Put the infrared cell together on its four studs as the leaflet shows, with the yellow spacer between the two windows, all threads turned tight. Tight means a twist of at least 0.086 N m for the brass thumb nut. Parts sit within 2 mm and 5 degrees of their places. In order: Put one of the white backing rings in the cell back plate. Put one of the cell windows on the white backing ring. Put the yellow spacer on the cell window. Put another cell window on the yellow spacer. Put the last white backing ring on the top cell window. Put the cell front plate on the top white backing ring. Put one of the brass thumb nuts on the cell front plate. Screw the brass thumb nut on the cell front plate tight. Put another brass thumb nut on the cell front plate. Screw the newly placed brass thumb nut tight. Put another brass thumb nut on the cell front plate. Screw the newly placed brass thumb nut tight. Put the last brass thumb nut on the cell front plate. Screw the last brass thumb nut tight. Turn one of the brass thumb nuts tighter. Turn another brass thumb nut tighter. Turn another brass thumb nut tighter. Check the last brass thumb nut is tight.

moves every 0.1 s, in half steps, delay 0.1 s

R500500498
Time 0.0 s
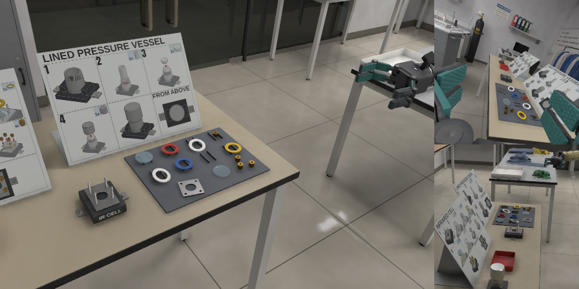C535 R604596463409507460460490591112e776598469

B502500505
B505500517
R496500501 B510500532
R494500499 B515501546
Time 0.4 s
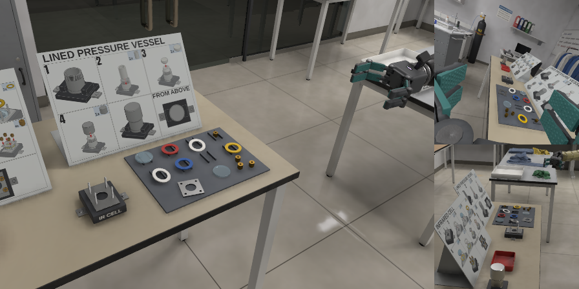C535 R595596462411507455455490589112e766598476

B519501557
R493500498 B521501564
B522501569
B522501568
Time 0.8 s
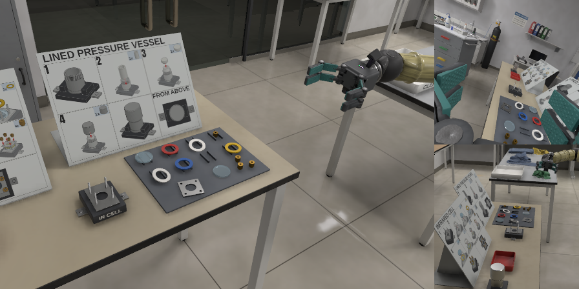C535 R566596453419507441441490580112e738597493

R500500498 B521501563
B519501555
B515501543
B509500527
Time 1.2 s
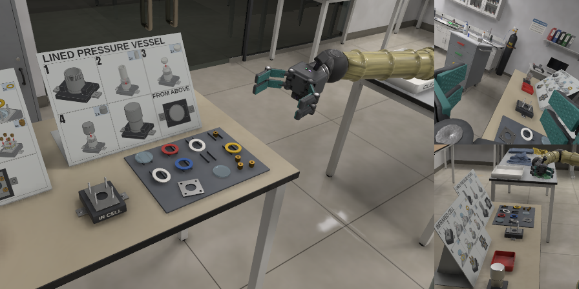C535 R535596438432507427426490567112e690597512

R506498499 B504500511
R508498500
hold
hold
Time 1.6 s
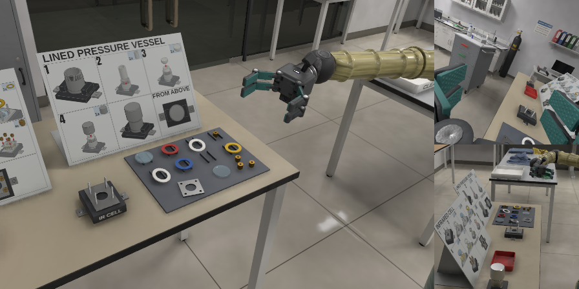C535 R533596436434507426425490566112e686598513

hold
hold
hold
R498498499
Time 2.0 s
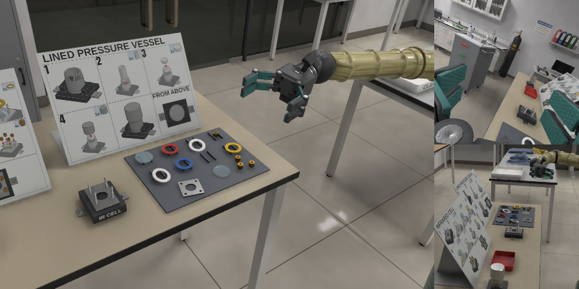C535 R532596436434507426425490566112e686598513

R494496501500502500500
R488492503498506500500
R483490504496508501500
R477486506496510501500
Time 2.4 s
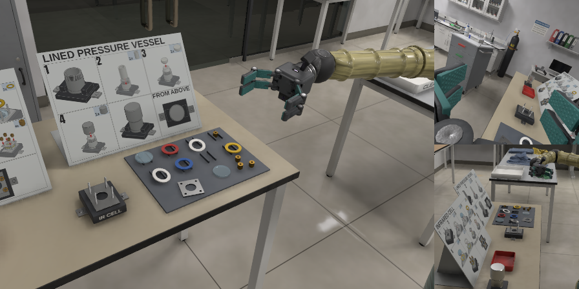C535 R531595437431506427427491568112e685597513

R471484509496514501500
R466482511496516501500
R462480512496518499500
R456480515494520499500
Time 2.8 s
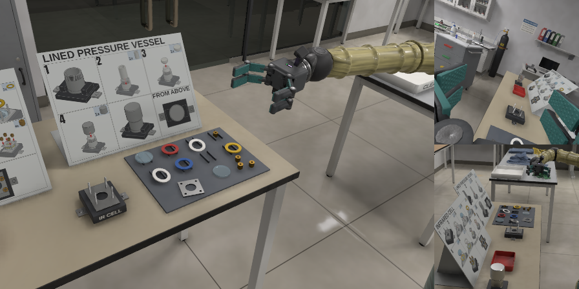C535 R523591439423504436436493577112e681591514

R452480516494522499500
R450482516494526499500e467478508
R449482519493528498500e463486507
R442484523491532496500e457478509
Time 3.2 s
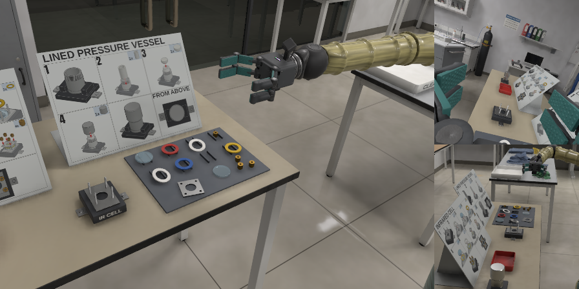C535 R514588442415502447447497585112e676586515

R437486522491532496500e449478509
R443494518492532494500e448480507
R449500517492532494500e446480505
R450504516494532491500e444482506
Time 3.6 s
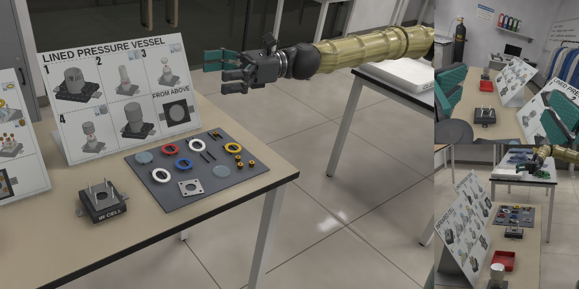C535 R501586447405503468468505595112e666582517

R452514514493532489500e439486505
R456522513495532487500e437492503
R461526510494530485500e435496502
R467532506494530483500e432502500
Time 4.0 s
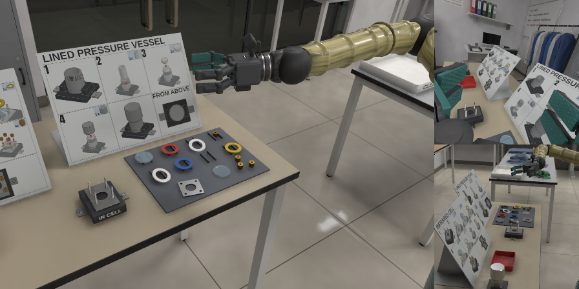C535 R490591451401513493494512599112e649578518

R472538503495530481500e434502500
R479542499495528481500e434510498
R487544497497528478500e435510497
R492548494496526476500e435514495
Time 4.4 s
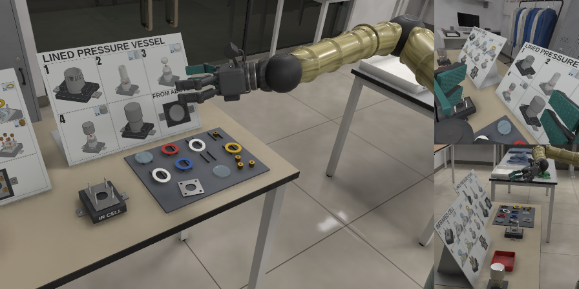C535 R485600451405527513517514597112e635580517

R496550491498524476500e439520496
R501548489499522478500e443518494
R507546486499518478500e449522494
R511542485499516478500e451526492
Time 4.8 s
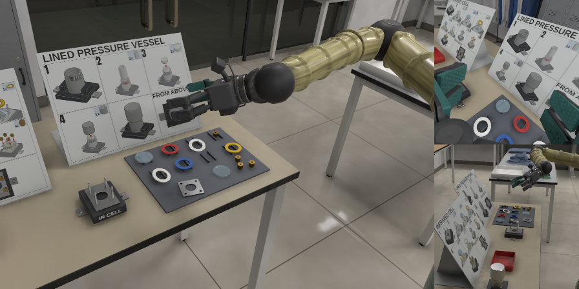C535 R485609450413541525533512594112e626583516

R513542486499516478500e452522489
R515538484499514478500e454524489
R515532486499512480500e463522493
R515526486500510484500e465520490
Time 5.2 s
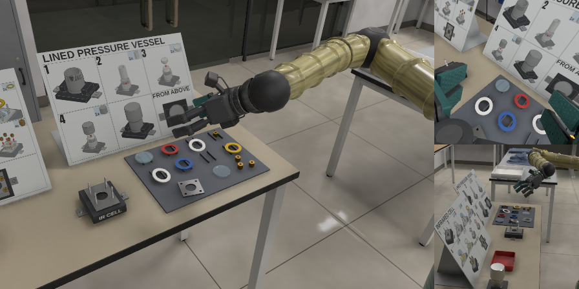C535 R488618447424555534544507589112e616589515

R514524488501508485500e474520494
R512520489501506487500e476514494
R508514492501504489500e485510498
R507508494501502494500e489506497
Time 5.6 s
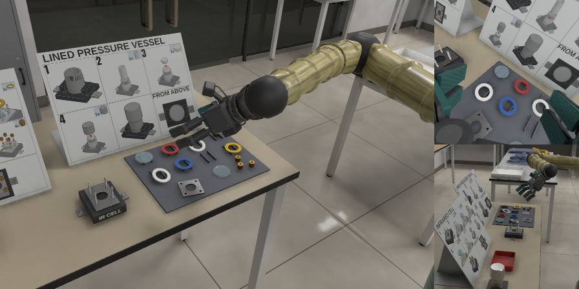C535 R491623444432563538550501587112e610593513

R505504497
R501502498
hold
hold
hold
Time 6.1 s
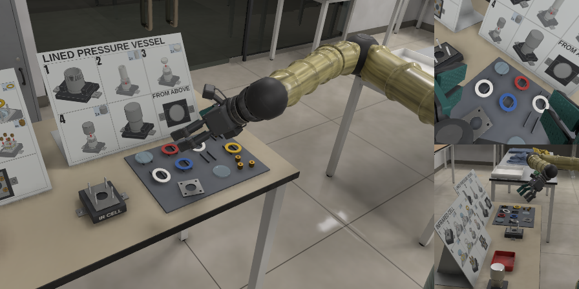C535 R492624444433564538550500587112e609594513

hold
hold
R500498498
hold
R500498498
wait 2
R487514497500502502492
R472532497500504508475
R456554496501506514500e470540489
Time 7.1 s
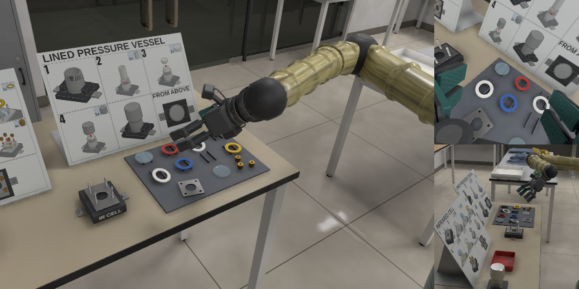C535 R491625444433563539551501586112e608594512

R448566496502508516471
R445570493502508518500
R447566494502508518489
R459552494501506514500
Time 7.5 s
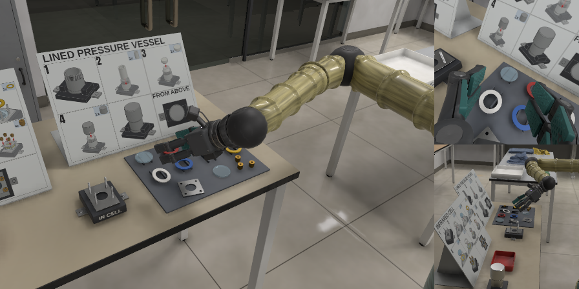C535 R480638443429555543555506583072e600603509

R474534494502504510500
R489516497501502506500
hold
hold
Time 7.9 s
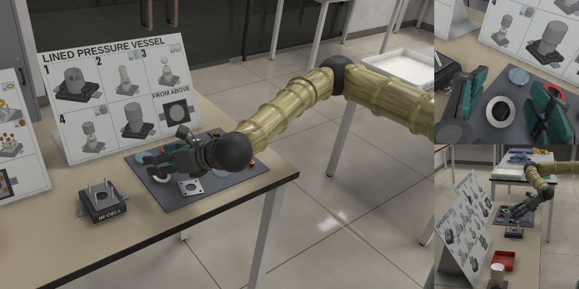C535 R474646442426549546557509581065e595609506

R500500500
hold
hold
R504512499500500502494
R506524501
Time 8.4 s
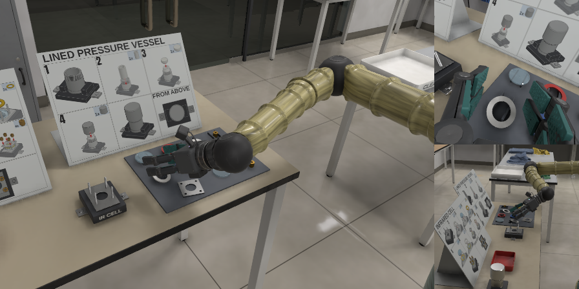C535 R474647442426549546557510582062e595609506

R502526501
R498522500
R498514499e502512500
R498504500e504510501
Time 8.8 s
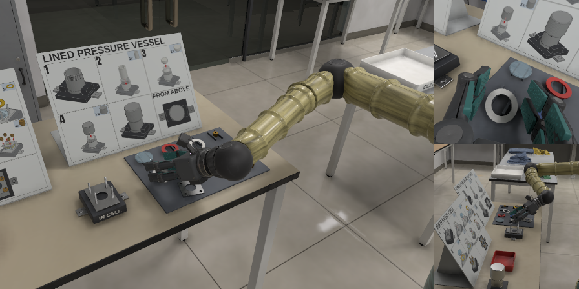C535 R474652442426549546557510582059e595611506

hold
R500500500502500500486
hold
R500498498
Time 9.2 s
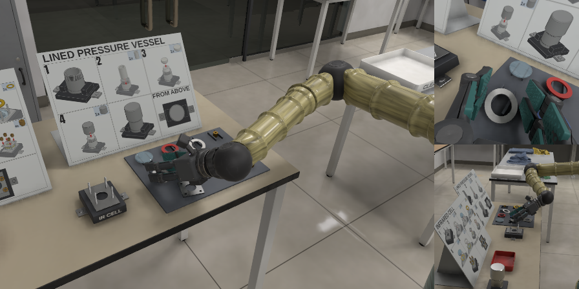C535 R474652442426548546557509582048e595612506

hold
hold
hold
R497476497
R489452490
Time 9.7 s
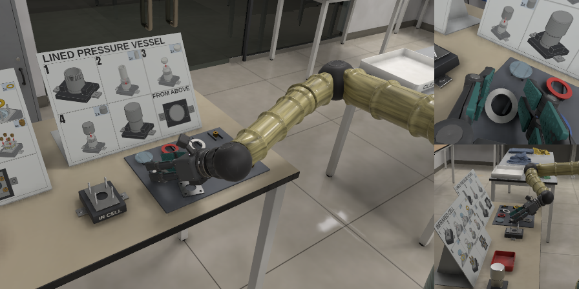C535 R474652442426548546557509582048e595612506

R471438474497508495500
R451440461495516487500
R434446450494520483500
R429458445494522483500
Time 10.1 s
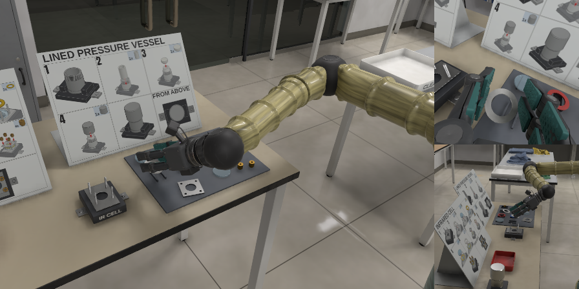C535 R466639436432554550563508577048e578605498

R428472442493522481500e385488417
R425488440491524482500e389496410
R430500441490522484500e404500412
R440506449490520486500e420502419
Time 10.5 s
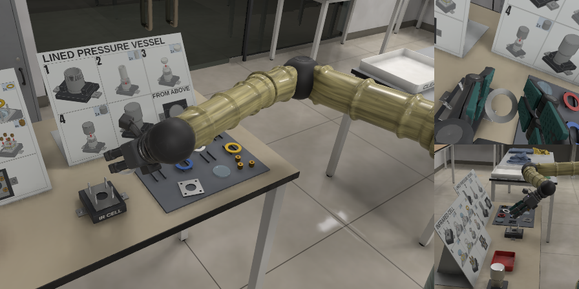C535 R452634426448564556575503566048e560603484

R458512465496512491500e452506446
R476516479
R490510492
hold
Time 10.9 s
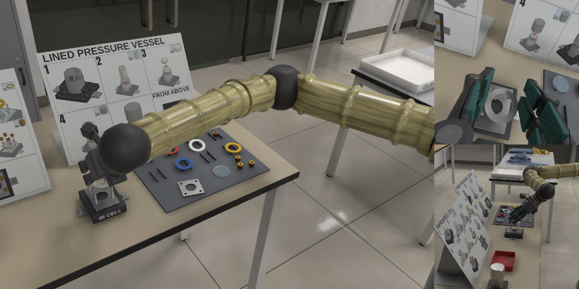C535 R442637417459570558581499558048e548604471

hold
hold
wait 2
R500500502
R501500504
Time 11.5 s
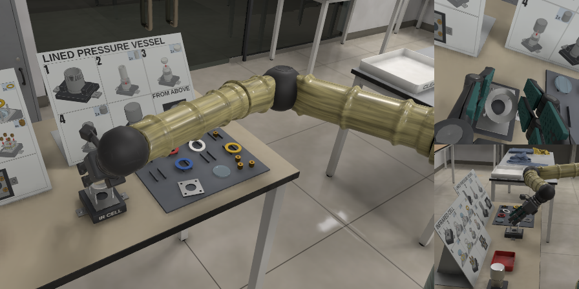C535 R441637417458570558581500559048e548604471

hold
hold
hold
R498506500500502500500
R494514501500504500500
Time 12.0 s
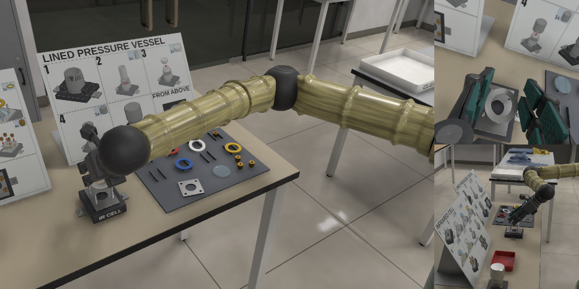C535 R441637417458570558581500559048e548604471

R496516499
R500514498
R502520500
R500528500
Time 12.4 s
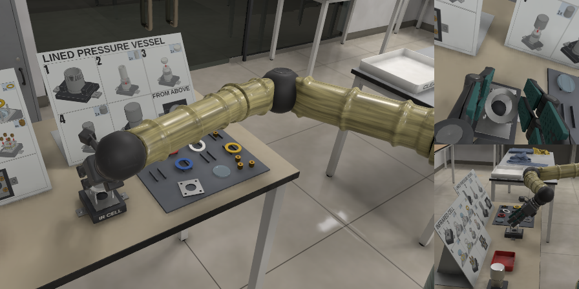C535 R441641418459570559582500557048e548606470

R500532498
R500528498
R500516500
hold
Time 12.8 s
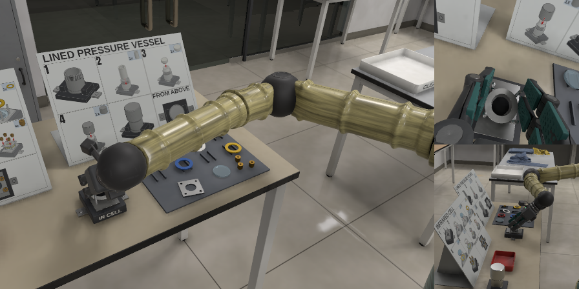C535 R441647418459570559582500557048e548609470

hold
R500500500500500500510
hold
hold
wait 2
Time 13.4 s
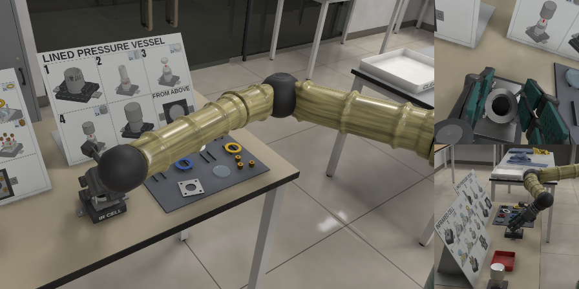C535 R441647418459570559582500557048e548609470

hold
R501494498
R501472498
R501450504500500500503
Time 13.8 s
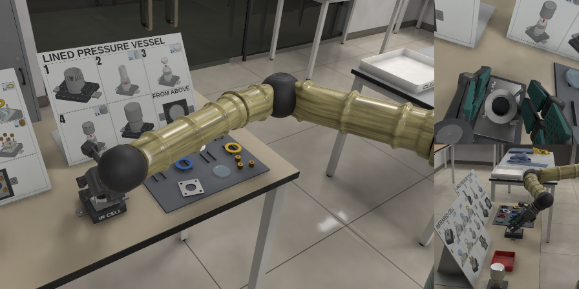C535 R441647418459570559582500557058e548609470

R512444530500494502500
R525454558503488503504
R535472584505484503500e570492573
R539492593505482505500e586500582
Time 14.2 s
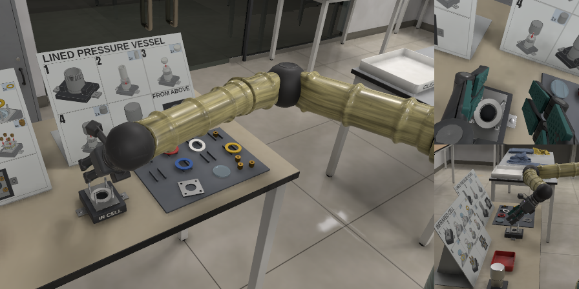C535 R444636426455568557579500562065e557603481

R540512597505480505500e599502585
R540520595505480505500e602504578
R539530593505480505500e604510571
R536534588505480505500e599512560
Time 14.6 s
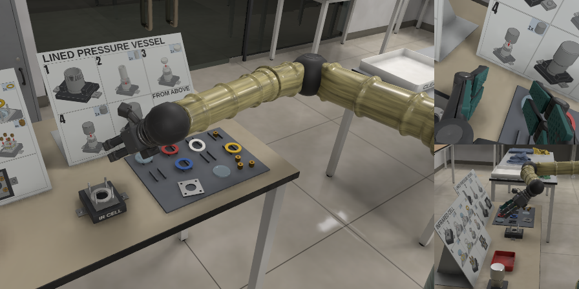C535 R452638445445565553570500572065e573603494

R530532571503488505500e581514544
R522528546500494502500
R510518522
hold
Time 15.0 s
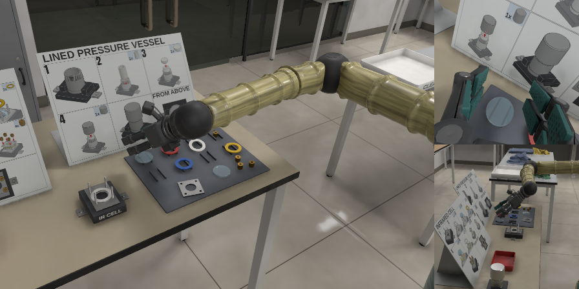C535 R458645461438562549562500579065e590606504

hold
hold
hold
R499500496
R497500495
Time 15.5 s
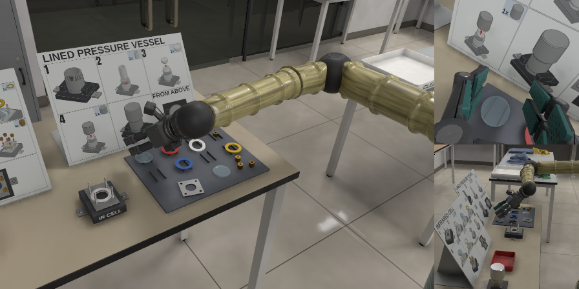C535 R459646462438562549562500579065e591606505

R497500495
hold
hold
R503512495500500502495
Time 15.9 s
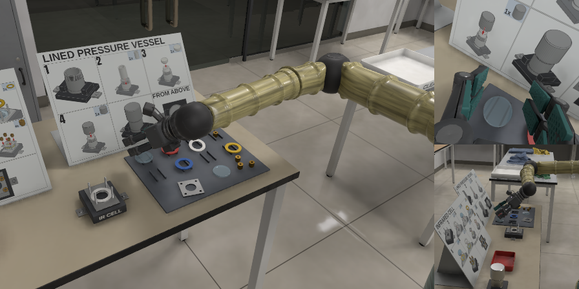C535 R458646461438562549562500579065e590606504

R504524491
R502528493
R499522496
R500512498
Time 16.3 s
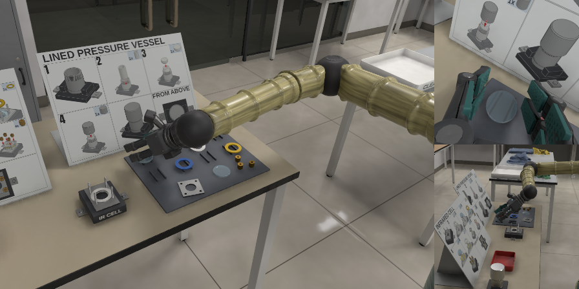C535 R459651460438561549562500579060e590609504

hold
hold
R500500500500500500486
R500500500
hold
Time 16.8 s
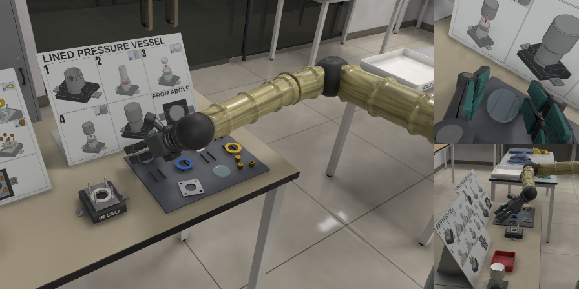C535 R459652460438561549562500579049e590609504

hold
hold
R500498498502500500497
hold
R500498500500500500500
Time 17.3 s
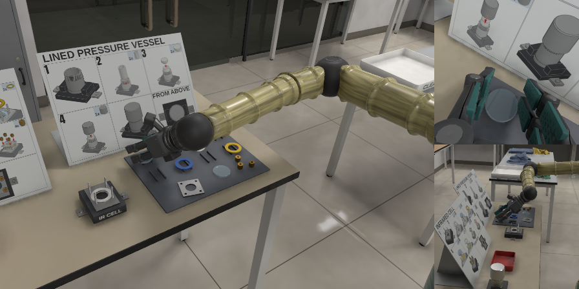C535 R459652460438561549562500579047e590609504

hold
R499486496
R498460490
R489444472500504500500
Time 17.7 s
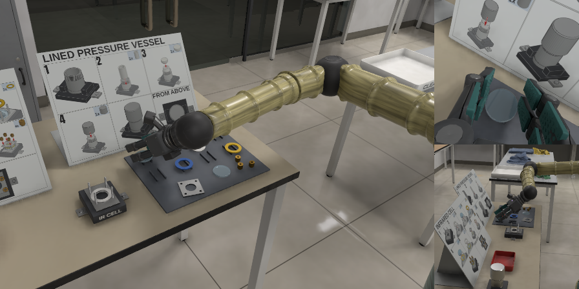C535 R458648459438561549562500579047e590607504

R477442442500510500500e436488466
R465450418500516500500
R463458408500520498500
R462466406500520500500
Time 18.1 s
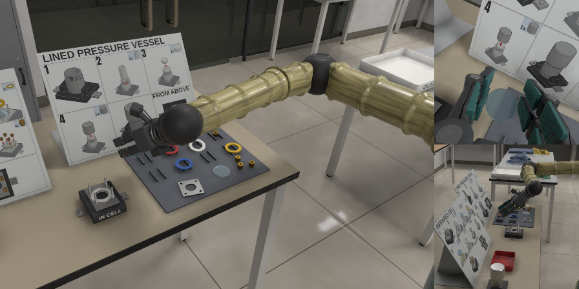C535 R452637444444562555570500572047e573604494

R460478403500520500500
R460494405500522500500e402502413
R463504408502520500500e412510412
R472510427502514500500e435514428
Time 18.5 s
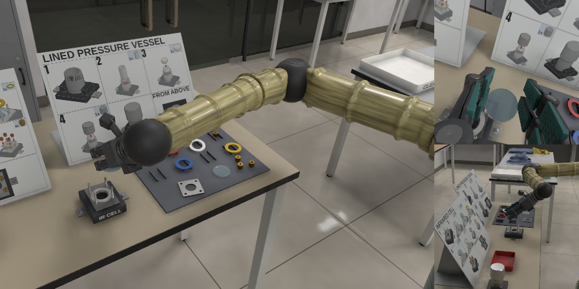C535 R444635423453561563580500560047e552604476

R482512453e462508456
R492514477500502500500
R496506493
hold
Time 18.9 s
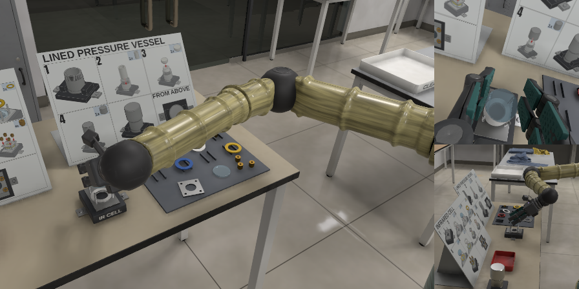C535 R441637417455561565582500557047e547605469

hold
hold
hold
R502500500
R503500503
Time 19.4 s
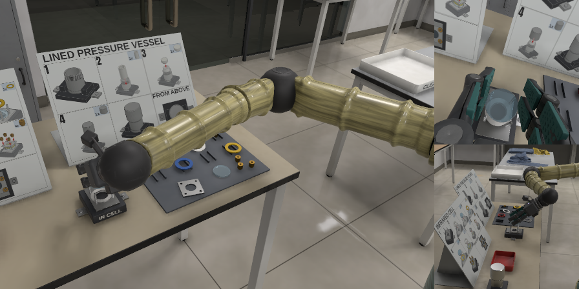C535 R441637417455561565582500557047e547605469

R503500505
hold
hold
R500498498
R499500496
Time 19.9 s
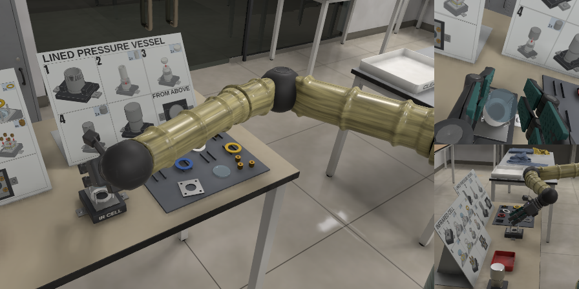C535 R441637417455561565582500557047e547605470

R499506496
R500514498
R500522498
R500528498
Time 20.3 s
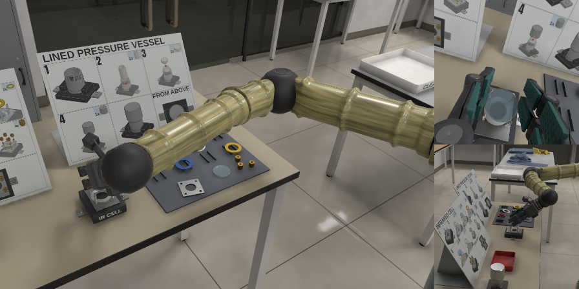C535 R441640417455561565582500557047e547606470

R500534498
R500534500
R500522500
hold
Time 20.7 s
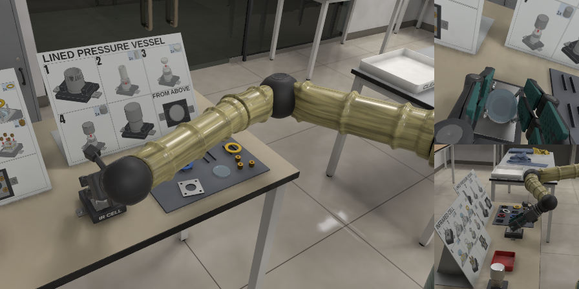C535 R441647417455561565582500557047e547609469

hold
R502498500
hold
R500500500500500500511
hold
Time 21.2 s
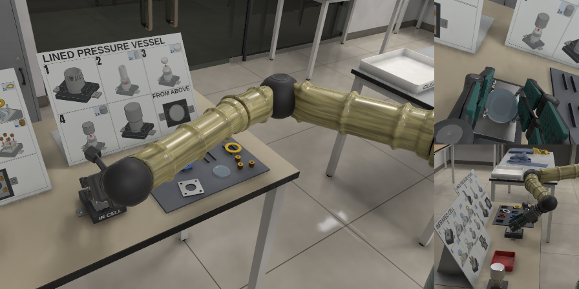C535 R441646417455561565582500557047e547609469

hold
hold
R500486500
R500462500
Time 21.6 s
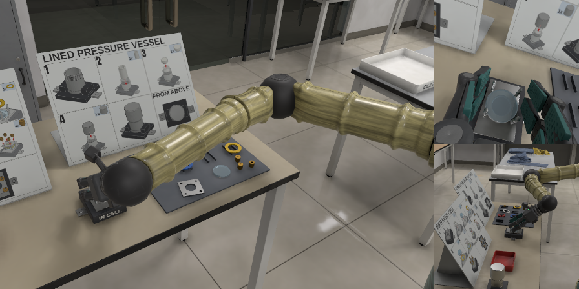C535 R441646417455561565582500557059e547609469

R515448509
R537452526500498500503
R558464543498496500506e549488556
R572482556498496500500e566502568
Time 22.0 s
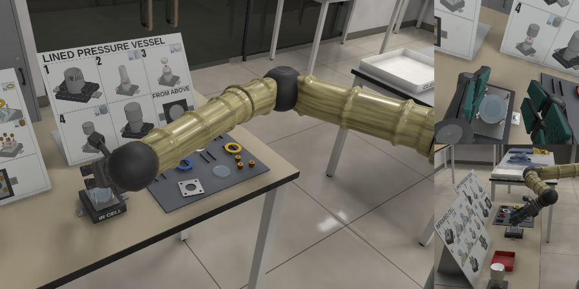C535 R445637419454561564581500558060e550605473

R579496561500496498500
R579504561500496498500
R581508562500496498500
R581510562500496498500
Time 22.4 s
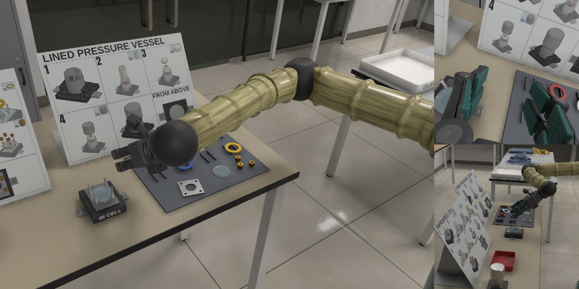C535 R463635434452562562579500561065e571604493

R581510562500496498500
R581512562500496498500
R582512564498496499500e601506551
R581510560498496499500
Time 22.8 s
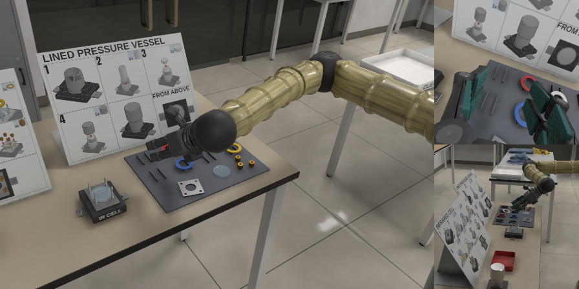C535 R479637446450563560577500564065e586604503

R581510560500496498500
R581508560500496498500
R579510561500496498500
R579510561500496498500
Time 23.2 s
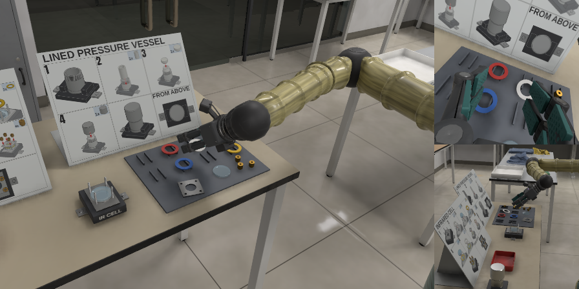C535 R497639460448564557574500567065e611603513

R578512559500496498500
R578516557498496499500e623498515
R568520549498496499500
R550522537
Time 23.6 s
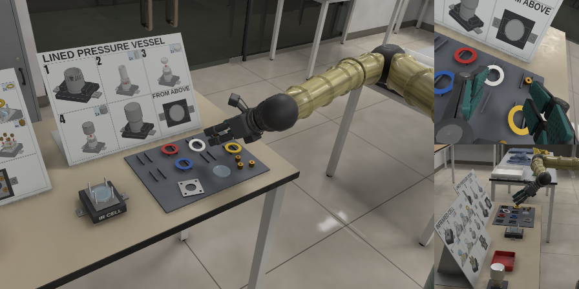C535 R516643474447565555572500569065e643601518

R528518522
R511510510
R502502501
hold
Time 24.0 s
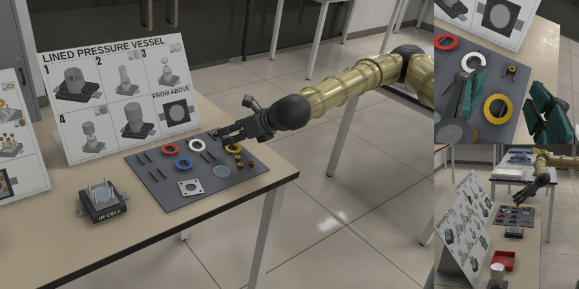C535 R522646479447565554571500570065e649601518

hold
hold
R498498499500498500500
R497498497
hold
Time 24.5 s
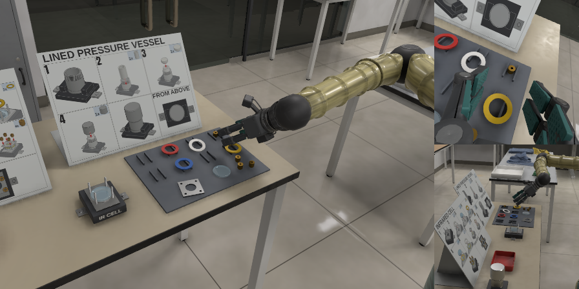C535 R521646478446565554571500571065e649601518

hold
hold
R502506500501506504497
R502512500499512506495
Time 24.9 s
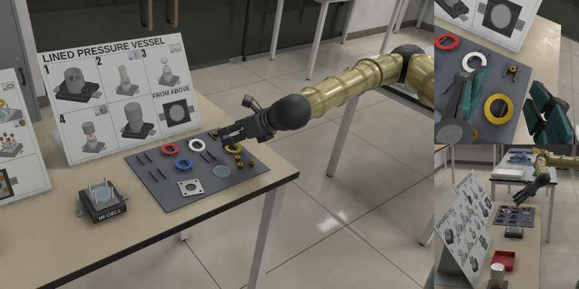C535 R521646478446565554571501570065e649601518

R501516498499512506500
R501518498499510506500
R501520498499506504500
R500520498
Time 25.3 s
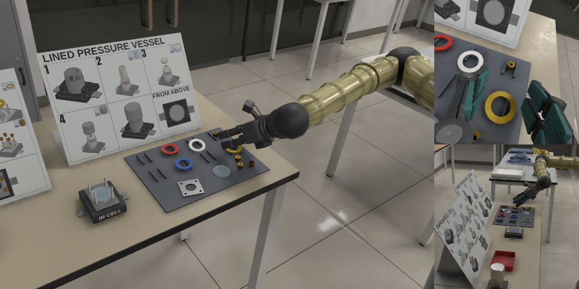C535 R522650478448563558577505564060e647603518

R500512498
hold
hold
R500500500500500500486
hold
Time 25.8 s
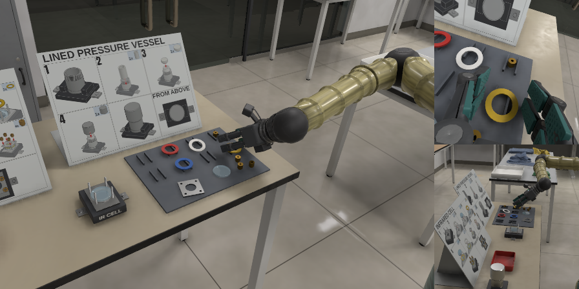C535 R522652478448562558577505564060e646604518

hold
R500498498
hold
R500498498500500500496
hold
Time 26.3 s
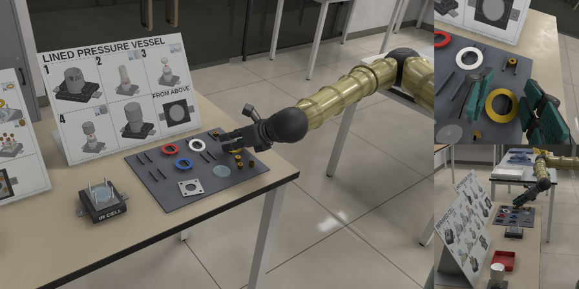C535 R522652478448563558577505564048e646604518

hold
R495476497
R487452491
R464452470
R439464451501502498500
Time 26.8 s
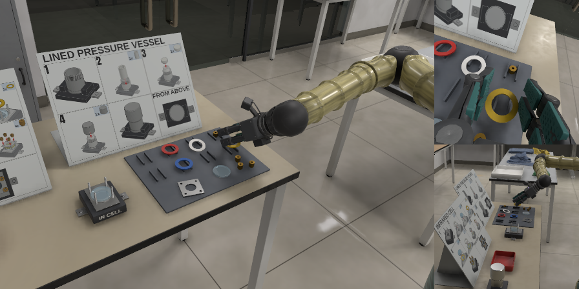C535 R520646477448562558577505564048e645602518

R422476443501504498500e379516487
R419484440
R421486439500502498500
R419486438500502498500
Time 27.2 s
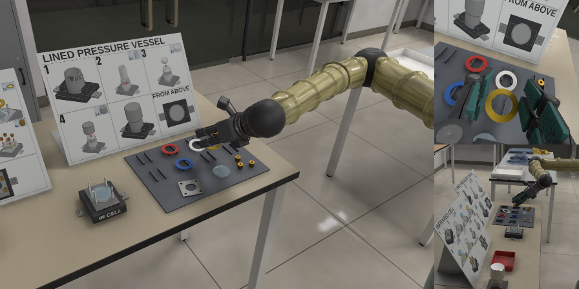C535 R501641463450563559578504562048e614604514

R416486436500502498500
R418488436e391506457
R421486437500502498500e396506454
R421486439e404502452
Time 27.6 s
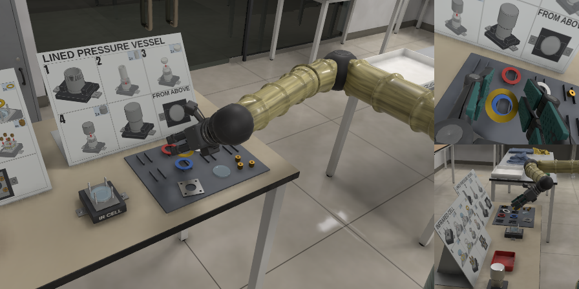C535 R485638450452564560579502561048e595605507

R419486438500502500500e404500445
R419486438500502500500
R419486440500502498500
R419488440
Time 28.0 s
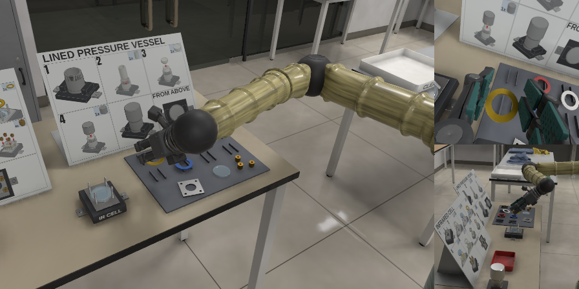C535 R465635435455566561581501559048e569604491

R419494438500500500500
R421500439500502500500
R428504444500502498500
R439508451e446510441
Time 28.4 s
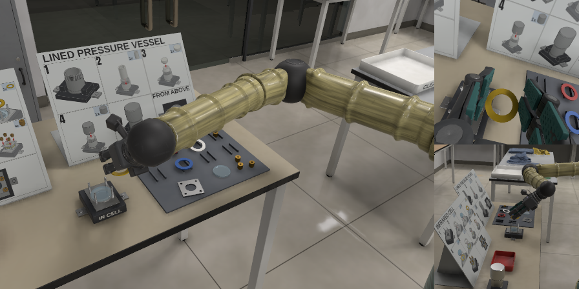C535 R449635424457566561582500557048e556603480

R457512467e465512459
R475516481
R488510493
R498504499500500500500
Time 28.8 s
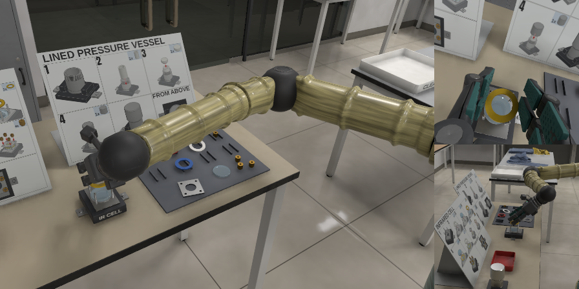C535 R441637417457566561582500557048e547605470

R500500500
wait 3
R502498500
R503500503
R503500503
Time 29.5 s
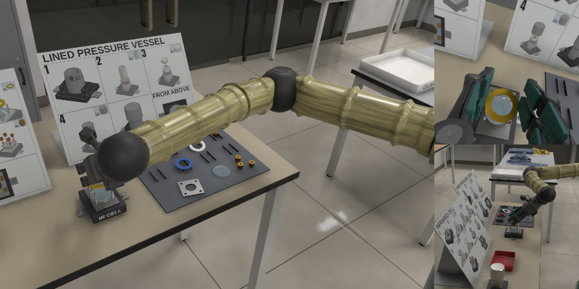C535 R441637417457566561582500557048e547605470

hold
R499498496
hold
R500504498
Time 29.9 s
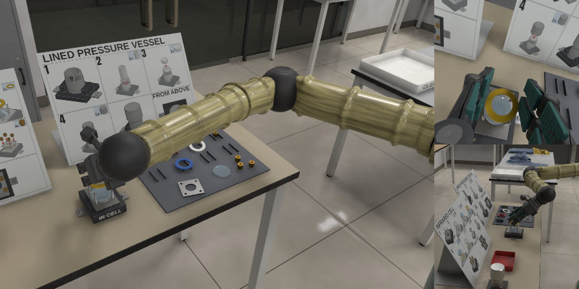C535 R441637417457566561582500557048e547605470

R500512500
R500516498
R500518498
R501522498
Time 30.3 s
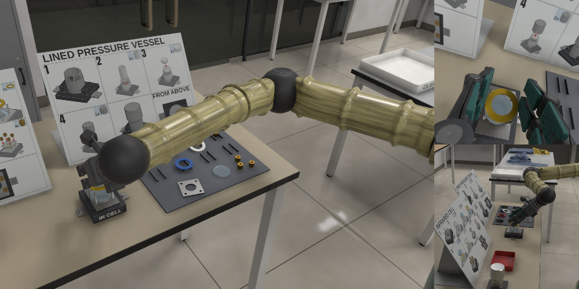C535 R441639417457566561582500557048e547606470

R502528500
R500524500
hold
hold
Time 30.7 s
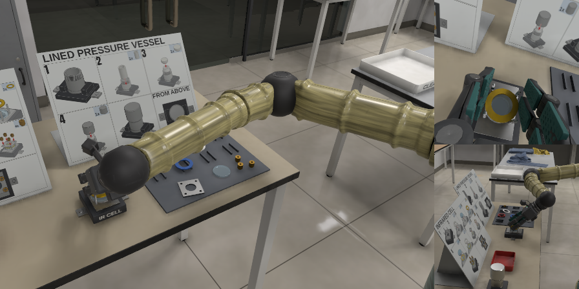C535 R441645417457566561582500557048e547608470

hold
R500500500
hold
hold
R500500500
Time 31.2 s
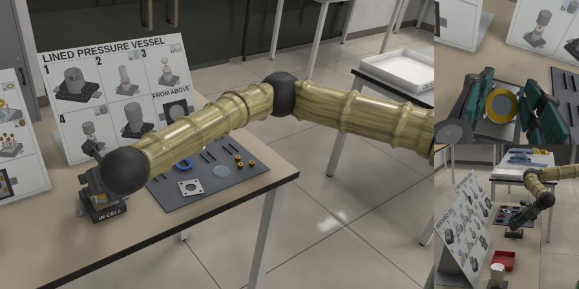C535 R441645417457566561582500557048e548608470

hold
hold
hold
R500500498500500500510
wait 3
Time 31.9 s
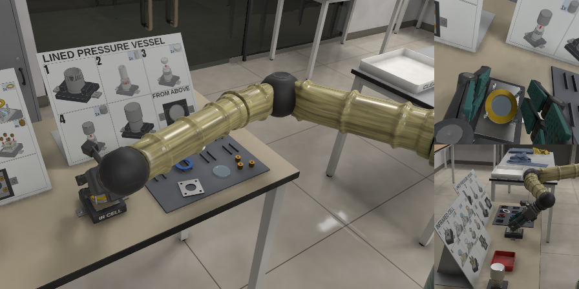C535 R441645417457566561582500557059e547608470

R502486500
R500462500
R516452508500498500503
R548460521500494500500
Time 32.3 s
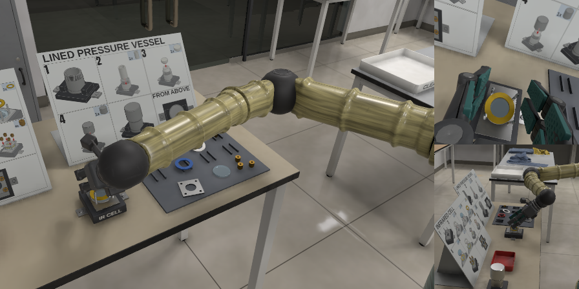C535 R441640417457566561582500558059e547606470

R575474535500490502504
R584486541500488500500e572498573
R589500542502488500500e580508573
R589510542502488500500
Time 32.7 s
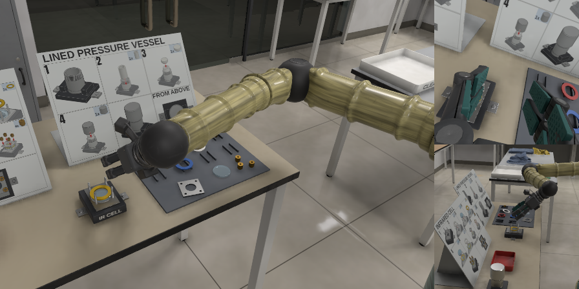C535 R460635426451566557576500565065e563604487

R589514544500488500500
R591516543500488498500
R591518543501488498500
R592520545500488500500
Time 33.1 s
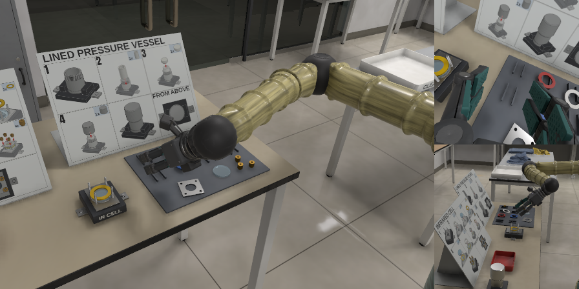C535 R479638436445565552569500572065e584605501

R591520543500488500500e610506553
R591518542500488498500e613504548
R586518541500488498500e616498544
R586522541502488500500e621498538
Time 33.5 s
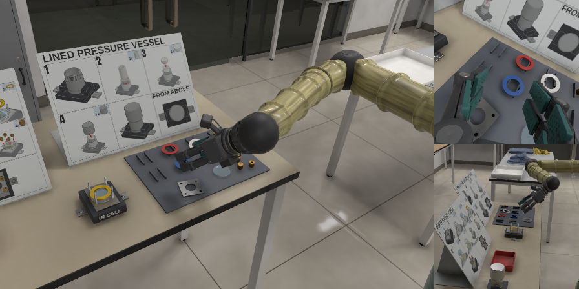C535 R499643445441565547562500579065e608605512

R575526535502490500500e606500528
R554526526500494500500e578504516
R531522515500496498500e548500509
R514510507e521500503
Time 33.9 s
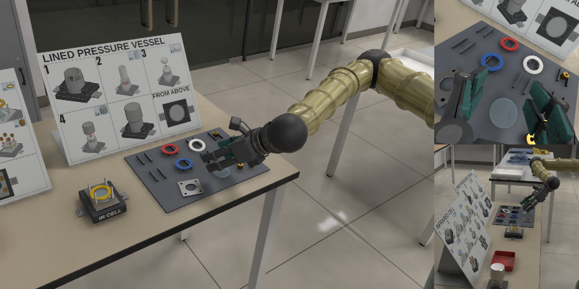C535 R511648451438565544557500582065e624605516

hold
hold
hold
hold
R497500497
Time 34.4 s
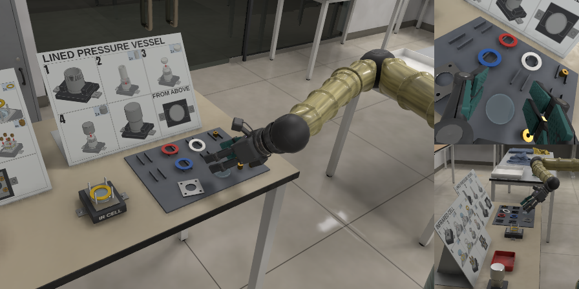C535 R512648451438565543557500582065e627605516

R497498497
hold
hold
hold
R502506500500494500497
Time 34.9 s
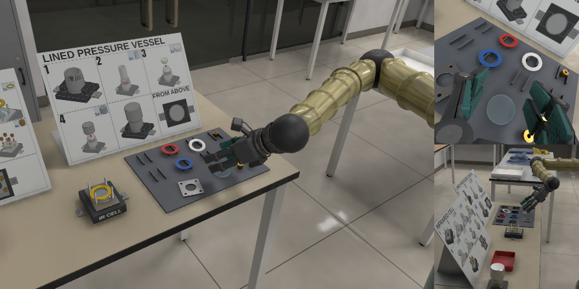C535 R512648451438565543557500582065e627605516

R502512500500490500500
R502514501500488502494
R502514501500490500500
R502518500
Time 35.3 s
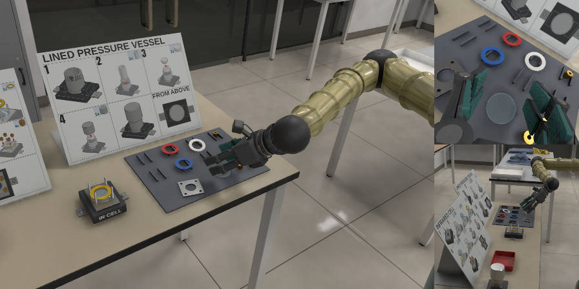C535 R512650451435565540552500585065e630605517

R500520498500498500500
R500512498
hold
R502500500
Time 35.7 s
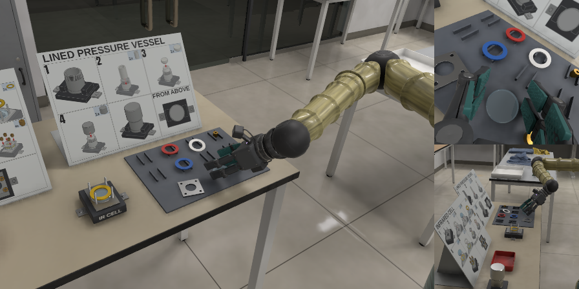C535 R512654451435565538550500587059e632606517

R500500500500500500486
hold
hold
hold
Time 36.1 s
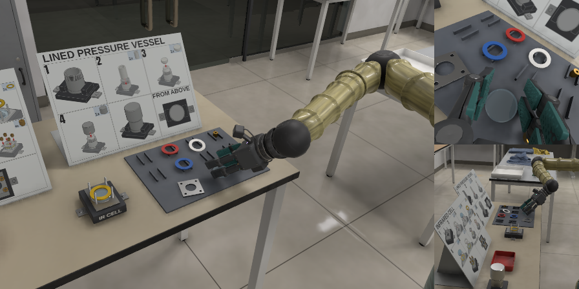C535 R512653451434565538550500587048e632606517

hold
hold
R495476497
R486454493
R457448478500506500500
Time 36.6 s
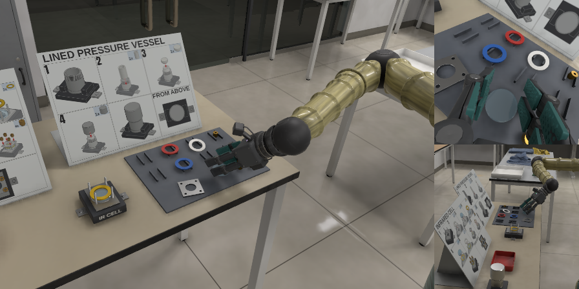C535 R511649451434565538550500587048e630604517

R429456464500514500500
R411468458500516500500e366504467
R409474458500516500500e368506458
R411476456500516500500e373506453
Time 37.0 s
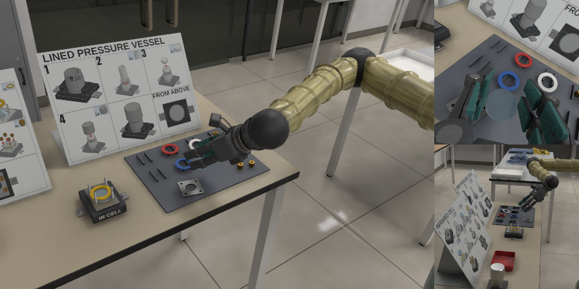C535 R494641443439566545559500581048e604604511

R410476454500516502500
R408480453500516502500
R408478453500516502500
R408478455500516500500
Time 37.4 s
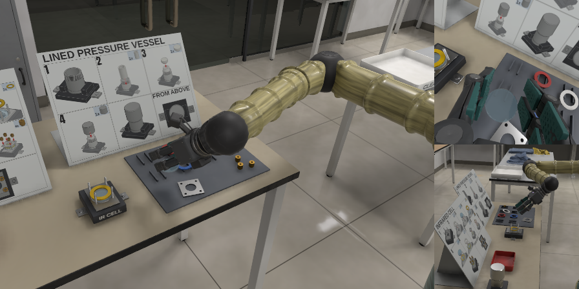C535 R476637434444566551568500574048e585604502

R408480455502516500500e400498430
R408488455502516501500
R411496456500516502500
R418502459500516502500
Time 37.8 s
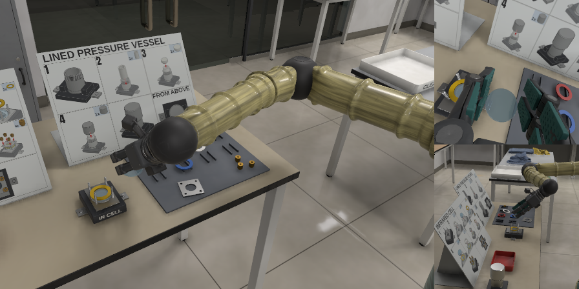C535 R453634423453566559578499563048e557603481

R429506464500514502500
R449512476500508502500
R470516487
R486512495
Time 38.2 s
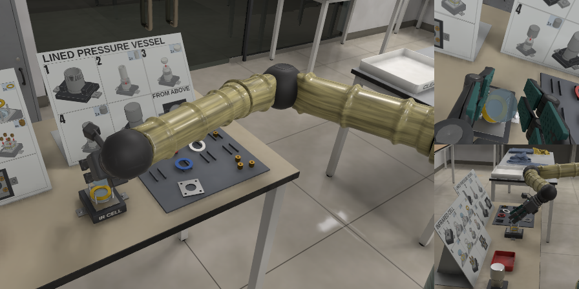C535 R442636417457565562582500557048e548603471

hold
hold
hold
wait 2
R502506500
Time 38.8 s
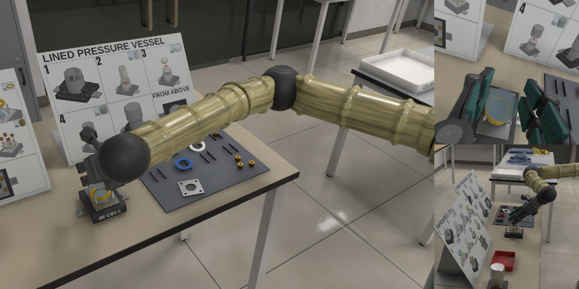C535 R441637417456565562582500557048e547604470

R502514501
R502518501
R500518500
R500522500
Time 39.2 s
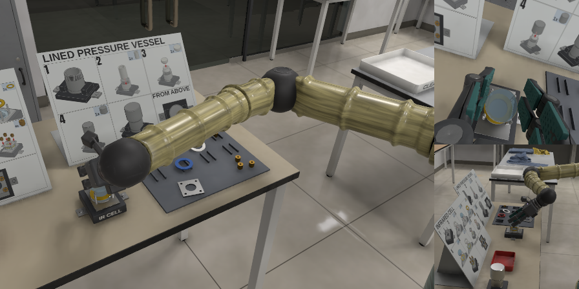C535 R441640417456565562582500557048e547606470

R500526498
R500518498
hold
hold
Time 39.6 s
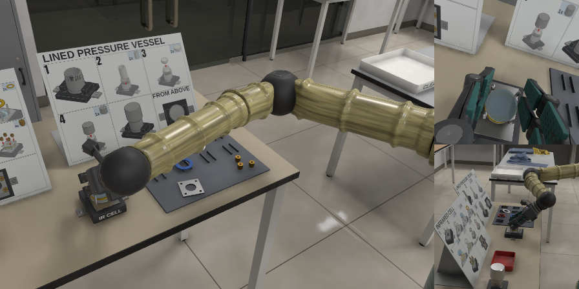C535 R441644417456565562582500557048e547607470

R501500498500500500510
R500500500
hold
hold
R500496498
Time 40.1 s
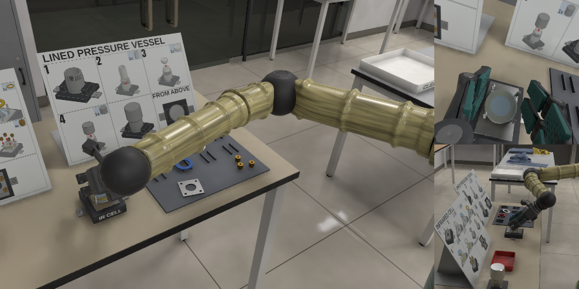C535 R441644417456565562582500557058e547607470

R500476500
R505454505500500500504
R530456530502498501500e527482535
R553470557505494503504e554494561
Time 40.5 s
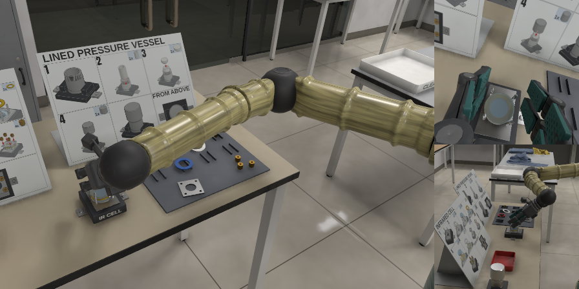C535 R442638418456565562582500558062e550604473

R564486575505492503500
R566496576507494502500
R568504574507494502500
R568508574507492502500
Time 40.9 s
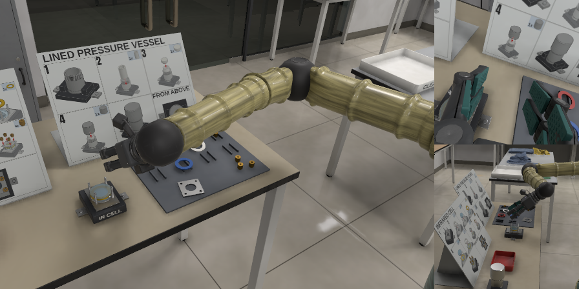C535 R454635432452561562579499561065e562603486

R569512578507492502500
R569514578505494503500
R569514578505494503500e600508556
R568514576507494502500
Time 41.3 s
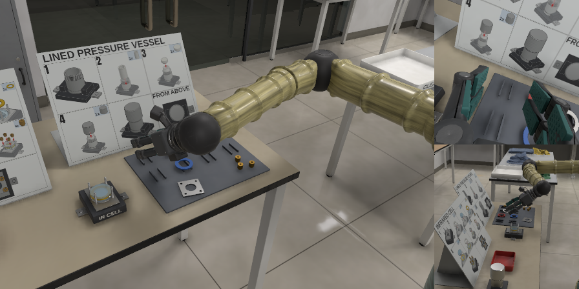C535 R469637449446557562575499566065e582602501

R566514574507492502500
R566514574507492502500
R565516572505494505500
R562520567505494505500
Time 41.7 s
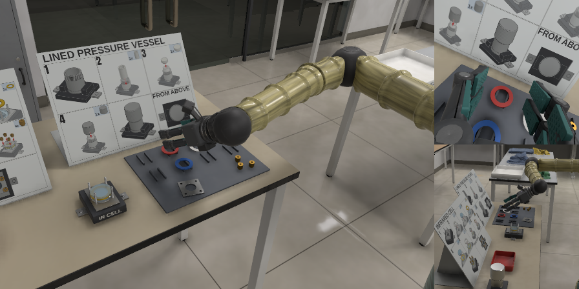C535 R484641466442553561571497570065e606602511

R548524552504494501500
R531522536502496501500e558512510
R516516517e530508505
R508506506e508504500
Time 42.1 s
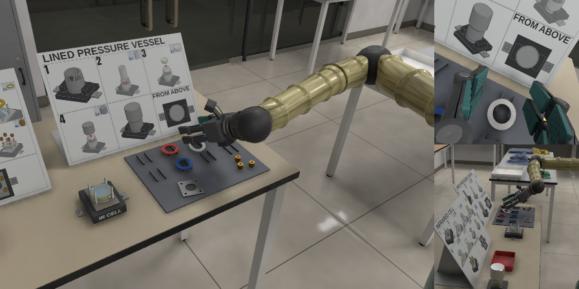C535 R494646478438550560568497573065e625603516

hold
hold
hold
R497498497
R499504496500500500494
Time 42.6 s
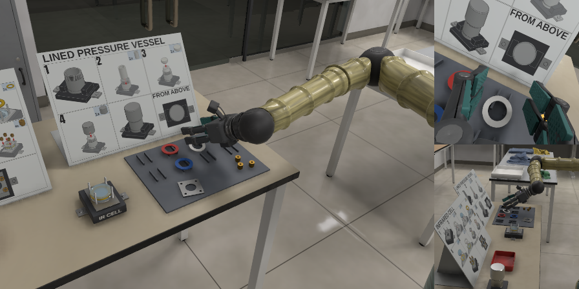C535 R495646479438550560568497573065e626604516

R503518495499500502500
R503526495497500505500
R500526500
R499518502
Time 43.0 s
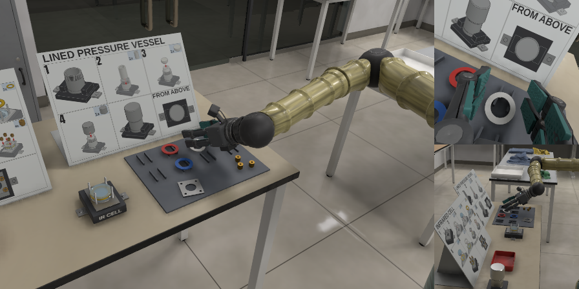C535 R496650478437549560568499573059e626605516

hold
hold
R500498498500500500486
R500500498
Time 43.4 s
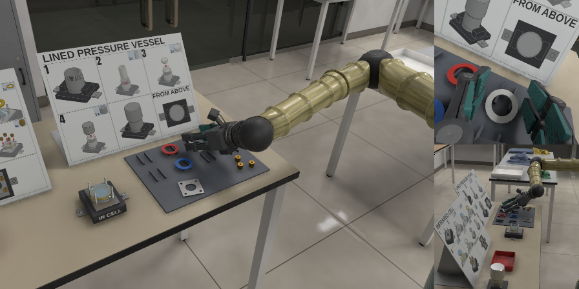C535 R495652478437549560568499573059e626606516

hold
hold
hold
hold
R497472495
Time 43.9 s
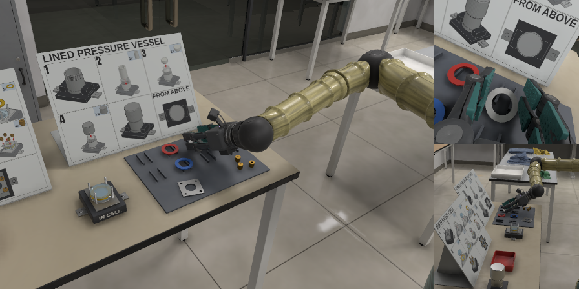C535 R495652478437549560568499573047e626606516

R488450486
R468450463497502497500
R446462439494506493500
R432472426494508493500e386500471
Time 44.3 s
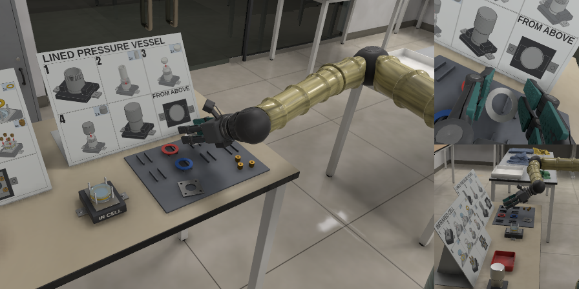C535 R491643473438551559569500572047e621603515

R429478423494510493500e382504463
R431482422492510494500e382502455
R429482423492508494500e387496450
R429484421492506494500e392498444
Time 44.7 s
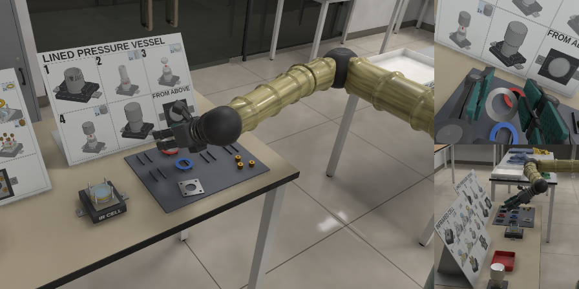C535 R475639456445557561574500567047e595603507

R428482419492506494500e394496440
R428482419492508494500e397494435
R429484421493508496500e402498429
R429490423493508496500
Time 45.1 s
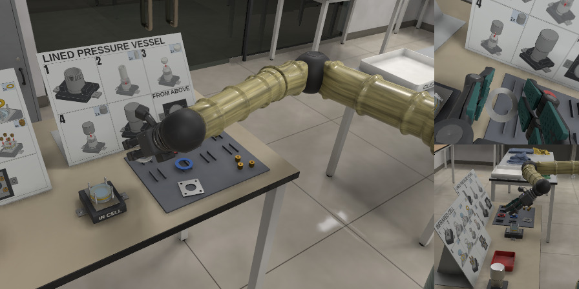C535 R458635436452564560578499562047e567602490

R432498424492508494500
R437504427492506494500
R445506437493506498500
R460512456496504499500
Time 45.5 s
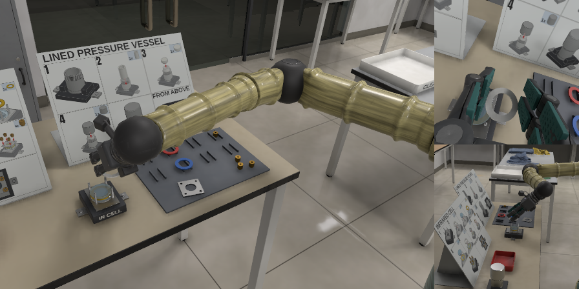C535 R445635422459569559581499558047e553602477

R475516473
R489510488
hold
hold
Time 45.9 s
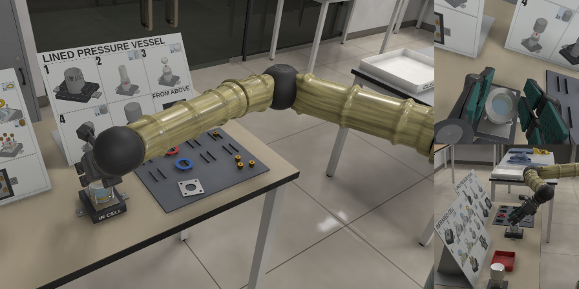C535 R440638417460570559582499557047e547603470

R502500500
hold
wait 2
R503500503
hold
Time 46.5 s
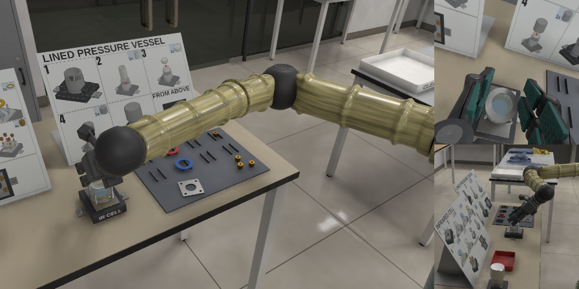C535 R440638417459570559582500557047e547603470

hold
hold
R499506496
R501512496
R501514496
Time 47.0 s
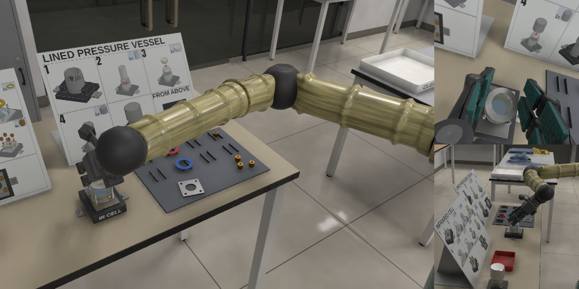C535 R441639417459570559582500557047e547604470

R500514498
R500516500
R500516500e502518500
R500510500e502516500
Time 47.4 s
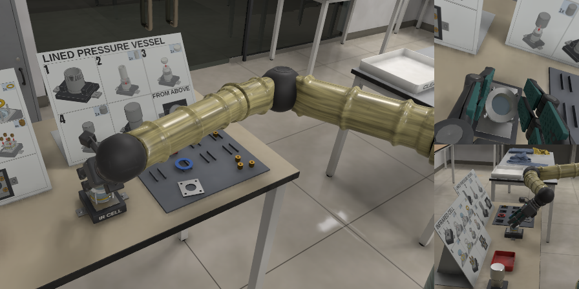C535 R441642417459570559582500557047e547605470

Re500502500
hold
hold
R500500498500500500511
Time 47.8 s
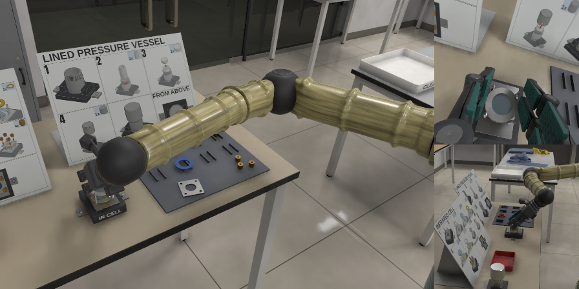C535 R441643417459570559582500557047e547607470

hold
hold
hold
hold
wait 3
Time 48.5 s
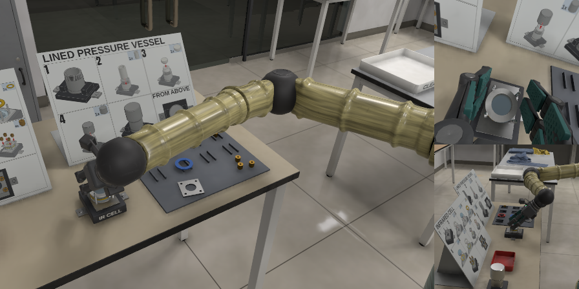C535 R441643417459570559582500557059e547607470

R502494500
R504474501
R509456502500496500504
R522462505500484500500
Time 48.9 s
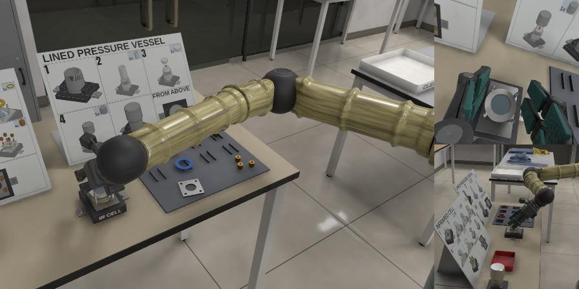C535 R441639417459570559582500558059e548604471

R538482511500470502508
R545494516500464502500
R549496515502464501504
R548498511502464501500
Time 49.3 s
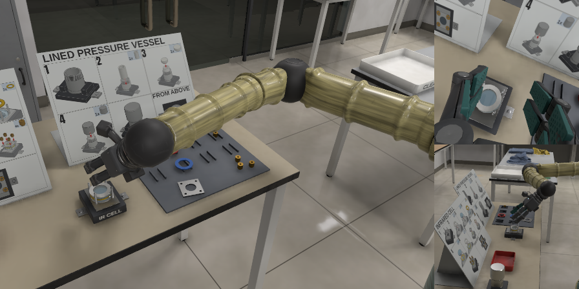C535 R449635420446569548567500574069e560602485

R548500511500462500500e577504563
R549502515500462500500e581508560
R549506515500464502500
R547508513500464502500
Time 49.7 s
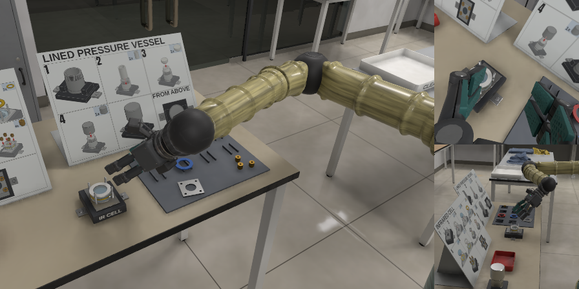C535 R459635422435568534547499588071e573602494

R546510511500464502503
R546514511500462502500
R546516511498462500500
R547516513498464500500
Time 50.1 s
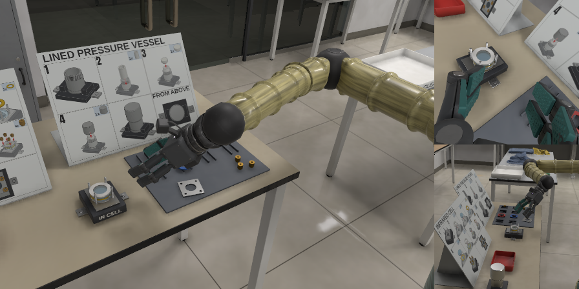C535 R469638425427567516521499598074e591603505

R546514511500464502500
R546516511500462502500
R547518513499462502500e591502527
R546520511498462500500e583504521
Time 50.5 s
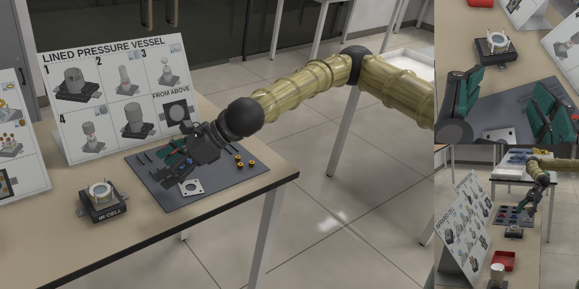C535 R479641427425566496493499600074e610602513

R544522512498464500500e574498515
R542524510499472502500e565492513
R540526511498482500500e554496509
R522516507
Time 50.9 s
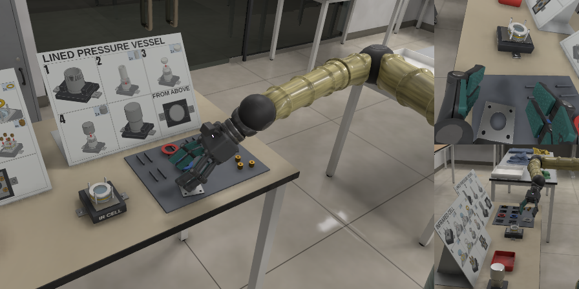C535 R489646430428565476469499595074e626602517

R507504502500496500500
hold
R500500500
R500502500500502500493
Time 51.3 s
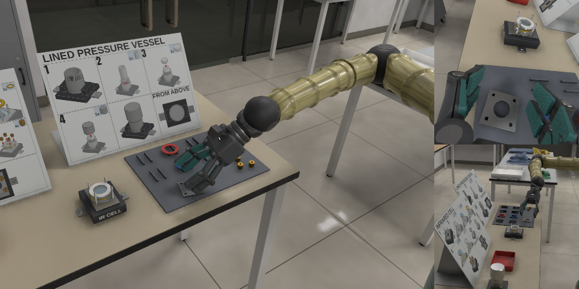C535 R493648431429565473464500593074e631602517

R498512500
R499524502500502500500
R499528502
R500524500
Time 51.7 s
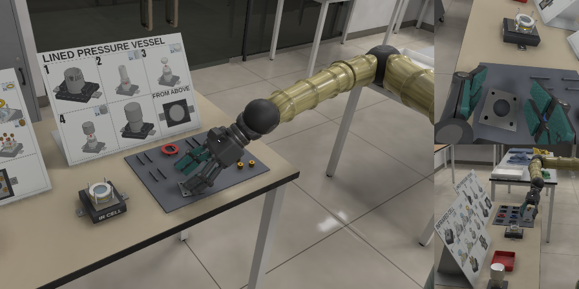C535 R492652431428565474466500594067e630603517

R500512500
R500504500
hold
R500502498500500498484
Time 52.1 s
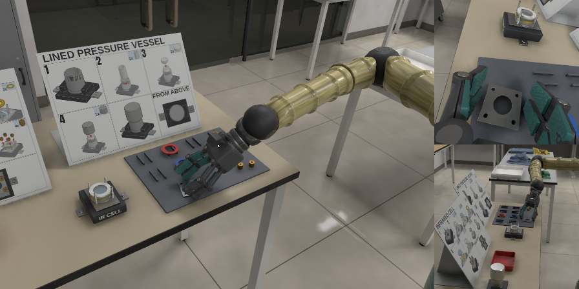C535 R492654431428564474466500594067e630604517

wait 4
R500504498500500500495
hold
hold
R495478497
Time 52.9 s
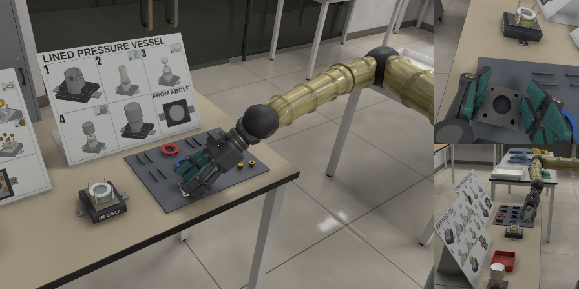C535 R492654432428565474466500594056e630603517

R488456495500502500500
R477450491502512500500
R467458490502524500500e453504493
R456468490500532500500
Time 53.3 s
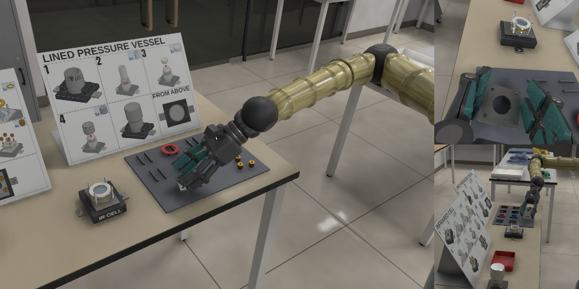C535 R489646430427565479472500596056e624602516

R454478489500536500500
R453478487500536502500
R451478485500536502500
R451478485500536502500
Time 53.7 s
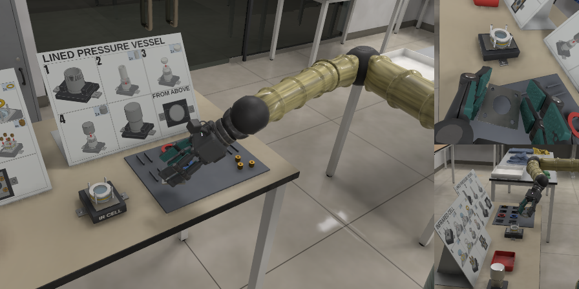C535 R480641429424565495494500600056e612603513

R451480483500536500500
R453480483502536500500e408506461
R453480483502538500500
R453484485500538502500
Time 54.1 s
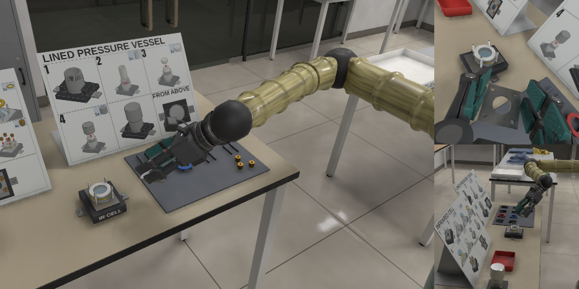C535 R469637425426565515520500598056e593603506

R453486487500536502500
R455488486502536500500
R457492486502536500500
R457498486500536500500
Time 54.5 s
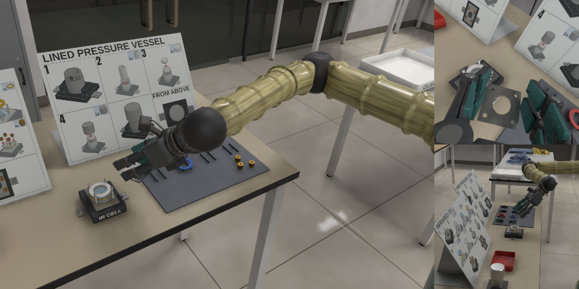C535 R459634423433565535546500589056e574603495

R458500488500536500500
R457502486500536500500e428510435
R459502485502536500500
R462504487502532501500
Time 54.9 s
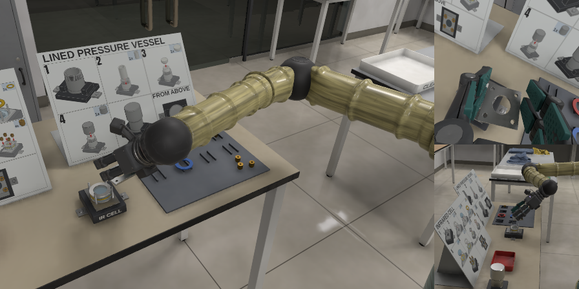C535 R450634420445565552568500573056e558604482

R469504489500528502500
R473510492500518500500
R478514493
R488508495
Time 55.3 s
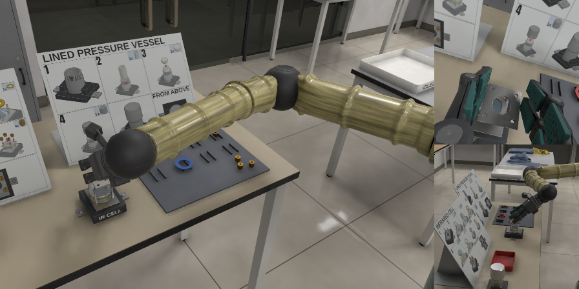C535 R442636418457565563582500557056e547605470

hold
hold
R500500500
hold
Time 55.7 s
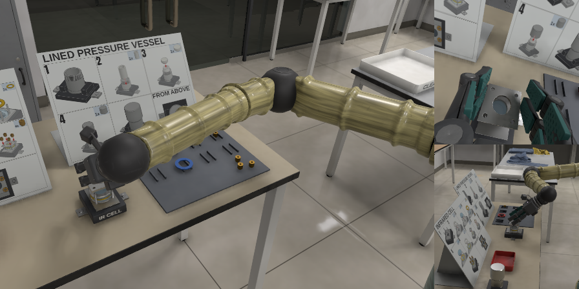C535 R441636417456565562582500557056e547605470

hold
R500508500
R500516500
R502524501
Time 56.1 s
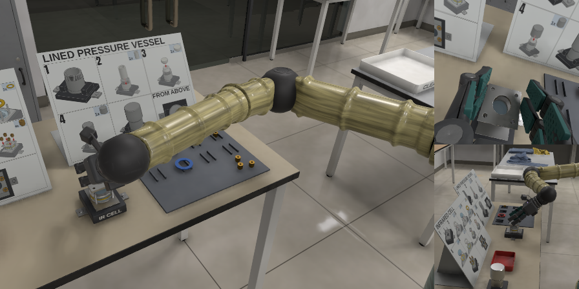C535 R441637417456565562582500557056e547605470

R502524500
R500516498500500500504
hold
hold
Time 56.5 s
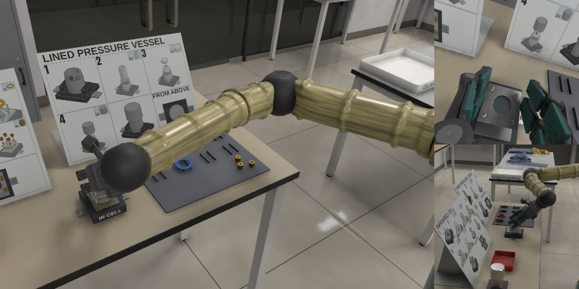C535 R441642417456565562582500557056e547608470

hold
R500500500
hold
hold
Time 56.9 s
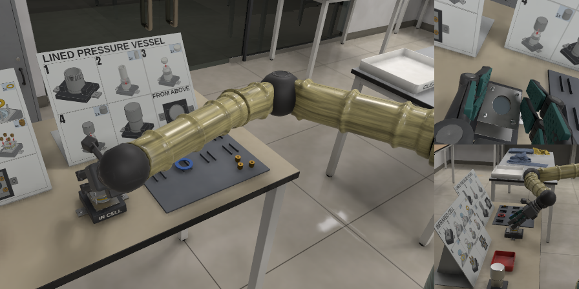C535 R441642417456565562582500557056e547608470

hold
R500500500500500500510
hold
hold
hold
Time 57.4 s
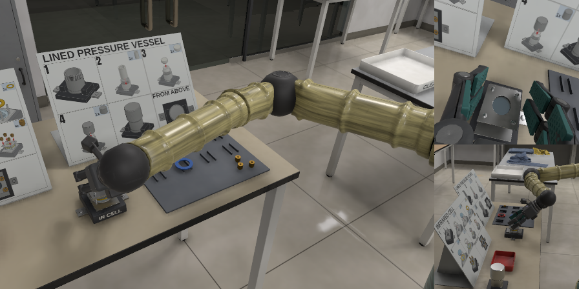C535 R441642417456565562582500557066e547608470

R502486500
R506464501500498500500
R525458508495482495482e529492536
R553474522489456488500e578510584
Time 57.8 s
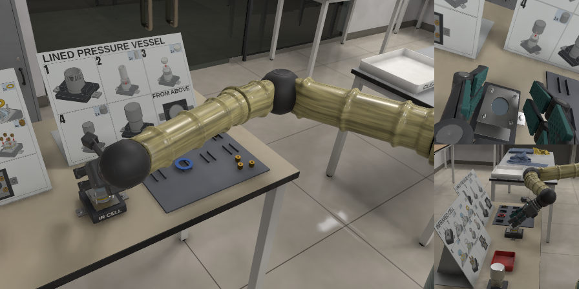C535 R441638417456565562582500558066e548606470

R575488535484438485471e614508610
R584496539483430482500e631498612
R587498536486426479500e639494604
R591506535490426476500e632494585
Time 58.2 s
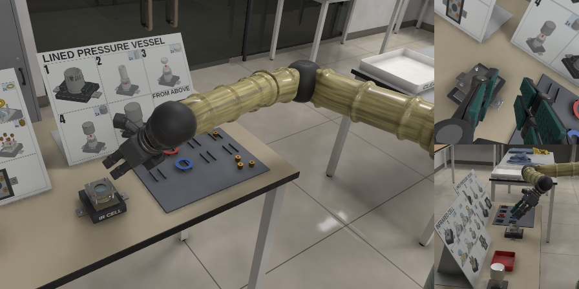C535 R456635424444575534551499586037e569606491

R594512539491424473500e632492575
R595516543495422472500e624490562
R595514543500422473500e606486546
R596514538504424474500e589486534
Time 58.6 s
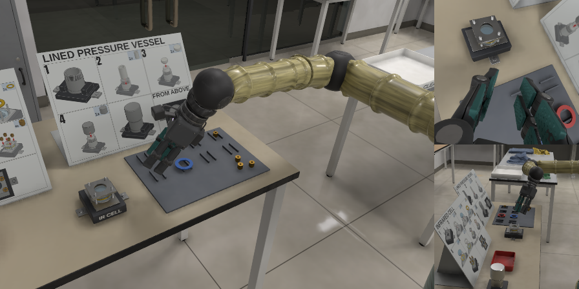C535 R478637433452588496489498599037e602604510

R596516538506424474500e574492525
R594516541510424475500e560492518
R594516541515422476500e553490516
R596514540518422479500e548488513
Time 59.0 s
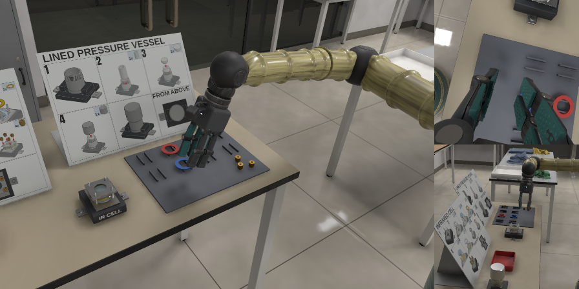C535 R499641443475595482437498578037e617602515

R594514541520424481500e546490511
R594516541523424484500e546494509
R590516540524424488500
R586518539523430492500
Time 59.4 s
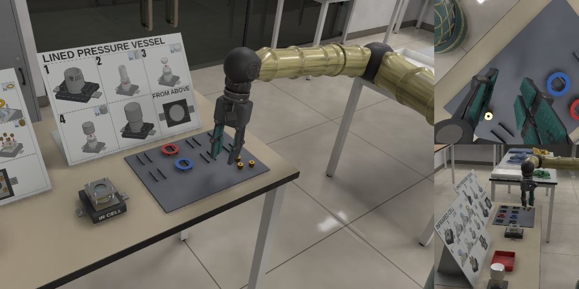C535 R517643451493599488407498537037e625600516

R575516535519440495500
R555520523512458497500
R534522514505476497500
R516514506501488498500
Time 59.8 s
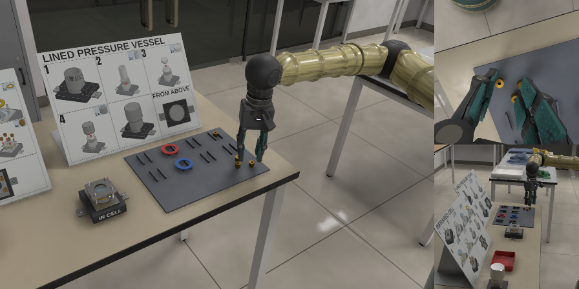C535 R533647458499600499400499493037e638598518

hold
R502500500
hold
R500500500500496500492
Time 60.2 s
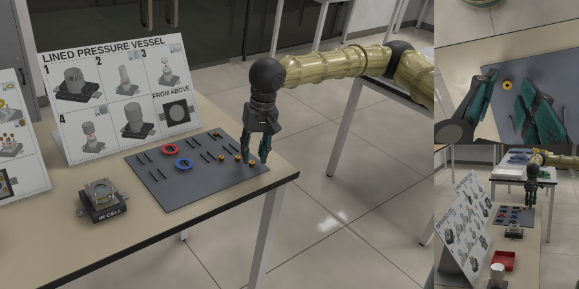C535 R535649459500600500401500488037e640598518

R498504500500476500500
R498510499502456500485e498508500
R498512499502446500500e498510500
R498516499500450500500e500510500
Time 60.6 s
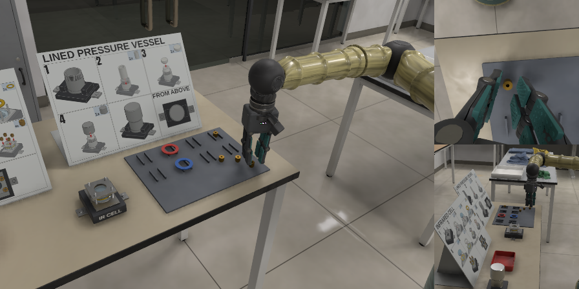C535 R535650459500600500404500471022e640599518

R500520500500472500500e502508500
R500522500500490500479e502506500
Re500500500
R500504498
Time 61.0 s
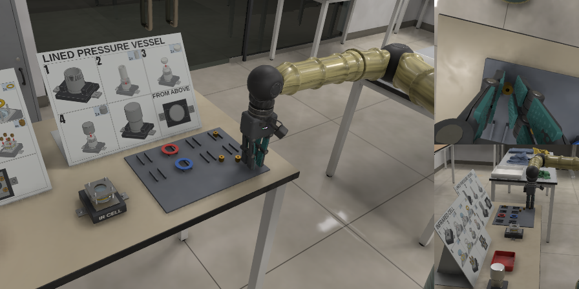C535 R535655459500600500414500449010e640601518

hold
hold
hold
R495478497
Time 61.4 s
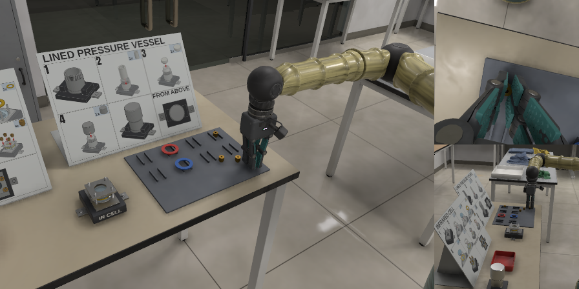C535 R535655459500600500414500448010e640600518

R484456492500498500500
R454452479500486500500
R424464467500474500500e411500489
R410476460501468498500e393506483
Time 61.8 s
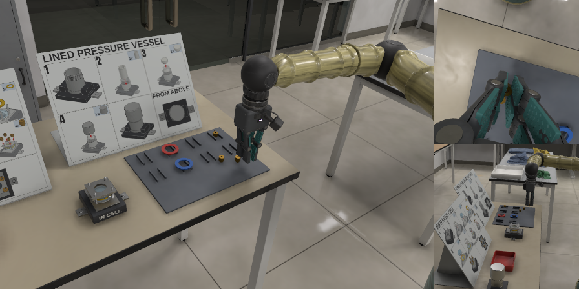C535 R528647456500600500418500442010e634598518

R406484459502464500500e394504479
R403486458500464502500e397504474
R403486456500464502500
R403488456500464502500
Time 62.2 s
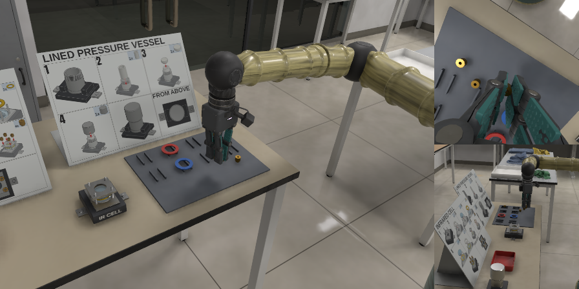C535 R507643448501600500437500423010e610599513

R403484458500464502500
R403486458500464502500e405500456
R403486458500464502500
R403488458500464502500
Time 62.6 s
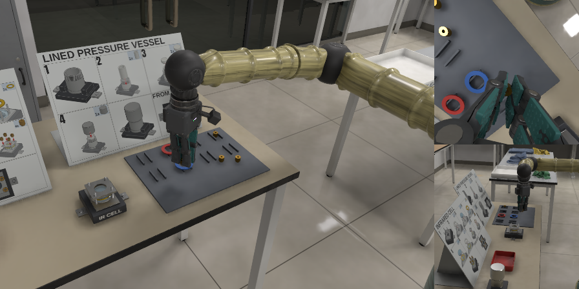C535 R483640437501600500464500407010e583598501

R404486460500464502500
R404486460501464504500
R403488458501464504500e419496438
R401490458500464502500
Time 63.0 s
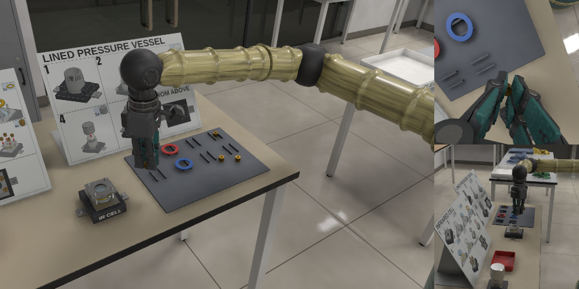C535 R461637428501600500491500400010e564596488

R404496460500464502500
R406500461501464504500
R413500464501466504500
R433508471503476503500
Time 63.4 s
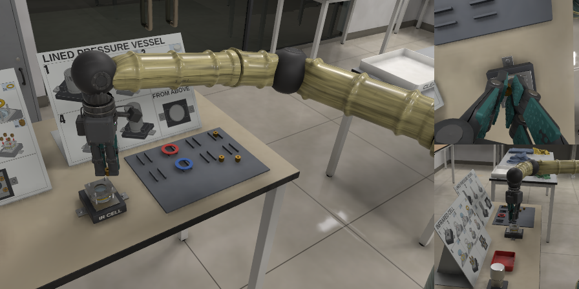C535 R443637420501600499515499401010e551594476

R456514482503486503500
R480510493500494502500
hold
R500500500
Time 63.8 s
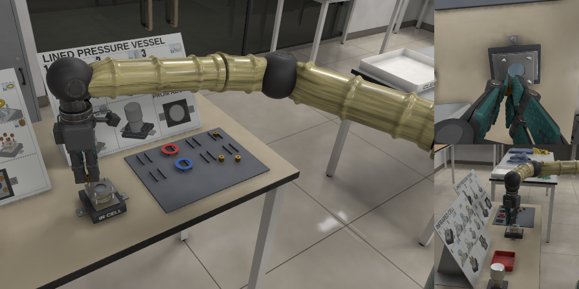C535 R435639417500600500524500403010e544593466

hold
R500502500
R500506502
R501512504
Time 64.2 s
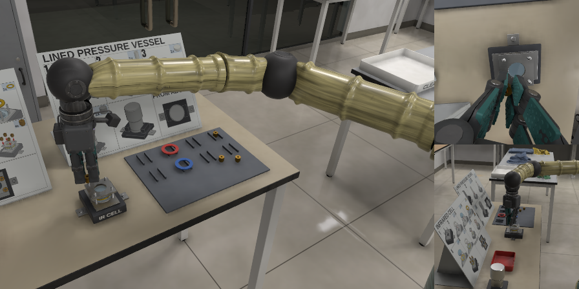C535 R435639417500600500524500403010e544594467

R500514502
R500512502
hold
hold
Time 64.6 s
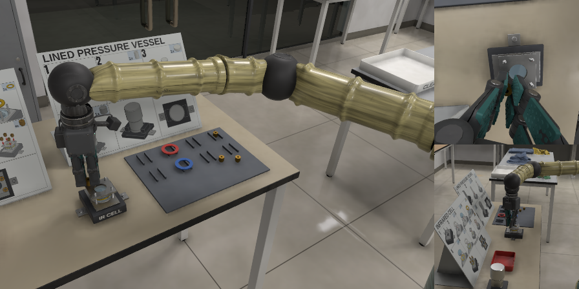C535 R435641417500600500524500403010e544595467

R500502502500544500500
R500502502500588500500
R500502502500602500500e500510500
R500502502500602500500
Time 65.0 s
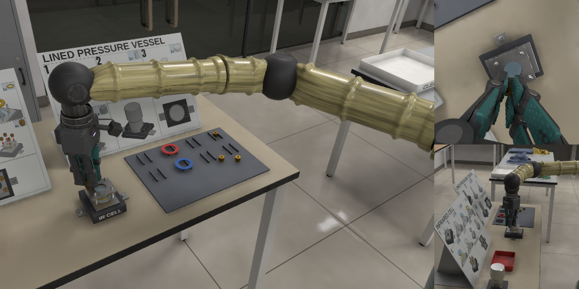C535 R435641417500600500473500404010e544595467

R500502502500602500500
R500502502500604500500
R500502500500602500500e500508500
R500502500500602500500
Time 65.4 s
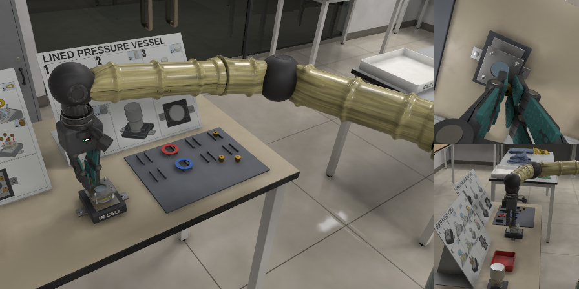C535 R435641417500600500419500442010e544596467

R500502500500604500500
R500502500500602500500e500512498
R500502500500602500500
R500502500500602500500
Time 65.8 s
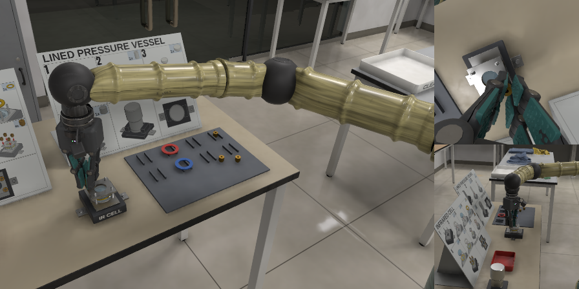C535 R435642417500600500403500525010e544598466

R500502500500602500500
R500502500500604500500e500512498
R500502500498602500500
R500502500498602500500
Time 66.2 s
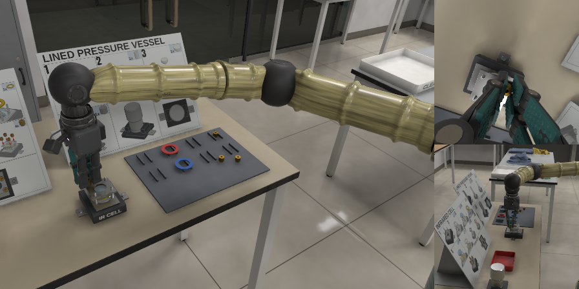C535 R435642417500600501441499581010e544599466

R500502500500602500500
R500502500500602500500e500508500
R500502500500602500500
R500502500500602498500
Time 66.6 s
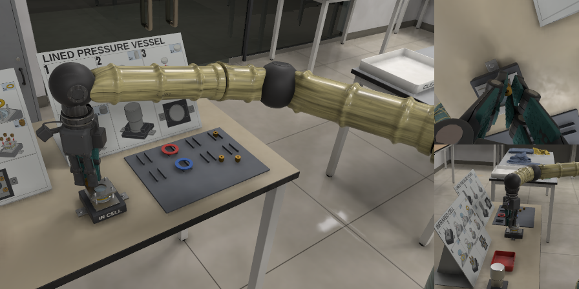C535 R435642417500600500515500599010e544600466

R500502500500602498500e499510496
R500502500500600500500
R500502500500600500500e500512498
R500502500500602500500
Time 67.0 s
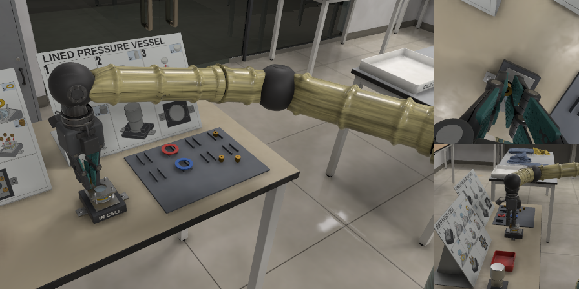C535 R435642417500600500580500560010e544602466

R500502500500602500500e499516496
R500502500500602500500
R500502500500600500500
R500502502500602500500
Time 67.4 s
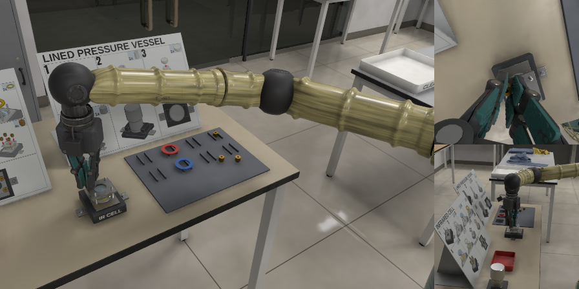C535 R435642417500600500597500478010e543605465

R500502502500602500500e500512498
R500500502500592500510
R500494500500554500507
R500488500500518500500
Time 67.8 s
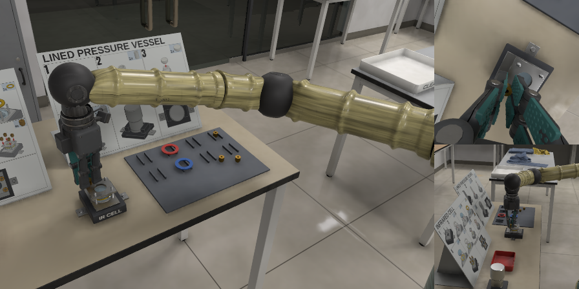C535 R435642417500600500568500426016e543606465

R500488500
hold
hold
hold
hold
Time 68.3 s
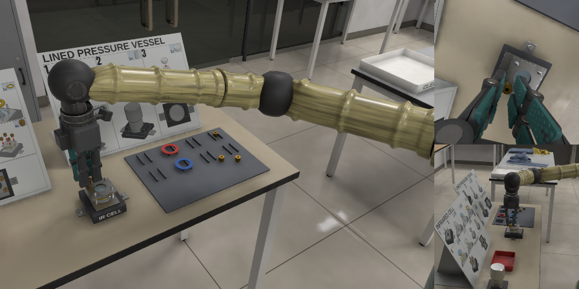C535 R435640417500600500565500424017e543605465

R500498498500456500503e502456510
R500498498500414500500e506416517
R502496500500400500500
R502498500498398500500
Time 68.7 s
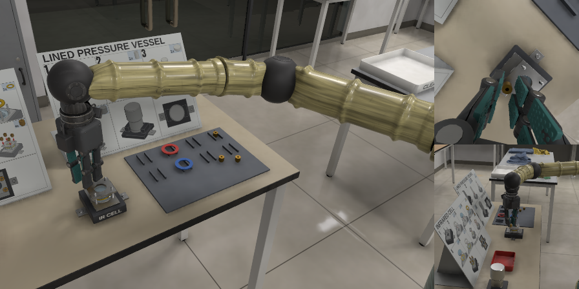C535 R435640417500600501590500457020e544596466

R498502500498398500500
R498500500500400500500
R501498498500398500500
R501498498500398500500
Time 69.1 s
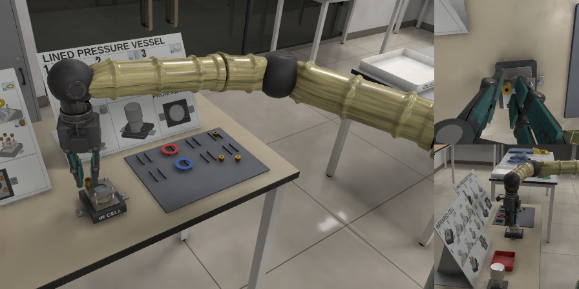C535 R435640417500600500594500533020e544593467

R500500500500398502500
R500498500500398502500e500498502
R500498500500398500500
R500500500500398500500
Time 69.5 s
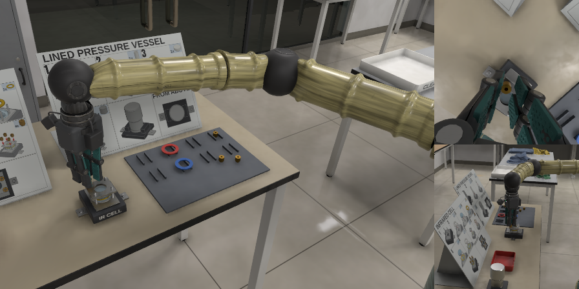C535 R435640417500600500544500590020e544592467

R500500500500400500500e500500502
R502500500500398500500
R500500498500398500500
R500498498500398500500e500502500
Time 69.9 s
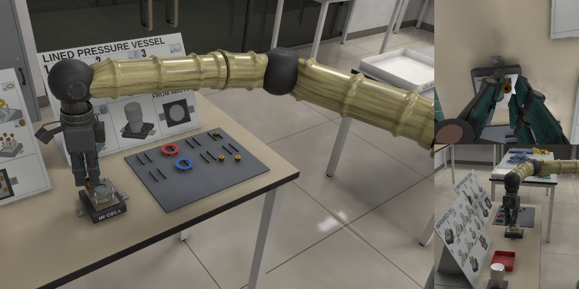C535 R435640417500600500468500595020e544591467

R500498500500400500500
R500500500500400500500
R500500500500398500500
R500500498500398500500e500504500
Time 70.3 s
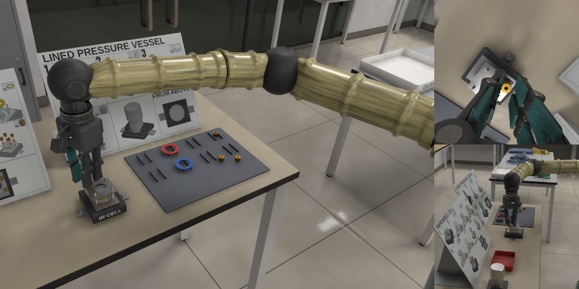C535 R435640417500600500411500545020e544591467

R500500500500398502500
R500500500500398500500
R502498500500398500500
R501498498500400500500
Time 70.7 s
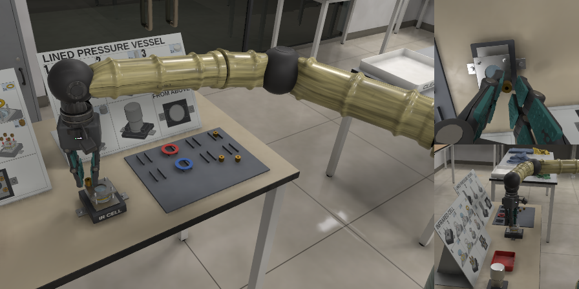C535 R435640417500600500408500460020e544590467

R500500500500400500500e500506500
R500500500500398500500
R500500498500398500500
R500498498500398502497
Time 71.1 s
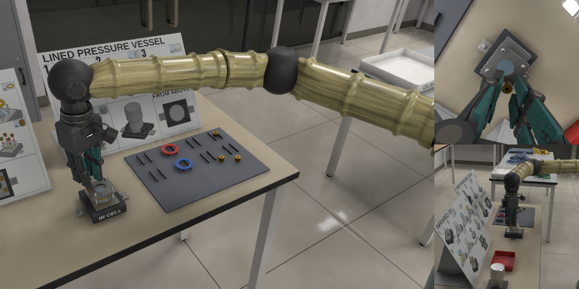C535 R435640417500600500454500411020e544591467

R500498500500398502500e498504500
R500502500500408500500
R500510500500446500500
R500512500
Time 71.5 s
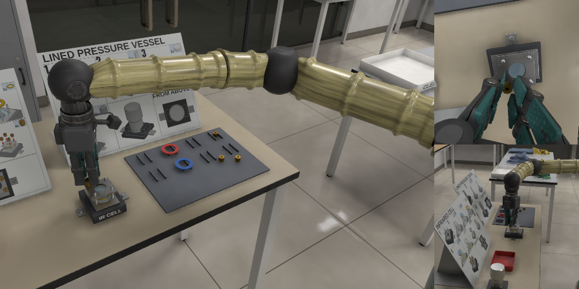C535 R435641417500600500524500403017e544591467

R502506500500498500500
hold
hold
R500498498500500500484
hold
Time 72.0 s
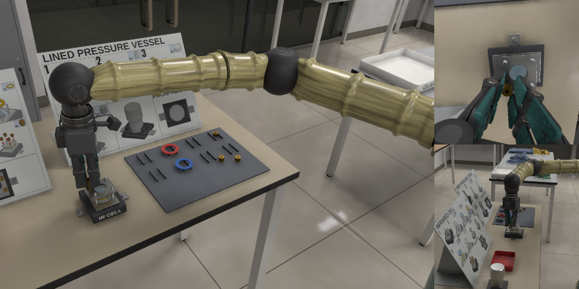C535 R435642417500600500525500403017e544591467

R500500500
hold
hold
R500500500500528500500
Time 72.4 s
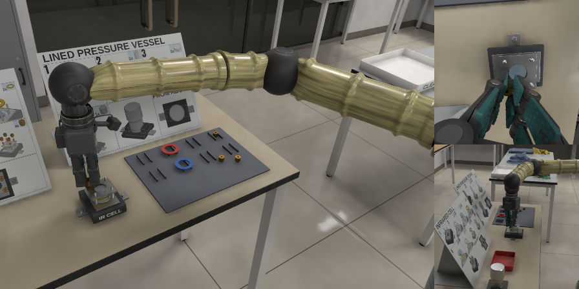C535 R435642417500600500525500403010e544591467

R500500500500570500500
R500500500500594500500
R500500500500600500500e498504500
R500500500500602500500
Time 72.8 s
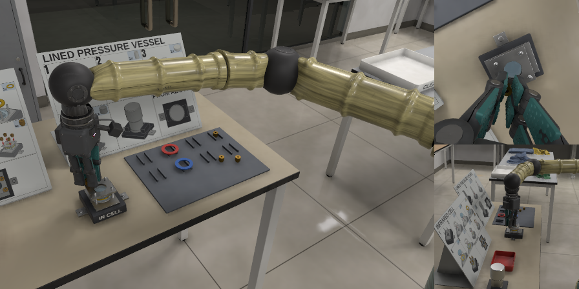C535 R435642417500600500472500404010e544591467

R500500500500602500500
R500500500500602500500e498504500
R500500500500600498500
R500500500500600498500
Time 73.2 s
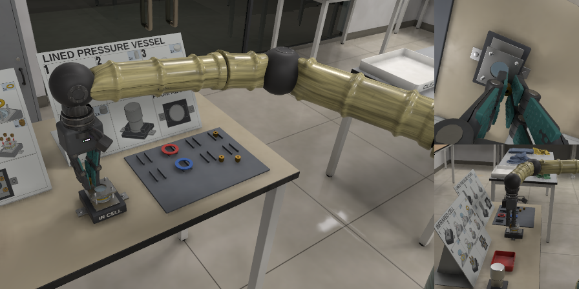C535 R435642417500600500417500444010e544591467

R500500500500602500500
R500500500500602500500e500504502
R500500500500602500500
R500500500500602500500
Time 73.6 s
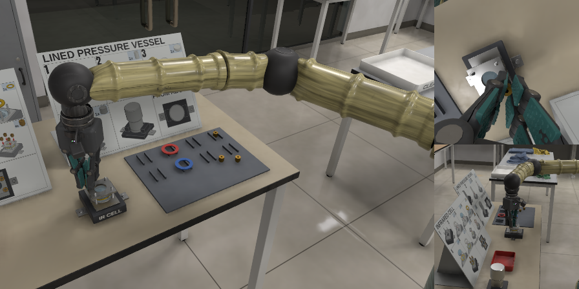C535 R435642417500600500402500518010e544592467

R500500500500602500500
R500500500500602500500
R500500500500600500500
R500500500500600500500
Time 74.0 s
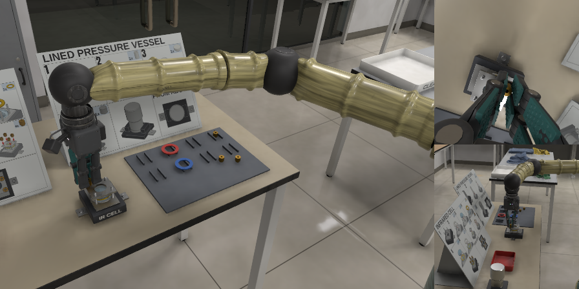C535 R435642417500600500450500587010e544591467

R500500500500602500500
R500500500500602500500
R500500500500602500500
R500500500500602500500
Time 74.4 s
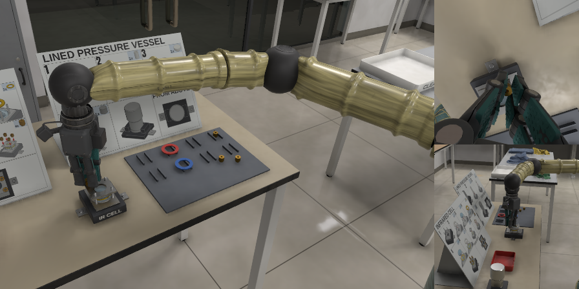C535 R435642417500600500525500597010e544590467

R500500500500602500500
R500500500500602500500
R500500500498602500500
R500500500498602500500
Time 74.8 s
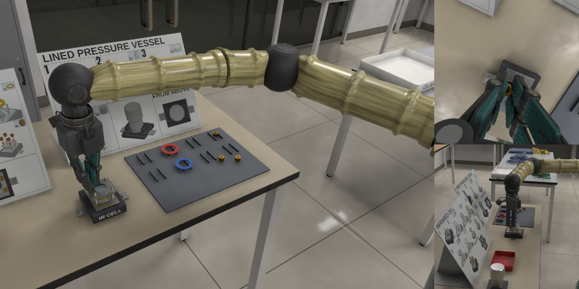C535 R435642417500600501586500551010e544589467

R500500500500602500500
R500500500500602498500
R500500500500600498500
R500500500500602500500
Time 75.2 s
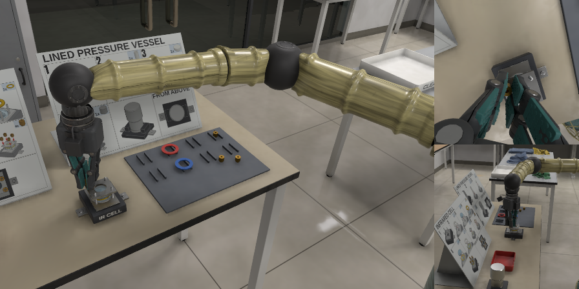C535 R435642417500600500599500485010e544588467

R500500500500600500510
R500494500500570500507
R500486500500530500500
R500486500
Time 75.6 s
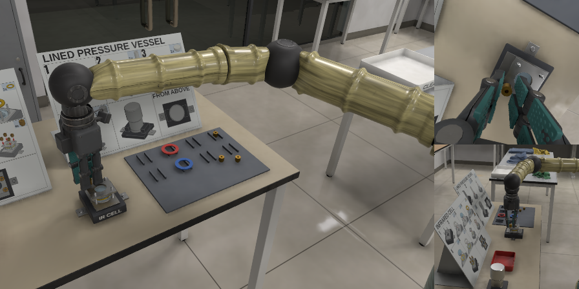C535 R435642417500600500568500426020e545586467

hold
hold
hold
hold
hold
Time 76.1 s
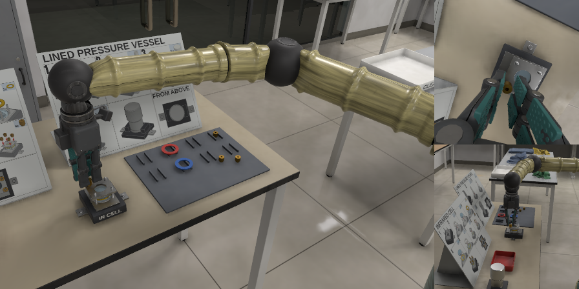C535 R435640417500600500565500424017e545585467

hold
R500498498
Re492570494
Re494572493
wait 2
R500500500500456500503
R500500500500414500500
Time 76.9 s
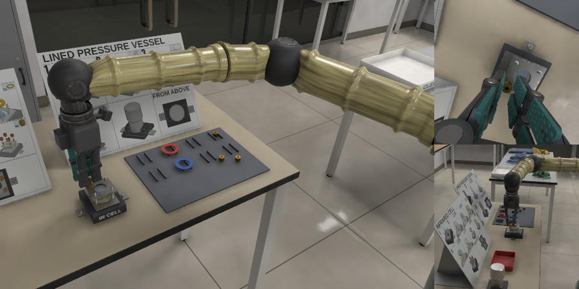C535 R435640417500600500565500424017e544585467

R500500498500400500500
R500500498500398500500e500504498
R500498500500398500500
R500498500500398500500
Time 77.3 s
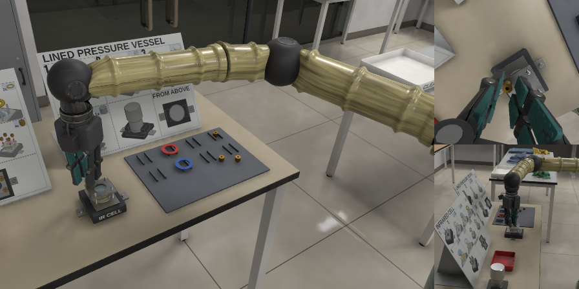C535 R435640417500600500599500486020e544585467

R500498498500398502500
R501502498500398502500e501510504
R502500500500400500500
R500502502500398500500
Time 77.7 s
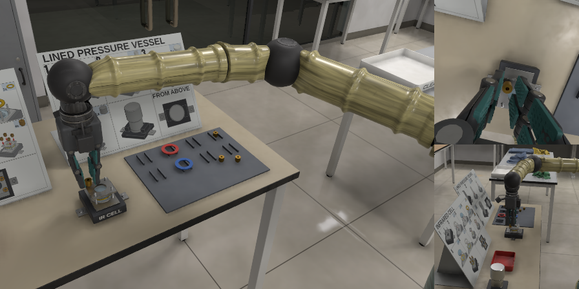C535 R435640417500600500574500567020e544586467

R500502500500398500500
R500498498500398500500
R500498498500398500500e502504500
R500498500500400502500
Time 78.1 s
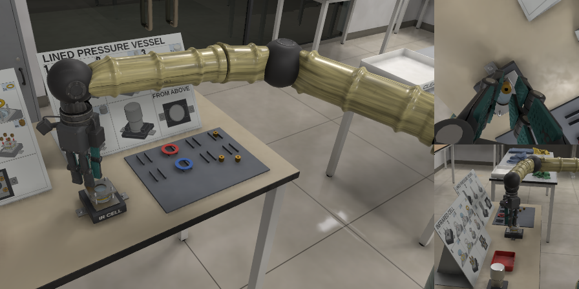C535 R435640417500600500506500600020e544586467

R500500500500398500500
R500496500500398500500
R501500498500398500500e500504500
R500500500500400502500
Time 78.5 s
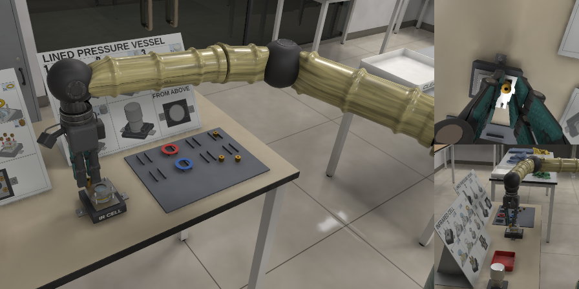C535 R435640417500600500434500575020e544586467

R500500500500400500500
R500498500500398500500e500504500
R500500498500398500500
R500500500500398500500
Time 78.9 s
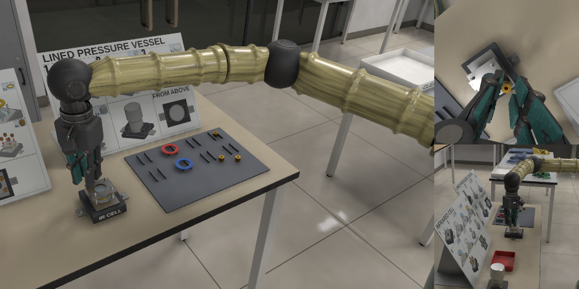C535 R435640417500600500400500507020e544587467

R500500500500398500500
R501498498500400502500e500504502
R501500498500398502500
R500500500500398500500
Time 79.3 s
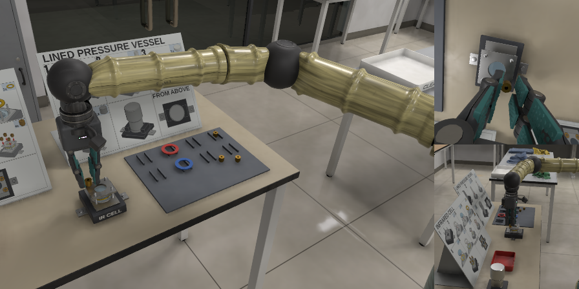C535 R435640417500600500418500443020e544587467

R500500500500398500500
R500500498500398500497e500502498
R500500500500400500500
R500500500500408500500
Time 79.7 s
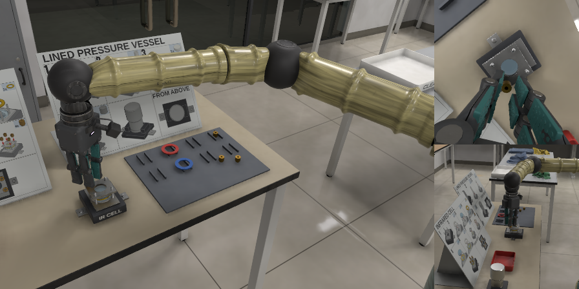C535 R435640417500600500482500402020e544587467

R500504500500446502500
R501512498502484501500
R500510500502498500500
hold
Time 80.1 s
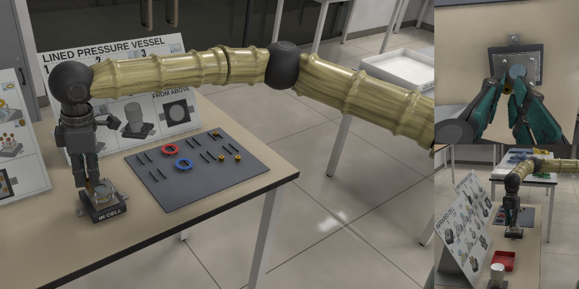C535 R435641417500600500525500403017e544588467

hold
R502498500500500500483
R500500500
hold
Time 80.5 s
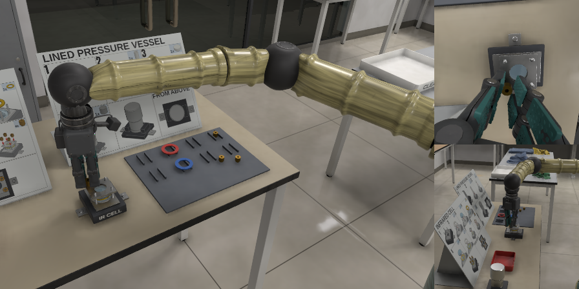C535 R435642417500600500525500403015e544588467

hold
hold
R500500500500528500500
R500500500500570500500
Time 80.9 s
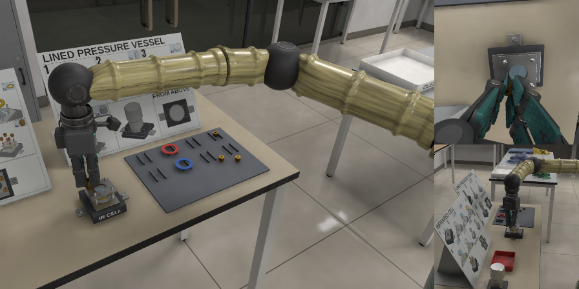C535 R435642417500600500525500403010e544588467

R500500500500594500500
R500500500500600500500
R498500500500602500500e500506500
R498500500500602500500
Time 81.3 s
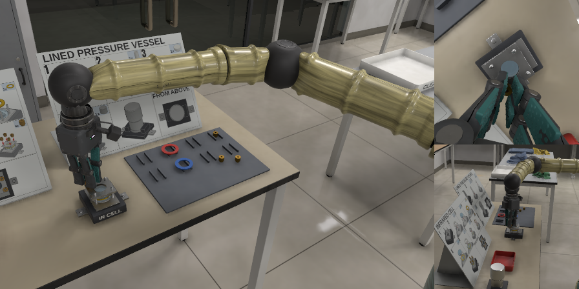C535 R435642417500600500463500407010e544586467

R498500500500602500500
R500500500500602500500
R500500500500602500500
R498500500500600500500
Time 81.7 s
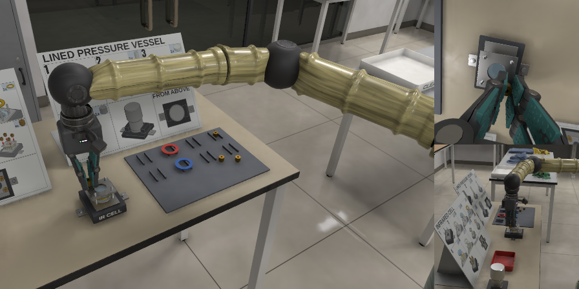C535 R435642417500600500408500461010e544587467

R498500499500602500500e502500500
R498500499500602500500
R500500500500602500500
R500500500500602500500e500502502
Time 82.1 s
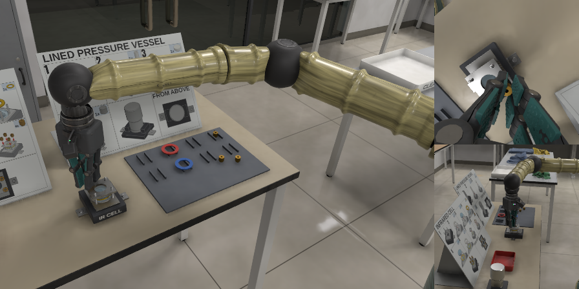C535 R435642417500600500411500545010e544585467

R498500500500602500500
R498500499500602500500
R498500499500600500500
R498500499500602500500
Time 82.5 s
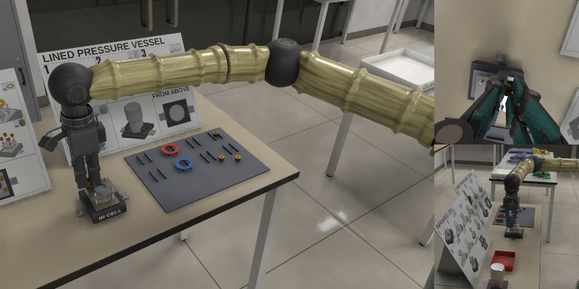C535 R435642417500600500459500591010e544586467

R500500500500602500500
R498500499500602500500e502498500
R498500499500602500500
R498500499500602500500e500502500
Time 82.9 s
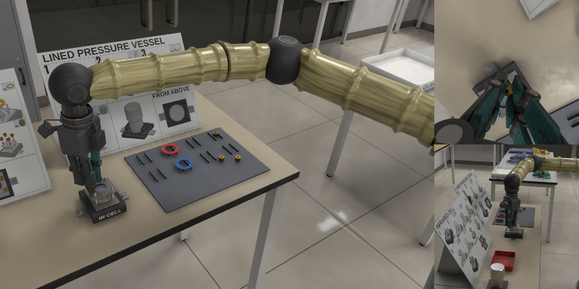C535 R435642417500600500544500590010e544584467

R498500499500602500500
R498500499500602500500
R498500499500602500500
R498500499500602500500
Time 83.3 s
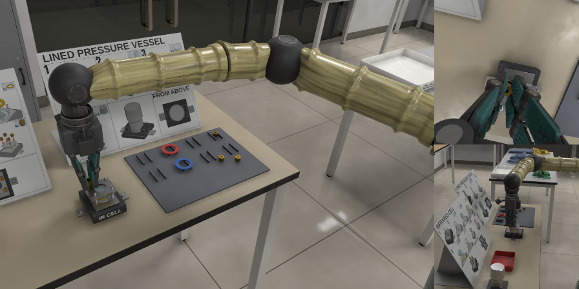C535 R435642417500600500591500542010e544584467

R498500499500602500500e500496498
R498500499500602500500
R498500499500600500500
R498500499500600500510e500496498
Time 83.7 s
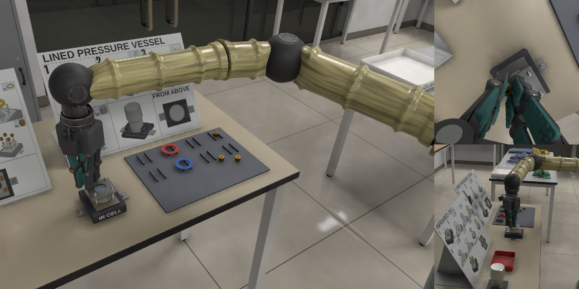C535 R435642417500600500590500457010e545582467

R498494499500572500507
R500486498500530500500
R502484500
R502492501
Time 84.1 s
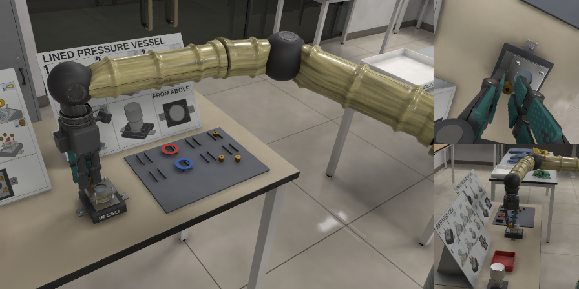C535 R435640417500600500565500424017e545580467

hold
hold
hold
hold
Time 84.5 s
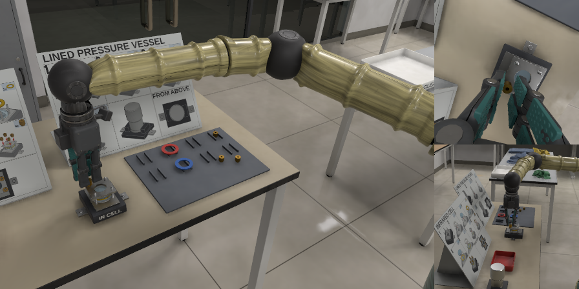C535 R435640417500600500565500424017e545580467

R500498498
R500500498500498500503
R500500498500468500500
R500500498500428500500
R500498498500406500500
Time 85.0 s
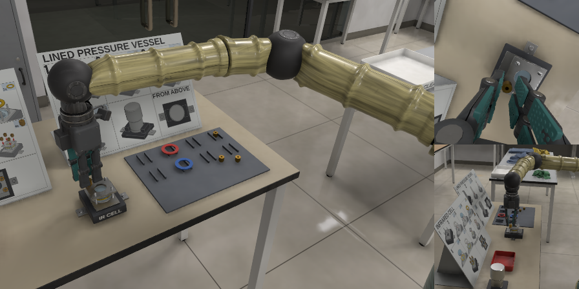C535 R435640417500600500578500437020e545581467

R500500500500398500500e500512502
R500500500500398500500
R500500500500400500500
R502500500500398502500
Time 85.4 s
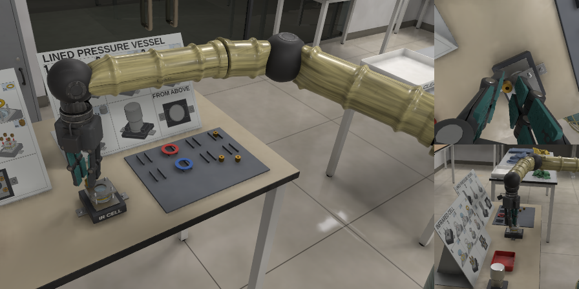C535 R435640417500600500600500499020e544582467

R502500500500398502500
R500500500500398500500e500508500
R500500498500398500500
R500500498500398500500
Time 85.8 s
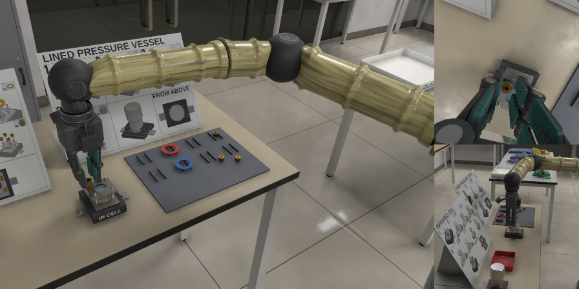C535 R435640417500600500564500576020e545583467

R500498500500400500500
R500498500500398500500e500506500
R500500500500398502500
R500500500500400502500
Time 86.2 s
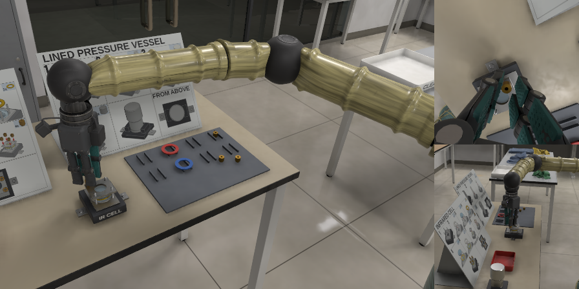C535 R435640417500600500502500600020e544584467

R500498500500398500500e500508500
R500498498500398500500
R500502498500398500500
R502500500500398500500
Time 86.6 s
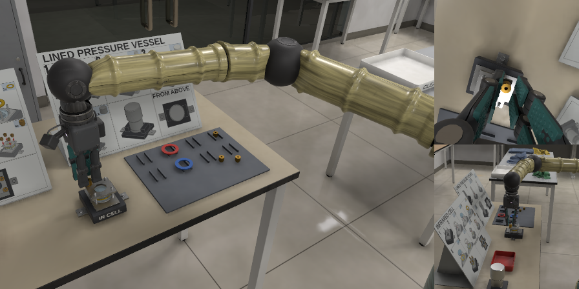C535 R435640417500600500431500573020e544585467

R502498500500398500500
R500500500500398502500e498508500
R500500500500398502500
R500500500500400500500
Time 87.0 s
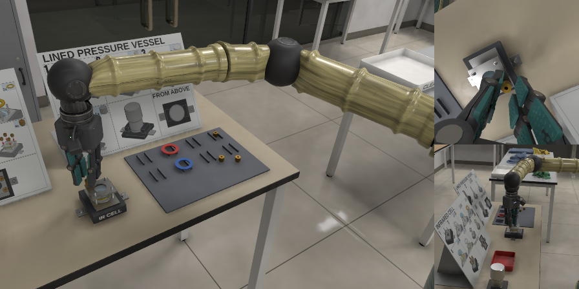C535 R435640417500600500400500503020e544586467

R500498500502398500500
R500500498502398500500
R500500498500398500500e500510500
R500500500500400500500
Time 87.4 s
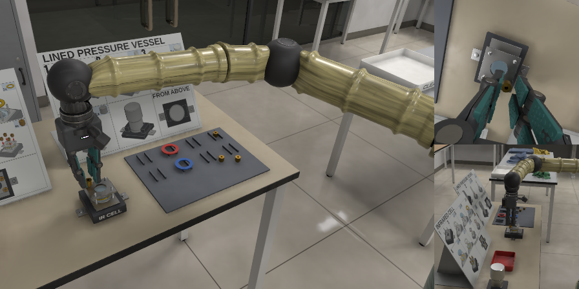C535 R435640417500600500427500432020e544585467

R500500500500398500497
R500498498500398500500
R501500498500402500500
R502506500500434500500
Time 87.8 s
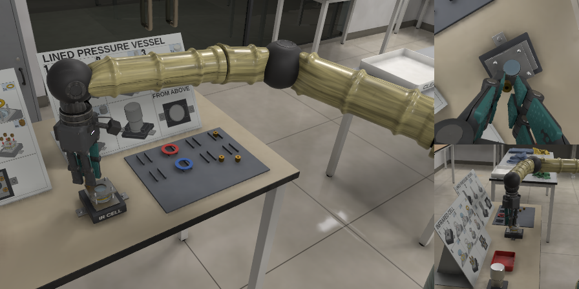C535 R435640417500600500495500400017e544587467

R500514502500474502500
R500512500
R500504500500500500500
hold
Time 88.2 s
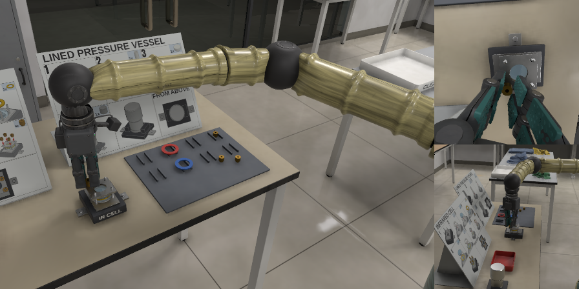C535 R435642417500600500525500403017e544587467

hold
R500500498500500500483
hold
hold
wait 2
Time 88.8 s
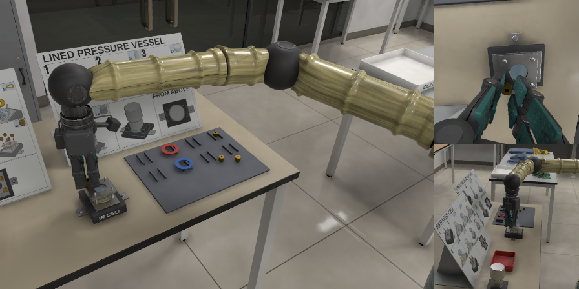C535 R435642417500600500525500403014e544587467

R500498500
R500498500500504500500
R500498500500536500500e500504500
R500498500500576500500
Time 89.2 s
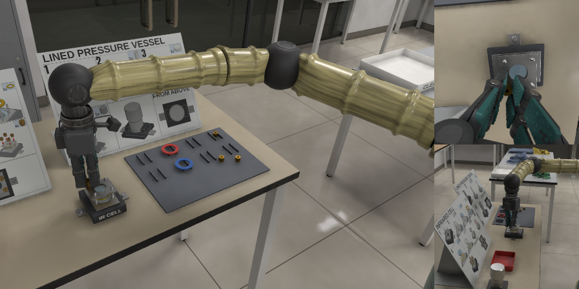C535 R435642417500600500514500401011e544588467

R500498500500596500500
R500498500500600500500e500498500
R500498498500602500500
R500498498500602500500
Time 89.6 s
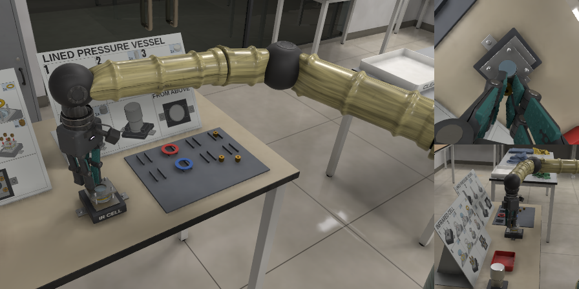C535 R435642417500600500451500413011e545588467

R500498498500602500500e498500499
R500498498500602500500
R500498498500602500500
R500498498500602500500
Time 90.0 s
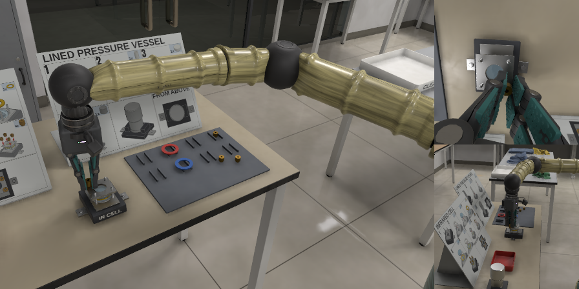C535 R435642417500600501404500473011e544587467

R500498498498602500500e498504500
R500498498498600500500
R498498499500602500500
R498498499500602500500
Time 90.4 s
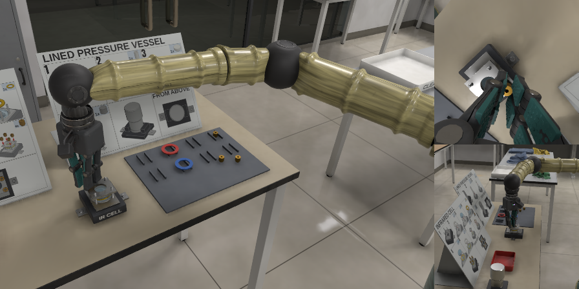C535 R435642417500600500412500548011e544587467

R498498499500602500500
R498498499500600500500
R498498499500602502500e500502500
R498498499500602502500
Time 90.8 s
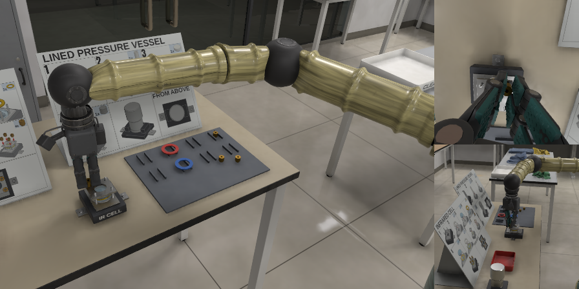C535 R435642417501600500471500596011e544585467

R498498499500602502500
R498498499500602500500
R498498500500602500500
R498498500500602502500e500502502
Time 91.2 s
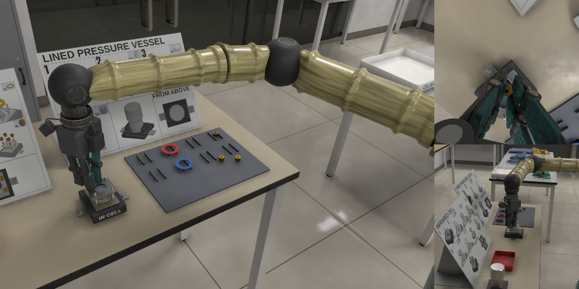C535 R435642417501600500547500588011e544585467

R498498500500602502500
R498498500500600500500
R498498500500600500500
R499498502500602500500
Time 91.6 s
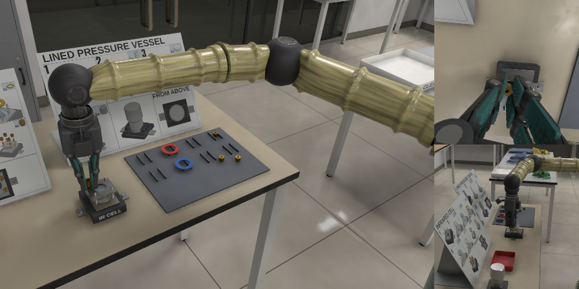C535 R435642417500600500595500530011e544585467

R500498502500602500500
R498498500500602500500e500496498
R500498502500602500500
R500498502500598500510
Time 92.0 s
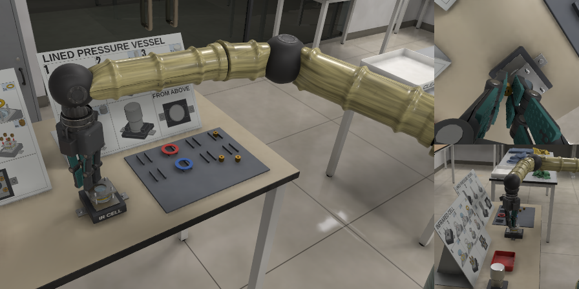C535 R435642417500600500589500454011e545583467

R500490502500562500505
R500482500502522500500e500494498
R499486496
hold
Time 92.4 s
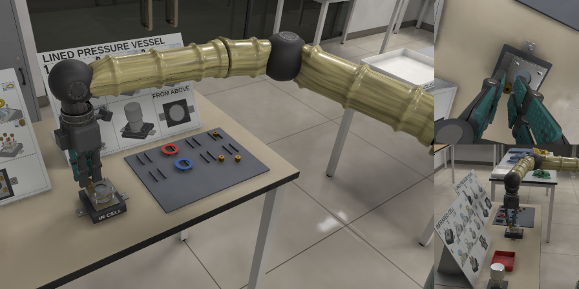C535 R435640417500600501565501424016e545581467

hold
hold
hold
hold
R500500500500458500503
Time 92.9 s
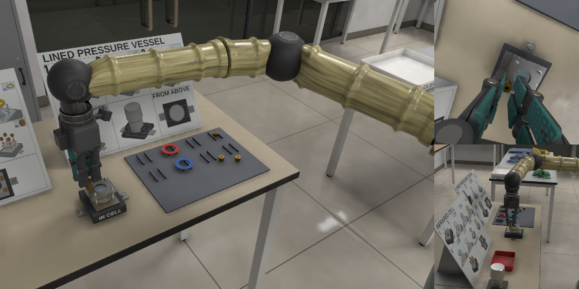C535 R435640417500600501566500425016e544582467

R500500500500416500500
R500500500500402500500
R500500500500402500500e500510502
R500500500500400500500
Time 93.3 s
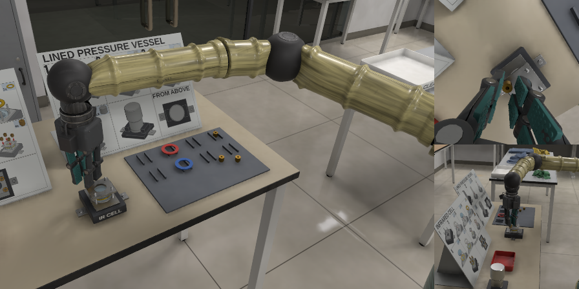C535 R435640417500600500597500475019e544582467

R502500500500400500500
R501498498500400500500
R500498498500400500500e500510500
R500500500500402500500
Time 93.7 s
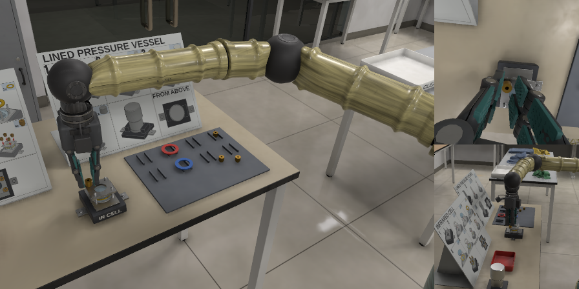C535 R435640417500600500582500557019e544584467

R500502500500402500500
R500498500500402500500
R500498498500400502500
R500500500500400502500
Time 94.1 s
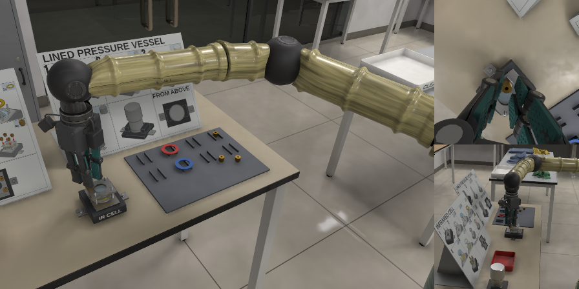C535 R435640417500600500521500598019e544584467

R500500500500402500500e500506500
R500498500500400500500
R500500498500400500497
R502500500500402500500e498508500
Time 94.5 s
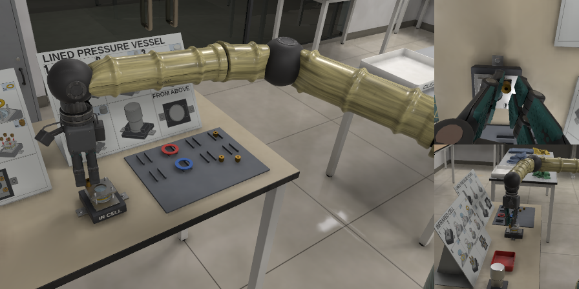C535 R435640417500600500456500590019e544585467

R502500500500402500500
R500506500500428500500
R500514500500468500500
R500514500
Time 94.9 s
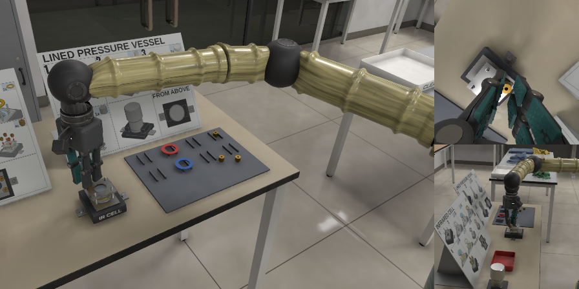C535 R435641417500600500413500549016e544586467

R500506500
hold
hold
R500498498500500500484
hold
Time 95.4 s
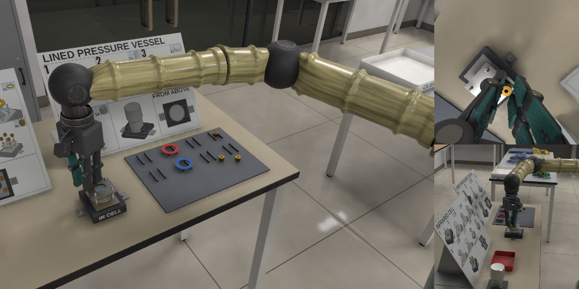C535 R435642417500600500412500548016e544587467

hold
hold
hold
R500500500500526500500
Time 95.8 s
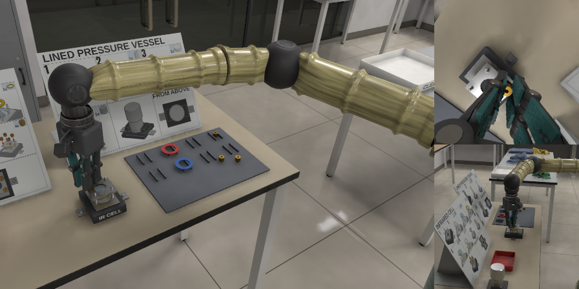C535 R435642417500600500412500548011e544587467

R500500500500568500500
R500500500502594500500e500498498
R500500500502600500500
R500500500500598500500
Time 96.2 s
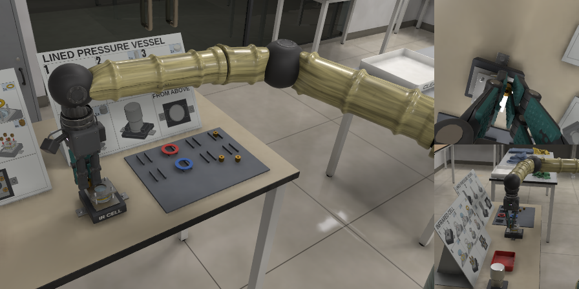C535 R435642417500600500457500590011e544586467

R500500500500598500500e500498500
R500500500500600500500
R500500500500600500500
R500500500500600500500e498502500
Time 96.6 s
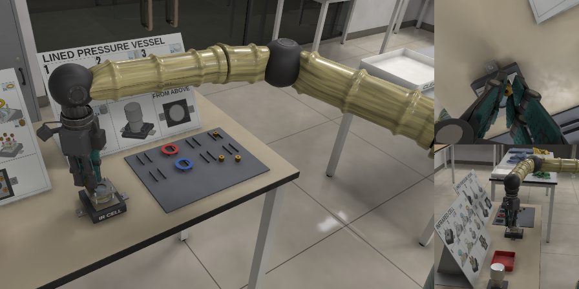C535 R435642417500600500522500598011e544586467

R500500500500602500500
R500500498500600500500
R500500498500600500500
R500500498500600500500
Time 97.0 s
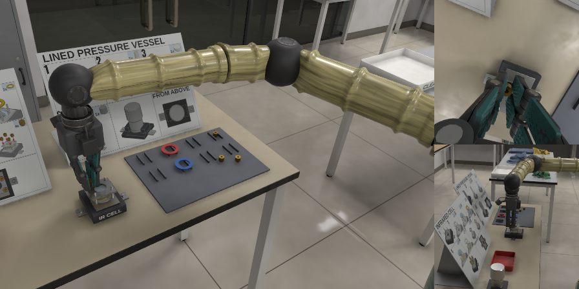C535 R435642417500600500583500555011e544585467

R500500498500600500500e500498498
R500500498500600500500
R500500498500600500500
R500494498500576500510
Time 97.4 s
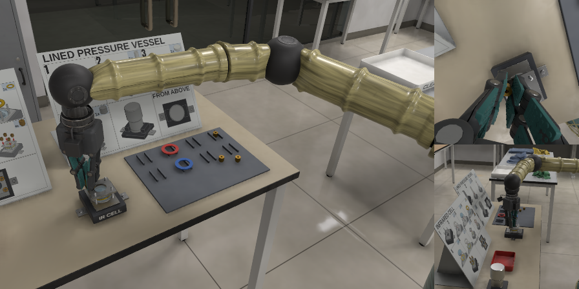C535 R435642417500600500598500482011e545584467

R498484499500536500505
R500480498500510500500
hold
hold
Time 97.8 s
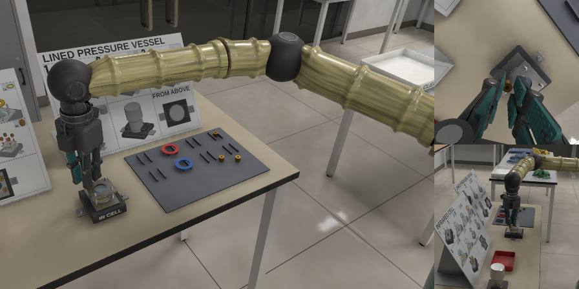C535 R435640417500600500590500457016e544582467

hold
R500498502e500506502
R500498502e500506502
Re500506502
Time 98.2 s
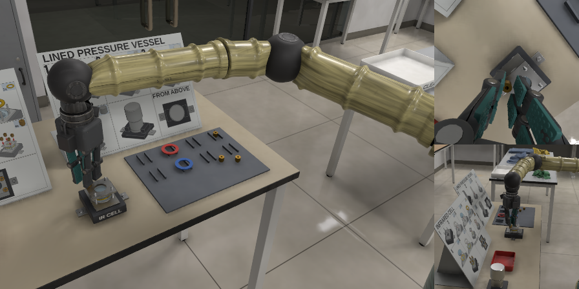C535 R435640417500600500590500457016e545582467

R500502498
hold
R508496506500490500506
R524488523500476500500
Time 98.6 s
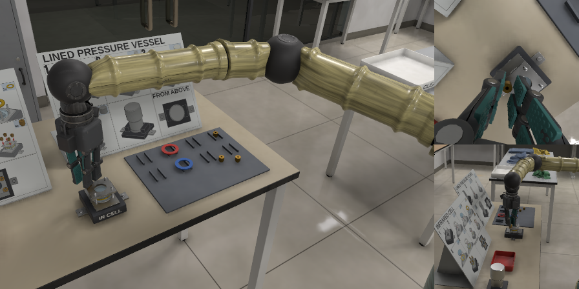C535 R435640418500600500592500460018e545583468

R544484543500458500515
R558486560500438500500
R569492570500428500504
R571498571500426500500
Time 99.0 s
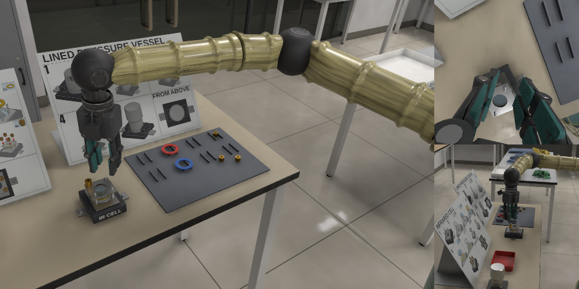C535 R447637430499600501600501502036e557582481

R571504571500424498500e572512565
R572508573500424498500
R572512573500424498500
R572512575500426498500
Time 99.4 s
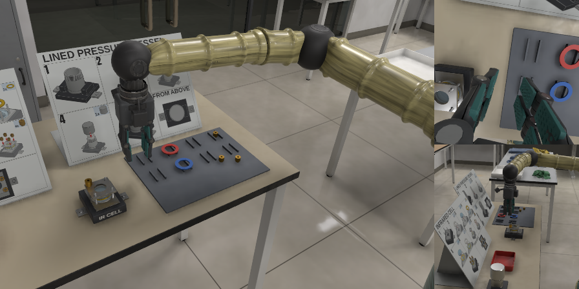C535 R463639446499600500583500556036e573584495

R572510573500426498500
R571510571500426498500e579512546
R571510571500424500500e578516542
R569512570500424500500e582514540
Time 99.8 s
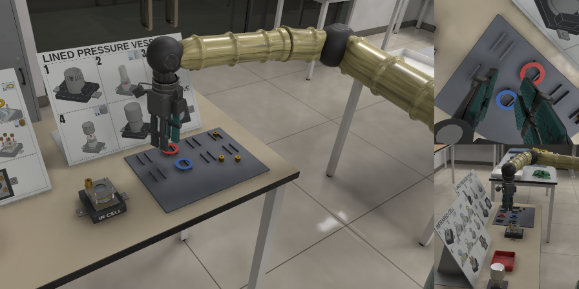C535 R479641462499600500539500592036e591586505

R571510571502424500500e578508534
R571510569501426498500e582506531
R571510569501426498500e577510526
R569510572500426500500e578510524
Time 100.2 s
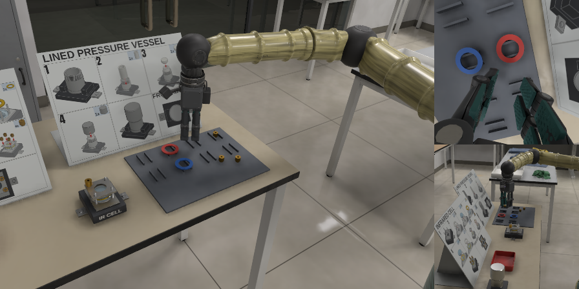C535 R492643476500600500490500599036e605588511

R566510568500428500500e579512522
R563512563500434500500
R551518547501448498500
R533520533501466498500
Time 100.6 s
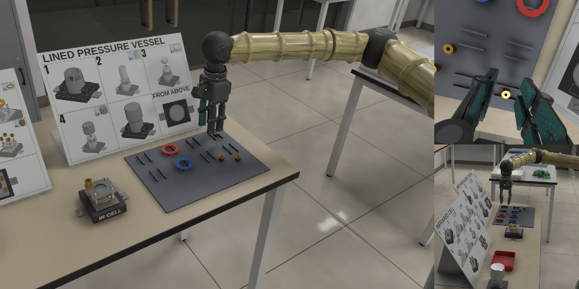C535 R506646491499600500442500581036e623590516

R519518518500480498500
R508508508
hold
hold
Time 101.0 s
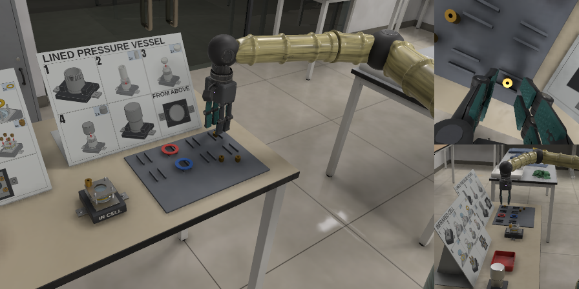C535 R510649494500600500432500573036e628591517

hold
hold
R497512497502500501485
R496524493
R497528495500500500500
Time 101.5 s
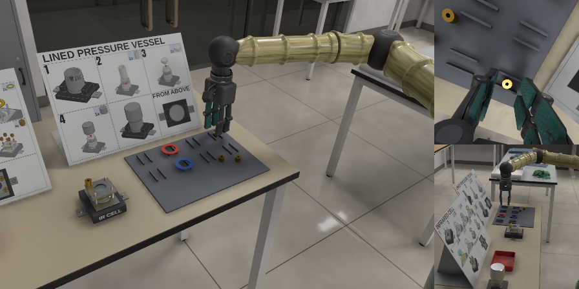C535 R510651494500600501432499573033e628591517

R500522498
R502514500
hold
R500504500500500500479
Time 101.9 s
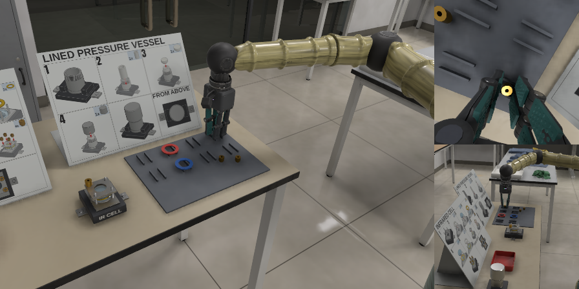C535 R509655494500600500432500573021e627592517

hold
R500504500
hold
hold
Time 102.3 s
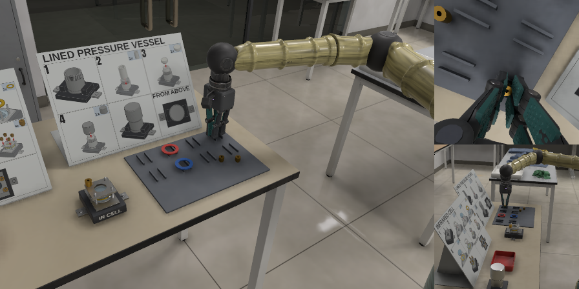C535 R509655494500600500432500573010e627592517

hold
R499480494
R491458488500496500500
R472450464500470500500
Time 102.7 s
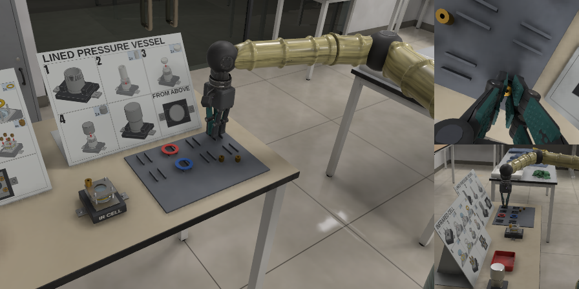C535 R509652493500600500431500573010e627592517

R454458437502440500500e439490488
R440470422502424500500e421494482
R439480420500420498500e419494479
R439482420500420500500e420492476
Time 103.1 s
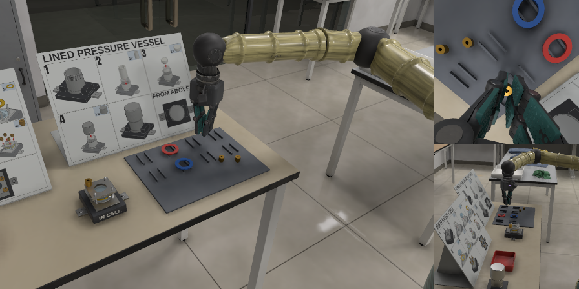C535 R498644480500600500406500535010e616589515

R439480420500422502500e422492474
R436482417500420500500e423492472
R437484419500420500500e422492468
R437484419500420500500e419492462
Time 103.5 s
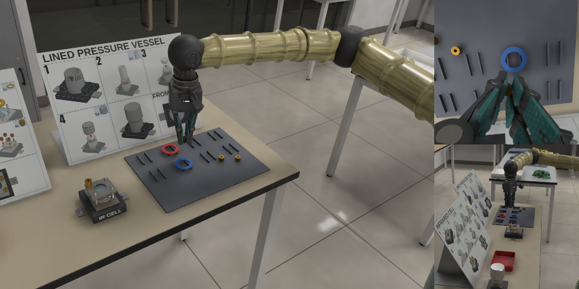C535 R485640462500600500403500474010e598587509

R439482420500420502500e420494460
R439482418500418502500e426492459
R439484420500420502500e423492453
R439486420500420500500e426494450
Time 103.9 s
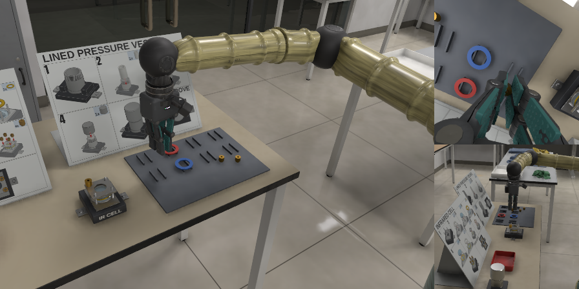C535 R471637444500600500437500423010e581585500

R439486420500420500500e425496446
R439492418500416502500
R439496420500416502500
R445506427500422500500
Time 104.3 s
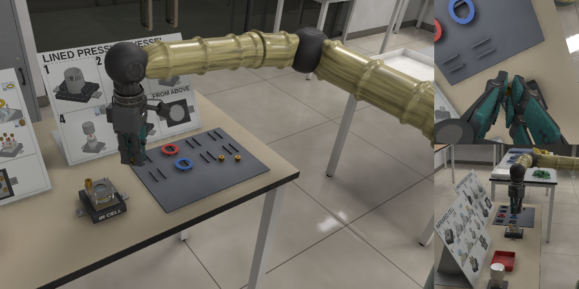C535 R458634427500600500494500400010e564584488

R452508438500432502500
R469516458500460502500
R485524479500486502500
R494518493e492518494
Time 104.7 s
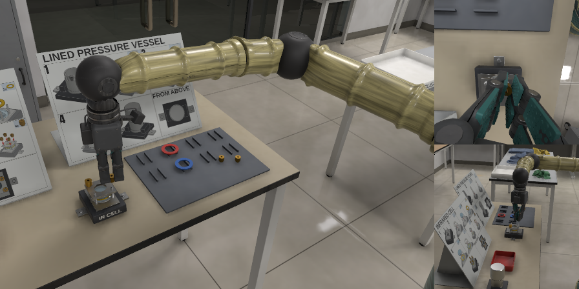C535 R449637415500600501534501406010e553584477

Re500510500
hold
hold
R501506498
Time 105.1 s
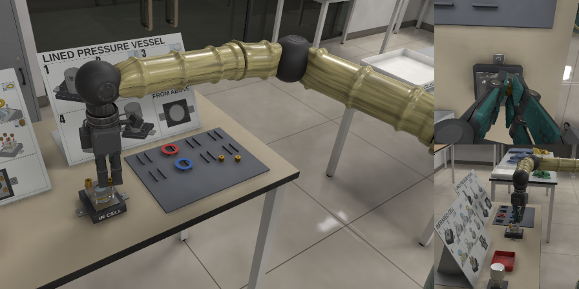C535 R448639415500600501534501406010e552586476

R502514500498500499500
R502514500
R502510501500500500500
R502506501
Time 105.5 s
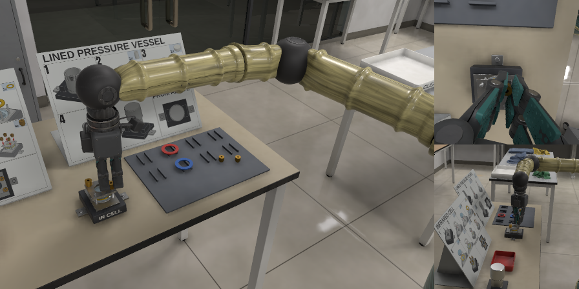C535 R449641415500600500534500406010e552588476

hold
hold
R500502500500544500500
R500502500500586500500
R500502500500600500500e498502499
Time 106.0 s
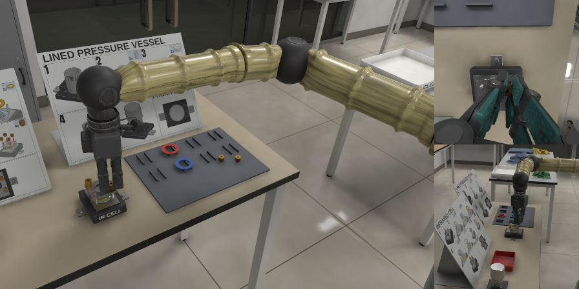C535 R449641415500600500522500402010e552587476

R500502498500602500500
R500502498500602500500
R500502498500600498500e502500501
R500502498500602498500
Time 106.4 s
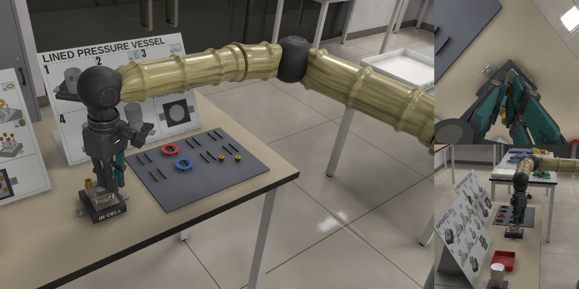C535 R449641415500600500447500415010e552587476

R500502498500602500500
R500502498500600500500e502502501
R500502498500600500500
R500502498500602500500
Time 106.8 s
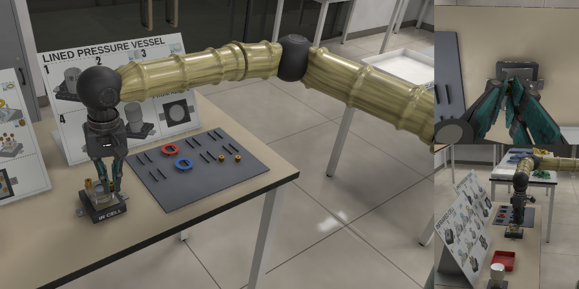C535 R449642415500600500401500486010e552586476

R500502498500602500500
R500500498500602500500e502502501
R500500498498602500500
R500500498498600500500
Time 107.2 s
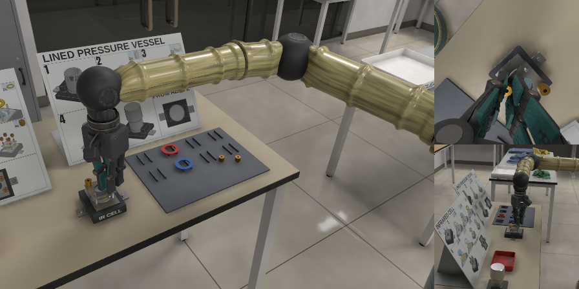C535 R449642415500600501414500551010e552585476

R500500498500600500500
R500500498500602500500e502498501
R500500498500602500500
R500500498500602500500
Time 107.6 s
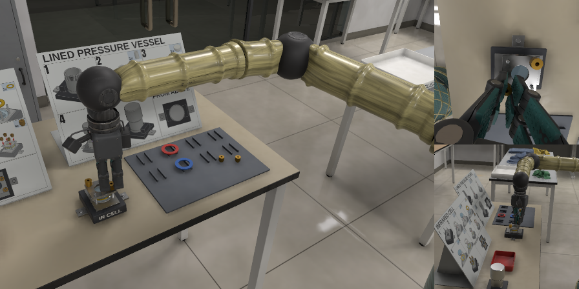C535 R449642415500600500475500597010e552584476

R500500498498602500500
R500500498498602500500e500500500
R500500498500600500500
R500500498500602500500
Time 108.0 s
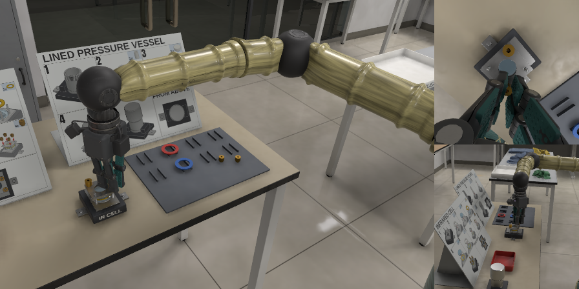C535 R449642415500600500558500582010e552583476

R500500498500602500500e500498500
R500500498500600500500
R500500498498602500500
R500500498498602500500
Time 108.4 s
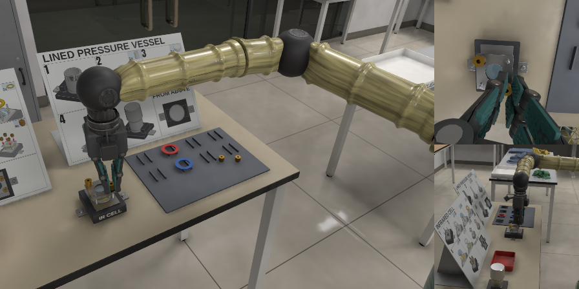C535 R449642415500600500598500518010e552582476

R500500498500602500500e500500500
R500500498500602498500
R500498498498590499510
R500492498500554500507
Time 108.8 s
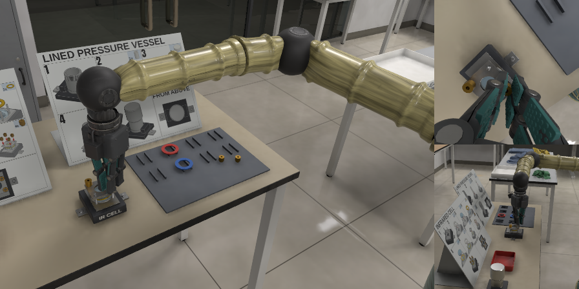C535 R449642415500600500587500451010e552581476

R500486498
R500488500
hold
R502500501
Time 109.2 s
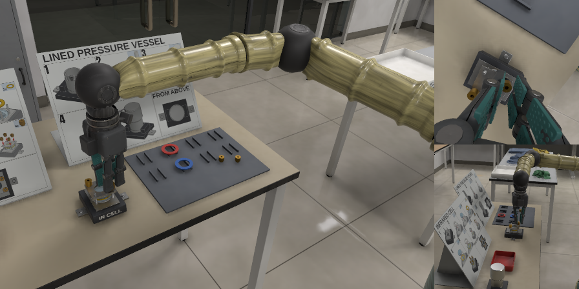C535 R449640414500600500573500432017e552579476

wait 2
R500500500
R500500498
R500500498
hold
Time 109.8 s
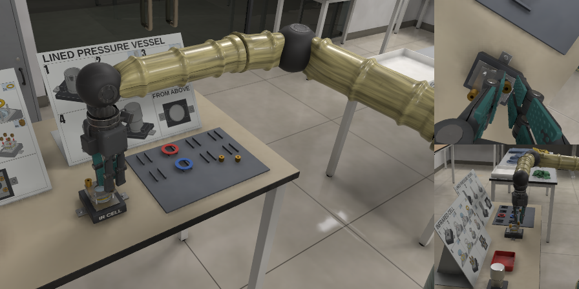C535 R449640415500600500573500432017e552579476

R500500500500490500503
R500500500500452500500
R500500500500416500500e500512502
R500498498500402500500
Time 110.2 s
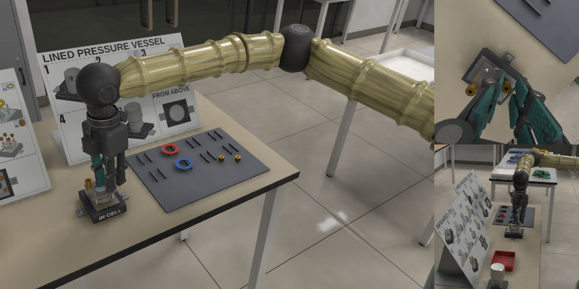C535 R449640415500600500588500452020e552579476

R500500498500398500500
R500498498500398500500
R500498500500398500500e500508500
R500498500500398500500
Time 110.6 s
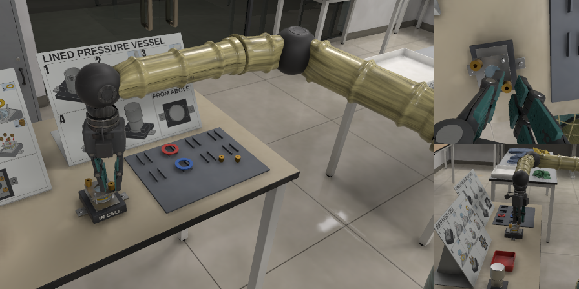C535 R449640414500600500596500527020e552581476

R500500500500400500500
R502498500500400502500e501510504
R501500498500398500500
R500502500500398500500
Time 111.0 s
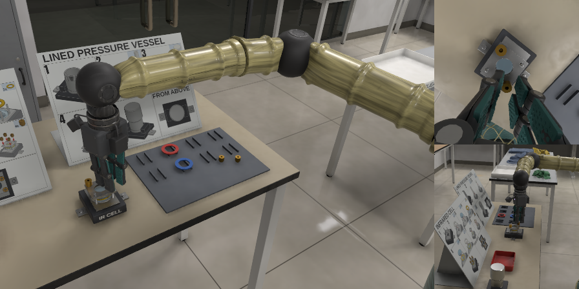C535 R449639414500600500549500587020e552583476

R498502500500398500500
R500498500500398500500e500506500
R501498498500400500500
R500500500500400500500
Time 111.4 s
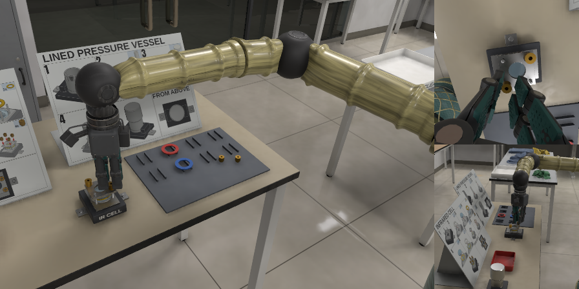C535 R449640415500600500474500597020e552584476

R500500500500398500500e500504500
R500500498500398500500
R500500500500398500500
R500498500500398500500e503508503
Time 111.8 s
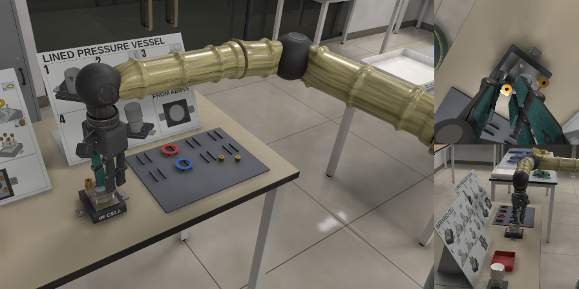C535 R449640415500600500414500550020e552585476

R502500500500400500500
R500500498500398500500
R500502498500398500500
R502498500500398500500e500510502
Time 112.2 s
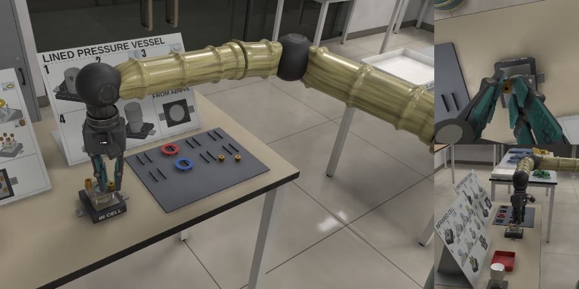C535 R449640415500600500406500466020e552585476

R502498500500400500500
R500500500500400500500
R498500499500398500500
R500498498500398500500e502506501
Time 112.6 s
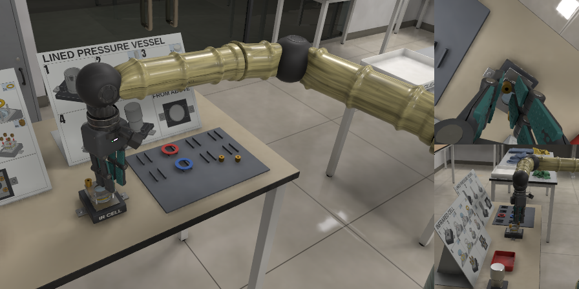C535 R449640415500600500448500415020e552586476

R500498500500398502497
R500500500500398502500
R500502500500412500500
R501508498500450500500
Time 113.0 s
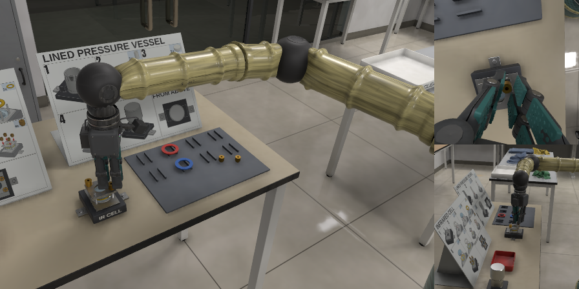C535 R449640415500600500522500402017e552587476

R500512498
R500508500500498500500
hold
hold
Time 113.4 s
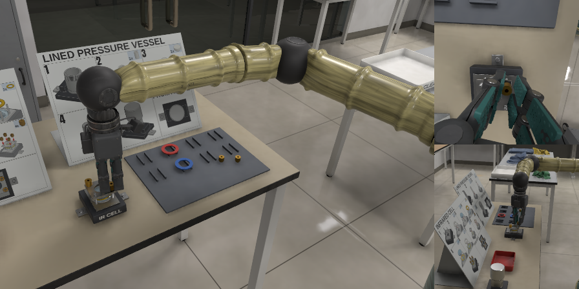C535 R449642415500600500536500407017e552588476

R502498500500500500483
hold
R500500500
hold
R500500498500514500500e500506500
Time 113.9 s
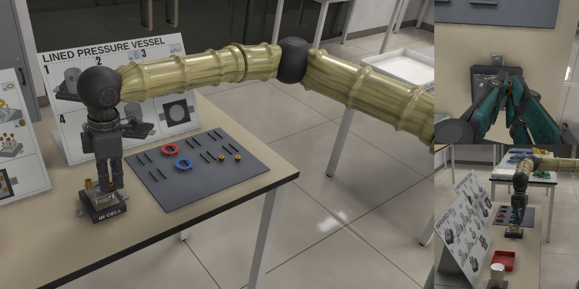C535 R449642415500600500536500407010e552587477

R500500498500552500500
R500500498500586500500
R500500498500600498500e497500497
R500500498500602498500
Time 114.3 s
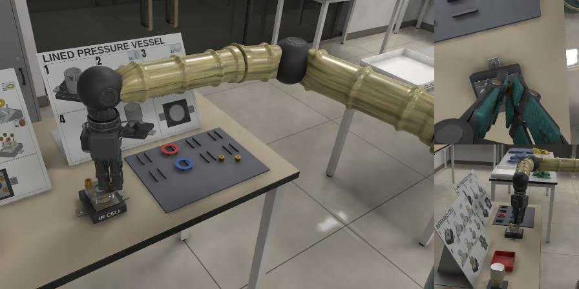C535 R449642415500600500490500400010e552588476

R500500498500602500500
R500500498500602500500e498500499
R500500498500602500500
R500500498500600500500
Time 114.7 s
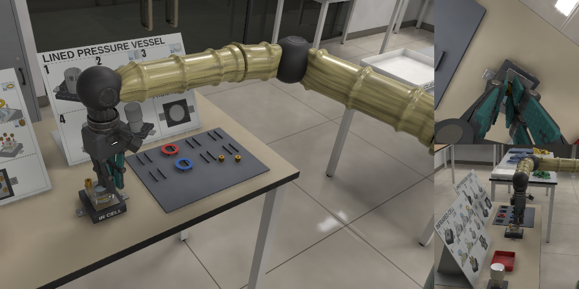C535 R449642415500600500429500429010e552587476

R500500498500600500500e500500500
R500500498500602500500
R500500498500602500500
R500500498500600500500
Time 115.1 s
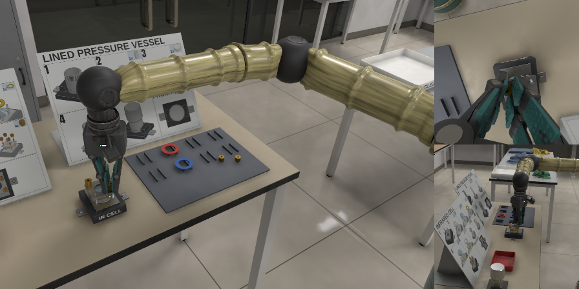C535 R449642415500600500400500509010e552586476

R500500498500600500500e502502501
R500500498500602500500
R500500498500602500500
R500500498498602500500
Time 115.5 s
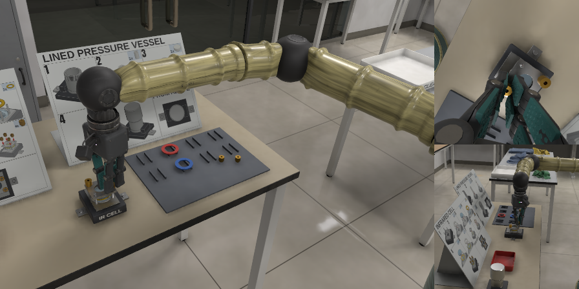C535 R449642415500600500428500569010e552586476

R500500498498602500500e500500500
R500500498500602500500
R500500498500602500500
R500500498500602500500e500498500
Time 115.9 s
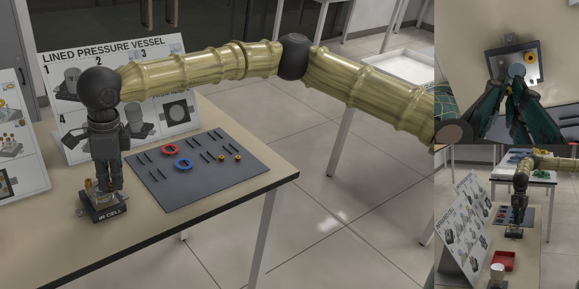C535 R449642415500600500497500600010e552585476

R500500498500602500500
R500500498500602500500
R500500498500602500500e500500500
R500500498498602500500
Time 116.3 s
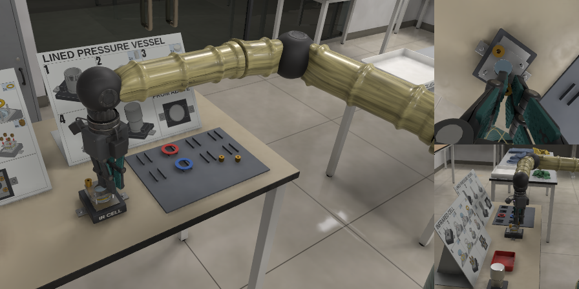C535 R449642415500600501568500573010e552583476

R500500498498600500500
R500500498500602500500
R500500498500602500500e500500500
R500500498500602500500
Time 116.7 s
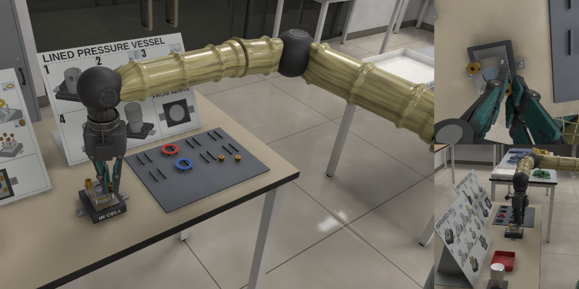C535 R449642415500600500600500504010e552582476

R500500498498602500500
R500496498498584500510
R500490498500544500507
R500484498500512500500
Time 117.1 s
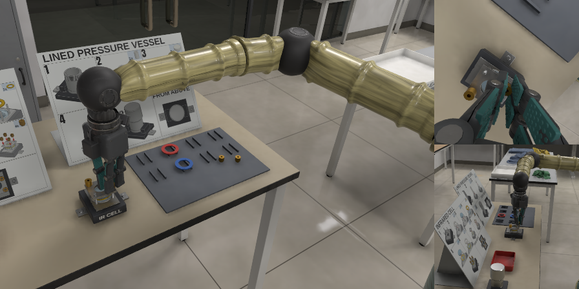C535 R449642415500600500575500434014e552581476

hold
R502496501
hold
hold
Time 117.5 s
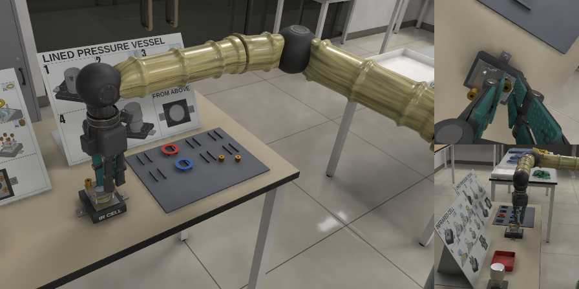C535 R449640415500600500573500432017e552580476

hold
hold
R498500499500458500503e498510499
R498500499500414500500
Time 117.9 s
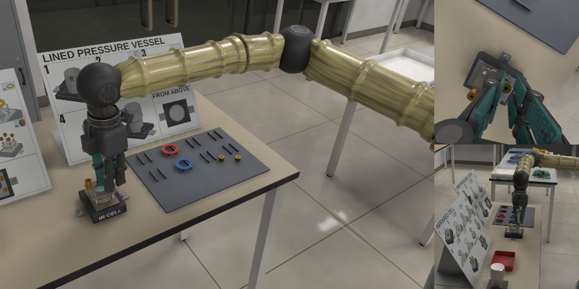C535 R449640415500600500576500435017e553580476

R500500500500400500500
R502498500500400500500
R501500498500398500500e500512502
R500500498500398500500
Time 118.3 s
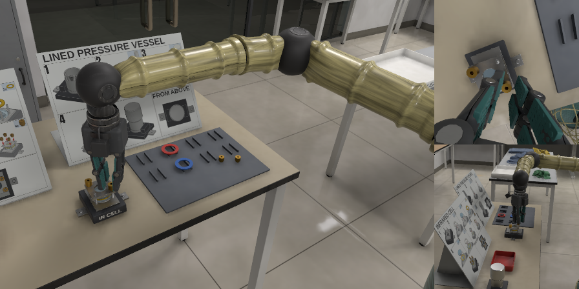C535 R449639414500600500599500515020e552582476

R500502500500398500500
R500500500500398502500
R502498500500398502500e500510502
R500498500500398500500
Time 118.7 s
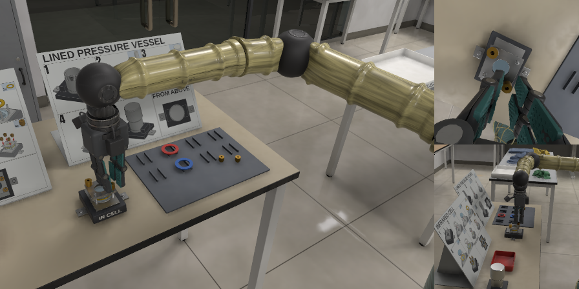C535 R449640415500600500567500574020e552583476

R500500500500398500500
R500500498500398500500
R501500498500398500500e500506500
R500500500500398502500
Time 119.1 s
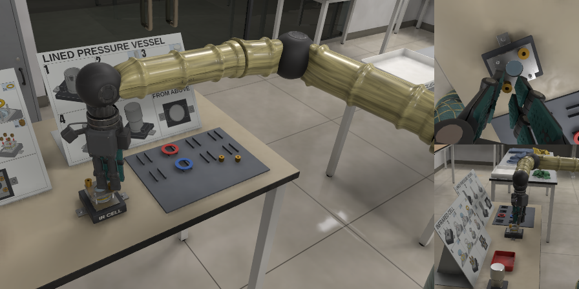C535 R449640414500600500485500599020e552584476

R500500500500398502500
R500498500500398500500e500506500
R500498498500400500500
R500500500500400500500
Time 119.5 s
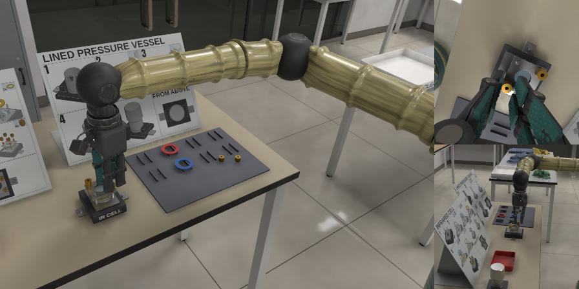C535 R449640415500600500426500568020e552585476

R502500500500398500500e500504500
R502500500500398500500
R500500498500398500500
R500498500500398502500e500506502
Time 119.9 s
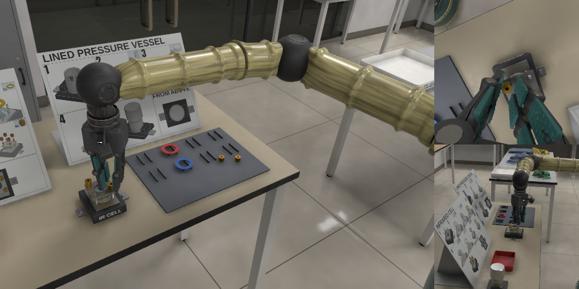C535 R449640415500600500400500496020e552586476

R500500500500398502500
R500502500502400500500
R500500498502400500500e497502497
R500498498500398500500
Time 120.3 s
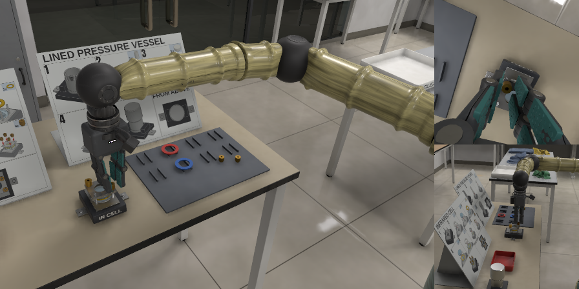C535 R449640415500600500439500421020e552587476

R500498500500398500500
R500498500500398500497e498506499
R500500498500398500500
R500504498500408500500
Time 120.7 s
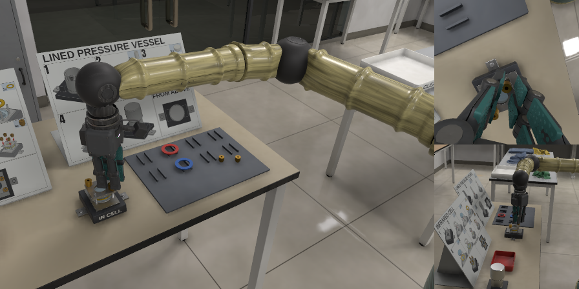C535 R449640415500600500502500400017e552587476

R500508500500446502500
R502512500
R502508500500498500500
hold
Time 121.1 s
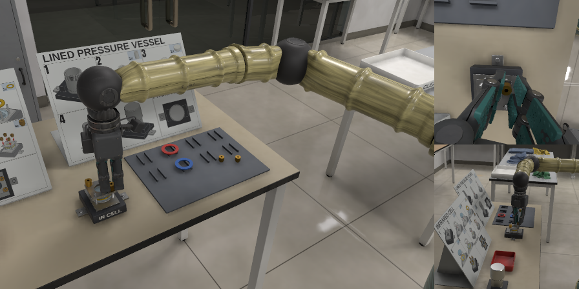C535 R449642415500600500536500407017e552588476

hold
R500498500500500500483
hold
hold
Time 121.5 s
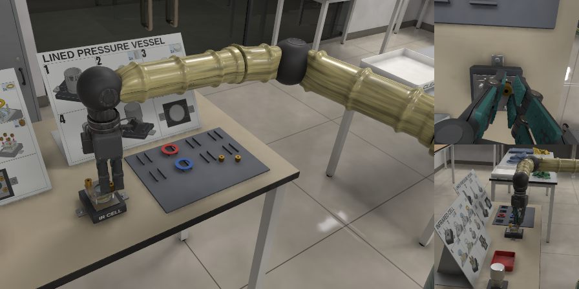C535 R449642415500600500536500407012e552588476

R500500498
R500500498500510500500
R500500498500548500500
R500500498500586500500e500502500
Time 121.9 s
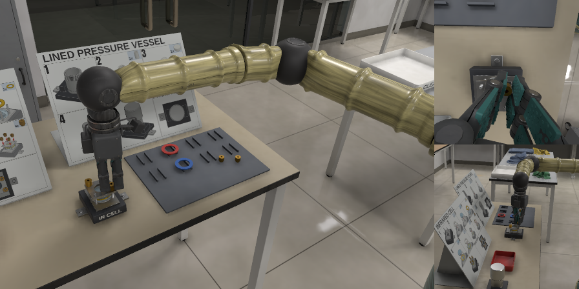C535 R449642415500600500520500402011e552588476

R500500498500600500500
R500500498500600500500
R500500500500602500500e498502499
R500500500500602500500
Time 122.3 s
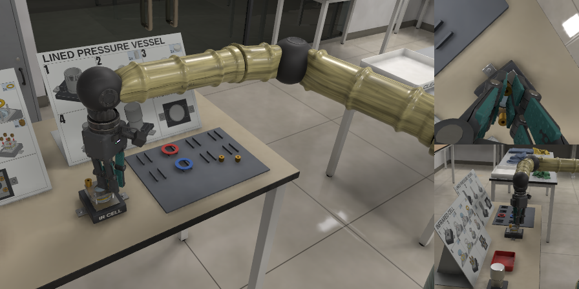C535 R449642415500600500455500411011e552588476

R500500500500602500500
R500500500500600500500
R500500500500602500500e498502499
R500500500500602500500
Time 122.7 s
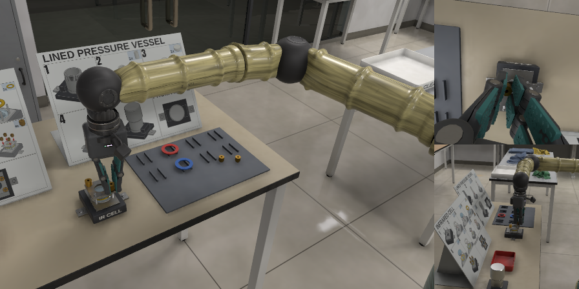C535 R449642415500600500405500468011e552587476

R500500500500602500500
R500500502500602500500
R502500501500602500500e503504503
R502500501500602500500
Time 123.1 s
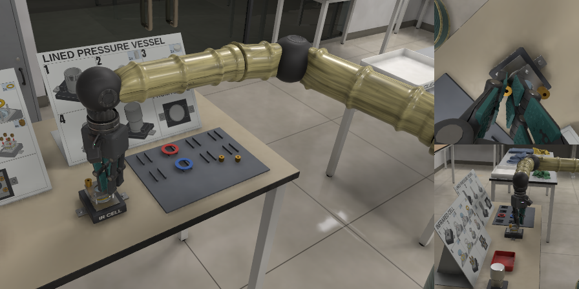C535 R449642415500600500410500543011e552586476

R502500501500602500500
R502500500500602500500
R502500500500604500500
R502500500500602498500e502502501
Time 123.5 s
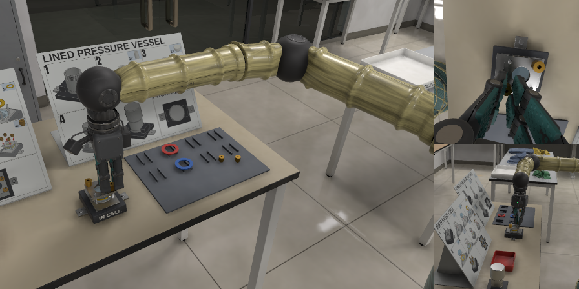C535 R449642415500600500477500597011e552585476

R502500500500600498500
R501500498500602500500
R501500498500602500500
R501500498500602500500e500502500
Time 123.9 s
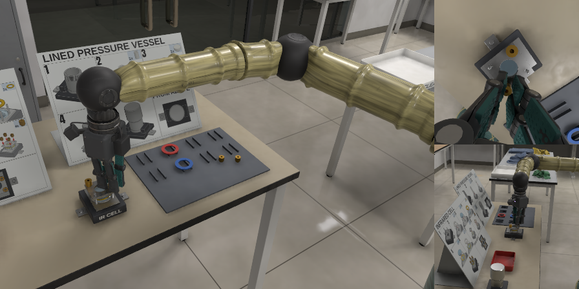C535 R449642415500600500552500586011e552585476

R501500498500600500500
R501500498500600500500
R500500498500602500500
R500500498498602499500e500502500
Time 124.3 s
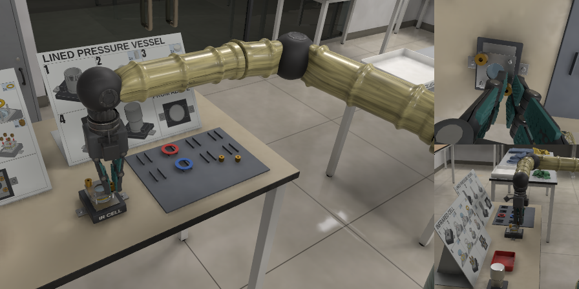C535 R449642415500600501594500535011e552584476

R500500498498602500500
R500500498500602500500
R500500498500602500500
R500498498500588500510e500500500
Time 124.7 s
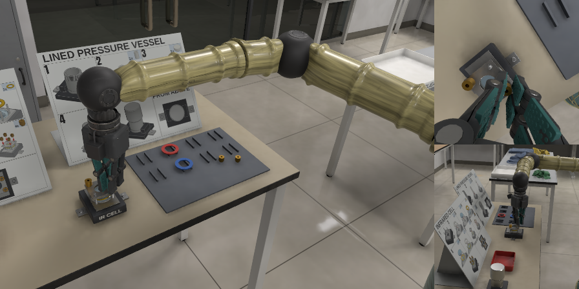C535 R449642415500600500587500450011e552583476

R500490498500550500505
R500484498
R500488498500502500500
R502496500
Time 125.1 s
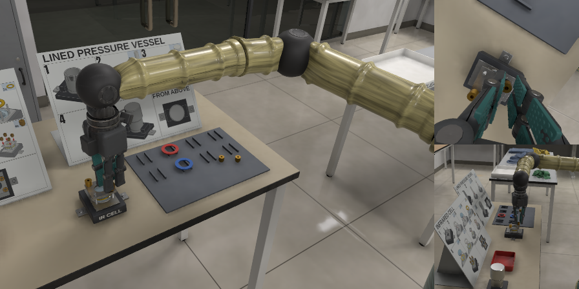C535 R449640414500600500573500432016e552582476

R500500502
R500500502
hold
hold
R500500498
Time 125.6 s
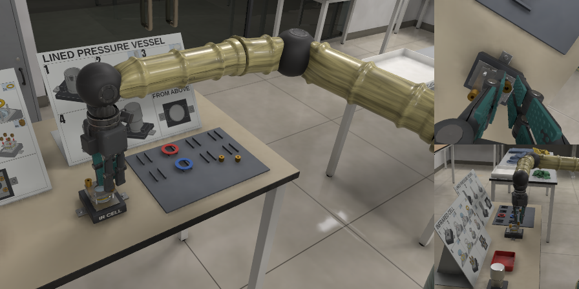C535 R449640415500600500573500432016e552582476

R500500498500498500503
R500500498500468500500
R500498500500428500500
R502498500500404500500
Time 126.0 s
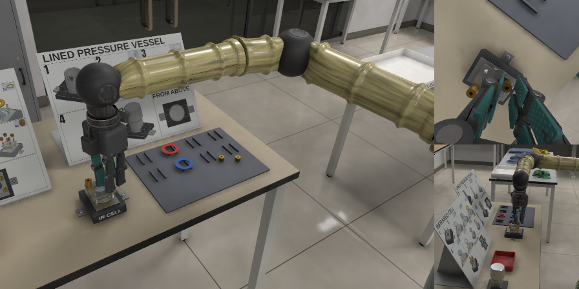C535 R449640415500600500589500454019e552582476

R502500500500400500500e500510502
R500500498500400500500
R498500499500398500500
R500498500500398502500
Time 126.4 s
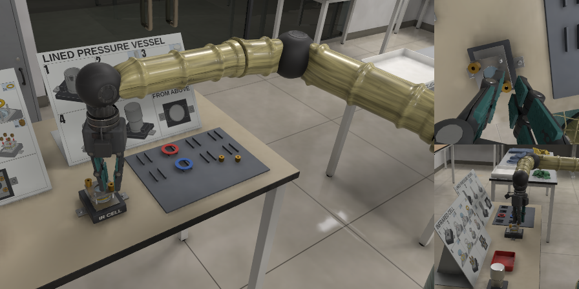C535 R449640415500600500598500519019e552584476

R502498500500398502500e500510502
R500500500500398500500
R500502498500398500500
R500498498500398500500
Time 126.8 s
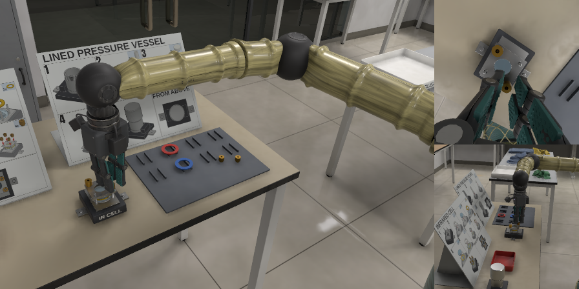C535 R449640415500600500556500583019e552585476

R502498500500400500500e500504500
R500500500500398500500
R500500500500398500500
R500498498500400502500e500510502
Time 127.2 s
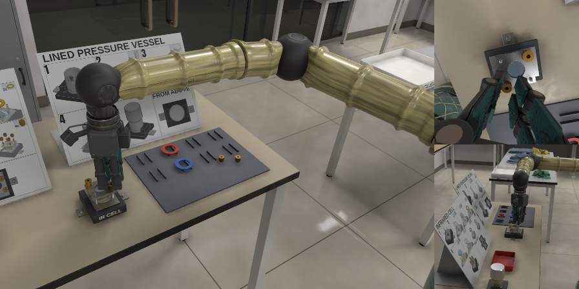C535 R449640415500600500481500598019e552585476

R501498498500398502500
R500502500500398500500
R500502502500398500500
R500500500500398500500e498506499
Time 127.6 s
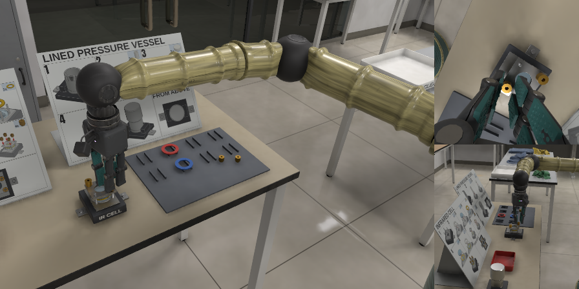C535 R449640415500600500418500557019e552586476

R500498500500398500500
R500500500500398500500
R500498498500400500500
R501500498500400500500e498506499
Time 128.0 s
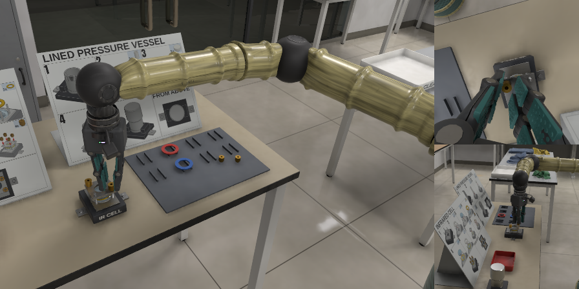C535 R449640415500600500404500473019e552586476

R500500498500398500500
R500500500500398502500
R500498500500398502500e498504499
R500498500500398500500
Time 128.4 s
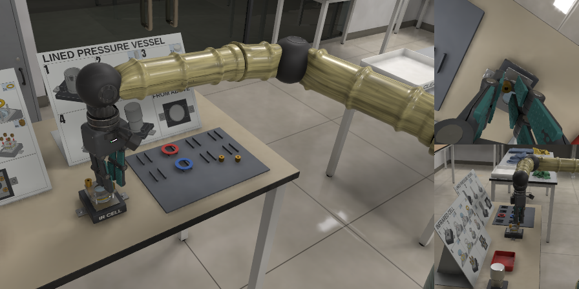C535 R449640415500600500442500419019e552587476

R500500500500398500497
R500498498500398502500
R501500498500402502500e500508502
R500506500500434500500
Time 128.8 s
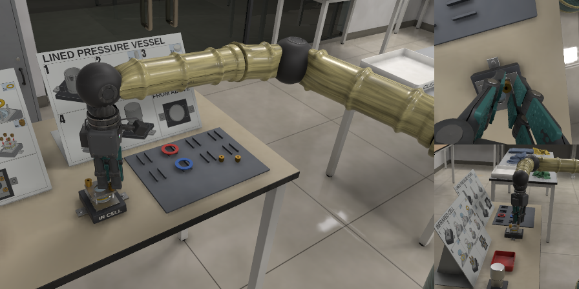C535 R449640414500600500516500401016e552587476

R500516500500474500500
R500514500
hold
hold
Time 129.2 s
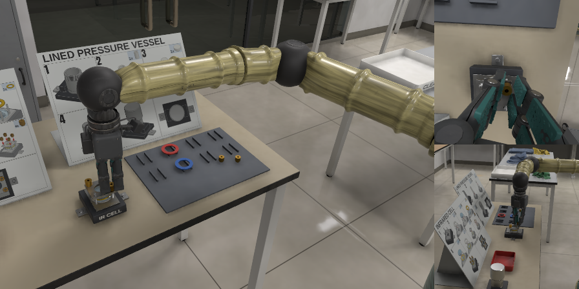C535 R449642415500600500536500407016e552589477

R501500498502502500484
hold
R500498498500500500500
hold
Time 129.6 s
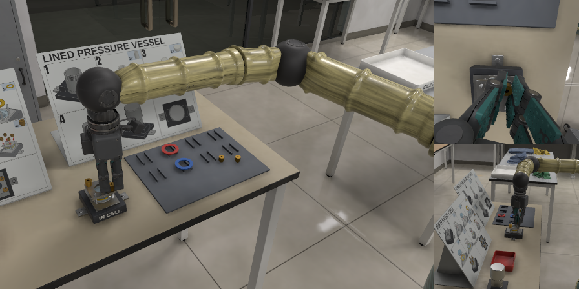C535 R449642415500600500535500406011e552589476

R500498500500502500500
R500498500500534500500
R500498500500576500500
R500498498500598500500e502500501
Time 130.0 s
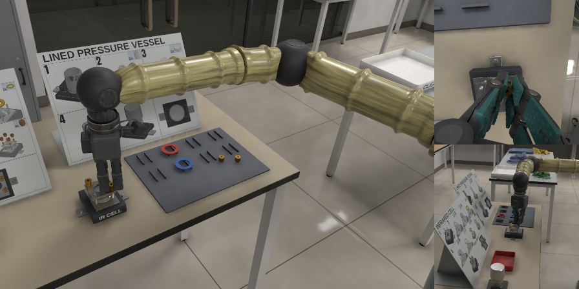C535 R449642415500600500508500400010e552589476

R500498498500602500500
R500498500500602500500
R500498500500600500500e500500500
R500498500500600500500
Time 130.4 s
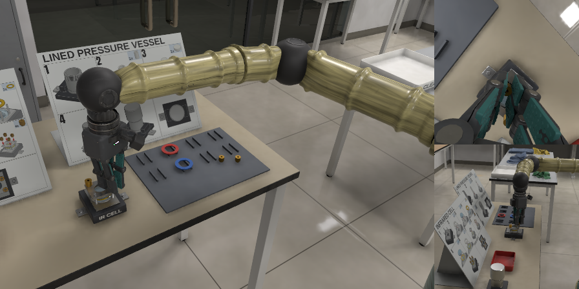C535 R449642415500600500443500418010e552588476

R500498498498602500500
R500498498498602500500e498500499
R500498498500602500500
R500498500500602500500
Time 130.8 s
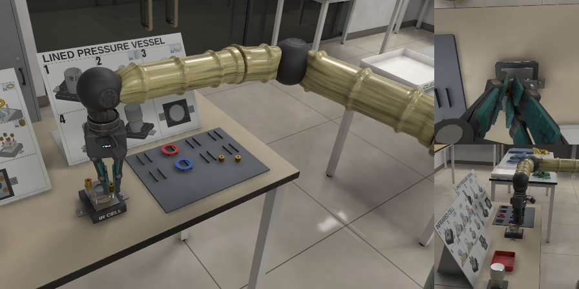C535 R449642415500600500400500491010e552588476

R500498498500602500500e500500500
R500498498500602500500
R500498498500602500500
R500498498500602500500
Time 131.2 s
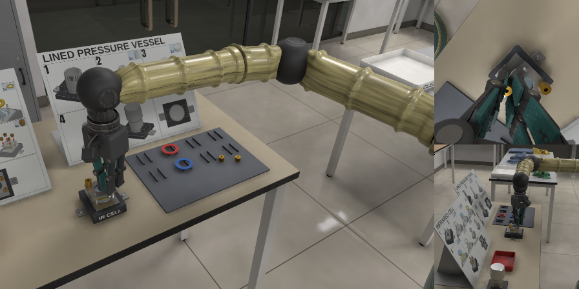C535 R449642415500600500423500564010e552587476

R500498498500602500500e500504500
R500498498500602500500
R500498498498602500500
R500498498498600500500
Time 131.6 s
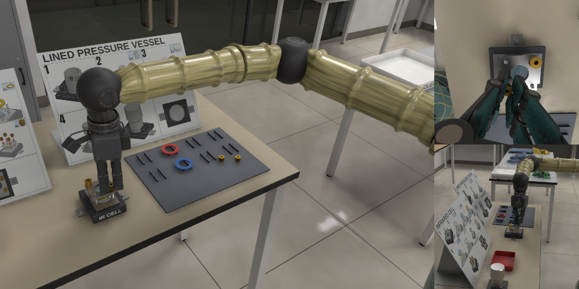C535 R449642415500600500480500598010e552587476

R500498498500602500500
R500498498500602500500e502500501
R500498498500602500500
R500498498500602500500
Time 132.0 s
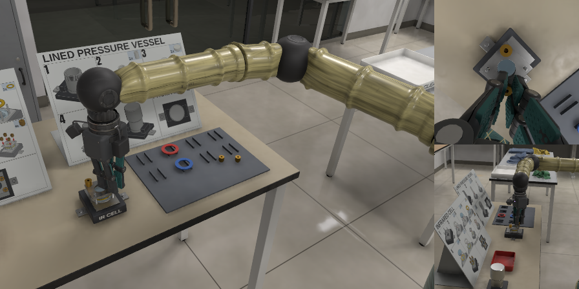C535 R449642415500600500562500578010e552586476

R500498498500602500500e502498501
R500498498500602500500
R500498498500602500500
R500498498500602500500e502500501
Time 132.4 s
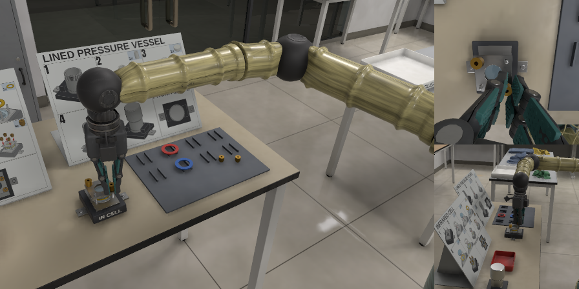C535 R449642415500600500598500521010e552586476

R500498498500602500500
R500498498498602500500
R500498498498596500510
R500490498500562500507
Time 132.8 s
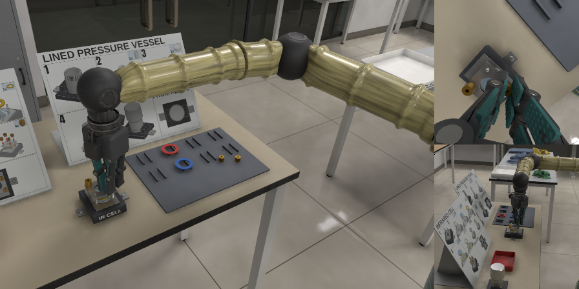C535 R449642415500600500580500439012e552584476

R500482498500522500500
R502486500
R502494501
R500500502
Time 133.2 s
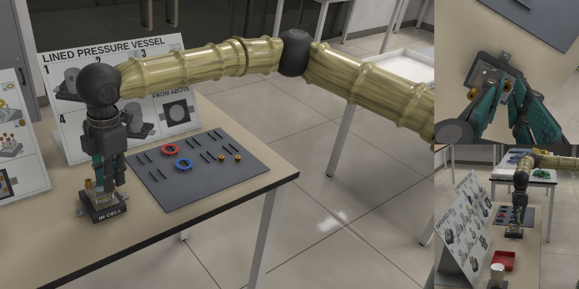C535 R449640414500600500573500432017e552583476

hold
hold
hold
R500498498500458500503e500512500
R500500498500416500500
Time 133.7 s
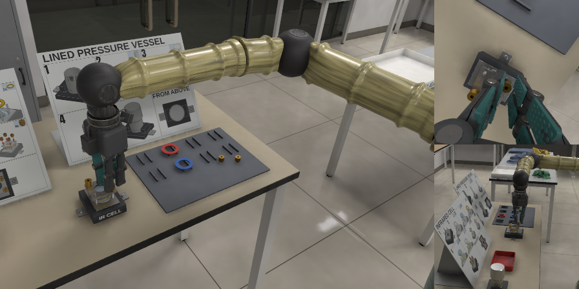C535 R449640415500600500573500432017e552583476

R500500500500402500500
R500498500500400500500
R501500498500400500500
R500500498500402500500e500506500
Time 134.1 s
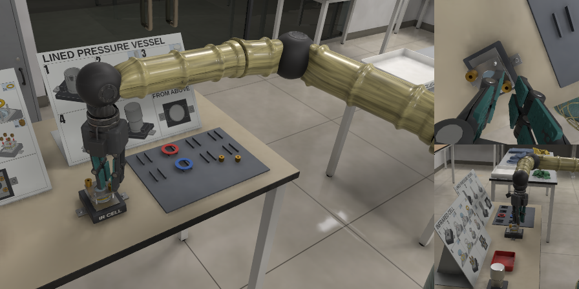C535 R449640415500600500600500495020e552584476

R500500500500402500500
R500500500500400502500
R500498498500400502500e500506500
R500498500500400500500
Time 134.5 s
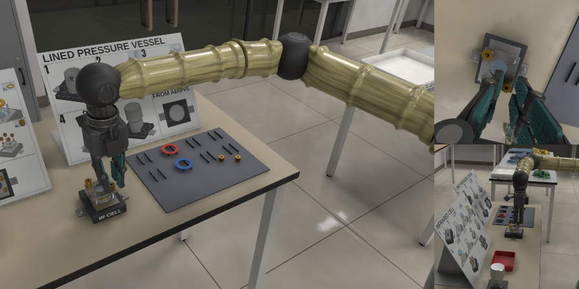C535 R449640415500600500570500572020e552585476

R500500500500400500500
R500498500500400500500e500508502
R501500498500400500500
R501502498500400500500
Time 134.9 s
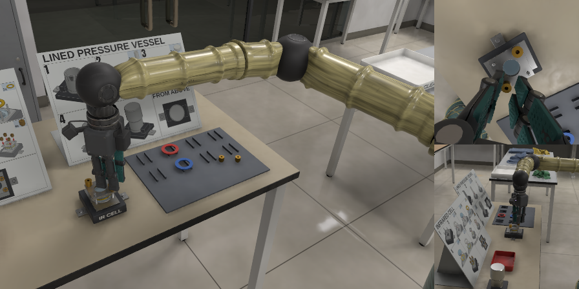C535 R449639415500600500510500599020e552586476

R500502500500402502500
R500498500500402502497e498504499
R500498500500400500500
R500500500500400500500
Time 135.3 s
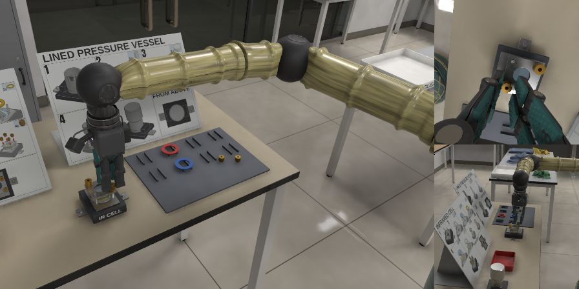C535 R449640415500600500439500579019e552587476

R500504500500428500500
R501514498500468500500
R500514498
hold
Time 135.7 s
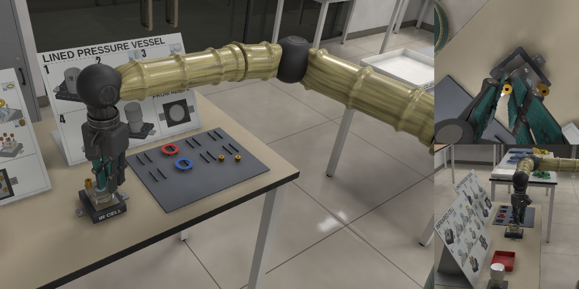C535 R449641414500600500407500538017e552587476

R500500500
hold
R500500500500500500483
hold
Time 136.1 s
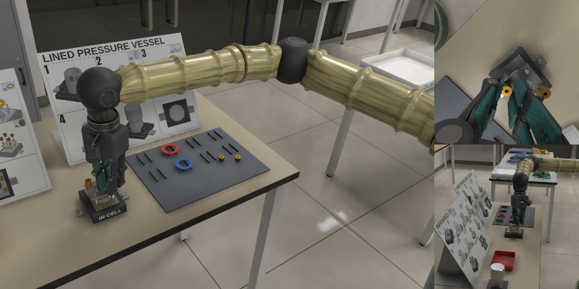C535 R449642415500600500407500538017e552588476

hold
hold
hold
R500498498500526500500e500506500
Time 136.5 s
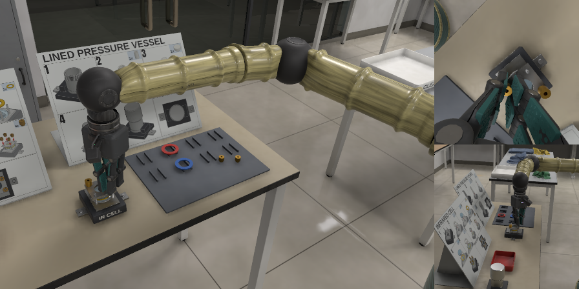C535 R449642415500600500407500538010e552588476

R500498498500568500500
R500498498500594500500
R500498498500598500500e500500500
R500498498500600500500
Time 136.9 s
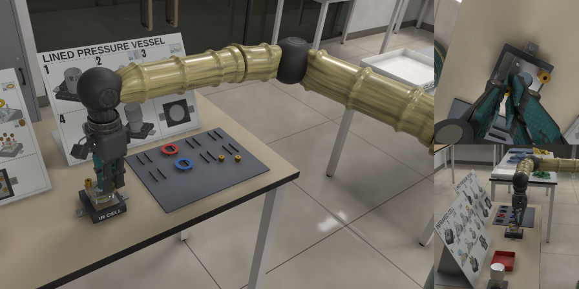C535 R449642415500600500439500579010e552588476

R500498498500600500500
R500498498500600498500e497498497
R500498498500600498500
R500498498500600500500
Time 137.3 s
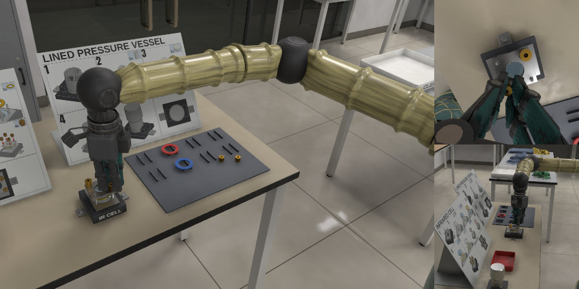C535 R449642415500600500511500599010e552587476

R500498498500600500500e500498500
R500498498500600500500
R500498498500600500500
R500498498500600500500e498500499
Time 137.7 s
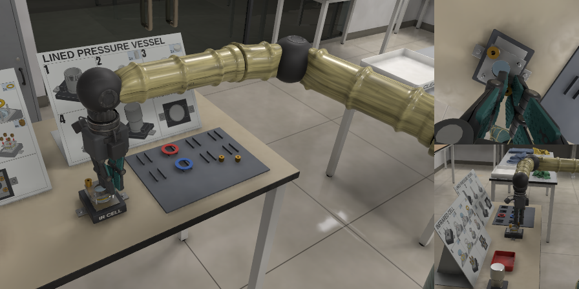C535 R449642415500600500577500564010e552587476

R500498498500600500500
R500498498500600500500
R500500498500600500500e502498501
R500494498500578500510
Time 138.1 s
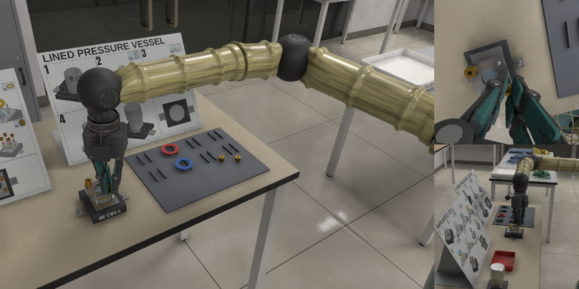C535 R449642415500600500600500493010e552586476

R500484498500536500507
R502482500
hold
R500498500
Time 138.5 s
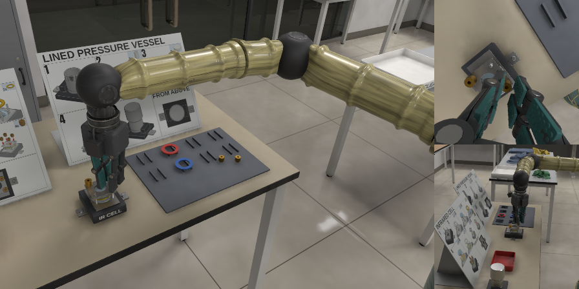C535 R449640414500600500595500468017e552584476

R500500502
hold
hold
R499500496
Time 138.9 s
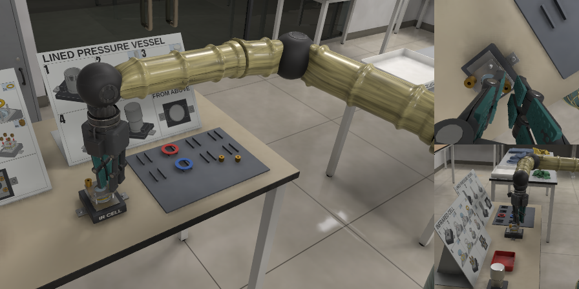C535 R449640415500600500595500468017e552584476

hold
hold
R500498500
R512494507500492500506
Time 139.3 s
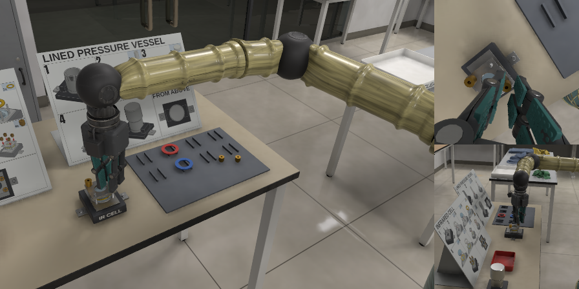C535 R449640415500600500595500468017e552584476

R533488517500476500500
R557484529500458500513
R578486541500442500500e564506560
R590494548500432498503
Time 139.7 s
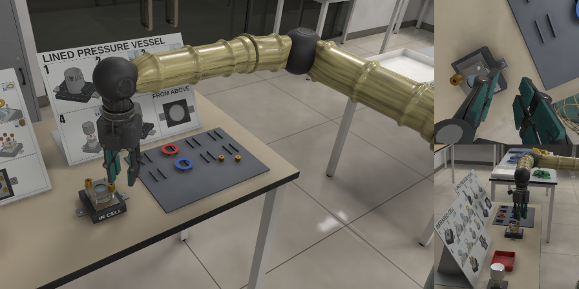C535 R458637419499600500600501491034e558583482

R592504549500428498500
R592508549500428498500
R594512549500428498500
R594514549500428498500e590514554
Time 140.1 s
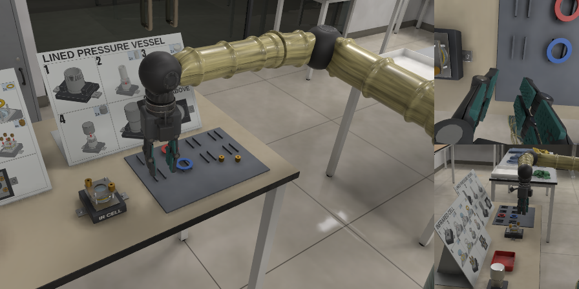C535 R481639431499600500587501550036e580585499

R594516549500428498500e591518550
R595516551501428498500e593514545
R595516551501428498500e597512542
R594516547500428498500e598516538
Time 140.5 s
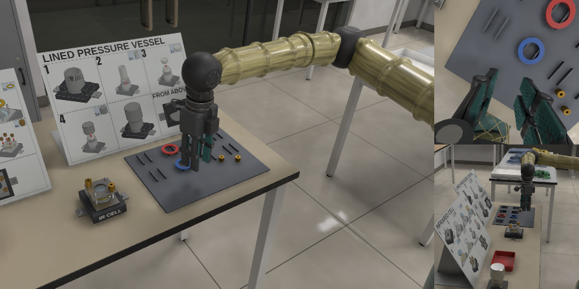C535 R501642443499600500548500588036e601589510

R592514547500428498500
R590516546501430498500
R583516543500436498500
R566518535500450498500
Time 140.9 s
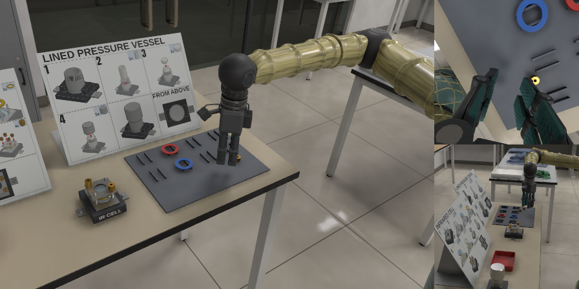C535 R519645452499600500503500600036e618590515

R547524523500468498500
R526520512500484498500
R512508505
R502500501502500500500
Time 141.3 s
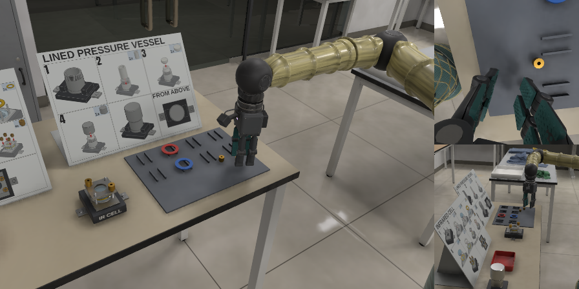C535 R527649456500600499481501598036e631591518

hold
hold
R500500498
R498500499
R485498506e489506499
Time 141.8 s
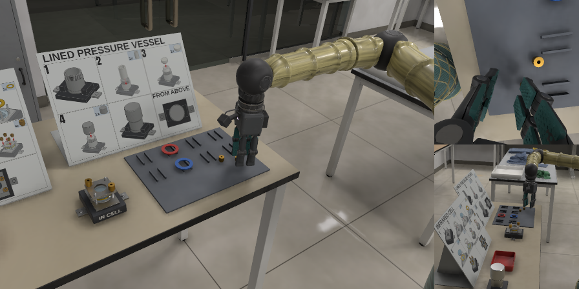C535 R527649457500600500482500598036e631591518

R468498514e479506497
R453500520e468504496
R444500524
R454500522
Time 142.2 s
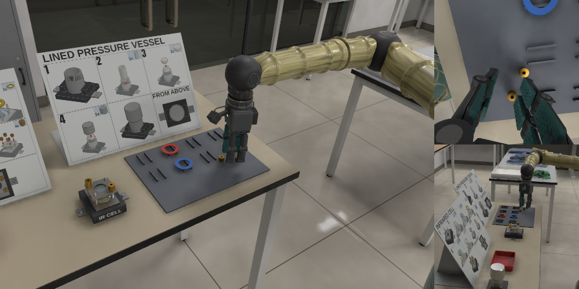C535 R520649460500600500482500598036e627592517

R468498514
R485498508
hold
hold
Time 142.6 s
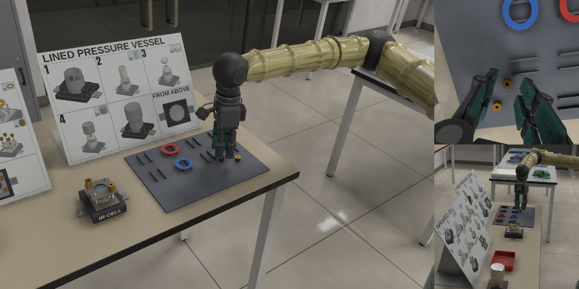C535 R514649463500600500482500598036e622592516

hold
R500512500500500500485
R500526500
R502528500
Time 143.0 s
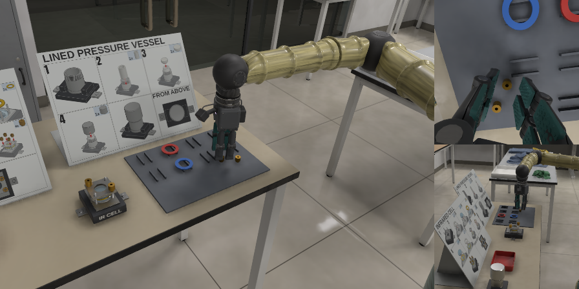C535 R514652463500600500482500598021e622592516

R501522498
R501512498
hold
R500506498500500500479
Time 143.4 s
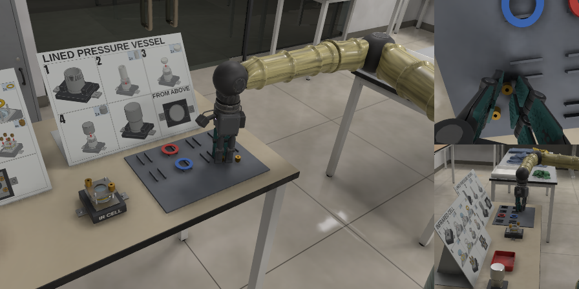C535 R514655463500600500482500598021e622593516

hold
hold
hold
hold
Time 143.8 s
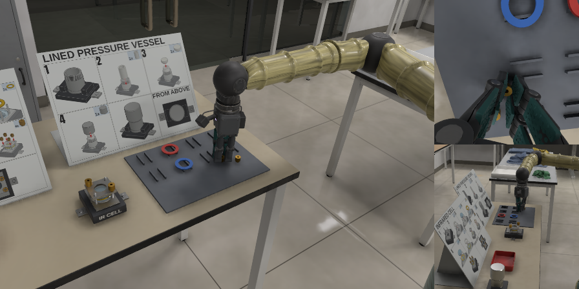C535 R514655463500600500482499598010e622593516

hold
hold
hold
R495478497
R485452491500492500500e483492496
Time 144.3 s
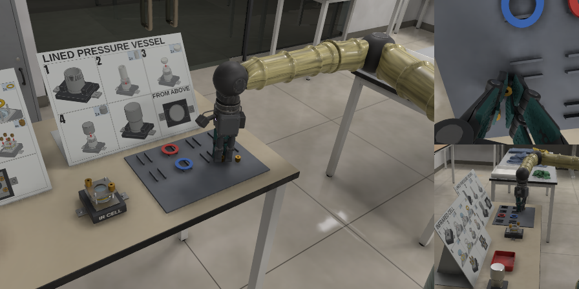C535 R514653463500600500482500598010e622593516

R463448476500458500500
R442460465500420500500
R426472459502402500500
R423478455502398500500e415494474
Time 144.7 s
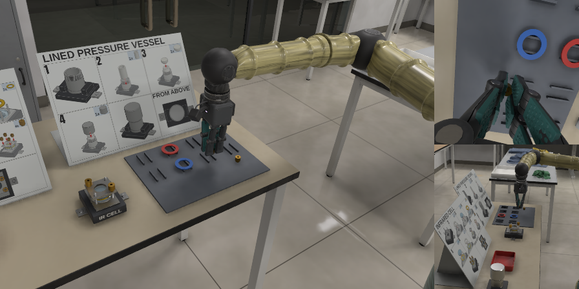C535 R502644456500600500436500577010e609589512

R423478455500396500500e419498471
R423480455500396500500e415494465
R423480455500398502500e421492464
R425480455500402502500e423492461
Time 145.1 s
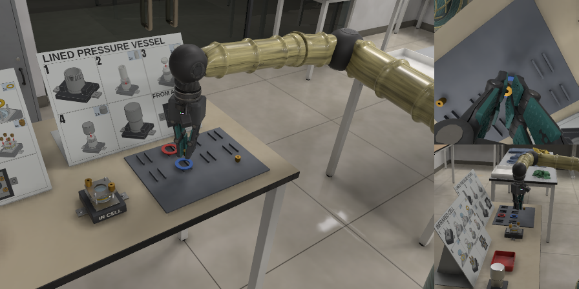C535 R487640448501600500402501518010e594589507

R427482456500402502500e424496459
R425480457500402502500e430488458
R428486458500402502500e431492455
R428486458500402502500e433494453
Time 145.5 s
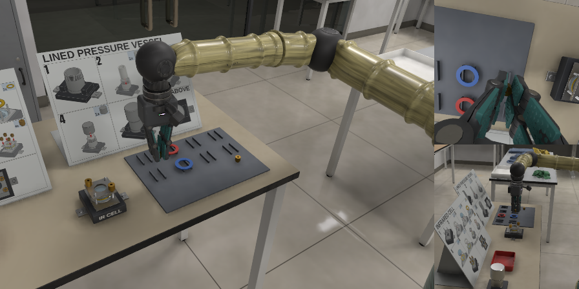C535 R471636438500600500416500446010e578587498

R428488458500402502500e437496452
R430496460500404502500e436504450
R433500463500406502500
R438504464500408502500
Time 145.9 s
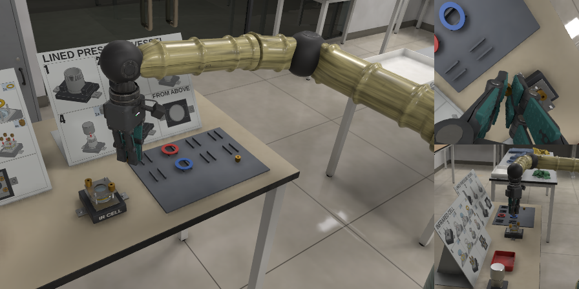C535 R455634430501600500474500403010e563586487

R442508465500414502500
R454514474500442502500
R474524486500476502500
R489520497
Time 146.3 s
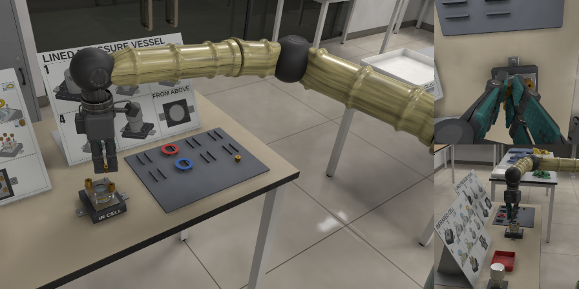C535 R444637423501600500526500403010e552586476

R498508499500500502500
hold
hold
R502506500
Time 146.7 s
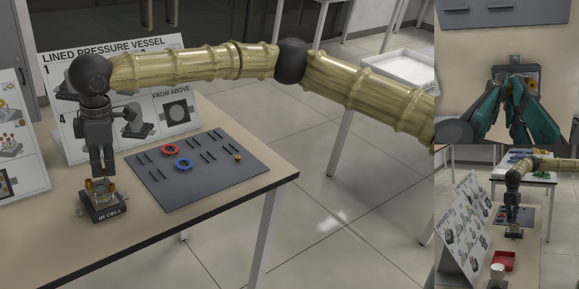C535 R443639423500600500527500404010e551588475

R502512500
R502514500
R500512500
hold
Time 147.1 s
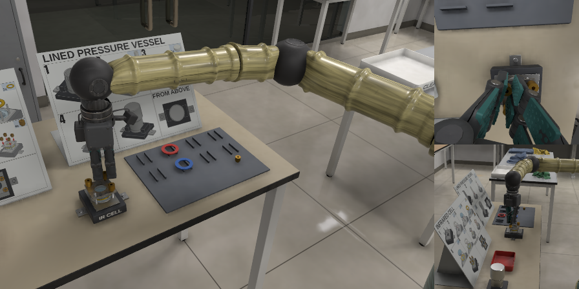C535 R443641423500600500526500404010e551588476

R500502502
hold
hold
R502502501500544500500e498510500
R502502500500586500500
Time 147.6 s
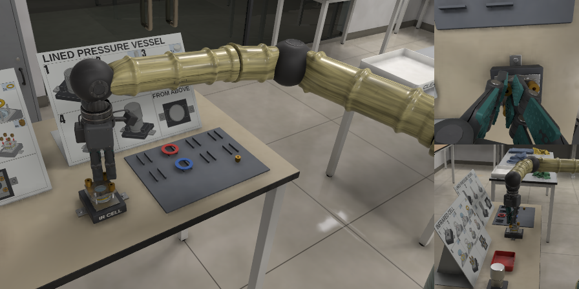C535 R443642423500600500513500401010e551590476

R502502501500600500500
R502502501500604500500
R500502502500604498500
R500500502500602498500e500502498
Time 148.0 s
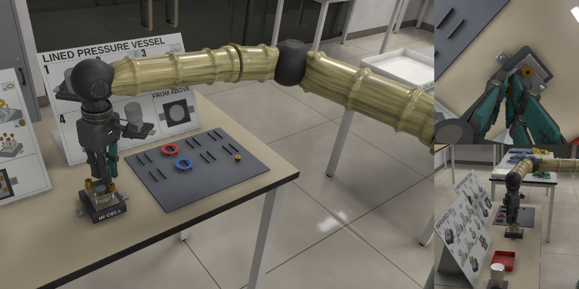C535 R443642423500600500449500414010e551589476

R502500501500602500500
R500500500500604500500
R500500500500604500500e500500500
R500500500500602500500
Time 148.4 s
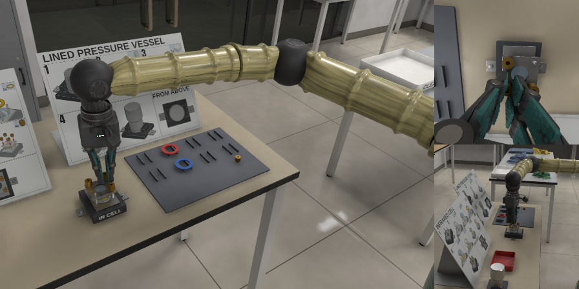C535 R443642423500600500401500484010e551589476

R500500500500602500500
R500500500500602500500e500500500
R500500500500602500500
R500500500498602500500
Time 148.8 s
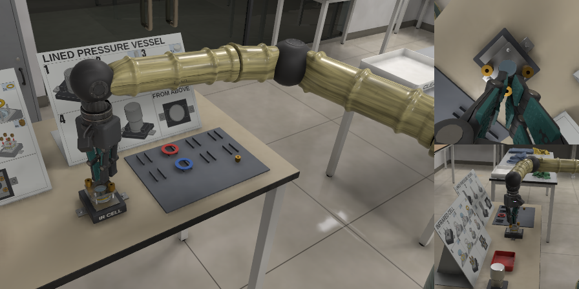C535 R443642423500600501413500550010e551589475

R500500500498602500500e500506502
R500500500500602500500
R500500500500602500500
R500500500500600500500
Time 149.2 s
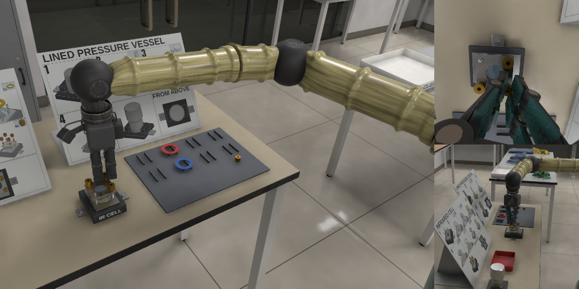C535 R443642423500600500473500596010e551589476

R500500500500602500500
R500500500500602500500e502502500
R500500500498602500500
R500500500498600500500
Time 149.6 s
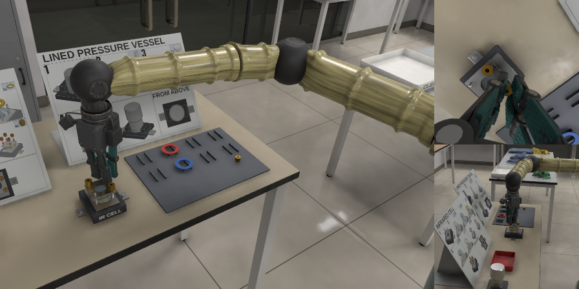C535 R443642423500600500549500587010e551588476

R500500500500600500500e502498501
R500500500500602498500
R500500500500602498500
R500498500500602500500e500498500
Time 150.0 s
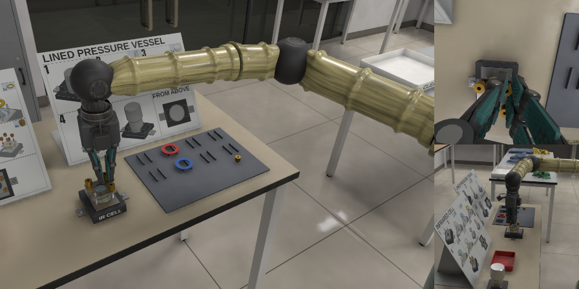C535 R443642423500600500596500528010e551588476

R500498500500600500500
R500498500500602500500
R500498500500602500500e502500501
R500498500500592500510
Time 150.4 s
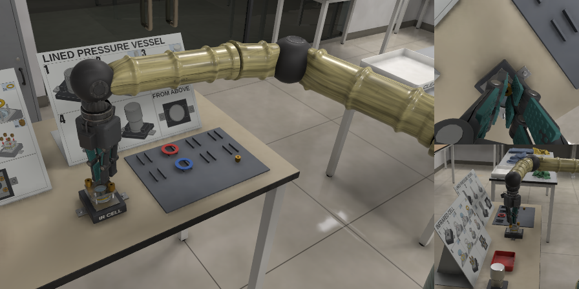C535 R443642423500600500583500444010e551587476

R500490500500554500507
R500484500500518500500
R501490498
hold
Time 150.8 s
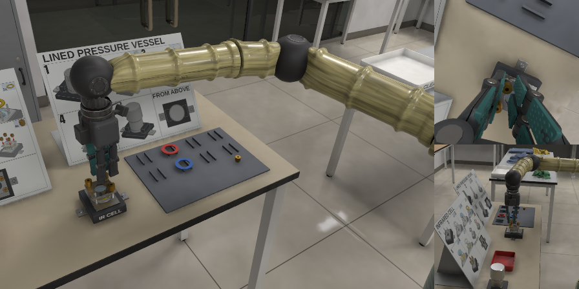C535 R443640423500600500567501426017e552586476

hold
hold
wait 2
R500498498500456500503
R500498500500414500500
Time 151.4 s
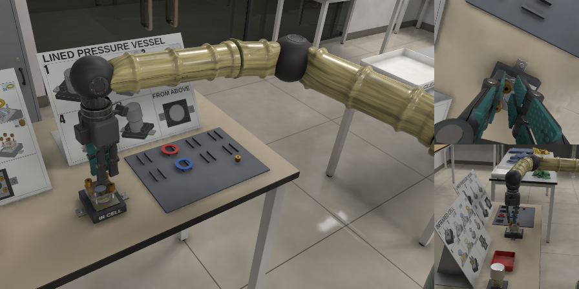C535 R443640423500600500571500429017e552586476

R500500500500400500500e498510500
R500500500500398500500
R500502500500398500500
R500500498500398500500
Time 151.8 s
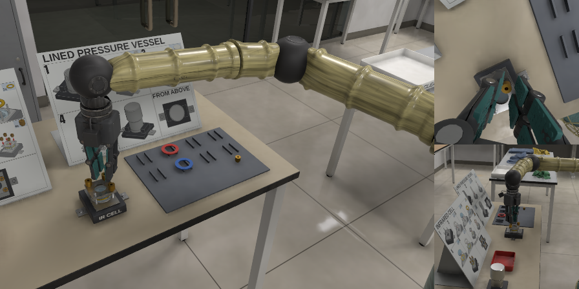C535 R443640423500600500600500498020e551587476

R500498498500398502500e500502500
R502498500500398502500
R502500500500398500500
R500498500500398500500e498504499
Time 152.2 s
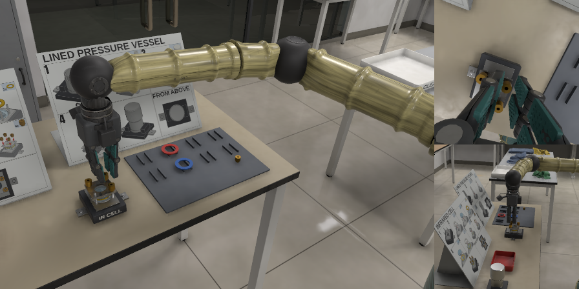C535 R443640423500600500573500569020e551587476

R500500498502398500500
R500500500500398502500
R500498500500400502500e500508502
R500498500500400500500
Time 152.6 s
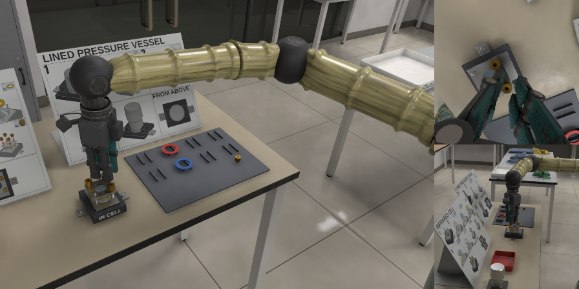C535 R443640423500600500503500600020e551587476

R500500498500398500500
R500502498500398500500
R502500500500398500500
R500500500500400500500e500508500
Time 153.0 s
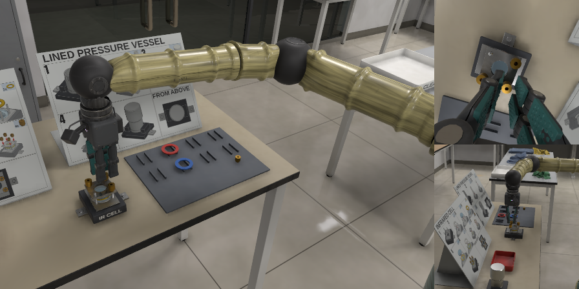C535 R443640423500600500426500567020e551587476

R500498500500398500500
R500500498500398500500
R500500498500398500500
R501500498500398500500e500506500
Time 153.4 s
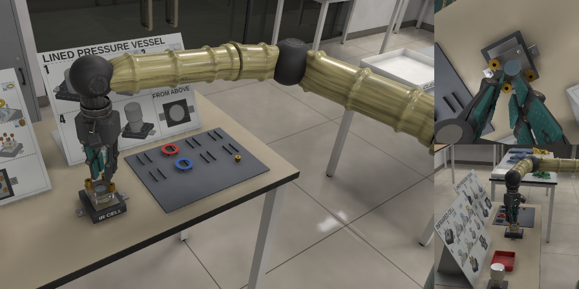C535 R443640423500600500400500495020e551588475

R500500500500398502500
R500500500500400502500
R500498500502400500500
R500498498502398500500e500502498
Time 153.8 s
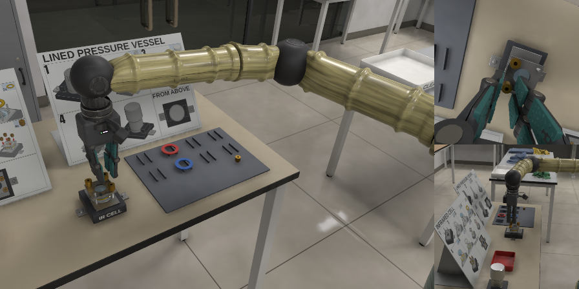C535 R443640423500600500432500427020e551588476

R500500498500398500500
R502500500500398500497
R500498500500398500500
R502500500500408500500e500504500
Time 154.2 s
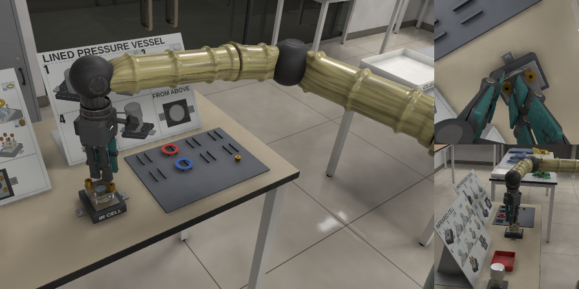C535 R443640423500600500494500400017e551588475

R500508500500446500500
R500512500500482500500
R500506498
hold
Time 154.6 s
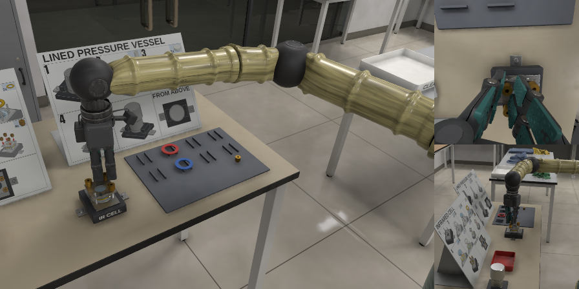C535 R443641423500600500528500404017e551590475

hold
hold
R500500500500500500483
hold
hold
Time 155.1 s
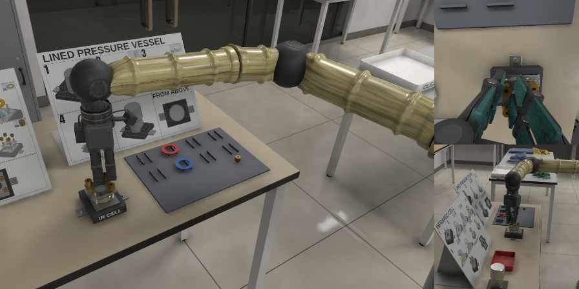C535 R443642423500600500528500404015e551590475

hold
R500500500500510500500
R500500500500548500500
R500500500500584500500
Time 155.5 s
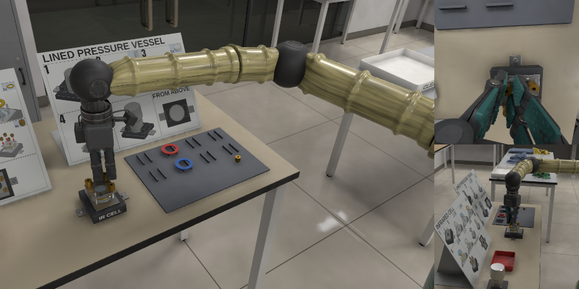C535 R443642423500600500525500403011e551590475

R500500500500600500500e500498500
R500500500500602500500
R500500500500602500500
R500500500500602500500e500500500
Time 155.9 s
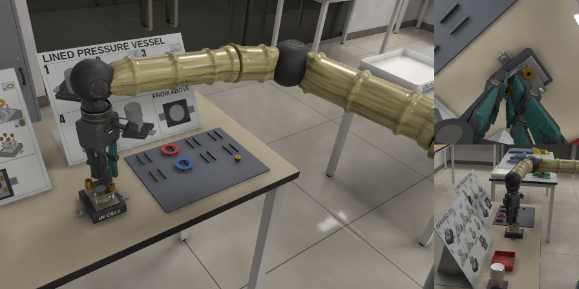C535 R443642423500600500456500410011e551589475

R500500500500602500500
R500500500500600500500
R500500500500602500500e502502501
R500500500500602500500
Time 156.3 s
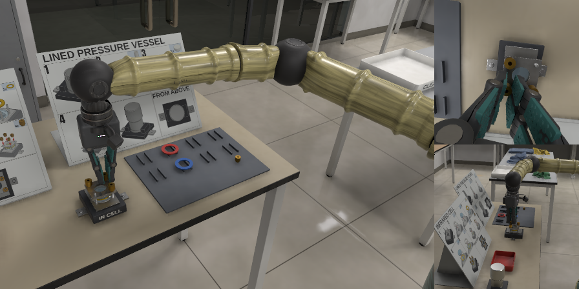C535 R443642423500600500406500466011e551588475

R500500500500602500500
R500500500500602500500e500498500
R502500500500602500500
R502500500500602500500
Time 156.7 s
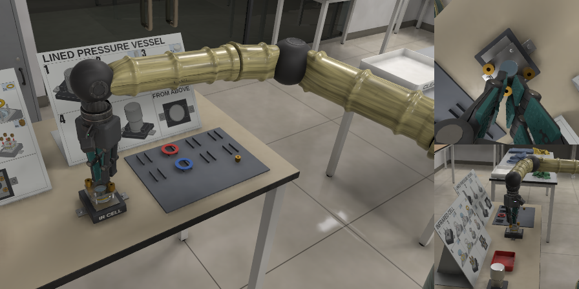C535 R443642423500600500410500543011e551588475

R502500500500602500500e500500500
R502500500498602500500
R502500500498600500500
R502500500500600500500e498502500
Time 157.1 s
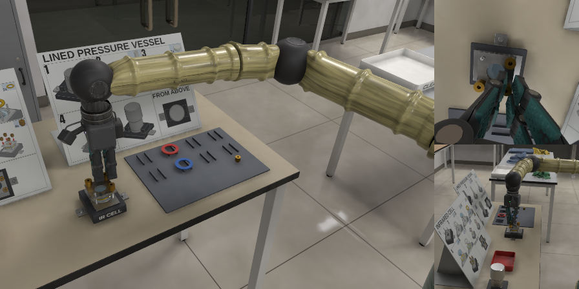C535 R443642423499600500475500597011e552587476

R502500500500602498500
R502500500500602498500
R502500500500602500500
R502500500500602500500
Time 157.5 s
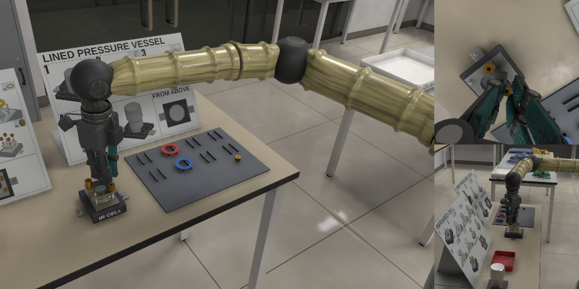C535 R443642423500600500550500587011e551586476

R502500500500602500500e498502499
R500500498500602500500
R500500498500602500500
R500500498498600500500
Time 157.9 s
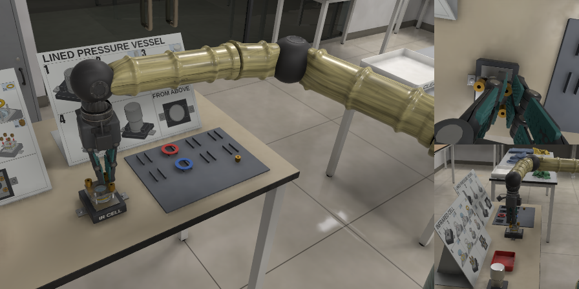C535 R443642423500600501593500535011e551586475

R500500500498602500500
R500500500500602500500e500500500
R500500498500602498500
R500498498500588500510
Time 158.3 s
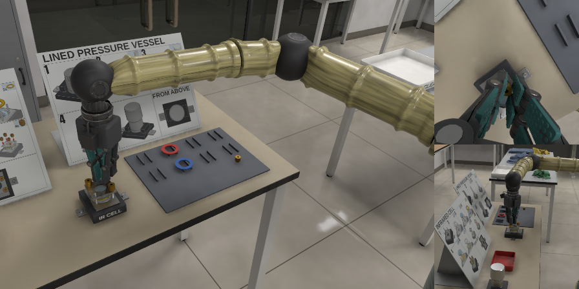C535 R443642423500600500592501460011e552585476

R500490500500550500506
R500484500
hold
hold
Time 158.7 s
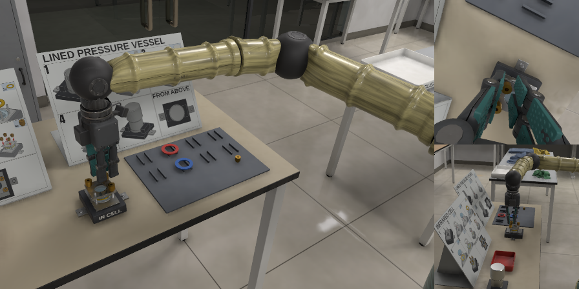C535 R443640423500600500567500426017e551583475

hold
hold
hold
hold
R500498500500458500503
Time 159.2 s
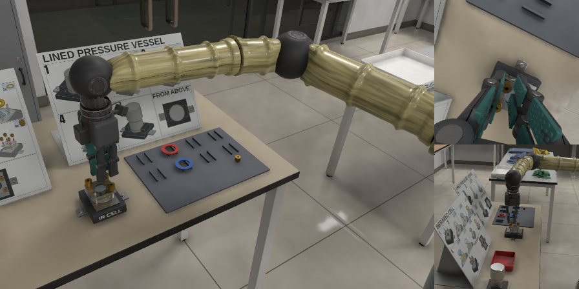C535 R443640423500600500568500426017e551583475

R502498500500414500500
R502500500500398500500e500512502
R500500498500398500500
R498500499500400500500
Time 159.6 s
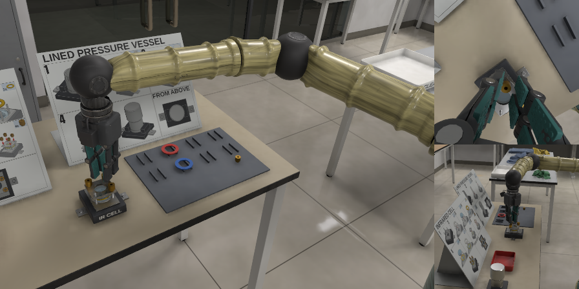C535 R443640423500600500599500488020e551585475

R500498500500398502500
R502498500500398502500e500506502
R500500500500400500500
R500502500500398500500
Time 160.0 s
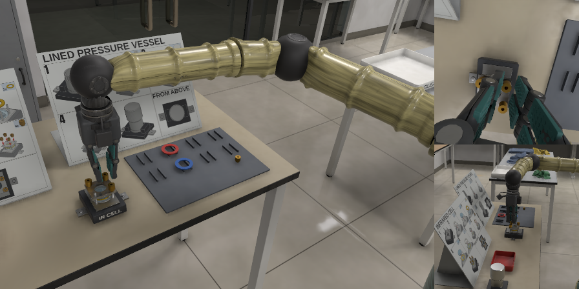C535 R443640423500600500579500561020e551586475

R500498498500398500500
R501498498500398500500e500506500
R500500500500398500500
R500500500500400502500
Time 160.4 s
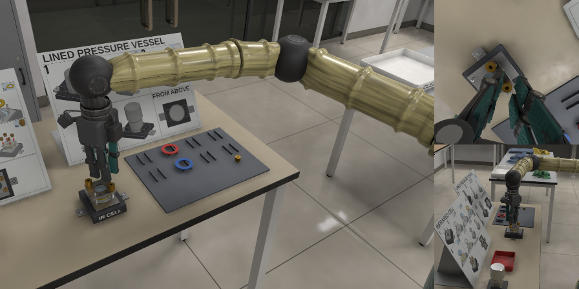C535 R443640423500600500523500597020e551586475

R500498500500398502500e498508500
R501498498502398500500
R500502498502398500500
R500502500500400500500
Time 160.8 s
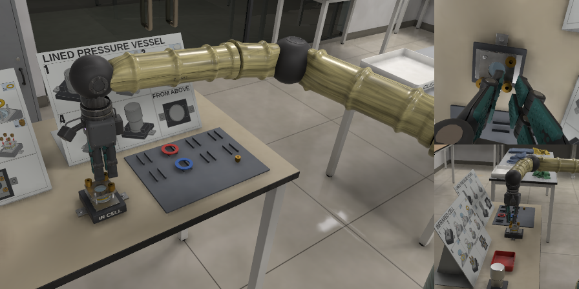C535 R443640423500600500439500580020e551587475

R500500500500400500500e500506500
R500498500500398500500
R500500498500398500500
R500498500500398500500
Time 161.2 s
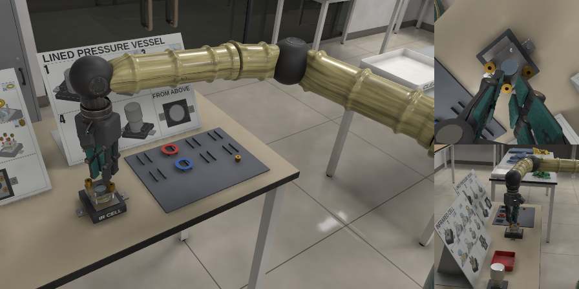C535 R443640423500600500403500524020e551588475

R502500500500398500500e500506500
R500500500500398500500
R500500500500398500500
R500496498500398500500
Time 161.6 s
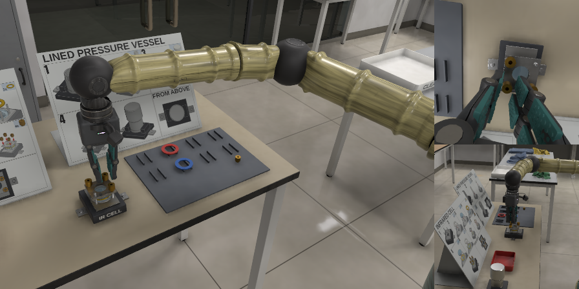C535 R443640423500600500414500449020e551588475

R501500498500398500500e500504500
R500500498500398502500
R500500500500398502497
R500498500500398500500e500504500
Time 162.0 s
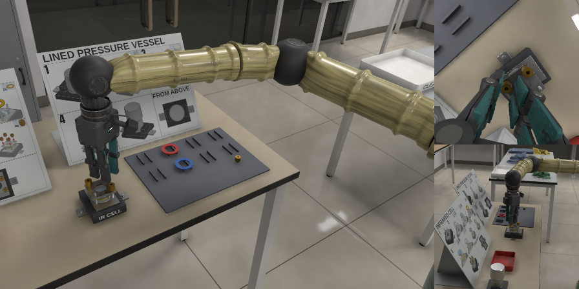C535 R443640423500600500484500401018e551588476

R500502498502408500500
R500510498502446500500
R502512500500484500500
R500508500
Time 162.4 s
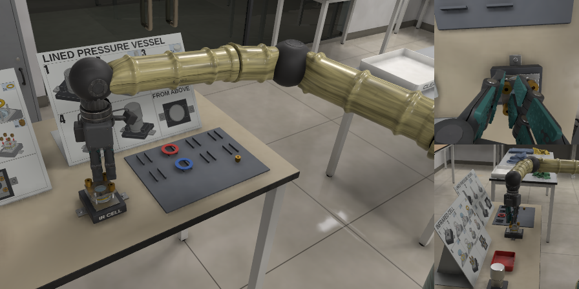C535 R443641423500600500527500404017e551589475

R500502500
R500498498500500500500
hold
R500498500500500500483
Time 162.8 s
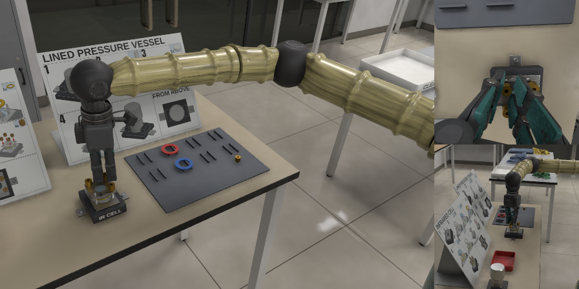C535 R443642423500600500527500404017e551589475

hold
hold
hold
R500500500500510500500
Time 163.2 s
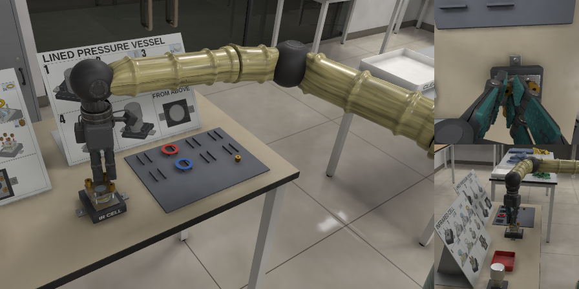C535 R443642423500600500527500404011e551589475

R500500500500548500500e500502500
R500500500500584500500
R500500500500598500500e500502502
R500500500500602500500
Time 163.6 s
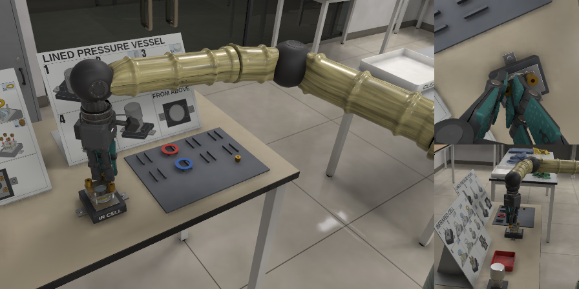C535 R443642423500600500475500403010e551590476

R500500500500602500500
R500500500500602500500e500502500
R500500500500602500500
R500500500500602500500
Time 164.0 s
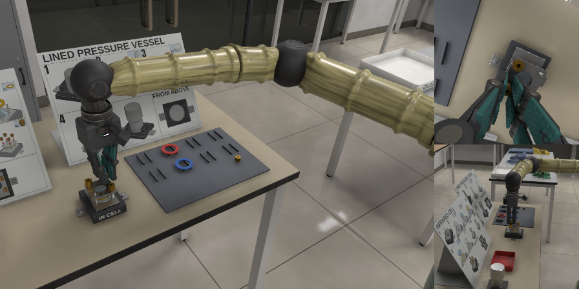C535 R443642423500600500414500449010e551589476

R500500500500602500500
R500500500500602500500e500502500
R500500500500602500500
R500500500500602500500
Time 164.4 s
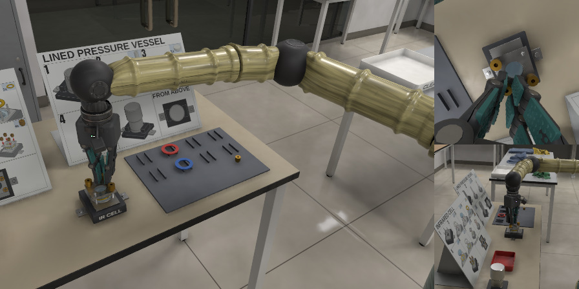C535 R443642423500600500401500514010e551589475

R500500500500602500500
R500500500498602500500e500504502
R500500500498600500500
R500500500500600500500
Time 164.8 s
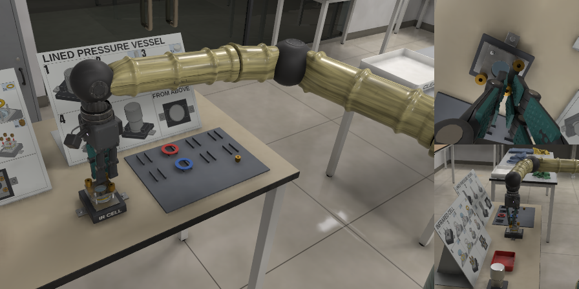C535 R443642423500600500440500580010e551589476

R500500500500602500500
R500500500500602500500e500502500
R500500500500602500500
R500500500500600500500
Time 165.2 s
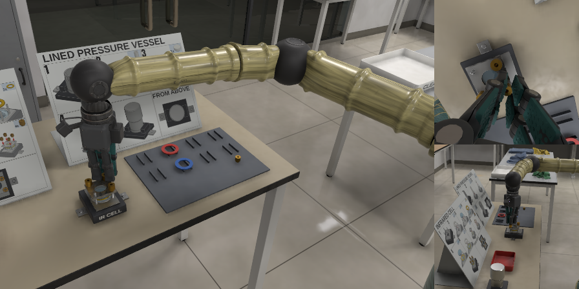C535 R443642423500600500513500599010e551588476

R500500500500602500500
R500500500500602500500
R500500500500602500500e500504500
R500500500500602500500
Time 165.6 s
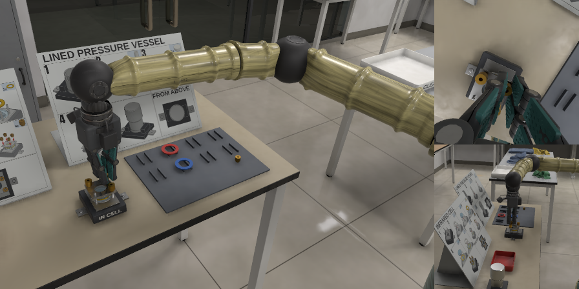C535 R443642423500600500585500553010e551587475

R500500500500600500500
R500500500500602500500
R500500500498602500500
R500500500498602500500e502498501
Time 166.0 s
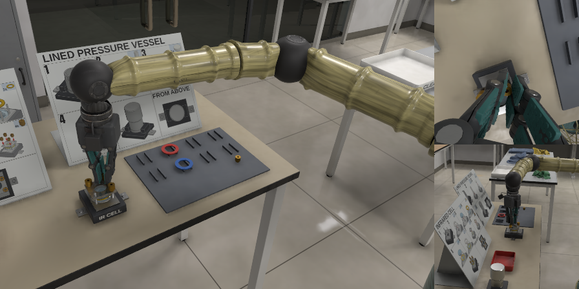C535 R443642423500600500599500488010e551586475

R500500500500602500500
R500498500500588500510e500498500
R500490500500550500506
R502484500
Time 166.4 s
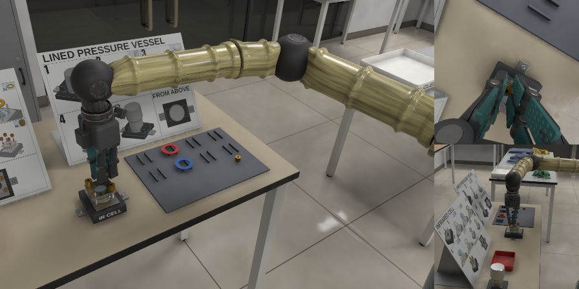C535 R443641423500600500568500427020e552585476

R501488498
hold
hold
hold
hold
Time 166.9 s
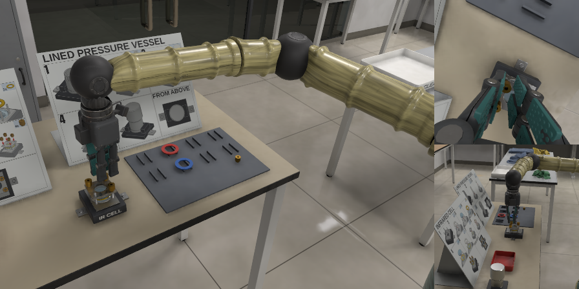C535 R443640423500600500568500427016e552584476

hold
R500500498500458500503
R500500500500414500500e496510499
R500498500500400500500
R500500500500398500500
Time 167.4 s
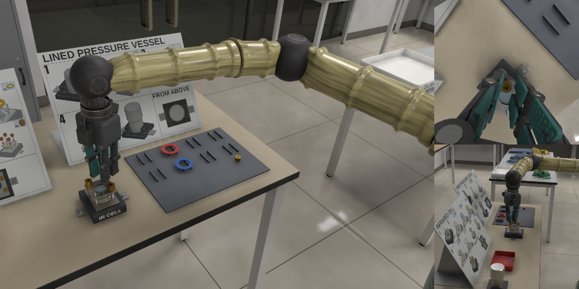C535 R443640423500600500592500460019e552585475

R500500498502398500500
R500498498502398500500e500504498
R502498500500398500500
R502500500500398500500
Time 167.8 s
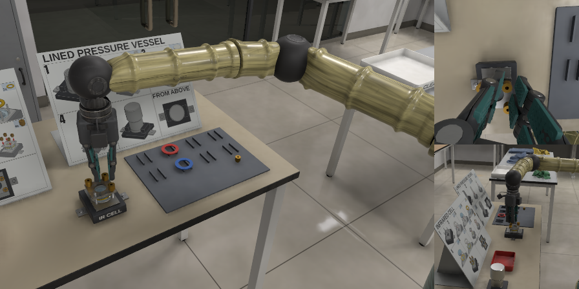C535 R443640423500600500589500545019e551586475

R500498500500398500500
R500498498500398500500e502506501
R500500500500398500500
R500500500500400500500
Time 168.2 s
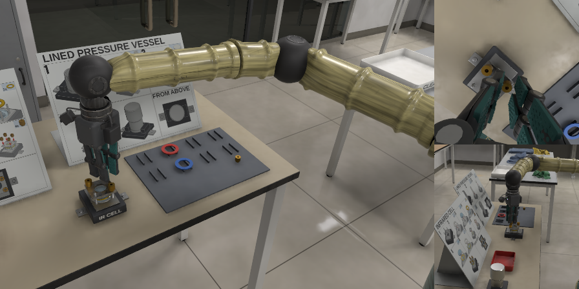C535 R443640423500600500541500591019e551586475

R500500500500398500500e502504501
R500500498500398500500
R500500498500398500500
R500498500500398500500e502504501
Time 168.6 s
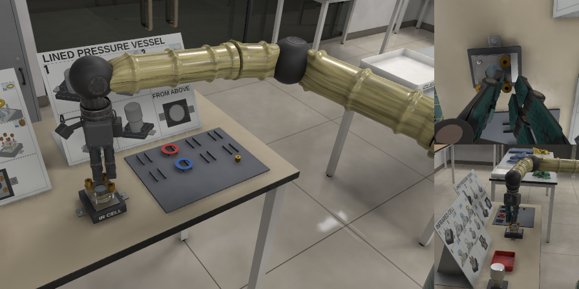C535 R443640423500600500456500590019e551587475

R502500500500398500500
R500500500500398500500
R500500498500398500500
R500500498500400500500e502506501
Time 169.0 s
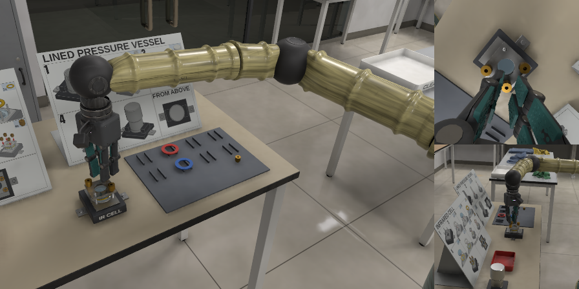C535 R443640423500600500409500542019e551587475

R500500500500400500500
R500500500500400500500
R500498498500398500500e502504501
R501498498500398500500
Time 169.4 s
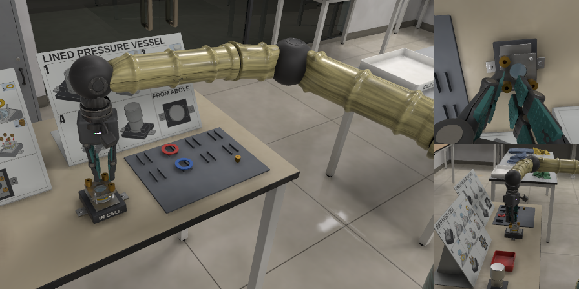C535 R443640423500600500410500457019e551588475

R502500500500398500500
R500500500500398502500e500508502
R500498500500398502500
R500500500502398500497
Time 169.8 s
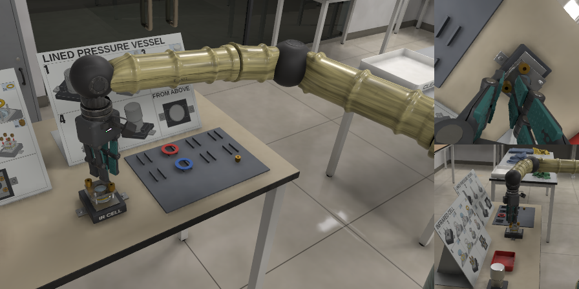C535 R443640423500600500457500410019e551589476

R500500500502400500500
R500502498500410500500e500508500
R500508500500446500500
R500514500500482500500
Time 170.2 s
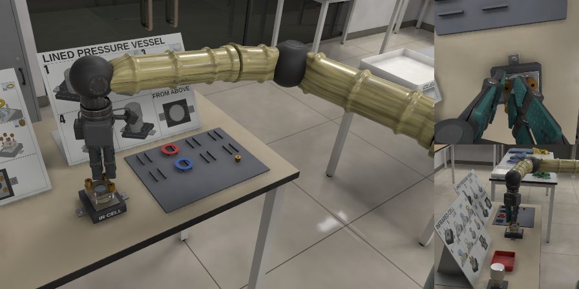C535 R443640423500600500525500403016e551589476

R500510498
hold
hold
R502498500500500500484
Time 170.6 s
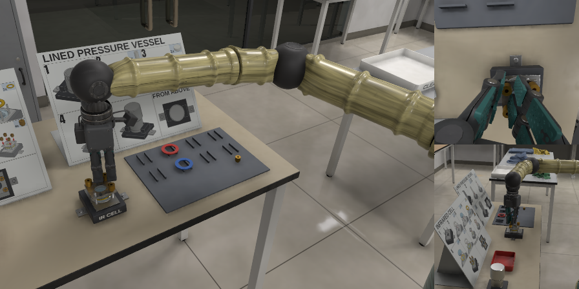C535 R443642423500600500528500404016e551591476

hold
hold
hold
hold
R500500500500526500500
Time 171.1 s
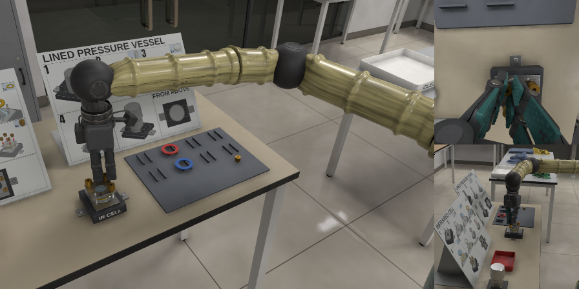C535 R443642423500600500528500404010e551591476

R500500500500568500500
R500500500500594500500
R500500500500602500500
R500500500500602500500e500504500
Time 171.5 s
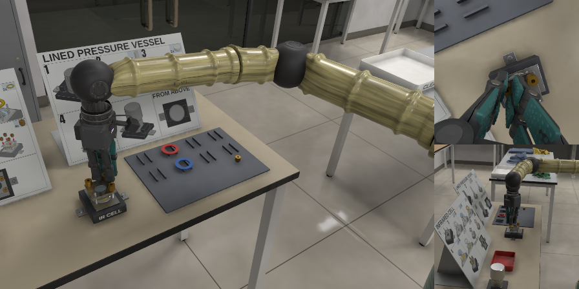C535 R443642423500600500484500401010e551590476

R500500500500602500500
R500500500500602500500
R500500500500602500500
R500500500498602500500e500500500
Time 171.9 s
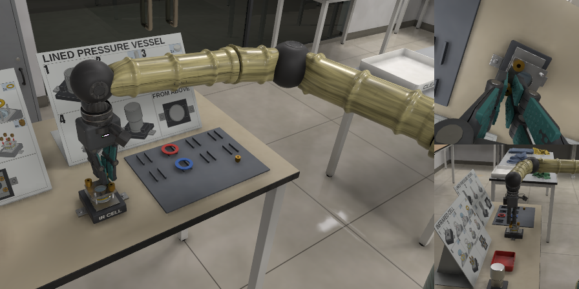C535 R443642423500600501420500441010e551590475

R500500500498602500500
R500500500500602500500e500502500
R500500500500602500500
R500500500500600500500
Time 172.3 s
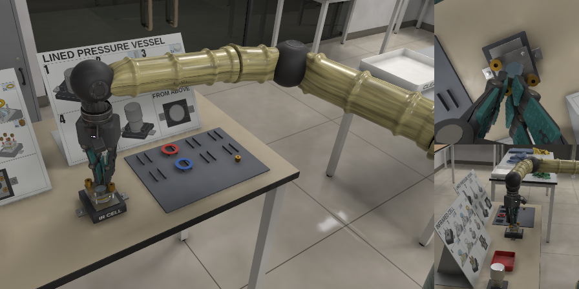C535 R443642423500600500403500524010e551589476

R500500500500600500500e500502500
R500500500500602500500
R500500500500604500500
R500500500498602500500
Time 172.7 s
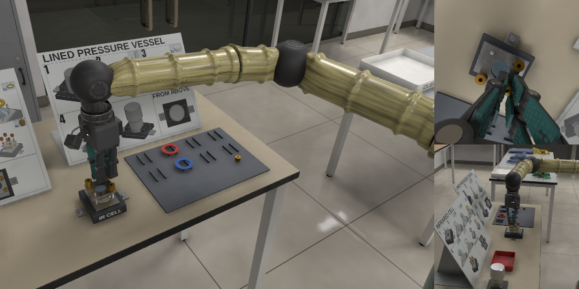C535 R443642423500600501448499585010e551589475

R500500500498600500500e500504502
R500500500500600500500
R500500500500602500500
R500500500500602500500
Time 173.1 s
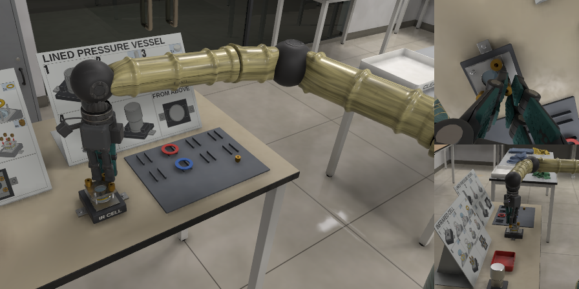C535 R443642423500600500523500597010e551588476

R500500500500602500500e500502500
R500500500500600500500
R500500500500602500500
R500500500500602500500
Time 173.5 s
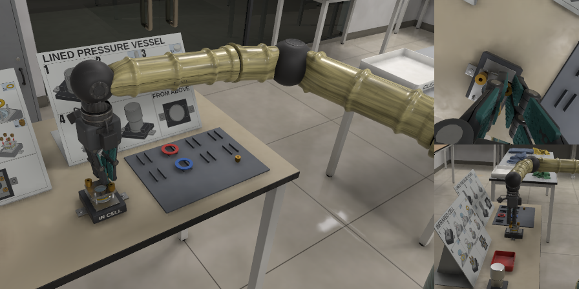C535 R443642423500600500579500562010e551588476

R500500500498602500500
R500500500498602500500e502500501
R500500500500600500500
R500500500500602500500e502502501
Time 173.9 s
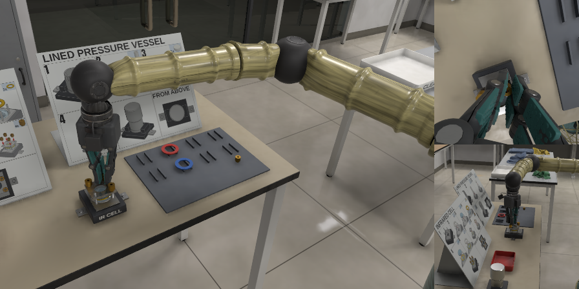C535 R443642423500600500599500488010e551587476

R500500500500600500510
R500492500500572500507
R500484500500530500500
R501484498
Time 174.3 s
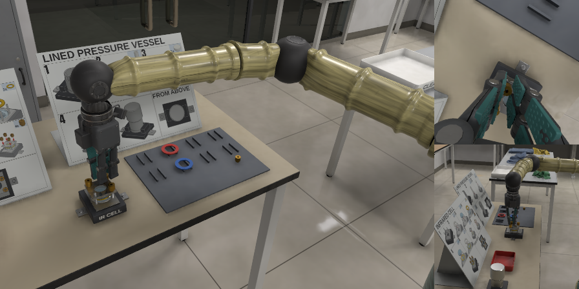C535 R443642423500600500570501428019e551586475

hold
hold
hold
hold
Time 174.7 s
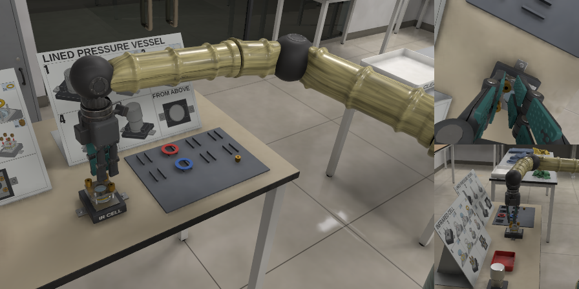C535 R443640423500600500568501426017e552585475

hold
R500500500500458500503
R500500500500416500500e498510500
R500498500500404500500
R500500498500400500500
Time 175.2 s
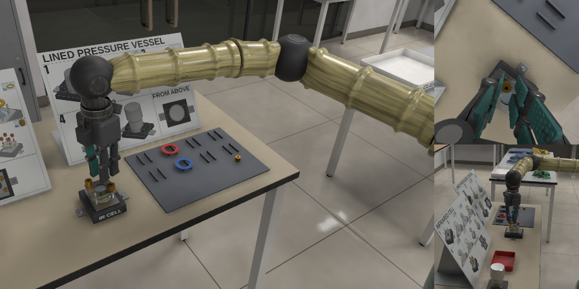C535 R443640423500600500591500459020e551586476

R500500498500400500500
R500500500500400500500e500506500
R500500500500400500500
R502500500500402500500
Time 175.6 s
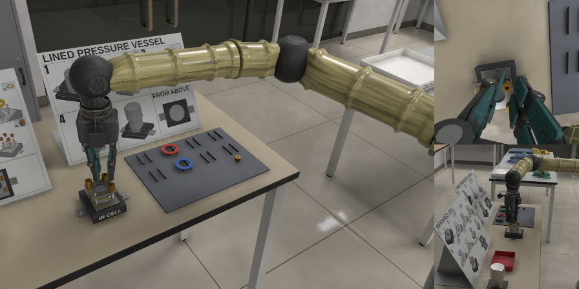C535 R443640423500600500597500525020e551587475

R500498498500402502500
R500498498500402502500e500506502
R500500500500400500500
R500502500502400500500
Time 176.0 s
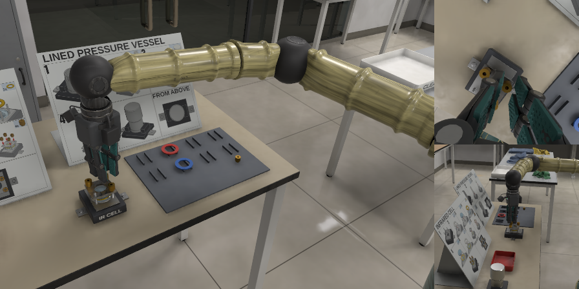C535 R443640423500600500554500584020e551587476

R500500500500400500500e500508500
R501496498500400500500
R500500500500402500500
R500498500500402500497
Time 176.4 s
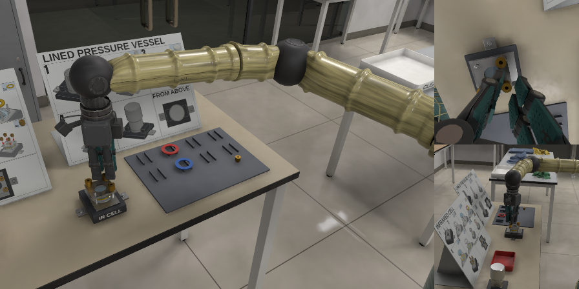C535 R443640423500600500480500598020e551588475

R500498498500400500500e500506500
R500498498500402502500
R500508500500426500500
R502516500500468500500
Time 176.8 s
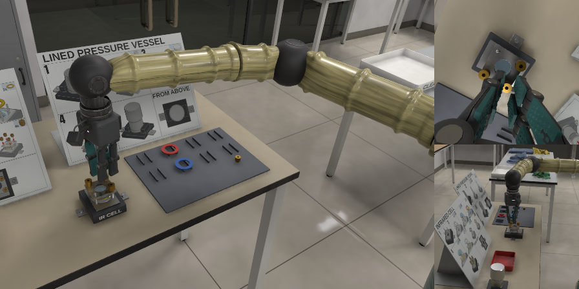C535 R443640423500600500415500552017e551589476

R500514498
R500506500500500500500
hold
hold
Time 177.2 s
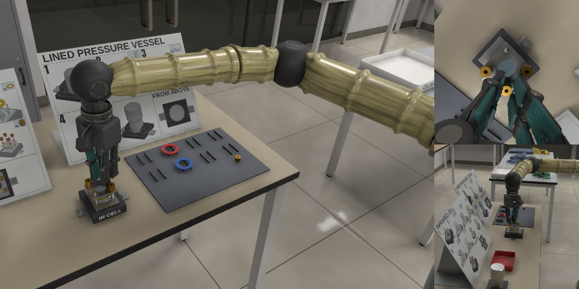C535 R443642423500600500411500545017e551590476

R500500500500500500483
hold
hold
hold
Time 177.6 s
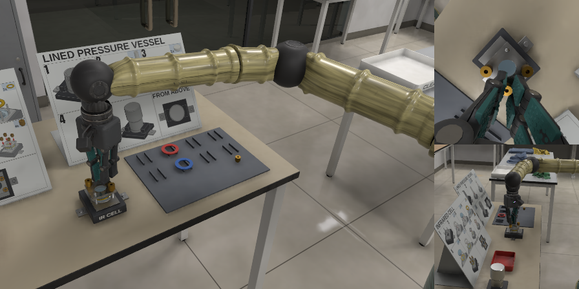C535 R443642423500600500411500545011e551590476

hold
R500500500500528500500
R500500500500570500500
R500500500500594500500
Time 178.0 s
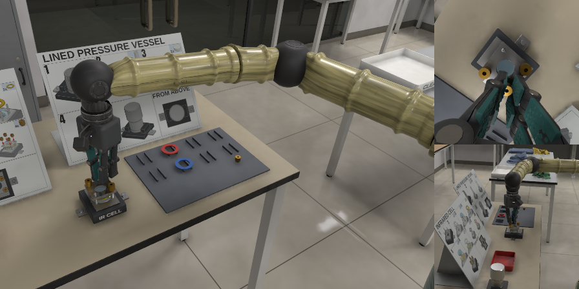C535 R443642423500600500419500559011e551589476

R500500500500600500500e500500500
R500500500500602500500
R500500500500604500500
R500500500500602500500e500500500
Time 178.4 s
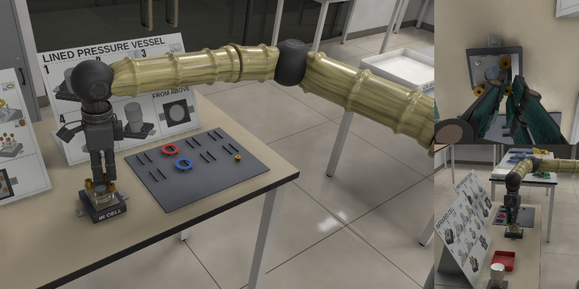C535 R443642423500600500483500599011e551589476

R500500500500602500500
R500500500500602500500
R500500500500602500500e500500500
R500500500500602500500
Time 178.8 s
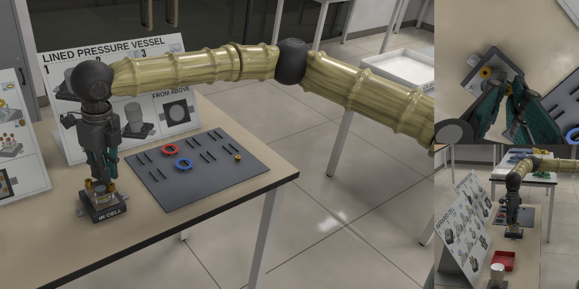C535 R443642423500600500557500582011e551588476

R500500500500602500500
R500500500500602500500e500500500
R500496500500582500510
R500486500500542500506
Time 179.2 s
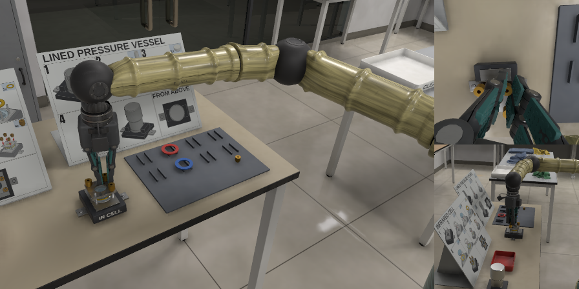C535 R443642423500600501599500514012e551588475

R502480500
hold
hold
hold
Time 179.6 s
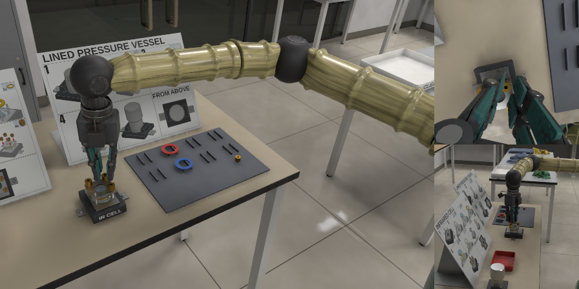C535 R443640423500600501600500509017e551586476

hold
hold
R521492509500480500506
R547484523500456500518
R573482538498434500500e560500559
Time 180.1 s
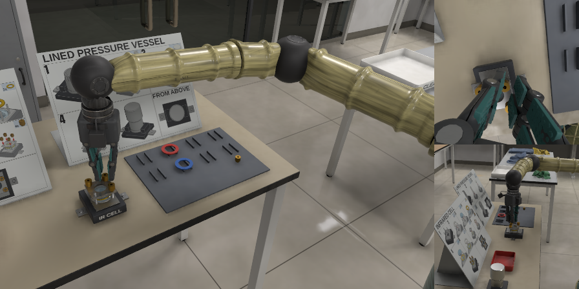C535 R445639423500600501599500516021e553586477

R591488543500418500500e577506570
R596500548500412500500e583508570
R598506548500410498500e586508565
R599510550500408498500e590512562
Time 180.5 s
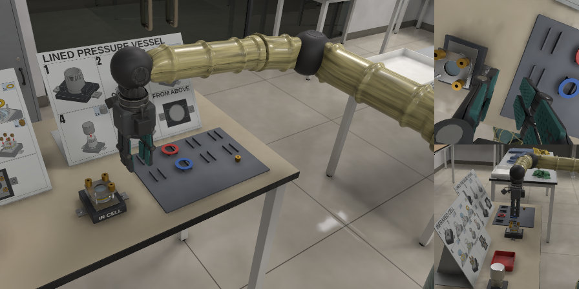C535 R466637434499600500568501573035e574587495

R598514548501408498500e590514556
R596514548501408498500e591512552
R599516550500410498500
R601514549500410498500
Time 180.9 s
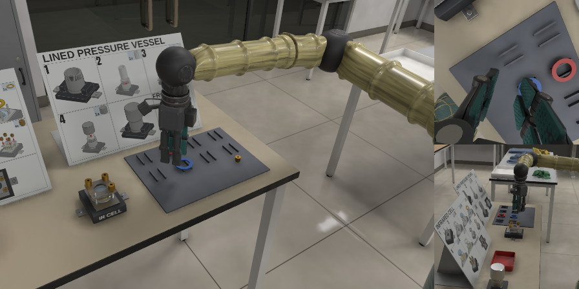C535 R485640443499600501514499599035e589590504

R600516547501410498500
R596514546501408498500e599514533
R596514546500410498500e604514528
R592516545500414498500
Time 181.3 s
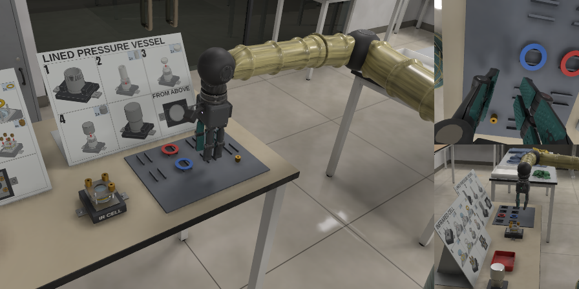C535 R506643454499600501447499585035e612591513

R582516540501422498500
R561518528501446498500
R540522519500470498500
R519514510500488498500
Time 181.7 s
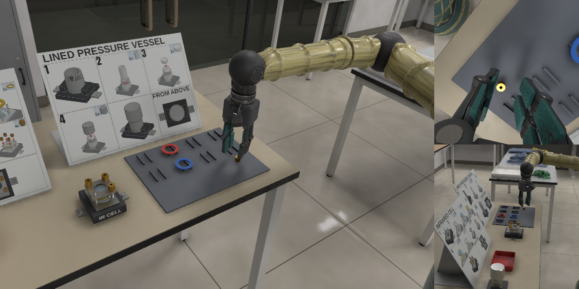C535 R524647463499600500410499544035e631593518

R505504503
hold
R500500498
hold
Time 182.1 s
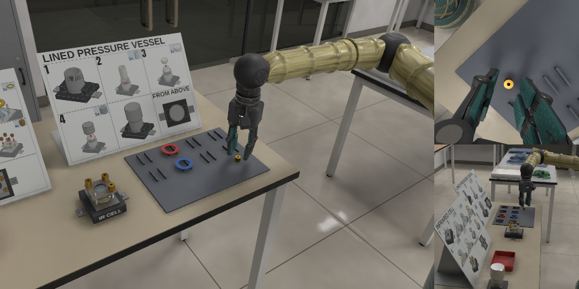C535 R526649464500600500408500539035e634593518

hold
R496512499500498500486
R494524499
R496528499
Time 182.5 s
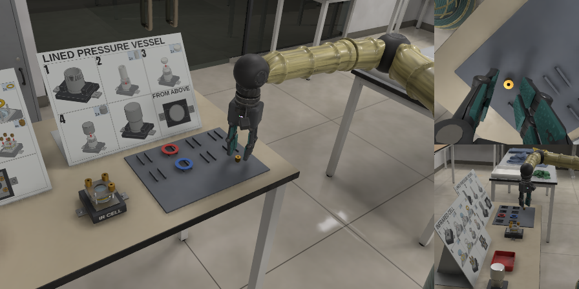C535 R526650464500600500408500538030e634593518

R500522498
R501512498
hold
hold
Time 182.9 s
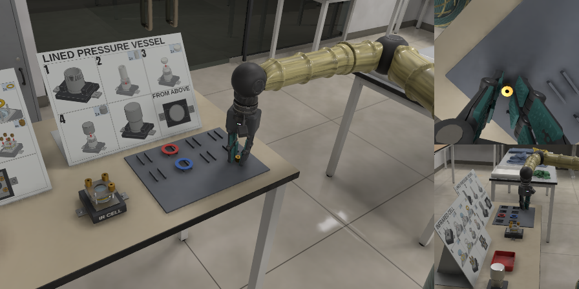C535 R526655464500600500408500538021e633595518

R500498500500500500479
hold
hold
hold
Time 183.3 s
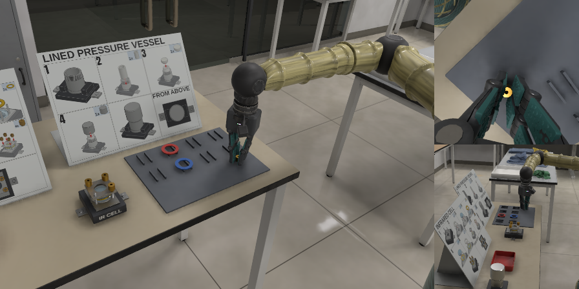C535 R526655464500600500408500538011e633595518

hold
hold
R495476495
R487452491500496500500e481494498
R460450473500474500500e451496494
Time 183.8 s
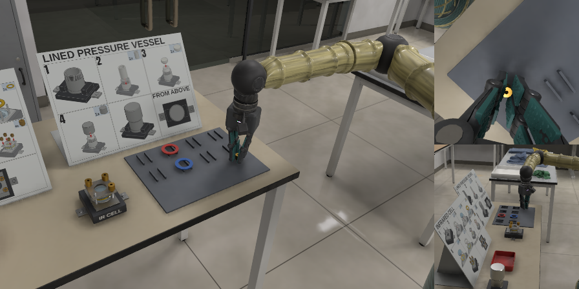C535 R525652464500600500407500538011e633594518

R436462456500450500500
R419474448502438500500
R416480444502434500500
R416482442500432500500e403496473
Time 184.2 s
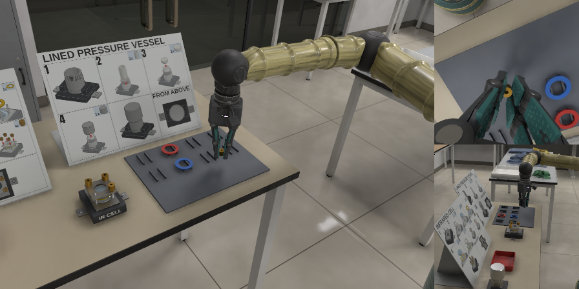C535 R510644455500600500400500501011e618592515

R414484443500432502500e404498468
R414484443500434502500e406496463
R414482443500434502500e405490457
R416484442500432502500e408496455
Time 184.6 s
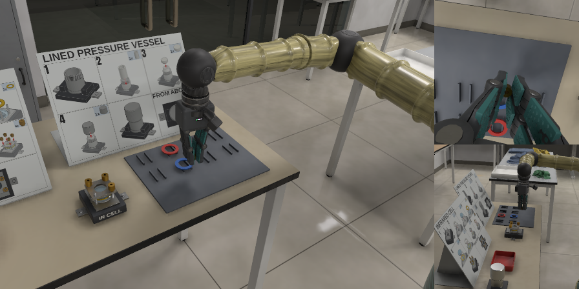C535 R492641442501600500413500451011e596590508

R414480443500432502500e412490452
R414486443500434502500e415492449
R414488445500434502500e418494444
R414486445500432502500e422494443
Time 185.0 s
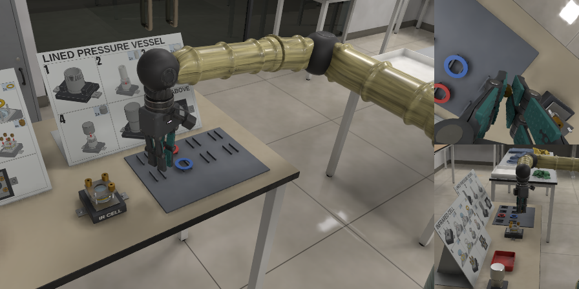C535 R470637428501600500454500411011e571588493

R416488444500432502500e423498439
R414490443500432502500
R416502442500430502500
R422504451501434504500
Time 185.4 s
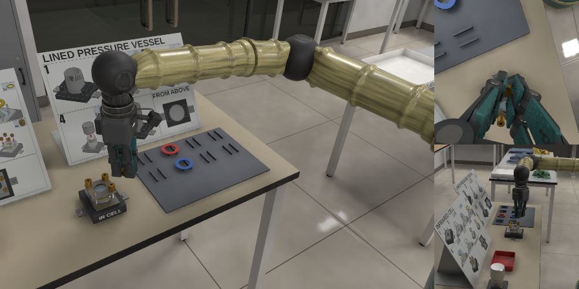C535 R454635417501600500499500400011e557588482

R436508458501444504500
R456516472500466502500
R476524485
R491520496
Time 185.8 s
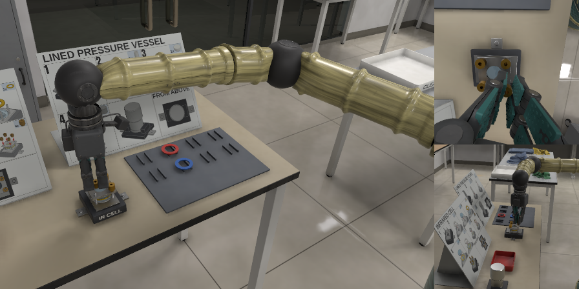C535 R441638409501600500533500405011e546587469

hold
hold
hold
hold
hold
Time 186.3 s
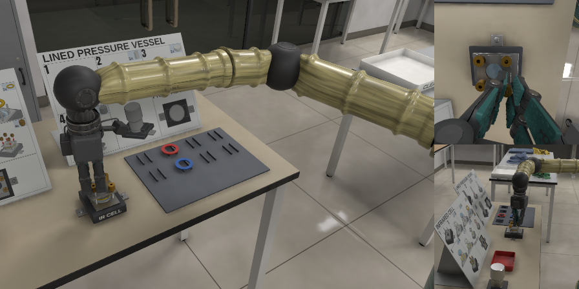C535 R441639409500600500532500405011e545588468

hold
R503500503e503510503
Re503510503
hold
R499496496
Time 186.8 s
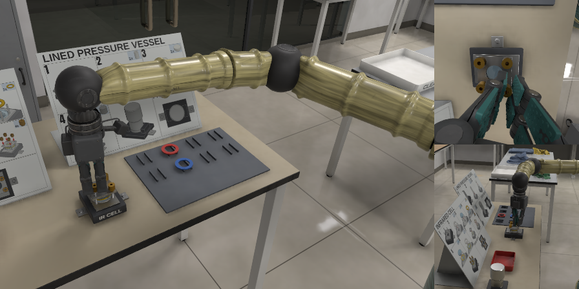C535 R441640410500600500532500405011e546590469

hold
R499504496
R500510498
R500514498
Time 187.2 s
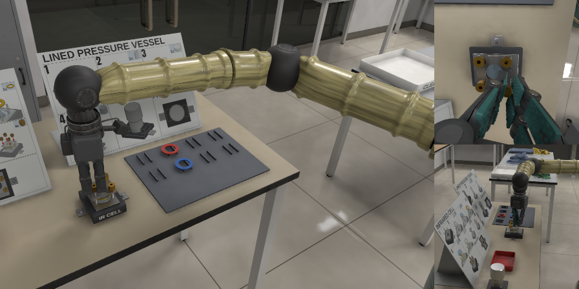C535 R441640409500600500532500405011e545590468

R500512498
R500508498
hold
hold
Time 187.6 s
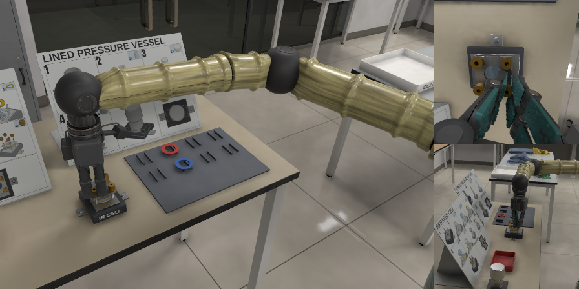C535 R441642409500600500532500405011e545591468

R499502496500542500500
R499502496500586500500
R499502496500600500500
R499502496500602500500e502506501
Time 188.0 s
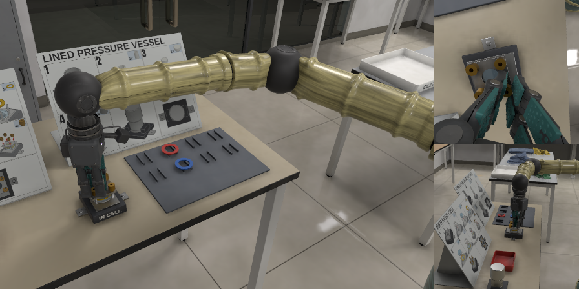C535 R441642409500600500501500400011e545590468

R500502498498604500500
R500502498498604500500
R499502496500602500500
R499502496500602500500e502504500
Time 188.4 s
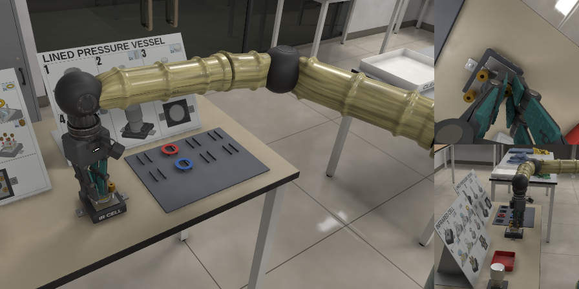C535 R441642409500600500431500428011e545590468

R500502498498602500500
R500500498498604500500
R501500498500602500500e500500502
R501500498500602500500
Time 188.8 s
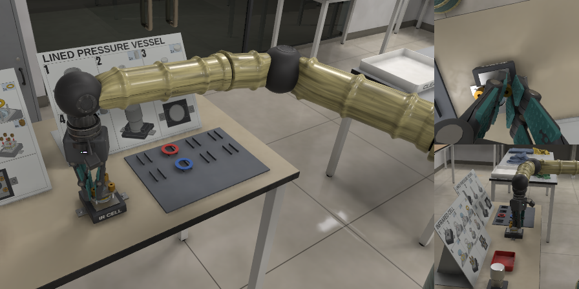C535 R441642409500600500400500497011e545590468

R501500498498602500500
R501500498500602500500
R501500498500602500500e500504500
R501500498498602500500
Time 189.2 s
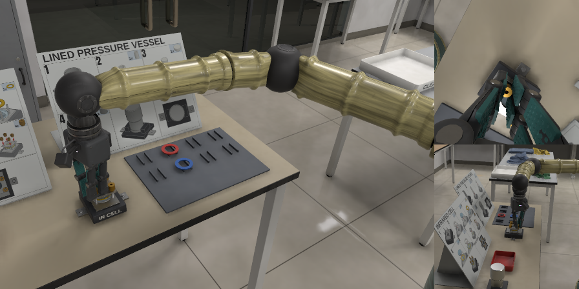C535 R441642409500600501434499575011e545590468

R501500498498602500500
R501500496500602500500
R501500496500602498500e497504497
R501500496498602500500
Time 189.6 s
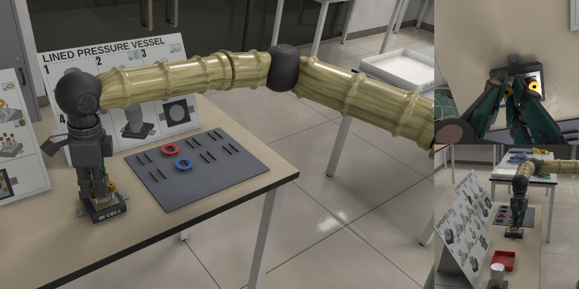C535 R441642409500600501505499600011e545590468

R501500496498602500500
R501500496500600500500
R501500496500600500500e500506500
R501500496498600500500
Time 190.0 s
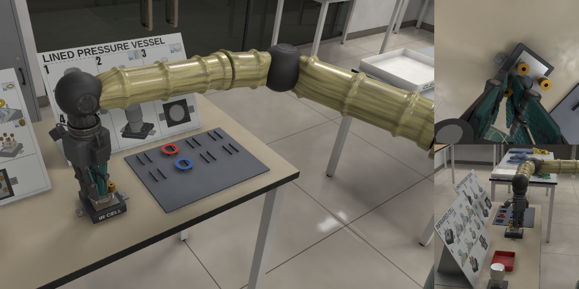C535 R441642409500600501567500574011e545589468

R501500496498602500500
R501500496498602500500
R499500496498602500500
R499500496498602500500e500506500
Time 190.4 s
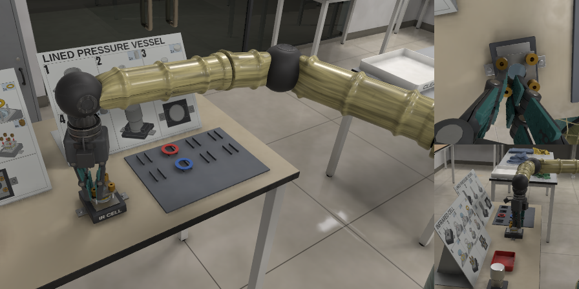C535 R441642409500600501600500507011e545589468

R499500496498604500500
R499498496498592500510
R499492496500554500505
R499486496
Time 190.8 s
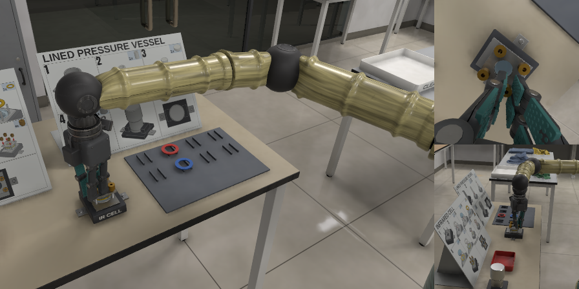C535 R441642409500600501578501437011e545589468

R499484496498502500500
hold
hold
R500502502
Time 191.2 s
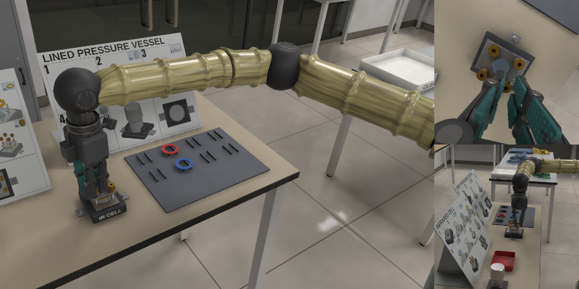C535 R441640409500600500572500431017e545588468

hold
hold
hold
hold
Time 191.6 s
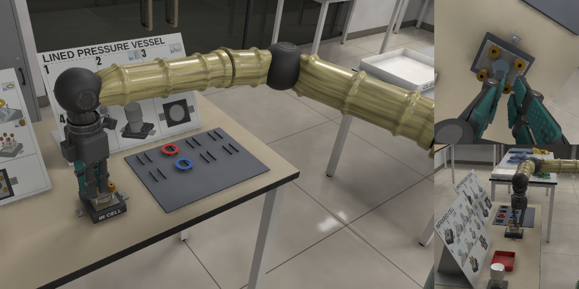C535 R441640409500600500572500431016e545588468

hold
hold
R499500496
R499500494
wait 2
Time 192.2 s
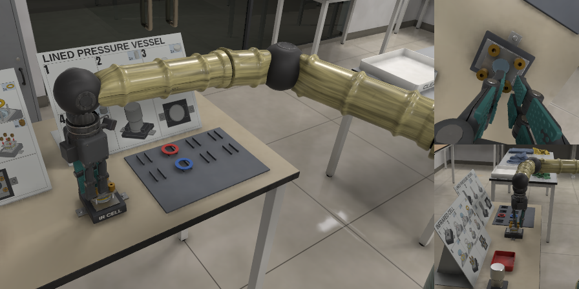C535 R441641408500600500572500431017e545588468

R501498498500456500503
R501498498500414500500e498506499
R500500500500400500500
R500502502500398500500
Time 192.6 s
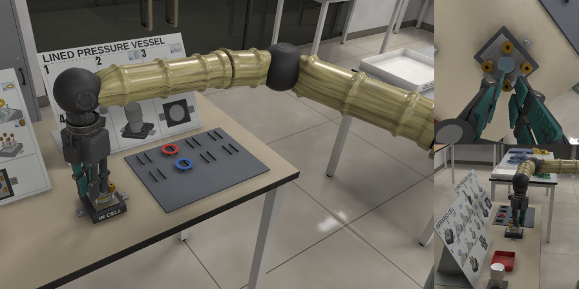C535 R441640408500600500597500476019e545589468

R500500500500398500500
R500498500500400500500e502504501
R500498500500398502500
R500500500500398500500
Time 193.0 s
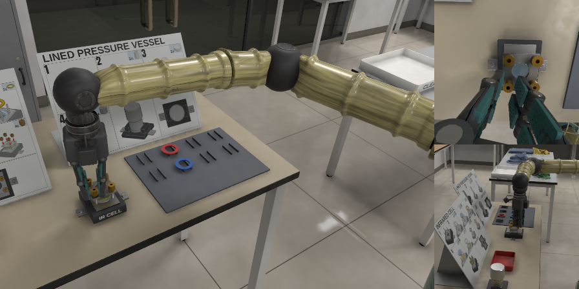C535 R441640408500600500591500542019e545589468

R500500500500398500500
R500500498500398500500e502506501
R500500500500400500500
R500500500500398500500
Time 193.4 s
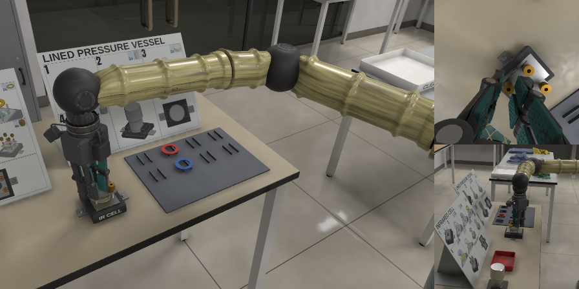C535 R441640408500600500535500594020e545589468

R500500498500398502500
R501498498500398502500e503506503
R502498500500398500500
R500500500500398500500
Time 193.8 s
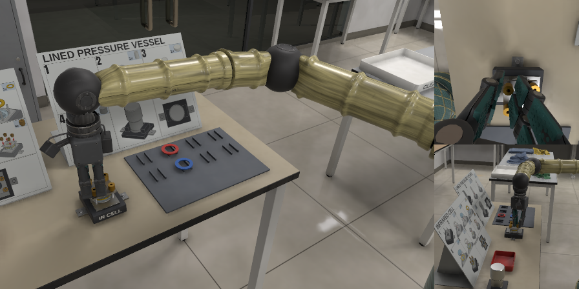C535 R441640408500600500450500587019e545590468

R500500500500398500500
R500498500500398500500e500504498
R500500500500398500500
R500500500500398500500
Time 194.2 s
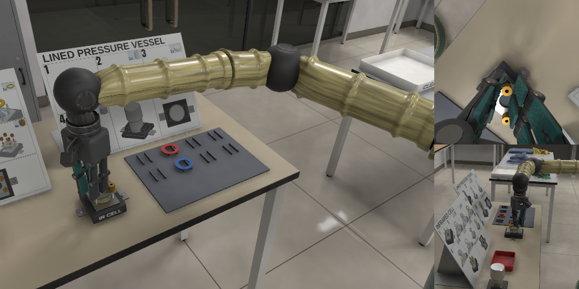C535 R441641408500600500407500536019e545589468

R500496498500398500500
R501500498500400500500e498504499
R500500500500400502500
R500500500500398502500
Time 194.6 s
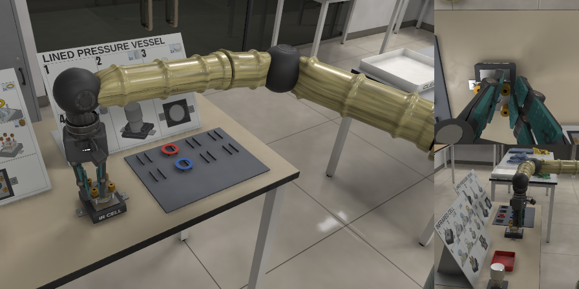C535 R440640408500600500412500452019e545590468

R500500500500398500500e500504500
R500500498500398500500
R500502500502400500500
R502500500502400500497e500502498
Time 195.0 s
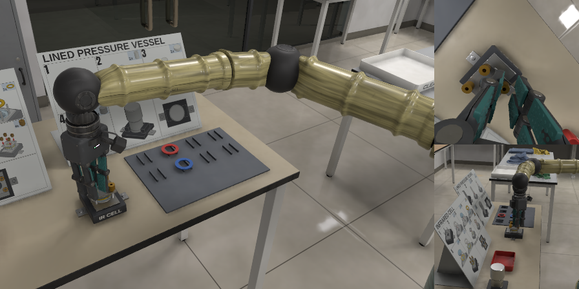C535 R441641408500600500463500407020e545590468

R500496498500398500500
R500500500500408500500
R500506498500444500500
R500512498
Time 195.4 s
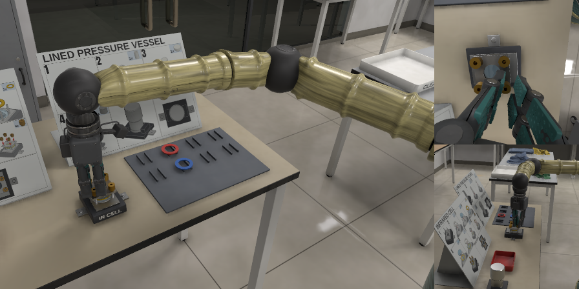C535 R441641408500600500533500406017e545590468

hold
hold
hold
hold
R500500498500500500483
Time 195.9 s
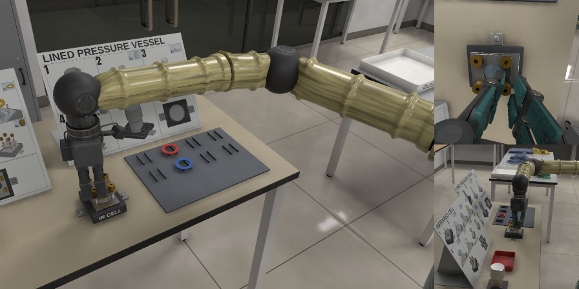C535 R441642408500600500534500406017e545590468

hold
hold
hold
R501500494499510502500
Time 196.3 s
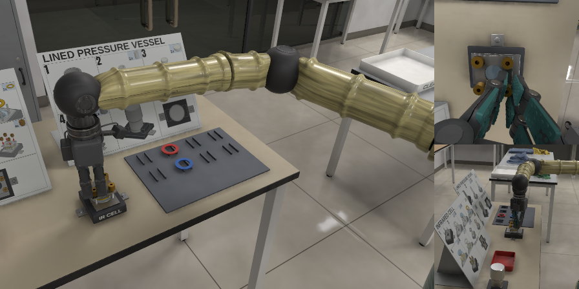C535 R441642409501600501534501406010e545590468

R501500494499548502500
R501500494498584500500
R499500494498600500500
R499500494498602500500e500504500
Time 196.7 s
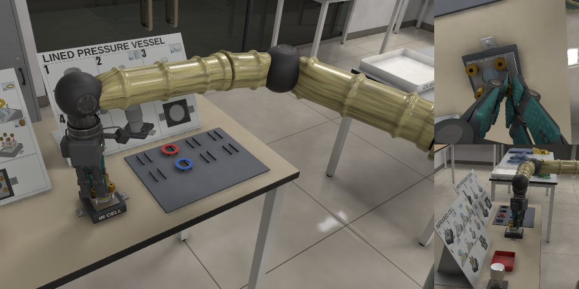C535 R441642409500600501501501400010e545590468

R499500494498602500500
R501500494498604500500
R501500494498602500500e498500499
R501500494498602500500
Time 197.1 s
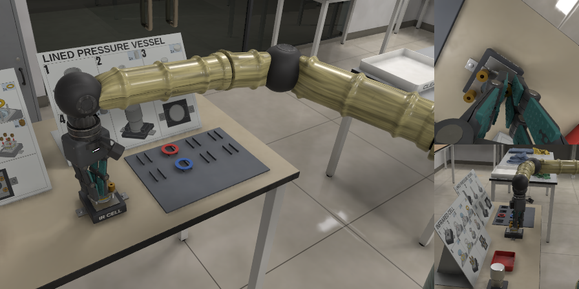C535 R441642409500600501430500428010e545589468

R501500494498602500500e498502499
R501500494498602500500
R501500494498604500500
R499500494498604500500e500504500
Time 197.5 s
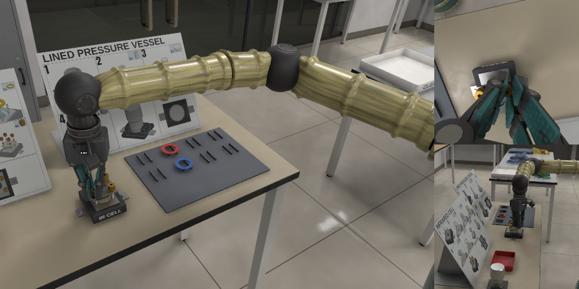C535 R441642409500600501400500498010e545589468

R499500494498602500500
R501500494498602500500
R501500494498602500500e498502499
R501500494498604500500
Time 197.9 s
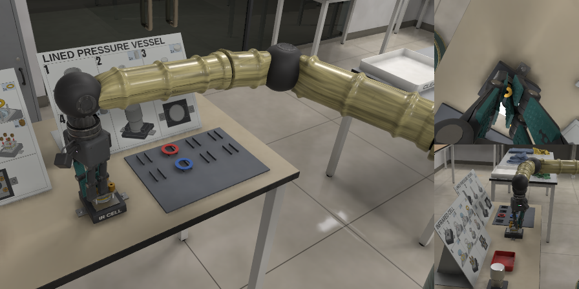C535 R441642409500600501434500575010e545589468

R501500494500604500500
R501500494500604500500e500500500
R499500494498602500500
R501500494498602500500
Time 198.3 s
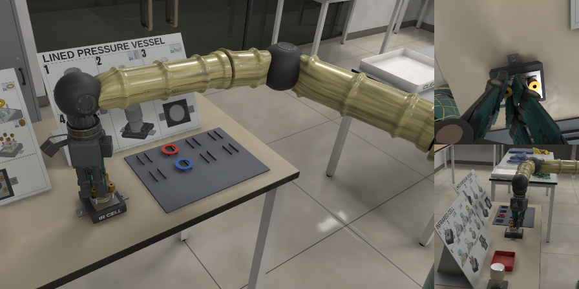C535 R441642409500600501497499600010e545589468

R501500494500602500500
R501500494500602500500e502502501
R501500494500602500500
R501500494500604500500
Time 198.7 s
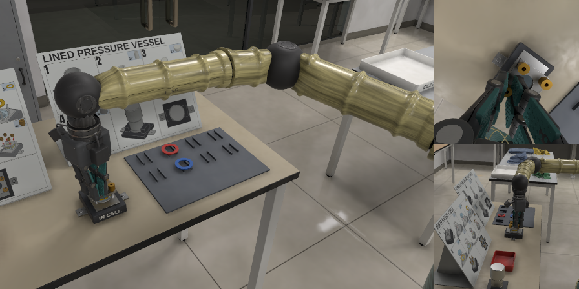C535 R441643409500600500567500574010e545588468

R501500494500604500500e502500501
R499500494500604500500
R499500494500602500500
R501500494500602500500
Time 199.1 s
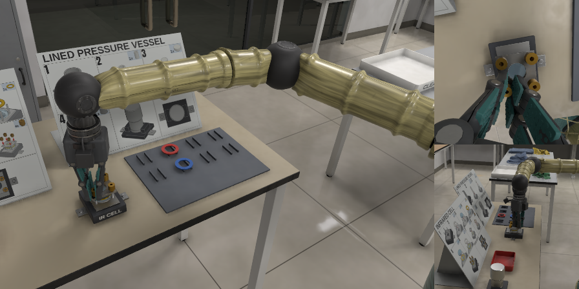C535 R441643409500600500600500495010e545587468

R501500494500602500500e502502501
R501498494500592500510
R501490494500552500507
R499484494
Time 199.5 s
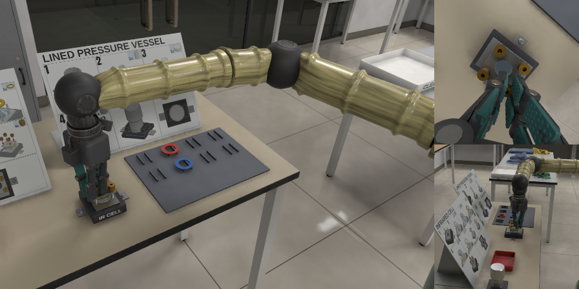C535 R441642409500600500574500433017e545586468

hold
R502494500498500500500
R502496500
hold
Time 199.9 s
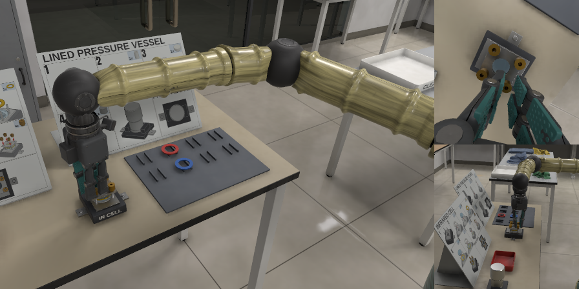C535 R441641408500600500573500431017e545586468

hold
hold
R500500500500458500503
R500500500500414500500
R500500500500400500500e502508501
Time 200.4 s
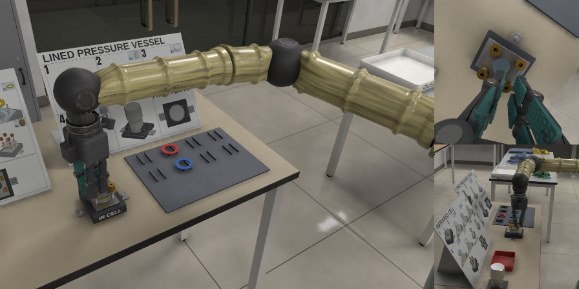C535 R441641409500600500586500449020e545586468

R500498498500398502500
R500500498500398502500
R500498498500400500500
R501500498502398500500e500508500
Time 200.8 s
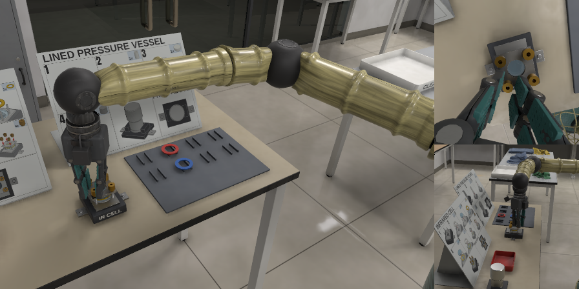C535 R441640408500600500597500524020e545586468

R500500500500398500500
R500502502500398500500
R500498500500400502500
R500498498500400502500e498504499
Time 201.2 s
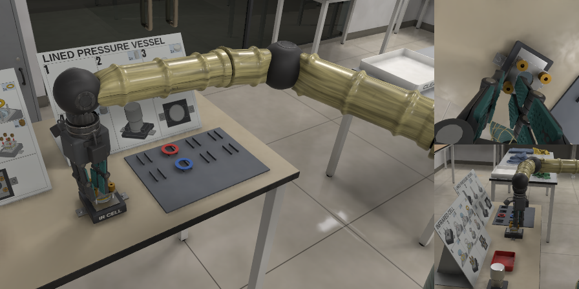C535 R441641408500600500560500580020e545587468

R500498500500398500500
R500500500500398500500
R500498500500400500500
R501500498500398500500e498508499
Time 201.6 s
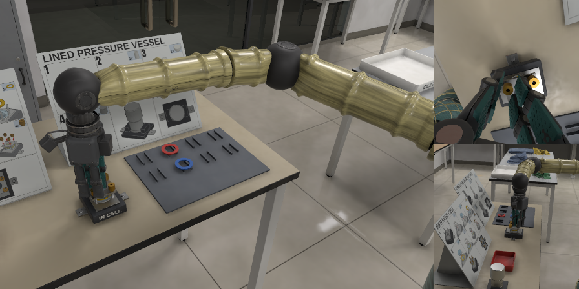C535 R441640408500600500477500597020e545588468

R500500498500398500500
R500502500500398500500
R500498500500400502500
R500498500500400502500e500508502
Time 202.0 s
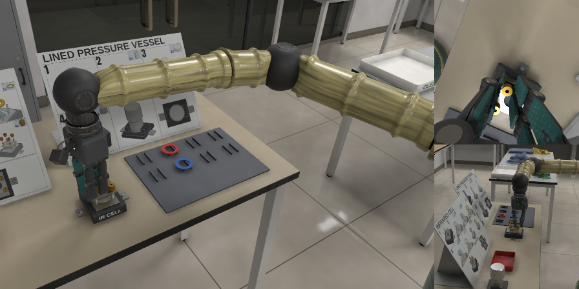C535 R441641408500600500421500561020e545588468

R500498500500398500500
R500502500500398500500
R501502498500398500500
R501500498502398500500
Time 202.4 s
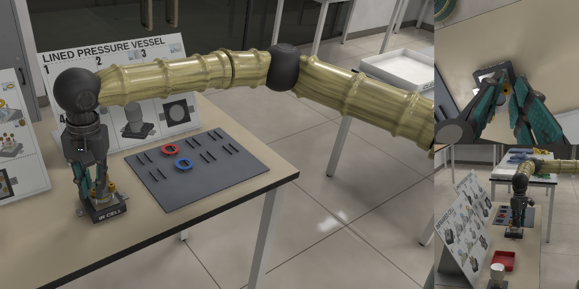C535 R440641408500600500401500489020e545589468

R500498500502398500500e497506497
R500498500500398500500
R500500500500398500500
R500498500500398500500
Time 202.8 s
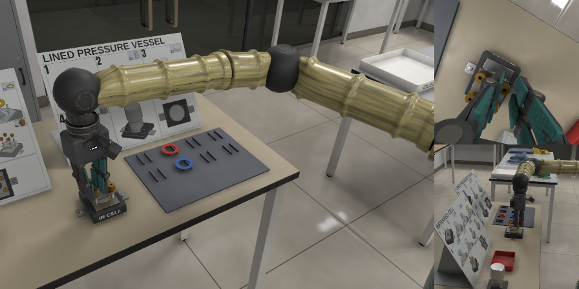C535 R441641408500600500438500422020e545590468

R501500498500398500497
R500500500500400500500e500504500
R500502500500408500500
R500508498500444500500
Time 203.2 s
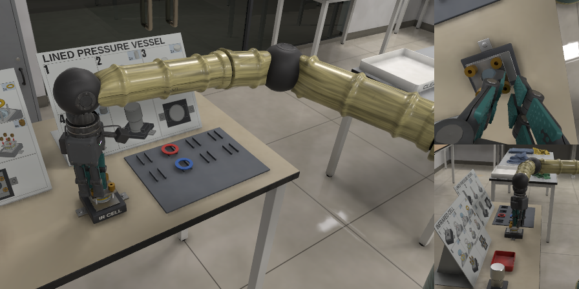C535 R441640408500600500510500401017e545589468

R500512498
hold
R500506498
hold
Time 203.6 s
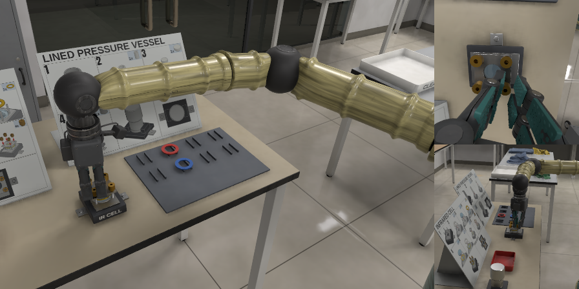C535 R441642408500600500534500406017e545590468

hold
R500500498500500500483
hold
hold
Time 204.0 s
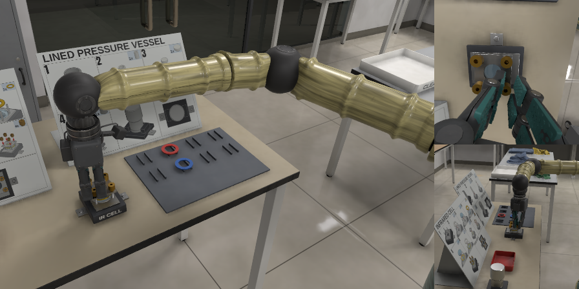C535 R441642409500600501534501406012e545590468

hold
R501500494498510500500
R501500494498548500500
R501500494498584500500e498506499
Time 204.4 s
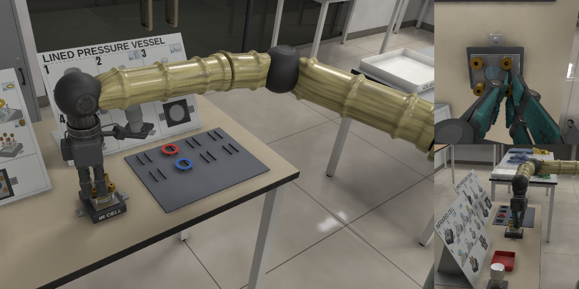C535 R441643409500600501526500404010e545590468

R501500494500600500500
R501500494500602500500
R501500494498602500500e500502502
R501500494498604500500
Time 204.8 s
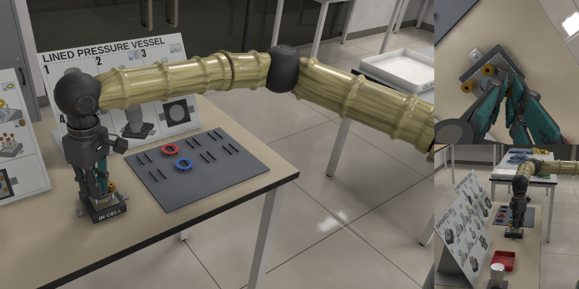C535 R441643409500600501454501411010e545590468

R501500494498604500500
R501500494498604500500e498504499
R501500494500602500500
R501500494500602500500
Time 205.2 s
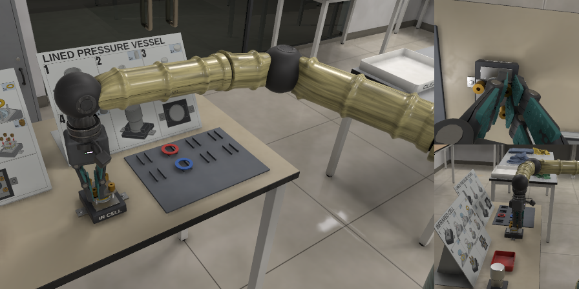C535 R441643409500600501405500469010e545590468

R501500494498602500500e500504502
R501500494498602500500
R501500494500604500500
R501500494500604500500
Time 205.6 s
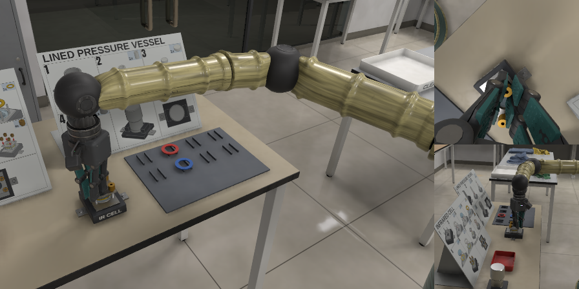C535 R441643409500600500410500544010e545590468

R501500494498602500500e498504499
R501500494498604500500
R501500494500602500500
R501500494500602500500e500500500
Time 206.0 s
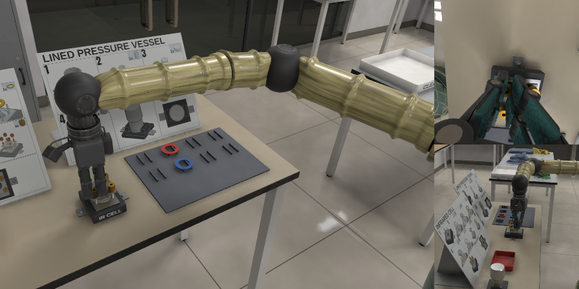C535 R441643409500600500468500595010e545590468

R501500494500602500500
R501500494500604500500
R501500494500604500500e502502501
R501500494500604500500
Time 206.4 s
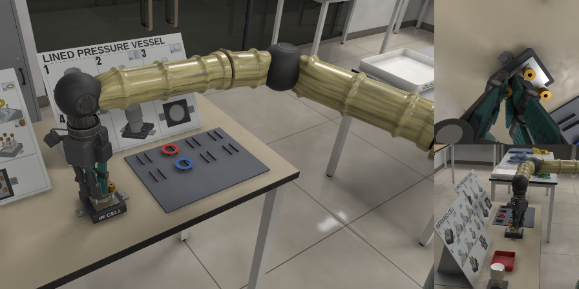C535 R441643409500600500544500590010e545589468

R501500494500602500500
R501500494500602500500e497502497
R501500494500604500500
R501500494500604500500
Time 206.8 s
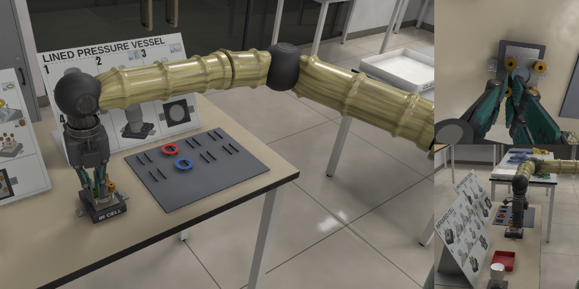C535 R441643409500600500597500524010e545589468

R501500494500604500500
R501500494500604500500e500502500
R501500494500602500500
R501498494500588500510
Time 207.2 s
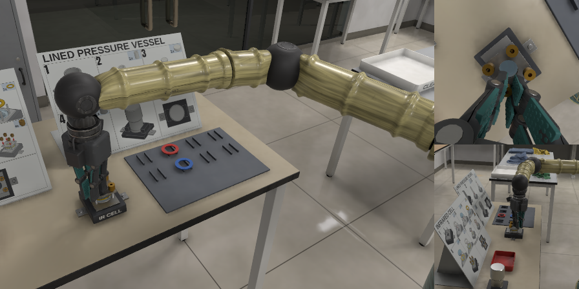C535 R441643409500600500591500458010e545588468

R501490494500552500507
R499484496
R500488502
hold
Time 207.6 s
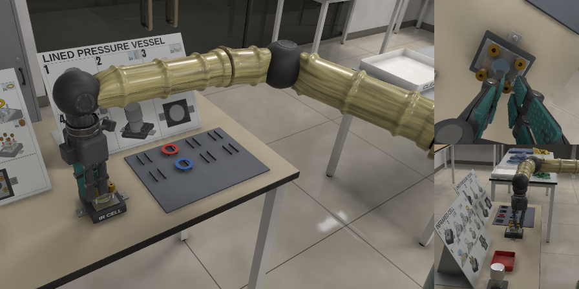C535 R440641408500600500573500431017e545587468

hold
hold
hold
hold
R500498500500458500503
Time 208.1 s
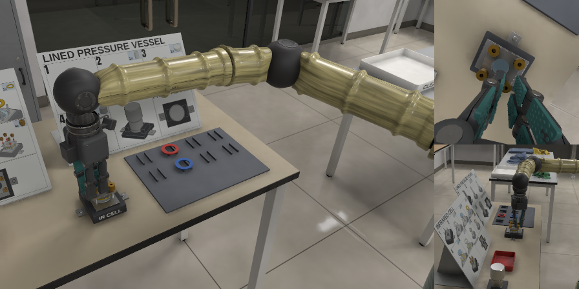C535 R441641409500600500573500431017e545587468

R500498500500414500500e500506500
R500500500500400500500
R500502498500398500500
R499498496500398500500
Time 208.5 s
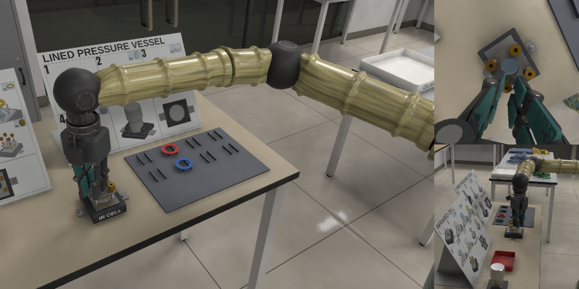C535 R441641409500600500599500485017e545587468

R500498498500398500500e500506500
R500500500500398500500
R500502500500398500500
R500500498500398502500
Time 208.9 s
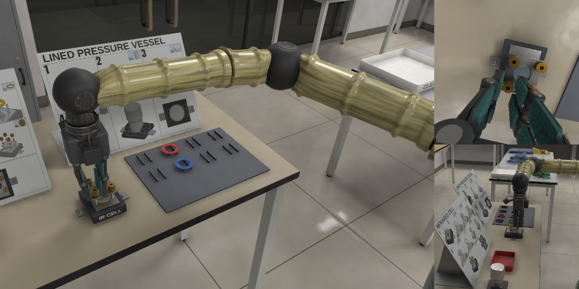C535 R441641408501600500581499559020e545588468

R500498498500398502500e500508502
R500498500500398500500
R500500500500398500500
R502500500500398500500
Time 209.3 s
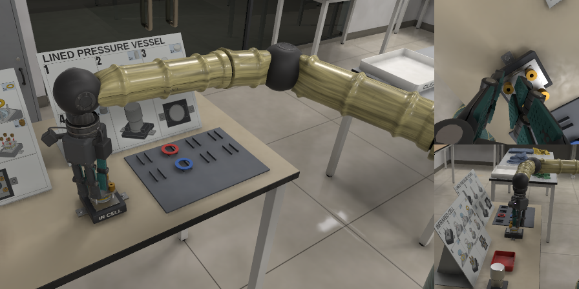C535 R440641408500600500516500599020e545589468

R502498500500398500500e498506499
R500498500500398500500
R500500500500400500500
R500498500500400500500
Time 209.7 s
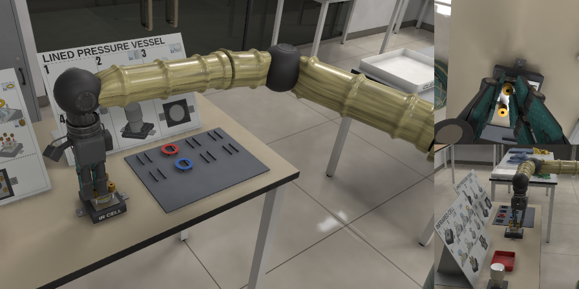C535 R441641408500600500442500581020e545589468

R500500498500398500500
R500500498500398500500e498504499
R500500500500398500500
R500500500500398500500
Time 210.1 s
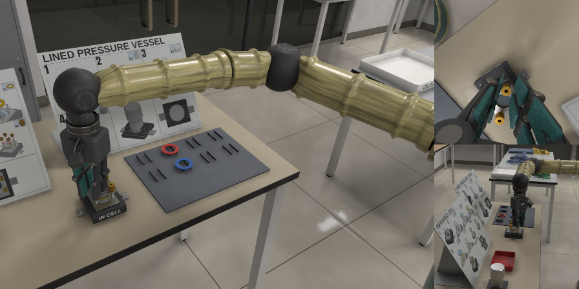C535 R441640408500600500401500517020e545589468

R500500500500400500500e500506500
R500498498500398500500
R502500500500398500500
R502500500500398500500
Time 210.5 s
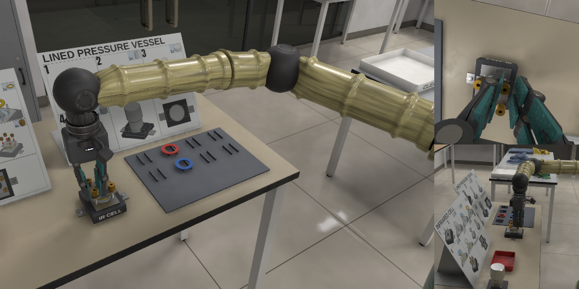C535 R441641408500600500424500435020e545589468

R500500500500398502500e500508502
R500500498500398502500
R500500500500400500497
R500500500502400500500
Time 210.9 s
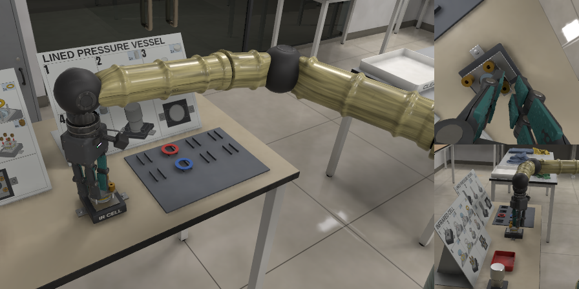C535 R441641408500600500482500402020e545590468

R500500500502410500500e500504498
R500508498500446500500
R500514498
R500510498500498500500
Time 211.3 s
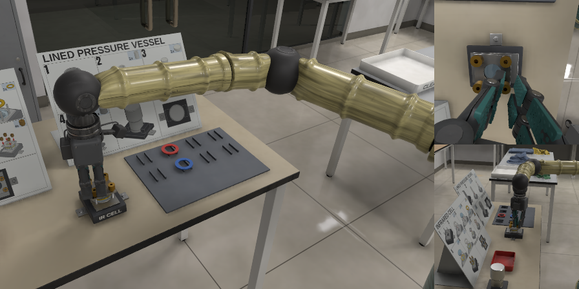C535 R441642408500600500534500406017e545591468

hold
hold
R500500498500500500483
hold
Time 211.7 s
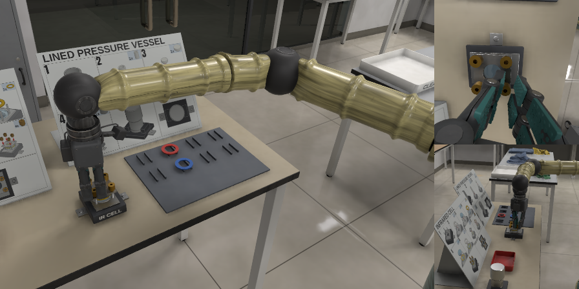C535 R441643409500600501534501406014e545591468

hold
hold
R501498494498510500500
R501498494498548500500
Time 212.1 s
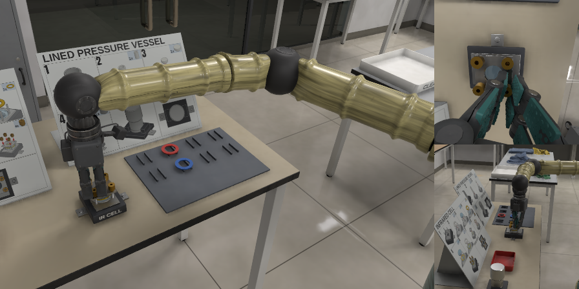C535 R441643409500600501533501406010e545591468

R501498494498584500500
R501498494500598500500e502502501
R501498494500604500500
R501498494498604500500
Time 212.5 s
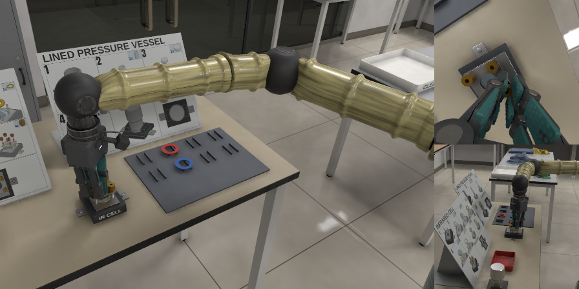C535 R441643409500600501472501404010e545591468

R501498494498602500500
R501498494498602500500e498504499
R501498494498604500500
R501498494500604500500
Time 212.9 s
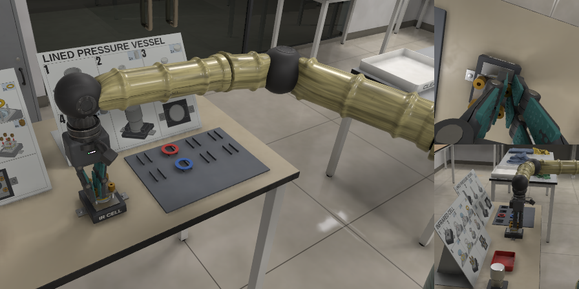C535 R441643409500600500409500460010e545591468

R501498494500604500500e502502501
R501498494498602500500
R501498494498604500500
R501498494500604500500
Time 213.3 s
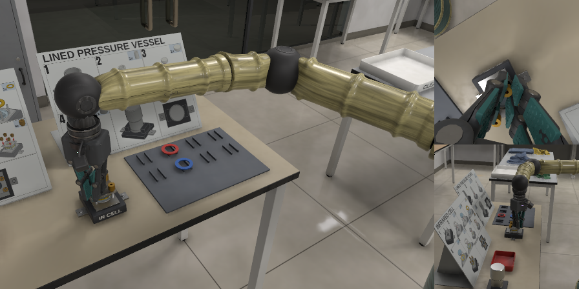C535 R441643409500600500407500536010e545590468

R501498494500602500500e502502500
R501498494500602500500
R501498494500602500500
R501498494500602500500e502500501
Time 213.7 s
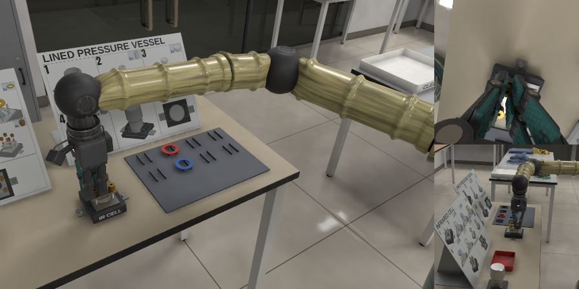C535 R441643409500600500459500591010e545590468

R501498494500602500500
R501498494500604500500
R501500494500604500500
R501500494500602500500e502502501
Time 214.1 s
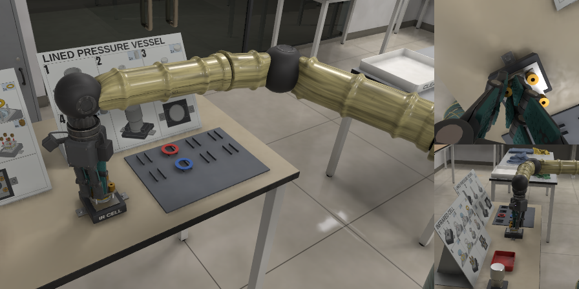C535 R441643409500600500534500594010e545590468

R501500494500604500500
R501500494500604500500
R501500494500604500500e497502497
R501500494500604500500
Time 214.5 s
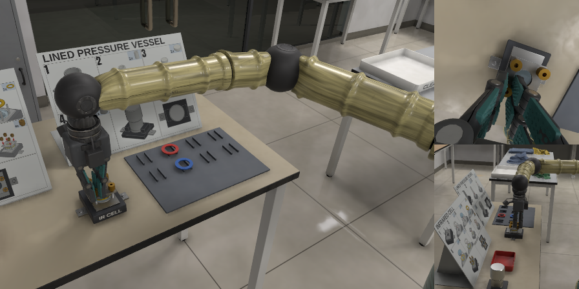C535 R441643409500600500586500551010e545589468

R501500494500602500500
R501500494500602500500e500500500
R501500494500604500500
R501500494500602500500
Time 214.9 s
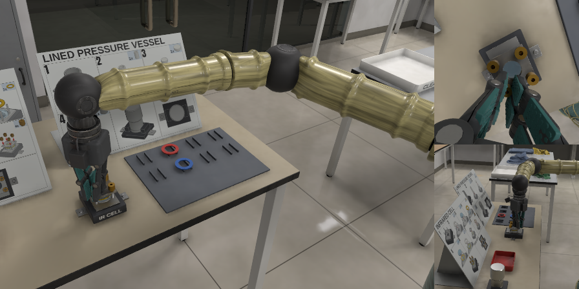C535 R441643409500600500597500476010e545590468

R501496494500590500510
R501488494500552500507e500498498
R499482496
R500488500
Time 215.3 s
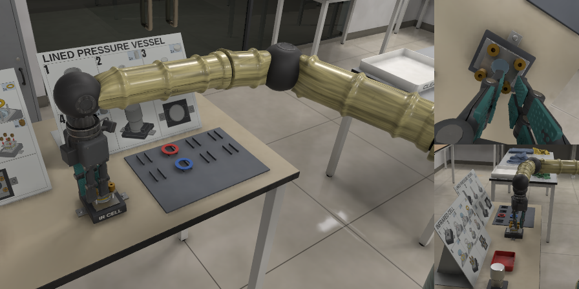C535 R441642408500600501573500431018e545589468

R502492500
hold
hold
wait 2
R500500500500458500503
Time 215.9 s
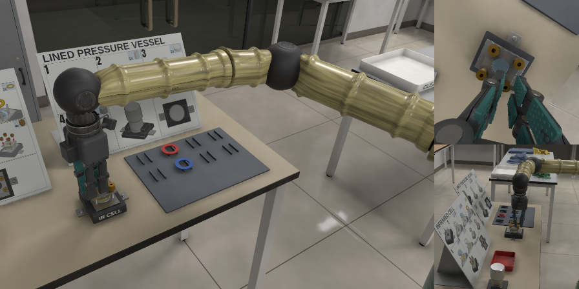C535 R441640408500600500573500431017e545588468

R500500500500414500500
R500500500500400500500
R500500498500398500500e500508500
R500500498500398500500
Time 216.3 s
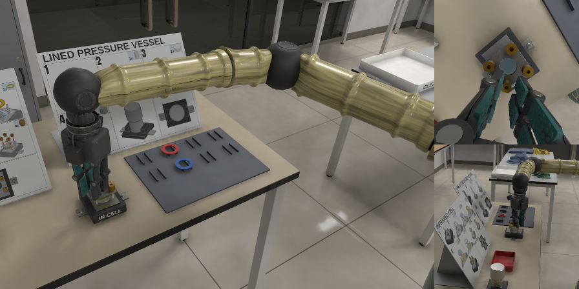C535 R441640409500600500599500485020e545588468

R500500498500398500500
R500498498500398500500
R500498498500398500500e502508501
R500500500500398500500
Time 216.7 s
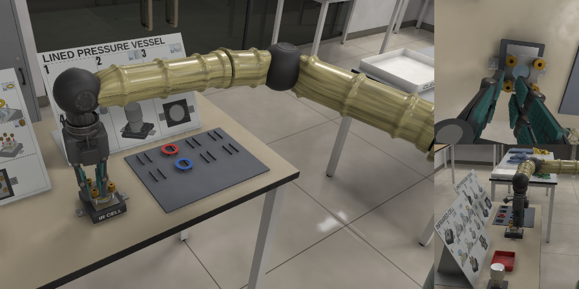C535 R441641408500600500586500551020e545588468

R500502502500398500500
R500500500500398500500
R500498498500398500500e502506501
R500498498500400500500
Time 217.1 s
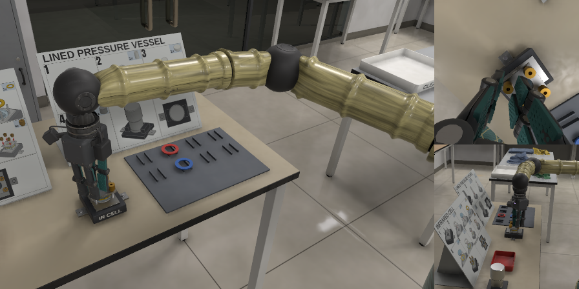C535 R441641408500600500525500597020e545589468

R500500500500398500500
R500500500500398500500
R502498500500398500500e500504500
R500500500500398500500
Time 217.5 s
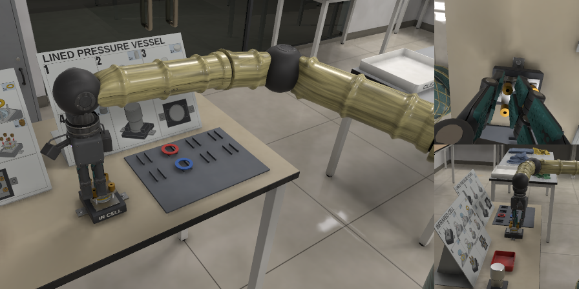C535 R441641408500600500442500582020e545590468

R500500500500398500500
R500498500500398500500
R501500498500398500500e503506503
R500500500500400500500
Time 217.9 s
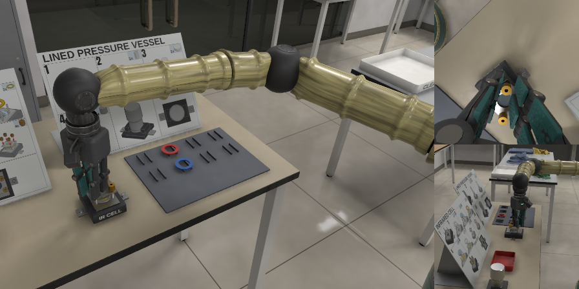C535 R441640408500600500401500517020e545590468

R500500500500400500500
R500502500500398500500e502506501
R500498498500398500500
R500500500500398500500
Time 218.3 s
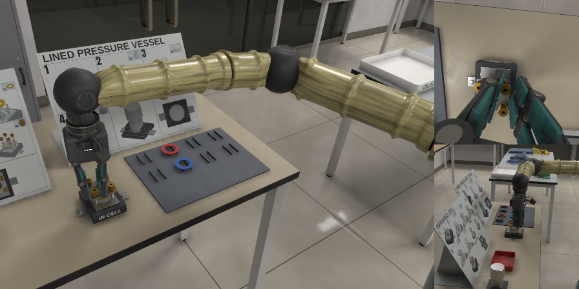C535 R441641408500600500413500451020e545591468

R500498500500398500500e502502501
R502500500500398500500
R500500498500398500497
R500500498500398502500e498504499
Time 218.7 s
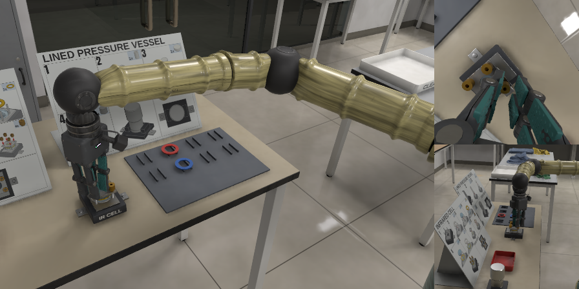C535 R441641408500600500472500404020e545591468

R500500498500408502500
R500508498500446500500
R500516498500482500500
hold
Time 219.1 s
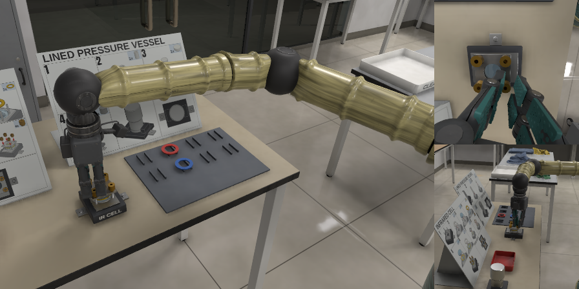C535 R441641408500600500533500406017e545591468

hold
R500502498
hold
R500500498500500500483
hold
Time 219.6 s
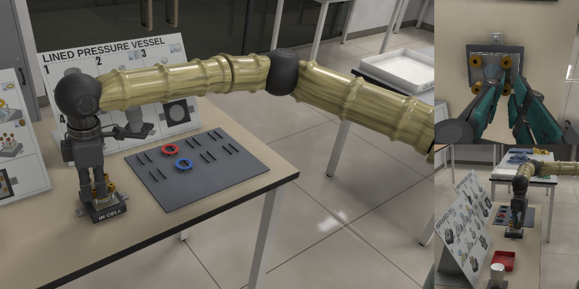C535 R441643408500600500534500406017e545592468

hold
hold
R501498494500510500500
R501498494500548500500
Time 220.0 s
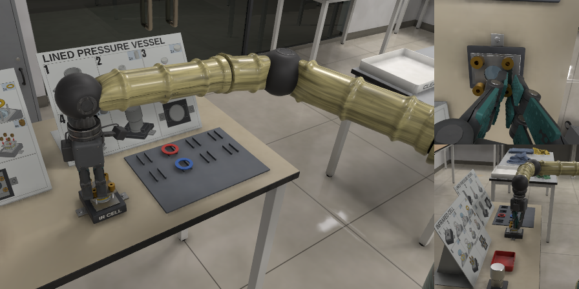C535 R441643409500600500534500406010e545592468

R501498494498582500500
R501498494498596500500e498506499
R501498494498600500500
R501498494498602500500
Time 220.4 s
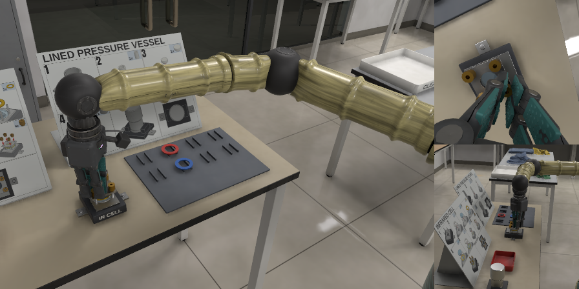C535 R441643409500600501483501401010e545592468

R501498494498602500500
R501498494498600500500e495504497
R501498494498600500500
R501498494498600500500
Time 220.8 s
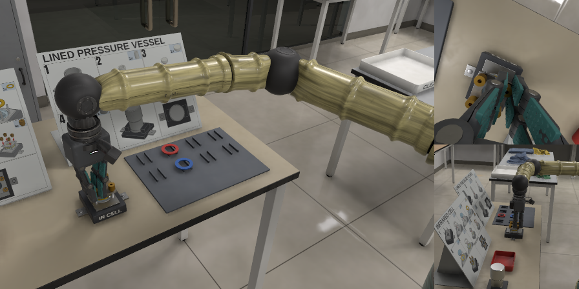C535 R441643409500600501420500440010e545592468

R501498494498600500500e495502497
R501498494498600500500
R501498494498600500500
R501498494498600500500e495502497
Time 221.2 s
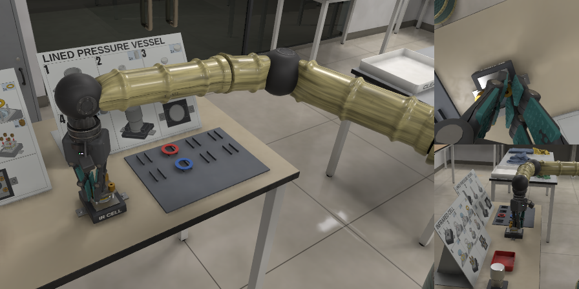C535 R441643409500600501401500512010e545592468

R501498494498600500500
R501498494498600500500
R501498494500600500500e500502500
R501498494500600500500
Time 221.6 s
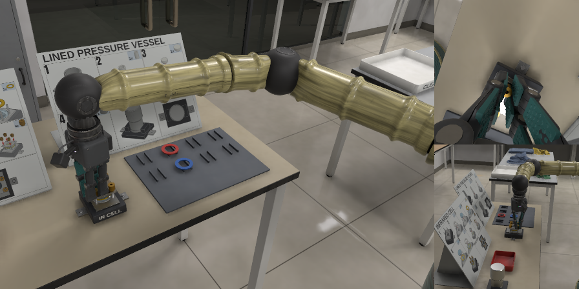C535 R441643409500600501443500582010e545592468

R501498494498602500500
R501498494498602500500
R501498494498600500500
R501498494498600500500e500502500
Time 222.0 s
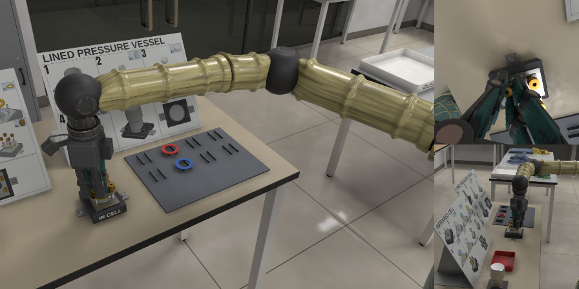C535 R441643409500600501507499600010e545591468

R501498494500600500500
R501498494500600500500e497504497
R501498494498600500500
R501498494498598500500
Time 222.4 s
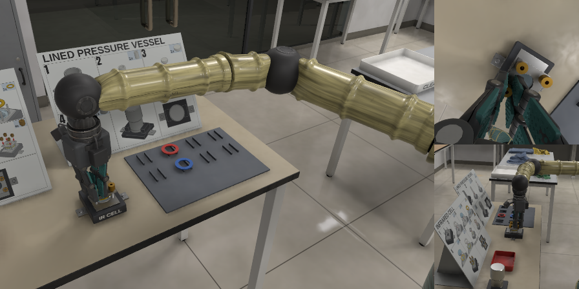C535 R441643409500600501573499568010e545591468

R501498494500566500500
R501498494500528500500
hold
hold
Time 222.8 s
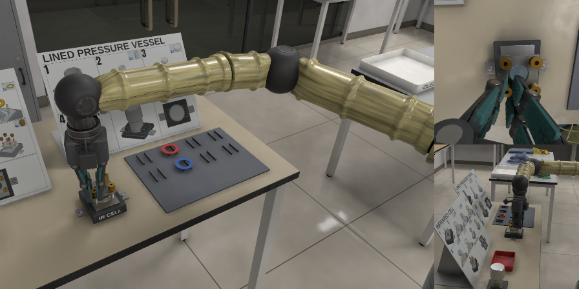C535 R441643409500600501596500527010e545590468

R499498494498502500510
R499498494498502500506
hold
hold
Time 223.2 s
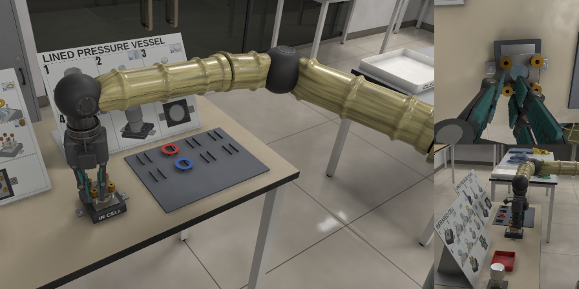C535 R441643408500600500596500527020e545591468

R500498502
R500488502
R500478500500498500504
R500478502500466500500
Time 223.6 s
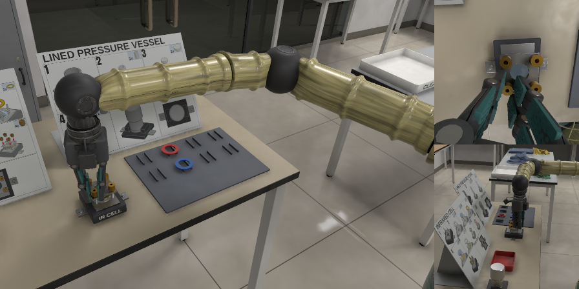C535 R441641409500600500596500526016e545589468

R501488504500426500500
R502494510500406500500
R503496514500402500500e506504507
R503496514500400500500e506508509
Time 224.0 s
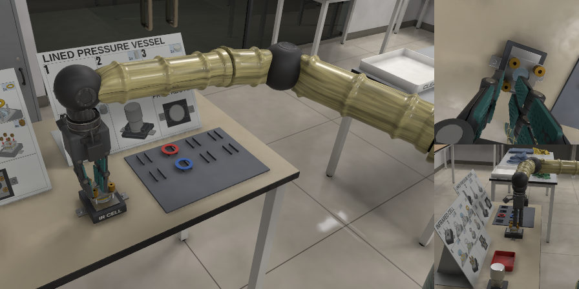C535 R441639410500600500568500573020e546589469

R504498516500400500500e506506509
R503500520500402502500e509504512
R503502522500402502500
R504496524500400500500
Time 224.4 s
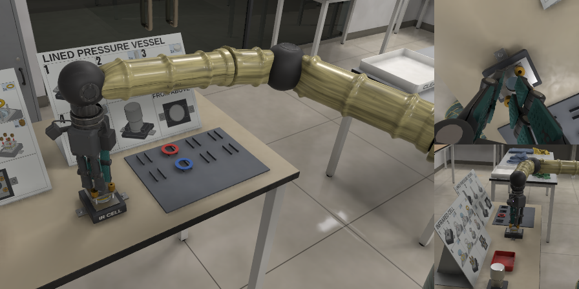C535 R442639414500600500499500600020e548590471

R505498521500402500500
R505500521500402500500e509504510
R505500519500400500500e508508508
R502500518500400500500e506506507
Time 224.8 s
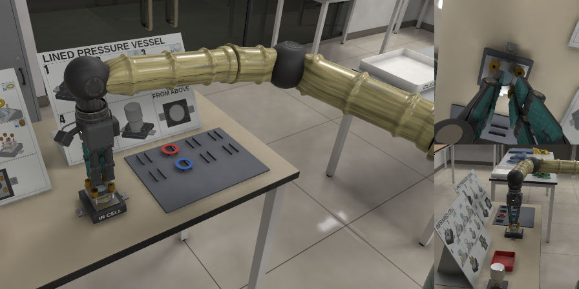C535 R442639419500600500437500578020e549590473

R501500514502400500500e504502507
R502502508500402502500e503498505
R503506503500402500497e503504503
R500504502500402500500
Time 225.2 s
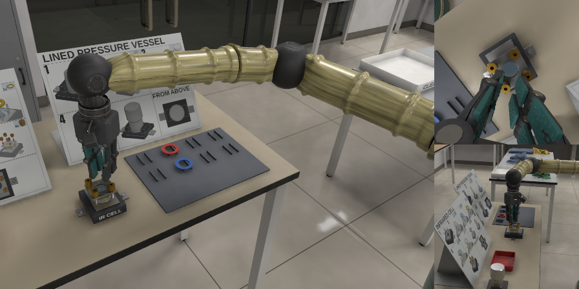C535 R443639422500600500401500513020e551590475

R498502499500414500500
R501514498502450500500
R500518498
R500514500
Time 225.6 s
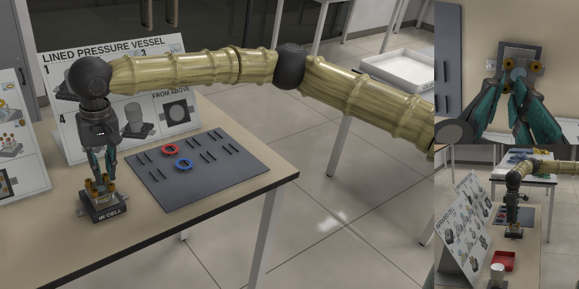C535 R443640422500600500410500456017e551591475

hold
hold
hold
R499500496
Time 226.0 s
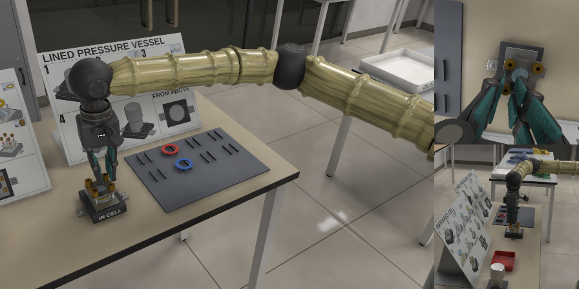C535 R443641422500600501411501455017e551591475

R499492496498500500500
R500490498498490500500
R500492502500484500500
R499500502500488500500
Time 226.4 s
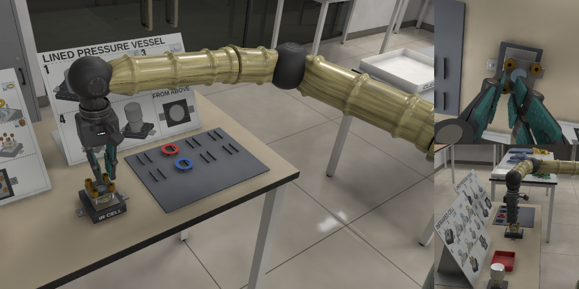C535 R443639422500600500414500449017e551590475

R498506500
R500508500
R502508500
R502512500
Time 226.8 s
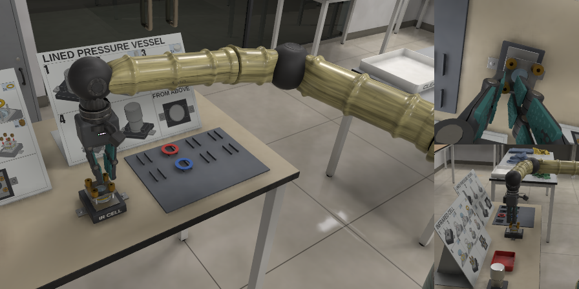C535 R443640422500600500415500448017e551591475

R500514500
R500514498
hold
hold
R498502499
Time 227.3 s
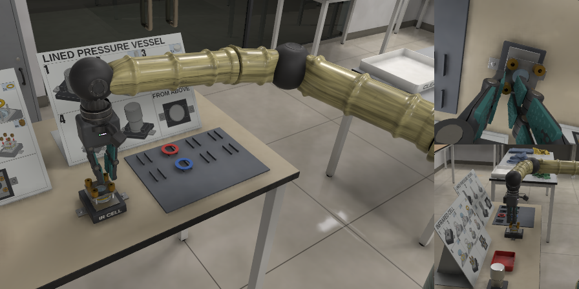C535 R443641422500600500415500448017e551591475

R498492499500500500505e500506500
R500492498e502502501
Re502498501
R502498500
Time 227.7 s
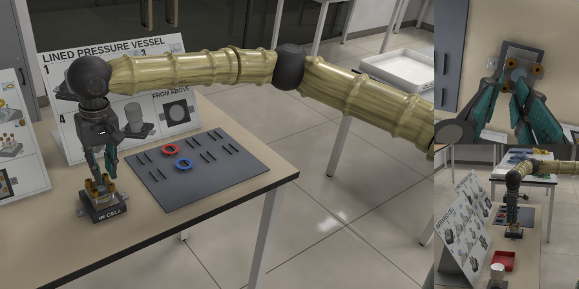C535 R443640422500600500415500448023e551591475

R500496502
hold
hold
R499500496
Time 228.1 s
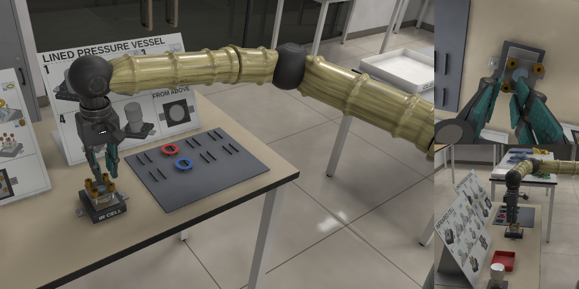C535 R443639422500600500415500448023e551591475

hold
R500500498
R500504500
R500510500
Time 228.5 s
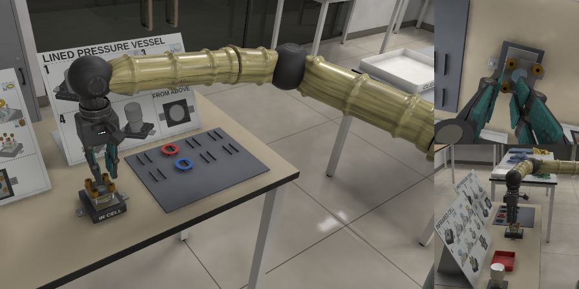C535 R443639422500600500415500448023e551591475

R500514500
R500512500
R500506500
R500502500
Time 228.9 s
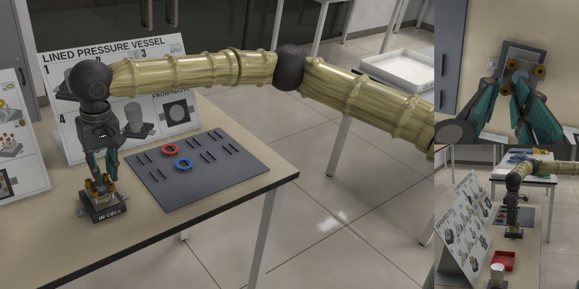C535 R443642422500600500415500448023e551592475

hold
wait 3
R500500500500500500478
hold
hold
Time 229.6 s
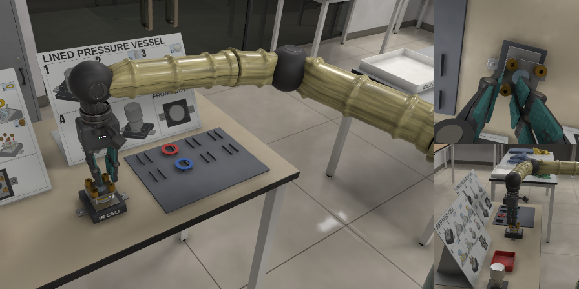C535 R443642422500600500415500448021e551592475

R499498496
hold
hold
R499498496498524500500
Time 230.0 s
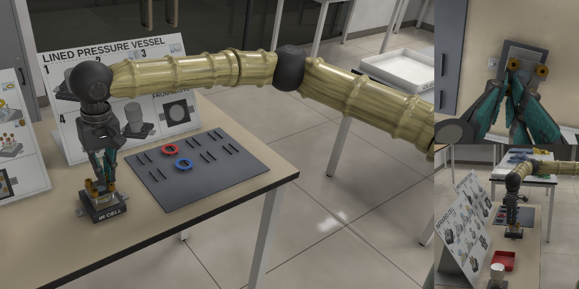C535 R443643423500600501415501448010e551592475

R499498496498564500500
R499498496500592500500e500504500
R499498496500602500500
R499498496500602500500
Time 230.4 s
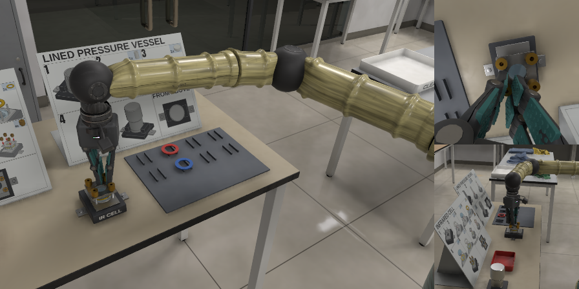C535 R443643423501600500400501495010e551593475

R499498496500602500500
R499498496500604500500
R499498496499606502500e502504501
R499498496499606502500
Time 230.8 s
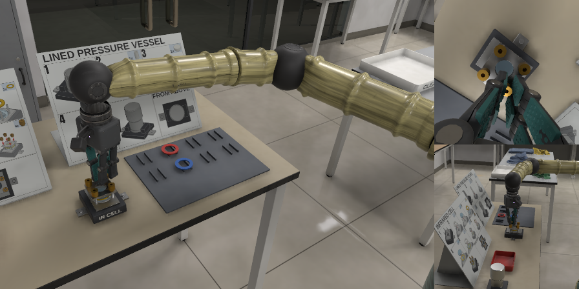C535 R443643423501600500424500565010e551591475

R499498496500604500500
R499498496500606500500e500498500
R499498496500608500500
R499498496498602500500
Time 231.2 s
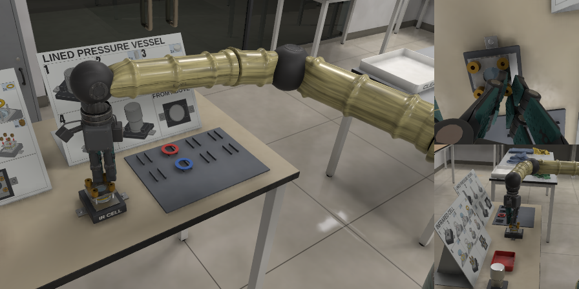C535 R443643423500600500491500600010e551592475

R499498496498568500500
R499498496500530500500
hold
hold
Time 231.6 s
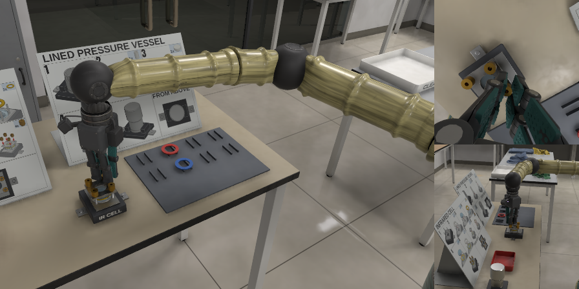C535 R443643423500600500528500596011e551591475

R499498496500506500510
R499498496500506500505
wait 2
R499498496500504500500
hold
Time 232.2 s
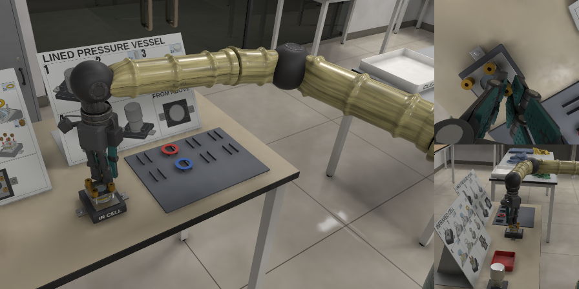C535 R443643423500600500529500596011e551591475

hold
R501490498
R499480496500498500504
R487478489500470500500e488498486
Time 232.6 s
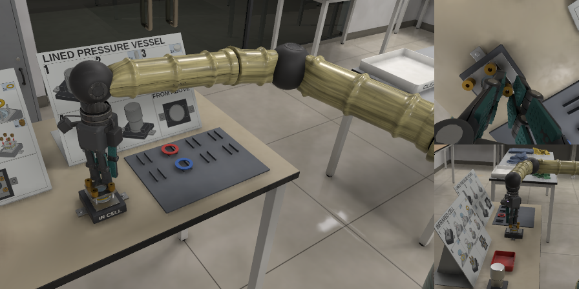C535 R443641422500600500529500596016e551590475

R472484478500438500500
R463494476500424500500
R465496476500420500500
R478498485500420502500
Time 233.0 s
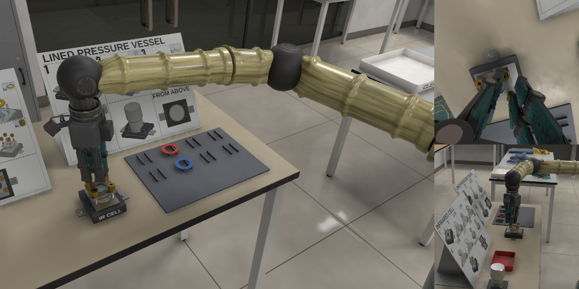C535 R438639419500600500492500600020e546590470

R492500494500420502503e494508493
R500504498500420500500
R500508498500422500500
R500512498500450500500
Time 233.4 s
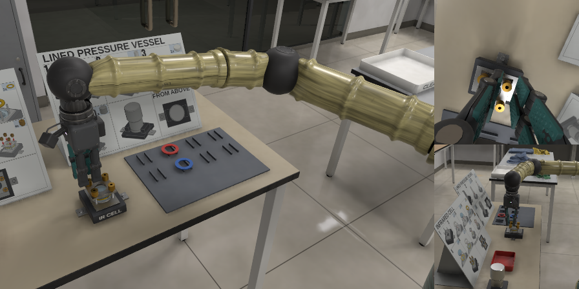C535 R435639417500600500435500576023e544591467

R501518498
R500514500
R500506500
hold
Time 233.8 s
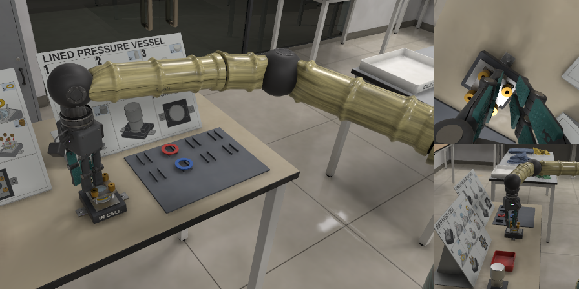C535 R435642417500600500420500560023e544592467

hold
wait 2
R500500500
R500500502
hold
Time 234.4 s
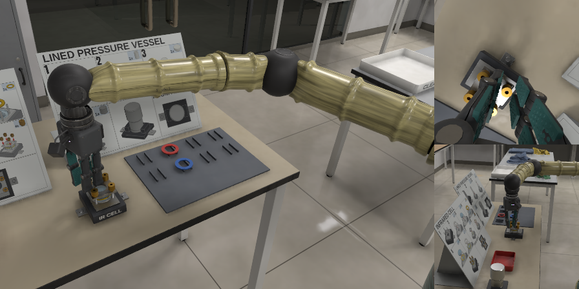C535 R435642417500600500420500560023e544592467

hold
hold
R500498498500500500478
hold
R500500500
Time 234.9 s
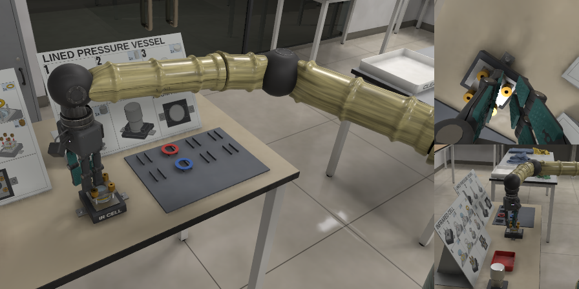C535 R435642417500600500420500560018e544592467

hold
R500500498500518500500
R500500498500558500500
R500500498500590500500
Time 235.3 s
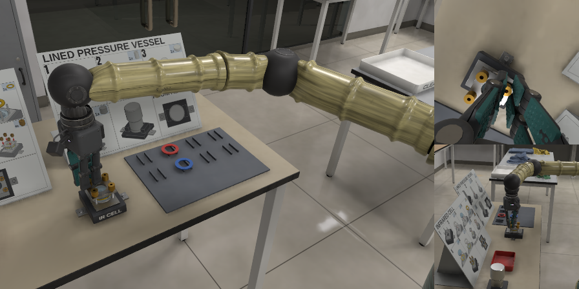C535 R435642417500600500428500569011e544592467

R500500498500602500500e502504501
R500500498500602500500
R500500498500600500500
R500500498500600500500
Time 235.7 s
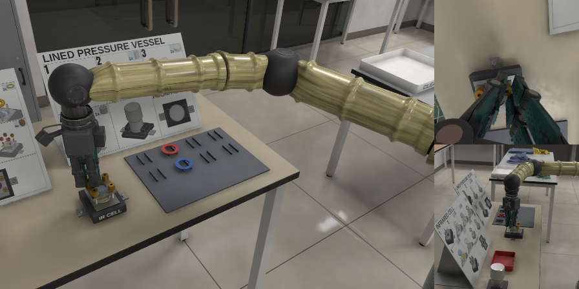C535 R435642417500600500504500600010e544591467

R500500498500602500500e502502501
R500500498500602500500
R500500498500602500500
R500500498500584500500
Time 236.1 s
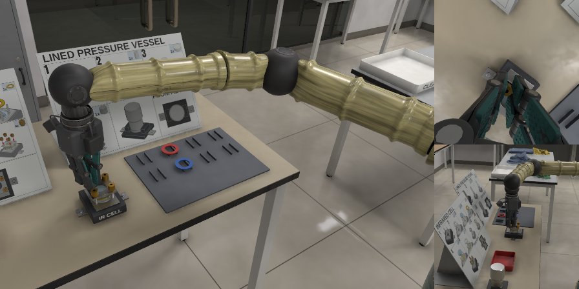C535 R435642417500600500572500570010e544591467

R500500498500544500500e500504500
hold
hold
R500500498498504500510
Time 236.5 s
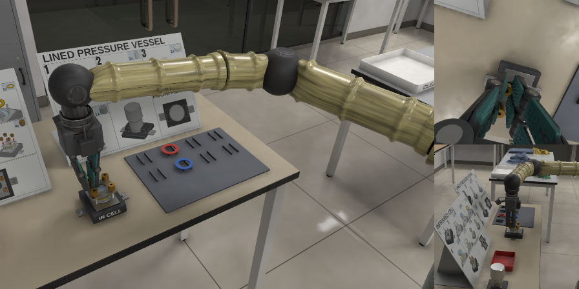C535 R435642417500600500583500556010e544591467

R500500498498504500505
hold
hold
R500498498
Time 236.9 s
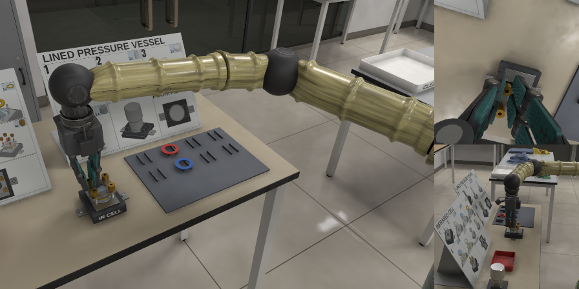C535 R435642417500600500584500555014e544591467

R500490498
R501480498500496500504
R511476495500462502500
R527476493500424502500
R544492493500404500500e524500529
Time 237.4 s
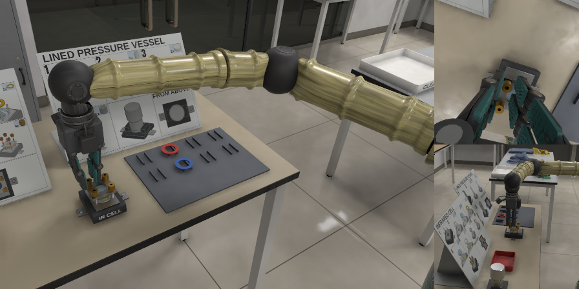C535 R436640417500600500576500565019e545590468

R552500493500400500500e529508534
R547500490500400500500e526508531
R537498491500400500503e520504524
R521498495500402500500e509500512
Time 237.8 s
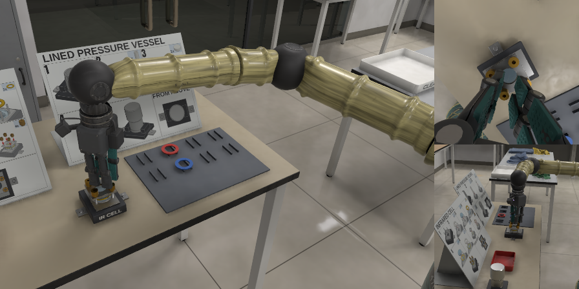C535 R446639415499600500511500599019e551591474

R508506500501402498500e505508505
R500504502500400498500e500506500
R500506498500404500500
R501514498500438500500
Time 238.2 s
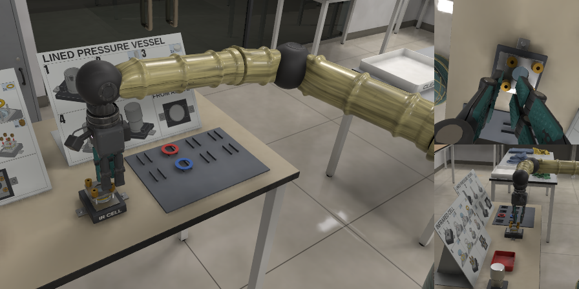C535 R449639415500600500440500580022e552591476

R500518498500478500500
R500516498
hold
hold
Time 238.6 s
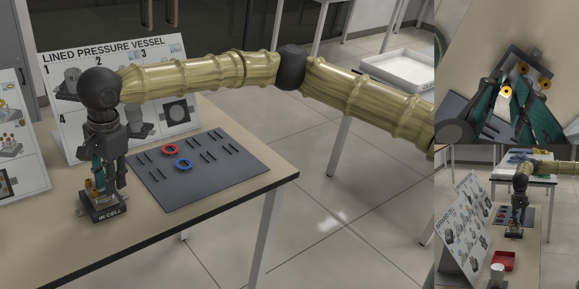C535 R449642414500600500420500560022e552592476

R500498500
R500500500500500500478
hold
hold
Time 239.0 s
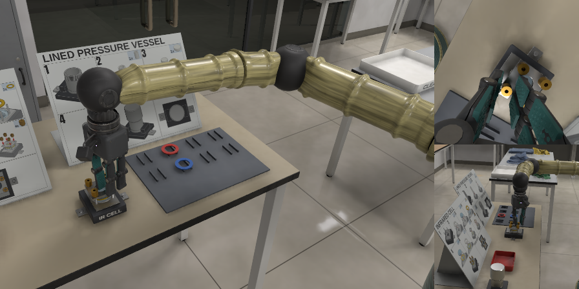C535 R449642414500600500420500560018e552592476

R500498498
R500498498500504500500
R500498498500538500500
R500498498500578500500e500502500
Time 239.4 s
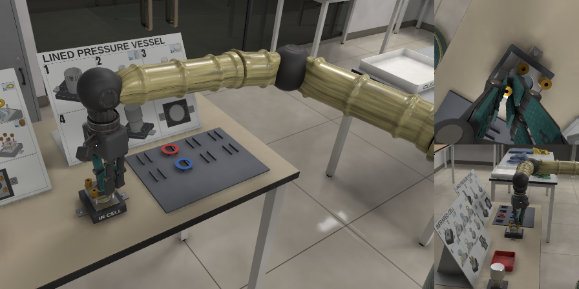C535 R449642415500600500423500564011e552592476

R500498498500598500500
R500498498500602500500
R500498498500602500500e500504500
R500498498500602500500
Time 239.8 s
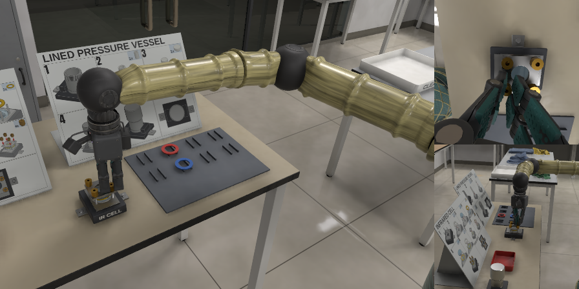C535 R449642415500600500476500597011e552592476

R500500498498602500500
R500500498498602500500
R500500498500602500500
R500500498500600500500e500502500
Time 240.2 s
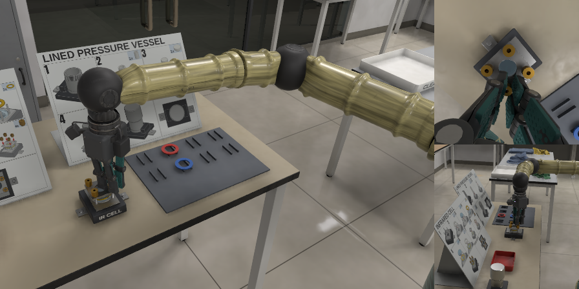C535 R449642415500600500549500587010e552592476

R500500498500566500500
R500500498500526500500
hold
hold
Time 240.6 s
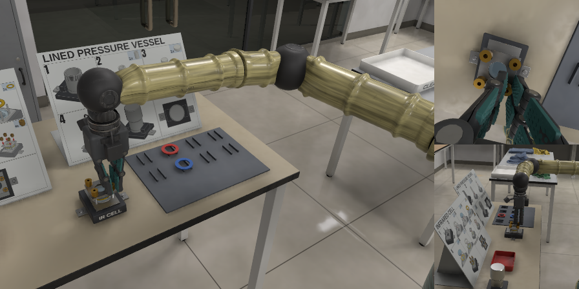C535 R449642415500600500583500556010e552592476

R500500498500504500510
R500500498500504500505
hold
hold
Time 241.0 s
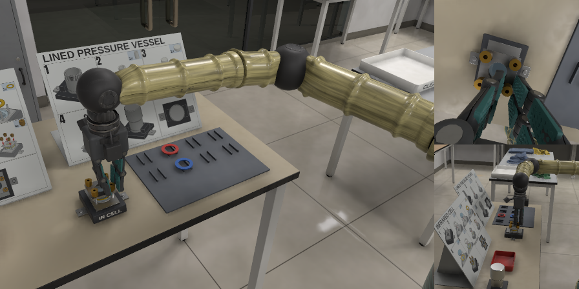C535 R449642415500600500584500555015e552592476

R500494498
R500486500
R495482497500496500504
R480484486500486500500
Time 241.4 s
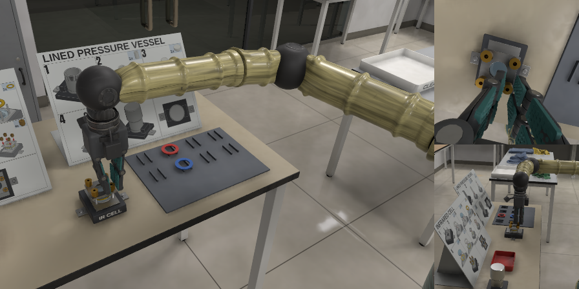C535 R449641414500600500584500555016e552591476

R467490475500480500500
R462496472500478500500
R470498479500478500500
R485498491500478500500
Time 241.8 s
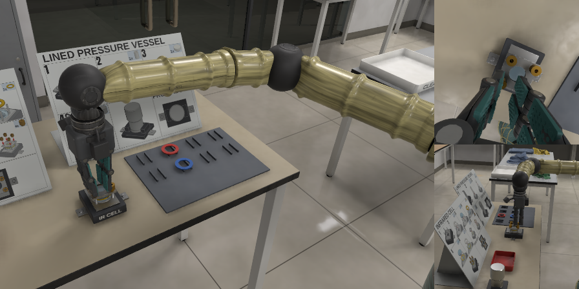C535 R442639410500600500575500567020e547590470

R497500497500478502503
R500504498500478502500
R500510498500482500500
R500518498
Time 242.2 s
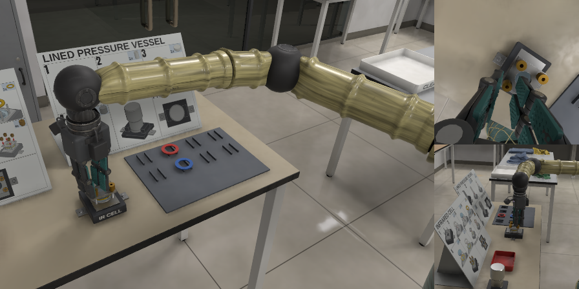C535 R441640409500600500562500579023e545590468

R500518500
R500510502
hold
hold
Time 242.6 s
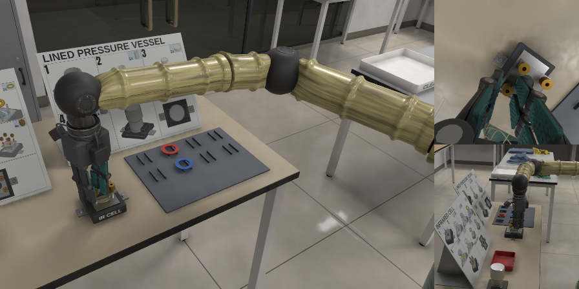C535 R440642409500600500561500579023e545591468

R501500498500500500478
hold
R500500500
hold
R500500498500504500500
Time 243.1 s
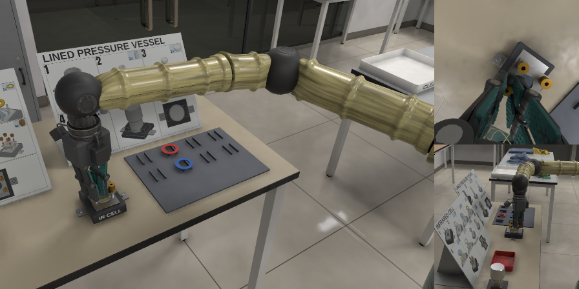C535 R441643409500600500561500579011e545591468

R500500498500530500500e502508501
R500500498500560500500
R500500498500578500500
R500500498500578500500
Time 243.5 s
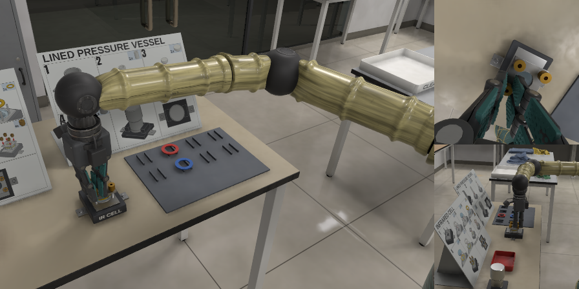C535 R441643409500600500577500563012e545592468

R500500498498550500500
R500500498498520500500
hold
hold
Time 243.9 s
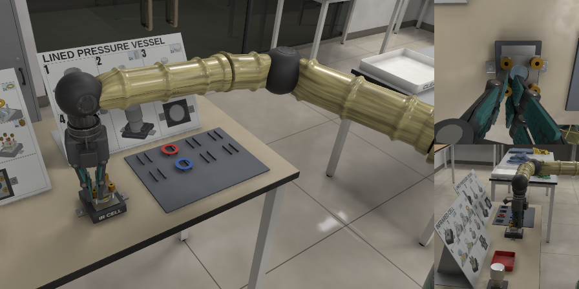C535 R441643409500600500595500530010e545591468

R500498498500532500500e500508500
R500498498500560500500
R500500498500546500500
hold
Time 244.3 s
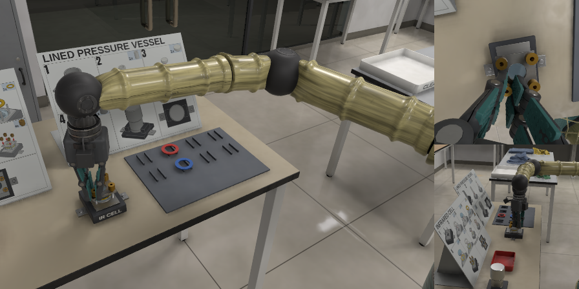C535 R441643409500600500600500509010e545592468

hold
hold
R500500498500502500510
R500500498500502500505
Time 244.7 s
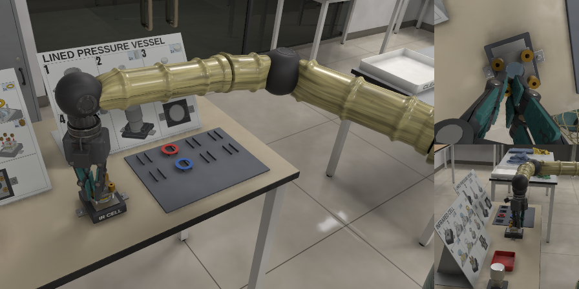C535 R441643409500600500600500502011e545592468

hold
hold
R500492500
R502482501
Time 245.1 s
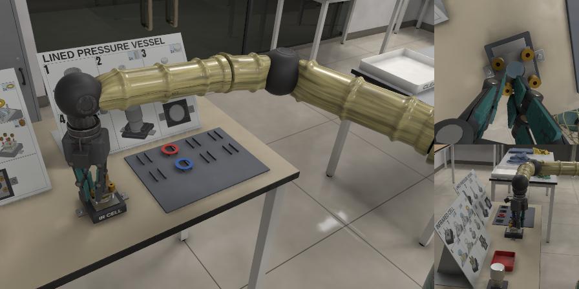C535 R441643409500600500600500501015e545592468

R502470500500492500517
R504458499500476500500
R509450496507456502532
R518446498518436506500
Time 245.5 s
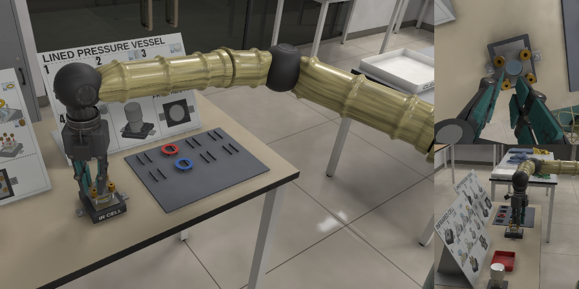C535 R441635409500600501599500514038e546587468

R526448498527424510511
R532454496533420517500e530464528
R534460496533420525511
R534462498528418530500
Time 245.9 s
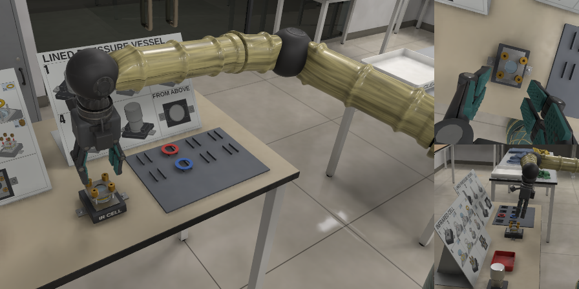C535 R446626408487598516580501560058e549580472

R536460497522420532509
R536464495516426533500
R528472495511438528504e569510561
R517480496505456519500e550516543
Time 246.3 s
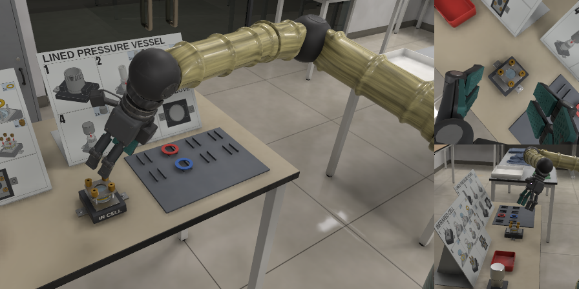C535 R455617407451586513526500597079e567576488

R510490498501476512500e531510525
R504496501e515506513
hold
hold
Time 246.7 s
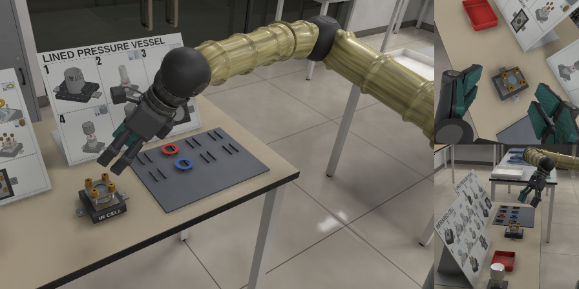C535 R457615407442582506510500599080e571577492

R500500498500500500500
hold
R499500496
hold
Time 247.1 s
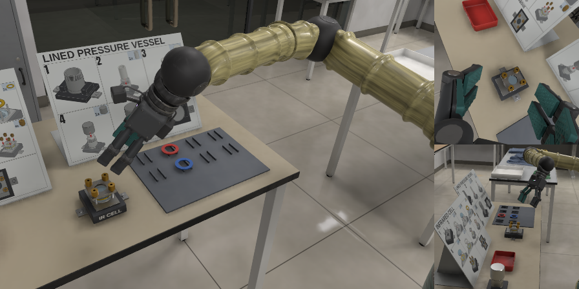C535 R457615407443582506510500599080e571578492

hold
hold
hold
hold
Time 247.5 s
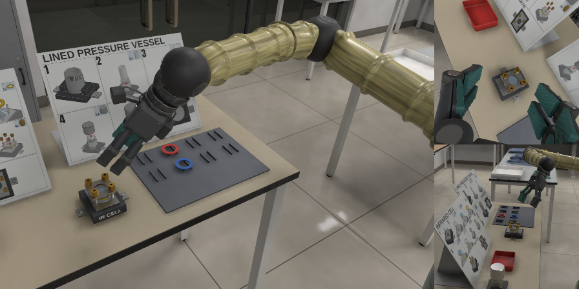C535 R457615407443582506510500599080e571578492

hold
hold
hold
hold
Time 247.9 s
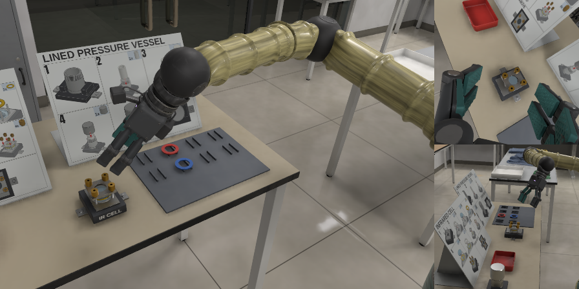C535 R457615407443582506510500599080e571578492

done
